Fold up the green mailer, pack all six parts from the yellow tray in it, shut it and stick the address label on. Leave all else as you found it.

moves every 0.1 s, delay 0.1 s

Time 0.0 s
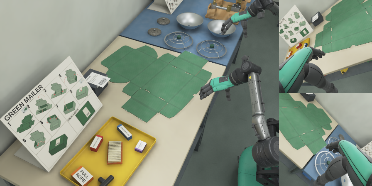C545 R627711576501600500404501527096t515488623i521606624m504606625r487607622l472604602e710711604 L587728477500600499596500472096t515512623i521394624m504394625r487393622l472396602e614708390

hold
R501497500 L501497500
R502490499e499495500 L502490500e499502504
R502482499500500501500e500487499 L502481500500500501500e500499506
R502475499e502478498 L502474499e503491505
R503472499e500477498 L502472499e504487505
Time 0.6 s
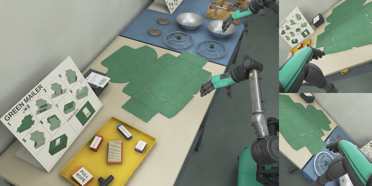C545 R627706576500600500404500527096t515488623i521606624m504606625r487607622l472604602e709709604 L587722477499600500596501472096t515512623i521394624m504394625r487393622l472396602e614708392

R502469500e496477497 L501471500500500500500e504486507
R499472500e498476497 L500473500e505484505
R499476500e501477497 L499477500e506483503
R500479500e502478497 L500479500e506483502
R500479500e502479498 L500480500e506484503
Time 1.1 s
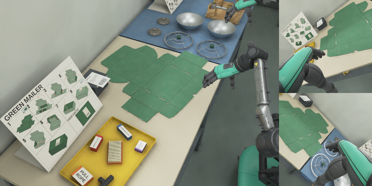C545 R628692575500600500404500527096t515488623i521606624m504606625r487607622l472604602e709697602 L588709477499600500596501472096t515512623i521394624m504394625r487393622l472396602e616700394

R499479500e501479497 L500479500e506485503
R499478500e501478497 L500478500e506484504
R499477500e500478497 L499478500e505484505
R499480500e500481497 L499480500e505487505
R499484500e501482498 L499484500500500499500e505490505
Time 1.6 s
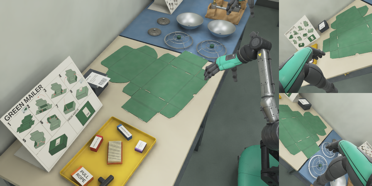C545 R627680576500600500404500527096t515488623i521606624m504606625r487607622l472604602e709685601 L588697477499600500596501472096t515512623i521394624m504394625r487393622l472396602e619692396

R499489501e503485498 L499489501e505494505
R499495501500500499500 Le503502504
R499500500 L500500500
hold
hold
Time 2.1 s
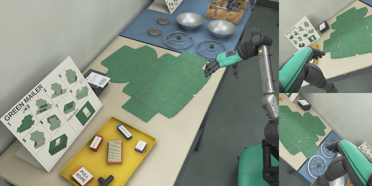C545 R627677576501600500404501527096t515488623i521606624m504606625r487607622l472604602e710680600 L587695477500600500596500472096t515512623i521394624m504394625r487393622l472396602e621690398

hold
hold
B501501499
B507502494
B515505486
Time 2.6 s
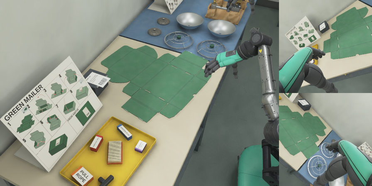C545 R627677576501600500404501528096t515488623i521606624m504606625r487607622l472604602e710680600 L587694477500600500596500472096t515512623i521394624m504394625r487393622l472396602e621690399

B524507479
B530510473
B535511469
B537512467
B538511467
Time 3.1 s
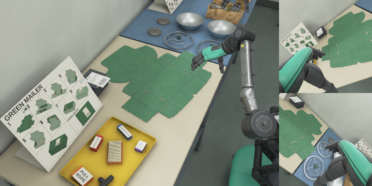C545 R621677583501600500407501536096t515488623i521606624m504606625r487607622l472604602e707680600 L573694488500600500593500464096t515512623i521394624m504394625r487393622l472396602e603690406

B535511468
B531510472
B524508479
B516505486
B507502493
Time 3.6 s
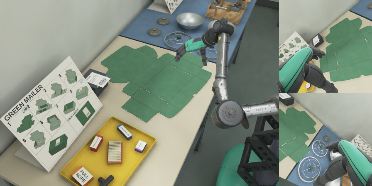C545 R615677591501600500410501544096t515488623i521606624m504606625r487607622l472604602e702680600 L559695501500600499589500455096t515512623i521394624m504394625r487393622l472396602e579690417

hold
hold
hold
hold
hold
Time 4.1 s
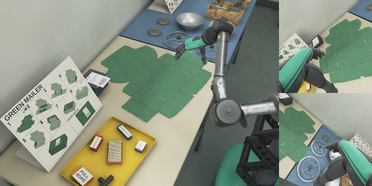C545 R616677592501600500411501545096t515488623i521606624m504606625r487607622l472604602e702680600 L559694503500600500589500454096t515512623i521394624m504394625r487393622l472396602e577690419

hold
L501499500
hold
hold
hold
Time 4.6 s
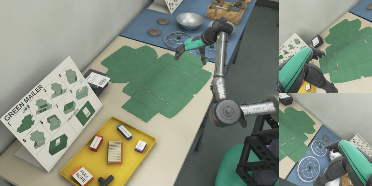C545 R616677592501600500411501545096t515488623i521606624m504606625r487607622l472604602e702680600 L559694503500600500589500454096t515512623i521394624m504394625r487393622l472396602e577690419

Lt505497501i500497499m500499500
Lt534476501i501487494m500492499r500497499
Lt557446489i503478488m500478495r499488496l498496497
Lt553420469i505468477m500465486r497476488l494493495
Lt515412454i505475479m500468484r496473484l491487489
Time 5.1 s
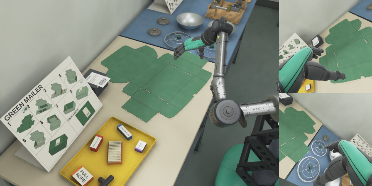C545 R616677592501600500411501545096t515488623i521606624m504606625r487607622l472604602e702680600 L559694503500600500589500455085t562478620i523379617m504378623r487385619l471395602e577690419

Lt485433461i503485486m500480486r497481487l490484486
Lm500490491r498488490l494489489
Lt487488493i500497496m501493493r499491491l497494493
Lt493496499i500497496l499497496
Rt505503501i500503499 Ll498495494
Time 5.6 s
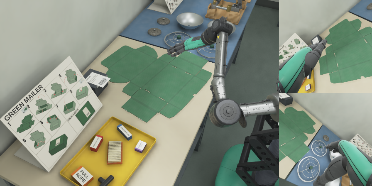C545 R616677592501600500411501545096t515488623i521606624m504606625r487607622l472604602e702680600 L559694503500600500589500454029t558398575i526360601m504348604r483357600l462382591e577690419

Rt534524502i501513494m500508499r500503499 Ll499496495
Rt557554489i503522488m500522494r499512496l498504497
Rt553580469i505532477m500535486r497525488l494507495 Lt501500499l499498497
Rt516588454i504526479m500532484r496528484l491513489
Rt485567461i503514487m501521486r497520486l490516486 Lt499500500
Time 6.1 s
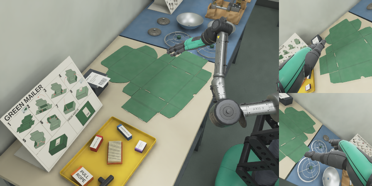C545 R616677592501600500411501545067t579552605i525633608m504635616r486625614l469607601e702680600 L559694503500600500589500454028t556396574i526360601m505347602r483355597l461380589e577690419

Ri501504495m501512489r498510491l494511489
Ri501503496m500507493r499506494
Rt493504498r499506494l499503496
R496508501500496502500i500502498l498505494 L498507502502506500500
R489523502499489504500 L493521505506518501500
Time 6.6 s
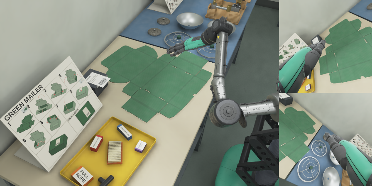C545 R616677592501600500411501545030t557603574i527644597m504653602r483644599l462618591e702680600 L559694503500600500589500454028t555396575i526360601m505347602r483355597l460380588e577690419

R482539503499483506500r500501499 L487534508509527502500
R477549503499481507500r500501499 L484543510510530502500
R474554504499481508500r500499500l501500500 L483548512510530502500
R472558505498482508500r500499500l501500500 L482552514510530501500
R477549506498485507500 L484544512509525501500l500498497
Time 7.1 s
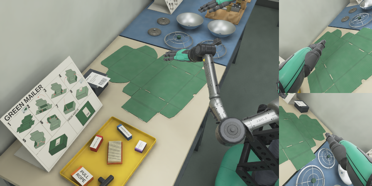C545 R605699593491600497402492517030t556604574i527644597m504653602r483645598l461621588e711685599 L552713508500599514558511419028t555396575i526360601m505347602r483355597l460379588e582702408

R485533504499490505500l499500500 L489529508506516501500
R490518500500494503500l499500500e502497500 L494516504504509501500
R493512498500497502500e502485501 L497511503503506501500
R496507500l500501499e504486500 L496511502502506501500
R499504501500500501500e502493500 L497512503502506500500
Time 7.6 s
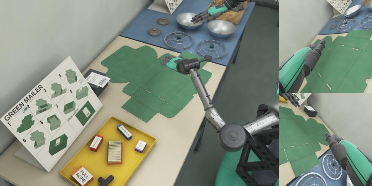C545 R598713594486599494401486503030t556604574i527644597m504653602r482645597l460620589e711685599 L547725512503598522537519409028t555396575i526360601m505347602r483355597l461380588e585709406

R500502500 L496510503502506500500
Rl500501499 L497513504502506500500
L496510503503506501500
L496510502502506500500
Rl500500499 L497506501
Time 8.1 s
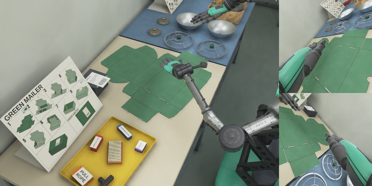C545 R598713594485599494401485503030t556604574i527644597m504653602r482645597l460622587e712683599 L545731514505597525527523406028t555396575i526360601m505347602r483355597l461380588e585712408

L499502501501501500500
hold
Rl500499500
Rl499503496
R500500499
R498499497498500501500
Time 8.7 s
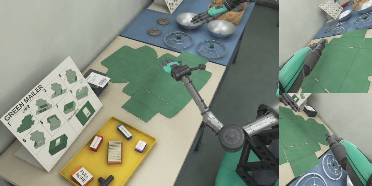C545 R598713594485599494401485503030t556604574i527644597m504653602r482645597l461618591e712683599 L545732514506596526525524406028t555396575i526360601m505347602r483355597l461379588e585713408

R496499492494500502500
R493498486490500503500
R491497481486500504500
R488494476482501505500
R486491473477502506500
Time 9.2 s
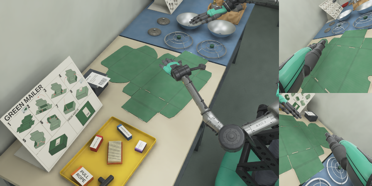C545 R595713589482597481402482505030t556604574i527644597m504653602r482645597l461620588e711684599 L545732514506596526525523406028t555396575i526360601m505347602r483355597l461379588e585713408

R485488470473503507500
R483484470469504507500
R482481471465505507500
R481477475461507506500
R480474481457510505500
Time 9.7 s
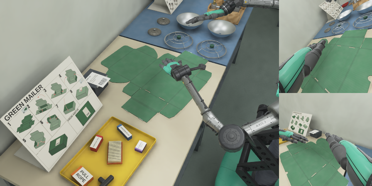C545 R587705572470574440405478521030t556604574i527644597m504653602r482645597l460621588e708687600 L545732514506596526525523406028t555396575i526359601m505347602r483355597l461379588e585713408

R478472489454512504500
R478473500451514502500
R477478511448516500500
R477485522446518498500
R478495532444520495500
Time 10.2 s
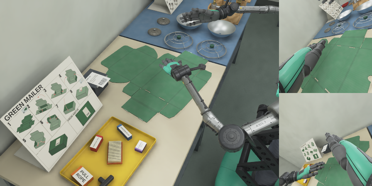C545 R575690568449509414414504551030t556604574i527644597m504653602r482645597l460621588e704693600 L545732514506596526525523406028t555396575i526359601m505347602r483355597l461379588e585713408

R479508540442521493500
R478518545436523491500e489516497
R476522546426524490500e481521495
R474528541417524490500e474524493
R477539529413524491500e469528489
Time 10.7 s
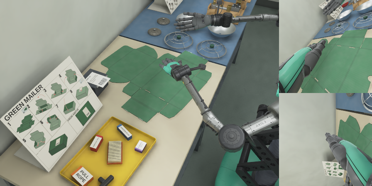C545 R562691590421447470439570538030t556604574i527644597m504653602r482645597l460621588e699701598 L545732514506596526525523406028t555396575i526359601m505347602r483355597l461379588e585713408

R483553513413525489500e469527487
R492564501415525486500
R504563498422524485500 Ll500501500
R514550507433524486500
R521535515442522487500
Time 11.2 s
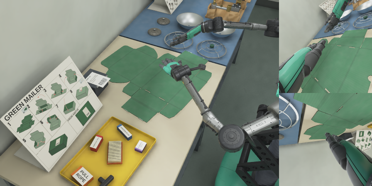C545 R556720601423499564452566443030t556604574i527644597m504653602r482645597l460621588e685713592 L545732514506596526525523406028t555396575i526359600m505347602r483355597l461379588e585713408

R523523515448521489500e501494503 Ll499496495
R524515509451519490500e503492504
R522507503454517491500e503494503 Ll499496495
R520501498457515491500e503495503
R518496494460513492500e502496503
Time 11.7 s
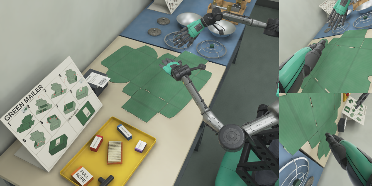C545 R568735606453571553435512425030t556604574i527644597m504653602r482645597l460621588e686712593 L545732514506596526525524406028t555396575i526359600m505347602r483355597l461379588e586713408

R516491493463511493500e502496502
R514488492467509494500e502497501
R513486493471507495500e502497501
R511486493474506495500l500499500e502498501
R509486495478505496500e501497502
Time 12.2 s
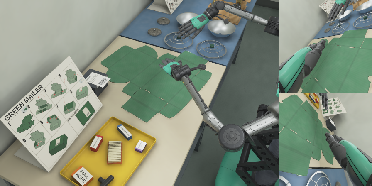C545 R577731601469595506421478442030t556604574i527644597m504653602r482645597l460621588e687710594 L545732514506596526525523406028t555396575i526359600m505347602r483355597l461380588e586713408

R507487496483503497500
R506489497487502498500l499504495 Li501497496
R504492497491501498500
R503496498495501499500
hold
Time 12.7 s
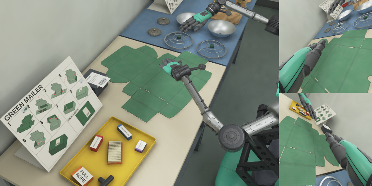C545 R580725598473594480417467455030t556604574i527644597m504653602r482645597l460620589e688710594 L545732514506596526525523406028t555396575i527359600m505347602r483355597l461380588e585713408

R500500500500500500500
hold
Rl500502497
L500500500
R497516501 L497511503502509501500
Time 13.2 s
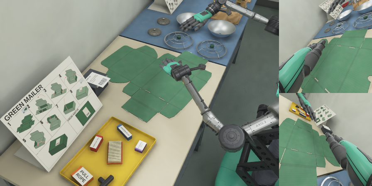C545 R581725597474594479417467456030t556604574i527644597m504653602r482645597l460621588e688710594 L545732514506596526525523406028t555396575i527359600m505347602r483355597l461379588e585713408

R493540503 L491528508505520501500
R489560504 L486542513508527501500
R486567505 L483548516509528501500
R488560504 L485544515508525502500
R492544503 L489534511506520502500
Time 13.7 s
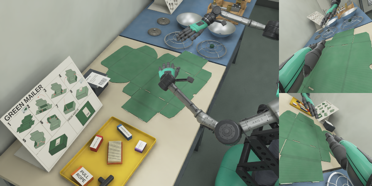C545 R577745599474594479417467456030t556604574i527644597m504653602r482645597l461621588e684716590 L540746519514594532494533406028t555396575i527359600m505347602r483355597l460379588e585718422

R495530502e491506494 L492527508504515502500
R496526501e491504495 L493523506503513501500
R496524501 L495519505502510501500
R497516501 L497510503501506501500
L499504500
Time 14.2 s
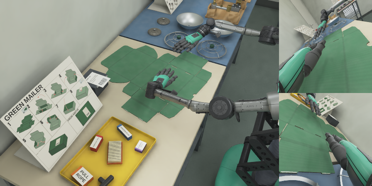C545 R574763600474594479417467456030t556604574i527644597m504653602r482645597l461621588e678721586 L535759524522591535468541415028t555396575i527359600m505347602r483355597l460379588e584711448

hold
hold
hold
hold
L504512501501495500500
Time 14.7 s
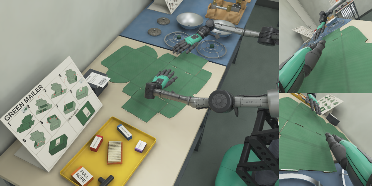C545 R573765600474594479417467455030t556604574i527644597m504653602r482645597l461621588e678721586 L535760524521591535466541415028t555396575i527359600m505347602r483355597l460379588e585708451

L511523501503490500500
L515530499503488500500
L510528499502492501500
L505529500l500501500
L502526501501499500500
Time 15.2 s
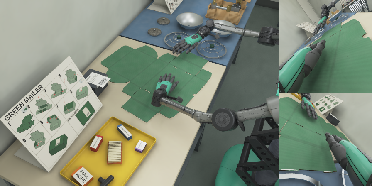C545 R573765600474594479417467456030t556604574i527644597m504653602r482645597l461621588e678721586 L539771524516590539477542412028t555396575i527359600m505347602r483355597l460379588e589723439

L501520500
L502516498m499500500l499499499
Li499499498r499501502l499499499
L501512498t499499500l499500499
Ll499500500
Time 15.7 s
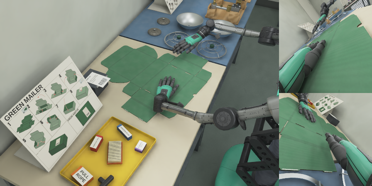C545 R574765600473594479417467456030t556604574i527644597m504653602r482645597l461621588e678721586 L539776525515589544478546414031t555396574i527356596m505345600r483353595l460375584e590724442

Lt500499500i500500499r499504504l499502501
Li500500499r500505505
L503511495t501500500m500503503r500504504l499501500
L509511490t498499501i501501499l499502501e503509480
L514511484i501500498m500504504l500503503
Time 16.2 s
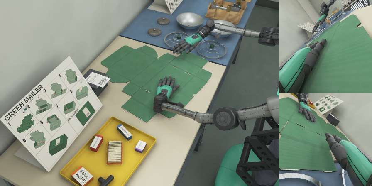C545 R574765600473594479417467456030t556604574i527644597m504653602r482645597l461621588e678721586 L540776525515589544478546414031t557397574i526355596m504345599r482353595l459375582e590724441

L518511481i502500498r501505505l501504504
Rl500499500 L521511479t501501501i502499497m501504505r501505506
L525511477497500500500i502499496l501504505
L529511475497499500500i502498495
Rl499504495 L532511474497498499500t502501501m501505506r502506506l501504505
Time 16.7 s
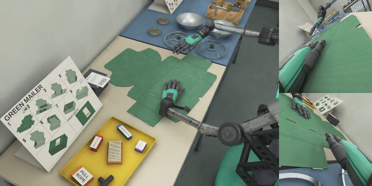C545 R573765600473594479417467456030t556604574i527644597m504653602r482645597l461619590e678721586 L548776517515589543479546414031t554395574i527354594m503345599r481353594l459376582e594731424

L533511473497497499500i500502502m501506507r502506507l501504505e518505454
L533511473497495499500t502501500i499501502l501504506
L534511473497495499500t503501500i499501502m502506507
L534510474497495499500i499501503m502507507r502507508l501504505
L533510476497495499500i500502504m501507507l501505506
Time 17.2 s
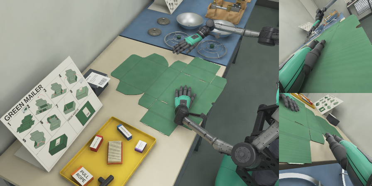C545 R573765600474594479417467456030t556604574i527644597m504653602r482645597l461621588e678721586 L563776505512589544485546412031t555396574i527355593m504345600r482353595l460376583e604733401

L532510477497495499500i500502503m501507507r502508508
L529510479496495499500t501501500m501507507r502508508
L526510482496496498500m501507508
L523511484496497498500t500501500i500501501r501508508l502505505
L522511485496498498500r501508509
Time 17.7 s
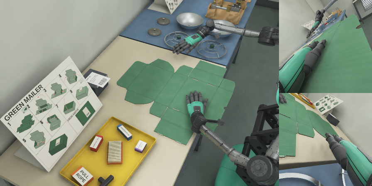C545 R573765600474594479417467456030t556604574i527644597m504653602r482645597l461621588e678721586 L576776496507589546494546411030t557397574i527356596m505346601r483355596l459377585e613729385

L518510488496499499500t503501500e503488487
L512511492t504501500i500501501m500507507
Lt504501500
Lt499500500
Lt498499500
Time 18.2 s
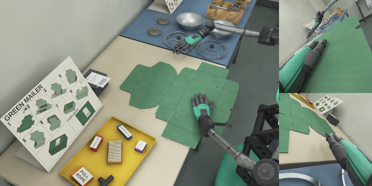C545 R573765600474594479417467456030t556604574i527644597m504653602r482645597l461621588e678721586 L582776493505588546497546411031t560398574i527356596m504347602r482355597l460377585e616725379

L504508497i500501502
R498502499 L503497497t495498500
R497504498 L503486496t497499500
R497505497 L503483494496504499500t498499500i501500500r502507507l502504504
R498505497 L504486492497508500500i500499499m501500501r502505505l500499499
R498506497 L506489488498513502500m500495495r500495495l499496496
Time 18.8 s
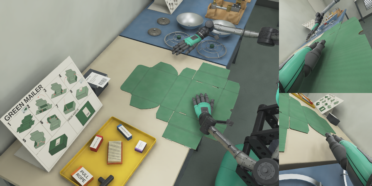C545 R572766599474594479417467456030t556604574i527644597m504653602r482645597l461621588e677722585 L583772491507590543496544410026t555396574i527357598m505353608r483362605l462381589e614722377

R498506497l500499500 L507491484499516502500m500495494r499493493
R497505497 L508491482499518502500t501500500m499496495
R498505497 L508493483499518502500r499497496
R498505497l499504495 L506496487499515502500
R498506497 L505502491499510501500
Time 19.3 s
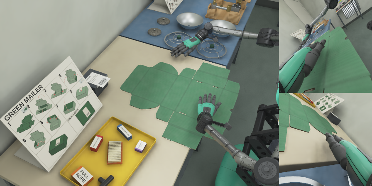C545 R571769598474594479417467456030t556604574i527644597m504653602r482645597l461618591e676722584 L587767483514591539470541414029t556396574i527356597m504347602r483356599l461378586e613718376

R497506497 L503510495499505500500
R498505497499501500500 L502516498t499500500
R499503498 L501521500500500501500
R500501499500500500500 L500521500501500503500
L498517501503500507500
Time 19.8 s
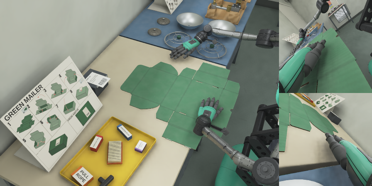C545 R570772597474594479416467456030t556604574i527644597m504653602r482645597l461621588e675723583 L588773481516592536462540417029t555396574i527356597m504347602r483355597l461378586e613721378

L496512502505500511500i500503503
L495510502505500512500t499500500i500503503
L495508502504500512500t501500501i500503503
L495507501503500511500m500503504e503499496
R498500499 L496507501502499510500r499502503l499501501
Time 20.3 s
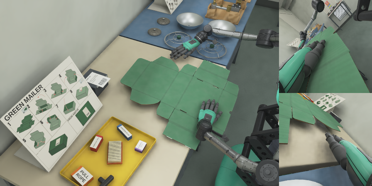C545 R570772596474594479417467456030t556604574i527644597m504653602r482645597l461621588e675723583 L586777482502589546455542421031t555396574i527355594m504344599r483353595l460377584e617724377

R494500493 Lt500500501i500504504m500504505
R489500486500499500500 Lm500505506r499503504
R486501480 Lr500504505
R484501478500499501500 Lt501501500m501506507
R482500475499498501500 Li501504504
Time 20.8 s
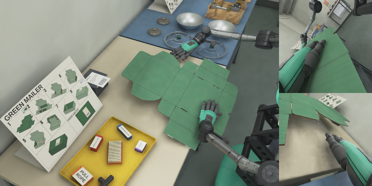C545 R567772592474594479417467455030t556604574i527644597m504653602r482645597l461621588e673724581 L585777483495587550452542423031t555396574i526355594m504344599r482353595l459377584e618724376

R481501473499498501500 Lm501506507r500505505l501501502
R480501472499498501500 Lt500500501i501504505m501507508
R480502472 L498505499t502501501i501506507
R479501472499499501500e486499491 Lt500500501m501507508r500504505l501503503
R482502474499499501500 Li501504505r501504505l501504504
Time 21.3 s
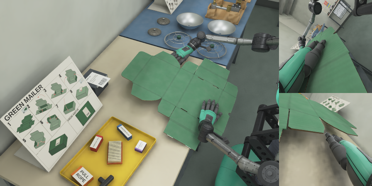C545 R558772578473593477419465453030t556604574i527644597m504653602r482645597l461621588e666726577 L585777483495586550452542423031t556396575i527356595m504345600r482354596l460377585e618724376

R488500484500499501500 Li500505506r501505506l500503503
Lt501500499l500500499
R499500500
Lt500500499r500504505
Rl500499500 Lt499500500l500501501
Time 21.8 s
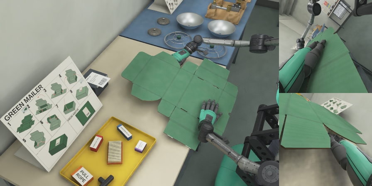C545 R553772571472593476420464452030t556604574i527644597m504653602r482645597l460621588e663725574 L585777483495586550452542423030t557396574i527356596m504346601r482355597l460378586e618724376

Lm501507507r500504504
Lr500506506
R499501501l499504495
Lm501507507r500505505
Ll500501501
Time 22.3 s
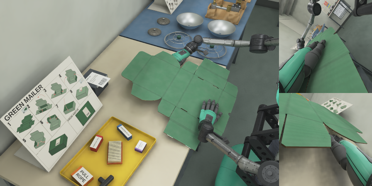C545 R553772571472593476420464453030t556604574i527644597m504653602r482645597l461619590e663726574 L585777483495586551452542423030t556396574i527356597m504346601r482355597l460378586e618724376

Lm501507508
hold
hold
L497501499495499498500i500505506m501508508
L495492499492499492500m501507507l500500501
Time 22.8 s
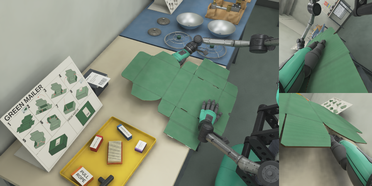C545 R553772571472593476420464453030t556604574i527644597m504653602r482645597l461621588e663725574 L585777483495586551452542423030t556396574i527356597m504346602r482355597l460378586e618724376

L491485497491496488500m501507507l500499499
Ri500501499 L489483493492493487500i499504504
L490484488494490486500i499498498r500499499l500499499
Ri500500499 L490485484496488486500i500496495m499497496r500496496
Ri500499501 L487492488497490489500m499494494
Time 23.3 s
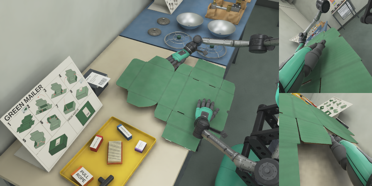C545 R552773571472593476420464453030t556604574i527645596m504653602r482645597l460621588e663726574 L582771480509590542466542416024t556396574i527361602m506353609r482359602l460378585e614719376

Ri500498501 L482502497498493493500i500497497m499494494
Ri501500500 L482512504r500499499
L488520505500499499500
Ri500501499 L495522503
Rt499500500 L499521501
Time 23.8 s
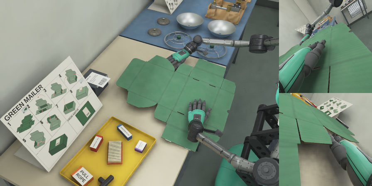C545 R552773571472593476420464453029t556604574i527643597m504653602r482645597l460621588e663725574 L574773478515590541480543412030t556396574i527356597m505347602r483354597l461377585e613721378

Rt499501500 L501518499l499502502
Rt501500500 L502513499i500503503r498503503
Rt501500500i500502498 Lt501500500i500503503m499503504r498504504l498504504
Lm499504505r498505506
Lt499500500i500502502r498504505
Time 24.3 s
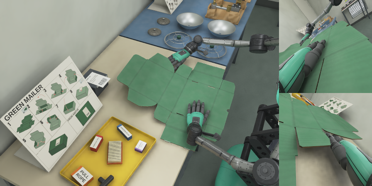C545 R553773571472593476420464453028t555604574i527643598m504653602r482645597l460621588e663725574 L574776479514589544480546413031t556396574i527355595m505344599r483352594l461374581e614725380

Ri500502498 Lt499500501
R498499500 Lt499500501r499505506
R491498496498501501500i501500499 Lt499500501i501503503m500504505r499506507l499504505
R481497491496502501500i500499501 Lm500505505l499504505
R473493487494503500500i501500499 Lr500507508
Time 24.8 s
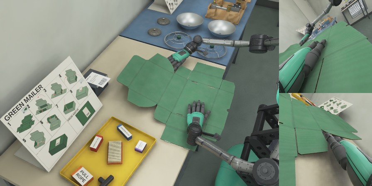C545 R552773571472593476420463453029t555604575i527644597m504653602r482645597l460621588e662725574 L574776479514589544480546413031t557396574i526355595m503344599r482353594l459375582e614725380

R471488485493504498500i500502497 Li501503503m502505505r501507508l500505507
R476478483492503495500l500499500 Li501503504m503506506r502507508l501506507
R484466483490502492500t499502498 Li502503504m504505506r504508509l502506507
R494457484489499491500t498502497 Li502503504m504506506l503506507
R503454484490495491500i503503497l499504495 Li502503503m504506507r505507508
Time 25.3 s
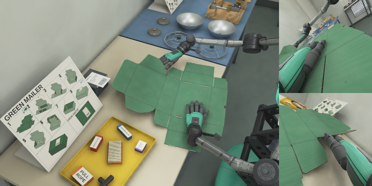C545 R541765563476591465415463462029t557603575i525642598m504653602r482645597l461619590e650719568 L573776479513588545483547413029t555396575i526357597m502346601r479354596l457377584e614724379

R514458482491491491500t499501500i504503496 Lm504506507r505507508l504505506
R524462479492489491500t497501500i505503497 Lm504505506r506507508
R530467477493487492500t497501501i506503496e511497514 Li501502502m505505506r506507508l505505506
R533470475494486492500i506502497 Lr507507508
R534479474495487491500t500500501i507501498 Lr507507507l505505505
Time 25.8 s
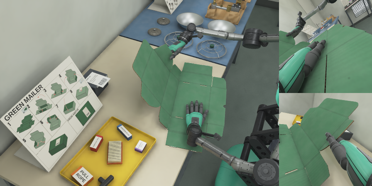C545 R550746554495586449415469457029t555604574i523645595m504653602r482645597l460620588e652715573 L572776479512588545484547413029t555396575i527357597m504347602r480355597l458377585e615724379

R536488473496487490500i507500500 Lt500500499m504505505r506506507
R537495472497487490500t499500500i507498502 Lm503505505
R538498471498486490500i507496505 Lr505507507l502505506
R537503471500489490500i507495507 Lt501500500r504509509
R536508472502492490500i507495507 Lt502500500i499502503m502506506r503509508
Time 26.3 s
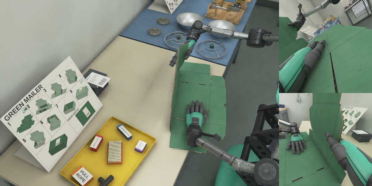C545 R568739543516580442420476445032t557603574i525648590m504653602r482645597l460621588e659718577 L572776479512588546483548414029t555396574i528357597m505346601r484354597l462377585e615725379

R533513475504495492500i507493508 Lr502508507
R530518477507495494500i505491510e519506507 Lt499500500m499505506l500505505
R525524478509493496500i503491511e515503506 Li499502502r500508508l499505505
R521529479512491498500t498501500i501490512 Li499501501m498505506r499509508l498505504
R516532483513491499500i500489513 Lt499500501i499501501r499508508l498504504
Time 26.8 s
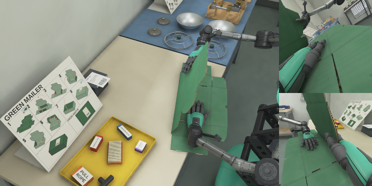C545 R583743537523578441420481444033t558603575i532648589m504653602r482645597l460621588e672724581 L574776479513587547481548415029t556396574i527357598m507347603r487356598l463378586e615725379

R513532485513492499500 Lt501500501m498504504r498508508l498503503
R512532487512492499500i499489513 Lm498504504r498507507l499504504
R511531487512492499500t495503499i498489514 Lt499500500m499503503r497507508l499503503
R508525489511493497500i497488514 Li500501500m499503503
R505520489t493504499i496487516 Li500500499r497507508
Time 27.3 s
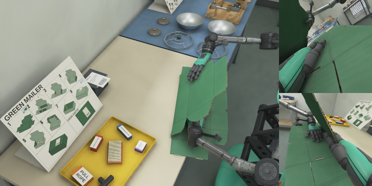C545 R590754534518585451425479437035t562601575i535648590m504653602r482645597l460621588e679727582 L573776479512588546481548414028t556396575i526357598m504348603r484357599l460378586e615725379

Rt490505499i495489514 Lr497506506l500502502
Rt488506499i494489514l500501498 Lt501500500i500501502r497506506
Rt487507499i493488515l500502497 Li501500500m500503503r497506506
R504515489508496489500t485507499i492487516 L502512501t499500500i501501501m500503503r497506506
R508515490508498489500t484507499i491486517l500502496 L503512503494503498500t499500500i501500500
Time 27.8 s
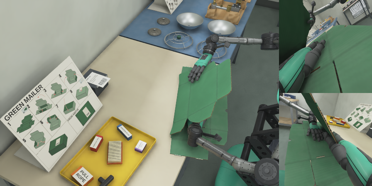C545 R590755535515586452427477436036t564600575i533649589m504653602r482645597l460622587e680727582 L574776479513588546481547414029t555396574i526357597m504347602r483356598l459378586e615725379

R512515491508499489500t483507499i491485518l500501496 L504511506494505498500t500501500i501501501l501502503
R514515493508500489500i490484518 L505511508494506498500t501500500r498506506
R515514495508501489500t481507498i491480520l500500498 L505511509494506499500t502501500i500500501l501502503
R515514497507501490500t481508498i492479521l500499501 L506511508494506499500t503501500i500501502l501502502
R516514499507502490500t482507498i494479521l500499502 L506511508495506499500t499500500i499500501l501502502
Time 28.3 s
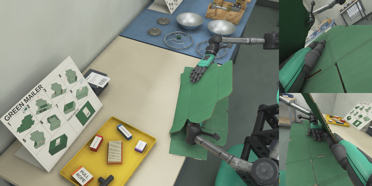C545 R593755533514587452424479439034t559602576i526648591m504654601r482645597l460623583e685727583 L574776480515588544476547415029t556396574i527357597m504347602r481355597l460377585e613726381

R516514500506502490500t483506499l500499503 L506511509494505498500m500503504
R516514501506502490500i495478521l500499502 L506511510494505499500t496498500i499501501l500502502e491502510
R516515501505502490500t480507499i495477522 L506511510494505499500t496498500i499503503r500505506e491502510
R516515501504503490500t479507499i496477522l499500500 L505511509495506499500t497499500e492503510
R516515502504503490500i496476522 L505511509494506499500i500500499r500506506
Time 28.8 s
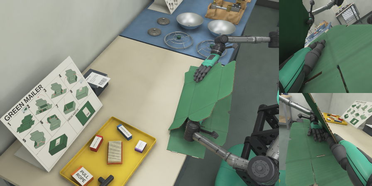C545 R598755534511587453420480443033t559601576i525647592m504653602r482645597l460622586e692726586 L576776483518588543470547417029t554396574i527357597m504346602r481355597l461377585e611727385

R516515503504503490500i496476522 L505511509494505499500i500500499m500503503r500505505
R515515503504503490500t478508498i496476522 L505511509494505499500t498499500r500505505
R516514503503502489500i496475522 L505511509495506499500t497499500i500501501r500506506l499503503
R517514502503502489500i496475522 L505511509495506500500i500499500r500506507
R517515502503503490500t478508497l501500500 L506510509495505499500t498500501
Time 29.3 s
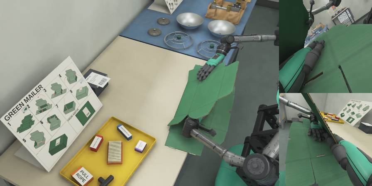C545 R603755535508588452416480449034t560601577i526646594m504653602r482645597l460623585e700724588 L578776486522588541464547419028t552395574i527356596m505346601r482355597l461377585e609729389

R496501501500499500500t477509497i496475522 L498500501500500499500t501501501i500501501m499504504
Rt477508498i496474522 Ll498503504
R495503501i497476519 L497502500m498503504r499505505l498503503
Ri499480514 Lt504501500m498501502r499505505l499501501
Rt478508498i499481513 Lt504501500
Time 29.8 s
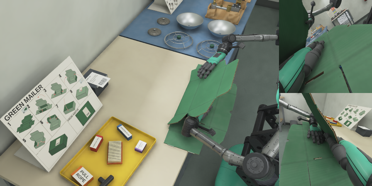C545 R603753536502587451417474450029t559602576i524638603m504653602r482645597l461623585e702724588 L578776487522588543463548420027t551395575i527357597m505349604r483357600l460379587e609729389

Ri500482512 L499504500r498504504
Rt477508498i500484512 L499506499
Ri500484511 L499508499m499501501r498504503l500501500
Rt476508498i500482512 L499510499t501500500m499502502r498504503l501500500
Rt475508498i501483512 L499511499m500502502r498503503
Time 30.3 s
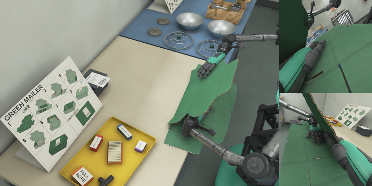C545 R603753536503587451417475451029t559602576i524638602m504653602r482645597l461623585e702723588 L578776487522588543463548420029t555396575i527357597m504348604r483356599l459378586e609729389

Rt475508498i501484512 L499511499m500501500r498504504l500501501
Rt475507498i502485511 Lt501500500m500501500l500501501
Ri502486511 Lm500501501r498504504
Ri502487510 Li500501501m500502503
Rt488505498i503490509 Lr498505505
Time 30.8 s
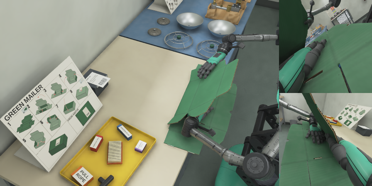C545 R603753536503587451417475451027t554603576i525639602m504653602r482645597l461623585e702723588 L578776487522588542463547420030t558397574i527357596m504346601r483355597l460377585e609729389

Rt516488504 Lt499500500i500501502m500502502
Rt522484505 Lt498500500m500502502
Rt530474504 Lr497505506l500501502
Rt526477501 Li499501501
Rt526472496 Li499500500
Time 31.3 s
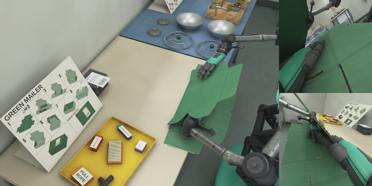C545 R603754536504587451416476451047t580583582i529638603m504653602r482645597l461623585e701724588 L577776487522588542463547420029t552395574i527356597m505346601r483355597l460377585e609729389

Rt522475489 Lt504501501m499502503r496505505l500503503
Rt520475486 Li499501501l500504504
Rt515474489 Lt502501501i500501500m498502503l500503503
Rt508470499 Lt500500501m499501501r496505505l500501501
Rt504467501 Ll500501501
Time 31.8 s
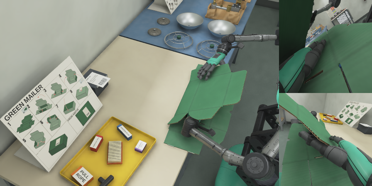C545 R603754536506587451416478450084t611545569i529636605m504653602r482645597l461623585e701724588 L578776487522588542463547420030t556396574i526357597m504346602r483355598l460377585e609729389

Rt502467498 Li500501502m499501501
Rt502470491 Lt500500501
Rt502484493 Lt499500500m500502502
Rt501498498 Li500501501m500502501
R499504502500499497500t501506501 Lm500502501
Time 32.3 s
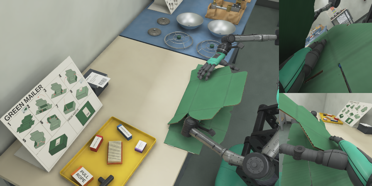C545 R603754536506587451416478450096t615503564i529635606m504653602r482645597l461623585e701724588 L578776487522588542463547420031t558397574i526356597m504346602r482355597l460377585e609729389

R495504509499497494500 Lt497499501m500503502l501502502
R491504515499496491500 Li501501501
R489503518498495489500t500502500 Lm500501502
R488501516497496489500 Lm500500501
R484498513496499491500 Lm500501502
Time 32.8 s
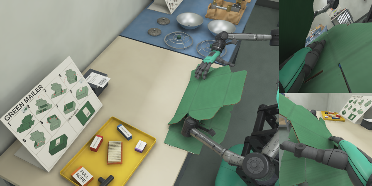C545 R600754541518584449417485446096t616510565i530633607m504653602r482645597l461623585e694724587 L577776487521588542463547420029t555396574i527357597m504346601r482355597l460377585e609729389

R480495509495502493500 Lm500503503
R478493508494503493500 Lr497505506
R477494507495502495500 Lt501501500m500503503
R477499508497501497500 Lm500504504l501502503
R478503508498500500500 Lt501501500m500503504r498505505
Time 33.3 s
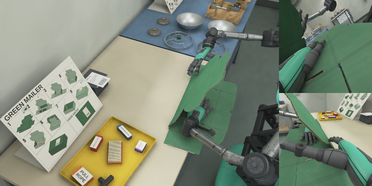C545 R591751545526576441415489449096t616510565i528629610m504653602r482645597l461623585e682724585 L577776487521588542463547420029t554396574i527357597m505347602r482355598l460377585e609729389

R480504509 Lt501501500r498504504
R482504508499500501500 Lt503501500i499501501r498505505l500502502
R484505507 Lr497504504l499501501
R486506506 Li499500501r497505504
R487505505500500500500 Lm499503503l499502502
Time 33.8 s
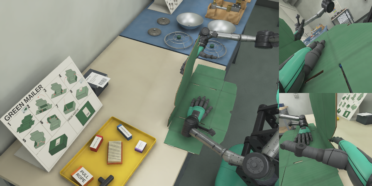C545 R582753549525575439415488449096t616510565i528629610m504653602r482645597l461623585e672724581 L577776487522588542463547420029t554396574i527357597m505347602r482355597l461377585e609729389

R488505504 Lt502501501i499501501l499502502
R488505504500499500500t500497499 Lt501501501i499501501m498503503r498506506
R489506505t500493497 Li499500500r498505505
R488506505500500501500t500488495 Lt501501500
R490506504t500487494 Lt501500500i500501501
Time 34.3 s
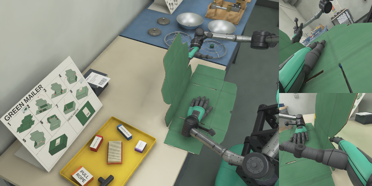C545 R577756552526575439415487448096t616506563i528629611m504653602r482645597l461623585e665722578 L577776487522588542463547420029t554396575i526356597m504347602r482355597l460377585e609729389

R494503502500500500500t500489495 Lt501500500i500501500
Rt500493496 Li501499499
Lt501501500i501500500
Rt499497498 Ll500502502
Li500501501r500504506
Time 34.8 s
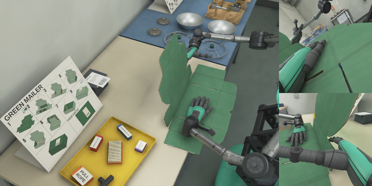C545 R575756552525575439415487448096t616495558i528629611m504653602r482645597l461623585e662722577 L577776487522588542463547420029t555396574i527356596m504347602r481355597l460377585e609729389

Rt500498499 Lt500500501
Lt501500501r499505506
R498501500 Lr499505505
Lt501500500r500505506
Lr500504505
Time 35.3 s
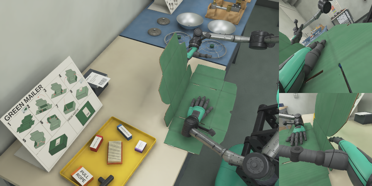C545 R575757552525575439415487448096t616496559i528629611m504653602r482645597l461623585e662722577 L577776487522588542463547420030t556396574i527356596m504347602r482355598l460377585e609729389

Lr500504504
Lt501501501r500505505
Lt499500501
R498502502 Lm500502504
R498503505 Lt499500500r500504504
R498504506499500500500
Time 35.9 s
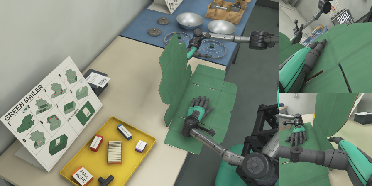C545 R575757553525575439415487448096t616495558i528629611m504653602r482645597l461623585e662722577 L577776487521588543463548420030t558397574i527356597m504347602r482356598l460378585e609729389

R497504507 Lt498500500m499501502r500504503
R497504506 L500511499498500499500r500504502
R498504505 Lt499500500r499503501
R499504505 Lt502501501r499502500
R498504505 Lm499503503r499504502
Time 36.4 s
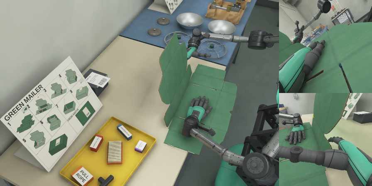C545 R575758555525575438415486449096t616494558i528629611m504653602r482645597l461623585e660721576 L577776487521588542463547420029t553396574i527356597m505347602r483355597l460377585e609729389

Lm499502502
R499502501 Lt501500500m499503503r499503502
Lt499500500m498501502r499501501
R499501501 Lt500499500m498502502r499502503
Lm499501501
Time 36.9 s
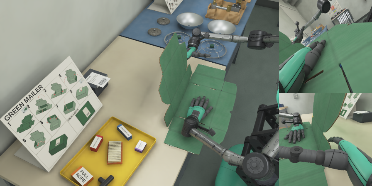C545 R575759557525575438415486449096t616494557i528629611m504653602r482645597l461623585e660720576 L577776487521588542463547420030t556396574i527356596m504347602r482356596l460377585e609729389

Lt500500501
R499500504 Lt501500501m499501500r500503504
R501498515
R502497525 L500510500m499503502
R502497530501501501500 L501510502499501499500m500503503r501505506
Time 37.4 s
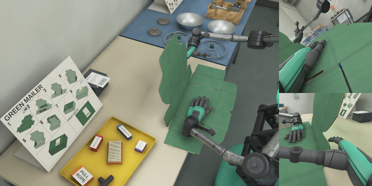C545 R575759559525575439415486448096t616494557i528629611m504653602r482645597l461623585e659720576 L577776487521588542463547420030t556396574i527356596m504346601r482355596l460377585e609729389

R499498530502502503500 L502510505499502499500i500501501m500502502r500503505
R496498530502503504500 L502510507499503499500r500504505
R494498529503504505500 L503510508i500501501r500503504
R493498530503505506500 L503510508498504499500r501503504
R494499526503505506500 L504510508498504499500m501501502
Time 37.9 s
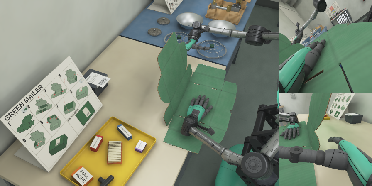C545 R574757574519578440414483451096t616494557i528629611m504653602r482645597l461623585e656714577 L577776489522588542462547421029t556396574i527356597m503347601r482355598l460378585e608730391

R496500515502503503500 L504510508498504499500r501503503l500501502
L504510507r501502503
L503510505m501503503
L503510502499502499500
R499501501500500500500 Ll501504505
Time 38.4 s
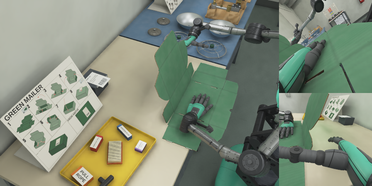C545 R573757580512580441413480455096t616494557i528629611m504653602r482645597l461623585e655711578 L578776492523588541459547422029t556396574i527356597m504346601r482354597l460377585e607731394

R499501501 Lm501503504r501503503l500501501
Rt501510503i499511490 Lr501502502l501504504
Rt497548511i499512489 Lr501503503l500501500
Rt478582516 Lm501502503r501502502l501500500
Rt446593514i500506494 Lm501502502r501503502
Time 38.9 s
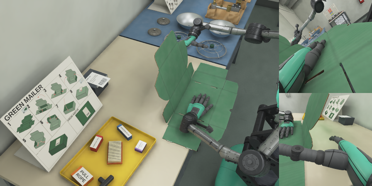C545 R573757581512580441413480455096t617507561i527637603m504653602r482645597l461623585e655711578 L578776492523588542459548422029t556396574i527357597m504347603r482355598l460378587e607731394

Rt446565508 Lm501501501l501500499
Rt458534502 Ll500500499
Ri500501499 Lm501502502r501504504l500500499
Rt493504499 Ll500500499
Rt496503499 Lr501503504l501500498
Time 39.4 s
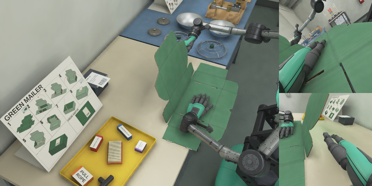C545 R573757581512580441413480455032t560601575i527643597m504653602r482645597l461623585e655711578 L578776492523588541459548422029t556396574i527357597m504347602r482356597l460378586e607731394

R499501500 L502510501i501500500l501500498
R490500488500499500500t498501500 L502500501r501504504l501500497
R480499473500498500500 L502488501498501499500t499500501m501502502r501503503l500499496
R470497460500498499500 L500484495498498499500
R468496455500498499500 L496486485498493500500i499500500m500499499r500499500l499499500
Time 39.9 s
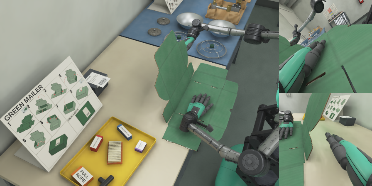C545 R569757576512580442414480454029t556604574i527644597m504653602r482645597l461623585e653712576 L578775492524588540459547422028t555396575i527357597m505348604r483358600l461378585e607731393

R469496454 L494494473497488500500t501500499m499498498r499497498
R472496458 L492499466496484499500r499497497l500500501e513476464
R482498473 L492503467496484499500l500501502
R492498489 L493506474497487500500
L497511485498492500500l500501501
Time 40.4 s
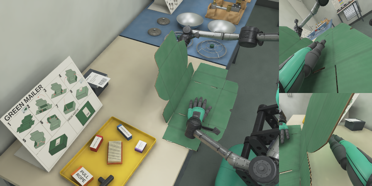C545 R555755555515580442414481452029t556604574i527644597m504653602r482645597l461623585e642709566 L575772480517590540477543413029t556396574i526357597m504347602r482355598l460376584e611721379

L499515495t499500500
L500517500
L501517500
L502515499i500501501
Lt499500500m499504504r499504505l499502502
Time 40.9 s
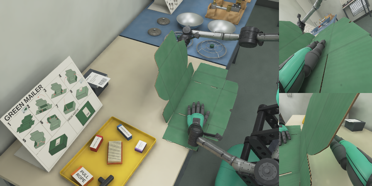C545 R555755555514580442414480452029t556604574i527644597m504653602r482645597l461623585e642709566 L574776476513590542483544412032t555396574i527355594m505344598r483352593l460375582e614722377

Li500503503m499504505
Lt500500501i500503504r499505506l499502503
Lt501501501r499506507
R501497498 Lm499506507l500503504
R508490492499498499500e518512515 Lt501501501i501504505r500507508l500505507
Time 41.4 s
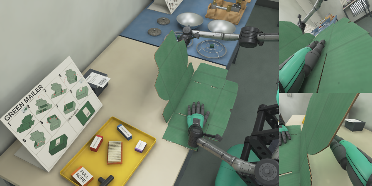C545 R555755555514580442414480452029t556604574i527644597m504653602r482645597l461623585e642709566 L574777476513590543483544412031t555395574i526354594m504344598r482352593l460374581e614722378

R515482485499497498500 Lt503501501m500507508r500507508l500506507
R522477479499495497500 Lr499508509l500506507
R524475475498494496500 Lt501501501m499507508r499508509
R526475473498493495500 Lm499507508r499508509l500506506
R529477474499494495500 Lm499508508r500509509l500506506
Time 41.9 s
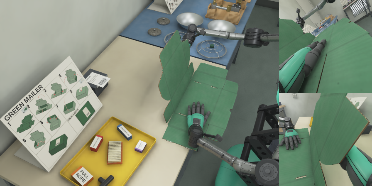C545 R564746547520579442417483447029t556604574i527644597m504653602r482645597l461623585e653716574 L574776477513589544483545412031t557396574i527355596m504345600r482353595l460376583e615722377

R535483477501495496500 Lt500500501i501503504r500509509
R540490480502496496500e531507518 Lm499508508r499509509l500506506
R543493481503497495500 Li501503503r499509509
R541497483504497496500 Li501504504m500508508r500509510l500506506
R537504484505496500500 Li501504504l501506507
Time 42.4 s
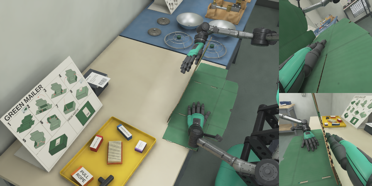C545 R583738535530579446420490441029t555604574i527644597m504653602r482645597l461623585e667720582 L574776477513589544483546413030t557397575i527356597m504346601r482354596l460377584e615723378

R534512486507495503500 Lt499499500i501503503m500508509
R532516487508495505500 Li501503502m500508509
R527515489507495505500 L502510497i500503502
R515509494 L502500497t497499500i500503501m500507508
L502492495t499500500i500501500m500507507
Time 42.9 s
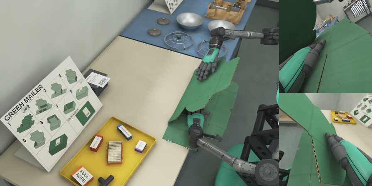C545 R601743529530586458425494434029t555604574i527644597m504653602r482645597l461623585e681722586 L574776477513589545483546413029t556396575i527358598m504347603r482355598l460378586e615723377

L500490490t501500500i501500498
L496492481i500497497m500506505r500507506l501503503
L490496467r500505504l500497497e500480488
L484499455m500502502r500502502l499495495e502479487
R500500499 L479500448m500498498r501500500l499495494e502480488
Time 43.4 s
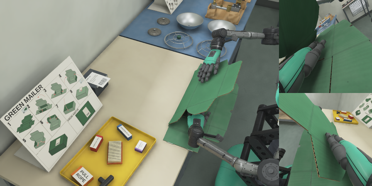C545 R601744528530586459426494433029t555604574i527644596m504653602r482645597l461623585e682722587 L573772469514591540483542411025t556396575i527357597m504355610r482363606l461382591e614716373

L476500446m500496496r500499499e501483491
R500500500501500500500 L472498447497499500500m500492492r500498498
L470497449496498500500r500494494
R500500500 L469496450495498500500r500493493
L470498455496499500500
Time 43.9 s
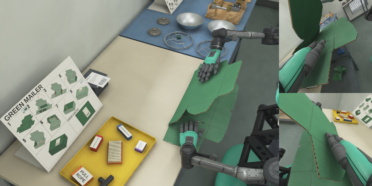C545 R601744528530586459426494433029t555604574i527644596m504653602r482645597l461623585e682722587 L560771444513592538484540410029t556396575i527357597m504348603r483360603l460378585e615707369

L476503465497499500500
L484511477497500500500
L493515489498500500500
L498515498
L501511500m500501501r499501501l500500501
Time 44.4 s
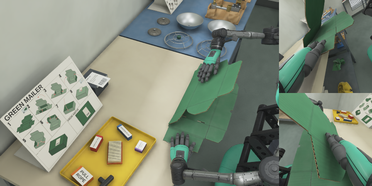C545 R601744528530587459426494433029t555604574i527644596m504653602r482645597l461623585e682722587 L549773428512593534485536408030t556396575i527357597m505345601r483354596l460377585e612711372

Lm499502502l500501501
Ri500499500 Lm499503503l500502502
Li500502503m499504505r499504505l500501501
Ri500499501 Lr499505506l500502503
Ri500499501 Li500503504
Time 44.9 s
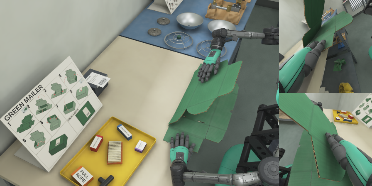C545 R602744528530587459426494433029t555604574i527643596m504653602r482645597l461623585e682722587 L549775428511592536485538409032t556396575i527355595m505343598r483352593l460375583e612713373

Li500502502m499506507r499506507l501503504
R500500500i500498502 Lm499506507r499507507l500502503
Ri500499501 Li500502502m499507508r499507508
Li500503504m499507508r498507508
Lm499507508r498506507l501503503
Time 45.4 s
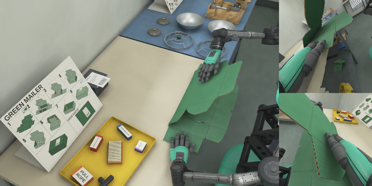C545 R602744528530587459426494433029t555604574i527643597m504653602r482645597l461623585e682722587 L549774428511592537485538409031t556396575i527356596m505345599r483353595l460376584e612713373

Li500503504m499508508r498508508
Li500503503
R504506497502498503500 Li500504503m499508508r499508508l500503502
R509513493504495507500
R511518491506492510500i500499502 Li500502502m499508508r499508508
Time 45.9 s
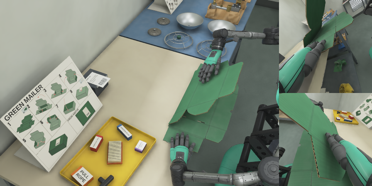C545 R603745528528588461427493432029t555604574i526643596m504653602r482645597l461623585e683722587 L549774428511592537485539409029t556396575i527357597m504346601r482355596l460378585e612713373

R509518493507491512500 Lm499508509r499508509l501501501
R506517496508491513500 Lm499508509l501500501
R503517499509490514500i501498503m501499501
R501516501509490514500i502498503
R499517502509490514500 Ll501502503
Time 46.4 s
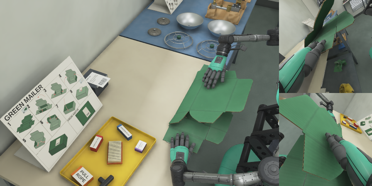C545 R606753527510596475440486421031t555604574i526645595m503655600r482645597l461623585e689723587 L549774428511592538485539409029t556396575i526357598m504346602r482355597l460378585e612713373

R497517502509490514500i502498503m502498503 Li501501502l501502502
R497517502509489513500i502496504m502497504
R498512502507492509500m503496505 Li501501501l500501501
R499507501r500499501 Li500502502
Rr500500501 Ll500501502
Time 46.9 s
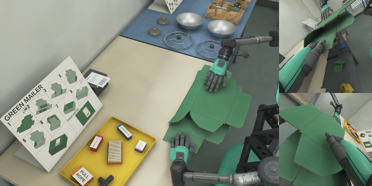C545 R604759528491599486455484412029t555604574i526642599m503655600r482645597l461623585e693724587 L549774428511592538485539409029t556396575i527357598m505347602r482355597l460378586e612713373

Rm503496505 Li500501501l500501501
Li500501500
Ri502500499
Ri502501498m503497503
Rm503498502 Li500500501
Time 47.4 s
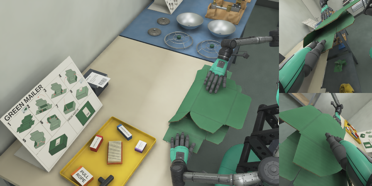C545 R604759528491599486455484412028t555604574i527641600m504654601r482645598l461623585e693725587 L549774428511592538485539409029t556396575i527357597m505346602r482355597l460378586e612713373

Ri501501497m503497503 Ll500500501
Ri501502496m502496504
Ri501503495 Lr499509508
Ri501504493m501496504 Li500501500m498508508l500500499
Ri501504492 Li500500499l500501500
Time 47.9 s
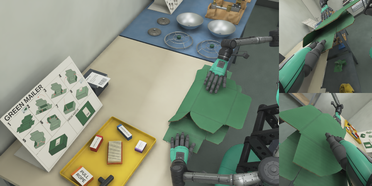C545 R604759528491599487455484412029t555604574i527642599m505654601r482645598l461623585e693725587 L549774428511592538485539409029t556396575i527357597m505346602r482355597l460377586e612713373

Ri501505491r500501499 Li500501500r499509509
Ri500502496m501495506r500501498 Li499500500r499510509
R500502500501500498500i499498503m501495506r500499500 Lr499510509
R504498496499504495500i499496506r500499500 Li500499500l500499498
R508494492498507492500i499498504m501494506r500500501 Lr499510510l500499498
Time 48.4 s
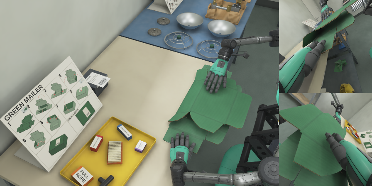C545 R604759528492599486455484412030t555604574i528645594m505654601r482645597l461623585e693725587 L549774428510592538484539409029t556396575i526357597m504347602r482356598l460378587e612713373

R508490491496509490500m501494506 Ll500499498
R505488493495509488500 Ll500499497
R500484497494509486500r500500499 Lr499509509l500499497
R495482499493509485500m502496504r500501498e486495502 Ll500498496
R492481501492509485500 Lr500509509l500498495
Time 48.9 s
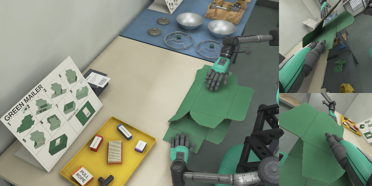C545 R607753525508597477439486422028t555604574i527644597m505651605r482645598l461623585e693724587 L549774428510592538484539409029t556396575i527356597m504347602r482356598l460378586e612713373

R489481502492509485500m500498502r500501498 Lr500509509l499497494
R484480504491508486500m499499501r500502497 Ll499497494
R480479506491508487500m499500500r500502497 Lm499508508l500500501
R478481508491507488500m498501499 Ll500500502
R477484510492507490500m499504497 Lr500509510l500502503
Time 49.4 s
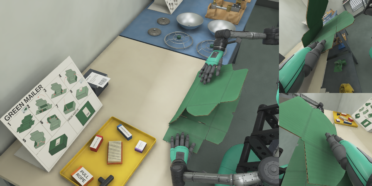C545 R601742526526588461426492434027t555604574i527644597m506649607r483643601l461623585e684722587 L549774428511592538485539409030t556396575i527356597m504346602r482355597l460375582e612713373

R476487511493505493500m499504496r500503497 Ll500502503
R476490513493504495500m500503497
R477493514494503496500r500503497 Lr499508509
R479496515495503497500r499502497 Lr499508508l501500500
R480497515496502498500 Lm499508509r499508509l500501500
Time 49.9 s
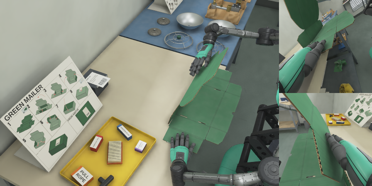C545 R590736532531579448420493441029t555604574i527644597m505653602r483645597l461623585e674721584 L549774428511592538485539409030t556396575i527356597m504346601r482354597l460377585e612713373

R481499515496501499500 Lr500509509
R482502516497501500500r500501498
R483505517498501502500r500501498 Ll500500501
R483506519499501503500r500501498 Lm499508508r499508508
R484507519500501503500
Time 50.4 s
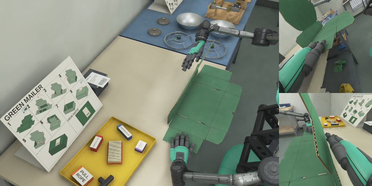C545 R581737540530576443419489443029t555604574i527644597m505653602r482643600l461623585e667720582 L549774428511592538485539409030t556396575i527356597m505346602r483355597l460377585e612713373

R484509518500502503500 Lr499509509l500500499
R484511518500503503500 Ll500500499
R484513518500504503500 Lm498508509r499510509l500501500
R484514519500505503500 Ll500499499
R483516520501505503500
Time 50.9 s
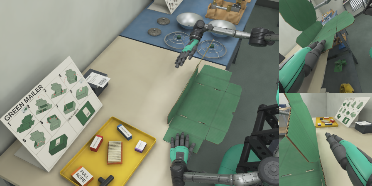C545 R573742549524577441417485447029t555604574i527644597m505653602r482642601l461623585e662719579 L549774428511592538485539409030t556396575i527356597m504346602r482355597l460378586e612713373

R484516519501504503500 Lm499509508l500499498
R489511511501503502500 Lm499509509r500510510
Lm499508508l500499498
R499501500 Lr500511510l500499499
Lr500510510
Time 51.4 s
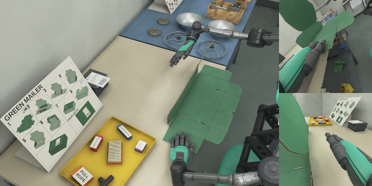C545 R568747555518578440415482451029t555604574i527644597m505653602r482642601l461623585e659718577 L549774428511592538485539409030t556396575i527356597m504347602r482355597l460378586e612713373

Ll500499498
R504500510 L501500499l499498497
R511500525 L501488499
R517499537e510492512 L501483503l500499498e499481491
R520499540e509490512 L503486509497500500500m499505504l500499498
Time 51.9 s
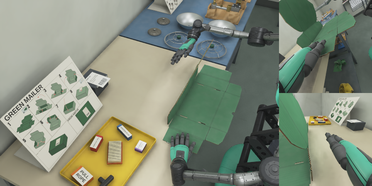C545 R571747562518578441415482451029t555604574i527644597m505653602r482642601l461623585e660718579 L549771428511593536485537408027t556396575i527356597m504352608r482361604l460377585e612711372

R521498540e507490511 L507493520499502500500m500496496r499499500
R520499540 L510498530500503500500m501493493r500493493
R520499540 L512501541500504500500m501493493r500492492l500498498
R520499540 L514502549501504500500r500494493
R521502526502501503500 L516503551501504500500r500496496
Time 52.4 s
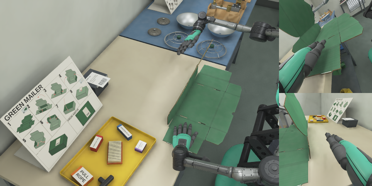C545 R581746582517578440414482451029t555604574i527644597m505653602r482642601l461623585e664713584 L553769442513593534481536409029t556396575i527356597m504348603r482358600l460377586e612709371

R522505503504503507500 L515502546502504500500l499498498
R525508486505504509500 L513501541502504501500
R531509477505505511500e569520510 L514501542501504501500e493513515
R538513471505506513500 L514501546501504500500e491514517
R546516465505506513500 L515501547501504500500
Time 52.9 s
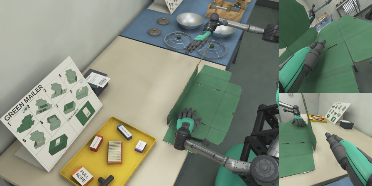C545 R594750581502584446415474455029t555604574i527644597m505653602r482642601l461623585e684719589 L561770465515593534474537411029t556396575i527356597m504347602r482355597l460376584e609718378

R550518461504505511500 L514502544502504500500
R549516461503503509500e570479498 L512502535501503501500
R544515465502502507500e555471499 L507504523501502501500
R539514470502502505500e543469499 L504505514
R536514472501502504500e535472497 L502507508
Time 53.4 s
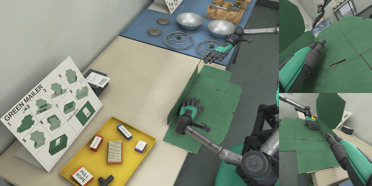C545 R616758563484587453417462459029t555604574i527644597m505653602r482642601l461623585e722713590 L566772482517592534469538413029t556396575i527356597m504347602r482355597l460376584e605725388

R534513473501501504500e531481492 L502508504
R533513474501501504500e533497482 L501509501
R533514475502502504500e537513469 L501510500500501500500
R540517470502503505500 L501513499i500499499
R547520464503503506500 L501516499r500501501l500501500
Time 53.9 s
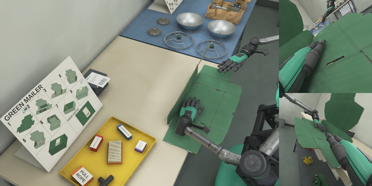C545 R633764550475587457419457460029t555604574i527644597m505653602r482642601l461623585e740708582 L567775484517592536469540414031t556396575i527355596m504345599r482353595l460376584e606727390

R550523460503503506500 L502515499i500501500m500503504r500503504
R547523459503503507500e542498435 Lr500505506
R542523457503503507500e534493436 Li500502502m500505506
R535523455503503507500 Li500503503m500505507r500506507
R524522454503503507500 Li500502503m500506507l500502502
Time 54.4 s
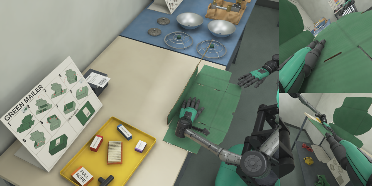C545 R656775530461585464423449463029t555604574i527644597m505653602r482642601l461623585e763709551 L566776484517591539469542415032t556396574i527354593m504343598r482352594l460375583e606729391

R513522455503503507500 Li500503503r500506507l500503502
R496523458503502506500e497514469 Li500503504r501507508l500503502
R480523461502501505500e489526487 Lm501507508r501508508l500503502
R465520466e482536502 Lt500501501i500505506m501508509r501508509l500502501
R455515471e476542511 Li500504505l500501500
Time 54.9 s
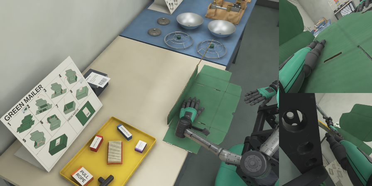C545 R656787508450582470427442463029t555604574i527644597m505653602r482642601l461623585e765714529 L566776485517590540469543415031t556396574i527355594m504344599r482353595l460376584e607729391

R450506478e471541520 Li500505506m500509509r500507508l500501500
R452500484e470536523 Lm500509509r500509509l500500498
R468496491500501500500e479522517 Lt499500501i500505506m500509510l500500498
R486498497 Lt501501501r501509510l500499497
Lt499500501i499506506r500509509l499499497
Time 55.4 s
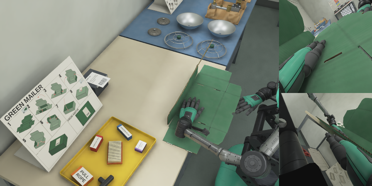C545 R636789499450582471427442463029t555604574i527644597m505653602r482642601l461623585e752732536 L566776485517590540469543415031t555396575i527355595m504345600r482354595l460376584e607729391

Lm500510510l499498495
Li499506506m500510511r501510510l499498495
R498496501500498499500 Lt501500500i500506507m501511511l499498495
R496486502500496499500 Ll500498496
R495477504501492497500 Lr501510511l500500499
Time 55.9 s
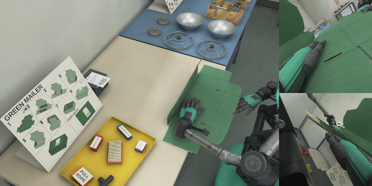C545 R636788499451582470427443462029t555604574i527644597m505653602r482642601l461623585e752732538 L567776485517590540469544415030t556396575i527356596m504345600r482354595l459375582e607729391

R494473507503489495500 Lm501511512l501500500
R493473510505487493500m500501498 Lt501500500m501512512
R492471513506487492500m499501498l499500500 Li500507507r501511512l500501501
R490469514507488492500m500500499
R486469515507491492500l498502498 Lr501511511
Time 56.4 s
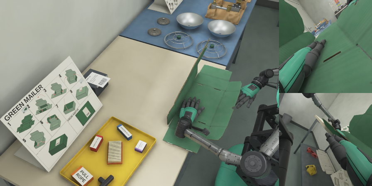C545 R634775503466588468431453444029t555604574i527644597m504654601r482642601l462621587e747733548 L567775485517590541469544416030t556396574i527356596m504346601r482355597l460377585e607729391

R483471514507494492500m500500501 Lt500500501i499507507
R480472514507497493500l496504494e467519510 Lt499500501
R477475514507499493500l494508490 Lt500501501r501509509
R474479515507500493500l494507490 Li500507508m502511511l500499498
R473485516507501493500 Lt501501501i501507508l500499498
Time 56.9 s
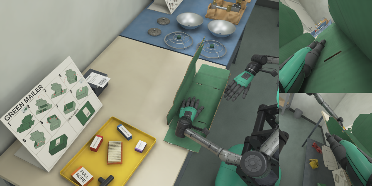C545 R627763510480595477431470434029t555604574i527644597m504654602r482642601l465621589e733741555 L566775485517590541470544415029t556396575i526357597m503347602r481355597l460377586e606729391

R474492516507501493500l493504494 Lt500499500r503510510l500499498
R476498514506501493500l493503494 Ll500499498
R477502513505500494500l493502495 Li501506506m503512511l500499497
R482503511504500495500r500502497l494499498 Lt501500500r504510510l500498496
R489502506r498503496l495499499 Li502506506m504512511l500498495
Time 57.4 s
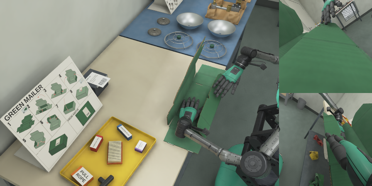C545 R617761518490599488429485431029t555604574i527644597m504653602r485642601l460624584e713746561 L566776485517590541470544415029t556396575i526357597m503347602r481355597l460377585e607729391

Rl495499499 Ll500497494
R495503502500502498500r495504495l494501495 Lm504512512r504510510l500497494
Rr495504494l494502494 Lt499499500
Rr494504494l494502493 Lr504511510l499499499
R496501502r493504493l494500496 Li502506506
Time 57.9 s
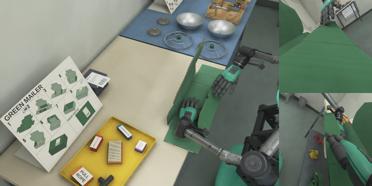C545 R616761518491599490429486431029t555604574i527644597m504653602r486642601l461624584e710746561 L566776485517590541471544415030t557397574i526357597m504346601r482354597l460375582e607729391

R498495501r493504493l494501494 Lt498499500m504512513l499500500
R502488499r492504493 Lt499500500m504513513
R505482497r492504493l503500503 Lm504513513r504512511l500501501
R506480496r493503493l505498507e494501499 Lm503511512r504512512
R505477497r494504491l505497507 Lt501500500m503511511r503512512l501501501
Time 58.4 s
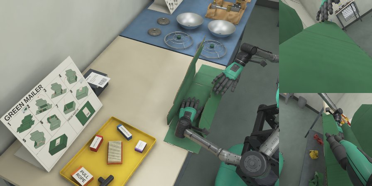C545 R617755518492599490428487432029t555604574i527644597m504653602r482645598l456626579e709746562 L566776485517590541471544415029t555396574i527357597m505346601r483355596l459375583e607729391

R502476497500501499500r495504491 Lr503511511l501502502
R486481495500509497500m499501498r502500500 Li500505506m503512512r503512512
R469487491501519496500m499500499r505497506 Lm503513513l500501501
R464488486501525495500r505494510 Lt501500500m503512511
R469484483501526495500r503498504 Lm503511510l500500501
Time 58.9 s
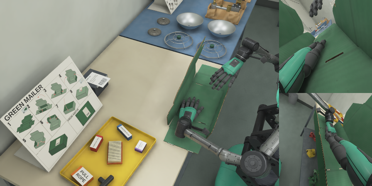C545 R611746515494599492417491445029t555604574i527644597m504653602r480647594l460623585e698747561 L566775485517590541471544415029t556396574i527357598m505347603r483356598l460377585e607729391

R479480481501526495500r501499502 Li500504504m503511510
R487477480502526495500 Lm503510509
R494476480502526495500e454490489 Lt499500500m503509508l500502502
R498477480502525495500e454485493 Lm503508507l501503503
R499482485502521496500e461483498 Li500504504m503507506l500502502
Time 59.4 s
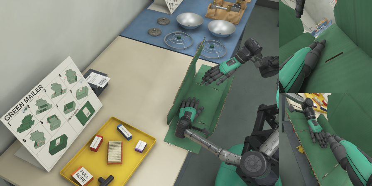C545 R604735506501600496401500488029t555604574i527644597m504653601r482645597l460623585e675747552 L566775485517590541470544415029t556396574i527357598m505347603r483356598l460377586e607729391

R500486487501516497500e461468521 Li500504503m503506505r502511511l500499499
R500489491501514497500e459448546 Li500503503m502505503l500500499
R500492495501513497500e464443545 Lm503504503l500499499
Re481465524 Li500505505m503504502l500500499
Lt499499500i500505505m503505504r503512512l500502501
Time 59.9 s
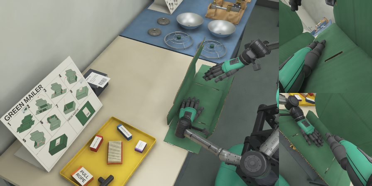C545 R604729501504600498401505515029t555604574i527644597m504653601r482645597l460623585e655728563 L566776485517590540470544415031t556396574i527356596m505345600r482354596l460375583e607729391

R500500500499500499500 Lm502507506l500501501
Li500505506r503513513l500501501
Lm501506505l500502502
Rt506496502i499497503m500499501 Lt501501500i500506507m501506506
Rt521477514i498491510m500491509r501497504l501499501 Lr503514514l501503504
R499500500t520448533i496477520m500480515r502488511l503496505 Lt501501500m501506507l501504505
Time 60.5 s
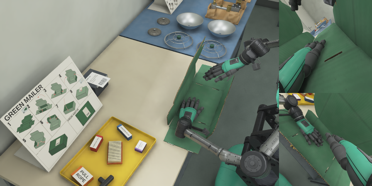C545 R605729501505600497401506516030t556603575i527643597m504653602r482645597l460623585e653725565 L566776485517590540470544415030t555396574i526356596m505346599r482354596l460376583e607729391

Rt494421545i495469522m500465519r504473520l507490511 Lt500500501
Rt449409537m500468513r504469519l509487513 Lm500506508r504514514l501502503
Rt445434519m500475508r503482510l509486512 Li501506507l501502503
Rt462463503i500492504m500487504r502487505l505492506 Lt499500500m500506508r504514513
Rt483485497r501493502l502495504 Lt500500499m500509510l501503503
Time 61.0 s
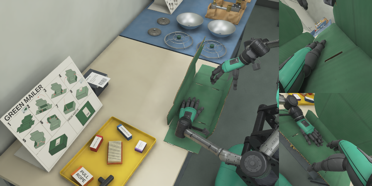C545 R605729501505600497401506516093t534503626i521611622m504613623r487614620l469610599e653725565 L566776485517590540470544415030t556396575i526356596m505346600r482354596l460376584e607729391

Rt493493498l501499501 Li501506506m500507508
Rt494496499 Li501505505r504515513
Li501505505r504515513l501503503
Li501506506l501503504
Lm499507508r504515514
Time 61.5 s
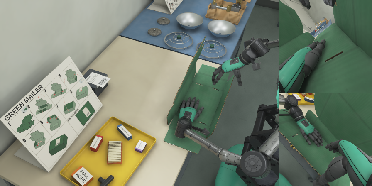C545 R605729501505600497401506516096t516488623i521605624m504607626r488607622l472604602e653725565 L566776485517590541470544415030t556396574i527357597m505346601r482355597l460377585e607729391

Lr504516514
hold
Lr504516514
R499502500 Li501505505r504515514l501502503
R499516500e506497511
R499533500e513498517 Lr505516515l500502502
R499544501e519505515 Lr505515514
R499545500e521511509
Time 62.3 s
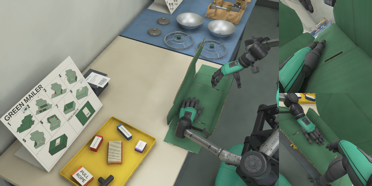C545 R605735501505600497401506516096t515487623i521605624m504607626r488607622l472604602e655725569 L566776485517590541470544415030t556396574i527357597m505346602r482355597l460377586e607729391

R496539501 Lm499507507
R492532503
R490525505 Lm498507507
R490520505 Ll501501500
R492518503 Li501504505l501501500
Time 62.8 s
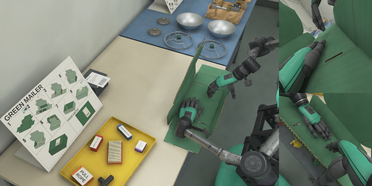C545 R603754502505600497401506516096t515487623i521605624m504607626r488607622l472604602e663729571 L566775485516590541470544415029t556396574i527357597m505347602r482356598l460378586e607729391

R494517502 Ll501501500
R496519502t500502501 Ll500500499
R497517501t500502501 Li501504504l500500498
R499517501 Li502503504m499506507r505514513l500499497
Rt500502501 Li502503503m499506507l500498496
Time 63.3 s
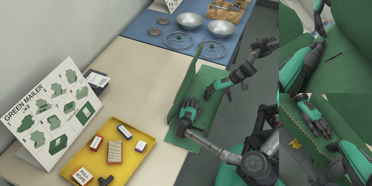C545 R600760502502600497401503516096t515487623i521605624m504605625r488607622l472604602e666730572 L566775485516590541470544415029t556396574i526357598m504347602r482356598l460378586e607729391

Ll501498495
R499514502 Li502505505m499505506l501497495
Li502504504m499505506r506515514l500497494
Lm499506506l500501501
Rm500503502 Lm500507507l500502503
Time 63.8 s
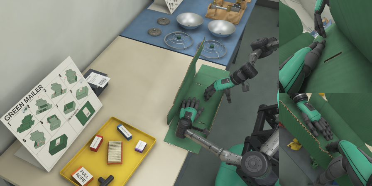C545 R600760502500600498401500516096t515488623i521605624m504604624r488607622l472604602e667731572 L566776485517590541470544415030t556396574i526356597m504345601r481355597l460374580e607729391

Li503504505l500503506
Rt499500500m501504502 Lr507516514
Li503505505m500508508l500501502
Rm501505503 Ll500502502
Lr507516515l500503503
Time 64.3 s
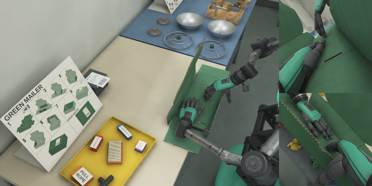C545 R600760502499600498401500516096t515489623i521605624m504604624r488607622l472604602e667731572 L566776485517590541470544415030t556396574i527356597m504346601r482355597l460376584e607729391

Rt500499500m501506503 L502513497l500501500
Rm501507502 L502505497
Rm501508501 L501495495i502503503m500507507l500500498
L495491481491500501500m500507507r507514512l500499498
Rm501509500 L487490464490498502500i499499499r505513511
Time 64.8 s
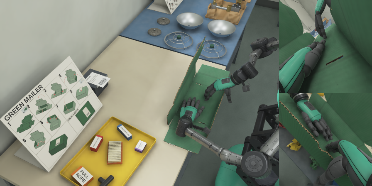C545 R600760502499600498401499516096t515487623i521605624m504604626r488607622l472604602e666731572 L567774484517591539470542414026t556396574i529360600m503350605r484359601l460379588e606728390

L479492450489497502500i498497497r502511508
Rm500510500 L474493443490497502500i498497497r502508506e500469475
Rt501500500 L470493439490496502500m500494494r501505504
Rm501510500 L467493438490496502500m500493493r498503503
L464493441491496502500i500499499m500493494r497501501
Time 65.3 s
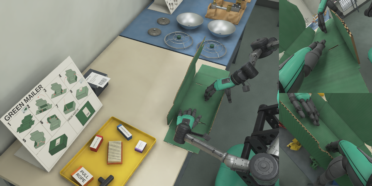C545 R600760502499600498401499516096t515487623i521605624m504604626r488607622l472604602e667731572 L558768461511596526473528408026t556396574i527357598m504353608r490367608l461379588e607715378

Rt500501500m501511500 L462494446491496502500r497498498
L459494455491496502500r497497497
Rm501512499 L456495465490496502500m500500499r495492493
L453496481490496502500m501500500r496491492
L452497495490496503500r497492492
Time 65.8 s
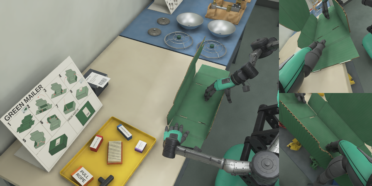C545 R600760502499600498401499516096t515488623i521605624m504605626r488607622l472604602e667731572 L539764435505599513479513403030t556396574i527356597m504347602r485364606l461379588e604710378

L455497513490496503500
L459498527490496503500
Rm501503501 L467498539492497503500m500499499r500499499
Rm501501502 L474498544495498502500
Rt500498500m501500502 L485499544
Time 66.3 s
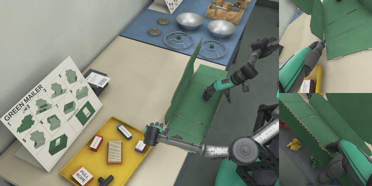C545 R600760502499600498401499516096t515488623i521605624m504613624r488607622l472604602e667731572 L519763440501600498486498401030t556396574i527356597m505346602r482355598l461379588e590712396

Rt499498500m501499502 L494500541499500501500m500499499
Rt500499500m501498502 L499501527
Rm501497502 L499501512
Rt500501500m501496502
Rm501495503
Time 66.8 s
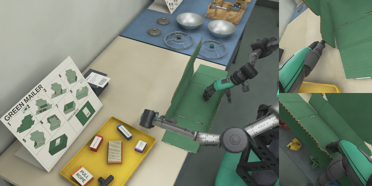C545 R600760502499600498401499516096t515487623i521605624m504612624r488607622l472604602e667731572 L516762455500600496487496401031t556396574i527356597m505345600r482355598l461379588e586712406

Rm501494503
Rm501493503
Rm501493503 Ll500501500
Rm500492503 L497503501
Rt500501501m500491503
Rm500490503 Ll499496495
hold
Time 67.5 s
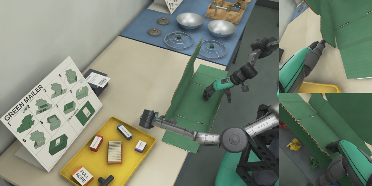C545 R599760502499600498401499516096t515488623i521605624m504610624r488607622l472604602e667731572 L515762456500600496487496401031t556396574i527356597m505345600r482355598l461382591e586713407

Rt499500500m500489504
Rt500499500
Rm500488504
Rm500487504
L499502499
Rm501486503 L507501491e506499483
Rt500501500 L516501482
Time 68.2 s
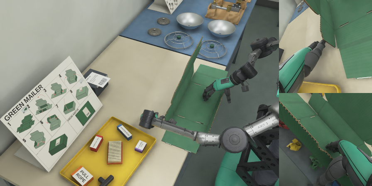C545 R599760502499600498401499516096t515487623i521605624m504609625r488607622l472604602e667731572 L516763455500600496487496401031t556396574i527356597m505345600r482355598l461379588e586713406

Rm500486503 L523501476
Rm500486503 L525501476t502501500
Rm500485504 L527500480501499500500
L530499484t503501501
Rt500501500 L532499490t499499501
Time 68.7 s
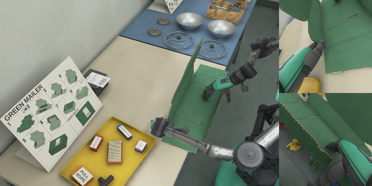C545 R599760503499600498401499516096t515488623i521605624m504608625r488607622l472604602e667731572 L528762445499600496488496401031t557397574i527356597m505345600r482355598l461379588e595712389

Rm500484503 L532499495
Rt500501500 L532499503
Rm500483503 L532498509
Rt500501500 L532496512
Rt500503500m500483503 L532494512i502500500
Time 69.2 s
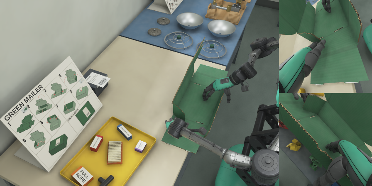C545 R599760503499600498401499516096t515489623i521605624m504608625r488607622l472604602e667731572 L545761445499600496488496401030t556396575i525357597m505345600r482355598l461379588e604705375

L528494515500499499500i503500500
L524495520501497499500i501500500m501501501
Rm500482503 L520497526501495500500m501502501
L518500529500494500500i499500500e498502502
L517503531500494500500
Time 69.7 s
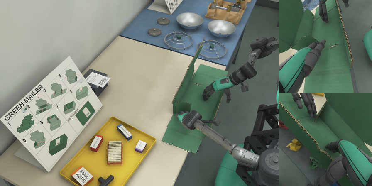C545 R599760503499600498401499516096t515492623i521605624m504608625r488607622l472604602e666731572 L559759454500600496493496400029t556396575i528357597m504348603r482355598l461379588e607699370

L517504530500494500500m501500500
Rm500481504 L511504529501493500500m500499499
L503503527501493500500
Rm500481503 L498503518r500499499
hold
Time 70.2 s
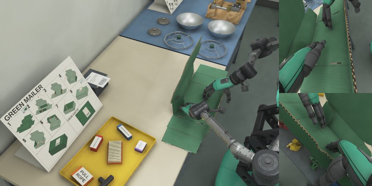C545 R599760503498600498401499516096t516492623i521605624m504608625r488607622l472604602e666731572 L564761468501600496505496400029t556396575i527357597m505347602r483356598l460379588e605705374

Rm500480503 Lr500499499
Lr500499498
Lr499499498
Rm500480503 Lr499499499
Rt501500500 Lr499500499
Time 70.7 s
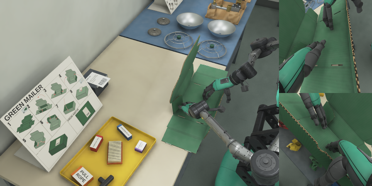C545 R599760503498600498401499516096t516492623i521605624m504607625r488607622l472604602e666731572 L564761469500600496505496400029t556396575i527357597m505347602r483355597l460379588e605707375

L500500500r499500500
Ll500501500
Rm500479503 Lr500501501
hold
Rt499500500 Ll499496495
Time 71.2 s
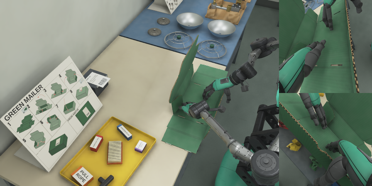C545 R599760503498600498401499516096t516492623i521605624m504607625r488607622l472604602e666730572 L564761469500600496505496400029t556396575i527357597m505347602r482355597l461382591e605707375

Lr500501501
Lr499500500
hold
Lr499499500
Rm500478503
hold
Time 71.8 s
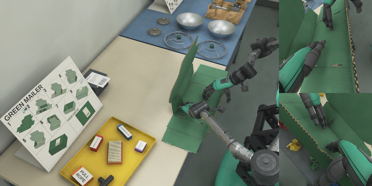C545 R599760503498600498401499516096t516492623i521605624m504607625r488607622l472604602e666730572 L564761469500600496505496400029t556396575i527357597m505347602r482355598l460380588e605707375

Lr500501501
Lr500500499
Lr500501501
Lr499499498
hold
Rm500477503
hold
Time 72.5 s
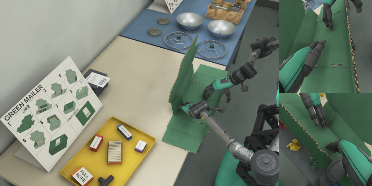C545 R599760503498600498401499516096t516492623i521605624m504607625r488607622l472604602e666730572 L564761469500600496505496400029t556396575i527357597m505347602r482356598l460379588e605707375

hold
Lr500500501
hold
Lr500499500
Rm500477502 Lr500499498
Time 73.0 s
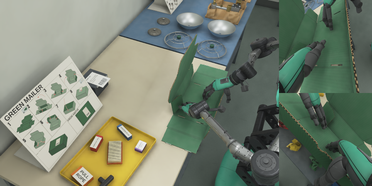C545 R599760503498600498401499516096t516492623i521605624m504607625r488607622l472604602e666730572 L564761469500600496505496400029t556396575i527357597m505347602r482355598l460379588e605707375

Lr500501501
Lr500500499
Lr499498497
L500494499r499497495
L500475497r499496494
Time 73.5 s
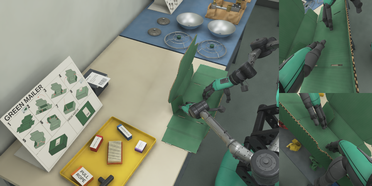C545 R598760503498600498401499516096t516492623i521605624m504606625r488607622l472604602e666730572 L564761469500600496505496400029t556396575i527357597m505347602r483358601l460379588e605707375

L500457494r499496494
L500447493r499496493
L505452489500498497500r499497494
L518466478500494488500r500499497
L534481467500490480500r500500499
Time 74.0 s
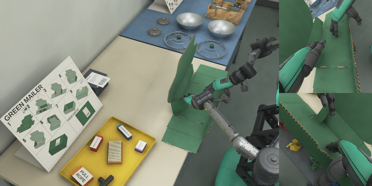C545 R598760503498600498401499516096t516492623i521605624m504606625r488607622l472604602e666730572 L566742466501600496505496400029t555396575i527357597m505347602r482356599l460379588e605697371

Rm499477503 L544488459500488476500r500499498e536413480
L548489456499487475500r500501500
Rm500478503 L549490453500486475500r500497496
L549494454500486474500
L544499457500486472500
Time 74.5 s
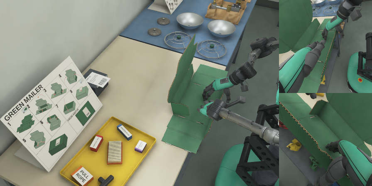C545 R598760503498600498401499515096t515492623i521605624m504607625r488607622l472604602e666730572 L589734446538592500523491403029t555396575i527357597m504347602r483360603l460379588e624660363

L536506463500486470500e523490498
L522516472500485469500e503508496
L507525482500486471500
L491532493499491480500
Rt501500501m500476503 L483532501499496491500
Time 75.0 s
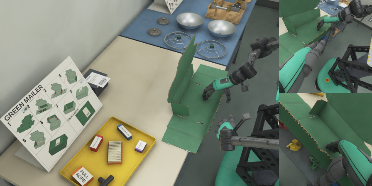C545 R599760503498600498401499515096t515492623i521605624m504607625r488607622l472604602e666731572 L605738431575564517540477411029t555396575i527357597m505347602r483358602l460379588e632656362

L486521504
Rt501500500
Rt500501500
hold
hold
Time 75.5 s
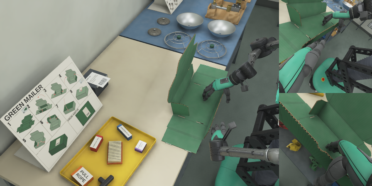C545 R598760503498600498401499516096t516492623i521605624m504606625r488607622l472604602e666730572 L600746431579558519541473413029t555396575i527357597m505347602r483358602l460379588e624664362

hold
hold
L499499500
hold
hold
L499500501
Rt499500500
Rm499477502
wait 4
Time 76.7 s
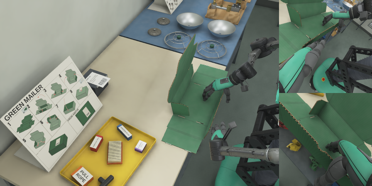C545 R598760503498600498401499515096t515492623i521605624m504606625r488607622l472604602e666730572 L600746431579558519541473413029t555396575i527357597m505347602r483358602l460379588e625664362

hold
hold
Rt501500500m500478502
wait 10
Rt499500500m500478503
hold
hold
hold
hold
hold
hold
hold
Rt501500500
hold
hold
hold
hold
L489502494
L478503489500500499500
Rm500478502 L470503495500502499500
L469502506500504500500
Rt499500500 L469501515500506500500m500501501
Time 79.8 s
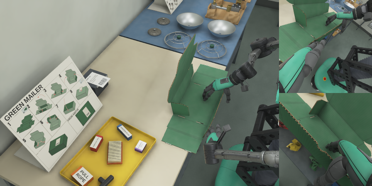C545 R599760503498600498401499515096t516492623i521605624m504607625r488607622l472604602e666730572 L593746428580558519540473412029t555396575i527357597m505347602r483358602l460379588e621668362

L470500519500506500500
Rt499497500 L476500525500506500500m499500500
Rt500496500 L482500530499507500500
L491500534500509500500m500497498
Rt500499500 L498500535500511500500i500498498m500498498
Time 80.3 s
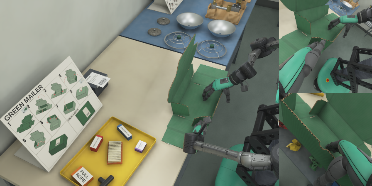C545 R598760503498600498401499516096t515489623i521605624m504606625r488607622l472604602e666730572 L580747438581558509530473408028t555396575i527358598m504349603r483358602l460379588e610685366

L504500532500515501500m500499499l500501500
L508500528500519501500
Rm500479503 L512499521500522500500i501499498
L514500514500521500500i501498498l499496495
L510500507500514500500i501499499
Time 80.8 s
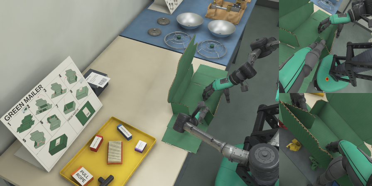C545 R598760503498600498401499516096t515488623i521605624m504606625r488607622l472604602e666730572 L582747451580558487503473404030t555396575i526356596m504346602r483358602l461382591e600700376

L504500503i501501501
Li501500500
Li502500500
Li501501501
Li501503503
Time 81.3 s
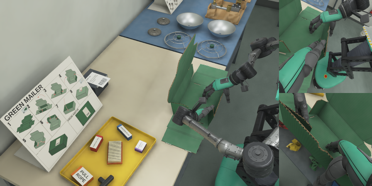C545 R598760503498600498401499516096t515488623i521605624m504607625r488607622l472604602e666730572 L585747452578558477492473404031t555396575i527354594m504346602r483358602l460380588e598703380

Rt499499500 L500500501
Le503509501
Li500502501e505516502
Le506519503
Li500502502e506519504
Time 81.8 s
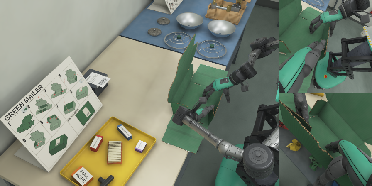C545 R599760503498600498401499516096t514487623i521605624m504607625r488607622l472604602e666730572 L585746452578558477492473404029t555396575i527357596m504346602r483358601l460380588e599706380

Li500499500e507520505
Rt501501501 Le507522507
L500497500500500499500i500501501e507521508
L497480499e502510505
L494461498e496500504
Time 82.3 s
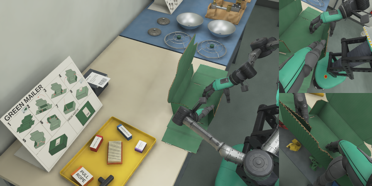C545 R599760503498600498401499516096t515488623i521605624m504607625r488607622l472604602e666730572 L585746452578558477492473404029t555396575i527356596m504346602r483358601l460379588e603716382

L492449498i500502502e491493504
L493451496501500501500i500499500l500498497
L496474488504498506500
L500500479508496511500i500498499
L503515474510496514500
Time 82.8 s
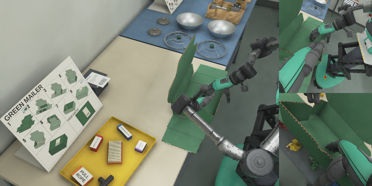C545 R598760503498600498401499516096t516488623i521605624m504606625r488607622l472604602e666730572 L582727450576562479494475403029t555396575i527357597m504346602r483358601l461380588e601712381

L503518475509496513500e532480467
Rt499500500 L503519478508497512500e533497477
L503520479507497511500e535517487
L503522477507497511500
Rt500501500 L505533470510496514500
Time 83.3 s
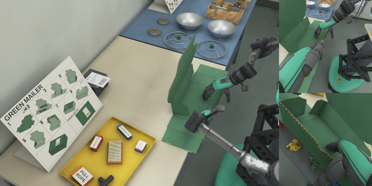C545 R599760503498600498401499516096t515488623i521605624m504607625r488607622l472604602e666731572 L584736439561579495503491401030t555396575i527356597m504346602r483358601l461380588e618708367

L507546462512495519500
Rt500501500 L508555458513493522500
Rt500501500 L507557460514494522500
Rt500502500 L504557463514494522500
L501555467514494522500
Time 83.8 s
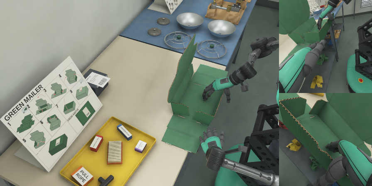C545 R599760503498600498401499516096t515489623i521605624m504607625r488607622l472604602e666730572 L585758422531593519512516402030t555396575i527356597m504346602r483358601l461380588e650727371

Rt501503501 L497551472514494522500
L491545478513495520500
L482535486508497513500
L473524494
L466509502
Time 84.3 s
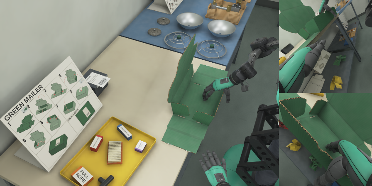C545 R599760503498600498401499516096t516492624i521605624m504607625r488607622l472604602e666730572 L580781409497591542512542410030t555396575i527356597m504346602r483358601l461380588e661737382

L466499507
Rt500501500m500478502 L478496507
hold
L499499501
Rt499500500
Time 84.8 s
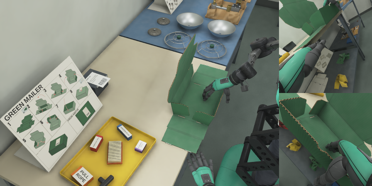C545 R598760503498600498401499516096t516493624i521605624m504606625r488607622l472604602e666730572 L568783410496591542511542410030t555396575i527356597m504346602r483358601l461380588e650739382

hold
Rt499499500
hold
hold
hold
Rt500501500
Rm500478503
hold
Rt501502500
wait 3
Rm499478503
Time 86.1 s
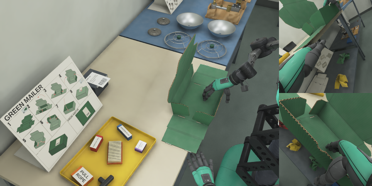C545 R598760503498600498401499515096t516495624i521605624m504606625r488607622l472604602e666730572 L568783410496591542511542410030t555396575i527356597m504346602r483358601l461380588e650739382

hold
hold
hold
Rm500478503
hold
Rt499500500
hold
hold
hold
hold
hold
Rm500478503
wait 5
Rt501500501
hold
Rt501500500
hold
Rt500498499
Rt499498499
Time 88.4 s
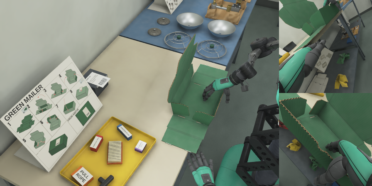C545 R599760503498600498401499515096t517495624i521605624m504607625r488607622l472604602e667730572 L568783410496591542511542410030t555396575i527356597m504346602r483358601l461380588e650739382

hold
hold
Rt500501501
hold
hold
hold
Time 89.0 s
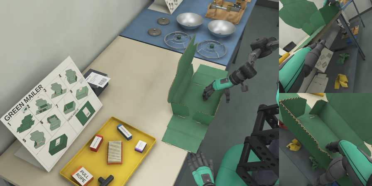C545 R599760503498600498401499515096t516493624i521605624m504607625r488607622l472604602e666730572 L568783410496591542511542410030t555396575i527356597m504346602r483358601l461380588e650739382

Rt500499499
hold
hold
Rt500501501m501478503
Rt500502501
Rt500501500
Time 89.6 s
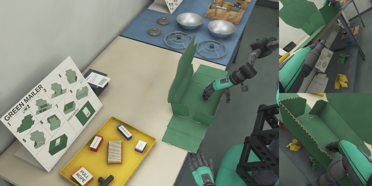C545 R599760503498600498401499516096t516493624i521605624m504607625r488607622l472604602e666730572 L568783410496591542511542410030t555396575i527356597m504346602r483358601l461380588e650739382

hold
hold
R504514500t499502501i500492501m500488501r500495500l500497502 L499493501
R503514500t499502501m499487500r500489500l500492504 L499485501
R501513501i500493500m500489500r500495500l500496502 L496479501500502500500
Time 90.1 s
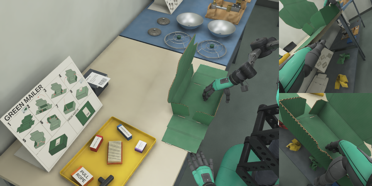C545 R599760503499600498401499516094t515494624i521600625m504607624r488604622l472603603e666730572 L568781410496591542512542410030t555396575i527356597m504346602r483358601l461380588e650739382

R500512501i500497500m500491502r500495500l500498501 L492478503500504500500
R500512501t500499500m500491502 L486475506500507500500e482492491
R499512501m500490502 L482473510500509500500e473490491
R498512501 L478470513500513500500
R498512501t500508501i500495501m500494502r500496500l501496502 L475469517501516500500
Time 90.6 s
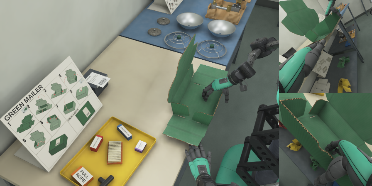C545 R598760503499600497401500516091t515494624i521596625m504604623r488597622l472599605e666730572 L563768413500591542501542409029t555396575i527356597m504347603r483358601l461380588e644735378

Ri500496501l501495502 L474469522501518500500i500502502
Rt500508501i500496501m500495502r500496500l500495502 L475470528500518500500
R501512501i500496500l500497501 L477470532500518500500i500499498m500498498e452483508
Rt500503500r500498500 L479471535500517500500i500498497m500498497e454477507
Rm500495501l500499501 L486473538500515500500e463482510
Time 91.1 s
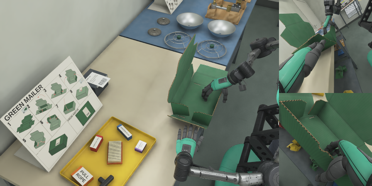C545 R597760503499600497401500516079t515502626i521593625m504601624r488592622l472593607e666730572 L553753426513591539473541413028t555396575i527358598m505348603r483358601l461380588e620728379

Rt500502500i500496501r500498500 L493476538500511500500m500498497e473491513
Rt500502500i500495501m500495502r500498500l500498501 L498485527501506500500
Rt500502500m500494502l500498501 Lm499499499
Ri500495500 Lm499499499
Rm500495501
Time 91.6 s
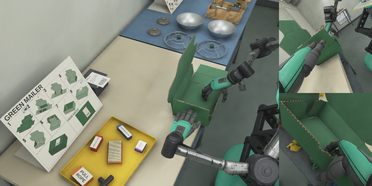C545 R596760503500600497401500516076t515505625i521592626m504600624r488590622l472591609e665730572 L551745438518591537462541418029t555396575i527357597m505347602r483358601l461380588e608723384

Rt500499499i500496500r500499500l500499500
Rt500498499r500498500
Rm500495502l500499500
Rm500494502r500497500l500498500 L499501501
Rt500499500
hold
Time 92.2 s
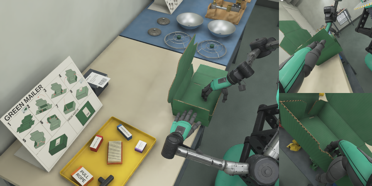C545 R596760503500600497401500516077t515503624i521592625m504600624r488587622l472588609e665730572 L551745438518591538462542418029t555396575i527357597m505347602r483358601l461380588e608723383

Rt500499500
Lm499499500
hold
Lt503502501i500502502m500501501r500498498l500500499
Lt519519511i498510511m500504504
Lt522548530i496521519m500519515r501505504l501500500
Lt500576544i495529522m500537520r503521516l505504505
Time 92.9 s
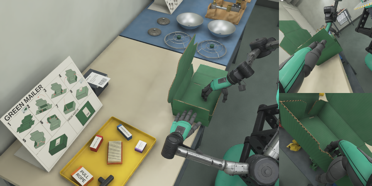C545 R596760503500600497401500516078t515503624i521592625m504600624r488586622l472588609e665730572 L551745438518591538462542418031t561400577i526359600m504348604r483357600l461381590e608724384

Lt456590540i496528517m500537516r504525517l508509509
Lt445572522m500526508r503526514l509512510
Lt458542505m500512503r502518507
Lt481519497m500506501r501512504l503506504
Lt489507498r501504501
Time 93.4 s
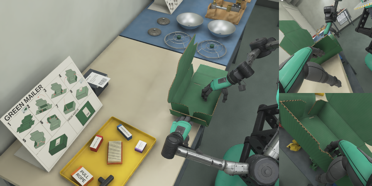C545 R596760503500600497401500516078t515503624i521592625m504600624r488586622l472588609e665730572 L551745438518591538462542418096t526505625i521393624m504392625r487389621l471393600e608724384

Lm500502500l501501501
hold
Rt500502500i500495500m500493501
R503512501t500506501i500493501m500492502
R502512501 Lm499499500
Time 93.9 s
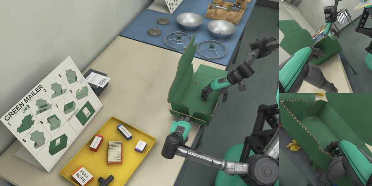C545 R596760503500600497401500516077t515503624i521592625m504599624r488586622l472588609e665730571 L550745438518591538462542418096t515512623i521394624m504395626r488393622l472396602e608724384

R501512501i500493501 Lm499499499
R500512501t500503500
R500512501 Lm500499499
Ri500495500
R501512501t500502500i500495500m500494501r500498500l500498500 Lm500498500
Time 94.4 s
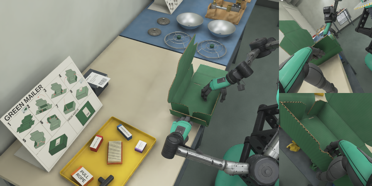C545 R595760503500600497401500516067t515509625i521588625m504596624r488586622l472588609e665730571 L551745438518591538462542418096t515512623i521394624m503395625r488393622l472396602e608724384

Ri500495500
Rt500503499i500494500m500494501r500497500l500498500 Lm500499500
Rm500494501l500498500
Rt500503499i500494500m500493501r499497500l500498500
Ri500493500m500492501r499497500l500497500 L500494505t500495501i500510501m500506500r500506500l500504502
Rt500501500r500497500l500497500 L502481511t500490501i500516501m500512500r500511500l500508504
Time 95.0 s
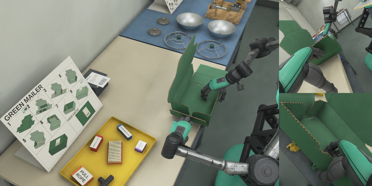C545 R595760503500600497401501516062t515512624i521586625m504594624r488582622l472584609e665730571 L550745438518591538462542418096t515512623i521394624m504393625r488393622l472396602e608724384

Rt500499500 L505472518501501500500t500488501i500515501m500513500r500512500l500508504
Rt500498500r500498500 L507471522t500487500i500506500m500512500r500512500
Ri500495500 L510476526t500495500i500505500m500505500r500505500l501506503
Rt500498500 L512481529t500495500i500503500m500505500r500505500l501507503
L514485531t500496500i500503500m500501500r500503500
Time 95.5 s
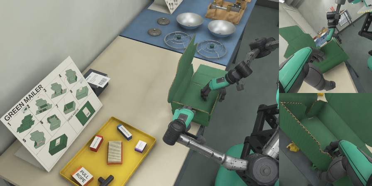C545 R594760503500600497401501516062t515512624i521585625m504593624r487579622l472581609e665730571 L554734446518591538461542418070t515496624i521411625m504411625r488409622l472405607e607723384

R505512500 L514488533t500488500i500506500m500503500l500503501
Rt500499500 L514493532499500500500t501481499i500510500m500504500e499503504
L514498530498500501500t500501500i500499500m500499500
L513502528497500502500
Ri500496501 L512504527496500502500t499511500
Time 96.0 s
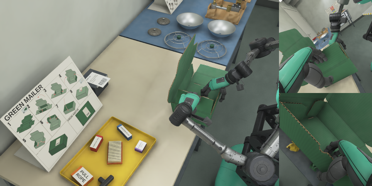C545 R594760503500600497401501516064t514510624i521585625m504593624r487579622l472581609e665730571 L561729462518592536461540417049t516482624i521420625m504416625r488412622l473413610e606725387

L511507526494499503500m500496500
L512511525494500503500i500496500
Rm500493501 L511516522494500503500
Rt501496500i500503500m500496501r500511500l500510500 L508520519494500503500i500496500m501498501
L506522514493500503500
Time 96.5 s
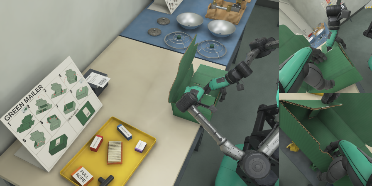C545 R595760503500600497401501516064t514510624i521586625m504593624r487579622l472581609e665730571 L567734474514595527459531414064t515493624i521414625m504413625r488412622l473413610e604726390

L504521509494500503500i500500501
Rt500497500m500494501 L502521505495500503500i500501500m500497501
Ri500503500 L500522503495500502500
Rm500492502 L499518501496500501500t501493501m500501500r500505500l500502499
Rm501491502 Lt501487500i500503500m500504499l500503499
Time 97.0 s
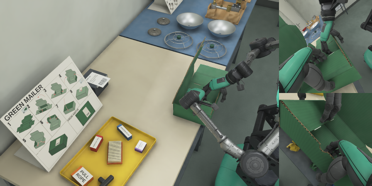C545 R595760503500600497401501516071t515505624i521587625m504595624r487589622l472590609e665730571 L569743477509598518458520411070t514497624i521413625m504411626r488412622l473413610e604727392

Ri500504500m501489502 Lt501481500i500506500m500506499
Rm501488502 L499503501t501486500i500504500
R499500501500500500500m501487502 L499500501t501489500i500501500m500504500
Rm501487502
R500501500i500500501m500489501 Lt500493500i500499500m499502500
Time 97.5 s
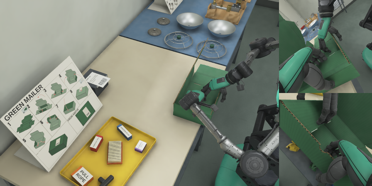C545 R595760503499600498401499516071t515505624i521590625m504591625r487589622l472590609e665730571 L569745477508598516458518411064t515494624i521416625m505414625r488417622l473416609e605728392

Ri500499500m500501500 Lt500493500i500504500m499506500r500504500l500503500
Ri500498500m499503500 Li500503500
Rt500500501m500504500 Lm500504500
R502504499500499498500m500504500 L501500501t500492500i500502500m501504500r500502500l500502500
R503506499502498497500m500504500 L502500501501501501500t499493500i500501500m501503500
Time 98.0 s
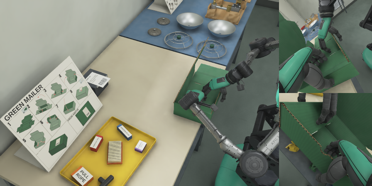C545 R595760503499600498401500516067t515504624i521589625m504585625r487589622l472590609e665730571 L568745477509598516458518411058t515490624i521418625m504416625r488420622l473418609e605728392

Rt500501500m500505501 Lt499495500
Rm500505501 Lt500495500i500499500m500501500
Lt500496500i500498500
R501505500499499498500m500505501
Lt500497500
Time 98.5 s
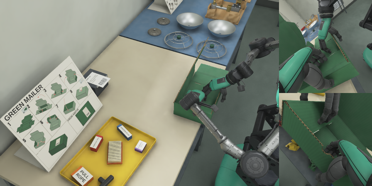C545 R595760503500600500401500514068t515505625i521590625m504587624r487589622l472590609e664730571 L569745477508598517457519412058t514491624i521418625m504417625r488421622l473420609e605728391

Ri501498501m501506502 Lt501497500
L500503501498500500500t501490499i500503500m500502500
Ri501497501m501507502 L501506502495500502500
Ri501497500 L501508501493500503500i500502500
Rm501508502 L500510501492500504500t501491500
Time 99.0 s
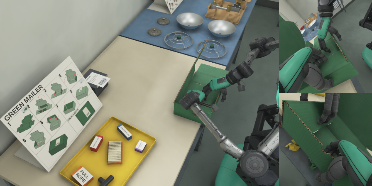C545 R595760503500600500401500514068t515505625i521590626m504587625r487589622l472590609e665730571 L569746477507599515457516411057t514490624i521419625m504418625r488421622l473420609e604727392

L500512500492500503500t501491500i500501500
Rm501509502 L499511499493500503500t501491500m500501500
Ri499498500 L499509499494500502500t501488500i500504500m500504500r499503500l500502500
L499508499495500502500t501487499i500505500m500505500l500503500
Ri499500500 L499508499496500502500t501487499i500506500m500506500r500504500l500503500
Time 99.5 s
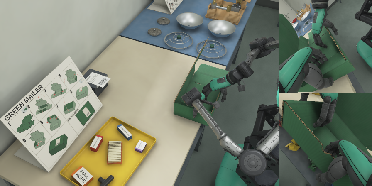C545 R595760503500600500401500514067t515505625i522588626m504588625r487589622l472590609e664730571 L569750476501600502457502410050t514486624i521420625m504420625r488422622l473420609e603726392

Ri500501500m501510502 L498508498496501502500t501486498i500506499m500506499r500503500l500503500
L498507498497501501500t501485498i500507499m500506499r500504500l500504500
Ri500502500m501510501 L498507498498500501500t501484497i500507499m500506499r500504500l500504500
Rm501510501 L498507498498500501500t501484497i500508499m500506499
L499506498497500500500t501484497i500508499m500506499r500503500l500503500
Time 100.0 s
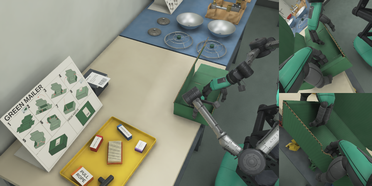C545 R596760503500600500401500514068t515505625i521588626m504588625r487589622l472590609e664730571 L568753475497600496457496410036t514478624i521427625m504427625r487428622l473426609e602726392

Rm501510501 L498505498498500500500t502484496i500508498m500506499r500503500l500503500
Rm501510501 L498506498t502483496i500508498m500506499r500503500l500504500
L498506497t502483496i500508498r500503500
L498506497501500499500t502483496i500507499m500504500l500502500
L497506496t502482495i499509498m500506499r500504499l500502500
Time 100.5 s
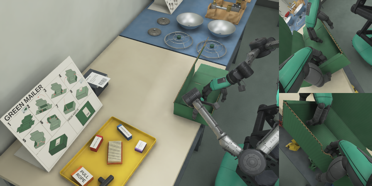C545 R596760503500600500401500514069t515505625i521589626m504589625r487589622l472590609e664730571 L567754473496600494457493410023t515471622i521433624m504432624r487432622l473431609e602725392

Rt500499500 L497506496t502482495i499510498m500507499
Ri500499500 L497506496500500499500t502481494i499512497m500509498r501505499l500502500
Lt502480494i500513497l500502500
Lt503480493i500514496m501510497
Lt503479493r500505498
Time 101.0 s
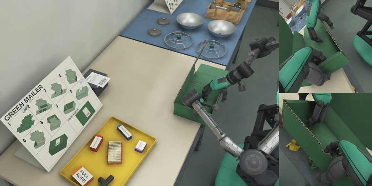C545 R596760503500600500401500514070t515504625i521589626m504590625r487589622l472590609e664730571 L567754473497600496456496410021t514469623i520433624m504432625r488433622l472433609e603725391

L498506498t503478492i500515496r500506498
Rt500500499i500499499m500509502
Lt503476491m500510497
Lt503475490i499516495
Ri500501500 Lt503473489i499517494m500511496l500502500
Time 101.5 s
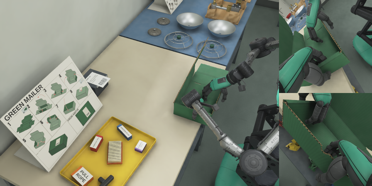C545 R596760503500600500401500514069t515504624i521588625m504590625r487589622l472590609e664730571 L567754472497600496456495410019t515468623i521434625m504434625r487434621l472434609e603725391

R499506500t500500501i500501501
Rm501509502 L499503499
L499499500t503475490i499513496m500508498r500503499l500501500
L500497501i499513496m500507498r500502500l500502500
Rt500501500 Lt504477490m500505499l500503500
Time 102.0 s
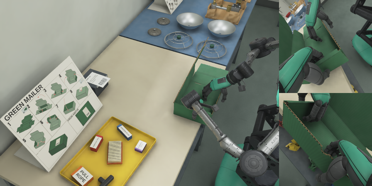C545 R596760503499600500401499514070t515504625i521589626m503589625r487589622l472590609e664730571 L566754471497600495457495410004t514461621i521442622m504441622r488439620l472436609e603725390

Lt504476490i500512496m501507498l500504500
Lt504475489i500513495r500501500
Rm502510501 Lm500508497l500503500
Lt504474488i499513495r500502500
Lm500508496
hold
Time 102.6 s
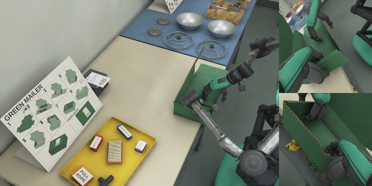C545 R596760503499600500401499514069t515505625i521589626m504589625r487589622l472590609e665730571 L566754471498600495457495410004t514462622i520443624m504442624r488441620l472442609e603725390

L500498502m501508496r500502500
Rt500500499
hold
L500497503
Lm501509496r500503499
Rt499500500
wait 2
Rt500500501 L498501502505500498500t504477490i501510496
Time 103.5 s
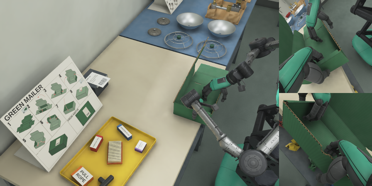C545 R595760503500600500401500514069t515505624i521589626m504589625r487589622l472590609e664730571 L566754471498600495457495410004t514462622i520443624m505443624r487442621l472442609e603725391

L495504502510500495500t504480492i501508497m500507496r501502500
L494507502513500494500t503482493i500507497
L493510502513500494500t502483494i500506498
L493511501513499494500t501485495i500505499m499506497r500502499l500501500
Rm501506501 L493512501513499493500t502483494i500506498m499503499
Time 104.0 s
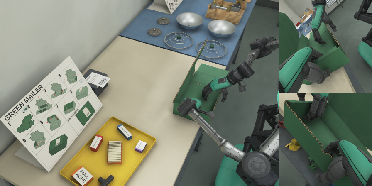C545 R596760503499600500401499514071t515505625i521589626m504593625r487589622l472590609e665730571 L565754472505599513456514411004t515462623i521443624m505443623r488442621l472441609e605727390

Rm501504501 L495512500512499493500t502484494
Rm501503501 L495513500511499493500r500501500
Rm501502501 L496512501507499495500
Rm501499501 L497512501504498496500i499505498l500503499
Rm502497501 Lt501485495m500503499r500502499
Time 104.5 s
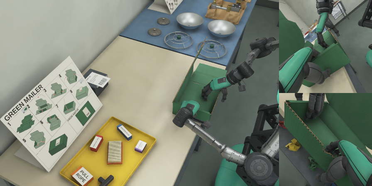C545 R596760503499600500401499514073t515505625i521589626m504596625r487589622l472590609e665730571 L564755472513595528456531416004t516462622i521443624m504443624r488442621l473438609e608730390

Rm502496501 Ll500502500
Rm502495501 Ll500501500
Rm502494501 L497510502499497499500t502477490i499510496m501505498r500503499l500502500
Rm501492501 L498508503494498501500t503473487i499513494m501507497
Rm501491501 L498506504490498503500t503472487l500502500
Rm501491501 L499504505488498504500l500502500
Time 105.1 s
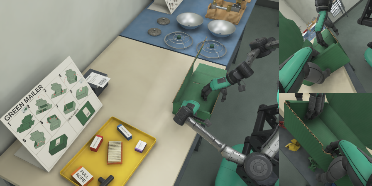C545 R595760503499600500401499514072t515505625i521589626m504594625r487589622l472590609e665730571 L564755472510597523456525414003t517461621i520442624m504442624r488441621l473437609e608729390

Rm502491501 L499502505488498505500
Rm502490501 L499501505487499505500l500502500
L499500505490499504500i500513495
Rm501490501
Rm501490501 L499501502499499501500
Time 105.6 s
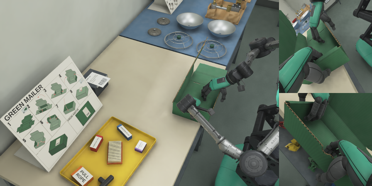C545 R595760503499600500401499514070t515505625i521589626m504591625r487589622l472590609e664730571 L564754472502600504456504410004t517461622i521443624m504442624r488442621l473440609e604726391

Ll500502500
hold
Rm501490500 L499501502t502478490i499509496m500505498l500501500
L499500503501500499500t500492497i500503499m500502499r500501500l500499500
R503505499 L499499505503500498500t500501500i500499500m500499500r500499500
R504499498m501491500 L499498505504500498500t500501500i500498500r500498500l500498500
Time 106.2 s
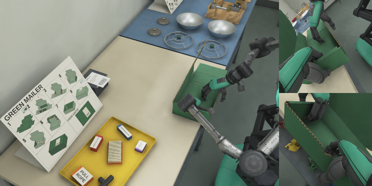C545 R595760503499600500401499514069t515505625i521589626m504589625r487589622l472590609e664730571 L564754473502600504456504410004t517462623i521443624m504442624r488442621l473440609e603726391

R506492498 L500497505504500498500t500501499i500498500m500498500r500497500l500497500
R505481497m500497501 L501498504t500500499i500497500m500497500r500497500l500496500
R504472498m499505500 L501499503500500500500t500506500i500494501m500494500r500493500l500492500
R503465498m499508500 L502500503498500501500t499514501i500487501m500488500r500490500l500490500
R503461499 L502501503498500501500t499519502i500482501m500484501r500489500l500487500
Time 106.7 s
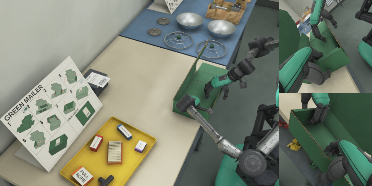C545 R597754503501600499401501514066t515505625i521589626m505582626r487589622l472590609e662729571 L564754475504600509456509411012t517466622i521439624m504438624r487437621l473435609e604727392

R502458499e481486497 L502501503498500501500t499520501i500480501m500483501r500484500l500485500
R501461502500498500500 L501500502498500501500t499519501i500480501m500482501r500485501l500484500
R498474516499490503500 L501500502497500501500t499519500i500481500m500482500r500482501l500485498
R496489532498480507500 L502500503497500501500t500519500i500485500m500481500r500480500l500486496
R496498547498474510500 L503501504498500501500t500518498i500486498m500482499r500482499l499486494
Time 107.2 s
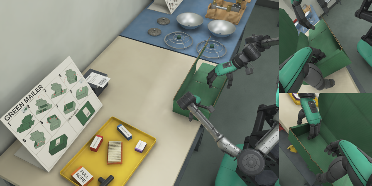C545 R597735504500600499400500508069t515505625i521589626m504588625r487589622l472590609e657723572 L565754476502600505456505410069t515495625i521409626m504412626r487414622l473411609e603727393

R499498553498473511500 L503500504498500501500m500488500
R507497554497473510500 L502500503498500502500i500495499r500492499l499492496
R515496552497473510500 L501500502498500502500
R522496547497473510500
R524495539497475510500
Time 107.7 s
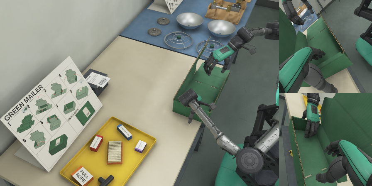C545 R598733528486599491408483463069t515505625i521589626m504589625r487590622l472590609e691714593 L566754477500600501456501410096t515512623i521394624m504394625r487394621l472396602e602727394

R516496524498484507500
R506499510
hold
hold
hold
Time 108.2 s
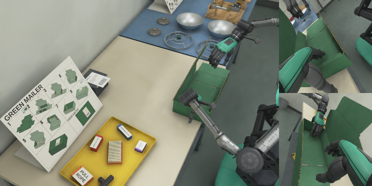C545 R604732539478596485422474444069t515505625i521589626m504589625r487590622l472590609e708704597 L566754478500600500456500410096t515512623i521394624m504394625r487393621l472395602e602727394

hold
hold
R501500500 L501499499
L502499499
R501499500
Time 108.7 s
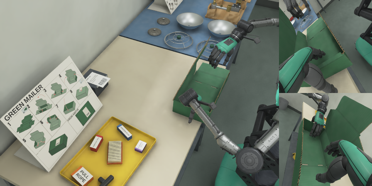C545 R604732539479597485421474444069t515505625i521589626m504589625r487590622l472590609e708704597 L566754477500600500456500410096t515512623i521394624m504394625r487393621l472395602e602727394

R501499500
L500500500
hold
Rt502501500i500501500
Rt523513501i501513498m500507501r500502500
Rt548537491i503530491m500521501r499512499l498505498
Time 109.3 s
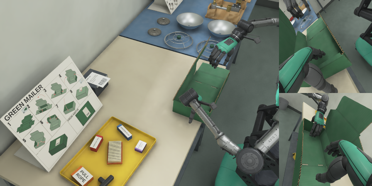C545 R605732539479597485421474444069t516505625i521590626m504589625r487590622l472590609e708704597 L566754477500600500456500410096t515512623i521394624m504394625r487393621l472395602e602727394

Rt554562473i504538484m500545492r498530494l494516492
Rt530575457i504537477m500550482r496547481l491523487
Rt496566457i503524481m500536481r496541478l490526481
Rt483540473i502513488l493520482
Ri501506494m500510490r499508491l496513487
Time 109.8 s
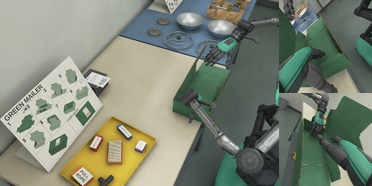C545 R605732539479597485421474444033t569594580i526639601m504646610r483640603l463614595e708704597 L566754477500600500456500410096t515512623i521394624m504394625r487393621l472395602e602727394

Rt491505498l498506493
Rt495502500i500502498
Rl499502498
hold
hold
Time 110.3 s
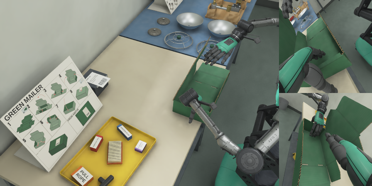C545 R605732539479597485421474444029t556604575i527643597m504653602r482644597l460622587e708704597 L566754477500600500456500410096t515512623i521394624m504394625r487393621l472395602e602727394

hold
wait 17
R495510490493502502500e499504498 L500504504500502500500
R490521481487505503500 L499509508500504500500
R488527476483506503500 L499511508
R489525477484506503500 L499511504
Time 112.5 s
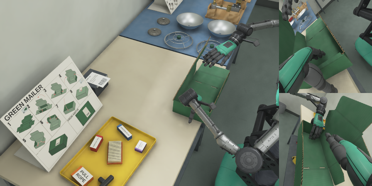C545 R603736535476594477420468449029t556604575i527643597m504653602r482644597l460623585e708706596 L566756479500600500454500411096t515512623i521394624m504394625r487393621l472395602e601727396

R493516484489504503500 L501510501
L501510500
hold
L501508500
hold
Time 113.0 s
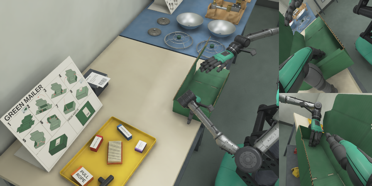C545 R600742528472589464419458459029t556604575i527643597m504653602r482644597l460623585e707712593 L566759480500600502453502412096t515513623i521394624m504393625r487393621l472395602e602729397

Lt500499500
hold
hold
R499500501
R498500501 Lt500499500
R497500501 Lt501498500m500500502
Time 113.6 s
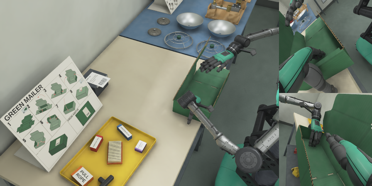C545 R600742528472589464419458459029t556604575i527643597m504653602r482644597l460623585e707712593 L566759480500600503453503412096t515512623i521394624m504394625r487393621l472395602e602729396

hold
Lt501497501
Lt500497501
Lm499500501
hold
R497499502
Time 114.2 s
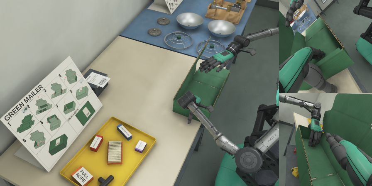C545 R599742528472589464419458459029t556604575i527643597m504653602r482644597l460623585e707713593 L566759480500600504453503412096t516508623i521394624m504394625r487393621l472395602e602729396

R490495506
R482491510
R478489512
R478490512
R478492513l500498501
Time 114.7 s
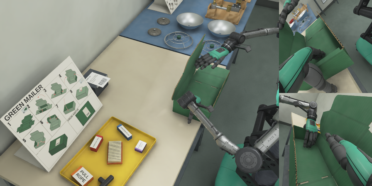C545 R592739532472589464419458459029t556604575i527643597m504653602r482644597l460622586e702714593 L566759480500600504453503412096t516507623i521394624m504394625r487393621l472395602e602729396

R481494511
R491497505l499500499
R503500499l498503496 Lt500503500m501502501
R510503495l497504496 Lt500505500
R513504493l498503497 Lm502503502
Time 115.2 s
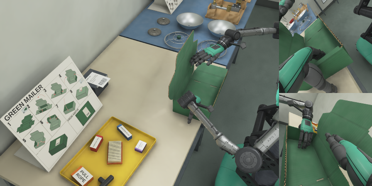C545 R588737534472589464419458459029t556604575i527643597m504653602r482644597l461622586e697716592 L566759480500600504453503412096t515509624i521394624m503392625r487393621l472395602e602729396

R514506492
R516507492 Lt500501500m502504502
R519509490l500499501 Lt499500500
R519509490 Lm502505502
R512506493l501499501 Lm502505501
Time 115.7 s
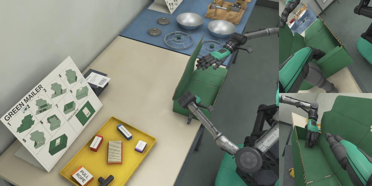C545 R597740530471589465419458459029t556604575i527643597m504653602r482644597l460623584e704714593 L565759480500600504453503412096t515513623i521394624m503392625r487393621l472395602e602729396

Lm502506501
L501507499496501500500
hold
R500500501 Lm502507502
R508500512
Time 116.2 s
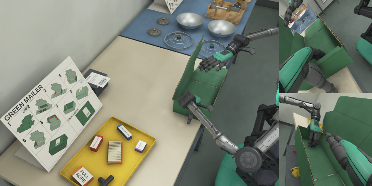C545 R599741529472589464419458459029t556604575i527643597m504653602r482644597l460623585e707713593 L565759480500600503453503412096t515513623i521394624m503392624r487393621l472395602e602729397

R520500528
R529500540 Lm503508503
R532500543
R530501541 Lm503508503
R528501538500499499500 Lm503508502
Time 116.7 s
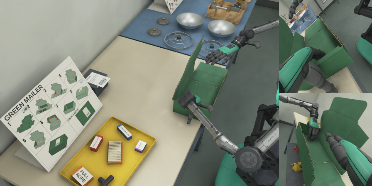C545 R610741544471589465419457459029t556604575i527643597m504653602r483644597l460623585e720697596 L565759480500600504453503412096t515513623i521394624m504392625r487393621l472395602e602729397

R526501538e517449496 Lm503509502e499500501
R528500540e518457492
R522500540501499499500
R504503533505496497500
R485508527509493494500 Lt501499500m502510502
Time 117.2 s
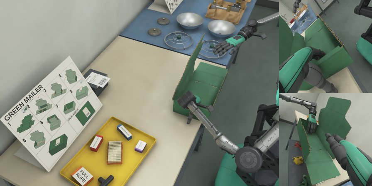C545 R623742564472590466419459458029t556604575i527643597m504653602r482644597l460623585e730675593 L565759480500600504453504412096t515513623i521394624m504392625r487393621l472395602e602729397

R473510527511493492500
R469511531512494492500 Lm503510502
R468511533512494492500
R467512532511494493500
R465512528510494494500
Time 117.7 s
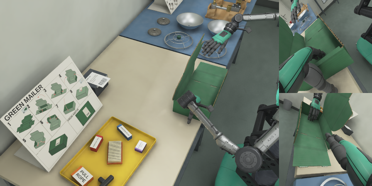C545 R610747579488597480422478442029t556604575i527643597m504653602r482644597l460623585e718697596 L566759481500600504453503412096t516512623i521394624m504393625r487393621l472395602e602729397

R463512524509495495500 Lt499500500
R462513519509495496500 Lt499499500
R462513515508495496500 Lm502510502
R462514508508495496500 Lt500498500
R463514502509495496500
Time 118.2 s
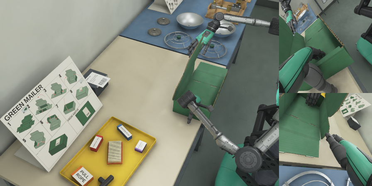C545 R592754590498600493426494433029t556604575i527643597m504653602r482644597l460623585e692711594 L566759481500600504453503412096t515511623i521394624m504393625r487393621l472395602e602729397

R466515497508495496500
R470514493506496497500 Lt500499500
R476513490504498499500 Lt500498500m502511502
R483510490
R491506494 Lt500498501
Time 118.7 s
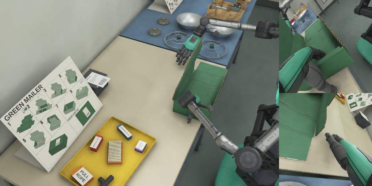C545 R577762588504600503430505429029t556604575i527643597m504653602r482644597l460623585e671712588 L565759481500600504453503412096t516508623i521394624m504393625r487393621l472395602e602729397

hold
hold
hold
Lt500500499
hold
hold
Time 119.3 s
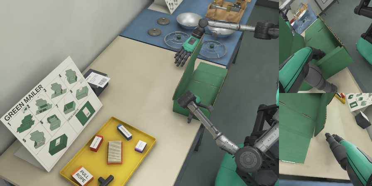C545 R576762587503600503430504429029t556604575i527643597m504653602r482644597l460623585e670713587 L566759481500600504453504412096t516507623i521394624m504393625r487393621l472395602e602729397

R500500499 Lt500501500
hold
Lm503512502
hold
hold
hold
hold
Lm502512502
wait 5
R513500496
R527500493
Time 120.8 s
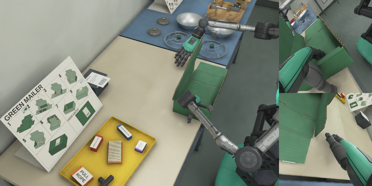C545 R576762587503600503430504429029t556604575i527643597m504653602r482644597l460623585e670713587 L566759481500600504453504412096t516508623i521394624m504393625r487393621l472395602e602729397

R536500492e539500514
R535499491e538497513
R534499488e536496510
R532499484e534496508
R528499479e529494506
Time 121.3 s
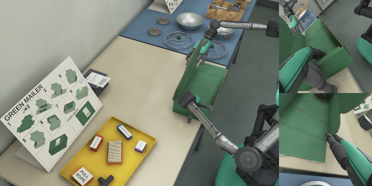C545 R593762582503600503430504429029t556604575i526643597m504653602r482644597l460623585e688713593 L566759481501600504453504412096t516508623i521394624m504394625r487393621l472395602e602729397

R524499475i501500500
R518499470
R513499467
R511497465i502500500
R511496466 Lm502512503
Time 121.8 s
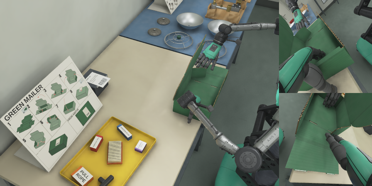C545 R604761568503600503430504429029t556604575i526643597m504653602r482644597l460623585e699710595 L566759481501600504453504412096t516508623i521394624m504394625r487393621l472395602e602729397

R506495467500501500500
R500497467500503500500i502501500
R493499466500505500500
R488501466499506500500i499500500m501501499
R487503466500506500500
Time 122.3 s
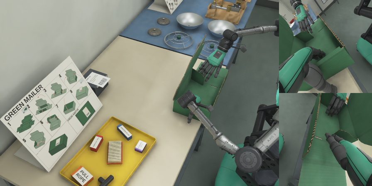C545 R605760551503600503426505433029t556604575i528644597m503653602r482644597l460623585e699712594 L566759481501600504453504412096t516508623i521394624m504394626r487393621l472395602e602729397

R487504468500506500500m501501499 Lm501511502
R484503475500506500500m501501499
R480501484500506500500r500499501
R485501492500504500500r500499501
Rm500499501
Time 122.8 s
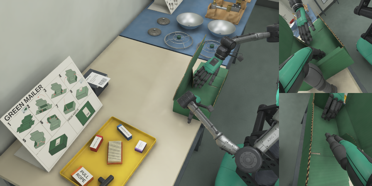C545 R597761538504600502419505441030t556604575i527644597m505654601r483643598l460623585e689719590 L566759481501600504453504412096t516508623i521394624m504394626r487393621l472395602e602729397

R499500500r500500501
Rr500501500 Lm501511501
Rr499500500
Rr499502498
hold
hold
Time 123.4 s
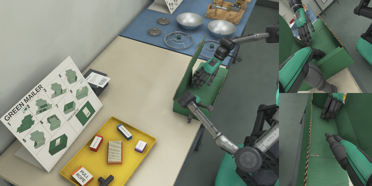C545 R596761538504600502419505441029t556604575i527644597m505653602r483643599l461623585e687720589 L566759481501600504453504412096t516508623i521394624m504394625r487393621l472395602e602729397

Rr499502498
Rr499502498
Rr499502498 Lm502511502
Rr499502498
Rr499502497 Lm502511503
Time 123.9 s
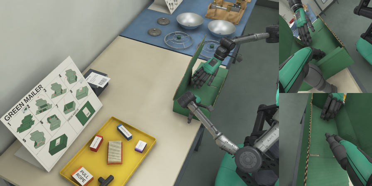C545 R596761538504600502419505441029t556604575i527644597m505653602r482646597l461623585e687720589 L566759481501600504453503412096t516508623i521394624m504394625r487393621l472395602e602729397

Rr499501499
hold
Rr499500499
Rr499501499 Lt501500500
Rr499501498 Lm501511502
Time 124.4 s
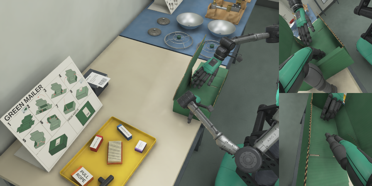C545 R596761538504600502419505441029t556604575i527644597m505653602r482646596l461623585e687720589 L566759481501600504453504412096t516508623i521394624m504394625r487393621l472395602e602729397

Rr500500499
Rr500499500
hold
hold
Rr500499501 Lt499500500
hold
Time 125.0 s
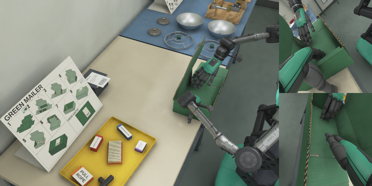C545 R596761538504600502419505441029t556604575i527644597m505653602r482645596l461623585e687720589 L566759481501600504453504412096t516508623i521394624m504394625r487393621l472395602e602729397

hold
R502480502
R505459503r499500501
R506446503
R510450504499501499500r499499501
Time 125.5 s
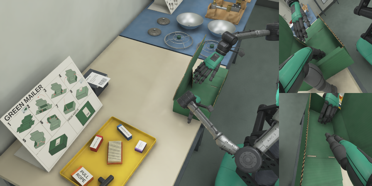C545 R598751539504600502419504441029t556604575i527644597m505653602r482644598l461623585e687717591 L566759481501600504453504412096t515509623i521394624m504394625r487393621l472395602e602729397

R525464507492505494500r500501499e519479512
R544479511485510488500
R560488514481513485500
R567491515480513484500
R568492514480513484500
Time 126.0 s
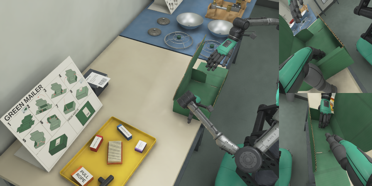C545 R618737543517597481412506452029t556604575i527644597m505653602r482645597l461623585e702706597 L566759481501600504453504412096t515508623i521394624m504394625r487393621l472395602e602729397

R565494512480512483500
R559498508479513483500e552421481
R552503503477515482500e537439478
R538510494476516482500
R524517485477516482500
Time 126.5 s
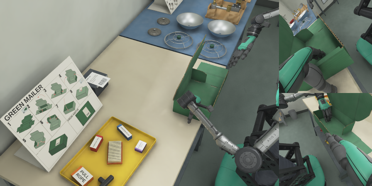C545 R648735545532576443406517470029t556604575i527644597m505653602r482645597l461623585e732671591 L566759480501600504453504412096t515508623i521394624m504393625r487393621l472395602e602729397

R502525476483511487500 L501507498
R482526473492505493500
R479518480498501498500
hold
hold
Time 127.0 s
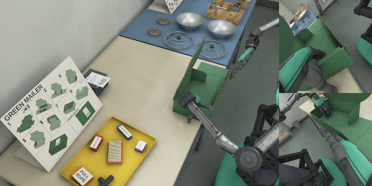C545 R646744534535557426406527477029t556604575i527644597m505653602r482645597l461623585e728679594 L566759481501600504453504412096t515508623i521394624m504394625r487393621l472395602e602728397

R500500500
Lt501499500m502510501
R499500500
hold
Lm502510502
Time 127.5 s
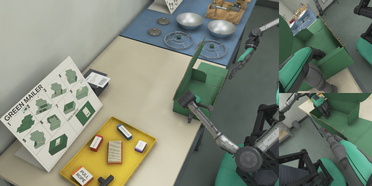C545 R646744534534558426406526477029t556604575i527644597m505653602r482645597l461623585e728680594 L566759481501600504453503412096t516508623i521394624m504394625r487393621l472395602e602728397

hold
hold
hold
Lt499500500
hold
Lm502510503
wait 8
Lm501509502
hold
hold
hold
Lt501500501
hold
Lt501500500
hold
hold
Lt500499500m502509501
hold
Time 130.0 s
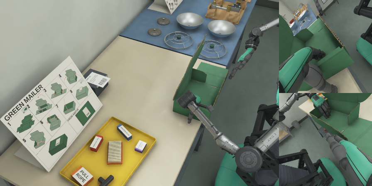C545 R646744534534558426406526477029t556604575i527644597m505653602r482645597l461623585e728679594 L566759481501600504453503412096t516508623i521394624m504394625r487393621l472395602e602728397

Lt499499501
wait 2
Lt500500499m502509502
Lt500500499
hold
Lt500499501
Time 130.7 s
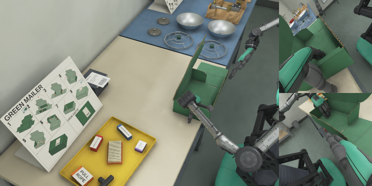C545 R647744534534558426406526477029t556604575i527644597m505653602r482645597l461623585e728679594 L566759481500600503453503412096t516508623i521394624m504394625r487393621l472395602e602728397

R496501505 Lt500499501m502509503
R491503514
R485505521500498500500
R482506523500497500500 Lt500501499
R478504519500495500500
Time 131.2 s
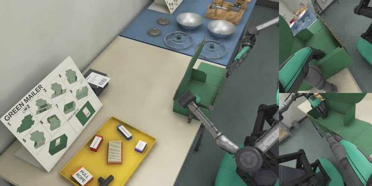C545 R643746540535558427407526476029t556604575i527644597m505653603r482645597l461623585e727683595 L566759480500600504453503412096t516507624i521394624m504393626r487393621l472395602e602728397

R472502513500494500500
R468500506500494500500m499502498 Lt500499501
R466500501500494500500m499503497 Lt500499501
R468500494501493500500m499503496
R471500486501491500500m499503496
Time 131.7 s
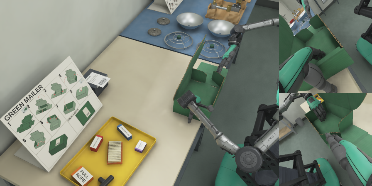C545 R629747545543557430410526466029t556604575i527644597m504652603r482645597l461623585e714700596 L566759481500600504453504412096t516508624i521394624m504394626r487393621l472395602e602728397

R476500480501487500500 Lt500501499m501509501
R481500478500483500500m500500501
R488500478500479500500
R495499479500478500500 Lt499500500
R499499484500483500500i501500500m501500500
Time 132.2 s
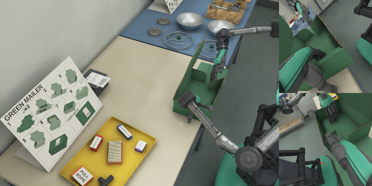C545 R620747535561557445423527442030t556604575i526643597m504654601r482645597l461623585e693713593 L566759481500600503453503412096t516508623i521394624m504394625r487393621l472395602e602728397

R500500492500491501500m500501498
Ri502500500m500501498
hold
Rm500501498
Rm500501498
Rm500502497 Lm502509503
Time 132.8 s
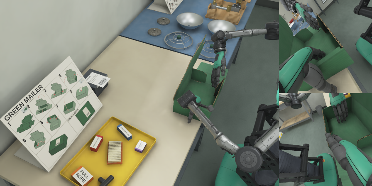C545 R620747533566558452430526434029t556604575i527644597m504652605r482645597l461623585e686715591 L566759481500600503453503412096t515508623i521394624m504394625r487393621l472395602e602728397

Lt501500500
Rm500503496
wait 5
Ri502499500
Lm501509502
hold
Ri501500500 Lm501509501
Ri501501500 Lt499500500
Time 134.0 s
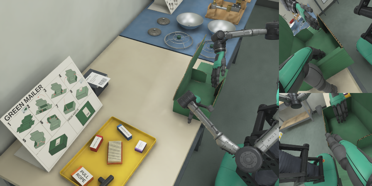C545 R620747533566558452430526434028t556604575i527643596m504651605r482645597l461623585e686715591 L566759480500600504453504412096t516508623i521394624m504394626r487393621l472395602e602728397

hold
Ri500499502 Lm502508502
hold
Ri500499501
hold
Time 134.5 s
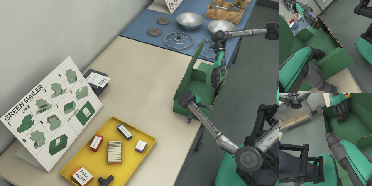C545 R620747533566558452430526434028t556604575i527644597m504651605r482645597l461623585e686715591 L566759480500600504453503412096t515508623i521394624m504393625r487393621l472395602e602728397

hold
R499479503
R499459506i500499501
R498447507i500499501
R501453508501500501500i499500500m501503497 Lt501500500
R513481512504502511500m500503496e526483512
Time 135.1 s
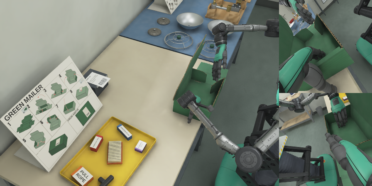C545 R620734535566558452429526434028t555604575i527643597m504651605r482645597l461623585e685712593 L566759480500600503453503412096t515508623i521394624m504393625r487393621l472395602e602728397

R527513516507505521500m500503496 Lm501509502
R539536520509507527500
R543544521509507528500m500500499
R543549520509507528500m500499501
R541551518508506527500
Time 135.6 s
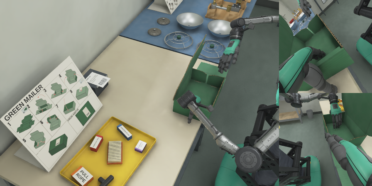C545 R633740543537582456418506442030t555604575i526643597m504654601r482645597l460623585e714698597 L566759481500600504453503412096t516508623i521394624m504394625r487393621l472395602e602729397

R536548517508506525500 Lt499500500
R529543517508506522500
R524539516507505520500
R519533513506504517500 Lm502509503
R513524510505503513500
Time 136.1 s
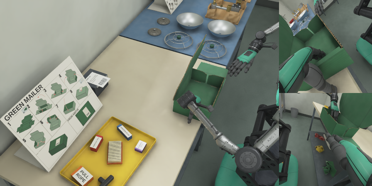C545 R648763552496594466416479450029t555604575i526643597m504653602r482645597l460623585e733671591 L566759480501600504453503412096t515508623i521394624m504393625r487393621l472395602e602729397

R509517508505502510500
R507514508504502508500 Lm502509502
R507514508504502508500
R508515506503502508500
R507515506503502509500
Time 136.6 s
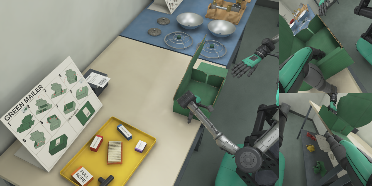C545 R653773557477594474419467452029t555604575i526643597m504653602r482645597l460623585e741677587 L566759480501600504453504412096t515508623i521394624m504394626r487393621l472395602e602729397

R504519510502501508500 Lt501500500
R500523518502501506500
R499518517501501503500 Lm502509501
R499508509
R500502502
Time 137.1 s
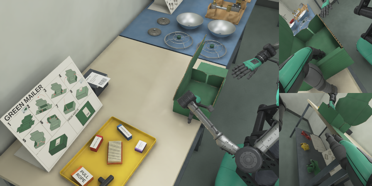C545 R654782563465591478422459453029t555604575i526643597m504653602r482645597l460623585e746689583 L566759481501600504453504412096t516508623i521394624m504394626r487393621l472395602e602729397

R500500500501500500500
Lm501508502
Lt499499500
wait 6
Lm502509502
hold
hold
hold
Lt501500500
hold
hold
Lm502509503
hold
hold
hold
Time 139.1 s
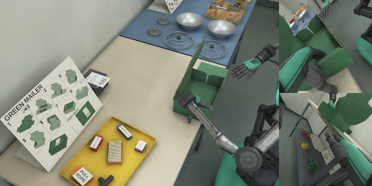C545 R655782564465591479422459453029t555604575i526643597m504653602r482645597l460623585e746689583 L566759480500600504453503412096t516508623i521394624m504394626r487393621l472395602e602729397

hold
Lt499500500m501509502
hold
Lm501509501
hold
hold
hold
hold
hold
hold
hold
Lt501500500
hold
hold
Lm502509502
hold
hold
hold
hold
Lt499500500
hold
Lm502508503
hold
hold
hold
R499500500 Lm502509502
hold
hold
hold
Lm501508501
hold
hold
Lt501500500
hold
hold
hold
hold
hold
Lt500499500
Lm502509502
Lt499500500
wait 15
Lt501500500
Lm502509503
hold
hold
hold
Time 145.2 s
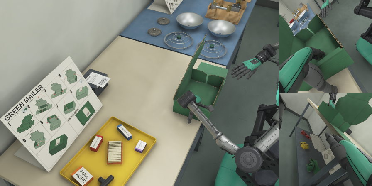C545 R654782564465591479422459453029t555604575i526643597m504653602r482645597l460623585e746689583 L566759480500600504453503412096t516509623i521394624m504394626r487393621l472395602e602729397

Lt500499500
Lm501509502
Lt499500500
Lm501509501
hold
hold
hold
Lm502508502
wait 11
Lt501500500
hold
hold
hold
hold
hold
Lt499500500
Lm501509502
hold
Lt500499500
hold
hold
hold
hold
R506487504
R513474509
R517467513
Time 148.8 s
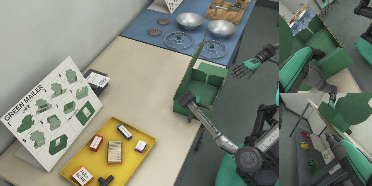C545 R655781564465591479422459452029t555604575i526643597m504653602r482645597l460623585e747689582 L566759481501600504453503412096t516508622i521394624m504394625r487393621l472395602e602729397

R516467514
R514464515
R512461516e518488476 Lm502509502
R511459516e517493475
R511458517
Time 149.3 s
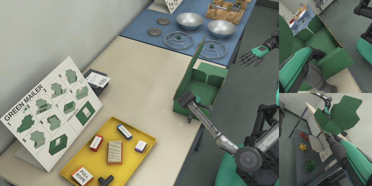C545 R663763571465591479422459452029t556604575i526643597m504653602r482645597l460623585e758680570 L566759480501600504453503412096t516508622i521394624m504394625r487393621l472395602e602729397

R510457517
R509460516
R506474510
hold
hold
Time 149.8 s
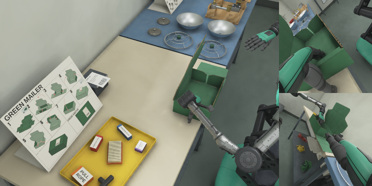C545 R668744579465591479422459453029t555604575i526643597m504653602r482645597l460623585e764676561 L566759480500600504453503412096t516508622i521394624m504394625r487393621l472395602e602729397

hold
hold
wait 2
R499500500500498499500
R498501499501495497500
R497502497503493495500
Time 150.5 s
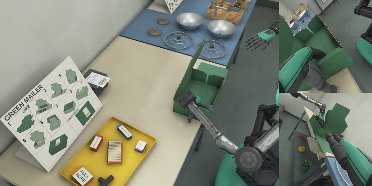C545 R668744579466592478422460451029t555604575i526643597m504653602r482645597l460623585e763676561 L566759480500600504453503412096t516508622i521394624m504394625r487393621l472395602e602729397

R497502495504491494500e489491515
R496502494504488493500e487489519
R495504493504485491500e484490523
R494505492505484490500e480492525
R492506490505482490500e477493527 Lm502509503
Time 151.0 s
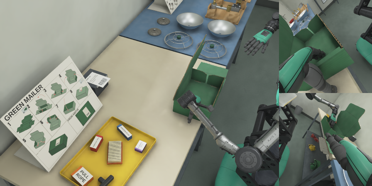C545 R667746576482596479430473434029t556604575i526643597m504653602r482645597l460623585e758672569 L566759480500600504453503412096t516508622i521394624m504394625r487393621l472395602e602729397

R489506489505480491500e474496529
R486507487505480492500e470499530
R483507485505480493500e468503529
R480506482504481494500e468508527
R477505479502482497500e466514525 Lm502508501
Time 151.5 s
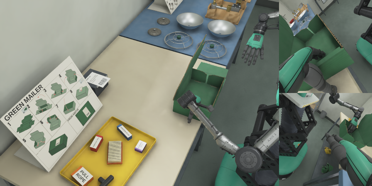C545 R661749570503599486454489412029t556604575i526643597m504653602r482645597l460623585e744671584 L566759480500600504453504412096t516508622i521394624m504394626r487393621l472395602e602729397

R474503476500484499500e468518522
R472502474498486502500e470523518
R471500472496489503500e472529515 Lm501508502
R471498470494491505500e474531511
R471495470492494506500e479533506
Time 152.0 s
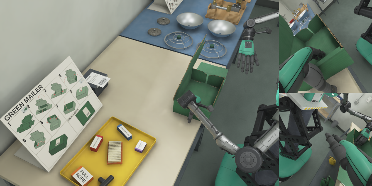C545 R648750557505599485478486403029t555604575i526643597m504653602r482645597l460623585e728681595 L566759480500600504453503412096t516508622i521394624m504394625r487393621l472395602e602729397

R472493471490497507500e485540501
R474492474489500508500e491545496
R477492479488503508500e496547491
R480490488488506507500e502543486
R483491495488510506500e508542481
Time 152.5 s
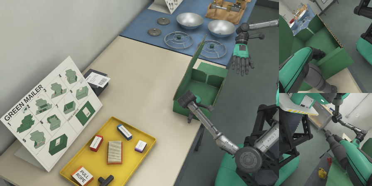C545 R635746544494594467483467407029t555604575i526643597m504653602r482645597l460623585e720702595 L566759480501600504453503412096t516508622i521394624m504393625r487393621l472395602e602729397

R488492503489512505500e513540477
R493493511490514504500e517537474 Lm501509501
R498494518492515504500e520532471
R504495524494515503500e522527469
R509496528496516503500e522522468
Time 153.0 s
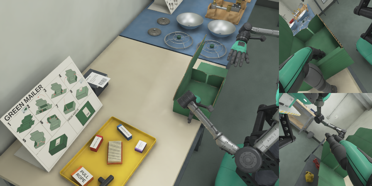C545 R631742548477586455466449421029t555604575i526643597m504653602r482645597l460623585e727721583 L566759481501600504453503412096t516508622i521394624m504394625r487393621l472395602e602729397

R514497530497516502500e522517468
R519498531499515500500e522513470 Lt501500500m502508502
R523499531501514499500e521509471
R526501530502514498500e520507471
R529502528502514497500e519504472
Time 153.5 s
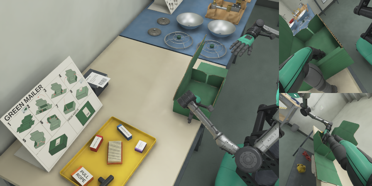C545 R639741564463584460447446435029t555604575i526643597m504653602r482645597l460623585e738730566 L566759480500600503453503412096t516508622i521394624m504394625r487393621l472395602e602729397

R530502525502513496500e518502474 Lm501509503
R529502523503512496500 Lt499500500
R528502520503511496500
R526502517502510496500
R524502513502508495500
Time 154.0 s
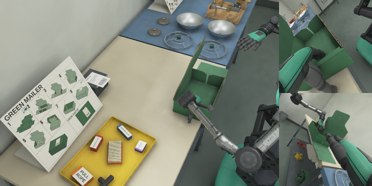C545 R655743576460587472430451447029t555604575i526643597m504653602r482645597l460623585e747731553 L566759480500600504453503412096t516508622i521394624m504394626r487393621l472395602e602729397

R520502510502506496500
R515501508502505497500
R511501505501504498500
R506500503500502498500
hold
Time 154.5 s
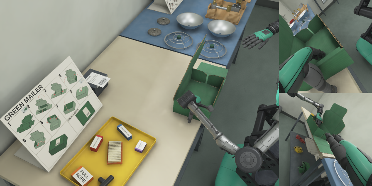C545 R664744581462590478423456453029t556604575i526643597m504653602r482645597l460623585e752729546 L566759480501600504453504412096t516508622i521394624m504394626r487393621l472395602e602729397

hold
hold
Lm502508501
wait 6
Lm502509502
hold
hold
hold
Lm502509503
hold
hold
hold
Lm501509502
hold
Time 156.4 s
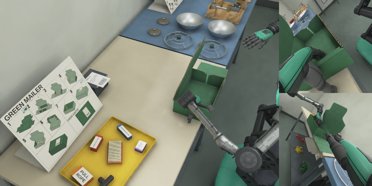C545 R664744581463590478423457453029t555604575i526643597m504653602r482645597l460623585e752729546 L566759480500600504453504412096t516508622i521394624m504394626r487393621l472395602e602729397

hold
hold
hold
hold
hold
Lm501508501
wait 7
Lm502509502
hold
hold
hold
hold
Lm502509503
hold
hold
hold
hold
hold
hold
Lm501508502
hold
Lm501508501
hold
R498510501
R495533503
R492556504
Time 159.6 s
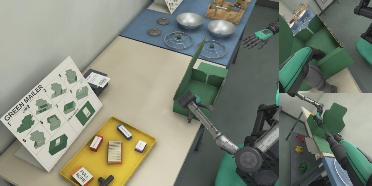C545 R664745581463590478423457453029t555604575i526643597m504653602r482645597l460623585e752729546 L566759480500600504453503412096t516508622i521394624m504394625r487393621l472395602e602729397

R488568502
R485568497
R480559489
R476545479
R472525469e494508490 Lm502508502
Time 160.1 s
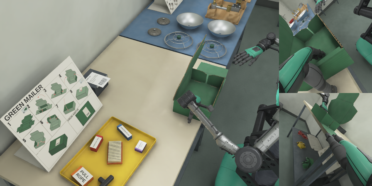C545 R657776580463590477423457453029t555604575i526643597m504653602r482645597l460623585e746736543 L566759481500600503453503412096t516508622i521394624m504394625r487393621l472395602e602729397

R474509468
R484501480
R495499493
Lm502509503
hold
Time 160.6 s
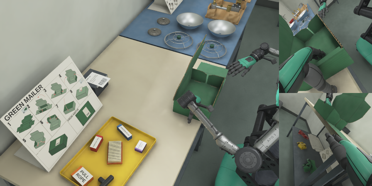C545 R648782569464590478423457453029t555604575i526643597m504653602r482645597l460623585e744739540 L566759480500600504453503412096t516508622i521394624m504393625r487393621l472395602e602729397

hold
R499492500
R498484501
R495479503500499500500 Lt501500500
R489479506500497500500
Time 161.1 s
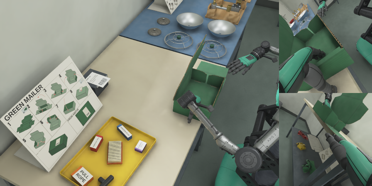C545 R648778569463590478423457453029t555604575i526643597m504653602r482645597l460623585e744738540 L566759480500600504453504412096t516508622i521394624m504394626r487393621l472395602e602729397

R483478509500495500500 Lm501508501
R478477510500492500500m499501499
R474473510500488500500
R471469509500485500500m499501498 Lt499500500
R467466507500482500500m500502498
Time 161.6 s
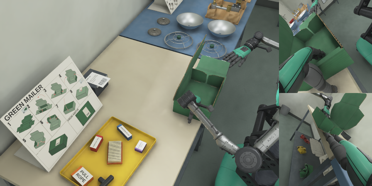C545 R638766574467590473430457442029t555604575i526643597m504652603r482645597l460623585e738739554 L566759480500600504453503412096t516508622i521394624m504394625r487393621l472395602e602729397

R464466504500481500500m500502497
R461467500500481500500
R460469495499481500500m499502497
R460471486499484501500m499502498
R464474480500488501500
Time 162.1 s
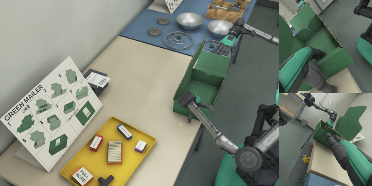C545 R620750573478590463453457423029t555604575i526643597m505653602r482645597l460623585e715735576 L566759481500600503453503412096t516508622i521394624m504394625r487393621l472395602e602729397

R477483484
R491492493500498500500m499502498
hold
R499500499
Rm499505495 Lm501507503
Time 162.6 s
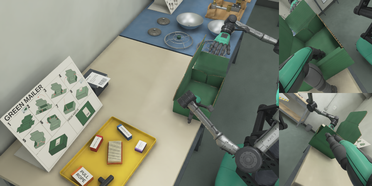C545 R613744568481590461459457419028t555604575i526643597m504651604r482645597l460623585e702733580 L566759480500600504453503412096t516508622i521394624m504395625r487393621l472395602e602729397

Rt502499500i500499501m500502498
Rt517484510i499492509m500496503r500498502
Rt522456528i497482517m499487510r502490510l501498503 Lm502506502
Rt503427543i496473521m499471517r503478518l505492509
Rt462410541i496474517m499461514r504472519l509486514
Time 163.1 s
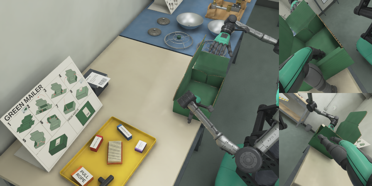C545 R612744568481590461459457419043t575578592i525631610m504642614r483639603l461622587e702733580 L566759480500600504453504412096t516508622i521394624m504394626r487393621l472395602e602729396

Rt442424523m500471508r503480512l510485513
Rt453456506i499489505r502490505
Rt475479497m500495500r501489504 Lm501506501
Rt491492497m500498500l501498502 Lm501505501
Rt496496499
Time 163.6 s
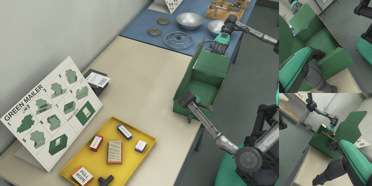C545 R613744568481590461459457419096t517490624i521607624m504606625r487610621l471605602e702733580 L566759480500600504453504412096t516508622i521394624m504394626r487393621l472395602e602729396

Rm500501500r500499500
hold
hold
hold
Rm500501500
Lt501500500m501505502
hold
hold
hold
hold
Rm500501500 Lm501504501
hold
Lt499500500
hold
hold
Lm502504502
Rm501500500
hold
hold
hold
hold
Lm501504502
Rm499500500
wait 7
Rm500500499
R498494497t500510502i500490502m500495500r500495500l501497502
R494483491t500515502i500485502m500490500r500489500l501492504
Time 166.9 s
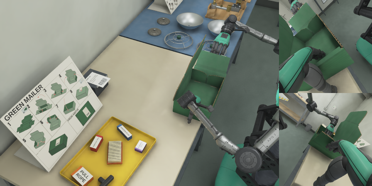C545 R613744568481590462459457419096t515488623i521606624m504606625r487607621l472604602e702733580 L566759480500600504453503412096t516508622i521394624m504394625r487393621l472395602e602729396

R490474484t500515501i500485501m500488500r500488500l501492504
R488472479499500501500t500511500i500490500m500488500r500488500l500492504
R486475476t500502500i500497500m500495500r500495500l500494503
R485480472t500503500i500497500m500495500r500495500l500493503
R484485470t500507500m500499500r500496500
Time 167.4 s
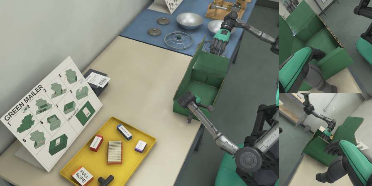C545 R608733560480590461459456420068t515505625i521588626m504589625r487591622l472594607e698733580 L566759480500600504453503412096t516508622i521394624m504394625r487393621l472395602e602729396

R482489465500500500500t501517499i499493500m500505500
R480494461501499499500t500500499i500502499m500512501 Lm501501501
R480502459503499497500i500508499m500518502r500507500
R483503468505500497500t499491500m500517501 Lm500499501
R486504474506500497500i500501500m500513500r500501500 Lm500499501
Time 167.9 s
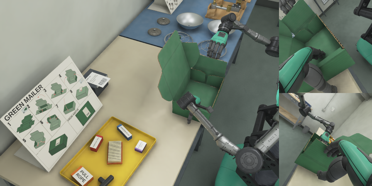C545 R600728545481590462459457420057t515511624i521586625m504581625r487587622l472589609e689734579 L565759479501600504453504412096t516508622i521394624m505396626r487393621l472395602e602729396

R487507475506499497500m499511500 Lm500499501
R486513475507499497500r500499500 Lm500498500
R487517478507500497500
R489521482507500497500 Lm500498500
R492522487506500497500m500504501 Lm500497500
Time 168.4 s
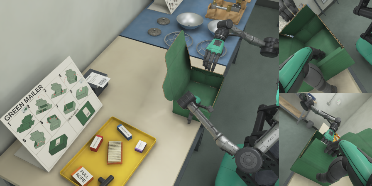C545 R594733532485595472457468415066t515506624i521586625m504590625r487587621l472589609e681734577 L565759479501600504453503412096t516508622i521394624m504395626r487393621l472395602e602729396

R495522492506500497500m500502501
R497521496505501497500m500499501
R498520499505500497500m500498501
R499517501504500498500m500496500l500502499 Lm500498501
R499510501m500495499
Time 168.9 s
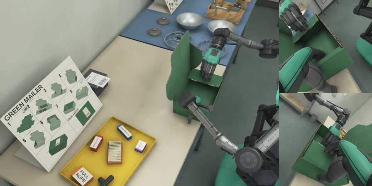C545 R592743529490598481455479413068t514506624i521586625m504593626r487587621l472589609e679734575 L566759480500600503453503412096t516508622i521394624m504394625r487393621l472395602e602729396

Rm500494499l500503499
Rl499502499
Rm500496500
Rm500497500l500499500
R499501501501500499500t501503500i500497500m500497500r500498500l500497500 Lm499497501
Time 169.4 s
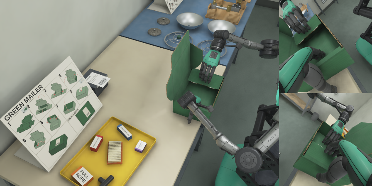C545 R592745529491598483455480413065t514506624i521587625m504587625r487587621l472590609e679735575 L566759480500600503453503412096t516508622i521394624m504394625r487393621l472395602e602729396

R499504500503500498500t501505500i500494500m500495500r500495500l500493501
R499507500506500496500t500505500r500495500 Lt501500500
R499509501508500495500t500505500i500495500m500495500r500495500l500495500
R500510502508500496500t500505500i500495500m500495500r500495500l500496500
R500509503507500496500i500500501m500501500r500495500l500496500
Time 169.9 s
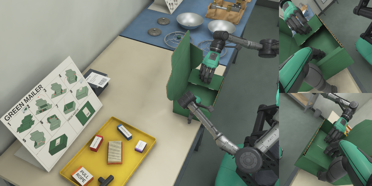C545 R592747529495599490455488412056t515512624i521582625m504584625r487582621l472583609e677734575 L566759480500600503453503412096t516508622i521394624m504394625r487393621l472395602e602729396

R501509503506500496500t500504500i500501500m500501500r500495500l500495500
R500508503506500497500t500504500r500495500
R501508503505500498500t500504500r500501500l500496500 Lm500497500
R501507503504500498500t500504500r500501500l500495500
R501506504503500498500t500504500
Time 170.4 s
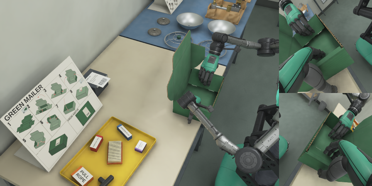C545 R593751530499600500455500411050t515518624i521582625m504584625r487576621l472576609e675732576 L566759480501600503453503412096t516508622i521394624m504394625r487393621l472395602e602729396

R501506504502500498500l500495500 Lt499500500
R501506504502500498500t500503500l500495500
R501506504502500498500t500503500l500495500
R501505504502500498500t500503500l500499500
R501504505t500503500
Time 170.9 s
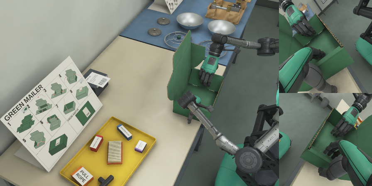C545 R594754531502600505455505411045t515523624i521582625m504584625r487578621l472569609e675732576 L566759480500600503453503412096t516508622i521394624m504392625r487393621l472395602e602729396

R501504505t500503500l500501500 Lt500503501
R501504505t500503500 Lt500504501m500502502
R502504505499501500500t499503500 Lm500504502
R502504505t499503500 Lt500501500m500506502
R501503504499500500500t500503500 Lm500507502
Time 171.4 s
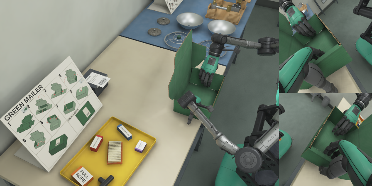C545 R594755533503600505455506411041t515527624i521582625m504584625r487578621l472570609e676732576 L566759480500600503453503412096t515512623i521394624m504388624r487393621l472395602e602729397

R500502503t500503500 Lm500508502
R500500502t500503500 Lm500509502
Rt500503500 Lm500509502
Rl500499500 Lm500510502
Rt500502500 Lm501511503
Rt500503500 Lm501512503
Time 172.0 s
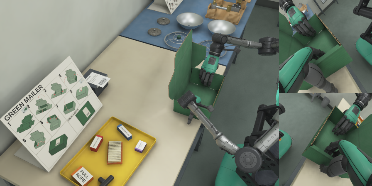C545 R595755534502600505455505411035t515532624i521582625m504584625r487579621l472571609e677732577 L566759480501600503453503412096t515513623i521394624m504389624r487393621l472395602e602729397

Lm501512503
Rt500498500l500503500 Lm501513503
Rt501510497i500493500m500497500l500508500 Lm501514503
Rt502522491i500486499m500493499r500497500
R499499500t504532484i499481497m500490498r500495499 Lm501515502
R499498499t503529486l500499500
Rt503526487i499482496m500493499r500495499l500499500 Lm500513502
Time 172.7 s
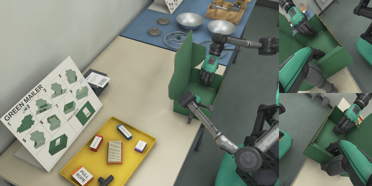C545 R595756535503600505455505411022t516540622i521577625m504578624r487577621l472579609e677732577 L566759481501600503453503412096t515513623i521394624m504392625r487393621l472395602e602729397

Lm500513502
R499497499t503526487l500499500
hold
Rt503527487r501496500
Ri500484496m501495499l500499500 Lt500498501m500511503
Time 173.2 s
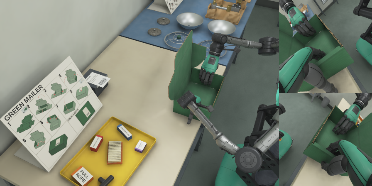C545 R595755535503600505455505411018t515542622i520574625m504575624r487575621l472577609e677732577 L566759480501600504453504412096t515513623i521394624m504395625r487393621l472395602e602729397

Ri500484496r500496500
Ri500484496m500495499r500496499l500499500 Lm500510503
Rt503525487r500496499l500499500
Rm500496499r500496499 Lm500509502
Rt503525487r500497500l500499500
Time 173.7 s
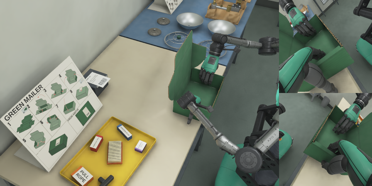C545 R595756535503600505455506411011t516544622i521570625m504571624r488571621l473576609e677732577 L566759480501600505452504412096t515512623i521394624m504395626r487393621l472395602e602729396

Ri499486496l500499500 Lt499498501m500508502
Rt503524488r500497500
R498498497m500497500r500496500l500499500 Lm500507502
R498499497t503524488m500497500l500499500
Rt503525487 Lm499507502
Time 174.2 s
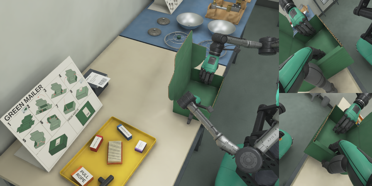C545 R595756535503600505455506411006t516546622i520566624m504568623r487568621l473575609e678732577 L566759480501600505453505412096t514512623i521394624m504395626r487393621l472395602e602729396

Ri500488497m500497499r500497499l500499500 Lm499506502
Rt503525487l500499500 Lt501499500m499506501
Rt503525487m500497499r500496499 Lm500505501
Rr500497499l500499500 Lt501500500m500504501
Rl500499500
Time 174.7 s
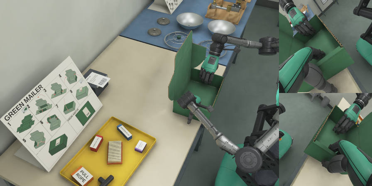C545 R595756535503600505455506411004t515547622i520565624m504567623r487567621l473574609e678732577 L566759480501600504453504412096t515511623i521394624m504396626r487393621l472395602e602729396

Lm500503501
Rl500499500 Lm500503501
Rl500499500 Lm500502501
hold
Rl500499500 Lm500502502
Rl500498500 Lt500498500m500501502
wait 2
Rl500498500 Lt500499500m500500501
Lt500499500m500499501
R498499497498500501500t502521490i500491497m500498499 Lt500498500
R496500500494500504500t501518492i500493498m500499500l500499500 Lm500498501
R495501502489500506500t501516493i500494498r501498500 Lt500498501
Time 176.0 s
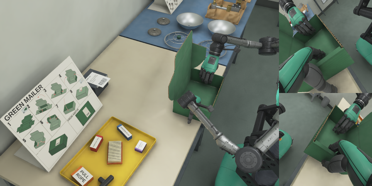C545 R595756535503600504455505411004t515546623i521565624m504567623r487567621l473569609e678732577 L566759480501600504453503412096t516509623i521394624m504396626r487393621l472395602e602729396

R493503503487500507500t500515494i500495499m500501500 Lm500497501
R494504503487500507500t500513494i500496499 Lt500499500
R495504503488500507500l499500500 Lm501497500
R497505503487501506500t499512495i500497499 Lm502496500
R497506502487501506500m500501501l500498500 Lt501499501
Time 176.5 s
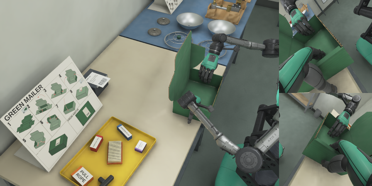C545 R593756536492598484456482412006t516545623i521565624m504568623r488567621l473570609e684735576 L566759480500600504453503412096t515508623i521394624m503396626r487393621l472395602e602729396

R498507503489501506500i500498499r500499499l500498500
R498507503493502504500i500499500 Lm502496501
Rl500498500 Lt500500499
Rt497513495 Lm503496500
Rr500499500 Lm503496500
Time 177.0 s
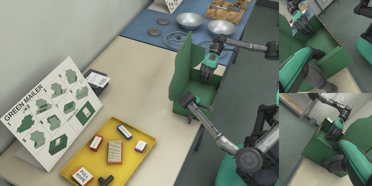C545 R593756536485595473459469414008t517544624i521566624m504569624r488567621l473575609e687737575 L565759480500600503453503412096t516507624i521394624m503394626r487393621l472395602e602729396

Lt500500501
R497506501498502499500t498519491i500494498m500498499 Lt500500501m503496500
R497504501503502497500t499527486i500490497m500496498r500497499
R497502500508502495500l500495500
R496500498510502494500t499525487r500496499 Lt500500499
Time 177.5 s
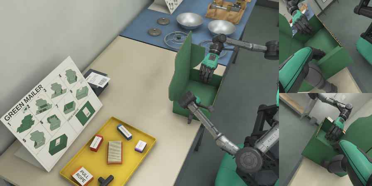C545 R593756536487596475458472414005t517545623i521565624m504567623r488567621l473575609e686737575 L566759480500600503453503412096t516508624i521394624m504393625r487393621l472395602e602729396

R496499497511502494500l500496500
R496497497511502494500t499523488i499490497m500497499l500497500 Lm502498501
R497497497510501494500t499525488i499489497m500496499 Lt500500501
R497497498506501496500r500495498l499499500 Lm501499501
Rt500526487m500496499l499499500 Lt499499501
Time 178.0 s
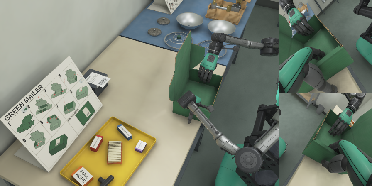C545 R593755536497600495455494411004t516546623i521565624m504567623r488567621l473569609e680733577 L566759480500600503453503412096t516508623i521394624m505392625r487393621l472395602e602729396

Rt500528486m500496499 Lt499499500m501500501
R499499499500500501500r500496499l500498500 Lt499500499m501501501
Rr500497499
Lm501501501
R498499499499500500500t500525487i500490497 Lt500499500
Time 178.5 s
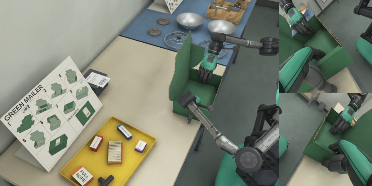C545 R593755536498600497455497411004t515546624i521564624m504566623r487567621l472568609e679732577 L566759480500600503453503412096t515508623i521394624m505392625r487393621l472395602e602729396

R498501499495500502500t499521489i500492498m501497499 Lm501502501
R499503500492500504500t499519491i500494498 Lt500499501
R500505501490501506500t498518492i500495499m500498500r501498499 Lm500502501
R500506501489501506500t498516493i500496499m500499500l500499500
R500506501489500505500 Lm500503501
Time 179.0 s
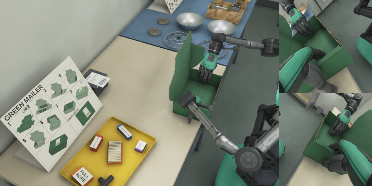C545 R593756536494599488455487412005t515545624i521564624m504566623r487567621l472569609e682734577 L566759480500600503453503412096t515508623i521394624m504392625r487393621l472395602e602729396

R499507501489500505500t499515493i500497499r500498499l500498500 Lt500500499
R499508501489501505500t499515494m500499500r500499500l501498500
R500509501490501505500 Lm501504502
R499508501493502503500i500498500l501498500
R499508501i500498500m500500499l501498500
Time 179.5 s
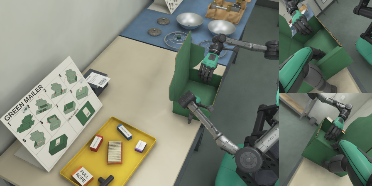C545 R593756536485595472459469415006t515544624i521565624m504566624r488567621l472574609e687737575 L566759480500600503453503412096t515508623i521394624m503392625r487393621l472395602e602729397

Lm502505502
Rt500516494l500496500
hold
Rt500520492i500494499m500498500 Lt501500501
R499506500501502499500t502529486i499489497m500496499r500497499l500495501 Lm502505502
R498505499505502497500t502530485m500495499l500494501 Lm502506502
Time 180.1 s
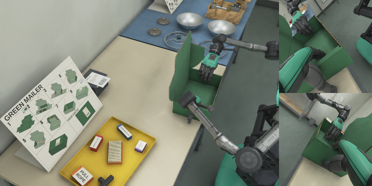C545 R593756536485595472458468415007t515544624i521566625m504567623r488568621l472576608e687737575 L566759480500600503453503412096t516509623i521394624m504392625r487393621l472395602e602729397

R498503498507501495500r500496499
R497502498507501495500t502528485l501495500 Lm502506501
R497501497508501495500m500495498l501496500 Lt500499500m502506501
R497500497509502495500i500489497l501497500
R497499497509501495500l500497500
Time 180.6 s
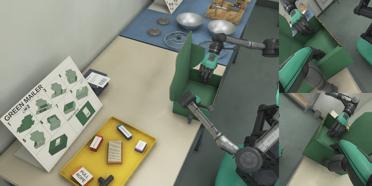C545 R593756536493599487456485411004t515546624i521565625m504566624r488568621l473571609e683734577 L566759480500600504453503412096t516509623i521394624m504393625r487393621l472395602e602729396

R497498497509501495500 Lm502506502
R497498498506501496500t503528485 Lt499500500
Ri499490497l500498500 Lm502507502
hold
hold
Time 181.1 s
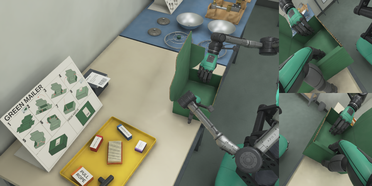C545 R593755536499600497455497411004t515546624i521564625m504566623r488567621l473568609e679732577 L566759480500600504453503412096t516508623i521394624m504393625r487393621l472395602e602729396

hold
Rl500498500
Lm501507502
hold
hold
hold
Lm502508502
Rt504528485
hold
hold
hold
hold
Lm501508502
Lt499500500
hold
hold
Ri500491497
hold
Lm502509502
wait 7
Rl499498500
hold
hold
Lt500499500
hold
Rl500498500
Rt504528485
hold
Lt500501500
Lm501510502
hold
Lt500499500
hold
hold
hold
hold
Ri499492498l500498499
hold
Lt499499500
Lm502510501
hold
hold
hold
hold
Lm501509502
hold
hold
hold
Lm501508503
hold
Lm500508503
hold
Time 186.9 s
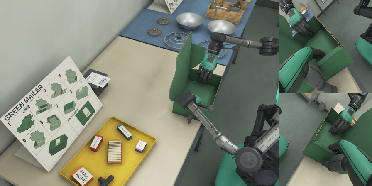C545 R593755536499600497455497411004t515546624i521564625m504566623r488567621l472568609e679732577 L566759480500600504453504412096t515509623i521394624m504395626r487393621l472395602e602729396

Rm501495498
hold
Rt505528485
Lm500507501
Rt504526487m500496499 Lt500494503i500501501m500506501r500503500l500501501
Rt503522490i500495499m500497499 L500504499495498501500t500493502i500505501m500505500r500506500l500503502
Rt503519491i500496499m500498499r500498499 L500500498494496501500t500495501m500505500r500506500
Rt503518492i500498500 L500496499494495501500t500499500i500507500m500506500r500506500
Rm500498500 L500493499494495501500i500506500m500506500r500506500l500503502
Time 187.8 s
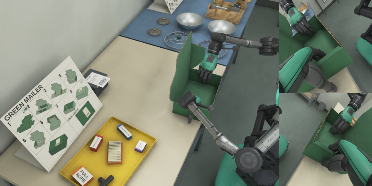C545 R593755536499600497455497411005t515545624i521564625m505566623r488567620l472568609e679732577 L566759480501600502455502411092t515504624i521399625m504394625r487398621l472398604e602729396

Rt503517493m500498500r500499500 L500493499496496501500i500505500m500506500r500506500l500504502
Li500506500m500506500r500506500
Rt502516494i500496499m500497499 L499499499i500506500m500506500r500506500l500502501
L499500499i500505500m500506500r500506500l500502501
Rt501515494 L499500499i500506500m500505500r500506500l500502501
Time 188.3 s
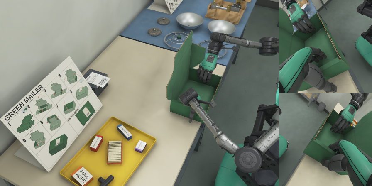C545 R592755536498600497455497411005t516546624i521566625m505567624r488567620l472567609e678732577 L565756479500600497460497409084t515506624i521409625m504404625r487408621l472402606e601728396

Ri499494499l501499500 L499500498i500506500m500505500r500506500l500503501
Rm500496499 L499499498501500500500i500506500m500505500r500506500l500504502
Li500505500m500505500r500505500
L499500499i500505500m500505500r500505500l500505502
Li500505500m500505500r500505500l500509502
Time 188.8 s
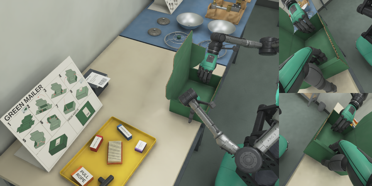C545 R592755536499600497455497411005t516547624i521566626m505567623r488567620l473567609e678732577 L565756478500600498460498409075t515505624i521417625m504412625r488417621l472407608e601727395

L499500499501500499500i500505500m499505500r500505500l500507501
Li500505500m499505500r500505500l500505500
L499500499i500505500m500505500r500505500l500503500
L499499499i500505500m500505500r500505500l500504500
Li500505500m500505500r500504500l500504500
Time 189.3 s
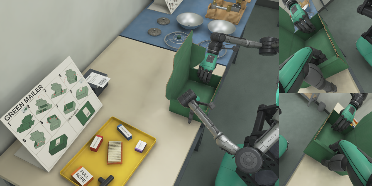C545 R592755536499600497454497411005t516547624i521566626m505567623r488567620l473567609e679732577 L564756478501600499460499409068t515505624i521425625m504420625r488424621l473416609e602727395

L500499499501500500500i500505500m500505500r500504500l500504500
Ri500494498l499500500 L500500499i500505500m500505500r500504500l500504500
L499500498i500505500m500505500r500504500l500504500
Li500505500m500504500r500504500l500504500
L499500499i500505500m500505500r500504500l500504500
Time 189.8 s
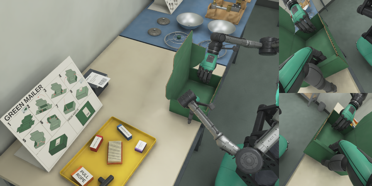C545 R592755536499600497454497411005t516547624i521566625m505567623r488567620l472567609e679732577 L564756478501600500460500409060t515505624i521433625m504428625r488431621l473423609e602727395

L499500499501500499500i500505500m500504500r500504500l500504500
Li500505500m500504500r500504500l500504500
Li500505500m500505500r500504500l500504500
L500500499i500505500r500504500l500505500
L499500498i500505500m500505500r500504500l500505500
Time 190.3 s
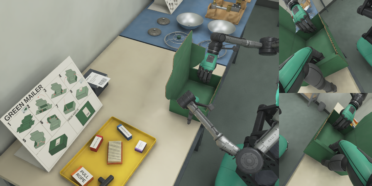C545 R592755536499600497454497411005t516547624i521566625m505567623r488567620l472568609e679732577 L564756477502600501460501409053t515505624i521440625m504435625r488437621l473429609e602727395

Li500505500m500505500r500504500l500505500
Rt501515494l501499500 L499499499501500500500i500505500m500505500r500504500l500505500
L500499500i500505500m500505500r500504500l500505500
Lm500505500r500504500l500505500
Lm500505500r500504500l500505500
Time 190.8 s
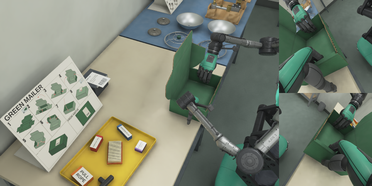C545 R592755536499600497454497411005t516547624i521566625m505567623r488567620l473567609e679732577 L563756477502600502460502409045t515505624i521448626m504442625r488443621l473437609e602727394

Lm500505500r500504500l500505500
Lt500497501i500504499m500500499r500506500l500507500
Lt500489502i499507498m500501499r500506500l500510500
R497499501499498500500 Lt500481502i499511496m500502498r500503499
R494499502499496501500 Lt501480501i499510496r501504498
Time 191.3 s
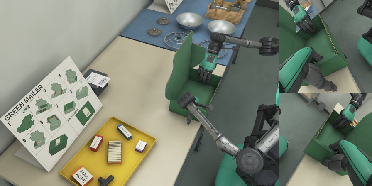C545 R592755536499600497454497411005t516547624i521567625m505567624r488567620l473567609e678732577 L563756477502600502459502409038t515502625i521452625m504447624r487450622l473446610e602727394

R492499503499496501500 Lm500503499
R492500503499497500500 L498500499t500492499i498508496m500503499r500501500
R490500499500500500500t500513494m500495498 L490500497500502500500t501480494i498508496m501509499
R488500494500503500500 L481500495499504500500
R486499490500506500500 L475500493499506500500r500501500
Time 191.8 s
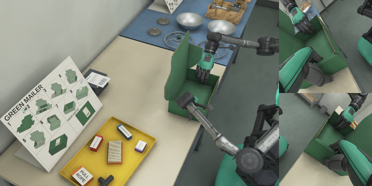C545 R589755536498600495459495409004t516548624i521567625m505567624r488568621l473567609e674731576 L562756477502600502459502409008t516478625i519457623m504453623r488453621l473451609e602727395

R485500489500506500500 L474500493500506500500t501489497i501509496m500504499
R486500488501506501500 L474499493500506500500
R486500487501507501500 L475499493500506500500r500501500
R487499485500507500500 L475499491499506501500i497508496
R487499484500507500500 L475500490499506501500
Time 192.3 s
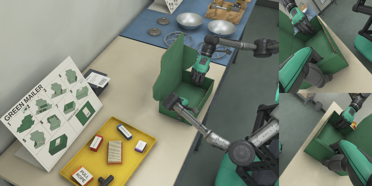C545 R581755530497600496451495413005t516547624i521567625m504567623r488567621l473567609e669732572 L549756473503600502450503414005t517477624i523458623m504456624r488454621l473451609e595725402

R488500482500507500500 L475500489500506500500
R488500481500507500500 L476500488500507500500
R488499479500507500500 L477500487500507501500
R489499478500507501500 L477500486499507501500
R489500477500507501500 L477500486499507500500
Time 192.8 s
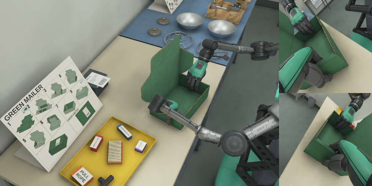C545 R575755521498600495441495419005t516547624i521567625m504567623r488567621l473567609e664733567 L537756468502600501440502420005t516477624i519458623m504456624r488454621l473451609e589720410

R489500477500507500500 L477499486499507500500m500504498r500501500
R489499477500507500500 L477499487500507500500
R490499479500507500500 L478499488500506501500
R494500486500505501500 L486499492499504501500
hold
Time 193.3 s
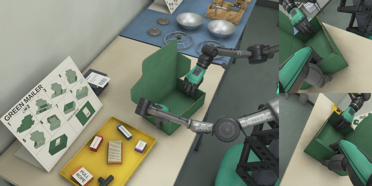C545 R569755509497600496432495427005t516547624i521567625m504567623r488567621l473567609e659734561 L525756461503600502431503427005t516477624i519458623m503457624r488455621l473451609e582710420

R500499500 Lm502504497
hold
hold
Rt500507497i500496499m500497499r500499500 L500500499t500494499i500503499m499502499
R501500500t500501500i500500501m500499500r500499500l500499500 Lt500499500i500499500m498500500
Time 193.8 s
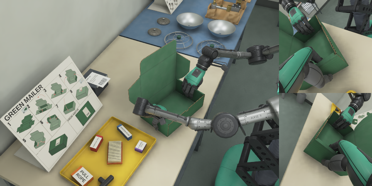C545 R569755508496600496431494428005t516547624i521567625m504567623r488567621l473567609e658734560 L524756460502600500430502428005t516477624i519458623m506457623r488455621l473451609e581709422

Rt500499500i500501500m500501500r500501500l500501500 Lt500501500m499499501r500499500l500499500
Rt500499500i500502500m500502500r500502500l500502500 Lt500501500i500498501m500498500r500498500l500498500
Rt500498500i500502500m500502500r500503500l500503500 Lt500502500i500496502m500498500r500497500l500497500
Rt500497500i500503500m500503500r500503500l500503500 Lt500502500i500496501m499497500r500496500l500496500
Rt500486501i500508500m500509501r500509500l500508500 Lt500506500i500485501m499488501r500487501l500489500
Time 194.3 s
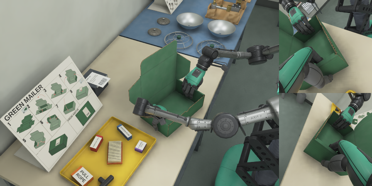C545 R569755508496600496431494428009t516545624i521570626m504570624r488570621l473569609e658734560 L524756460502600500430502428009t516479624i519455624m505455624r488453621l473450609e581709421

Rt499475500i500513499m500515501r500514501l500510500 Lt500509500i500468501m499477501r499477501l499479500
Rt499472500i500516500m500519501r500516501l500517500 Lt499512500m500474501r500473501l499476500
Rt500478500i500512500r500513500 Lt499514500i501474500m500476501r500482500l499481501
Ri500505500m500506500r500506500l500506500 Lt499509500i501488500m500484500r500485500l500485499
Rt500494500i500499500m499500500r500501500l500499500 Lt500503500m500491500
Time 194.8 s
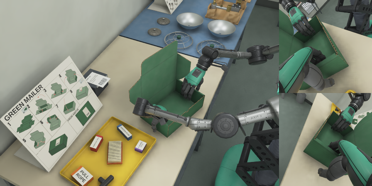C545 R569755508496600496431494428057t515517625i521587626m504590625r487588622l473588609e658734560 L524756460502600500430502428052t515492624i520423625m504426625r487425622l472423610e581709421

Ri500497500m500497500r500497500l499499500 Lt500498500
Ri500496500m500496500r500496500 Lt500496500i501500500l500498500
Ri500496500m500496500r500496500l500499500 Lt500495500
Rm500496500r500496500 Lt500495500
Rm500496500l501498500
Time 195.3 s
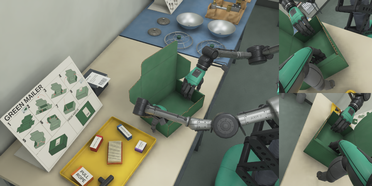C545 R569755508496600496431494428060t515511625i521584626m504587625r487586622l472587609e658734560 L524756460502600500430502428060t515493624i521417625m504418625r487417622l472414609e581709421

Rl500499500
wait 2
R500499500 L500499500
R500497500 L500497500
R500494500 L500494500
R500489500 L500489500
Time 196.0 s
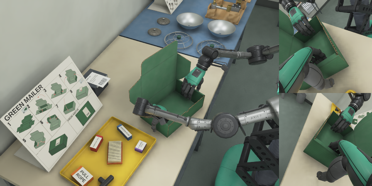C545 R569754508496600496431494428057t515511625i521583626m504583625r488583622l472585609e658734560 L524756460502600500430502428057t515490624i521417625m504418625r487417622l472414609e581709421

R500480500 L500480500
R500467500 L500468500
R500458500e485481507 L500458500e495484495
R501453500e483474511 L499452500e494476493
R510459498e491480512 L502451497e495474486
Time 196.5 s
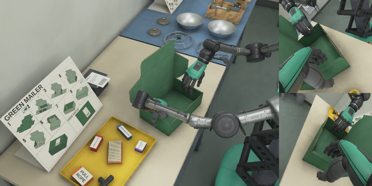C545 R569742508496600496431494428057t515511625i521583626m504583625r488583622l472586609e654729562 L524744460502600500430501428057t515490624i521417625m504418625r487417622l472414609e580705420

R527472496500501500500e505496511 L507454492e498476478
R538484502499505502500 L509465491e500483480
R539487516497510506500 L506482494e501492489
R533487535496514508500 L502495499e501497497
R525487550496515509500 Le501500500
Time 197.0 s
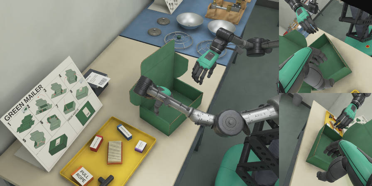C545 R581728509491599495426490433057t515511625i521583626m504583625r488583622l472586609e659728569 L526725457502600500430501429057t515490624i521417625m504418625r487417622l472414609e579695412

R517487561496515509500
R513488566496515509500
R511488569496515509500
R510488571496515509500
R509488571496515509500
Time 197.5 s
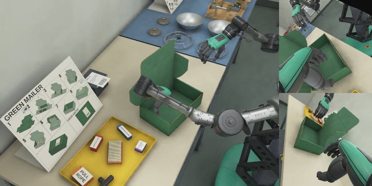C545 R589721539473596492415472456057t515511625i521583626m504583625r488583622l472586609e685729582 L526725457502600500430502429057t515490624i521417625m504418625r487417622l472414609e579695412

R508488571496515509500e540498504
R508488569496515509500e533500499
R507489567496515509500e527502497
R507490562496516510500e521504495
R506491555496516510500e515507492
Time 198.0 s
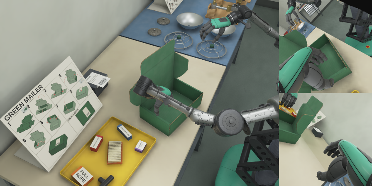C545 R593715574456590494412455481057t515511625i521583626m504583625r488583622l472586609e705728584 L526725458502600500430502429057t515490624i521417625m504418625r487417622l472414609e579695412

R504494540497512507500
R502497520499506503500
hold
R500499499501501500500
hold
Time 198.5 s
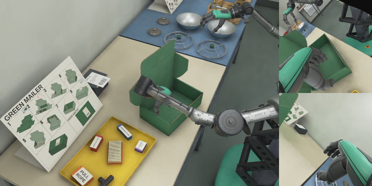C545 R594712591446584498416446498057t515511625i521583626m504583625r488583622l472586609e709730582 L526725458502600500430502429057t515490624i521417625m504418625r487417622l472414609e579695412

hold
hold
R500500500 B500503499
B499509497
B498516494
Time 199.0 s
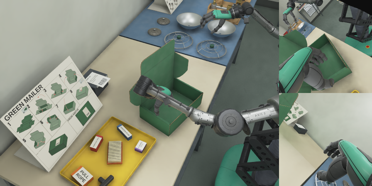C545 R594712591446584499416446498057t515511625i521583626m504583625r488583622l472586609e709730581 L526725458502600500430501429057t515490624i521417625m504418625r487417622l472414609e578695412

B497522491
B496529489
B495535487
B495540485
B495545482
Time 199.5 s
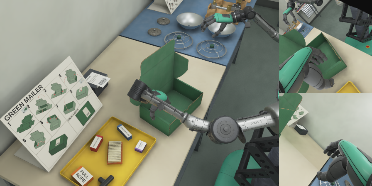C545 R594712581446584501416446501057t515511625i521583626m504583625r488583622l472586609e709730569 L521725450502600500427502431057t515490624i521417625m504418625r487417622l472414609e573695404

B494550480
B493554479
B493557478
B493560477
B493562476
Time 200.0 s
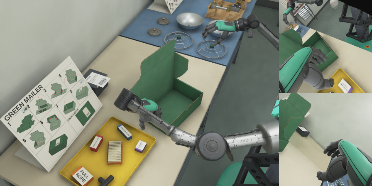C545 R592712562447584505416446507057t515511625i521583626m504583625r488583622l472586609e706730543 L510725437502600500423502437057t515490624i521417625m504418625r487417622l472414609e559695388

B493563476
B493563476
B493563476
B493562476
B493560477
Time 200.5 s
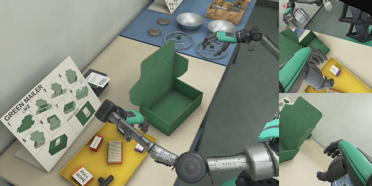C545 R588712539447584509417446514057t515511625i521583626m504583625r488583622l472586609e700730511 L496725422502600500417502444057t515490624i521417625m504418625r487417622l472414609e541695369

B493557478
B493554479
B494550481
B494545483
B495540485
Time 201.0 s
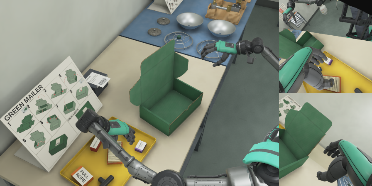C545 R583712520448584513418446520057t515511625i521583626m504583625r488583622l472586609e693730483 L483725409502600500414502450057t515490624i521417625m504418625r487417622l472414609e523695353

B496535486
B497529489
B497522491
B497516494
B499509496
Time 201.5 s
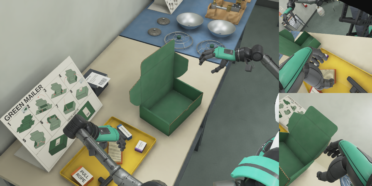C545 R580712509449585515419447524057t515511625i521583626m504583625r488583622l472586609e688730467 L475725403502600500412502453057t515490624i521417625m504418625r487417622l472414609e512695345

hold
hold
hold
hold
hold
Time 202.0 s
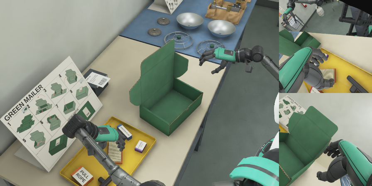C545 R580712509449584515419447524057t515511625i521583626m504583625r488583622l472586609e687730464 L474725403502600499411502454057t515490624i521417625m504418625r487417622l472414609e510695344

hold
hold
hold
R501497505493508503500 L500501503500489500500t500504500i500495500m500495500r501495500l500496500
R501493510486517505500 L500504505501477500500t500510500i500489500m500489500r501490500l501494499
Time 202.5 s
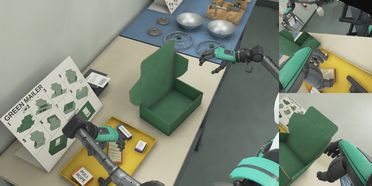C545 R580712509449584515419446525057t515511625i521583626m504583625r488583622l472586609e687730464 L474725403502600499412502453057t515490624i521417625m504417625r487417622l472414609e510695344

R501491513482522507500 L500506505501471501500t500514500i500486500m500486500r500486500l501491497
R501490514482522507500 L500506506501470501500l500492497
R502490516482522507500 L500505508501470501500l499494497
R502489518482521506500 L500506509502470500500
R502489518482521506500 L500507509502470501500
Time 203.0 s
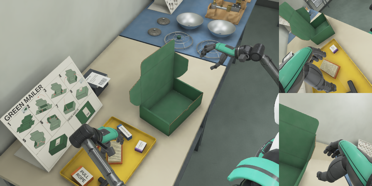C545 R581707516443582509443453567057t515511625i521583626m504583625r488583622l472586609e681733464 L474728407501600501445501416086t515504624i521403625m504403625r487402622l473404607e511701331

R502489518482522506500 L500507509501470501500e505501473
R502489517482522507500 L500506509501471501500
R502489517482522507500 L500506509502471501500
R502489517482522507500 L500507509502471501500
R501489517482522506500 L500506509501471500500
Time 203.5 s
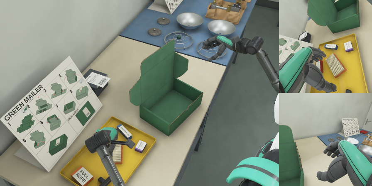C545 R581702525437577506478475594057t515511625i521583626m504583625r488583622l472586609e670733468 L474731412499600503494503400086t515504624i521403625m504403625r487402622l473405607e514702319

R501489516482521506500 L501506509501471500500
R501490516483520506500 L501507509501470501500
R502491514488514504500 L501507510501470501500
R502492512494508502500 L501506510501471501500
R501495507 L501506510501471501500
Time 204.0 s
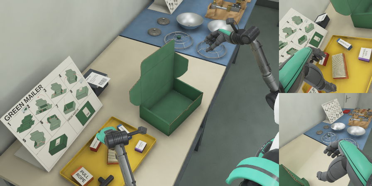C545 R582697533432573506510501599057t515511625i521583626m504583625r488583622l472586609e658728473 L474735417497600503544504410086t515504624i521403625m504403625r487402622l473405607e515702315

L501506510501471501500
R500499500500500500500 L501506510501470501500
L501506510501470501500
L501507510501470500500e498509526
L501506509500471500500
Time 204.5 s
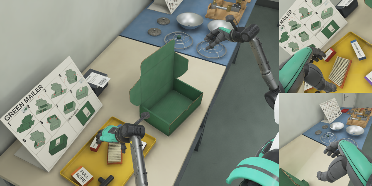C545 R582696534431572507512502599057t515511625i521583626m504583625r488583622l472586609e656727474 L475739421494600503583507444086t515504624i521403625m504403625r487402622l473405607e515707323

L501506509500471501500
L501506509500471501500
L501506508500470501500
L501504506500472500500
L501503504500482500500
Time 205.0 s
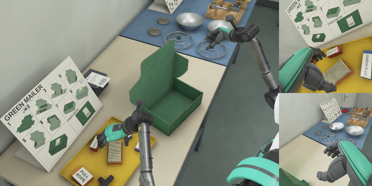C545 R582696534431572507512502599057t515511625i521583626m504583625r488583622l472586609e656727474 L474742426493600501599508493086t515504624i521403625m504403625r487402622l473405607e515712339

hold
hold
hold
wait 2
L499500500
hold
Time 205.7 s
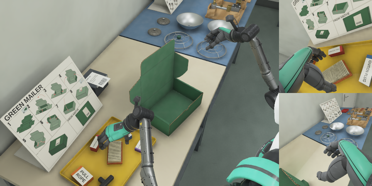C545 R582696534431572507512502599057t515511625i521583626m504583625r488583622l472586609e656727474 L475742426493600500600507503086t515504624i521403625m504403625r487402622l473405607e516713344

hold
hold
L502511503t500494500i500506500m500505500r500504500l500506502
L503522505
L503529504t500494500i500505500m500505500l499506501e504507501
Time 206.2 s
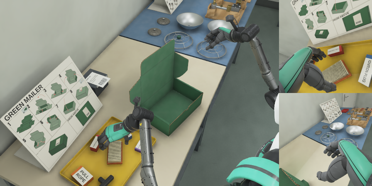C545 R582696534431572507512502599057t515511625i521583626m504583625r488583622l472586609e656727474 L475745427493600500600507503080t515501624i521406625m504405625r487404622l473410609e516713344

L501527501t500494500i500505500m500505500r500504500l499502500e503506499
L501522499t500494500i500506500m500505500l499500499
L501515500t500494500m500505500r500504500l499498499
L500506500t500495500i500505500m500505500r500504500l499497498
Lt500495500i500505500m500505500r500504500l499496498
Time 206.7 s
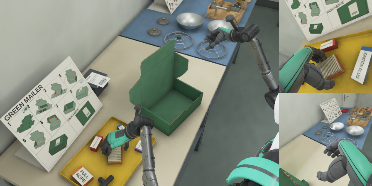C545 R582696534431572507512502599057t515511625i521583626m504583625r488583622l472586609e657727474 L475756428493600500600507503064t515492624i521414625m504413625r487409622l474418611e518717344

Lt500495500i499500500m500505500r500504500l499493498
Lt500495500i500498500m500505500r500504500l499492498
Lt500495500m500505500r500504500
Lt500496500m500502500r500505500
Lt500497500i500502500r500507500
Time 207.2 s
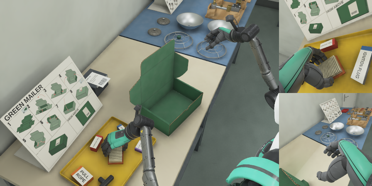C545 R582696534431572507512502599057t515511625i521583626m504583625r488583622l472586609e657727474 L475756428493600500600507503055t515486624i521414625m504419626r487416622l473411609e518717344

Lt501490499i500507500m500503499
Lt501482498i500510500m500505499r500502499
Lt501480497i500510500m500506499r500503499
Lt500480496i500509499m500508498
L500496500t500480496i499510499m501509498
L500490500m501509499
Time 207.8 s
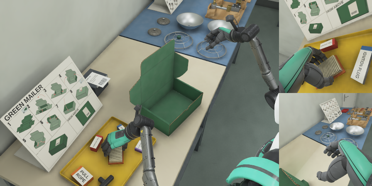C545 R582696534431572507512502599057t515511625i521583626m504583625r488583622l472586609e657727474 L475756428493600500600507503050t516484624i521419626m504419625r487419621l473410609e518717344

L506482507500501500500r501503500
L518477519500504500500
L531473532500508500500
L539471539500512500500e502492528
L544470544500516500500e503490532
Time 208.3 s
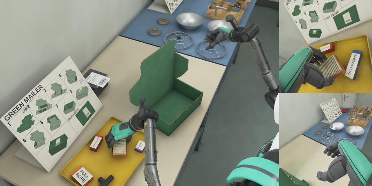C545 R582696534431572507512502599057t515511625i521583626m504583625r488583622l472586609e657727474 L481748434493600500600507498050t516484624i521419625m504419626r488419622l473410609e518715350

L547471547500517500500e506490535
L548474548500517500500e510491538
L548476549500517500500e512490539
L547481548500518500500e514490537
L546486546500518500500
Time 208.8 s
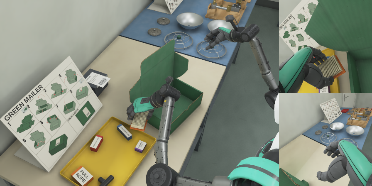C545 R582696534431572507512502599057t515511625i521583626m504583625r488583622l472586609e656727474 L504734458493600502595507470050t516484624i521419625m504419626r488419622l473410609e521710368

L542492542501518500500t499480496i500509499
L538501538501518500500
L531511532501517500500
L524521525500516500500
L514534515500511500500
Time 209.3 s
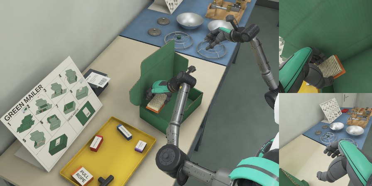C545 R582696534431572507512502599057t515511625i521583626m504583625r488583622l472586609e656727474 L525732479494600504581507442050t516484624i521419625m504419626r488419622l473410609e530708382

L503546506501506500500e504516494
L498547500e502516491
L497537498
L499524499
L499515499
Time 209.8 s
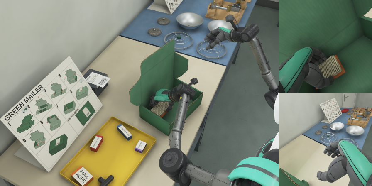C545 R582696534431572507512502599057t515511625i521583626m504583625r488583622l472586609e657727474 L528751483494600505574507433050t516484624i521419625m504419626r488419622l473410609e533714381

L500508499
L500504499
hold
hold
hold
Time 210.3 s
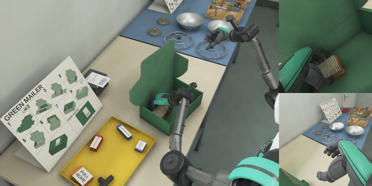C545 R582696534431572507512502599057t515511625i521583626m504583625r488583622l472586609e657727474 L528756483494600505574508434050t516484624i521419625m504419626r488419622l473410609e533716380

Lt499490499i500505500m500504499r500501500
Lt499500500i500501500m500501500r500501500
Lt500501500i500499500m500499500r500499500l500499500
Lt500501500i500498500m500498500r500498500l500498499
Lt500501500i500497500m500497500r500497500l500497499
Lt500502500i500497500m500497500r500497500l500496499
Lt500509500i500492500m500493500r500492500l500493497
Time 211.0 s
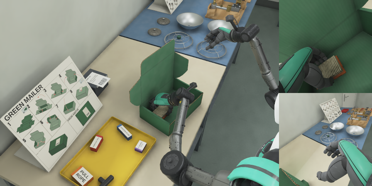C545 R582696534431572507512502599057t515511625i521583626m504583625r488583622l472586609e657727474 L528756483494600505574508434055t515487624i521416625m504417626r488416622l473409609e533716380

Li500495500r500494500l499494498
Lm500496500l499496498
Ll499499500
L500498500l500502501
L500494500l500503502
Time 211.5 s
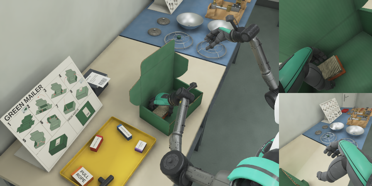C545 R582696534431572507512502599057t515511625i521583626m504583625r488583622l472586609e657727474 L528756483494600505574508434069t515495624i521411625m504411626r487410622l472404607e533716380

L500483500m500499499l500504501
L499469500l500503501
L499459500
L500456500m500500501
L501466500m500500501e496484506
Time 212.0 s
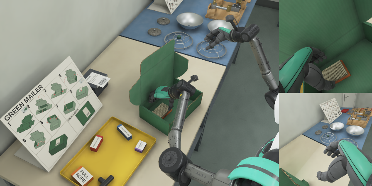C545 R582696534431572507512502599057t515511625i521583626m504583625r488583622l472586609e657727474 L527743483494600505574508434070t515496624i521411625m504410625r487410622l472409608e532713381

L500482500m500501500
hold
hold
hold
L492498486500511499500t500504500i500495500m500495500r500496500l500496499
L484497472500522499500
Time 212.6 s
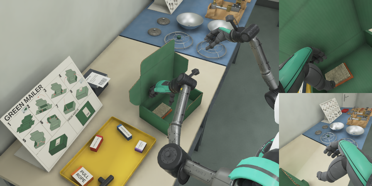C545 R582696534431572507512502599057t515511625i521583626m504583625r488583622l472586609e657727474 L527736483494600505574508434069t515496624i521411625m504411625r488410622l472409608e531709383

L476497460500527500500
L474498455500528500500
L472500452500529499500t500501500
L472503452500529499500
L473507452500528499500e486495442
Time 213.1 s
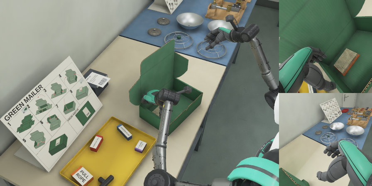C545 R582696534431572507512502599057t515511625i521583626m504583625r488583622l472586609e657727474 L517735465497600507539508408078t515500624i521406626m504406625r487406622l472405607e518711358

L473510452500528499500
L474512453500529499500
L475513456500529499500
R500500500 L478512461500527499500
L482511467500524499500
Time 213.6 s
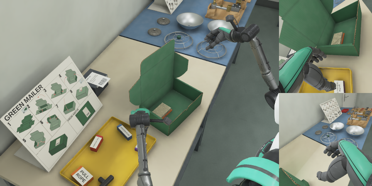C545 R582696534431572507512502599057t515511625i521583626m504583625r488583622l472586609e657727474 L505740441500600508491508401079t515500624i521406626m504406625r487406622l472405607e514709334

L489507480500515500500
L495502492500506500500
hold
hold
hold
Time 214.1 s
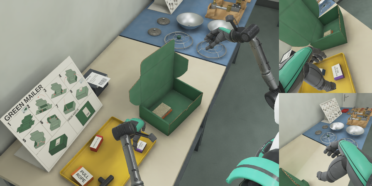C545 R582696534431572507512502599057t515511625i521583626m504583625r488583622l472586609e657727474 L500743432502600508469508405079t515500624i521406626m504406625r487406622l472405607e514709329

L504512499500508500500t500495500i500504500m500505500r500504500l500502501
L506523498500515500500
L505530498500512500500i500504500m500505500r500504500l500503501
L502527500500505500500t500496500i500505500m500505500r500505500l500504501
L501521500t500496500m500505500l500503501
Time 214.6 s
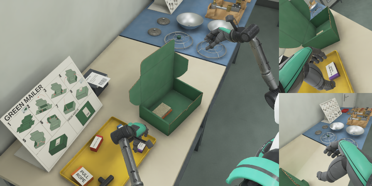C545 R582696534431572507512502599057t515511625i521583626m504583625r488583622l472586609e657727474 L501752432503600507456508411069t515496624i521410625m504411625r488410622l472408608e515712331

L501514500t500496500i500505500m500505500r500505500l500507501
Lt500496500i500505500m500505500r500505500l500507501
L500503499t500496500i500505500m500505500r500505500
Lt500496500i500505500m500505500r500505500l500504500
Lt500496500i500505500m500505500r500505500l500503500
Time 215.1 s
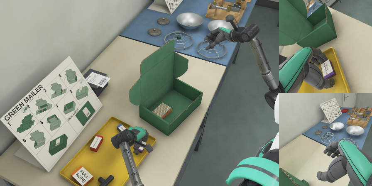C545 R582696534431572507512502599057t515511625i521583626m504583625r488583622l472586609e657727474 L501757432504600507455508411056t515490624i521418625m504419625r488418622l472417610e516714332

Lt500496500i500505500m500505500r500505500l500503500
Lt500496500i500505500m500505500r500505500l500503500
Lt500496500i500505500m500505500r500505500l500503500
Lt499500500i500505500m500499500r500505500l500503500
Lt500495500i500502500m500501500r500505500l500506500
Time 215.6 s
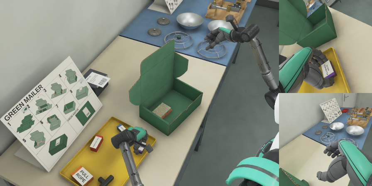C545 R582696534431572507512502599057t515511625i521583626m504583625r488583622l472586609e657727474 L501757432503600507455508411047t515487625i521425626m504425625r488426622l472422610e516714332

Lt500486498i500505499m500503499r500503500
Lt501478497i500509498m500505499
L500496500i499510498m500506499
L500490500t502479496i499513497m500508498r500502500l500503500
L504482505m500509498
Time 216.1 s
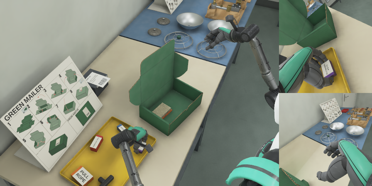C545 R582696534431572507512502599057t515511625i521583626m504583625r488583622l472586609e657727474 L501756432503600507455508411045t515485624i521425626m504424626r488430622l472427610e516714332

L513475513500501500500
L522469522500503500500i500513498
L527466527500505500500e495491524
L531466531500506500500
L534468533500506500500
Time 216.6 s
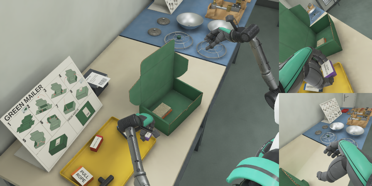C545 R582696534431572507512502599057t515511625i521583626m504583625r488583622l472586609e656727474 L510743441504600507451508413044t516485624i521425626m504425625r488432622l472430610e515711338

L536473536500506500500
L537480537500506500500
L540489539500506500500
L541499540501506500500
L542509541501506500500e516499540
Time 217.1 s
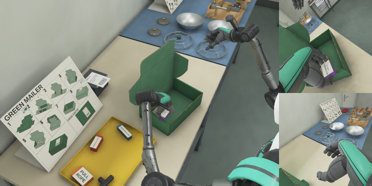C545 R582696534431572507512502599057t515511625i521583626m504583625r488583622l472586609e656727474 L529733460505600506442507419044t516485624i521425626m504425625r488432622l472430610e516708357

L542516541501506500500
L542521541500506500500
L543526542500505500500
L543528542501504501500
L543529542
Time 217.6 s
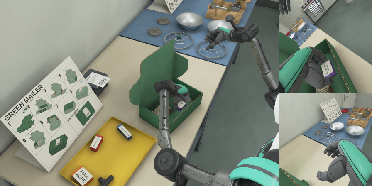C545 R582696534431573507512502599057t515511625i521583626m504583625r488583622l472586609e657727474 L550743481506600505434507425044t516485624i521425626m504425625r488432622l472430610e528709379

L533528533
L518525517t500479496
L504521504
L499515499501500500500
L499509499
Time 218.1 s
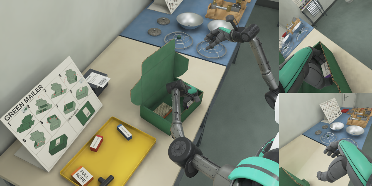C545 R582696534431572507512502599057t515511625i521583626m504583625r488583622l472586609e657727474 L561755492505600506434508426044t515485624i521425626m504425626r488432622l472430610e541711391

hold
hold
hold
hold
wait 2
L500500500t500489499i500506499m500504499
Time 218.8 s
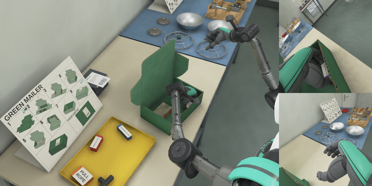C545 R582696534431572507512502599057t515511625i521583626m504583625r488583622l472586609e657727474 L561757492505600506433508426045t515485624i521425626m504425626r488432622l472430610e541712390

Lt501500500i500501500m500501500
Lt500501500i500499500m500499500r500499500l500499500
Lt500501500i500498500m500498500r500498500l500498500
Lt500501500i500497500m500497500r500497500l500497500
Lt500502500i500497500m500497500r500496500l500496500
Lt500507500i500492500m500492500r500488500l500487500
Lt500507500i500490500m500489500r500486500l500483499
Lm501489500r500486500
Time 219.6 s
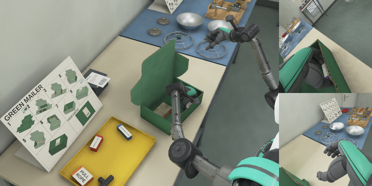C545 R582696534431572507512502599057t515511625i521583626m504583625r488583622l472586609e657727474 L561757492505600506433508426054t515490625i521420626m503420626r488426622l472423610e541712390

Lt500502500i500497500m501492499
hold
Lm500498499
L500497500l500501501
L500494500m500501500
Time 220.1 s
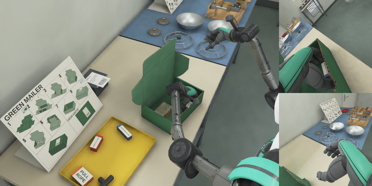C545 R582696534431572507512502599057t515511625i521583626m504583625r488583622l472586609e657727474 L561757492505600506433508426069t515495625i521412626m504409625r488412622l472410609e541712390

L500483500m500502500l500499500
L500469500m500503500l500499500e491486501
L500457500
L500454499
L500463500
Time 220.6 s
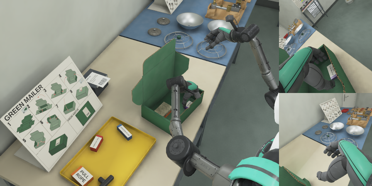C545 R582696534431572507512502599057t515511625i521583626m504583625r488583622l472586609e656727474 L561746492505600506433508426068t515495625i521412626m504411625r488412622l472410609e538707391

L500481500
L500495500
hold
hold
L487499486500491500500t500503500i500496500m500497501r500496500l500497499
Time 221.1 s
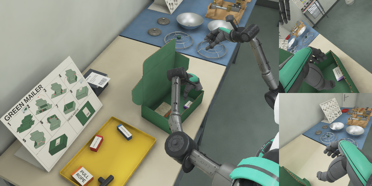C545 R582696534431572507512502599057t515511625i521583626m504583625r488583622l472586609e656727474 L561736492505600506433508426067t515495625i521412626m504412625r488412622l472410609e537703392

L472497471500482500500t500505500i500495500m500495501r500495500l500496498
L459497458500478500500m500496500
L455497453500478499500l500498499e463508444
L452498450500478499500
L450499448500478500500r500499500
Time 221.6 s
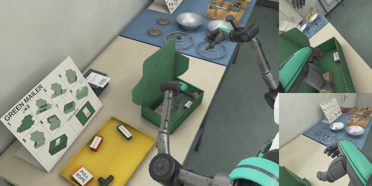C545 R582696534431572507512502599057t515511625i521583626m504583625r488583622l472586609e656727474 L544735475503600508459508409077t515499625i521408626m504407625r488407622l473409608e523708373

L449501447499478500500
L448503445499478500500
L447505445499478500500
L446505444499478500500e494491438
L446506444499478499500e498485440
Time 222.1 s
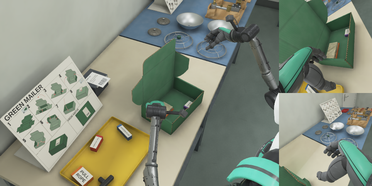C545 R582696534431572507512502599057t515511625i521583626m504583625r488583622l472586609e656727474 L519736448500600509497509400077t515500625i521408626m504407625r488406622l473408608e514709341

L446507444499478500500
L447507445500479500500
L447507445500479500500
L448507445499478500500
L449507446499478500500
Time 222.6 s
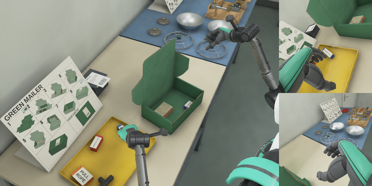C545 R582696534431572507512502599057t515511625i521583626m504583625r488583622l472586609e657727474 L492739420497600508534509407077t515500625i521408626m504407625r488406622l473408608e516701312

L451507448499478500500
L453506450500478500500
L458505455500476500500
L465505462500476500500
L479503478499484501500
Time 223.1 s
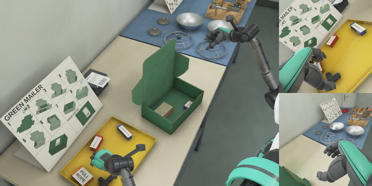C545 R582696534431572507512502599057t515511625i521583626m504583625r488583622l472586609e656727474 L469742395495600507569508428077t515500625i521408626m504407625r488406622l473408608e521691297

L492501492
hold
hold
hold
hold
L503500503500483499500t500498500i500501500m500503500r500502500l500504501
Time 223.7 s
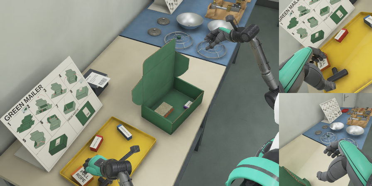C545 R582696534431572507512502599057t515511625i521583626m504583625r488583622l472586609e656727474 L465743391494600505575508435077t515500625i521408626m504407625r488406622l473408608e522690296

L504502506500468500500t500496500i500503500m500505500r500504500l500506501
L504510506500473501500t500496500m500505500l499505501
L502520503t500496500i500503500m500505500r500504500l499500499
L500528499500498500500t500496500i500503500m500505500r500504500l499497498
L500528499t500496500i500503500m500505500r500504500l499496498e500504502
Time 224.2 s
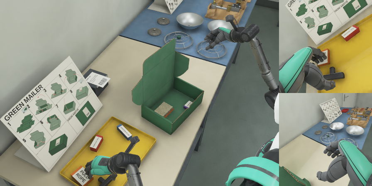C545 R582696535431572507512502599057t515511625i521583626m504583625r488583622l472586609e656727474 L466747393492600503592508461069t515496625i521411626m504413625r488410622l473418611e520696300

L500521499t500496500i500504500m500505500r500505500l499492498
L501513500t500496500m500505500r500505500
L501507500t500496500i500504500m500505500r500505500
Lt500496500i500504500m500505500r500505500
L500501500t500496500i500504500m500505500r500505500
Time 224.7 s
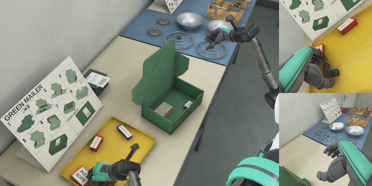C545 R582696534431572507512502599057t515511625i521583626m504583625r488583622l472586609e657727474 L466756392492600503592508461057t515490625i521416626m504420625r488418622l473410609e520697301

Lt500496500i500504500m500505500r500505500
Lt500501500i500505500m499500500r500505500
Lt500501500i500505500m500499500r500505500
Li500505500r500506500
Li500506500r500506500
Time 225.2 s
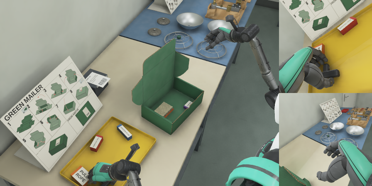C545 R582696534431572507512502599057t515511625i521583626m504583625r488583622l472586609e657727474 L466757392492600503592508461050t515488625i521423626m504423625r488425622l472410609e520698301

Li500506500r500506500
Li500506500r500506500
Li500506500r500506500
Lt500495500i500503499m500501500r500499500
Lt500487499i500505499m500503500
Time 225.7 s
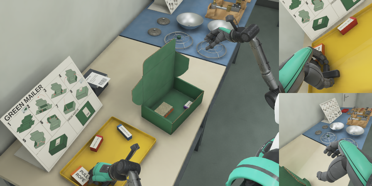C545 R582696534431572507512502599057t515511625i521583626m504583625r488583622l472586609e657727474 L466757392493600503592508461048t515489625i521430626m504423625r488435622l472410609e520698301

Lt501479497i500508497m500505499
Lt502479497i500511497m500505499l500501500
Lt502479496i499515496m500507498r500501500
Lr500502500
Ll500501500
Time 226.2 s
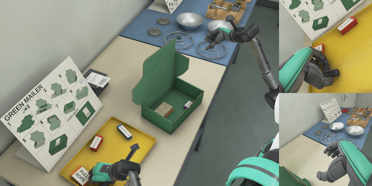C545 R582696534431572507512502599057t515511625i521583626m504583625r488583622l472586609e657727474 L466757392493600503592508461043t515485624i521430625m504424625r488432622l473411609e520698301

L500499500l500502501
L500493500
L502487502
L511484515l500499500
L521485529500501500500
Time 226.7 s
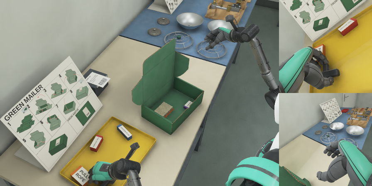C545 R582696534431572507512502599057t515511625i521583626m504583625r488583622l472586609e657727474 L466755392493600503592508461042t515485624i521430625m504425625r488434622l472413610e520697301

L530485542500503500500
L534483549500504500500
L538482553500505500500
L540481555500505500500e491517548
L541481556500505500500e492514553
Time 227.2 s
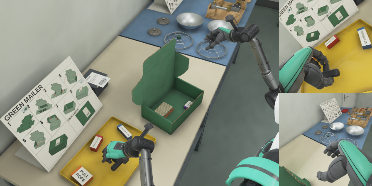C545 R582696534431573507512502599057t515511625i521583626m504583625r488583622l472586609e657727474 L480747413493600504590508456042t516485624i521430625m504425625r488434622l472412610e516706315

L541481557500505500500e496511557
L541482557500505500500e500509559
L541482557500505500500e504504560
L541484556500505500500e507502560
L541484555500506500500t500480497l500498499e511498559
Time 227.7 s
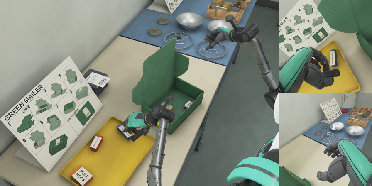C545 R582696534431573507512502599057t515511625i521583626m504583625r488583622l472586609e657727474 L501738441493600504585508449042t516485624i521430625m504425625r488434622l472412610e515711344

L539487554500505500500e515495556
L538488552501505500500
L535493548501505501500
L532499544501505501500
L526508539500505500500
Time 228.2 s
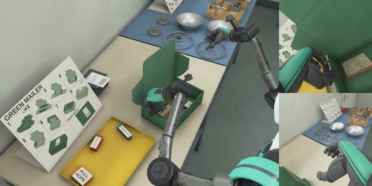C545 R582696534431572507512502599057t515511625i521583626m504583625r488583622l472586609e656727474 L520732468494600505580508441043t515485624i521430625m504425625r488434622l473414610e523708372

L520517532501505500500
L512528524501504500500
L506537515e510509506
L502536507
L500528501
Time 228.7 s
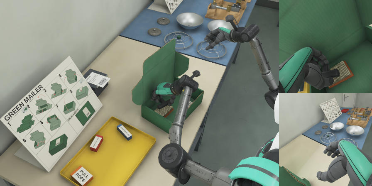C545 R582696534431572507512502599057t515511625i521583626m504583625r488583622l472586609e656727474 L529742484494600505576508436043t515485624i521430625m504425625r488434622l473414610e532710383

L500519499
L499512499
L499506500
L500502500
hold
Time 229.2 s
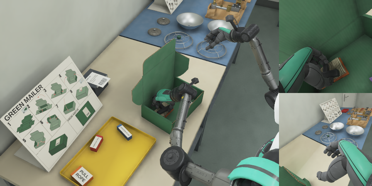C545 R582696534431572507512502599057t515511625i521583626m504583625r488583622l472586609e656727474 L529751484494600505576508436043t515485624i521430625m504425625r488434622l473414610e533713383

hold
hold
Lt501489499i500507499m500503500l500498500
Lt501500500i500501500m500501500l500500501
Lt500501500i500499500m500499500r500499500l500499500
Lt500501500i500499500m500498500r500498500l500499500
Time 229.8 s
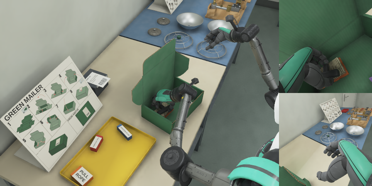C545 R582696534431572507512502599057t515511625i521583626m504583625r488583622l472586609e656727474 L529751484494600505576508436045t515487625i521430626m504425625r488434622l473413610e533713383

Lt499501500i500498500m500497500r500497500l500497499
Lt500502500i500497500m500497500r500496500l500497499
Lt500507500i500487500m500492500r500488500l500492497
Lt500505500m500494500r500484500
Lt500501500
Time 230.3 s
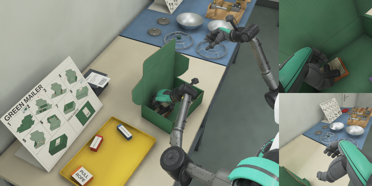C545 R582696534431572507512502599057t515511625i521583626m504583625r488583622l472586609e656727474 L529751484494600505576508436057t515492625i521421626m504418625r488425622l473407608e533713382

Ll500499500
L500497500l500501501
L500494500l500502501
L500486500l500503501
L500477500l500503501
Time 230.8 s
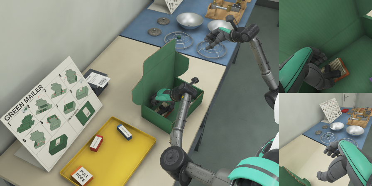C545 R582696534431572507512502599057t515511625i521583626m504583625r488583622l472586609e656727474 L529750484494600505576508436060t515491625i521415626m504416625r488415622l473407608e533713383

L500469500l500504501
L500468500l500504501
L500474500l500504501
L500487499
hold
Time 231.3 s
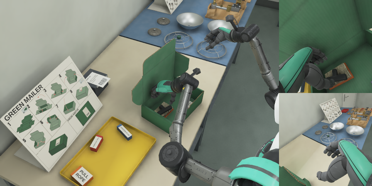C545 R582696534431572507512502599057t515511625i521583626m504583625r488583622l472586609e656727474 L529736484494600505576508436060t515491625i521415626m504416625r488415622l473412609e532708384

hold
hold
L494498482t500506500i500494500m500493500r500493500l500497499e487501484
L486496462t500512500i500488500m500488500r500488500l500492498
L476496448499501499500t500516500i500484500m500483500r500484500l500489496
L468497445t500516498i500485498m500484500r500484499l500488495
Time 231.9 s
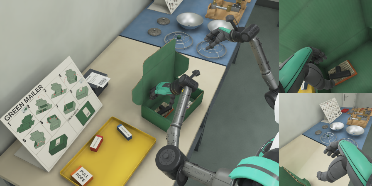C545 R582696535431572507512502599057t515511625i521583626m504583625r488583622l472586609e657727474 L527735478493600506576509436072t515496625i521409626m504410625r488409622l473410608e527709378

L459500445l499490495e474503444
L452502446e477499441
L447504448499500499500e482496441
L445505449e488494443
L443506450499501499500
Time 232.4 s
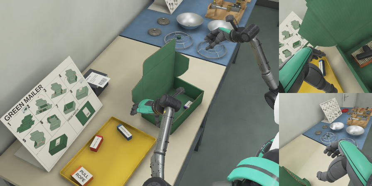C545 R582696534431572507512502599057t515511625i521583626m504583625r488583622l472586609e656727474 L506735451494600505576508435096t515512623i521398625m504394625r488393621l472398603e515710350

L442506450499501499500
L441507451
L441507452
L441507452499500500500
L443506453499500499500e502486471
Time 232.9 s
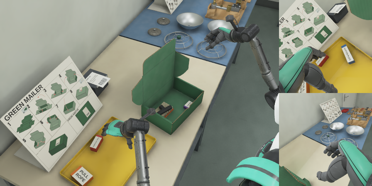C545 R582696534431572507512502599057t515511625i521583626m504583625r488583622l472586609e657727474 L477739426496600504575506434096t515512623i521398625m504394625r488393621l472397603e514706325

L445506454e502487477
L447505457e502490483
L453506461500500500500
L461504468499501500500
L476502480
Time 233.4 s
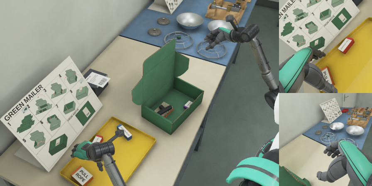C545 R582696534431572507512502599057t515511625i521583626m504583625r488583622l472586609e656727474 L450742403497600503575504434096t515512623i521398625m504394625r488393621l472397603e515701315

hold
hold
hold
hold
hold
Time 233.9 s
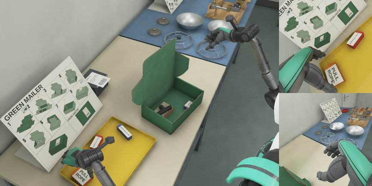C545 R582696534431572507512502599057t515511625i521583626m504583625r488583622l472586609e656727474 L444742398497600503574504433096t515512623i521398625m504394625r488393621l472397603e515700314

hold
L500500500
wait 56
L500502500t500497501i500501500r500502500l500501501
L499511500500499500500t500490502i500505501m500505500r500506500l500504502
L498522500500498500500i500504500
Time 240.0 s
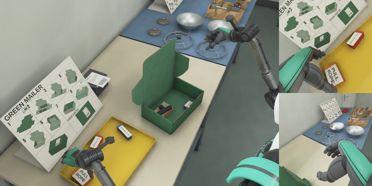C545 R582696534431572507512502599057t515511625i521583626m504583625r488583622l472586609e656727474 L444742398497600503574504433096t515512623i521397625m504394625r488394621l472397603e515700314

L498528500i500500499m500505500r500506500l500502501
L499528499t500496500m500505500r500506500
L500521500m500505500r500506500
L501514500t500497500i500494498m500505500r500506500
L500506500t500496500i500491498m500505500r500506500l500501500
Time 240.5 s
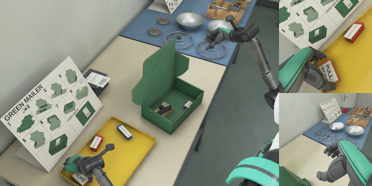C545 R582696534431572507512502599057t515511625i521583626m504583625r488583622l472586609e656727474 L443754399497600502575504434082t515501625i521405627m504402625r488404621l472401605e516704316

Lm500505500r500506500
Lt500496500m500505500r500506500l500499500
Lt500497500m500505500r500506500l500502501
Lt500501500m500505500r500500501l500507503
Lm500505500l501500500
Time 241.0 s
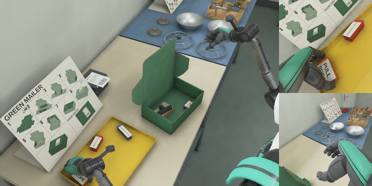C545 R582696534431572507512502599057t515511625i521583626m504583625r488583622l472586609e656727474 L443756399497600503575504434079t515498625i521398625m504409625r488411621l472401605e516705316

Lt500499500m501500500r500497500l500500501
Lt500490501i500502501m500501500l500502501
Lt501481500i500507502m500502500r500500499
Lt501478499i500509502m500506499r500501500
Lt500482499m500509499r500502500
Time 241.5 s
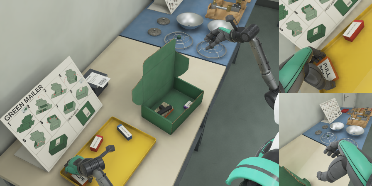C545 R582696534431572507512502599057t515511625i521583626m504583625r488583622l472586609e656727474 L443756399497600503575504434075t516495625i521400626m504409626r488409621l472408608e516705316

L500496500i500505501m501513499r500505501l500499500
L500490500t499484499i500505501m501514499
L508486506500502500500
L522486517500505500500t498483499i500504501
L535486528500511500500i500503501m500512499
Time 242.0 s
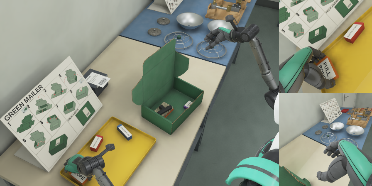C545 R582696534431572507512502599057t515511625i521583626m504583625r488583622l472586609e656727474 L444753399497600503575504434070t517493625i521406627m504409626r487410622l472408608e516704315

L543485535500518500500
L548483539500522500500e497498507
L551483541500524499500
L553482542500524499500
L554482543501524499500t497481498
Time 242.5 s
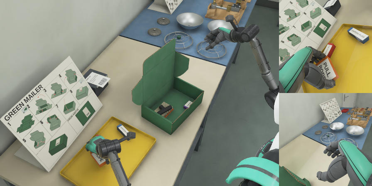C545 R582696534431572507512502599057t515511625i521583626m504583625r488583622l472586609e656727474 L465746416497600503552504415070t516493625i521406627m503410626r487410622l472408608e514704318

L555482543501524500500
L555483543500524500500
L555483544500523499500
L554483543500523499500e499501540
L554485543500524500500e501499542
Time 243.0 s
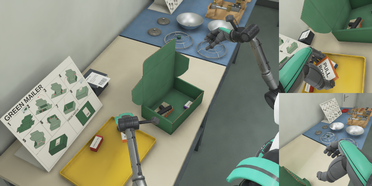C545 R582696534431572507512502599057t515511625i521583626m504583625r488583622l472586609e656727474 L493737438499600504512504401070t515494625i520406628m503410626r487410622l472408608e513707333

L554485542500524500500
L553489541500524499500
L552491539501524499500
L550496537501524500500
L547502534500524500500
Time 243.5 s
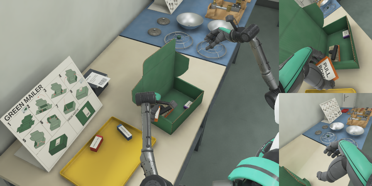C545 R582696534431572507512502599057t515511625i521583626m504583625r488583622l472586609e657727474 L520731459501600504470504405070t515494625i520406628m503410626r487410622l472408608e515706356

L543511529500523500500
L539521525500521500500t500481499i500502500m501511499r501503500
L533533518501516500500
L528544512501508500500e514515512
L519545506
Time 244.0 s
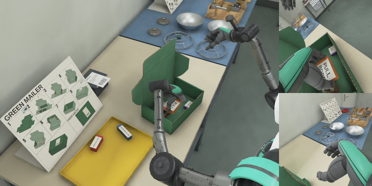C545 R582696534431572507512502599057t515511625i521583626m504583625r488583622l472586609e657727474 L541739474503600503437504422071t515494625i521406628m504410626r488410622l472408608e525708375

L509535502
L502523500
L499515500500500500500i500499500
L499508500
L500506499
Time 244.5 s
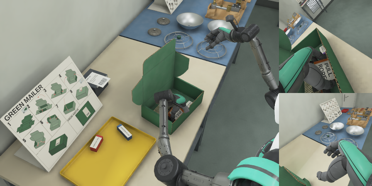C545 R582696534431572507512502599057t515511625i521583626m504583625r488583622l472586609e657727474 L546754476503600503436504424069t515494625i521408628m504411625r488411622l472408608e528714375

hold
hold
L500499500
L500493500
L499484501
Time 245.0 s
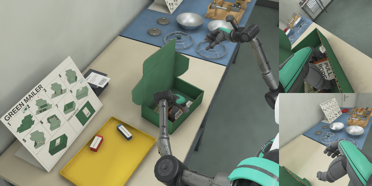C545 R582696534431572507512502599057t515511625i521583626m504583625r488583622l472586609e657727474 L545754476502600503436504424070t515493625i521406628m504410625r488410622l472408608e528714375

L499476502
L498473503
L499476504
L499485503
L500494502
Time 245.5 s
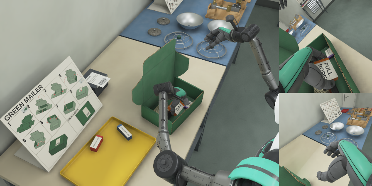C545 R582696534431572507512502599057t515511625i521583626m504583625r488583622l472586609e657727474 L545743477502600503435504424070t515493625i521406628m504410626r488410622l472408608e527710377

hold
hold
hold
L503500508500494500500
L505500518500487500500
L507500526500484500500
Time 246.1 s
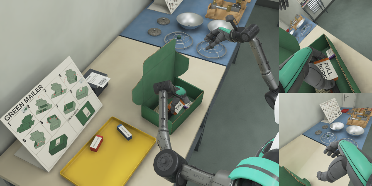C545 R582696534431572507512502599057t515511625i521583626m504583625r488583622l472586609e657727474 L545743478503600503438504422070t515493625i521406628m504410626r488410622l472408608e528709378

L507502530500484500500
L508504532501485501500
L509505533501485501500
L509506533501485501500e519490523
L508508531501486500500e519487522
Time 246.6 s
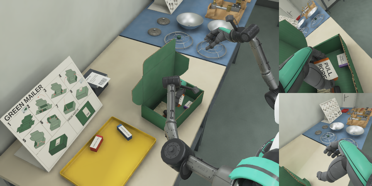C545 R582696534431572507512502599057t515511625i521583626m504583625r488583622l472586609e657727474 L549744493502600503461504408070t515493625i521406628m504410626r488410622l472408608e535707388

L505512520501490501500e512490514
L502516508e505495505
L500518500t501482499r499503500
L499515499e500502500
L499513499e500501500
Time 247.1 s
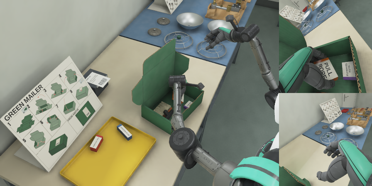C545 R582696534431572507512502599057t515511625i521583626m504583625r488583622l472586609e657727474 L551751502501600504474504404070t515493625i521406628m504410626r488410622l472408608e541703394

L499509500e500499501
L501506500
L501503500t498482499
hold
hold
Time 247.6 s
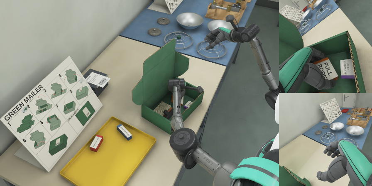C545 R582696534431572507512502599057t515511625i521583626m504583625r488583622l472586609e657727474 L550755502501600505474505403070t516493625i521406628m503410625r487411622l472408608e541703394

L500500501500500500500
hold
hold
hold
L500500500
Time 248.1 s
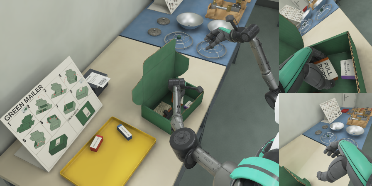C545 R582696534431572507512502599057t515511625i521583626m504583625r488583622l472586609e657727474 L550755502501600504474505403070t516493625i521406628m503410625r487411622l472408608e541703394

hold
Lt497482498m502511499
hold
Lt497483499
Lt499492500m500505500r500501500
Lt501500500i500499500m499500500r500501500
Lt501501500m499499500r500499500l500499500
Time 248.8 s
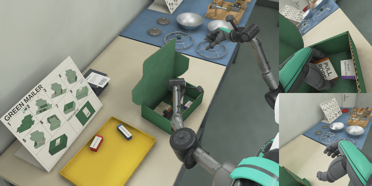C545 R582696534431572507512502599057t515511625i521583626m504583625r488583622l472586609e657727474 L550755502501600505474505404071t515493625i521406628m504409625r487410622l472408608e541703394

Lt501501500i500498499m500499500r500498500l500498499
Lt500501500m500498500r500497500l500497499
Lt500503500m500497500r500496500l500496498
Lt500512500i500493498m500491500r500490500l499490495
Lt500514499i500488497l500492497
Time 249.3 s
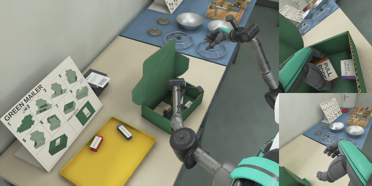C545 R582696534431572507512502599057t515511625i521583626m504583625r488583622l472586609e657727474 L550755503501600505474505403075t516497624i521407628m503406625r487407622l473407608e541703394

Lt500509500i500487497m501495500
Lt500501500
L500498499
L501495499l500501501
L501484499i501497499l500501501e493487500
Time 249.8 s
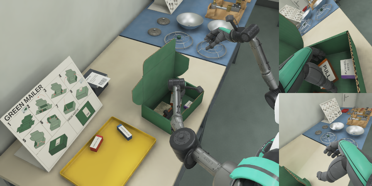C545 R582696534431572507512502599057t515511625i521583626m504583625r488583622l472586609e657727474 L550755502501600504474504403095t516508624i521396625m504399626r487398622l473399604e541703394

L500470500l499500500e491477501
L499459500i501497499l500499500e491474501
L501457500e494478501
L501467500
L500484500
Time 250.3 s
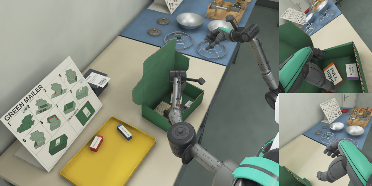C545 R582696534431572507512502599057t515511625i521583626m504583625r488583622l472586609e657726474 L551740502501600504474504404096t516507625i521394624m504399626r487398622l472400604e537694394

Li500501501
hold
Li500502501
L498499496500498500500t500504499m500496500r501496500l500497499
L489498484500491500500t500505498m500495499r501495500l500497498
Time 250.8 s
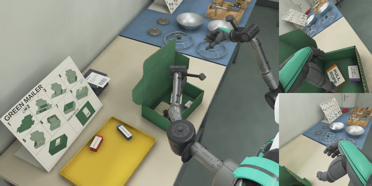C545 R582696534431572507512502599057t515511625i521583626m504583625r488583622l472586609e657727474 L551736502501600504474504404096t516507625i521394624m504399626r487398622l472399604e537692394

L478498469500483500500m500495500
L470497457500479499500
L466497451500478499500e462494452
L463498448499478499500
L462499448499478500500
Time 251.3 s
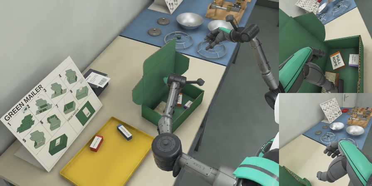C545 R582696534431572507512502599057t515511625i521583626m504583625r488583622l472586609e657727474 L540735486500600505501505400096t516512623i521395624m504393626r488393622l473399604e522691378

L461501448499478500500
L459502450499478500500e483497454
L457504454498478499500e488497459
L456506459498478499500e492498465
L454509468499478500500e495500472
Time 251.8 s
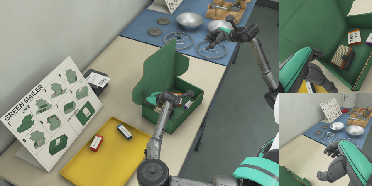C545 R582696534431572507512502599057t515511625i521583626m504583625r488583622l472586609e657727474 L520736461499600504539504408096t515512623i521395624m504393626r488393622l473399604e511690353

L452511477499478500500
L450510489499478500500
L450509498499479500500
L453507506499480501500
L460505509499482501500
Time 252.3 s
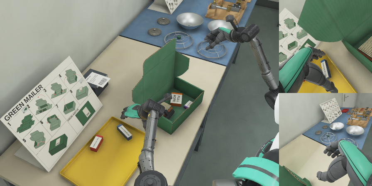C545 R582696534431572507512502599057t515511625i521583626m504583625r488583622l472586609e657727474 L496741451498600503571503429096t515512623i521395624m504393626r488393622l473399604e510691347

L476502507500489501500
hold
hold
L501500500500500500500
L501500500
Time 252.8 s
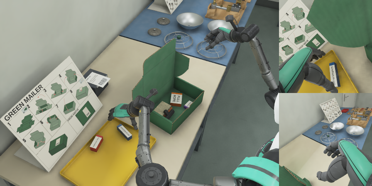C545 R582696534431572507512502599057t515511625i521583626m504583625r488583622l472586609e657727474 L485742453498600502581503442096t515512623i521395624m504393626r488393622l473399604e511692353

Lt500496502m500501500l499499500
L500506500500510500500t500491502i500505501m500505500r500505500l499505503
L500517499500524500500l499504502e498504487
L500526498500525500500i500505501m500504500e499507487
L499528499500515500500i500505500m500504500r500503499l500502501e501509494
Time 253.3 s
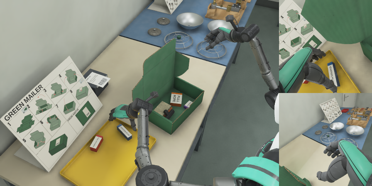C545 R582696534431572507512502599057t515511625i521583626m504583625r488583622l472586609e657727474 L485745453498600502572503431092t515506624i521399625m504397626r488398622l472402606e511693351

L500525500m500504500r500504500e502509499
L501518500t499503500i500504500m500505500r500504500
L501509500t499505500i500504500m500505500r500505500l501503501
L500503500i500504500m500505500l501504502
Li500504500m500505500r499504500
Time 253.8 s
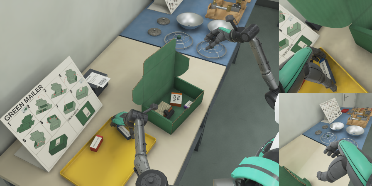C545 R582696534431572507512502599057t515511625i521583626m504583625r488583622l472586609e657726474 L485756453498600502562502422086t515506625i521405626m504403625r488403622l472405607e511696350

Li500504500m500505500r499505500l500505502
Li500504500m500505500r500505500l500505501
Li500504500m500505500r500505500l500505500
Li500504500m500499500r500505500
Li500505500r500505500l499504500
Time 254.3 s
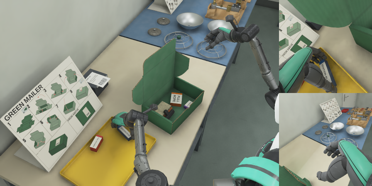C545 R582696534431572507512502599057t515511625i521583626m504583625r488583622l472586609e657727474 L485756453498600502563503422083t514509624i521412626m504410626r487410622l473414609e511696350

Li499500500r500505500l499505500
Lt500490502i500503500m500503500r500501500l500499500
Lt500482504i500506500m500506500r500502500
L500498499t500476503i500510499m500507499r501503500
L500493500i499507500m500507499r501504500
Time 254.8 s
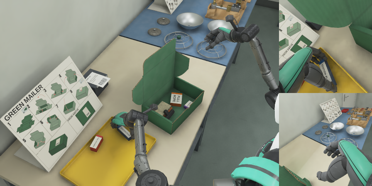C545 R582696534431572507512502599057t515511625i521583626m504583625r488583622l472586609e657726474 L485756453498600502563503422077t515506625i521418626m504409626r487412622l473415609e511696350

L503487500m500511499l500501500
L513483499500501500500t498483501m500513499
L523482497500503500500i500501500
L532480497500508500500t497483501
L536477498500512500500
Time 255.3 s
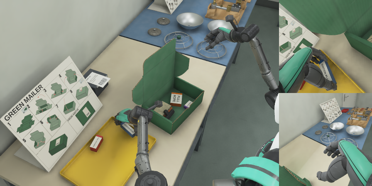C545 R582696534431572507512502599057t515511625i521583626m504583625r488583622l472586609e657726474 L491749452498600502560503420072t517502625i521421626m504408625r486411622l473416609e511694348

L538476501500514500500
L538476505500514500500e498489499
L537477510500515499500
L535478516500515499500
L533480523500515500500t496483501r502506500
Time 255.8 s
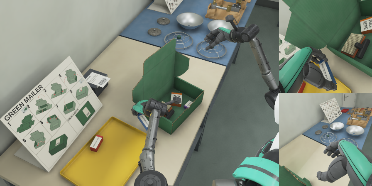C545 R582696534431572507512502599057t515511625i521583626m504583625r488583622l472586609e657727474 L510737455499600503539503408072t516502625i521422626m504408625r486411622l473416609e510690346

L531484528499514500500
L530490533500514499500
L530496536500515499500e510497534
L530503537500515500500
L530507538500515501500
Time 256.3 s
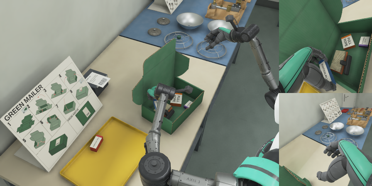C545 R582696534431573507512502599057t515511625i521583626m504583625r488583622l472586609e657727474 L525732471500600502514502401073t514503625i521422626m504408625r487411622l473416609e513689361

L530512538501515500500
L530514539501515500500
L529515540501514500500
L529516540500513500500
L528517540501508500500t499483502
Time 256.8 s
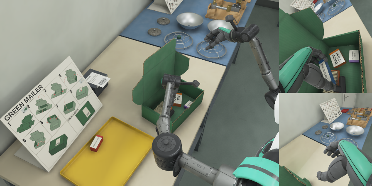C545 R582696534432573507512502599057t515511625i521583626m504583625r488583622l472586609e657727474 L540738491501600502488502401073t514503625i521422626m504408625r487411622l473416609e524692381

L526518536
L516519522
L506519509e512505508
L499517500
L499511499
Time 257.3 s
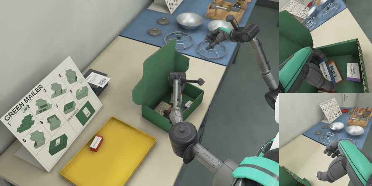C545 R582696534431572507512502599057t515511625i521583626m504583625r488583622l472586609e657727474 L549748503501600503483503402073t515503625i521422626m504408625r487411622l473416609e539696395

L499506499
hold
hold
hold
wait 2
Lt499488502m501509500r501504500
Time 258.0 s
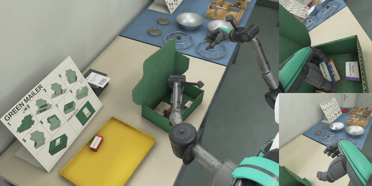C545 R582696534431572507512502599057t515511625i521583626m504583625r488583622l472586609e657727474 L548750503501600503483503401073t515503625i521422626m504408625r487411622l473416609e539697395

Lt500497501m500503500r500501500
Lt500501500i500499500m500499500r500499500l500499500
Li500498500m500498500r500498500l500498500
Lt500501500i500497500m500498500r500498500l500497500
Lt500501500i500496500m500498500r500497500
Lt500504499i500490500m500494500r501491500l501497500
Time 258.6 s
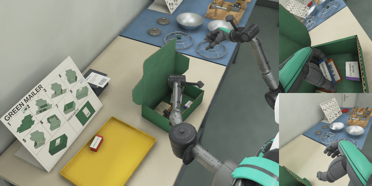C545 R582696534431572507512502599057t515511625i521583626m504583625r488583622l472586609e657727474 L548750503501600503483503401077t515505625i521420626m504405626r486409622l473413609e539697395

Lt500505499i500480499m500491500r501485499l500490497
Lt500505499i499483500r501490500l500488495
Li500486499l500490495
L500500500l499493497
Li500498500
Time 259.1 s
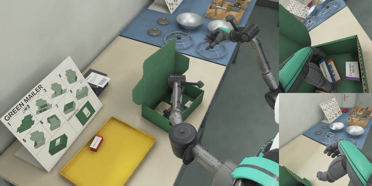C545 R582696534431572507512502599057t515511625i521583626m504583625r488583622l472586609e657727474 L548750503501600503483503401096t515511624i521398625m504396626r487395622l473403606e539697395

L500499500t500499500l499496498
L500495500
L500488500
L500474500
L498465497500499500500
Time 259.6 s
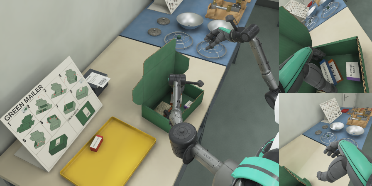C545 R582696534431572507512502599057t515511625i521583626m504583625r488583622l472586609e657727474 L548748503501600503483503401096t515510623i521397625m504396626r487395622l472397603e539696395

L492472485500496500500
L484486472500492500500e468491473
L477494462500487500500
L473494458500482500500
L470494455500480500500
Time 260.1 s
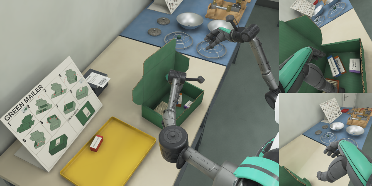C545 R582696534431572507512502599057t515511625i521583626m504583625r488583622l472586609e657727474 L543737494500600504494504400096t515510623i521398625m504396626r487395622l472397603e527691385

L469495455500479500500
L467496455500479501500e478495459
L465498457500480501500e482494460
L463500458500480500500e485495461
L462502460500479500500
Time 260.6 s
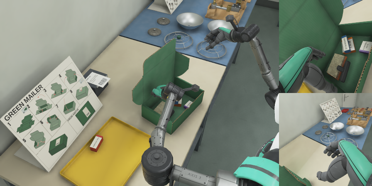C545 R582696534431572507512502599057t515511625i521583626m504583625r488583622l472586609e657727474 L527735471497600505529506405096t515510623i521398625m504396626r487395622l472397603e514688363

L460504463500479500500
L459505466500480500500
L456506470500480500500
L455505473500479501500e497498481
L453505477500479501500
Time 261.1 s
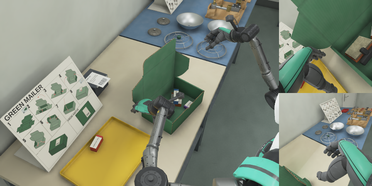C545 R582696534431572507512502599057t515511625i521583626m504583625r488583622l472586609e657727474 L507737453496600505561506421096t515510623i521398625m504396626r487395622l472397603e510689347

L453504480500480501500
L452504482500480501500
L452504483500479501500
L453504484500479501500
L454503485500480501500e501499505
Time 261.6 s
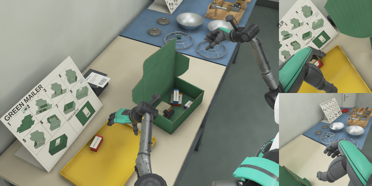C545 R582696534431572507512502599057t515511625i521583626m504583625r488583622l472586609e657727474 L483739443493600503585507448096t515510623i521398625m504396626r487395622l472397603e509689343

L455503486501480501500e501498508
L456502487501479501500e501498513
L461503488501479501500
L467502490500481502500
L481501495500488502500
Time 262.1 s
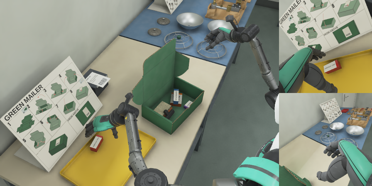C545 R582696534431572507512502599057t515511625i521583626m504583625r488583622l472586609e657727474 L460741435492600502598508482096t515510623i521398625m504396626r487395622l472397603e510689348

L494500498500495501500
hold
hold
hold
hold
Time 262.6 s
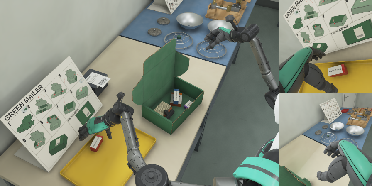C545 R582696534431572507512502599057t515511625i521583626m504583625r488583622l472586609e657727474 L455741434491600501599509493096t515510623i521398625m504396626r487395622l472397603e510690350

L499500501500503500500t500493501i500502500m500502500r500503500l500502501
L499500500500506500500t500491501i500503500m500504500r500504500l500503502
L499500500500507500500i500502500r500504500
L499500499500507500500t500495500m500504500r500504500l500502501
L498500500500508500500t500495500m500504500r500504500l500504502
L498500500500508500500t500495500i500496498m500504500r500504500l500505502
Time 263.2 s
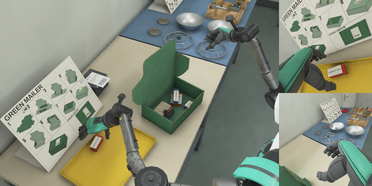C545 R582696534431572507512502599057t515511625i521583626m504583625r488583622l472586609e657727474 L455741434491600501598509484083t515501624i521405627m504400626r487400622l472401605e510690348

L499499500500507500500t500494500i500491498m500504500r500504500l500505502
L499499500500507500500t500495500m500504500r500504500
L499500500500507500500t500495500m500504500r500505500l500504502
L499500500500508500500t500495500m500505500r500505500l500509501
L499500499500507500500m500505500r500505500l500508501
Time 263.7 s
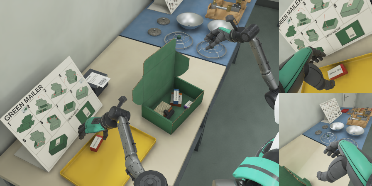C545 R582696534431572507512502599057t515511625i521583626m504583625r488583622l472586609e657727474 L454741434491600502595509471075t515493624i521398626m504406626r488407622l472408608e510690345

L498499499500507500500t500496500m500505500r500505500l500505500
L498500500500507500500t500496500m500505500r500505500l500505500
L499501500500507500500m500505500r500505500l500505500
L500510500t500497500m500505500r500505500l500505500
L500520500501502500500t500497500m500505500r500505500l500505500
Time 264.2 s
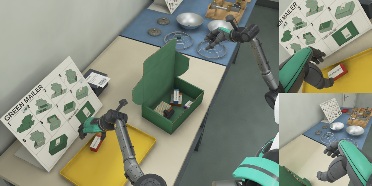C545 R582696534431572507512502599057t515511625i521583626m504583625r488583622l472586609e657727474 L453742434491600503591509459066t515487624i521398625m504414626r488415622l472420609e509690343

L500527500m500505500r500505500l500505500e501507502
L500527499t500497500m500505500r500505500l500505500
L501521500t500497500m500505500r500505500l500505500
L501515500m500506500r500505500l500505500
L500506500500500500500t500497500m500506500r500505500l500505500
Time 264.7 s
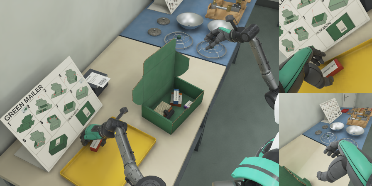C545 R582696534431572507512502599057t515511625i521583626m504583625r488583622l472586609e657727474 L453753434492600504590509458058t515483624i521398625m504422626r488422622l472427609e510694343

Lt500497500m500506500r500505500l500505500
Lt500497500m500506500r500505500l500505500
Lt500497500m500506500r500505500l500505500
Lt500497500m500506500r500505500l500505500
Lt500497500m500506500r500505500l500505500
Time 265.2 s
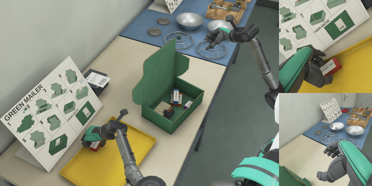C545 R582696534431572507512502599057t515511625i521583626m504583625r488583622l472586609e657727474 L453755434492600504590509458050t515479624i521398625m504431626r488430622l472435609e510695344

Lt500496500m500506500r500505500l501505500
Lm500503500r500505500l501505500
Lt500494499i500502501m500502499r500487500l500480500
Lt500487497i500506502m500504498r500485500
Lt501481495i500509503m500506497
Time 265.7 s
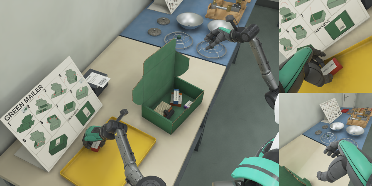C545 R582696534431572507512502599057t515511625i521583626m504583625r488583622l472586609e657727474 L453755434492600504590509458045t516477625i521398625m504436626r488434622l472438610e510695344

Lm500507497
Li500506501m500511496r500501500l501500500
L500497500t498488497i500504501m501514495l500502500
L500494500m501515495
L500489500t497489497l500501500
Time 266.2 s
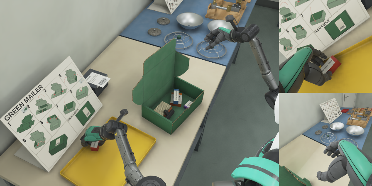C545 R582696534431572507512502599057t515511625i521583626m504583625r488583622l472586609e657727474 L453755434492600504590509458034t518470623i521409628m503433627r488423622l472421609e510695344

L500486500
L500485500
L500486500
L500488500
L500491500
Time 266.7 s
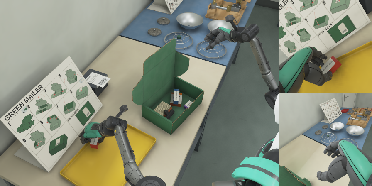C545 R582696534431572507512502599057t515511625i521583626m504583625r488583622l472586609e657727474 L453749434491600504590509458033t517471624i521411628m503434627r488423622l472422609e510693343

L500494500
Lt496488496
hold
hold
L500493500
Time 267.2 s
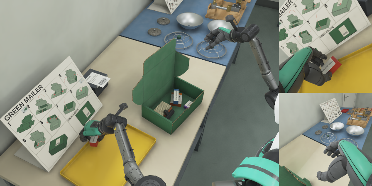C545 R582696534431572507512502599057t515511625i521583626m504583625r488583622l472586609e657727474 L453746434492600504590509458034t516471624i521411628m503434627r488423622l472422609e510692343

L503487501
L516484506500501500500
L533487512500502500500e499493500
L547487518500503500500e499493504
L553485521500504500500e500494507
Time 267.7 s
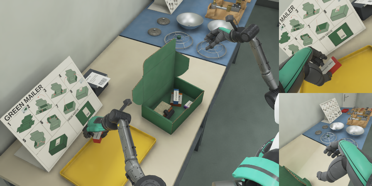C545 R582696534431572507512502599057t515511625i521583626m504583625r488583622l472586609e657727474 L459741437492600504590509457034t516471624i521411628m503434627r488423622l472422609e509690342

L557484524500504499500e501496512
L559483526500504499500e502495518
L561485527500503500500t496488496m502514494e503496524
L560486529500503500500e505496529
L558488531500504499500e507496534
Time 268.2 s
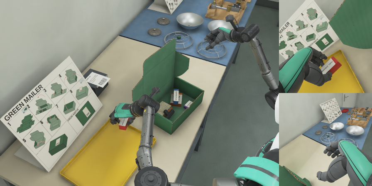C545 R582696534431572507512502599057t515511625i521583626m504583625r488583622l472586609e657726474 L488733449492600505587510451034t516471624i521411628m503434627r488423622l472422609e510687349

L555489534500504499500e510496538
L551495537499504500500e514498542
L548500540500504500500e518500544
L542508544500504500500t499486497e523504545
L538516546500503500500e528509546
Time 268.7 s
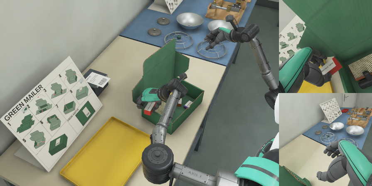C545 R582696534431572507512502599057t515511625i521583626m504583625r488583622l472586609e657727474 L515730466492600505583509446035t514473624i521411628m505434626r488423622l472422609e516686368

L533528547500502500500e533512546
L529536544501502500500e534515540
L517534528
L506526511t500486496
L499518500
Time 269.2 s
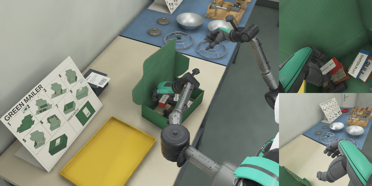C545 R582696535431572507512502599057t515511625i521583626m504583625r488583622l472586609e657727474 L530743488493600504581508442035t514473624i521411628m505434626r488423622l472422609e531692389

L499512498
hold
L500502500
hold
hold
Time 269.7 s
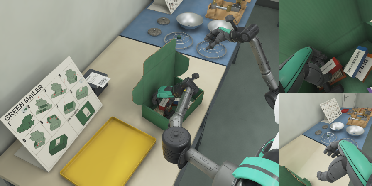C545 R582696534431572507512502599057t515511625i521583626m504583625r488583622l472586609e657727474 L530749488493600505581509443035t515472624i521411628m505434626r488423622l472422609e532695389

hold
Lt500493498m500507497
Lt500501500m500501500
L500498500i500499500m500499500r500499500l500499500
L500494500i500499500
L500483500i500501500l500499500
L500468499i500503501
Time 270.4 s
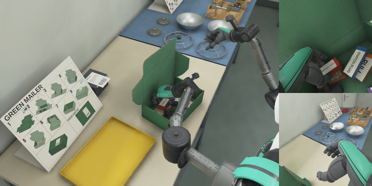C545 R582696534431572507512502599057t515511625i521583626m504583625r488583622l472586609e657727474 L530748488493600505581509442038t515475624i521410628m505432627r488423622l472421609e532694389

L501456499i500504500e496479500
L504449500i500505500e498475502
L507444500i500500499e501473504
L508437500500501500500i500500499e502471503
L507431501500502501500i500497499e505468504
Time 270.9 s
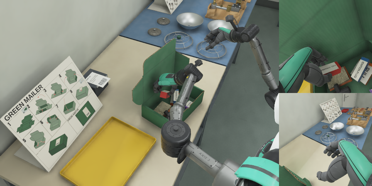C545 R582696534431572507512502599057t515511625i521583626m504583625r488583622l472586609e657727474 L531727488493600506581509442034t515475624i520420629m505432627r488423622l472421609e530685389

L507429501500503501500t500498500i500501498m500502499e507466503
L506429502500503501500i500499498
L504431504501503501500i500504497
L501437507i500504498
Re500501500 L497444511500502501500i500505499e523468508
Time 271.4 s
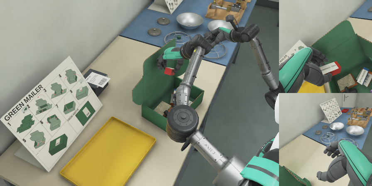C545 R582696534431572507512502599057t515511625i521583626m504583625r488583622l472586609e657727474 L534692489491599507578511439032t515474624i520422627m505433626r488423622l472421609e534668391

L492456514500502501500t499498499i500504499e527467508
L486468518501502501500i500505499e530473510
L482484521i500505499e533485513
L479501524501501501500i500504499e537499518
L482509519i500504500
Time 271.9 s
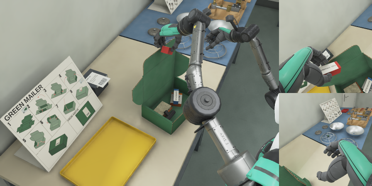C545 R582696534431572507512502599057t515511625i521583626m504583625r488583622l472586609e657727474 L530672497491599507576512436028t514474624i520430625m505432626r488423622l472421609e549655397

L490508510i500504500
hold
Lt501497500i500503499
Lm501502500
hold
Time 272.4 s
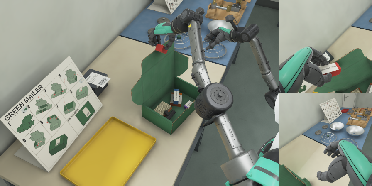C545 R582696534431572507512502599057t515511625i521583626m504583625r488583622l472586609e657727474 L525674502491599508576512436026t514475624i520434625m505432626r488423622l472421609e557656402

hold
hold
Lt501497499
Li501501500m499502499
hold
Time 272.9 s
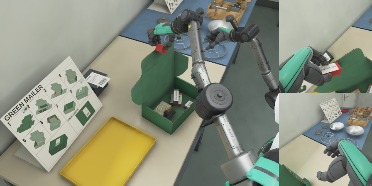C545 R582696534431572507512502599057t515511625i521583626m504583625r488583622l472586609e657727474 L525674502490599508576513436025t514474624i520435624m506432627r488423622l472421609e557657401

hold
hold
Li499499500m500503499
hold
hold
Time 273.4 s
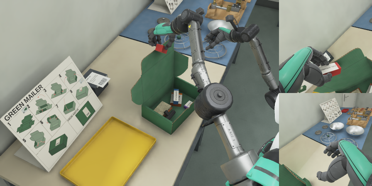C545 R582696534431572507512502599057t515511625i521583626m504583625r488583622l472586609e657727474 L525674502490599508576513436024t515474624i521436625m505432627r488423622l472421609e557657401

Lt500497500
hold
hold
hold
hold
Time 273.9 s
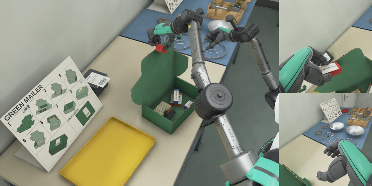C545 R582696534431572507512502599057t515511625i521583626m504583625r488583622l472586609e657727474 L525674502490599508576513436025t515474624i520435624m505432626r488423622l472421609e557657401

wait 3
Lt499497499
hold
Li501500501
hold
hold
Li500500499
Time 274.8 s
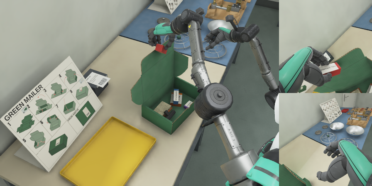C545 R582696534431572507512502599057t515511625i521583626m504583625r488583622l472586609e657727474 L525674502490599508576513436025t514474624i521435625m505432626r488423622l472421609e557657401

Li499500499
hold
hold
Li500501500m501504499
Lt500498500
hold
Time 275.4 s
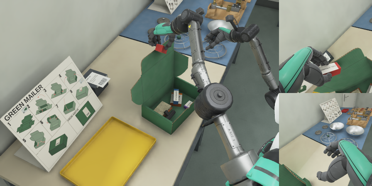C545 R582696534431572507512502599057t515511625i521583626m504583625r488583622l472586609e657727474 L525674502490599508576513436025t514474624i520435624m505433626r488423622l472421609e557657401

Lm500503499
hold
Lt501496499m499503499
hold
hold
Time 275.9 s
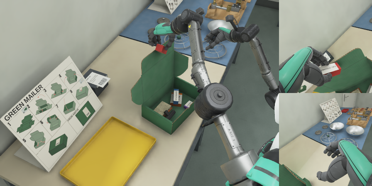C545 R582696534431572507512502599057t515511625i521583626m504583625r488583622l472586609e657727474 L525674502490599508576513436025t514475624i521436624m505433626r488423622l472421609e557657401

Lm500502499
hold
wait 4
Lt500496499
hold
hold
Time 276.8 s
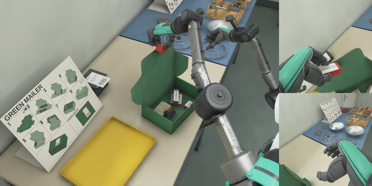C545 R582696534431572507512502599057t515511625i521583626m504583625r488583622l472586609e657727474 L525674502490599508576513436024t515474624i521436625m505433626r488423622l472421609e557657401

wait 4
Lt499497499i500499500
Lt499497500
hold
hold
hold
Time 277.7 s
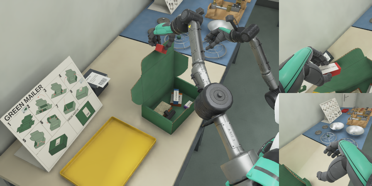C545 R582696534431572507512502599057t515511625i521583626m504583625r488583622l472586609e657727474 L525674502490599508576513436025t514474624i521435624m505433626r488423622l472421609e557657401

Lt500497499i500501500
Lt500498499
hold
hold
hold
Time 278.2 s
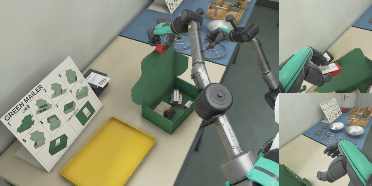C545 R582696534431572507512502599057t515511625i521583626m504583625r488583622l472586609e657727474 L525674502490599508576513436025t514474624i521436625m505433626r488423622l472421609e557657401

Lt501497500
hold
Lm501503500
Lt501500500i500500501m499503499r500503500l500502500
Lt500501500i500502501m499502499r500505500l500504500
Li500503501r500506500l500504500
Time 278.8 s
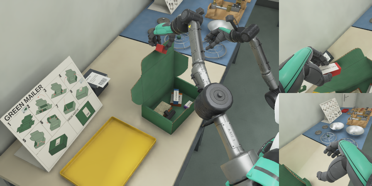C545 R582696534431572507512502599057t515511625i521583626m504583625r488583622l472586609e657727474 L525674502490599508576513436025t515475624i521436625m505433626r488424622l472422609e557657401

Li500505500r500506500l500504500
Li500506500r500506500l500505500
Li500506500r500506500
Lt500498499i500502499r500507500l500506500
Lt501492498i500503498m500502499r500511500l500510500
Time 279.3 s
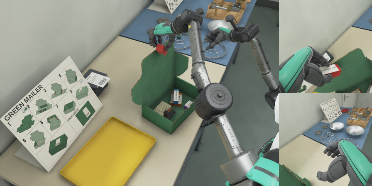C545 R582696534431572507512502599057t515511625i521583626m504583625r488583622l472586609e657727474 L525674502490599508576513436024t515477625i521441626m504434626r488434622l472429609e557657401

Lt501488498i500504498m500503499l500512500
Lt501487498i500506498m500504499
Lr500504499
Lt498489498m500506498r500504498
Lr501505498
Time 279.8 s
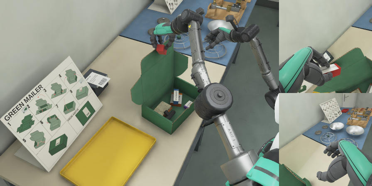C545 R582696534431572507512502599057t515511625i521583626m504583625r488583622l472586609e657727474 L525674502490599508576513436019t517473624i521445624m504434626r487440623l472441609e557657401

L503499498
L506499495t497490497m501506498r501503499
L511499491t496494498i500499500m501505498
L513500488
L515504487t496493498i500498501
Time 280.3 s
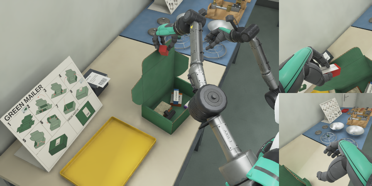C545 R582696534431572507512502599057t515511625i521583626m504583625r488583622l472586609e657727474 L528674500490599508576513436019t516474624i521445624m504435626r487441622l472442609e552656399

L514508488t497491498i500499501
L509508492t497490498i500502500
Lt497488497i500504499
Lt496492498i500501499m500504499
hold
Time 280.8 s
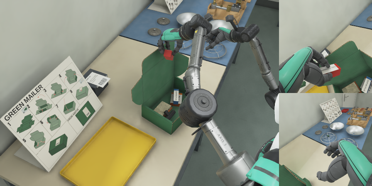C545 R582696534431572507512502599057t515511625i521583626m504583625r488583622l472586609e657727474 L532677496490599508576513436019t516474624i521446624m504435625r487441622l472442609e544655394

Li500499500
hold
hold
L501499500
L501498500
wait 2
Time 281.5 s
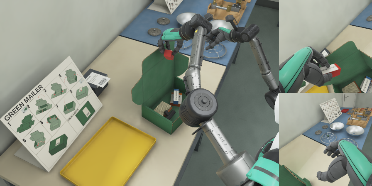C545 R582696534431572507512502599057t515511625i521583626m504583625r488583622l472586609e657727474 L533677496490599508576513436019t515474624i521445624m504435626r487440622l472442609e545655395

hold
L500513499501501500500
L501528498501503501500
L500540497501503501500
L500543496501503501500e480516491
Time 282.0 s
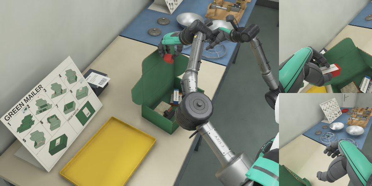C545 R582696534431572507512502599057t515511625i521583626m504583625r488583622l472586609e657727474 L533684495490599509574514434019t515474624i521445624m504435626r487440622l472442609e541658393

L501547496502504501500e480516489
L502549496502504502500
L502551496501503501500
L501550496501502501500
L501551496
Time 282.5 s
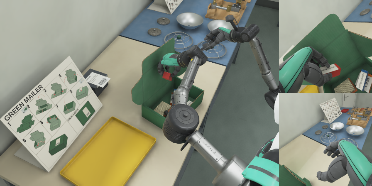C545 R582696534431572507512502599057t515511625i521583626m504583625r488583622l472586609e656727474 L533708494488598512570517431019t515474624i521445624m504435626r487440622l472442609e532667389

L501551496500501500500e495520499
L501551496e497519500
L501549497e498520499
L500539499e500518501
L498525501
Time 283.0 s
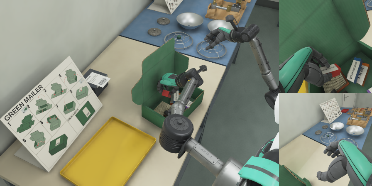C545 R582696534431572507512502599057t515511625i521583626m504583625r488583622l472586609e657727474 L534734492488598512569517430019t515474624i521445624m504435626r487440622l472442609e530678388

L497515501
L499509501
hold
L500501500
hold
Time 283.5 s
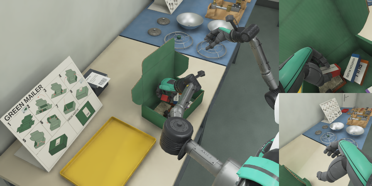C545 R582696534431572507512502599057t515511625i521583626m504583625r488583622l472586609e657727474 L533740492488598512570517430019t515474624i521445624m504435626r487440622l472442609e530682389

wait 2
Li499498500
hold
Li499498500
Li500497500
hold
Li500497500
Li500496501
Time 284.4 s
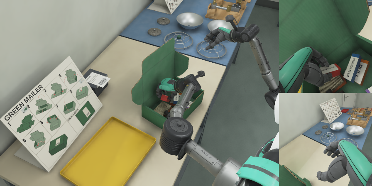C545 R582696534431572507512502599057t515511625i521583626m504583625r488583622l472586609e657727474 L533740492488598512570517430021t515474624i520441624m504435626r487440622l472442609e530682389

Li500495501
hold
hold
L499502496
L497504492
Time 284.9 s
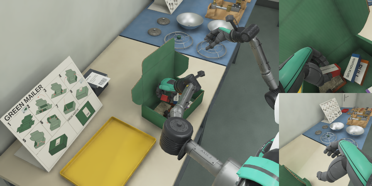C545 R582696534431572507512502599057t515511625i521583626m504583625r488583622l472586609e657727474 L533740492488598512570517430024t515474624i520436625m504435626r487440622l472442609e530682389

L495506490
L495507490
L496508491
L496509491
L497510492
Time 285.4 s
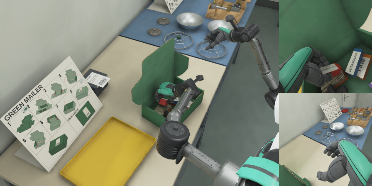C545 R582696534431572507512502599057t515511625i521583626m504583625r488583622l472586609e657727474 L531743488488598513570518430024t515474624i520436625m504435626r487440623l472442609e527683386

L497511493
L498509496i500496501
Li500495501
Li500495501
Li500495501
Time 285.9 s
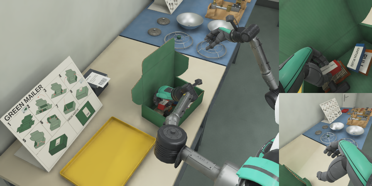C545 R582696534431572507512502599057t515511625i521583626m504583625r488583622l472586609e657727474 L529746485487598513570518431024t515474624i520435625m503434626r487440623l472442609e525685383

hold
Lt499496499i500497500m500502499r500502499
L500504500t500501500i500501500m500501500r500501500
L500503500i500499500m500499500r500499500l500499500
L501501501t500502500i500498501m500498500r500498500l500498500
L501500501t500501500i500496501m500497500r500497500l500497500
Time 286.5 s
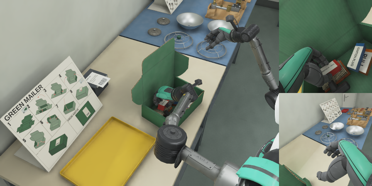C545 R582696534431572507512502599057t515511625i521583626m504583625r488583622l472586609e657727474 L529746485487598513570518431026t515476624i520435625m503434626r487439623l472441609e525685383

Lt500502500i500496500m500497500r500497500l500496500
Lt500507500i500491500m500491500r501491499l500488500
Lt500511500i501488500m501488499r501486499l500480500
L500498500l500482500
L500497500r500489499l501488499
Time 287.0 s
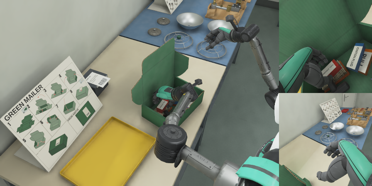C545 R582696534431572507512502599057t515511625i521583626m504583625r488583622l472586609e657727474 L530746486488598512570518430042t515482624i520424625m503424626r488429622l472428610e525685384

L500495500
L500492499e499493499
L500486499e499490499
L500481500e499489498
L500482500
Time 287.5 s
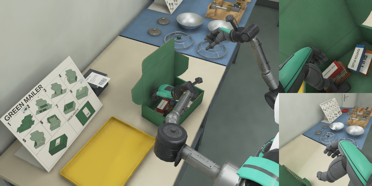C545 R582696534431572507512502599057t515511625i521583626m504583625r488583622l472586609e657727474 L530743485488598512570518430053t515488624i521419625m504419625r488418621l473416609e525682383

L500490500
hold
hold
L494488488t500496500i500503500m500503500r500503500l500504500
L489475475t500494500i500505500m500505500r500505500l500506500
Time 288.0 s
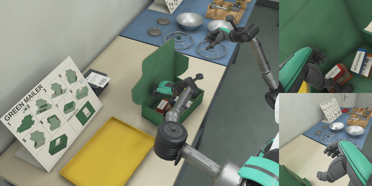C545 R582696534431572507512502599057t515511625i521583626m504583625r488583622l472586609e657727474 L530738486488598512570517430053t515488624i521419625m504419625r488418621l473416609e525680383

L484463465500501500500i500505500l500506500
L482460460499502499500t500495500i500504500m500505500r500505500e479478459
L480457457498503499500m500501500e481477455
L480455456498503498500t500499500m500501500r500502500e484478452
L480455455497504498500t500498500i500502500
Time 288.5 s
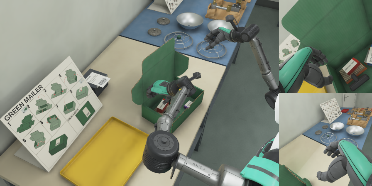C545 R582696534431572507512502599057t515511625i521583626m504583625r488583622l472586609e657726474 L522722469488599512568517429040t515481624i521425625m504425625r488425621l473423609e515671366

L479454455497504498500t500494499i500504499m500502500
L479453454497504498500t500500501i500501500m500501500
L479453455498504498500t500502500i500499500
L480455456498504498500
L481458458497503498500t500501500e503491462
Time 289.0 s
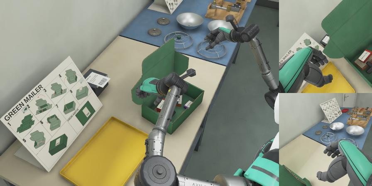C545 R582696534431572507512502599057t515511625i521583626m504583625r488583622l472586609e656727474 L512699446492599510563513424037t515479625i521427625m504426625r488425621l473423609e511665341

L483462463497504498500
L486467469
L492480481498502499500
L497492492
hold
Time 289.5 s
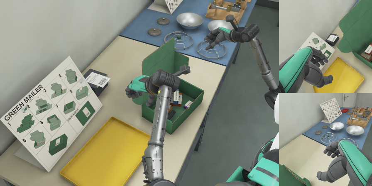C545 R582696534431572507512502599057t515511625i521583626m504583625r488583622l472586609e656727474 L505682429495600508560509420039t515480625i521426625m504426625r488425621l473423609e512663326

L500500501500500500500
L500500500
B501498501
B502490504
B505479508
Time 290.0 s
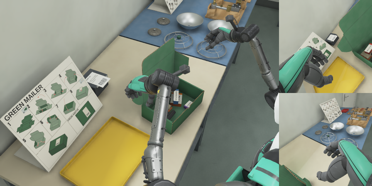C545 R582696534431572507512502599057t515511625i521583626m504583625r488583622l472586609e656727474 L505682429495600507559509420039t515480625i521426625m504426625r488425621l473423609e512663326

B508468513
B512458517
B514449521
B516442524
B518437526
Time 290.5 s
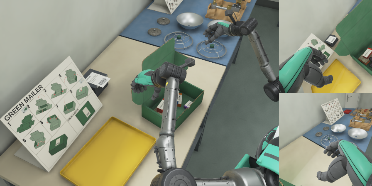C545 R583696547431572504507502600057t515511625i521583626m504583625r488583622l472586609e660727491 L511682438494600507563509423039t515480625i521426625m504426625r488425621l473423609e523663336

B519433527
B519431528
B519431528
B519433528
B518437526
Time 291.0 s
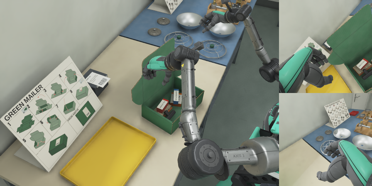C545 R582696573431572497497502600057t515511625i521583626m504583625r488583622l472586609e664727524 L521682458494600506570509429039t515480625i521426625m504426625r488425621l473423609e543663357

B516443523
B513451519
B510461516
B508471512
B505482508
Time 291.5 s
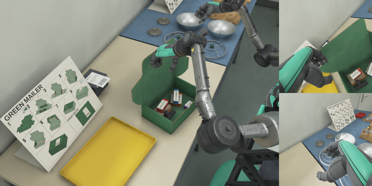C545 R580696595432572491490502599057t515511625i521583626m504583625r488583622l472586609e666727551 L528682475493600505575509435039t515480625i521426625m504426625r488425621l473423609e558663375

hold
hold
hold
hold
hold
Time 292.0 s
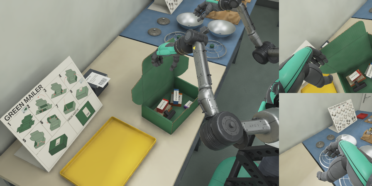C545 R579696597432572491488502599057t515511625i521583626m504583625r488583622l472586609e666727556 L529682476493600506576509436039t515480625i521426625m504426625r488425621l473423609e560663378

R500501481500503500500i500499500m500499500r500499500 L497490519
R499500457500506500500t500504500i500495500m500495500r500495500l500496500 L494480534
R497499438500508499500 L492477546
R497499435499508499500t500504500i500495500m500495500r500495500l500496500 L492481547
R498499448499506499500t500499500i500499500m500501500l500497500 L494490537
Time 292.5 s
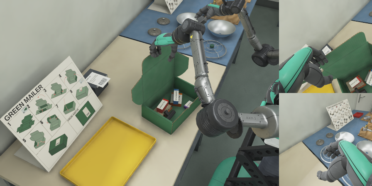C545 R579696583431573496495502600051t515513625i521579626m504580625r488580622l472582610e664729553 L527676488494600505576508436039t515480625i521426625m504426625r488425621l473423609e558658390

R499499465499504500500t500505500i500497500m500499500 L496497523
R500499475t500502500i500499500m500498500l500499500 L497501514
R500499477500502499500t500504500i500497500m500499500l500499500 L498502512
R499500478500502499500t500501500i500501500m500499500e493497499 L498502512e501496510
R496496476501501501500i500501500e502483517 L498502512
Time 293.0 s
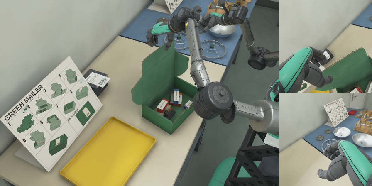C545 R578696564432573500503502600044t515517625i521576626m504577625r488577622l472579609e657731549 L524674500494600505576508436039t515480625i521426625m504426625r488425621l473423609e557656403

R497497476500502501500i500501500e521455544 L498501511
R500499471499503499500e524434553 L499501507
R502501467499504499500e516422544
R501501461499504499500e502420529
R500500460498504499500e493421516 L500500498500500500500
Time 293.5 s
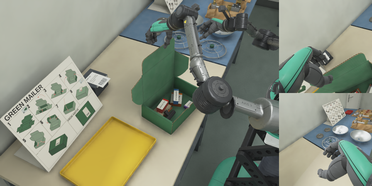C545 R577695551431573504508502600044t515517625i521576626m504577625r488577622l472579609e663708566 L523674505493600505576509436039t515480625i521426625m504426625r488425621l473423609e557655407

R499499460498505499500e483424503
R499500462499505498500e478429493 L500500500
R500500473499504498500e483449491
R501499487499502499500
hold
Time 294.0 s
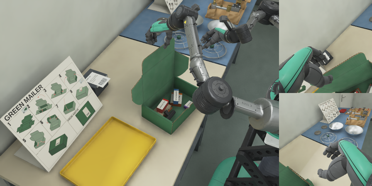C545 R577696532433573510517502598044t515517625i521576626m504577625r488577622l472579609e655673568 L523674505493600505576508436039t515480625i521426625m504426625r488425621l473423609e557655407

hold
hold
L499510501t500495500i500503500m500503500r500504500l500505500
L498521501t500494500i500504500m500504500r500505500l500506500
L497526501t500494500i500504500m500504500l500506500
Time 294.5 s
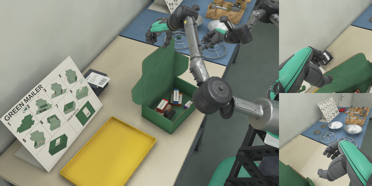C545 R577696532433574510518503598044t515517625i521576626m504577625r488577622l472579609e655672567 L523675505493600505576509436037t515479625i521427625m504427625r488426621l473424609e557655407

L498522502t500495500i500504500m500504500r500505500l500505500
L500515501t500495500i500504500m500504500r500505500l500505500
L500508501t500495500i500504500m500504500r500505500l500505500
L500503500t500495500i500504500m500505500r500505500l500504500
Lt500495500i500504500m500504500r500505500l500504500
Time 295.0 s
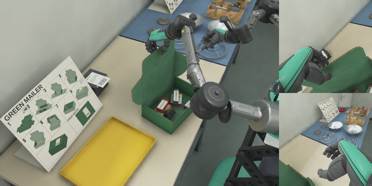C545 R577696532433574510518503598044t515517625i521576626m504577625r488577622l472579609e655672567 L522685506493600505576508436022t515470625i521434625m504433625r488434621l473433609e555660406

Lt500495500i500505500m500505500r500505500l500504500
Lt500495500i500505500m500505500r500505500l500504500
Lt500495500i500505500m500505500r500505500l500504500
Lt500495500i500505500m500505500r500505500l500504500
Lt500494500i500505500m500505500r500505500l500504500
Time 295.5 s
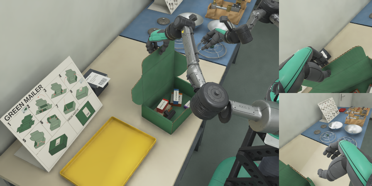C545 R577696532433574510518503598044t515517625i521576626m504577625r488577622l472579609e655672567 L522686506493600505576508436008t515463625i521441625m504441625r488442622l472439609e555660406

Lt500495499i500505500m500505500r500505500l500504500
Lt500499499i500505500m500505500r500501500l500504500
Lt500492497i500503499m500501499r500502499l500505500
Lt502478491i499508496m500503497r500503499l501500500
Lt504465483i499513493m500505496r500504498l501501500
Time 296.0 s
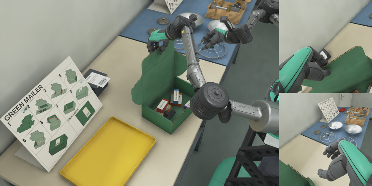C545 R577696532433574510518503598044t515517625i521576626m504577625r488577622l472579609e655672567 L522685506493600505576508436000t515462625i521447626m504447626r488446622l472445609e555660406

L500500499501500501500t505463481i499516492m500508496r501505498l501502499
L502502497507500508500t505465482r501506497
L505504495513500516500
L507507494517500520500t504466482e500511465
L506511495518500521500r501505498e500515470
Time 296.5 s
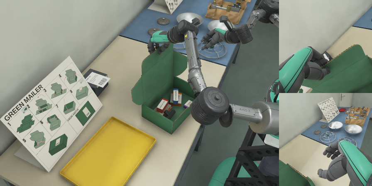C545 R577696532433574509518503598044t515517625i521576626m504577625r488577622l472579609e655672567 L523686505483598514574522437000t515459624i522447625m503446625r487446622l472444609e555662400

L505515496518500520500e499520473
Re500500500 L505520497518499520500e499526478
L505524497518499520500e499529484
L504526497518500520500
L504528498518500519500
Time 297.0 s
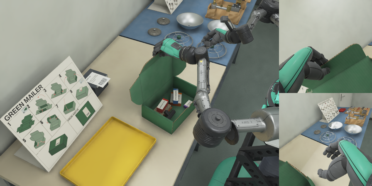C545 R577695531433574510517503598044t515517625i521576626m504577625r488577622l472579609e655671567 L525688503449576541557565451000t515457624i523445625m503445625r488445622l472442610e555671386

L504528499518500519500
L504526499518500520500e498535503
L503526500518501520500t504467482r500504498l500501500e498531508
R499500501 L502527501517501519500
L502526502516501517500
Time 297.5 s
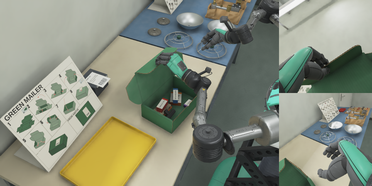C545 R577696531433574510518503598044t515517625i521576626m504577625r488577622l472579609e655672567 L525698502428538559528593475000t515457624i523446625m503445625r488446622l473446609e555687385

L502520502510501510500
L502511502504501504500
hold
L501504502
hold
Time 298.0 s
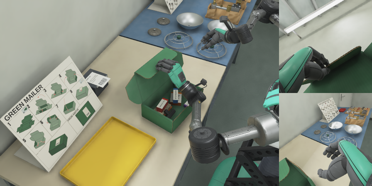C545 R577696532433574510518503598044t515517625i521576626m504577625r488577622l472579609e655672567 L525703502424515563511599490000t515458624i523446625m503445625r487446621l473446609e555695389

L500500501500500500500
L500500500
hold
hold
L500500500500500500500
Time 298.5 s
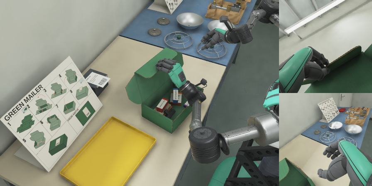C545 R577696532433574510518503598044t515517625i521576626m504577625r488577622l472579609e655672567 L525702502424515563511599490000t515458624i523446625m503445625r487446621l473446609e555695389

Lt504466481r501503499l500501500
hold
hold
hold
R482504495499501498500 Lt502482492i498509496m501504498r500501500
R464509491498503497500 Lt499500500i500501500m500501500r499500500
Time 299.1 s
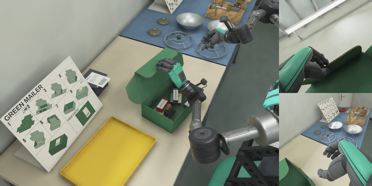C545 R577696532433574510518503598044t515517625i521576626m504577625r488577622l472579609e655672567 L525701502424514563510599490000t515458624i523446625m503445625r488446621l472447609e555695389

R453512488497504496500e460498478 L501503500499501498500t500501500i500499500m500499500r500499500l500499500
R455511489497503496500e464499477 L504503499499501497500t500501500i501498500m500498500r500498500l500498500
R472506492499502498500 L510496494t500501500i500498500m500498500r500497500l500497500
R490502497 L516488488t500502500i500498500m500498500r500497500l500496500
L525484481t500510500i500492500m500492500r500494499l500492500
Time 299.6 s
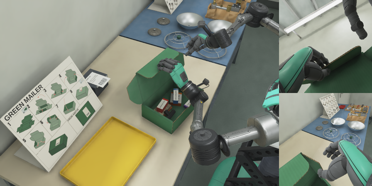C545 R558700527438578511523505597044t515517625i521576626m504577625r488577622l472579609e639672558 L528701500424516563513599489003t515460624i523442626m503442625r487442622l472444609e555695388

L529486474t500515500i500485499m500485500r501490500l500486500
L521490463t500518500i499482499m501481500r500485500l500481500e513493465
L508494457500500498500t500515500i498487500m501487500l500485500e518489456
L490499466497503489500i499495500m500495500r500491500l500490500
L476504480494506480500l500497500
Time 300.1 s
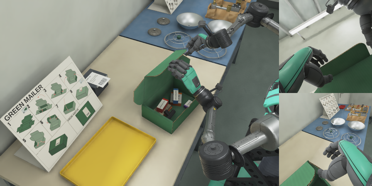C545 R559700527438578510523505597044t515517625i521576626m504577625r488577622l472579609e639672558 L537695484425519563515598489042t515480625i521423625m504423625r488427621l472423609e560691372

L468505486493508474500i500501500m500501500
L467506485493509472500
L467505482493508471500
L468504481493508472500m500503500
L472502484494507475500
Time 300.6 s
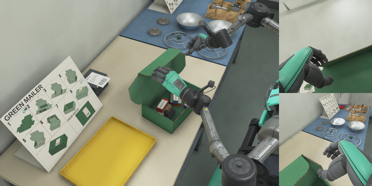C545 R559700527438578510523505597044t515517625i521576626m504577625r488577622l472579609e639672558 L524699477452555568553580473045t515483625i521424625m504422625r488423621l472421609e572684355

L476501488495506479500
L478499492495505482500m499502500
L479498494496505483500
L480498495496505483500m500499500
L480498496496505484500
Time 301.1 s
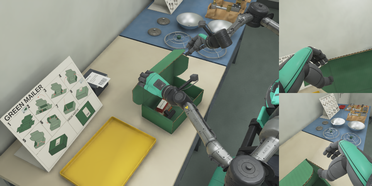C545 R559700527438578510523505597044t515517625i521576626m504577625r488577622l472579609e639672558 L513700471482572567573555461044t515483625i521424625m504425625r488423621l472421609e574681353

L479497497496505484500
R500500500 L478497499495505482500
L477498500495506480500
L475498501494507477500
L473500501494508474500
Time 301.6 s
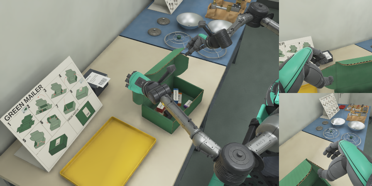C545 R559700527438578510523505597044t515517625i521576626m504577625r488577622l472579609e639672558 L503699470512578561582527449044t515483625i521424625m504423625r488423621l472421609e568677360

L474502502493508473500
L476506503493508473500
L480507502495506480500
L485508501
L491505499
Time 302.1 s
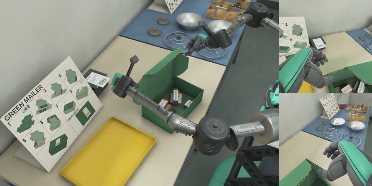C545 R558700527438578510523505597044t515517625i521576626m504577625r488577622l472579609e639672558 L492701471551570549577488437044t515483625i521424625m504423625r488423621l472421609e556675384

L497502498
hold
hold
hold
hold
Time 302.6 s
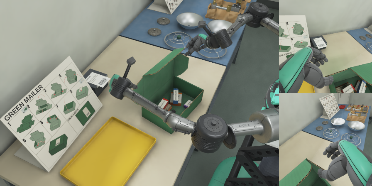C545 R559700527438578510523505597044t515517625i521576626m504577625r488577622l472579609e639672558 L491702471551570550577488438044t515483625i521424625m504423625r488423621l472421609e555675386

R503498503506491501500t500499500i500501500r500501500l500501500 L511507501503501504500t500498500i500501500m500501500r500501500
R507497507512482502500t500493500i500506500m500506500r500506500l500506500 L521514503506502507500t500495500i500505500m500505500r500505500l500504500
R510496511515478504500t500488500i500512500m500512500r500512500l501509500 L523517505505501506500t500495500
R510495512515478504500t500484500i500516500m500516500r500516500l500515497e538496520 L516513508503500503500t500495500i500504500m500505500r500505500l500504500
R508497513515478504500t500482500i500517500m500517500r500516500l500515495e541498519 L509510508t500496500i500504500m500505500r500505500l500504500
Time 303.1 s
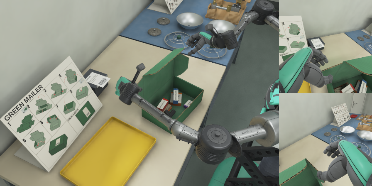C545 R561699530433574507500490600061t515509625i521585626m504585625r487586622l473587610e646672563 L498707472546571553577497436035t515479625i521428625m504428625r488428621l472424609e557678378

R505500514515478503500t500482499i500517499m500517500r500514500l500512495e542503517 L504507506t500496500i500504500m500505500r500505500l500504500
R502503513515477503500m500512500r500509500l499509495e542507514 Lt500496500i500504500m500505500r500505500l500505500
R500506512515477504500r500508500e543508512 L501501501t500495500i500504500m500505500r500505500l500505500
R499510510515478504500 Lt500495500i500504500m500505500r500505500l500505500
R498513509515478504500l500500501 Lt500495500i500504500m500505500r500505500l500505500
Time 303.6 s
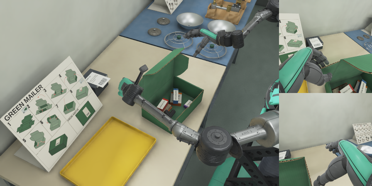C545 R562700536428569498463464586096t515489623i521605625m504605625r487605622l472603603e667673571 L499710474546571553577497437023t515472625i521434625m504435625r488435621l472431609e558679377

R498516506515478504500 Lt500495500i500504500m500505500r500505500l500506500
R500517505515477504500 Lt500495500i500505500m500505500r500505500l500506500
R503519503515477504500l500501500 Lt500495500i500505500m500505500r500505500l500506500
R505519502515478504500 Lt500495500i500505500m500505500r500505500l500506500
R507518500515478504500 Lt500495500i500505500m500506500r500505500l500506500
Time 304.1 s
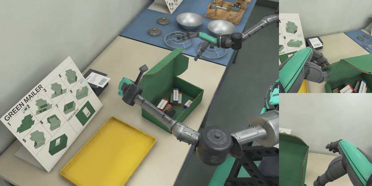C545 R562708538426566488439441553096t515489623i521605624m504605625r487606622l472603603e684680573 L499710474546571553577497437008t515465625i521441625m504443626r488443622l472440610e558679377

R507518500515478504500 Lt500495500i500505500m500506500r500505500l500506500
R507519500515477504500 Lt500494500i500505500
R506518500514478504500 Lt500497499i500504500m500502499r500503500l500503500
R505515501512482502500 Lt501488496i499504498m500503498r500502499l500504500
R504510500509486502500 Lt502479491i499508496m500506496r500503499
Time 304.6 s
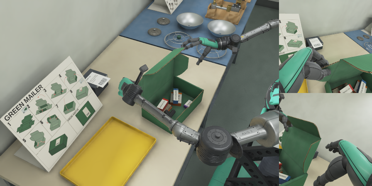C545 R566717537429566477431428509096t515489623i521605624m504605625r487606622l472602603e695686572 L499709474546571553577498437000t515462625i521447626m504447626r488448622l472447610e558679377

R503507499506489502500 Lt503472487i499511494m501508495r500504498
R502506499505492501500 Lm501508496
R500505498504494500500e502530494 Lt502475489i499512495m501509496l501502499
R499503498504495501500e503538491
R502504502503496501500
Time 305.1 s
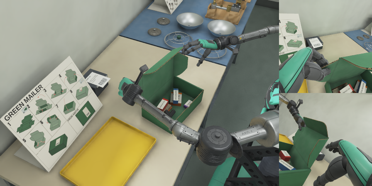C545 R567721536432568472432428490096t515489623i521605624m504605625r487606622l472602603e697696571 L499710474546571553577498436000t516460624i521447625m504448626r487449622l472451609e558679377

R503502504503496501500
R502501503503495502500
R501502500504494502500
R501503499504494501500 Ll499500500
R501502500504495501500
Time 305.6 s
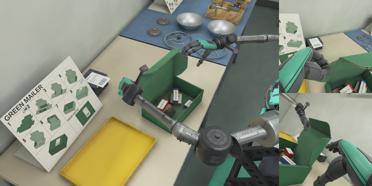C545 R568723537433568471435427479096t515489623i521605624m504605625r487606622l472602603e698711566 L499710474546571553577498436000t516460624i521447625m504448626r487449621l472451609e558679377

R501502500503495501500
R502503500503495501500
hold
R501500500501499500500
hold
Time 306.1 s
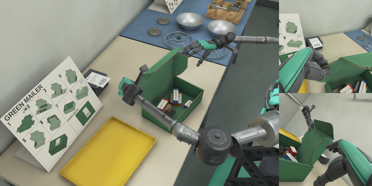C545 R569724537434569469438427471096t515489623i521605624m504605625r487606622l472602603e697715564 L499710475546571553577498436000t516460624i521447625m504448626r487449621l471451609e558679377

hold
Lt501475489r501504498l501500500
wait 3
L503499497499489500500
L507499494499478501500e515490470
R501499499 L511499492500473501500e518487467
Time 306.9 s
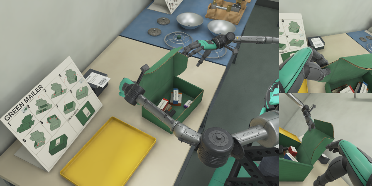C545 R568724537434569469437428471096t515489623i521605624m504605625r487606622l472602603e697715564 L499710474541571557583497444000t516460624i521447625m504448626r487449621l472450609e558679376

L512499493500473501500
L512499496500473501500
L512499498500473500500
R500500501 L512499499500473500500m500508496r501503499l501502499
L512498500500473500500
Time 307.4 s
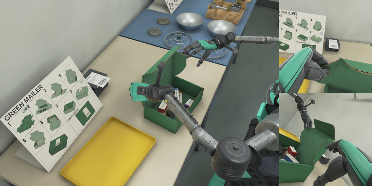C545 R569724536434569469437428471096t515489623i521605624m504605625r487606622l472602603e697714564 L505710472510572569599498487000t515460624i521447625m504448626r487449621l472450609e566674363

R499499498 L512498501500473500500
R498499495 L511498502501473500500
R497499493 L511498503500473500500
R496500492 L510498504500474501500e487488524
R496500491 L510498505500480501500
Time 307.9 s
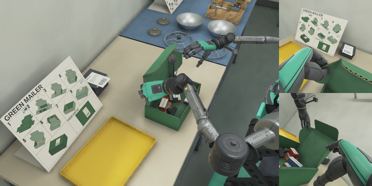C545 R568724535434569469437428471096t515489623i521605624m504605625r487606622l472602603e697714565 L509710472479572566595499532000t515460624i521447625m503448626r488449621l472451609e564673366

R496499491 L509498505500486500500
R496500490 L508499505500490499500
R496499490 L508499505500492500500
R496499490 L507499506
R496499491 L506499507
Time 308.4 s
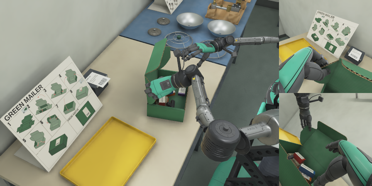C545 R565724530434569470437428471096t515489623i521605624m504605625r487606622l472602603e694713566 L513710475465572560586500551000t515460624i521447625m503448626r488449621l472451609e560669375

L505499507
L505500506
Ll499500500
L502499502
R500500499
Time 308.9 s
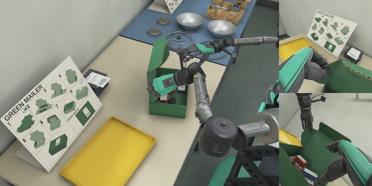C545 R565724528434569469437428471096t515489623i521605624m504605625r487606622l472602603e693713566 L515709477465572559586500551000t515460624i521447625m503448626r488449621l472451609e559668378

hold
hold
Re500495503
Re499487506
Re499481508
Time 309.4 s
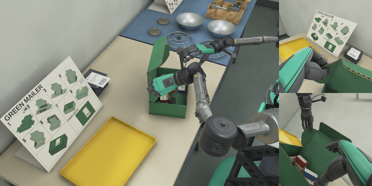C545 R564724528434569469437428471096t515489623i521605624m504605625r487606622l472602603e692712566 L515709477465573559586500551000t515460624i521447625m503448626r488449621l472450609e559668378

Re498478508
Re498480507 Li499511495l501501500
Re498482506
hold
Re498489503
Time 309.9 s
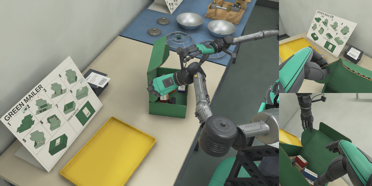C545 R564724528434569470437428471096t515489623i521605624m504605625r487606622l472602603e692703570 L515709477465573559586500551000t515460624i521447625m503448626r488449621l472450609e559668378

Re498488503
hold
Re499489503
hold
Re497490502
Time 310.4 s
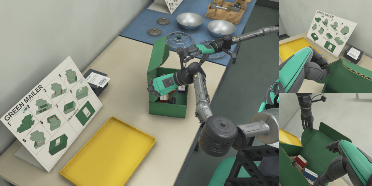C545 R565724528434569469437427471096t515489623i521605624m504605625r487606622l472602603e691698571 L515709477465573559586500551000t515460624i521447625m503448626r488449621l472451609e559668378

hold
Re497489502
R500499501498502499500t500507501i500493501m500496500r500497500l500497502
R497495505492510495500t500513501i500488501m500491500r500491500l500492504
R495492509486517492500t500514501i500487501m500488500r500489500l500490504
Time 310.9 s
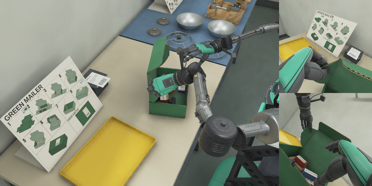C545 R564723528434569469436427474094t515493624i521600625m504603625r488604622l472601604e690693572 L515709477465573559586500551000t515460624i521447625m503448626r488449621l472451609e559668378

R494488513483521491500t500512500i500489500m500488500r500489500l500491504
R493486516483522491500t500511500i500490500m500488500r500489500l500492502
R492485517483522491500t500512500i500490500m500488500r500489500l500491501
R491485517482521491500t500510500i500490500m500488500r500489500l500489500
R490485517482521491500t500503500i500496500m500495500r500489500l500495500 Ll499501499
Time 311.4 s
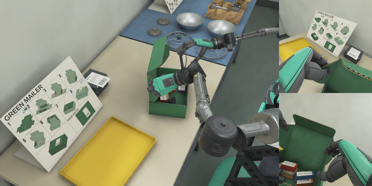C545 R561717536435571473424439521055t515512625i521582626m504584625r488586622l472585609e691700571 L515709477465573559586500551000t515460624i521447625m503448626r488449621l472451609e559668378

R489484516483522491500t500502500i500496500m500495500r500495500l500496500
R489484516483522491500t500499500m500499500r500496500
R488484516483522491500t500507499i500494499m500497499
R486485516483522490500t500502500i500499500m500499500
R484485514483521490500i500501500
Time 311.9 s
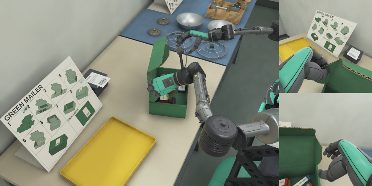C545 R555710544437573474432464564043t515518624i521575625m504577625r488577622l472579609e682703571 L515709477465573559586500551000t515460624i521447625m503448626r488449621l471451609e559668378

R481485512483521490500i500502500
R479486511483522491500
R478487509483522491500
R479488508485519491500
R481489506490512494500 Lt501475489l501501500
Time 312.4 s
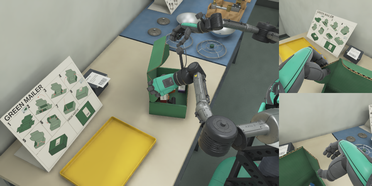C545 R545703550440576474459498591044t515517625i521576625m504577625r488577622l472579609e660703567 L515709477465573559586500551000t515460624i521447625m503448626r488449621l471451609e559668378

R485491505496506497500
R492495503
hold
hold
R494507497t500502500i500499500m500499500r500498500l500498500
R487516495t500506500i500495500m500495500r500494500l500495500
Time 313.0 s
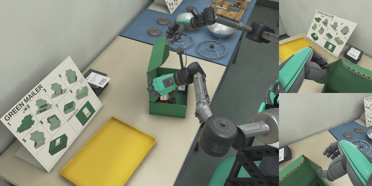C545 R540701552441577474466506594044t515517625i521576625m504577625r488577622l472579609e650700564 L515709477465573559586500551000t515460624i521447625m503448626r488449621l472451609e559668378

R485520493l500495500
R487517494t500505500i500495500m500495500r500494500l500495500
R491511496t500505500i500495500m500495500r500494500l500495500
R495506498t500505500i500495500m500495500r500494500l500495500e498499499
R498502499t500505500i500495500m500495500r500494500l500495500
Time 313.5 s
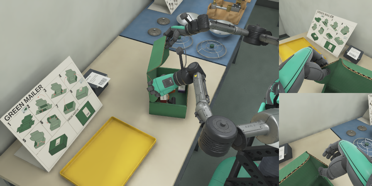C545 R533708549441577474466506594031t515524625i521570625m504571625r488569622l472572609e646703561 L515709477465573559586500551000t515460624i521447625m503448626r488449621l472451609e559668378

R500500500t500505500i500495500m500495500r500494500l500495500
Rt500505500i500495500m500495500r500494500l500495500
Rt500505500i500495500m500495500r500494499l500495500
Rt500505500i500495500m500495500r500494499l500495500
Rt500505500i500495500m500495500r500494500l500495500
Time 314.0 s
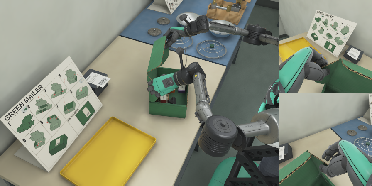C545 R533709549441577474466505594016t515531625i521562625m504563625r488560622l472564609e646702561 L515709477465573559586500551000t515460624i521447625m503448626r488449621l472451609e559668378

Rt500506500i500495500m500495500l500495500
Rt500506500i500495500m500495500r500495500l500495500
Rt500506500i500495500m500495500l500495500
Rt500506500i500494500m500495500l500495500
Rt500506498i500497499m500499499r500497500l500495500
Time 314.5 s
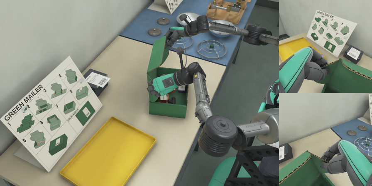C545 R533709549441577474466505594001t515539625i521555626m504555626r487552622l472556609e646702561 L515709477465573559586500551000t515460624i521447625m503448626r488449621l472451609e559668378

Rt501516494i499493497m500498498
Rt502525489i499488494m500496497r501497499
R502500499500502501500t503527487i499487493m500494497r501495498 L500499501501498499500
R504500497500504502500i499485494l500499500 L501499503500495497500
R506499495500506502500 L501499505500494496500e497491515
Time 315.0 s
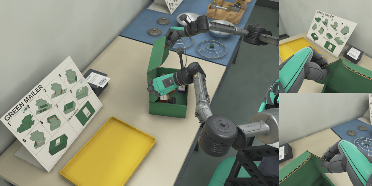C545 R533709549441576475467505594000t516541625i521554625m504553625r488551622l472551609e646702561 L515709478465573559586499551000t515460624i521447625m503448626r488449621l472451609e558668379

R506499494500507502500i499485494 L501499505500493496500i500510496e497491514
R506499493500507501500 L500498505500493497500e497493515
R505500492500507500500 L501499505499493498500e496496518
R505499492500507500500 L500499506499493500500e496497517
R505498492500506500500 L500498507500493501500
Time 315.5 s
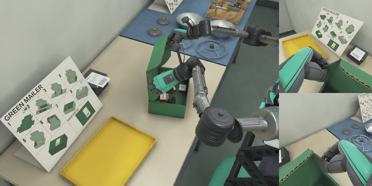C545 R536709547436575483478504597000t516541624i521555626m504553624r488549621l472551609e646703560 L515710480463575554579495561000t515460624i522447625m503448626r488449622l471450609e557665386

R505500491500506500500t501525488i498483492 L500499507500493500500
R504499491500506500500 L501498508500493500500
R504500491500506500500 L500499508499494500500
R503500491500506500500 L500499508499494500500
R503499490500506500500 L499498508
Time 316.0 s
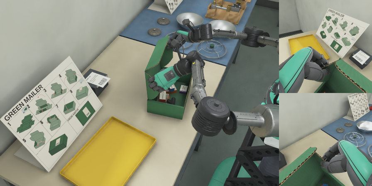C545 R538709544434575491490503599000t516542624i519556626m504552624r488547621l472551609e643704558 L515709483456576549572497570000t515460624i522447625m503448626r488449622l472451609e555664394

R503499490500506499500t500525489m501496499 L499499509
R502499490500506499500 L498499509500501500500
R502500490500505500500 L499499509500504501500
R501500490499504500500 L500499507t501477489i498513494m501509495
L501500505501503500500
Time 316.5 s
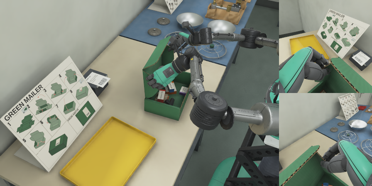C545 R539709541434575500503502600000t516542624i518557626m504554625r488546620l472551609e639704555 L513709486455576547570498571000t516459624i522445626m503448626r488450621l472452609e555664399

Rt499524489i502481493
hold
hold
Rt495523489
hold
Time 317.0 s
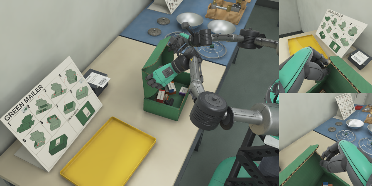C545 R540709540435576502506503600000t520542624i524558627m504553625r488546620l472551609e637704554 L513709487455576548571498570000t516458624i522444626m503448625r488451621l472452609e554664399

R500500495500497502500 L504500502501502501500t499478490
R504502493501497504500 L508501502502502503500
R508504491502497506500 L512503501503502505500
R512506490503497508500e515508507 L516505500504502508500
R514508489504497510500t493523489m500496498e518509508 L518507498504502510500
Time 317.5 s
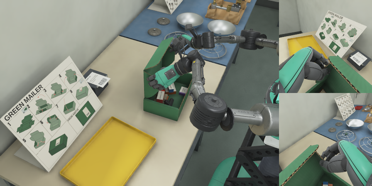C545 R542710539431572504506501600000t519542624i524558627m504553625r488546620l472551609e639705555 L515710486451572549571500570000t516458624i522443626m503448625r488452621l472452609e554664398

R515510488505497511500e519511508 L520509497505502511500
R515511488505497512500e511508503 L521511497505502511500e496519497
R515512488505497512500e519513506 L521512497506502511500e494535495
R514513489505497512500 L520513497506502511500e495545494
R513514489505497512500 L518515497505502511500e497547493
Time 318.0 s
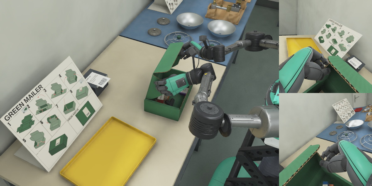C545 R550714536418557510507493600000t519542624i524558627m504552625r488546620l472551609e648710559 L523713483438557554570508571000t516458624i522443626m503448625r488452620l472452609e553672396

R512516490505497512500t492523489 L518516497505503511500e500544494
R512517490505497512500 L517518497505503511500e503543495
R511518491505497512500e519518498 L516519497505502511500e505541496
R510519492505497512500e521524494 L515521497505502511500t498479490e507540496
R510521493506497512500t492523489i495479491e522526492 L515522497505502511500e509539495
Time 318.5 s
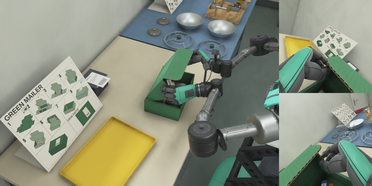C545 R557721533408537514509486599000t519542624i524558627m504552625r488546620l472551609e657717559 L530719480428537559567517572000t516458624i522443626m503448625r488452620l472452609e554693394

R508521494506497512500e521524491 L513523497505502511500e512539494
R507521495506498511500e520522490 L511523497505502511500e514538493
R506522496505498511500t496522490i502478491e518520489 L509523497505502511500t497478490i498516494m502510495e517537492
R505520497505498509500 L508521497504501509500e517533492
R503513498503498506500i501480492 L505515499502501505500e511520495
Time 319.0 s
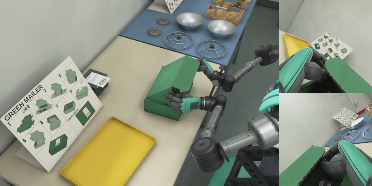C545 R561731532402516515512479597000t516542624i522558626m504553625r488546620l472551609e667729555 L535727477423516562564523574000t516459624i521444625m504448626r488452621l472452609e560712391

Rt493524489m500497499 Le505508498
Rm500498500l495500500 Lm500509495
Rt497523489i503479491m501495498l497500500
hold
R502501501500500499500 L503503504498502499500
R508501504500501499500 L506503509498503499500e505510501
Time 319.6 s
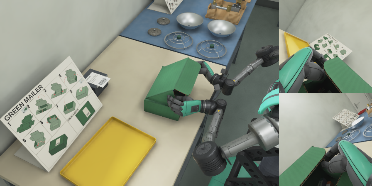C545 R562732532402512515512478597000t513542624i516556626m504554626r488546620l473551609e669730554 L536729477422512562563524574000t516459624i521444625m504448626r488452620l472452609e562717390

R514501509500502499500t499523490i503479491l496500500e515501503 L511503515499505499500e508516504
R519501513500503499500e522503501 L514503520499506499500e510519507
R523500515500504500500i502480492m500495498l494501501e524501502 L518502523499506499500e510518510
R525499516501504500500t495525488i496482492m500499499l492502501 L519504525499507499500t496479491i499515494m501511495e511519513
R526499517501504500500 L520504527499507499500e513521514
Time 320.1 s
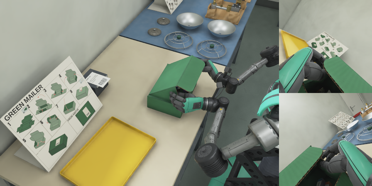C545 R570733537403513520517478596000t518540625i526556626m505551625r488546620l475549608e677731555 L540729483426512566566525571000t516458624i521443626m504447626r488452620l472452609e566723393

R526499518501504500500e527496504 L521505529498508499500e517524514
R527499518501505500500t496524489i498480491m500497499l496499500e528497501 L521503529499508499500i499517493m501511494e518523513
R527500517501505500500 L521503528499508499500e517520513
R525500516500505500500 L519503526499507499500e517517513
R522501515500504500500t499523490i501479491r500499499e522494500 L518502524499507499500e517516512
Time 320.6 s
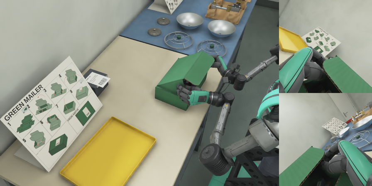C545 R584732546405513529526477594000t514542624i518556626m505553625r488547621l471552610e690728557 L549729496432512573573524564000t516458624i521443626m504447626r488451621l472452609e573734400

R518501513500503500500e520496499 L516503521499506499500e517515510
R515501510500503500500i500480492l498499500 L514503518499505499500e517514507
R509499506t496524489i496482492m500498499l495500500 L510504513e513510504
L506504508e506505501
R499500500 L503504504498503500500e501502499
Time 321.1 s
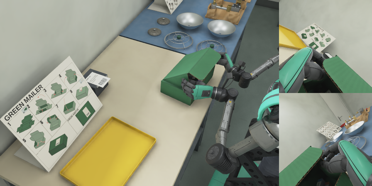C545 R594733553407513536532478592000t517541625i525556626m505552625r488546620l473551609e698724558 L556729505437512577577524559000t516458624i520443626m504446626r488452621l472452609e581741405

hold
Rm500499499r500501501l496500500 Lt496480491
Rt497523490l497500500 L503504503499502499500
Rt498511496i497491497m500499500r500500501l498500500 Lt494485493i500514495m501510495
Rt500499500i500501500m500500501r500499499l500501500 Lt495488495i500512496m501509496l500499500
R498499499m500501500r500500499 Lt495490496i500511497m500508496r500499500
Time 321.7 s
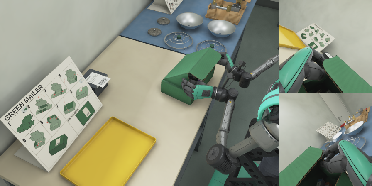C545 R594733553407513536532478592000t517541625i524556626m504552625r488547621l473551609e698724558 L556729505437512577577524559000t516458624i521443626m504446626r488452621l472452609e581741405

R498499499t500499500i501501500m500502500r500502499l499502500 Lt496490496i499509497m500507496
Rt499499500i501501500m500503500r500503500l501501499 Lt496491497m500507497
Rt499498499i501502499m500504500r500504500 Lt497492497i499508497m501506497r499499500
Rt499491499i500508499m500509500r499514501l497513500
Rt498484498i499514498m500513500r499518502l498518500 Lt497492497
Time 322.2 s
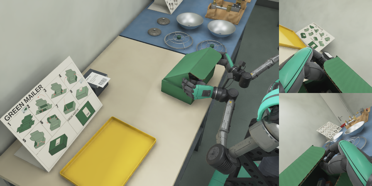C545 R593732553407513535532477592005t517537625i525560626m504555625r488549620l474554608e698724558 L556729506438513577578524558000t515459625i521443626m504447626r488450621l472451609e581741405

Rt499482499i496519498m500517500r500521502l499519501 Li500507498m500505497
Rt499483500i495521498m500518500r500520501l499516501 Lt497492497
Rt500484501i497516500m500517500r500520500l500518500 Lm500505498
Rt500484501i499513501m500518500r500515501l501516499
Rt500483500i501510501m500518500r500518500l501514497
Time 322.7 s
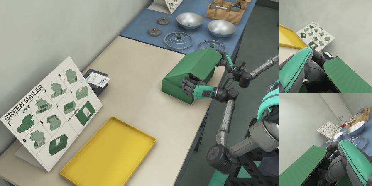C545 R593732553407513535532477592053t515514624i520586624m504579625r487579622l471581610e698724558 L556730506438513578578524558000t515460625i522444626m504447626r487450621l472451609e581741405

Rt500483500i501513501m500518500r500515499l501512495
Rt500485499i500510500m500515500r500515499l500510496
Lt498492497
Ri500503499r500507500l499507496
Rl499504498
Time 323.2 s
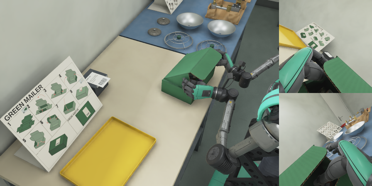C545 R593732553407513535532477592096t515490624i521601626m504604626r487602622l473600605e698724558 L556730506438513578578524558000t515460625i522444626m504448626r487450621l472451609e581741405

R501500500
R502500500e504502497
R509499497e510502495
R517497494e515498496
R521499498499499499500
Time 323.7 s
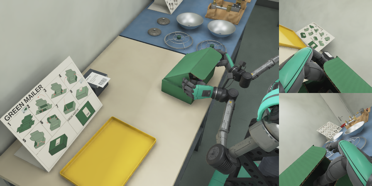C545 R595732552407513535532477592096t515489623i521605625m504605625r487606622l472604603e700725557 L556730506438513578578524558000t516461625i522444626m504448626r487450621l472451609e581741405

R518503509498498499500e522482504
R514507517498496498500e529484498
R513508519497496497500e537490488
R512507521496494496500e541489483
R509505525494491494500e540483483
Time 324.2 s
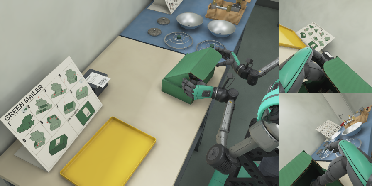C545 R603734556406517530526479594096t515489623i521605625m504605625r487606622l472604603e713718556 L556730506438513578578524558000t516461625i522444626m504448626r487450621l472451609e581741405

R507505528494489493500e536476488
R506504528493489492500e530473491
R499502527491487490500e521472496
R489498527488483487500e511474502
R481493525487480486500e499470513
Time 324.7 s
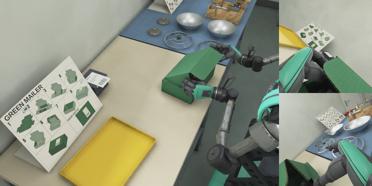C545 R605738568405531508505490599096t515489623i521605625m504605625r487606622l472604603e730707551 L556730506438513578578524558000t515461625i522444626m504448626r487450621l472451609e581741405

R477490519488480487500e487465522
R474489514489482488500
R474490511489484489500
R476492508490486490500
R478493507491487491500
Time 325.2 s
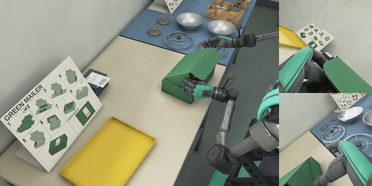C545 R595735576418549470473513595096t515489623i521605625m504605625r487606622l472604603e723690561 L556730506438513578578524558000t515461625i522444626m504448626r487450621l472451609e581741405

R478494506491487491500
R478495505491486491500
R477495504491486491500
R477494503491486491500e460476513 Le499500499
R474494502490484489500e451476513
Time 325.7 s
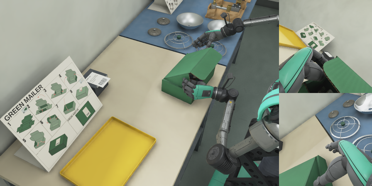C545 R584732578436553445455533583096t515489623i521605625m504605625r487606622l472604603e708681569 L556730506438513578578525558000t515461625i522444626m504448626r487450621l472451609e582741405

R469495500488481487500e438478510
R465497494485478485500e425482505
R463497489484476485500e416489496
R473499484488482490500e436497494
R489504480494491496500
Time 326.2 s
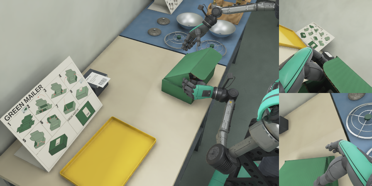C545 R570730576473549417442561555096t515489623i521605625m504605625r487606622l472604603e675671572 L556730506438513578578524558000t515461625i522444626m504448626r487450621l472451609e581741405

R503508484
R506505488
R504504493
hold
hold
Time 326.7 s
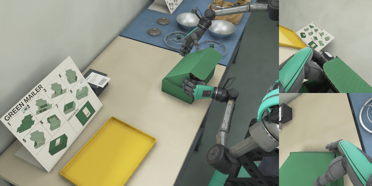C545 R568732568481545413440565547096t515489623i521605625m504605625r487606621l472604603e670671571 L556730506438513578578525558000t516461625i522445626m504448626r487450621l472451609e581741405

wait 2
Lt499492498i499506498m500503498
Rr500499501 Lt499496499i499503499m500501499
Lt500500499i500499500m500499500
Lt500501500r500499500l500499500
Rr499498500 Lt500502500i501498500m500498500r500498500l500498500
R500500499 Lt500502500i500498500m500498500r500497500l500497500
Lt500503500i500497500m500497500r500496500l500496500
Lt499508500i499492500m500490500r500489501l499489500
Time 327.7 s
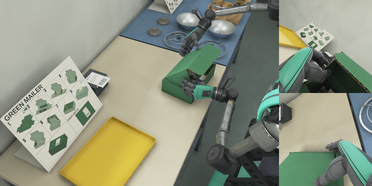C545 R568733568481545413441565547096t515489623i521605625m504605625r488606622l472604603e670671571 L556730506439514578578525557004t516463625i522442626m504446626r487448621l472449609e581741405

Lt499509500i500491500m500489500r500487501l499488500
Li500495500
Lt500503500l500492500
Lr500498500l501495500
hold
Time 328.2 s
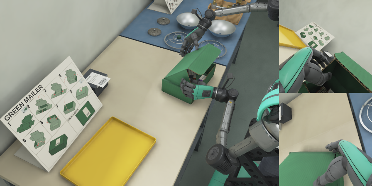C545 R568733568481545413441565547096t515489623i521605625m504605625r487606621l472604603e670671571 L556730506439514578578525557023t515472625i522434626m504434626r487434621l472435609e581741405

hold
Rl501500500 Lm500500499
hold
L502499498
Rt499499499 L506498493e505502493
L511497485e512507486
Rt499500499 L517496478e513507481
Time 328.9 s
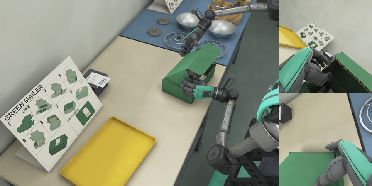C545 R568733568481545413441566547096t515489623i521605625m504605625r487606621l472604603e670671571 L557730505439514578578525557023t515473625i522434626m504434625r487433621l473432609e582742404

Rt499500500 L521496473e513507478
Rt499501501 L517496479e511505482
Rt500502501 L508498489
Rt500503501
Rt500503500
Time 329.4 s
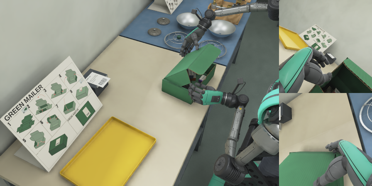C545 R568732568481545413441566547096t515489623i521605625m504605625r487606621l472604603e670671571 L565728495439514578578525557023t515473625i522434626m504434625r487433621l473432609e588745395

hold
Rt499502500 L498496501498501501500t500495499i499505499m500503500r500503500l500503501
Rr500500501 L488479503488503504500t500494499i499507499m500504500r500505500l500504501
Rt499502500l499500500 L477461506478506506500t500494500l500505500
L472450512473508508500i500504500m500504500r500505500l500506500e466475506
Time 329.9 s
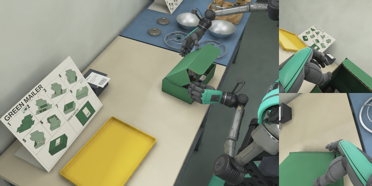C545 R568732568481545413441565547096t516492623i521605625m504605625r487606622l472604603e670671571 L563726496440517578579530554017t515469624i521438625m504437625r487436622l473434610e586743395

L476448517472508509500t500497500i500504500m500504500r500505500l500506500e464472515
L487451522472508509500t500496500i500504500m500504500r500505500l500505500e468473525
Rt499501501r500500499l500501499 L502458525472508508500t500495500i500504500m500504500r500505500l500506500e476476534
L519470529474508508500t500496500i500504500m500504500r500505500l500506500e484482543
Rl500502499 L533482532477507508500t500495500i500504500m500504500r500505500e493486550
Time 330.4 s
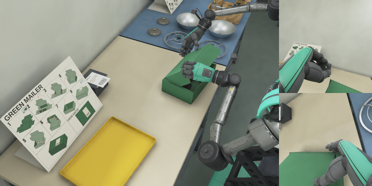C545 R568733568481545413441566547096t515493623i521605625m504605625r487605622l472603603e670671571 L555703505446546571578560521005t515463624i521444625m504442625r487443622l472443609e570731404

L544494535479507507500t500495500i500504500m500505500r500504500e501489556
Rt499500499l500503498 L549500538479506506500m500505500e508488559
Rl500501499 L552504539479506506500t500495498i500503499m500501499e514487559
L553505539479507507500t501491497i500506498m500501499e519485557
Rl500501500 L553506538479507507500t501493498i500505499e521482554
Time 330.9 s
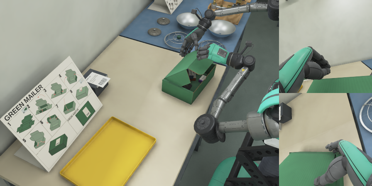C545 R568733568481545413441566547096t515493623i521605625m504605625r487606621l472603603e670671571 L576700522446564555570570487000t515459625i521448626m504449625r487449622l473447609e571724432

Rt500501501 L550507536481506506500t500495499i500504499e518471551
Rl499502499 L545506533485505504500e514461545
L537506526489504503500e511462535
Rt499500500 L522503515t501495498e507477519
Rt499499499l500499500 Lt501495498i500501499
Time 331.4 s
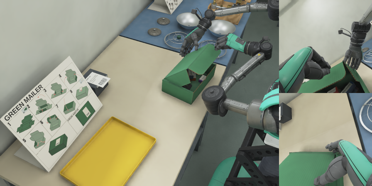C545 R568733568481545413441566547096t516494624i521605625m504605625r487606621l472605602e670671571 L599704539444573539561568460000t514459625i521450625m504449624r487449622l473447609e580709457

Lt501495498
hold
Rt499500500 Li500500499
hold
hold
Li500499500
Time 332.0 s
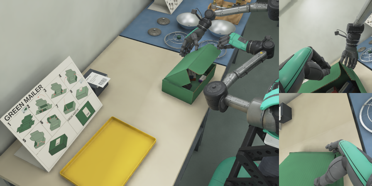C545 R568733568481545413441566547096t516493623i521605625m504605625r487606621l472603602e670671571 L601705540444574539561568458000t514460625i521451625m504449624r487449622l473447609e580707458

hold
hold
Lt501495498
hold
hold
hold
hold
Lt500495498
hold
Li501499500
hold
hold
Li500499500
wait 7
L500508500500500501500e497497499
L499516501501500502500e496499497
L498520501502500504500e497503496
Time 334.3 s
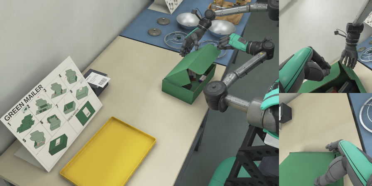C545 R568733568481545413441566547096t516493624i521605625m504605625r487606621l472604602e670671571 L601707540444573539560568458000t514459624i522451625m504449624r487449622l473447609e580707458

L499519500504500505500
L500518500505500506500e501512495
L499518501505500507500e503517493
Rt499499500 L497518502505500508500e504520492
Rt500496500 L495517503505500508500t501496499e504520491
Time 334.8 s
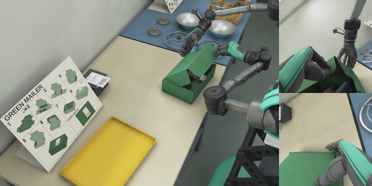C545 R568733568481545413441566547096t515493624i521605625m504605625r487606621l472604602e670671571 L600716541437564544553577464000t513459624i522451625m504449624r487449622l473447609e580711456

Rt500496500 L493516504505500507500i500498500e504520491
Rt500497500 L491514506505500506500e505519491
Rt500499500 L489512508504500506500e505517491
L488510508503500505500t501495498i501499499m500501500e505515491
L491506505502500503500e503509494
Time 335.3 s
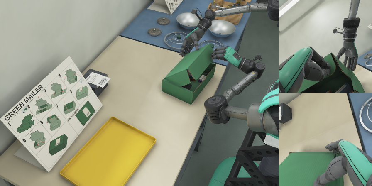C545 R568732568481545413441565547096t515489623i521605625m504605625r487606621l472604602e670671571 L596722544430553548543585470000t513459624i522451625m504449624r487449622l473447609e582721451

Lt501490496i500502498m500502499
Lt501489496i500502498
Rr500499501
Lt500497499i500497500m500500501
R502501501502500502500 L497502501t500498499e501504498
R505502502506500508500r500498500 L495508502499500499500i500497500e504511494
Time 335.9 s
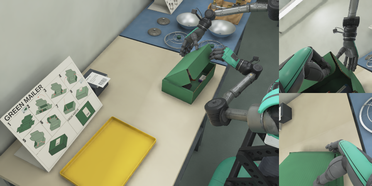C545 R568732568481545413441565547096t516489623i521605625m504605625r488607622l472604602e670671571 L594723545429551549542586471000t513458623i522451625m504449625r487449622l473447609e583723450

R507503502508500511500t498500500 L494513502t501495499i500499500e507515492
R506502501508500512500t495500500r500500499 L496514501498499498500t502489497i500502499m500501500e507514492
R505502499507500510500t493500500r500501500 L498513499498499498500t502487496i500502499m500501499e507512493
R504503499507500509500t492500500 L499513499498500497500i499502499e507512494
R503503498507499509500t491500500 L500513498t503488496e507511493
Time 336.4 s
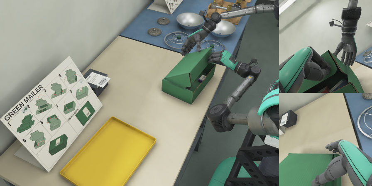C545 R570733568473551419431549554096t520489623i521605625m504605625r488606621l472604602e678672573 L594729545430554548544584469000t513458624i522453625m504450625r487449622l473447609e586729447

R503504498506499509500t490500499 L501514498499500498500e508511494
R504504498506499509500 L502514498i499502499e510512493
R504505498506500509500t490501500e513503500 L502514498t503491497i500501499e510512493
R503504499505500507500 L501511498t502496499i500498500m500499501
Rt490501499 Li501498500m500498501
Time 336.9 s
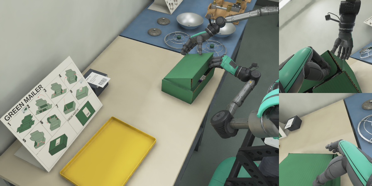C545 R572735567465555424425533558096t517489623i521605625m504605625r488606622l472604602e685674573 L595736544432556547546583468000t513458624i521452625m504451624r487449622l473447609e591735443

R501503500 L498502501
Rt491500499 Lt501496499
Rt491500499 Li501497501
Rt491500499
hold
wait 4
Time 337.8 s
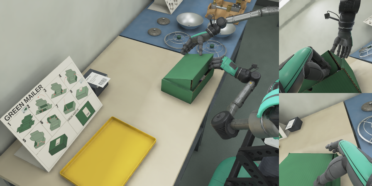C545 R572735567464555424425531558096t515489624i521605625m504605625r488606622l472604602e686674573 L595737543432556547546583468000t513459624i522452625m504451624r487449622l473447609e591736443

hold
Rt492499499
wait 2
Lt501497498
hold
Rt492498498 Lt501496498
hold
R500502500501499501500 L502497499
R500502501502499502500t490498498 L507495495
R501504501503500503500t491498499 L510492491
R502506501503500504500 L509491487i501497500e506509492
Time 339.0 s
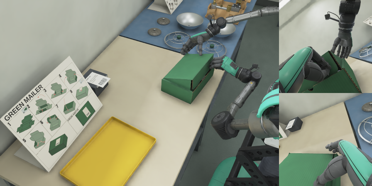C545 R571735567464555425424530558096t514488623i521605625m504605625r488606622l472604602e686674573 L597737542432556547546583468000t513459623i522452625m504449625r487449622l473447609e592736443

R502508499504500506500t494501499 L507490483e505511488
R502510499505499507500t495502500 L504489480i500499500
R502513499504500506500t496503500 L501488478i500498500
R500516501 L501489478i500498500
R499516501t497505501 L501489478500499500500
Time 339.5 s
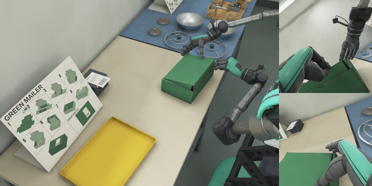C545 R572739567459556428422521560096t511485622i521605625m504605625r488606622l472604602e688677573 L600731534432556547546583468000t513459623i522451625m504449625r487449622l473447609e592740437

R498513501t499505501 L501489478
R499511501t500506502 L500491483e499505490
R499508501501500500500t501506502e494497500 L500496492
R499506500t500507502
Rt498508502
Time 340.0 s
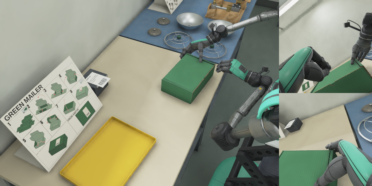C545 R572745568459556428422520560096t514485622i521605625m504605625r488606622l472604602e685677573 L600727525432556547546583468000t513458623i522451625m504449625r487449622l473447609e590741432

Rt498509502
R499502499
Rt497510502
Rt496510502
Rt496510502 Li501497500
Rt496508501 L499500500
Rt495506500 L498500500
Rt495504500
hold
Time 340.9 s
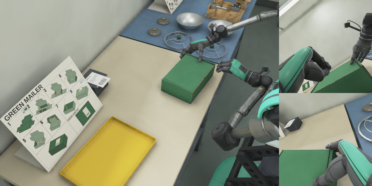C545 R572745568460556428422520559096t519490623i521605625m504605625r488606622l472604602e684676573 L600727525432556547546583468000t513458623i522451625m504449625r487449622l473447609e590741432

Rt494504500
Rt494504500
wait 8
Li500498500
Rt493504501
hold
hold
hold
hold
hold
hold
hold
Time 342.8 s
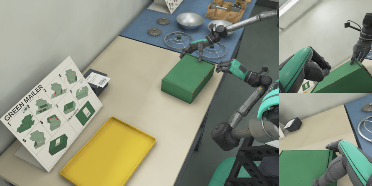C545 R572745568459556428422520560096t518489623i521605625m504605625r488606622l472604602e684676573 L600727525432556547546583468000t513458623i522451625m504449625r487449622l473447609e590741432

Rt493505501
Li501497500
Rt493505500 Lt500497499
hold
hold
Rt493505501
Lt501497499
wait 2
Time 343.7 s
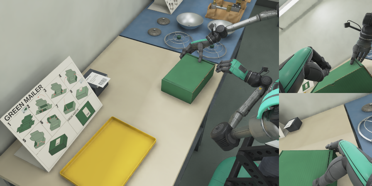C545 R572745568459556428422520560096t518489623i521605625m504605625r488606622l472604602e684676573 L600727525432556547546583468000t513458623i523451625m504449625r487449622l473447609e590741432

hold
Rt493505500
Li500498500
hold
Rt493504500
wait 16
Li501497500
hold
hold
hold
hold
hold
hold
hold
hold
R498495501 L500491501i501497501
R496485502 L496483500t501502500i501493501m500497500r500496500l499496500
R496471503 L479484499500499500500t500511501i501486502m500491500r500489500l499490500
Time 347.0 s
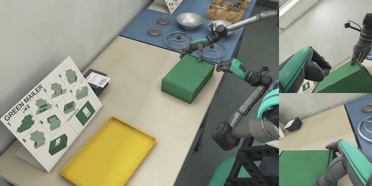C545 R571744568459557428422520560096t514491622i521605625m504605625r488606622l472604602e684676573 L600725525432556547546583468000t513458623i523451625m504449625r487449622l473447609e590741432

R497464502501498501500t501498501e507488499 L459492496500498500500t500518501i500482501m500485501r500485500l499485500
R498466501506491503500t503496501e505493499 L442497494500498500500t500516501i501481500m500486501r501490500l500489500
R499475500512484504500e500498500 L434497493500498500500t501509500i499489498m500491500r500491500l500492500
R499477500516480505500t502499500 L428497494500498500500l501495500
R500477500517479504500 L425497494500498500500r500497500e472484469
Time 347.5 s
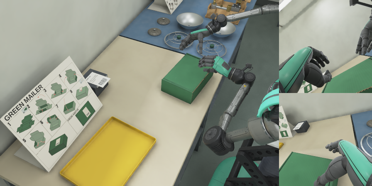C545 R571730569467563429414511549096t514489623i521605625m504605625r488606622l472604602e686671573 L576721523430556545547583469029t514476624i523431626m504432625r488433622l472431610e581737424

R501474500516478504500t501500500 L423497493500498500500e473481470
R502474499516478504500 L422496492500498501500t501500500e477480472
R502474498516479505500 L421497492500498501500i499501499e481481476
R502472498516479505500 L421497493500498500500t501499500e484481481
R502473499516479504500 L422497493500497500500t500499501i499501500e486482486
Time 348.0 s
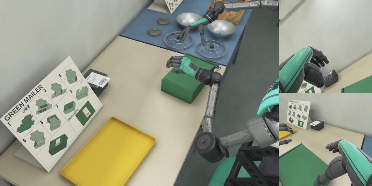C545 R572718569486580442401494515096t515489623i521605625m504605625r488606622l472604602e683668572 L536719519428556542548583471030t515476624i522431625m504431625r488431622l473429610e568729410

R502472499516479504500 L422497493e488483491
R502474498516478505500 L423497493501498500500e489484496
R503474498516478505500 L424498492501498500500e490484502
R503473498516479504500 L427497493500498500500e491484508
R503473498517479504500 L430497494500498500500e492485513
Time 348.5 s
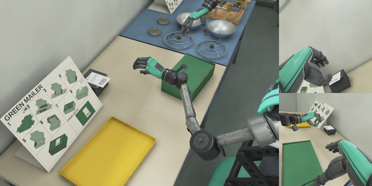C545 R573705569497593464404487474096t515489623i521605625m504605625r488606622l472604602e677664571 L497717515427556539549583474029t515475625i521432626m504431625r488431622l473429610e562720406

R503475498516479504500 L438498495500498500500
R502477497516479504500 L448499496500498500500
R503479498516479504500 L469499497
R503482498515480504500 L489500499
R503489498510487503500
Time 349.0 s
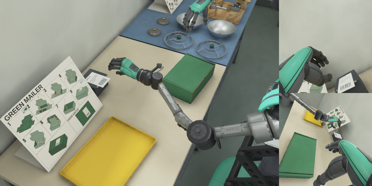C545 R575693569498600491422493438096t515489623i521605625m504605625r488606622l472604602e672657568 L472716513426556538550583475029t515475625i521432626m504431625r488431622l473429610e559714413

hold
R500499500 L501500501
hold
hold
R500502500 L500503500e502506502
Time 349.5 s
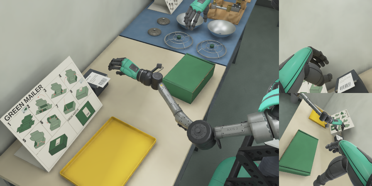C545 R575691569497600497427496432096t515489623i521605625m504605625r488606622l472604602e671656568 L472716513426556538550583475029t515475625i521432626m504431625r488431622l473429610e559714413

R500509500500500499500e498508501 L500510501e507523506
R499519501e498517503 L500520501499500500500e510541509
R498527501e499523504 L499529501e512552511
R498531501e501526505 L498533500e513554512
R499528500e501526505 L499530500500500500500e511548511
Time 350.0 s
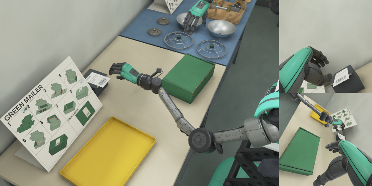C545 R574700569498600497427496432096t515489623i521605625m504605625r488606622l472604602e671662569 L472725513426556537550583474029t515475625i521432626m504431625r488431622l473429610e563727416

R501523500e501525505 L500523500e508541509
R501518500e501523505 L501517500e505537508
R501520499e501523505 L501520499e506538509
R501519499e500523504 L501519500e506538509
R501518499e501523504 L500518500e507538512
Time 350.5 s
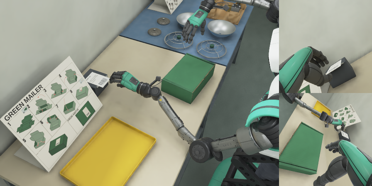C545 R574712569498600497427496432096t515489623i521605625m504605625r488606622l472604602e671674571 L472737513426556537550583474029t515475625i521432626m504431625r488431622l473429610e567749421

R501513500e501522504 L501512500501499500500e506537513
R502506499e501515502 L501504499e508529514
R498500500 L499502500500500500500
hold
hold
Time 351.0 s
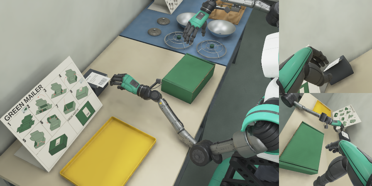C545 R575715569497600497427496432096t515489623i521605625m504605625r488606622l472604602e673679572 L472740513425555537549583475029t515475625i521432626m504431625r488431622l473429610e569760424

R500500500
hold
hold
hold
L500500500e484489485
Le475481476
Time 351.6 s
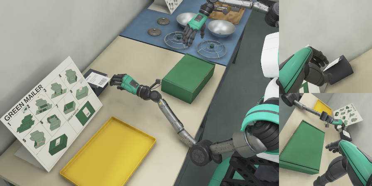C545 R575716569498600497427496432096t515489623i521605625m504605625r488606622l472604602e672680572 L472741513426555537549583475029t515475625i521432626m504431625r488431622l473429610e569760424

L499499498e474477476
Le479476481
L500499499e480474483
Le481472485
Le483472488
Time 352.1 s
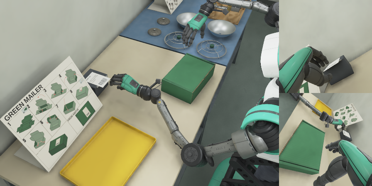C545 R575716569498600497427496432096t515489623i521605625m504605625r488606622l472604602e672680572 L472741513425555537549583475029t515475625i521432626m504431625r488431622l473429610e558749414

L500499500e484471490
Le485470492
L500499500e487470494
Le489470496
L500499500e490469498
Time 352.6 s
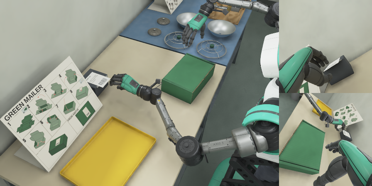C545 R575716569498600497427496432096t515489623i521605625m504605625r488606622l472604602e672681572 L472741513426556537550583475029t515475625i521432626m504431625r488431622l473429610e550734409

L500499499e493475499
Le497486500
hold
L500500500499500501500
hold
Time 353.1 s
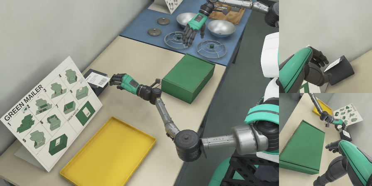C545 R575716569498600497427496432096t515489623i521605625m504605625r488606622l472604602e672680572 L472741513426556537550583475029t515475625i521432626m504431625r488431622l473429610e547725409

L500500500500500500500
L496501503t500495500i500505500m500504500r500504500l500504500
L483504512t500494500i500506500m500505500r500505500l500505500
L473507519t500494500i500506500r500505500l500505500
L473506517t500494500i500506500m500505500r500505500l500506500
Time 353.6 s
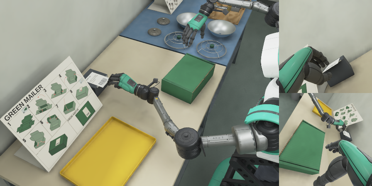C545 R575716569498600497427496432096t515489623i521605625m504605625r488606622l472604602e672680572 L467742516426556537550583475020t515471625i521436626m504435625r488435622l473433610e547725412

L481503511t500495500i500506500m500505500r500505500l500506500
L489500505501500501500t500494500i500506500m500505500r500505500l500506500
L494499503t500494500i500507500m500505500r500505500l500506500
L498500501t500494499i500507499m500505500r500505500l500506500
Lt500494499i500506499m500505500r500505500l500506500
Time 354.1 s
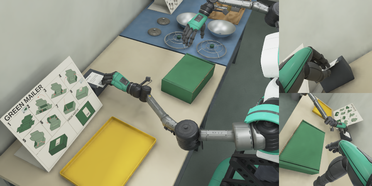C545 R575716569498600497427496432096t515489623i521605625m504605625r488606622l472604602e672680572 L459743520425555537549583475004t515463625i521445626m504442625r488442622l473441610e548726423

Lt500494499i500501499m500505500r500505500
Lt500498499i500503499m500503500r500505500l500503500
Lt502486495i499509497m500503498r500506500l500504500
Lt503477490i499514495m500505497
Lt504470486i498516493m501507496r501504498
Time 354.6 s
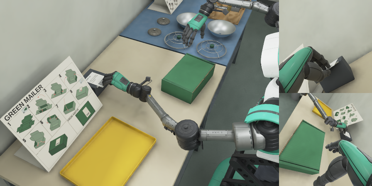C545 R575716569498600497427496432096t515489623i521605625m504605625r488606622l472604602e672680572 L460743520425555537549584475001t514462625i521447626m504446626r487449623l472448610e549726423

Lr501506497
Li499516493m501507496r501507497l500501499
Lt504474488i502516493r501506497
hold
Lr501506497
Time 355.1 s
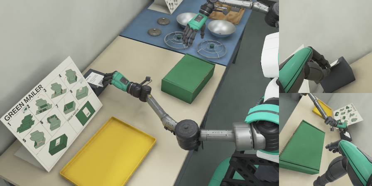C545 R575716569498600497427496432096t515489623i521605625m504605625r488606622l472604602e672680572 L459742520425554537548584476000t516460624i524448626m505447624r487449622l473451609e548726423

Rt500504501i500499500m500499500l500493504
Rt500509501i500495501m500495500r500496500l501478507 L500500502e498495500
L500495502e498493499
Rt500506500m500495500r500496500 L500489501t502472487m500504498
Rt500505500m500495500r500496500l500493500 L502484501
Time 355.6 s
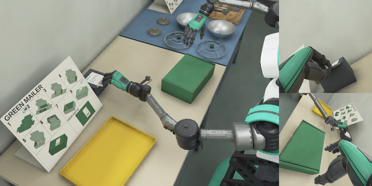C545 R575716569498600497427496432086t515497624i521596627m504601625r488602622l473583609e672681572 L459741520425555537549584476000t516460624i526450625m505449623r487450622l473451609e548725423

Rt500505500m500495500r500496500l500495500 L504480499
Rt500506500i500504498m500495500r500496500l500495500 L505478497t501479490i493515493m500506498
Rt500505500i500504498m500495500r500496500l500494500 L507473496t501488494i494510495m500505498
Rt500505500i500508498m500495500r500496500l500494500 L509471495t503487495r500499501e496485487
Rt500505500m500495500r500496500l500495500 L511468494t504486494
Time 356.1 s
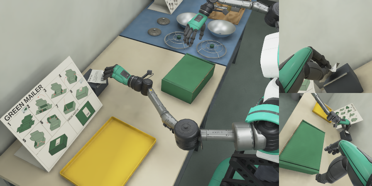C545 R575716569498600497427496432074t515505624i521595627m504593625r488596622l473575609e672680572 L462730519425555537549583475000t513455623i522451625m505447624r488455620l473451609e547721419

Rt500505500i500507498m500495500r500495500l500495500 L512466493i498509496
Rt500505500m500495500r500495500l500495500 L513464494t507484493r500501499
Rt500504500m500495500r500495500l500495500 L512464494r500501500
Rt500504500m499495500r500495500l500495500 L519470498t507483492i499510495e499485491
Rt500504500m499495500r500495500l500495500 L529479504t508482492i499511495m500506497e499488494
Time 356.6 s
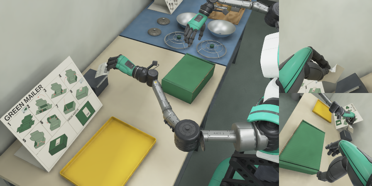C545 R575716569498600497427496432068t515512624i521603625m504586625r488589622l473567609e672680572 L468713516425555537549583475000t512455623i521451625m504447624r488454620l473451609e545714413

Rt500504500m500495500r500495500l500495500 L540489508e500494497
Rt500503500m500495500r500495500l500495500 L546496511500501500500t509480491i499512495r500502499e500500499
Rt500503500m500495500r500495500l500495500 L551498512500502500500t509479490i499513494m501507497e500501501
Rt500503500m500495500r500495500l500495500 L554501513500502500500e500502504
Rt500503500m500495500r500495500l500495500 L556500513500502500500i495513494e500501508
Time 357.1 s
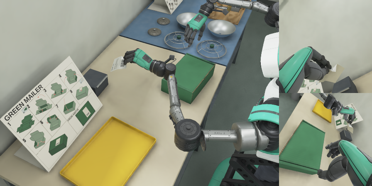C545 R575717569498600497427496432059t515517624i521603625m504578625r488581622l472559609e672680572 L490709521426555539549583474000t515454623i526453624m505447624r488455620l473451609e545711411

Rt500503500m500495500r500495500l500495500 L557499514500502500500i493512494m500508496e501500511
Rt500503500m500495500r500495500 L558500513500503499500e501501515
Rt500504500m500495500r500495500 L558499514e501501517
Rm500495500r500495500 L558501513500502500500e502501522
Rt500504500m500495500r500495500 L558499514500502500500e504500526
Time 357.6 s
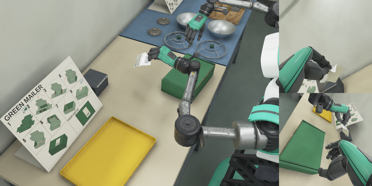C545 R575716569498600497427496432050t515521624i521603625m504570625r488573622l472553609e672681572 L519709527428555542548583472000t514454622i524453624m505447624r488456620l473451609e545711417

Rt500504500m500495500r500495500 L558499514500503500500t508479490i495514493r501501500e506500530
Rt500504500m500495500r500495500 L558499514500503500500e507500532
Rt500504500m500495500r500495500 L557500514500503500500e509500534
Rt500504500m500495500r500495500 L556500515t511479490i498513494m500509496r500501499e512500537
R500502499t500504500m500495500r500495500 L554500515500502500500e515499538
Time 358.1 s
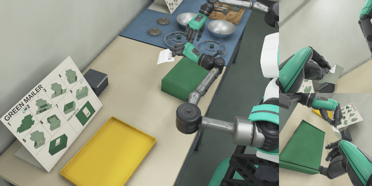C545 R575716569498600497427496432041t515527624i521603625m504562625r488565622l472553609e672681572 L548709534430555545546583470000t512455623i521452625m504447624r489456620l473451609e548711431

R500507499t500504500m500495500r500495500 L553500515500502500500e517499537
R500511498t500504500m500494500r500495500 L547499514500503500500t513478489i500511494m501508496e517499533
R500512498500500501500t500504500m500494500r500495500 L542499514e517499530
R500509498t500504500m500494500r500495500 L528500510500502500500e512499520
Rt500504500r500495500
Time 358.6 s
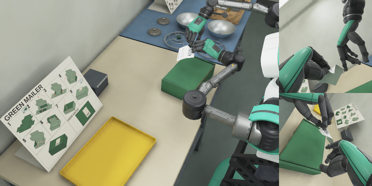C545 R575721569497600497427496432031t516533624i521603625m504554626r488558622l472553609e672682573 L572709542431555547545583469000t511455622i520451624m503448624r488456620l473451609e556711449

Rt499504500r500495500 Lt514479490i500511495
Rt499504500r500496500 L499499499
Rt500504500
Rt500504500
Rt500504500
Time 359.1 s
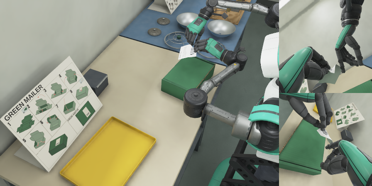C545 R574721568497600497427496432023t515539625i521603625m504551626r488552622l472553609e673682573 L573709543432555548545583468000t512454622i520451624m503448624r488456620l473451609e558711451

Rt500502500m500499500r499505500l499504501 Lt515479490i500512495
Rt500505498i500496501m500498499r500519500l500519500 L501499499
Rt500502500i500497501m500500499r499502500l499506501 Li498513494
R501500500i500496500r500494500l501494499 Li494517492m501509496r500499501
Ri500496499r500493499l501493499 L500500500
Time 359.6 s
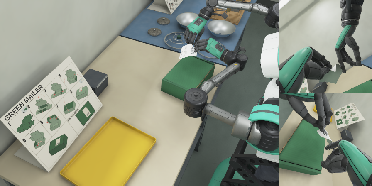C545 R574721568497600497427496432018t515543624i521601626m504551625r487561622l471564610e673682573 L573709543432555548545583468000t515453623i524451625m503448624r488457619l473451609e558711451

Ri500497499m500499500r501494499l501492499 Li497517492
Ri500496500 Lt514479489i498516492
Ri500494500m500499500
hold
Ri500495500r500499500
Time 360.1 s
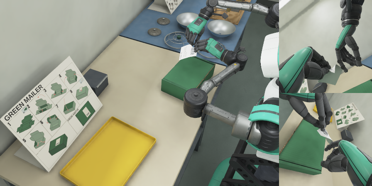C545 R575721569497600497427496432014t515543625i521592625m504551625r488552621l472553609e673682573 L573709543432555548545583468000t513454623i522451625m503449624r488456620l473451609e558711451

Ri500495500
Ri500495500
Ri500495500
Ri500495500
Ri500495500
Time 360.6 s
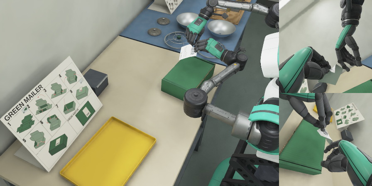C545 R575721569497600497427496432010t515543625i521585625m504551625r488551621l472553609e673682573 L573709543432555548545583468000t514454623i522451625m503449624r488456620l473451609e558711451

Ri500495500
Ri500495500
Ri500495500
Ri500495500 Li497517492m502509495
Ri500495500
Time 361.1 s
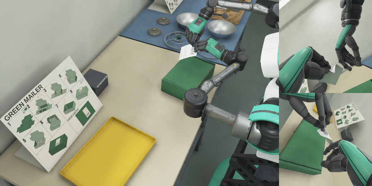C545 R575721569497600497427496432006t515543625i521577625m504551625r488551621l472553609e673682573 L573709543432555548545583468000t514454623i522451625m503449624r488456620l473451609e558711451

Ri500495500
Ri500495500 L500503498
Ri500495500 L500513494
Ri501495500 L499522491
Ri501495500 L499525491
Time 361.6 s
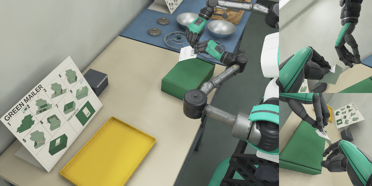C545 R575721569497600497427496432002t515543625i521569625m504551625r488551621l472553609e673682573 L573712541432555548545583468000t513454623i522451625m503449624r488456620l473451609e557712451

Ri500495500 L501523493
Ri500495500 L502521496500499500500e501507500
Ri500495500 L505520498e502506502
Ri500495500 L508518499e504507504
Ri500495500 L511519498e505509505
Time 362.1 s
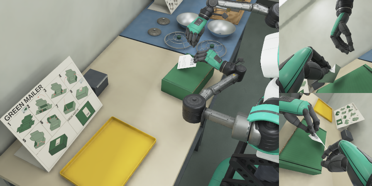C545 R575721569497600497427496432000t515543625i521561625m504551625r488551621l472553609e673682573 L574724539431555547545584469000t513454623i522451625m503449624r488456620l473451609e557717449

Ri500495500 L512520497e505509505
Ri500495500 L512520498e505509505
Ri500494500 L510520499
Ri500494500 L507517499
Rt500505498i500497499m500498499 L504509499
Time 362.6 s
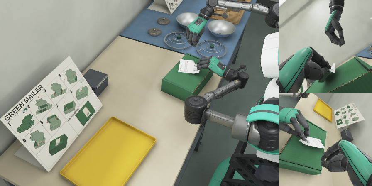C545 R575721569497600497427496432000t515542625i521554626m504551625r488551621l472553609e673682573 L579734538431555547545584469000t513454623i522451625m503449624r488456620l473451609e560721452

Rt501511496i499495497m500497498
Rt501506498i499498498m500498499
Ri500498499m500499500
Ri500498499 L500500500
hold
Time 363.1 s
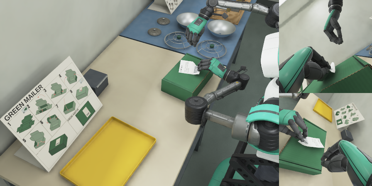C545 R575721568497600497427496432000t515544624i521554625m503550625r488551621l472553609e673682573 L580735538431555547545583469000t513454623i522451625m503449624r488456620l473451609e560723452

Rt500504499 Lt514479490m502510494
R499500500
hold
hold
hold
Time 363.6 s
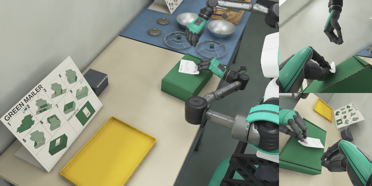C545 R574721568497600497427496432000t515544624i521555625m503550625r488551621l472553609e673682573 L580735538431555547545584469000t514455623i522451625m506447625r488456620l473451609e560723452

L500496500500502499500
L500492499500504499500
L498492496500508500500
R500499499 L498495494500512500500
L496498493500515500500e481490471
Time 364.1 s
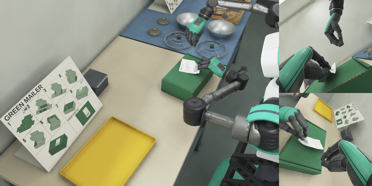C545 R574721569497600497427496432000t515544624i521555625m503550625r488551621l472553609e673682573 L580733537435555552543583465000t514455623i522452625m507447625r488456620l473451609e558722449

L497500493500516500500
L497503493500514500500
L498505495500511500500
L498506497500507500500
L499506499i498516492m498512493
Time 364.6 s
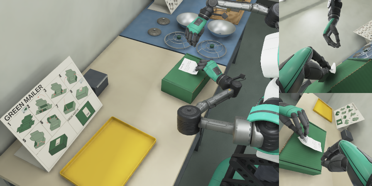C545 R574721568497600497427496432000t515544624i521555625m503550625r488551621l472553609e673682573 L579734535449555566534583456000t514455623i522452625m507447625r488456620l473451609e550718435

L500504500500501500500
hold
Lt516477489i499515493
hold
hold
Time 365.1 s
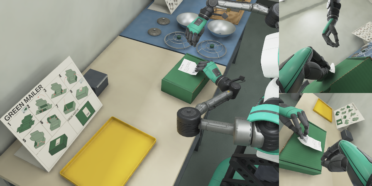C545 R574721568497600497427496432000t515544624i521555625m503550625r488551621l472553609e673682573 L579735534450555567533583456000t512455623i521452625m501449624r488455620l473451609e550719433

R492501488 L499501500i498517492r500501500
R485503475
R480504467
R480504468 Li497518491
R482506471
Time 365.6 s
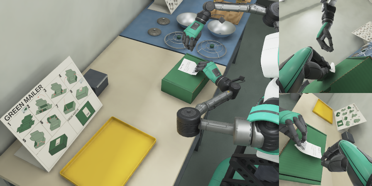C545 R569722559497600497427496432000t515544624i521555625m503550625r488551621l472553609e669680572 L579735534450555567533583456000t513454623i522451625m502449624r488456621l473451609e550719433

R485509474
R490514482
R495519489 Li497519491m503511495
R500523495
R502524498
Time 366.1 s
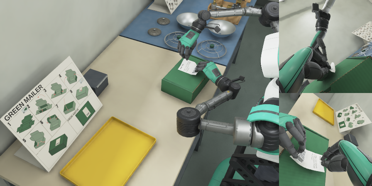C545 R563729549497600497427496432000t515544624i521555625m503550625r488551621l472553609e663679571 L579735534450555567533583456000t513455623i521452625m502450624r488456621l473451609e550719433

R502522499500499500500 Lt515476489i498517492m503510494
R501518500
R501514500
R500510500
R500508500t501510496i499494498m501498499
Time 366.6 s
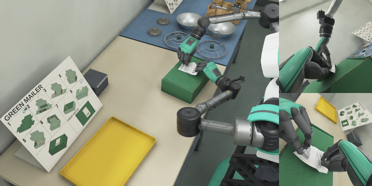C545 R564738548497600497427496431000t515544624i521555625m504549625r488551621l472553609e664682572 L579735534450555567533584456000t513455624i521452625m501449624r488456621l473451609e550719433

R500507500t502516494i499491497m501497499 Lt515476488m504512493r500501499
Rt502517493i499491497m501496498
hold
hold
L499501501t508487495i499509496m503507496
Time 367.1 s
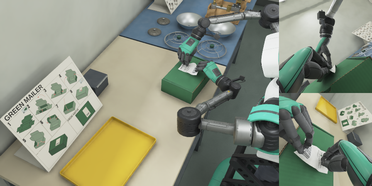C545 R564738548496600498427496431000t515545624i521554625m504549625r488551621l472553609e664683572 L579735534450555567533584456000t513455624i521452625m501449624r488455621l473451609e550719433

L499500500t500499500i500499500m500501500r500501500
L499498500t500501500m500499500r500499500l500499500
L500497499t500502500i500499500m499499500r500498500l500498500
L501496498t500502499i499499500m500498499r500498500l500497500
L503496496t500501499i500498500m499498499r500498500l500496500
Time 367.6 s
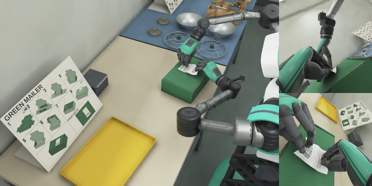C545 R564739548497600497428496431000t515546624i521554626m505549625r488551621l472553609e664683572 L579734534450555566533583456000t513459624i521449625m501447625r487452621l473449609e550719433

L506496494t501508499i500489500m500492500r500492500l500491500
L509497492t502515500i500484500m500487501r499480500l499489500e500497501
L511498490t503517500m502490501r500484500l500487500e499497501
L512497487t503514500i500493500m503495501e500499502
L514490486500498500500t502509499i500499500l500494500e502500506
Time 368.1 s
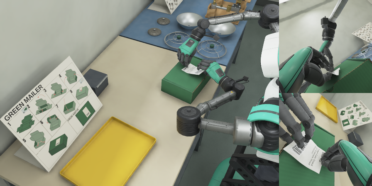C545 R564740548497600497428496431000t515546624i521554626m505549625r488551621l472553609e664683572 L583733530450555567533583456025t515474624i521434625m502435625r487434621l472435609e549718433

L513483486500496500500t501505500e503497509
L509485491t500502500
L504494496t500499501
Rt501507497i500495498m499499499 Lt499497501
Rt500501499i500498499m499500500 Lt499495501
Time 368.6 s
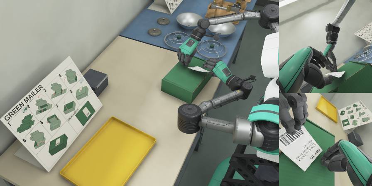C545 R564739548497600497427496431000t515546624i521554626m504550625r488551621l472553609e664683572 L587728526448555565535583457031t516480624i521434625m504434625r487433621l472431609e550717436

Ri500498499 Lt499495500
Rt500501499 Lt500495500
Lt500496500
hold
Lt499498500
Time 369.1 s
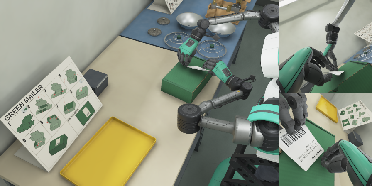C545 R564740548497600497427496431000t515544624i521554625m503550625r488551621l472553609e664683572 L587728526448555565535583457024t516473624i521434625m504434625r487433621l472431609e550717436

Rm501499500
Rt500503499
hold
Lt500501500
R499498501 L500499500
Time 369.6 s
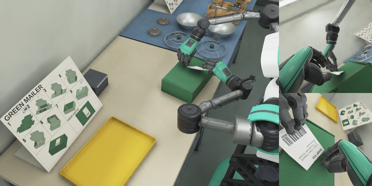C545 R564740548497600497427496431000t515544624i521554625m504550625r488551621l472553609e664683572 L587728526448555565535583457022t515472624i521434625m504434625r487433621l472431609e550717436

R497491503 L500498500
R496482505 L500496500
R497474505 L499495501501498499500
R499470503 L497496503502496497500
R501470499 L495498507504492495500
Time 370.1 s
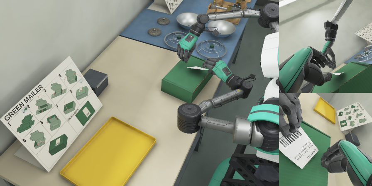C545 R562732550497600497428496431000t515544624i521554625m504550625r488551621l472553609e663681572 L587726526447555565536583458023t515473624i521434625m504434625r487433621l472431609e550717436

R502475496500501500500 L493500509506489494500
R501485495 L492502510507487493500t501501500
L491503511507487493500e512510519
R499500498 L491504511507487493500e512509519
L491504510507488494500
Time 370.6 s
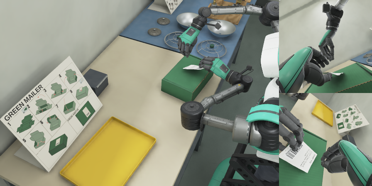C545 R563723549497600497427496432000t515544624i521554625m504550625r488551621l472553609e663678570 L582727531441555559552582476024t515474624i521434625m504434625r487433621l472431609e555722444

L493506508507489495500e512517513
L494507506505491497500e513524508
L497509504503494498500e511523503
L498509502502497499500e507515500
L500508501t499499500e504510498
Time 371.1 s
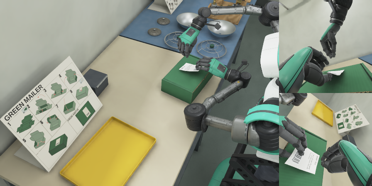C545 R563724549497600497427496432000t515544624i521554625m504550625r488551621l472553609e663678570 L579731534436554554560579491024t515474624i521434625m504434625r487433621l472431609e561731450

R500500500 L500507500e502510498
Ri500497499 Le501506498
hold
hold
Rt500504499
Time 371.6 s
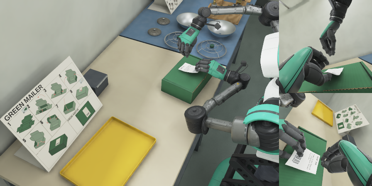C545 R562724549497600497427496432000t515544624i521554625m504550625r488551621l472553609e663678570 L579733534436554555560579492023t515473624i521434625m504434625r487433621l472431609e562735449

hold
hold
R501511499
R502522497
R503529497 Lt501500500
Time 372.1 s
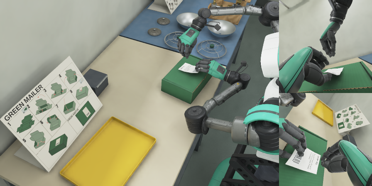C545 R563726548497600497427496432000t515544624i521554625m504550625r488551621l472553609e663678570 L579733534436554555560579492023t515473624i521434625m504434625r487433621l472431609e562735449

R502526497
R502522498
R501516498 Lt500501500
R500512499
R500510499
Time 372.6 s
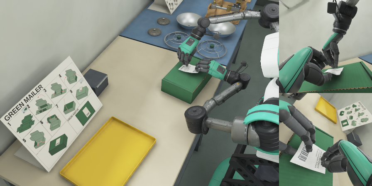C545 R563738547497600497427496432000t515544624i521554625m504550625r488551621l472553609e664682572 L579733534436554555560579492024t515473624i521434625m504434625r487433621l472431609e562735449

R500509500
R500507500
R501506500t500506498i499496499
Rt501512496i499493498m500497499 Lt500499500
Rt502517494i499491497m500496498
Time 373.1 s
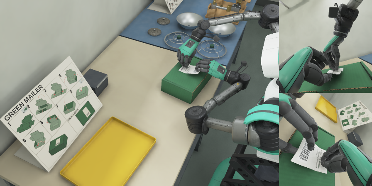C545 R563740547496600497427495432000t515544624i521554625m504550625r488551621l472553609e663683572 L579733534436554555560579492024t515474624i521434625m504434625r487433621l472431609e562734449

Ri499491496
hold
Rt502514494
hold
R500506500t502515493 L500500500499501501500e500503498
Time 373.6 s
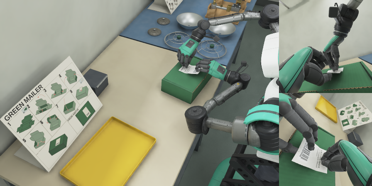C545 R564740547496600497427495432000t515546624i521554625m504549625r488551621l472553609e664683572 L579733534436554555560579492024t515473624i521434625m504434625r487433621l472431609e562735449

R500507500 L500500501496504502500e499507493
R500508500 L502500500495507503500e498511489
L503499499494508504500e498512488
L505500497494507505500
L506499497495507505500
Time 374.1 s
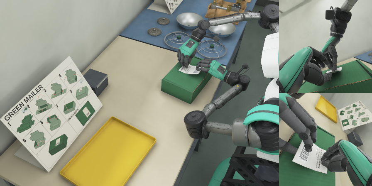C545 R563740547496600497427495432000t515546623i521554625m504549625r488551621l472553609e663683573 L580733534438555556555581481024t515473624i521434625m504434625r487433621l472431609e562738446

L508499496495508505500
L509498495495508505500
L510496494495507506500
L511492494495507506500
L509486495495507505500
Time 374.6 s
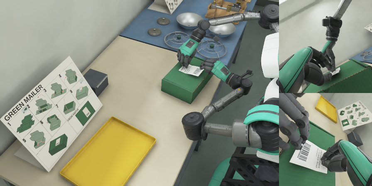C545 R563740547496600497427495432000t515546623i521554625m504549625r488551621l472553609e663683573 L585732531440554559544584467024t515473624i521434625m504434625r487433621l472431609e559737442

L508479495496507504500
L505481497497506503500
L502489499
hold
hold
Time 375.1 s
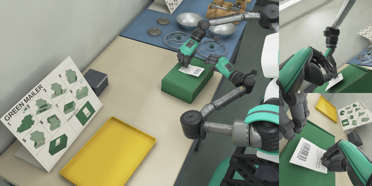C545 R563740547496600497427495432000t515546623i521554625m504549625r488551621l472553609e663683573 L589724529443554562535584459024t515473624i521434625m504434625r487433621l472431609e556732441

hold
hold
hold
L498501501
hold
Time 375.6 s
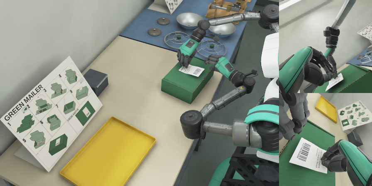C545 R563740547496600497427495432000t515546623i521554625m504549625r488551621l472553609e663683573 L589724530443554562535584459024t515473624i521434625m504434625r487433621l472431609e556732441

L498501501
hold
hold
L488492499
L477484497
L469477495e486486477
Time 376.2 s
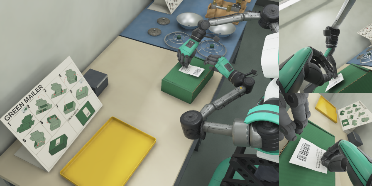C545 R563740547496600497427495432000t515546623i521554625m504549625r488551621l472553609e663683573 L587724530443554562535584459024t515473624i521434625m504434625r487433621l472431609e556732440

R500506501 L466474495500501499500e485484474
R500499501 L463472494498501498500e485484470
R501491500t502514494 L461472493496502497500e487485468
R507486495500499500500 L461472489496503496500e489484465
R514487489t502514494 L463473485496503496500e490484463
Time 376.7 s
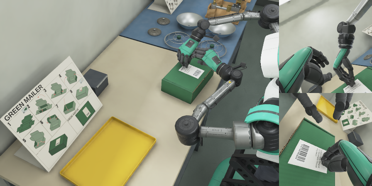C545 R563739547497600497427496432000t515547623i521554625m504549625r488551621l472553609e664683572 L570711527445557561537582456024t515473624i521434625m504434625r487433621l472431609e549725426

R519495486500499500500 L465476480495502497500e492485460
R517503487500499500500 L465478476495502497500e496486458
R510511493 L465483473495503496500e499488454
R504516497 L465487470496503496500e502490452
R500515500 L465492467496503496500e507492451
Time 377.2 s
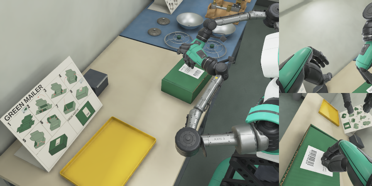C545 R571738542496600497428495431000t515547623i521554625m504549625r488551621l472553609e670682573 L553700516452566558540575448024t515473624i521434625m504434625r487433621l472431609e546717406

R500510500t501506497i500495498m500499499 L465495464495502496500e510492446
Rt501503499i500497499 L466498460495502496500
R500506500t501510496i500493498m500498499 L467502457495503496500
R500499500t502515495i499491497m501496499 L469505454495503496500
R502491499t502515494 L471506453495503496500
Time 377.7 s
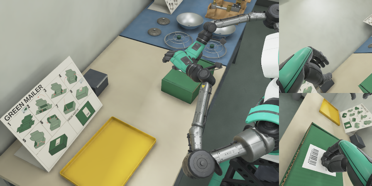C545 R571740542496600497428495431000t515546623i521554625m504550624r488551621l472553609e670683573 L536698497460573555542568440024t515473624i521434625m504434625r487433621l472431609e552713379

R508486495 L472507452495502496500
R515487490 L474507452495502496500
R519496487 L476508453495503496500
R518504488i500490496 L477509456495503496500
R511511493 L479509461495503496500
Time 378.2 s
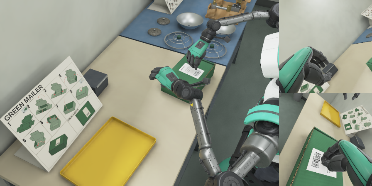C545 R576736539496600497428495431000t515547623i521555626m505550625r488551621l472553609e675682573 L523702473467580550543560432024t515473624i521434625m504434625r487433621l472431609e569707356

R504515497 L482507467495503496500
R501514500 L489504480
R500510500t500505497i499495498m499498498
R501508501t500500499i499498499m499501500 L500501500
Rt500506497i499495498m500499499
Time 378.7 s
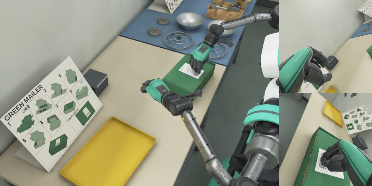C545 R578740537496600497428495431000t515547623i522554625m504549625r488551621l472553609e677684574 L516704459473584547543554428024t515473624i521434625m504434625r487433621l472431609e577704349

Rt501513495i499492497m500497499
Rt502514494i499491497
Rt502514495
Rm501497499
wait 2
R500496501m500498499r500501500l500501500 Lt500502500i500497500m500497500r500497500l500498500
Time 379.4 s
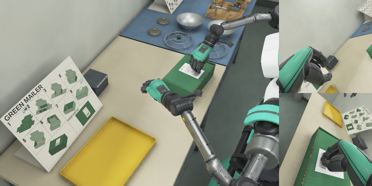C545 R578741537496600497428494431000t515547623i522554625m504549624r488551621l472553609e677684574 L516705459473584546543554427024t515473624i521434625m504434625r487433621l472431609e577704349

R501484503500501499500t501501499i499501499m500507501r499509502l498508502 Lt500508500i500492500m500491500r500492500l500492500
R502474512498509505500t500478502i501517501m499524502r499522502l498519503 Lt500513500i500486500m500486500r500488500l500487500
R506471522496517511500t500464502i500528500m499534501r500532500l500530501 Lt500517500i500483500m500483500r500486501l500483500
R509470530495522514500t500464501i499524500m500527500l502525498 Li500488500r500488500
R509467535495523514500i499516499m501515499l502515497 Lm500494500l500494500
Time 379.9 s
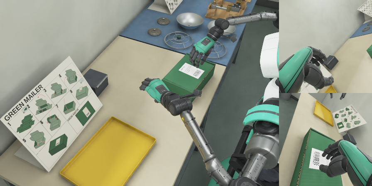C545 R579731543486599494419485443037t515523625i522575626m503576627r487577623l471578612e684685574 L516705460473584546543554427055t515488625i521418626m504418625r487419622l472415609e576704350

R508466538495523514500r500505499l501507498
R507465538495523514500
R507466537495523514500
R507466536495523514500t500499500
R507470532495522514500
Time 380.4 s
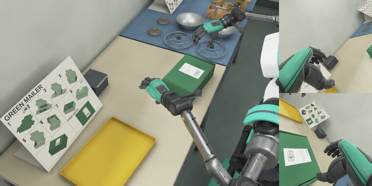C545 R582713562460592496410460481061t515509624i521585625m504585626r487586622l472589609e703698572 L516705460473584546543554427062t515492625i521415625m504415625r487414621l472412609e577704349

R506475527496521513500
R504484517497514509500
hold
hold
hold
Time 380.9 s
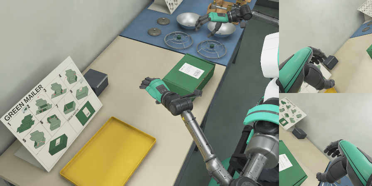C545 R584704571446584502416446505062t515508624i521585625m504585626r487586622l472589609e709707570 L516705460473584546543554427062t515492625i521415625m504415625r487414621l472412609e577704349

hold
hold
R500501500 L501499499
hold
R500501500 L501500499
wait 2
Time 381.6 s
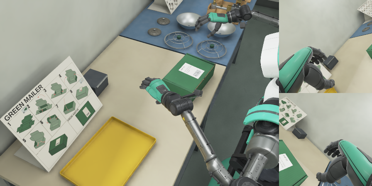C545 R583705571446584503416446505062t515508624i521585625m504585626r487586622l472589609e709707570 L517705459473584546543554427062t515492625i521415625m504415625r487414621l472412609e577704349

hold
hold
hold
hold
hold
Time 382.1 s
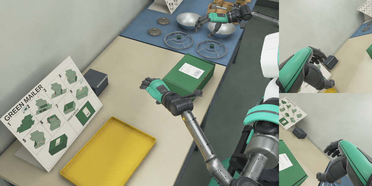C545 R583705571446584503416446505062t515508624i521585625m504585626r487586622l472589609e709707570 L516705459473584546543554427062t515492625i521415625m504415625r487414621l472412609e577704349

hold
hold
hold
hold
hold
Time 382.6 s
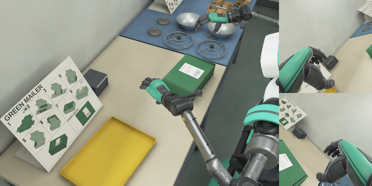C545 R584705571446584503416446505062t515508624i521585625m504585626r487586622l472589609e709707570 L516705459473584546543554427062t515492625i521415625m504415625r487414621l472412609e577704349

done
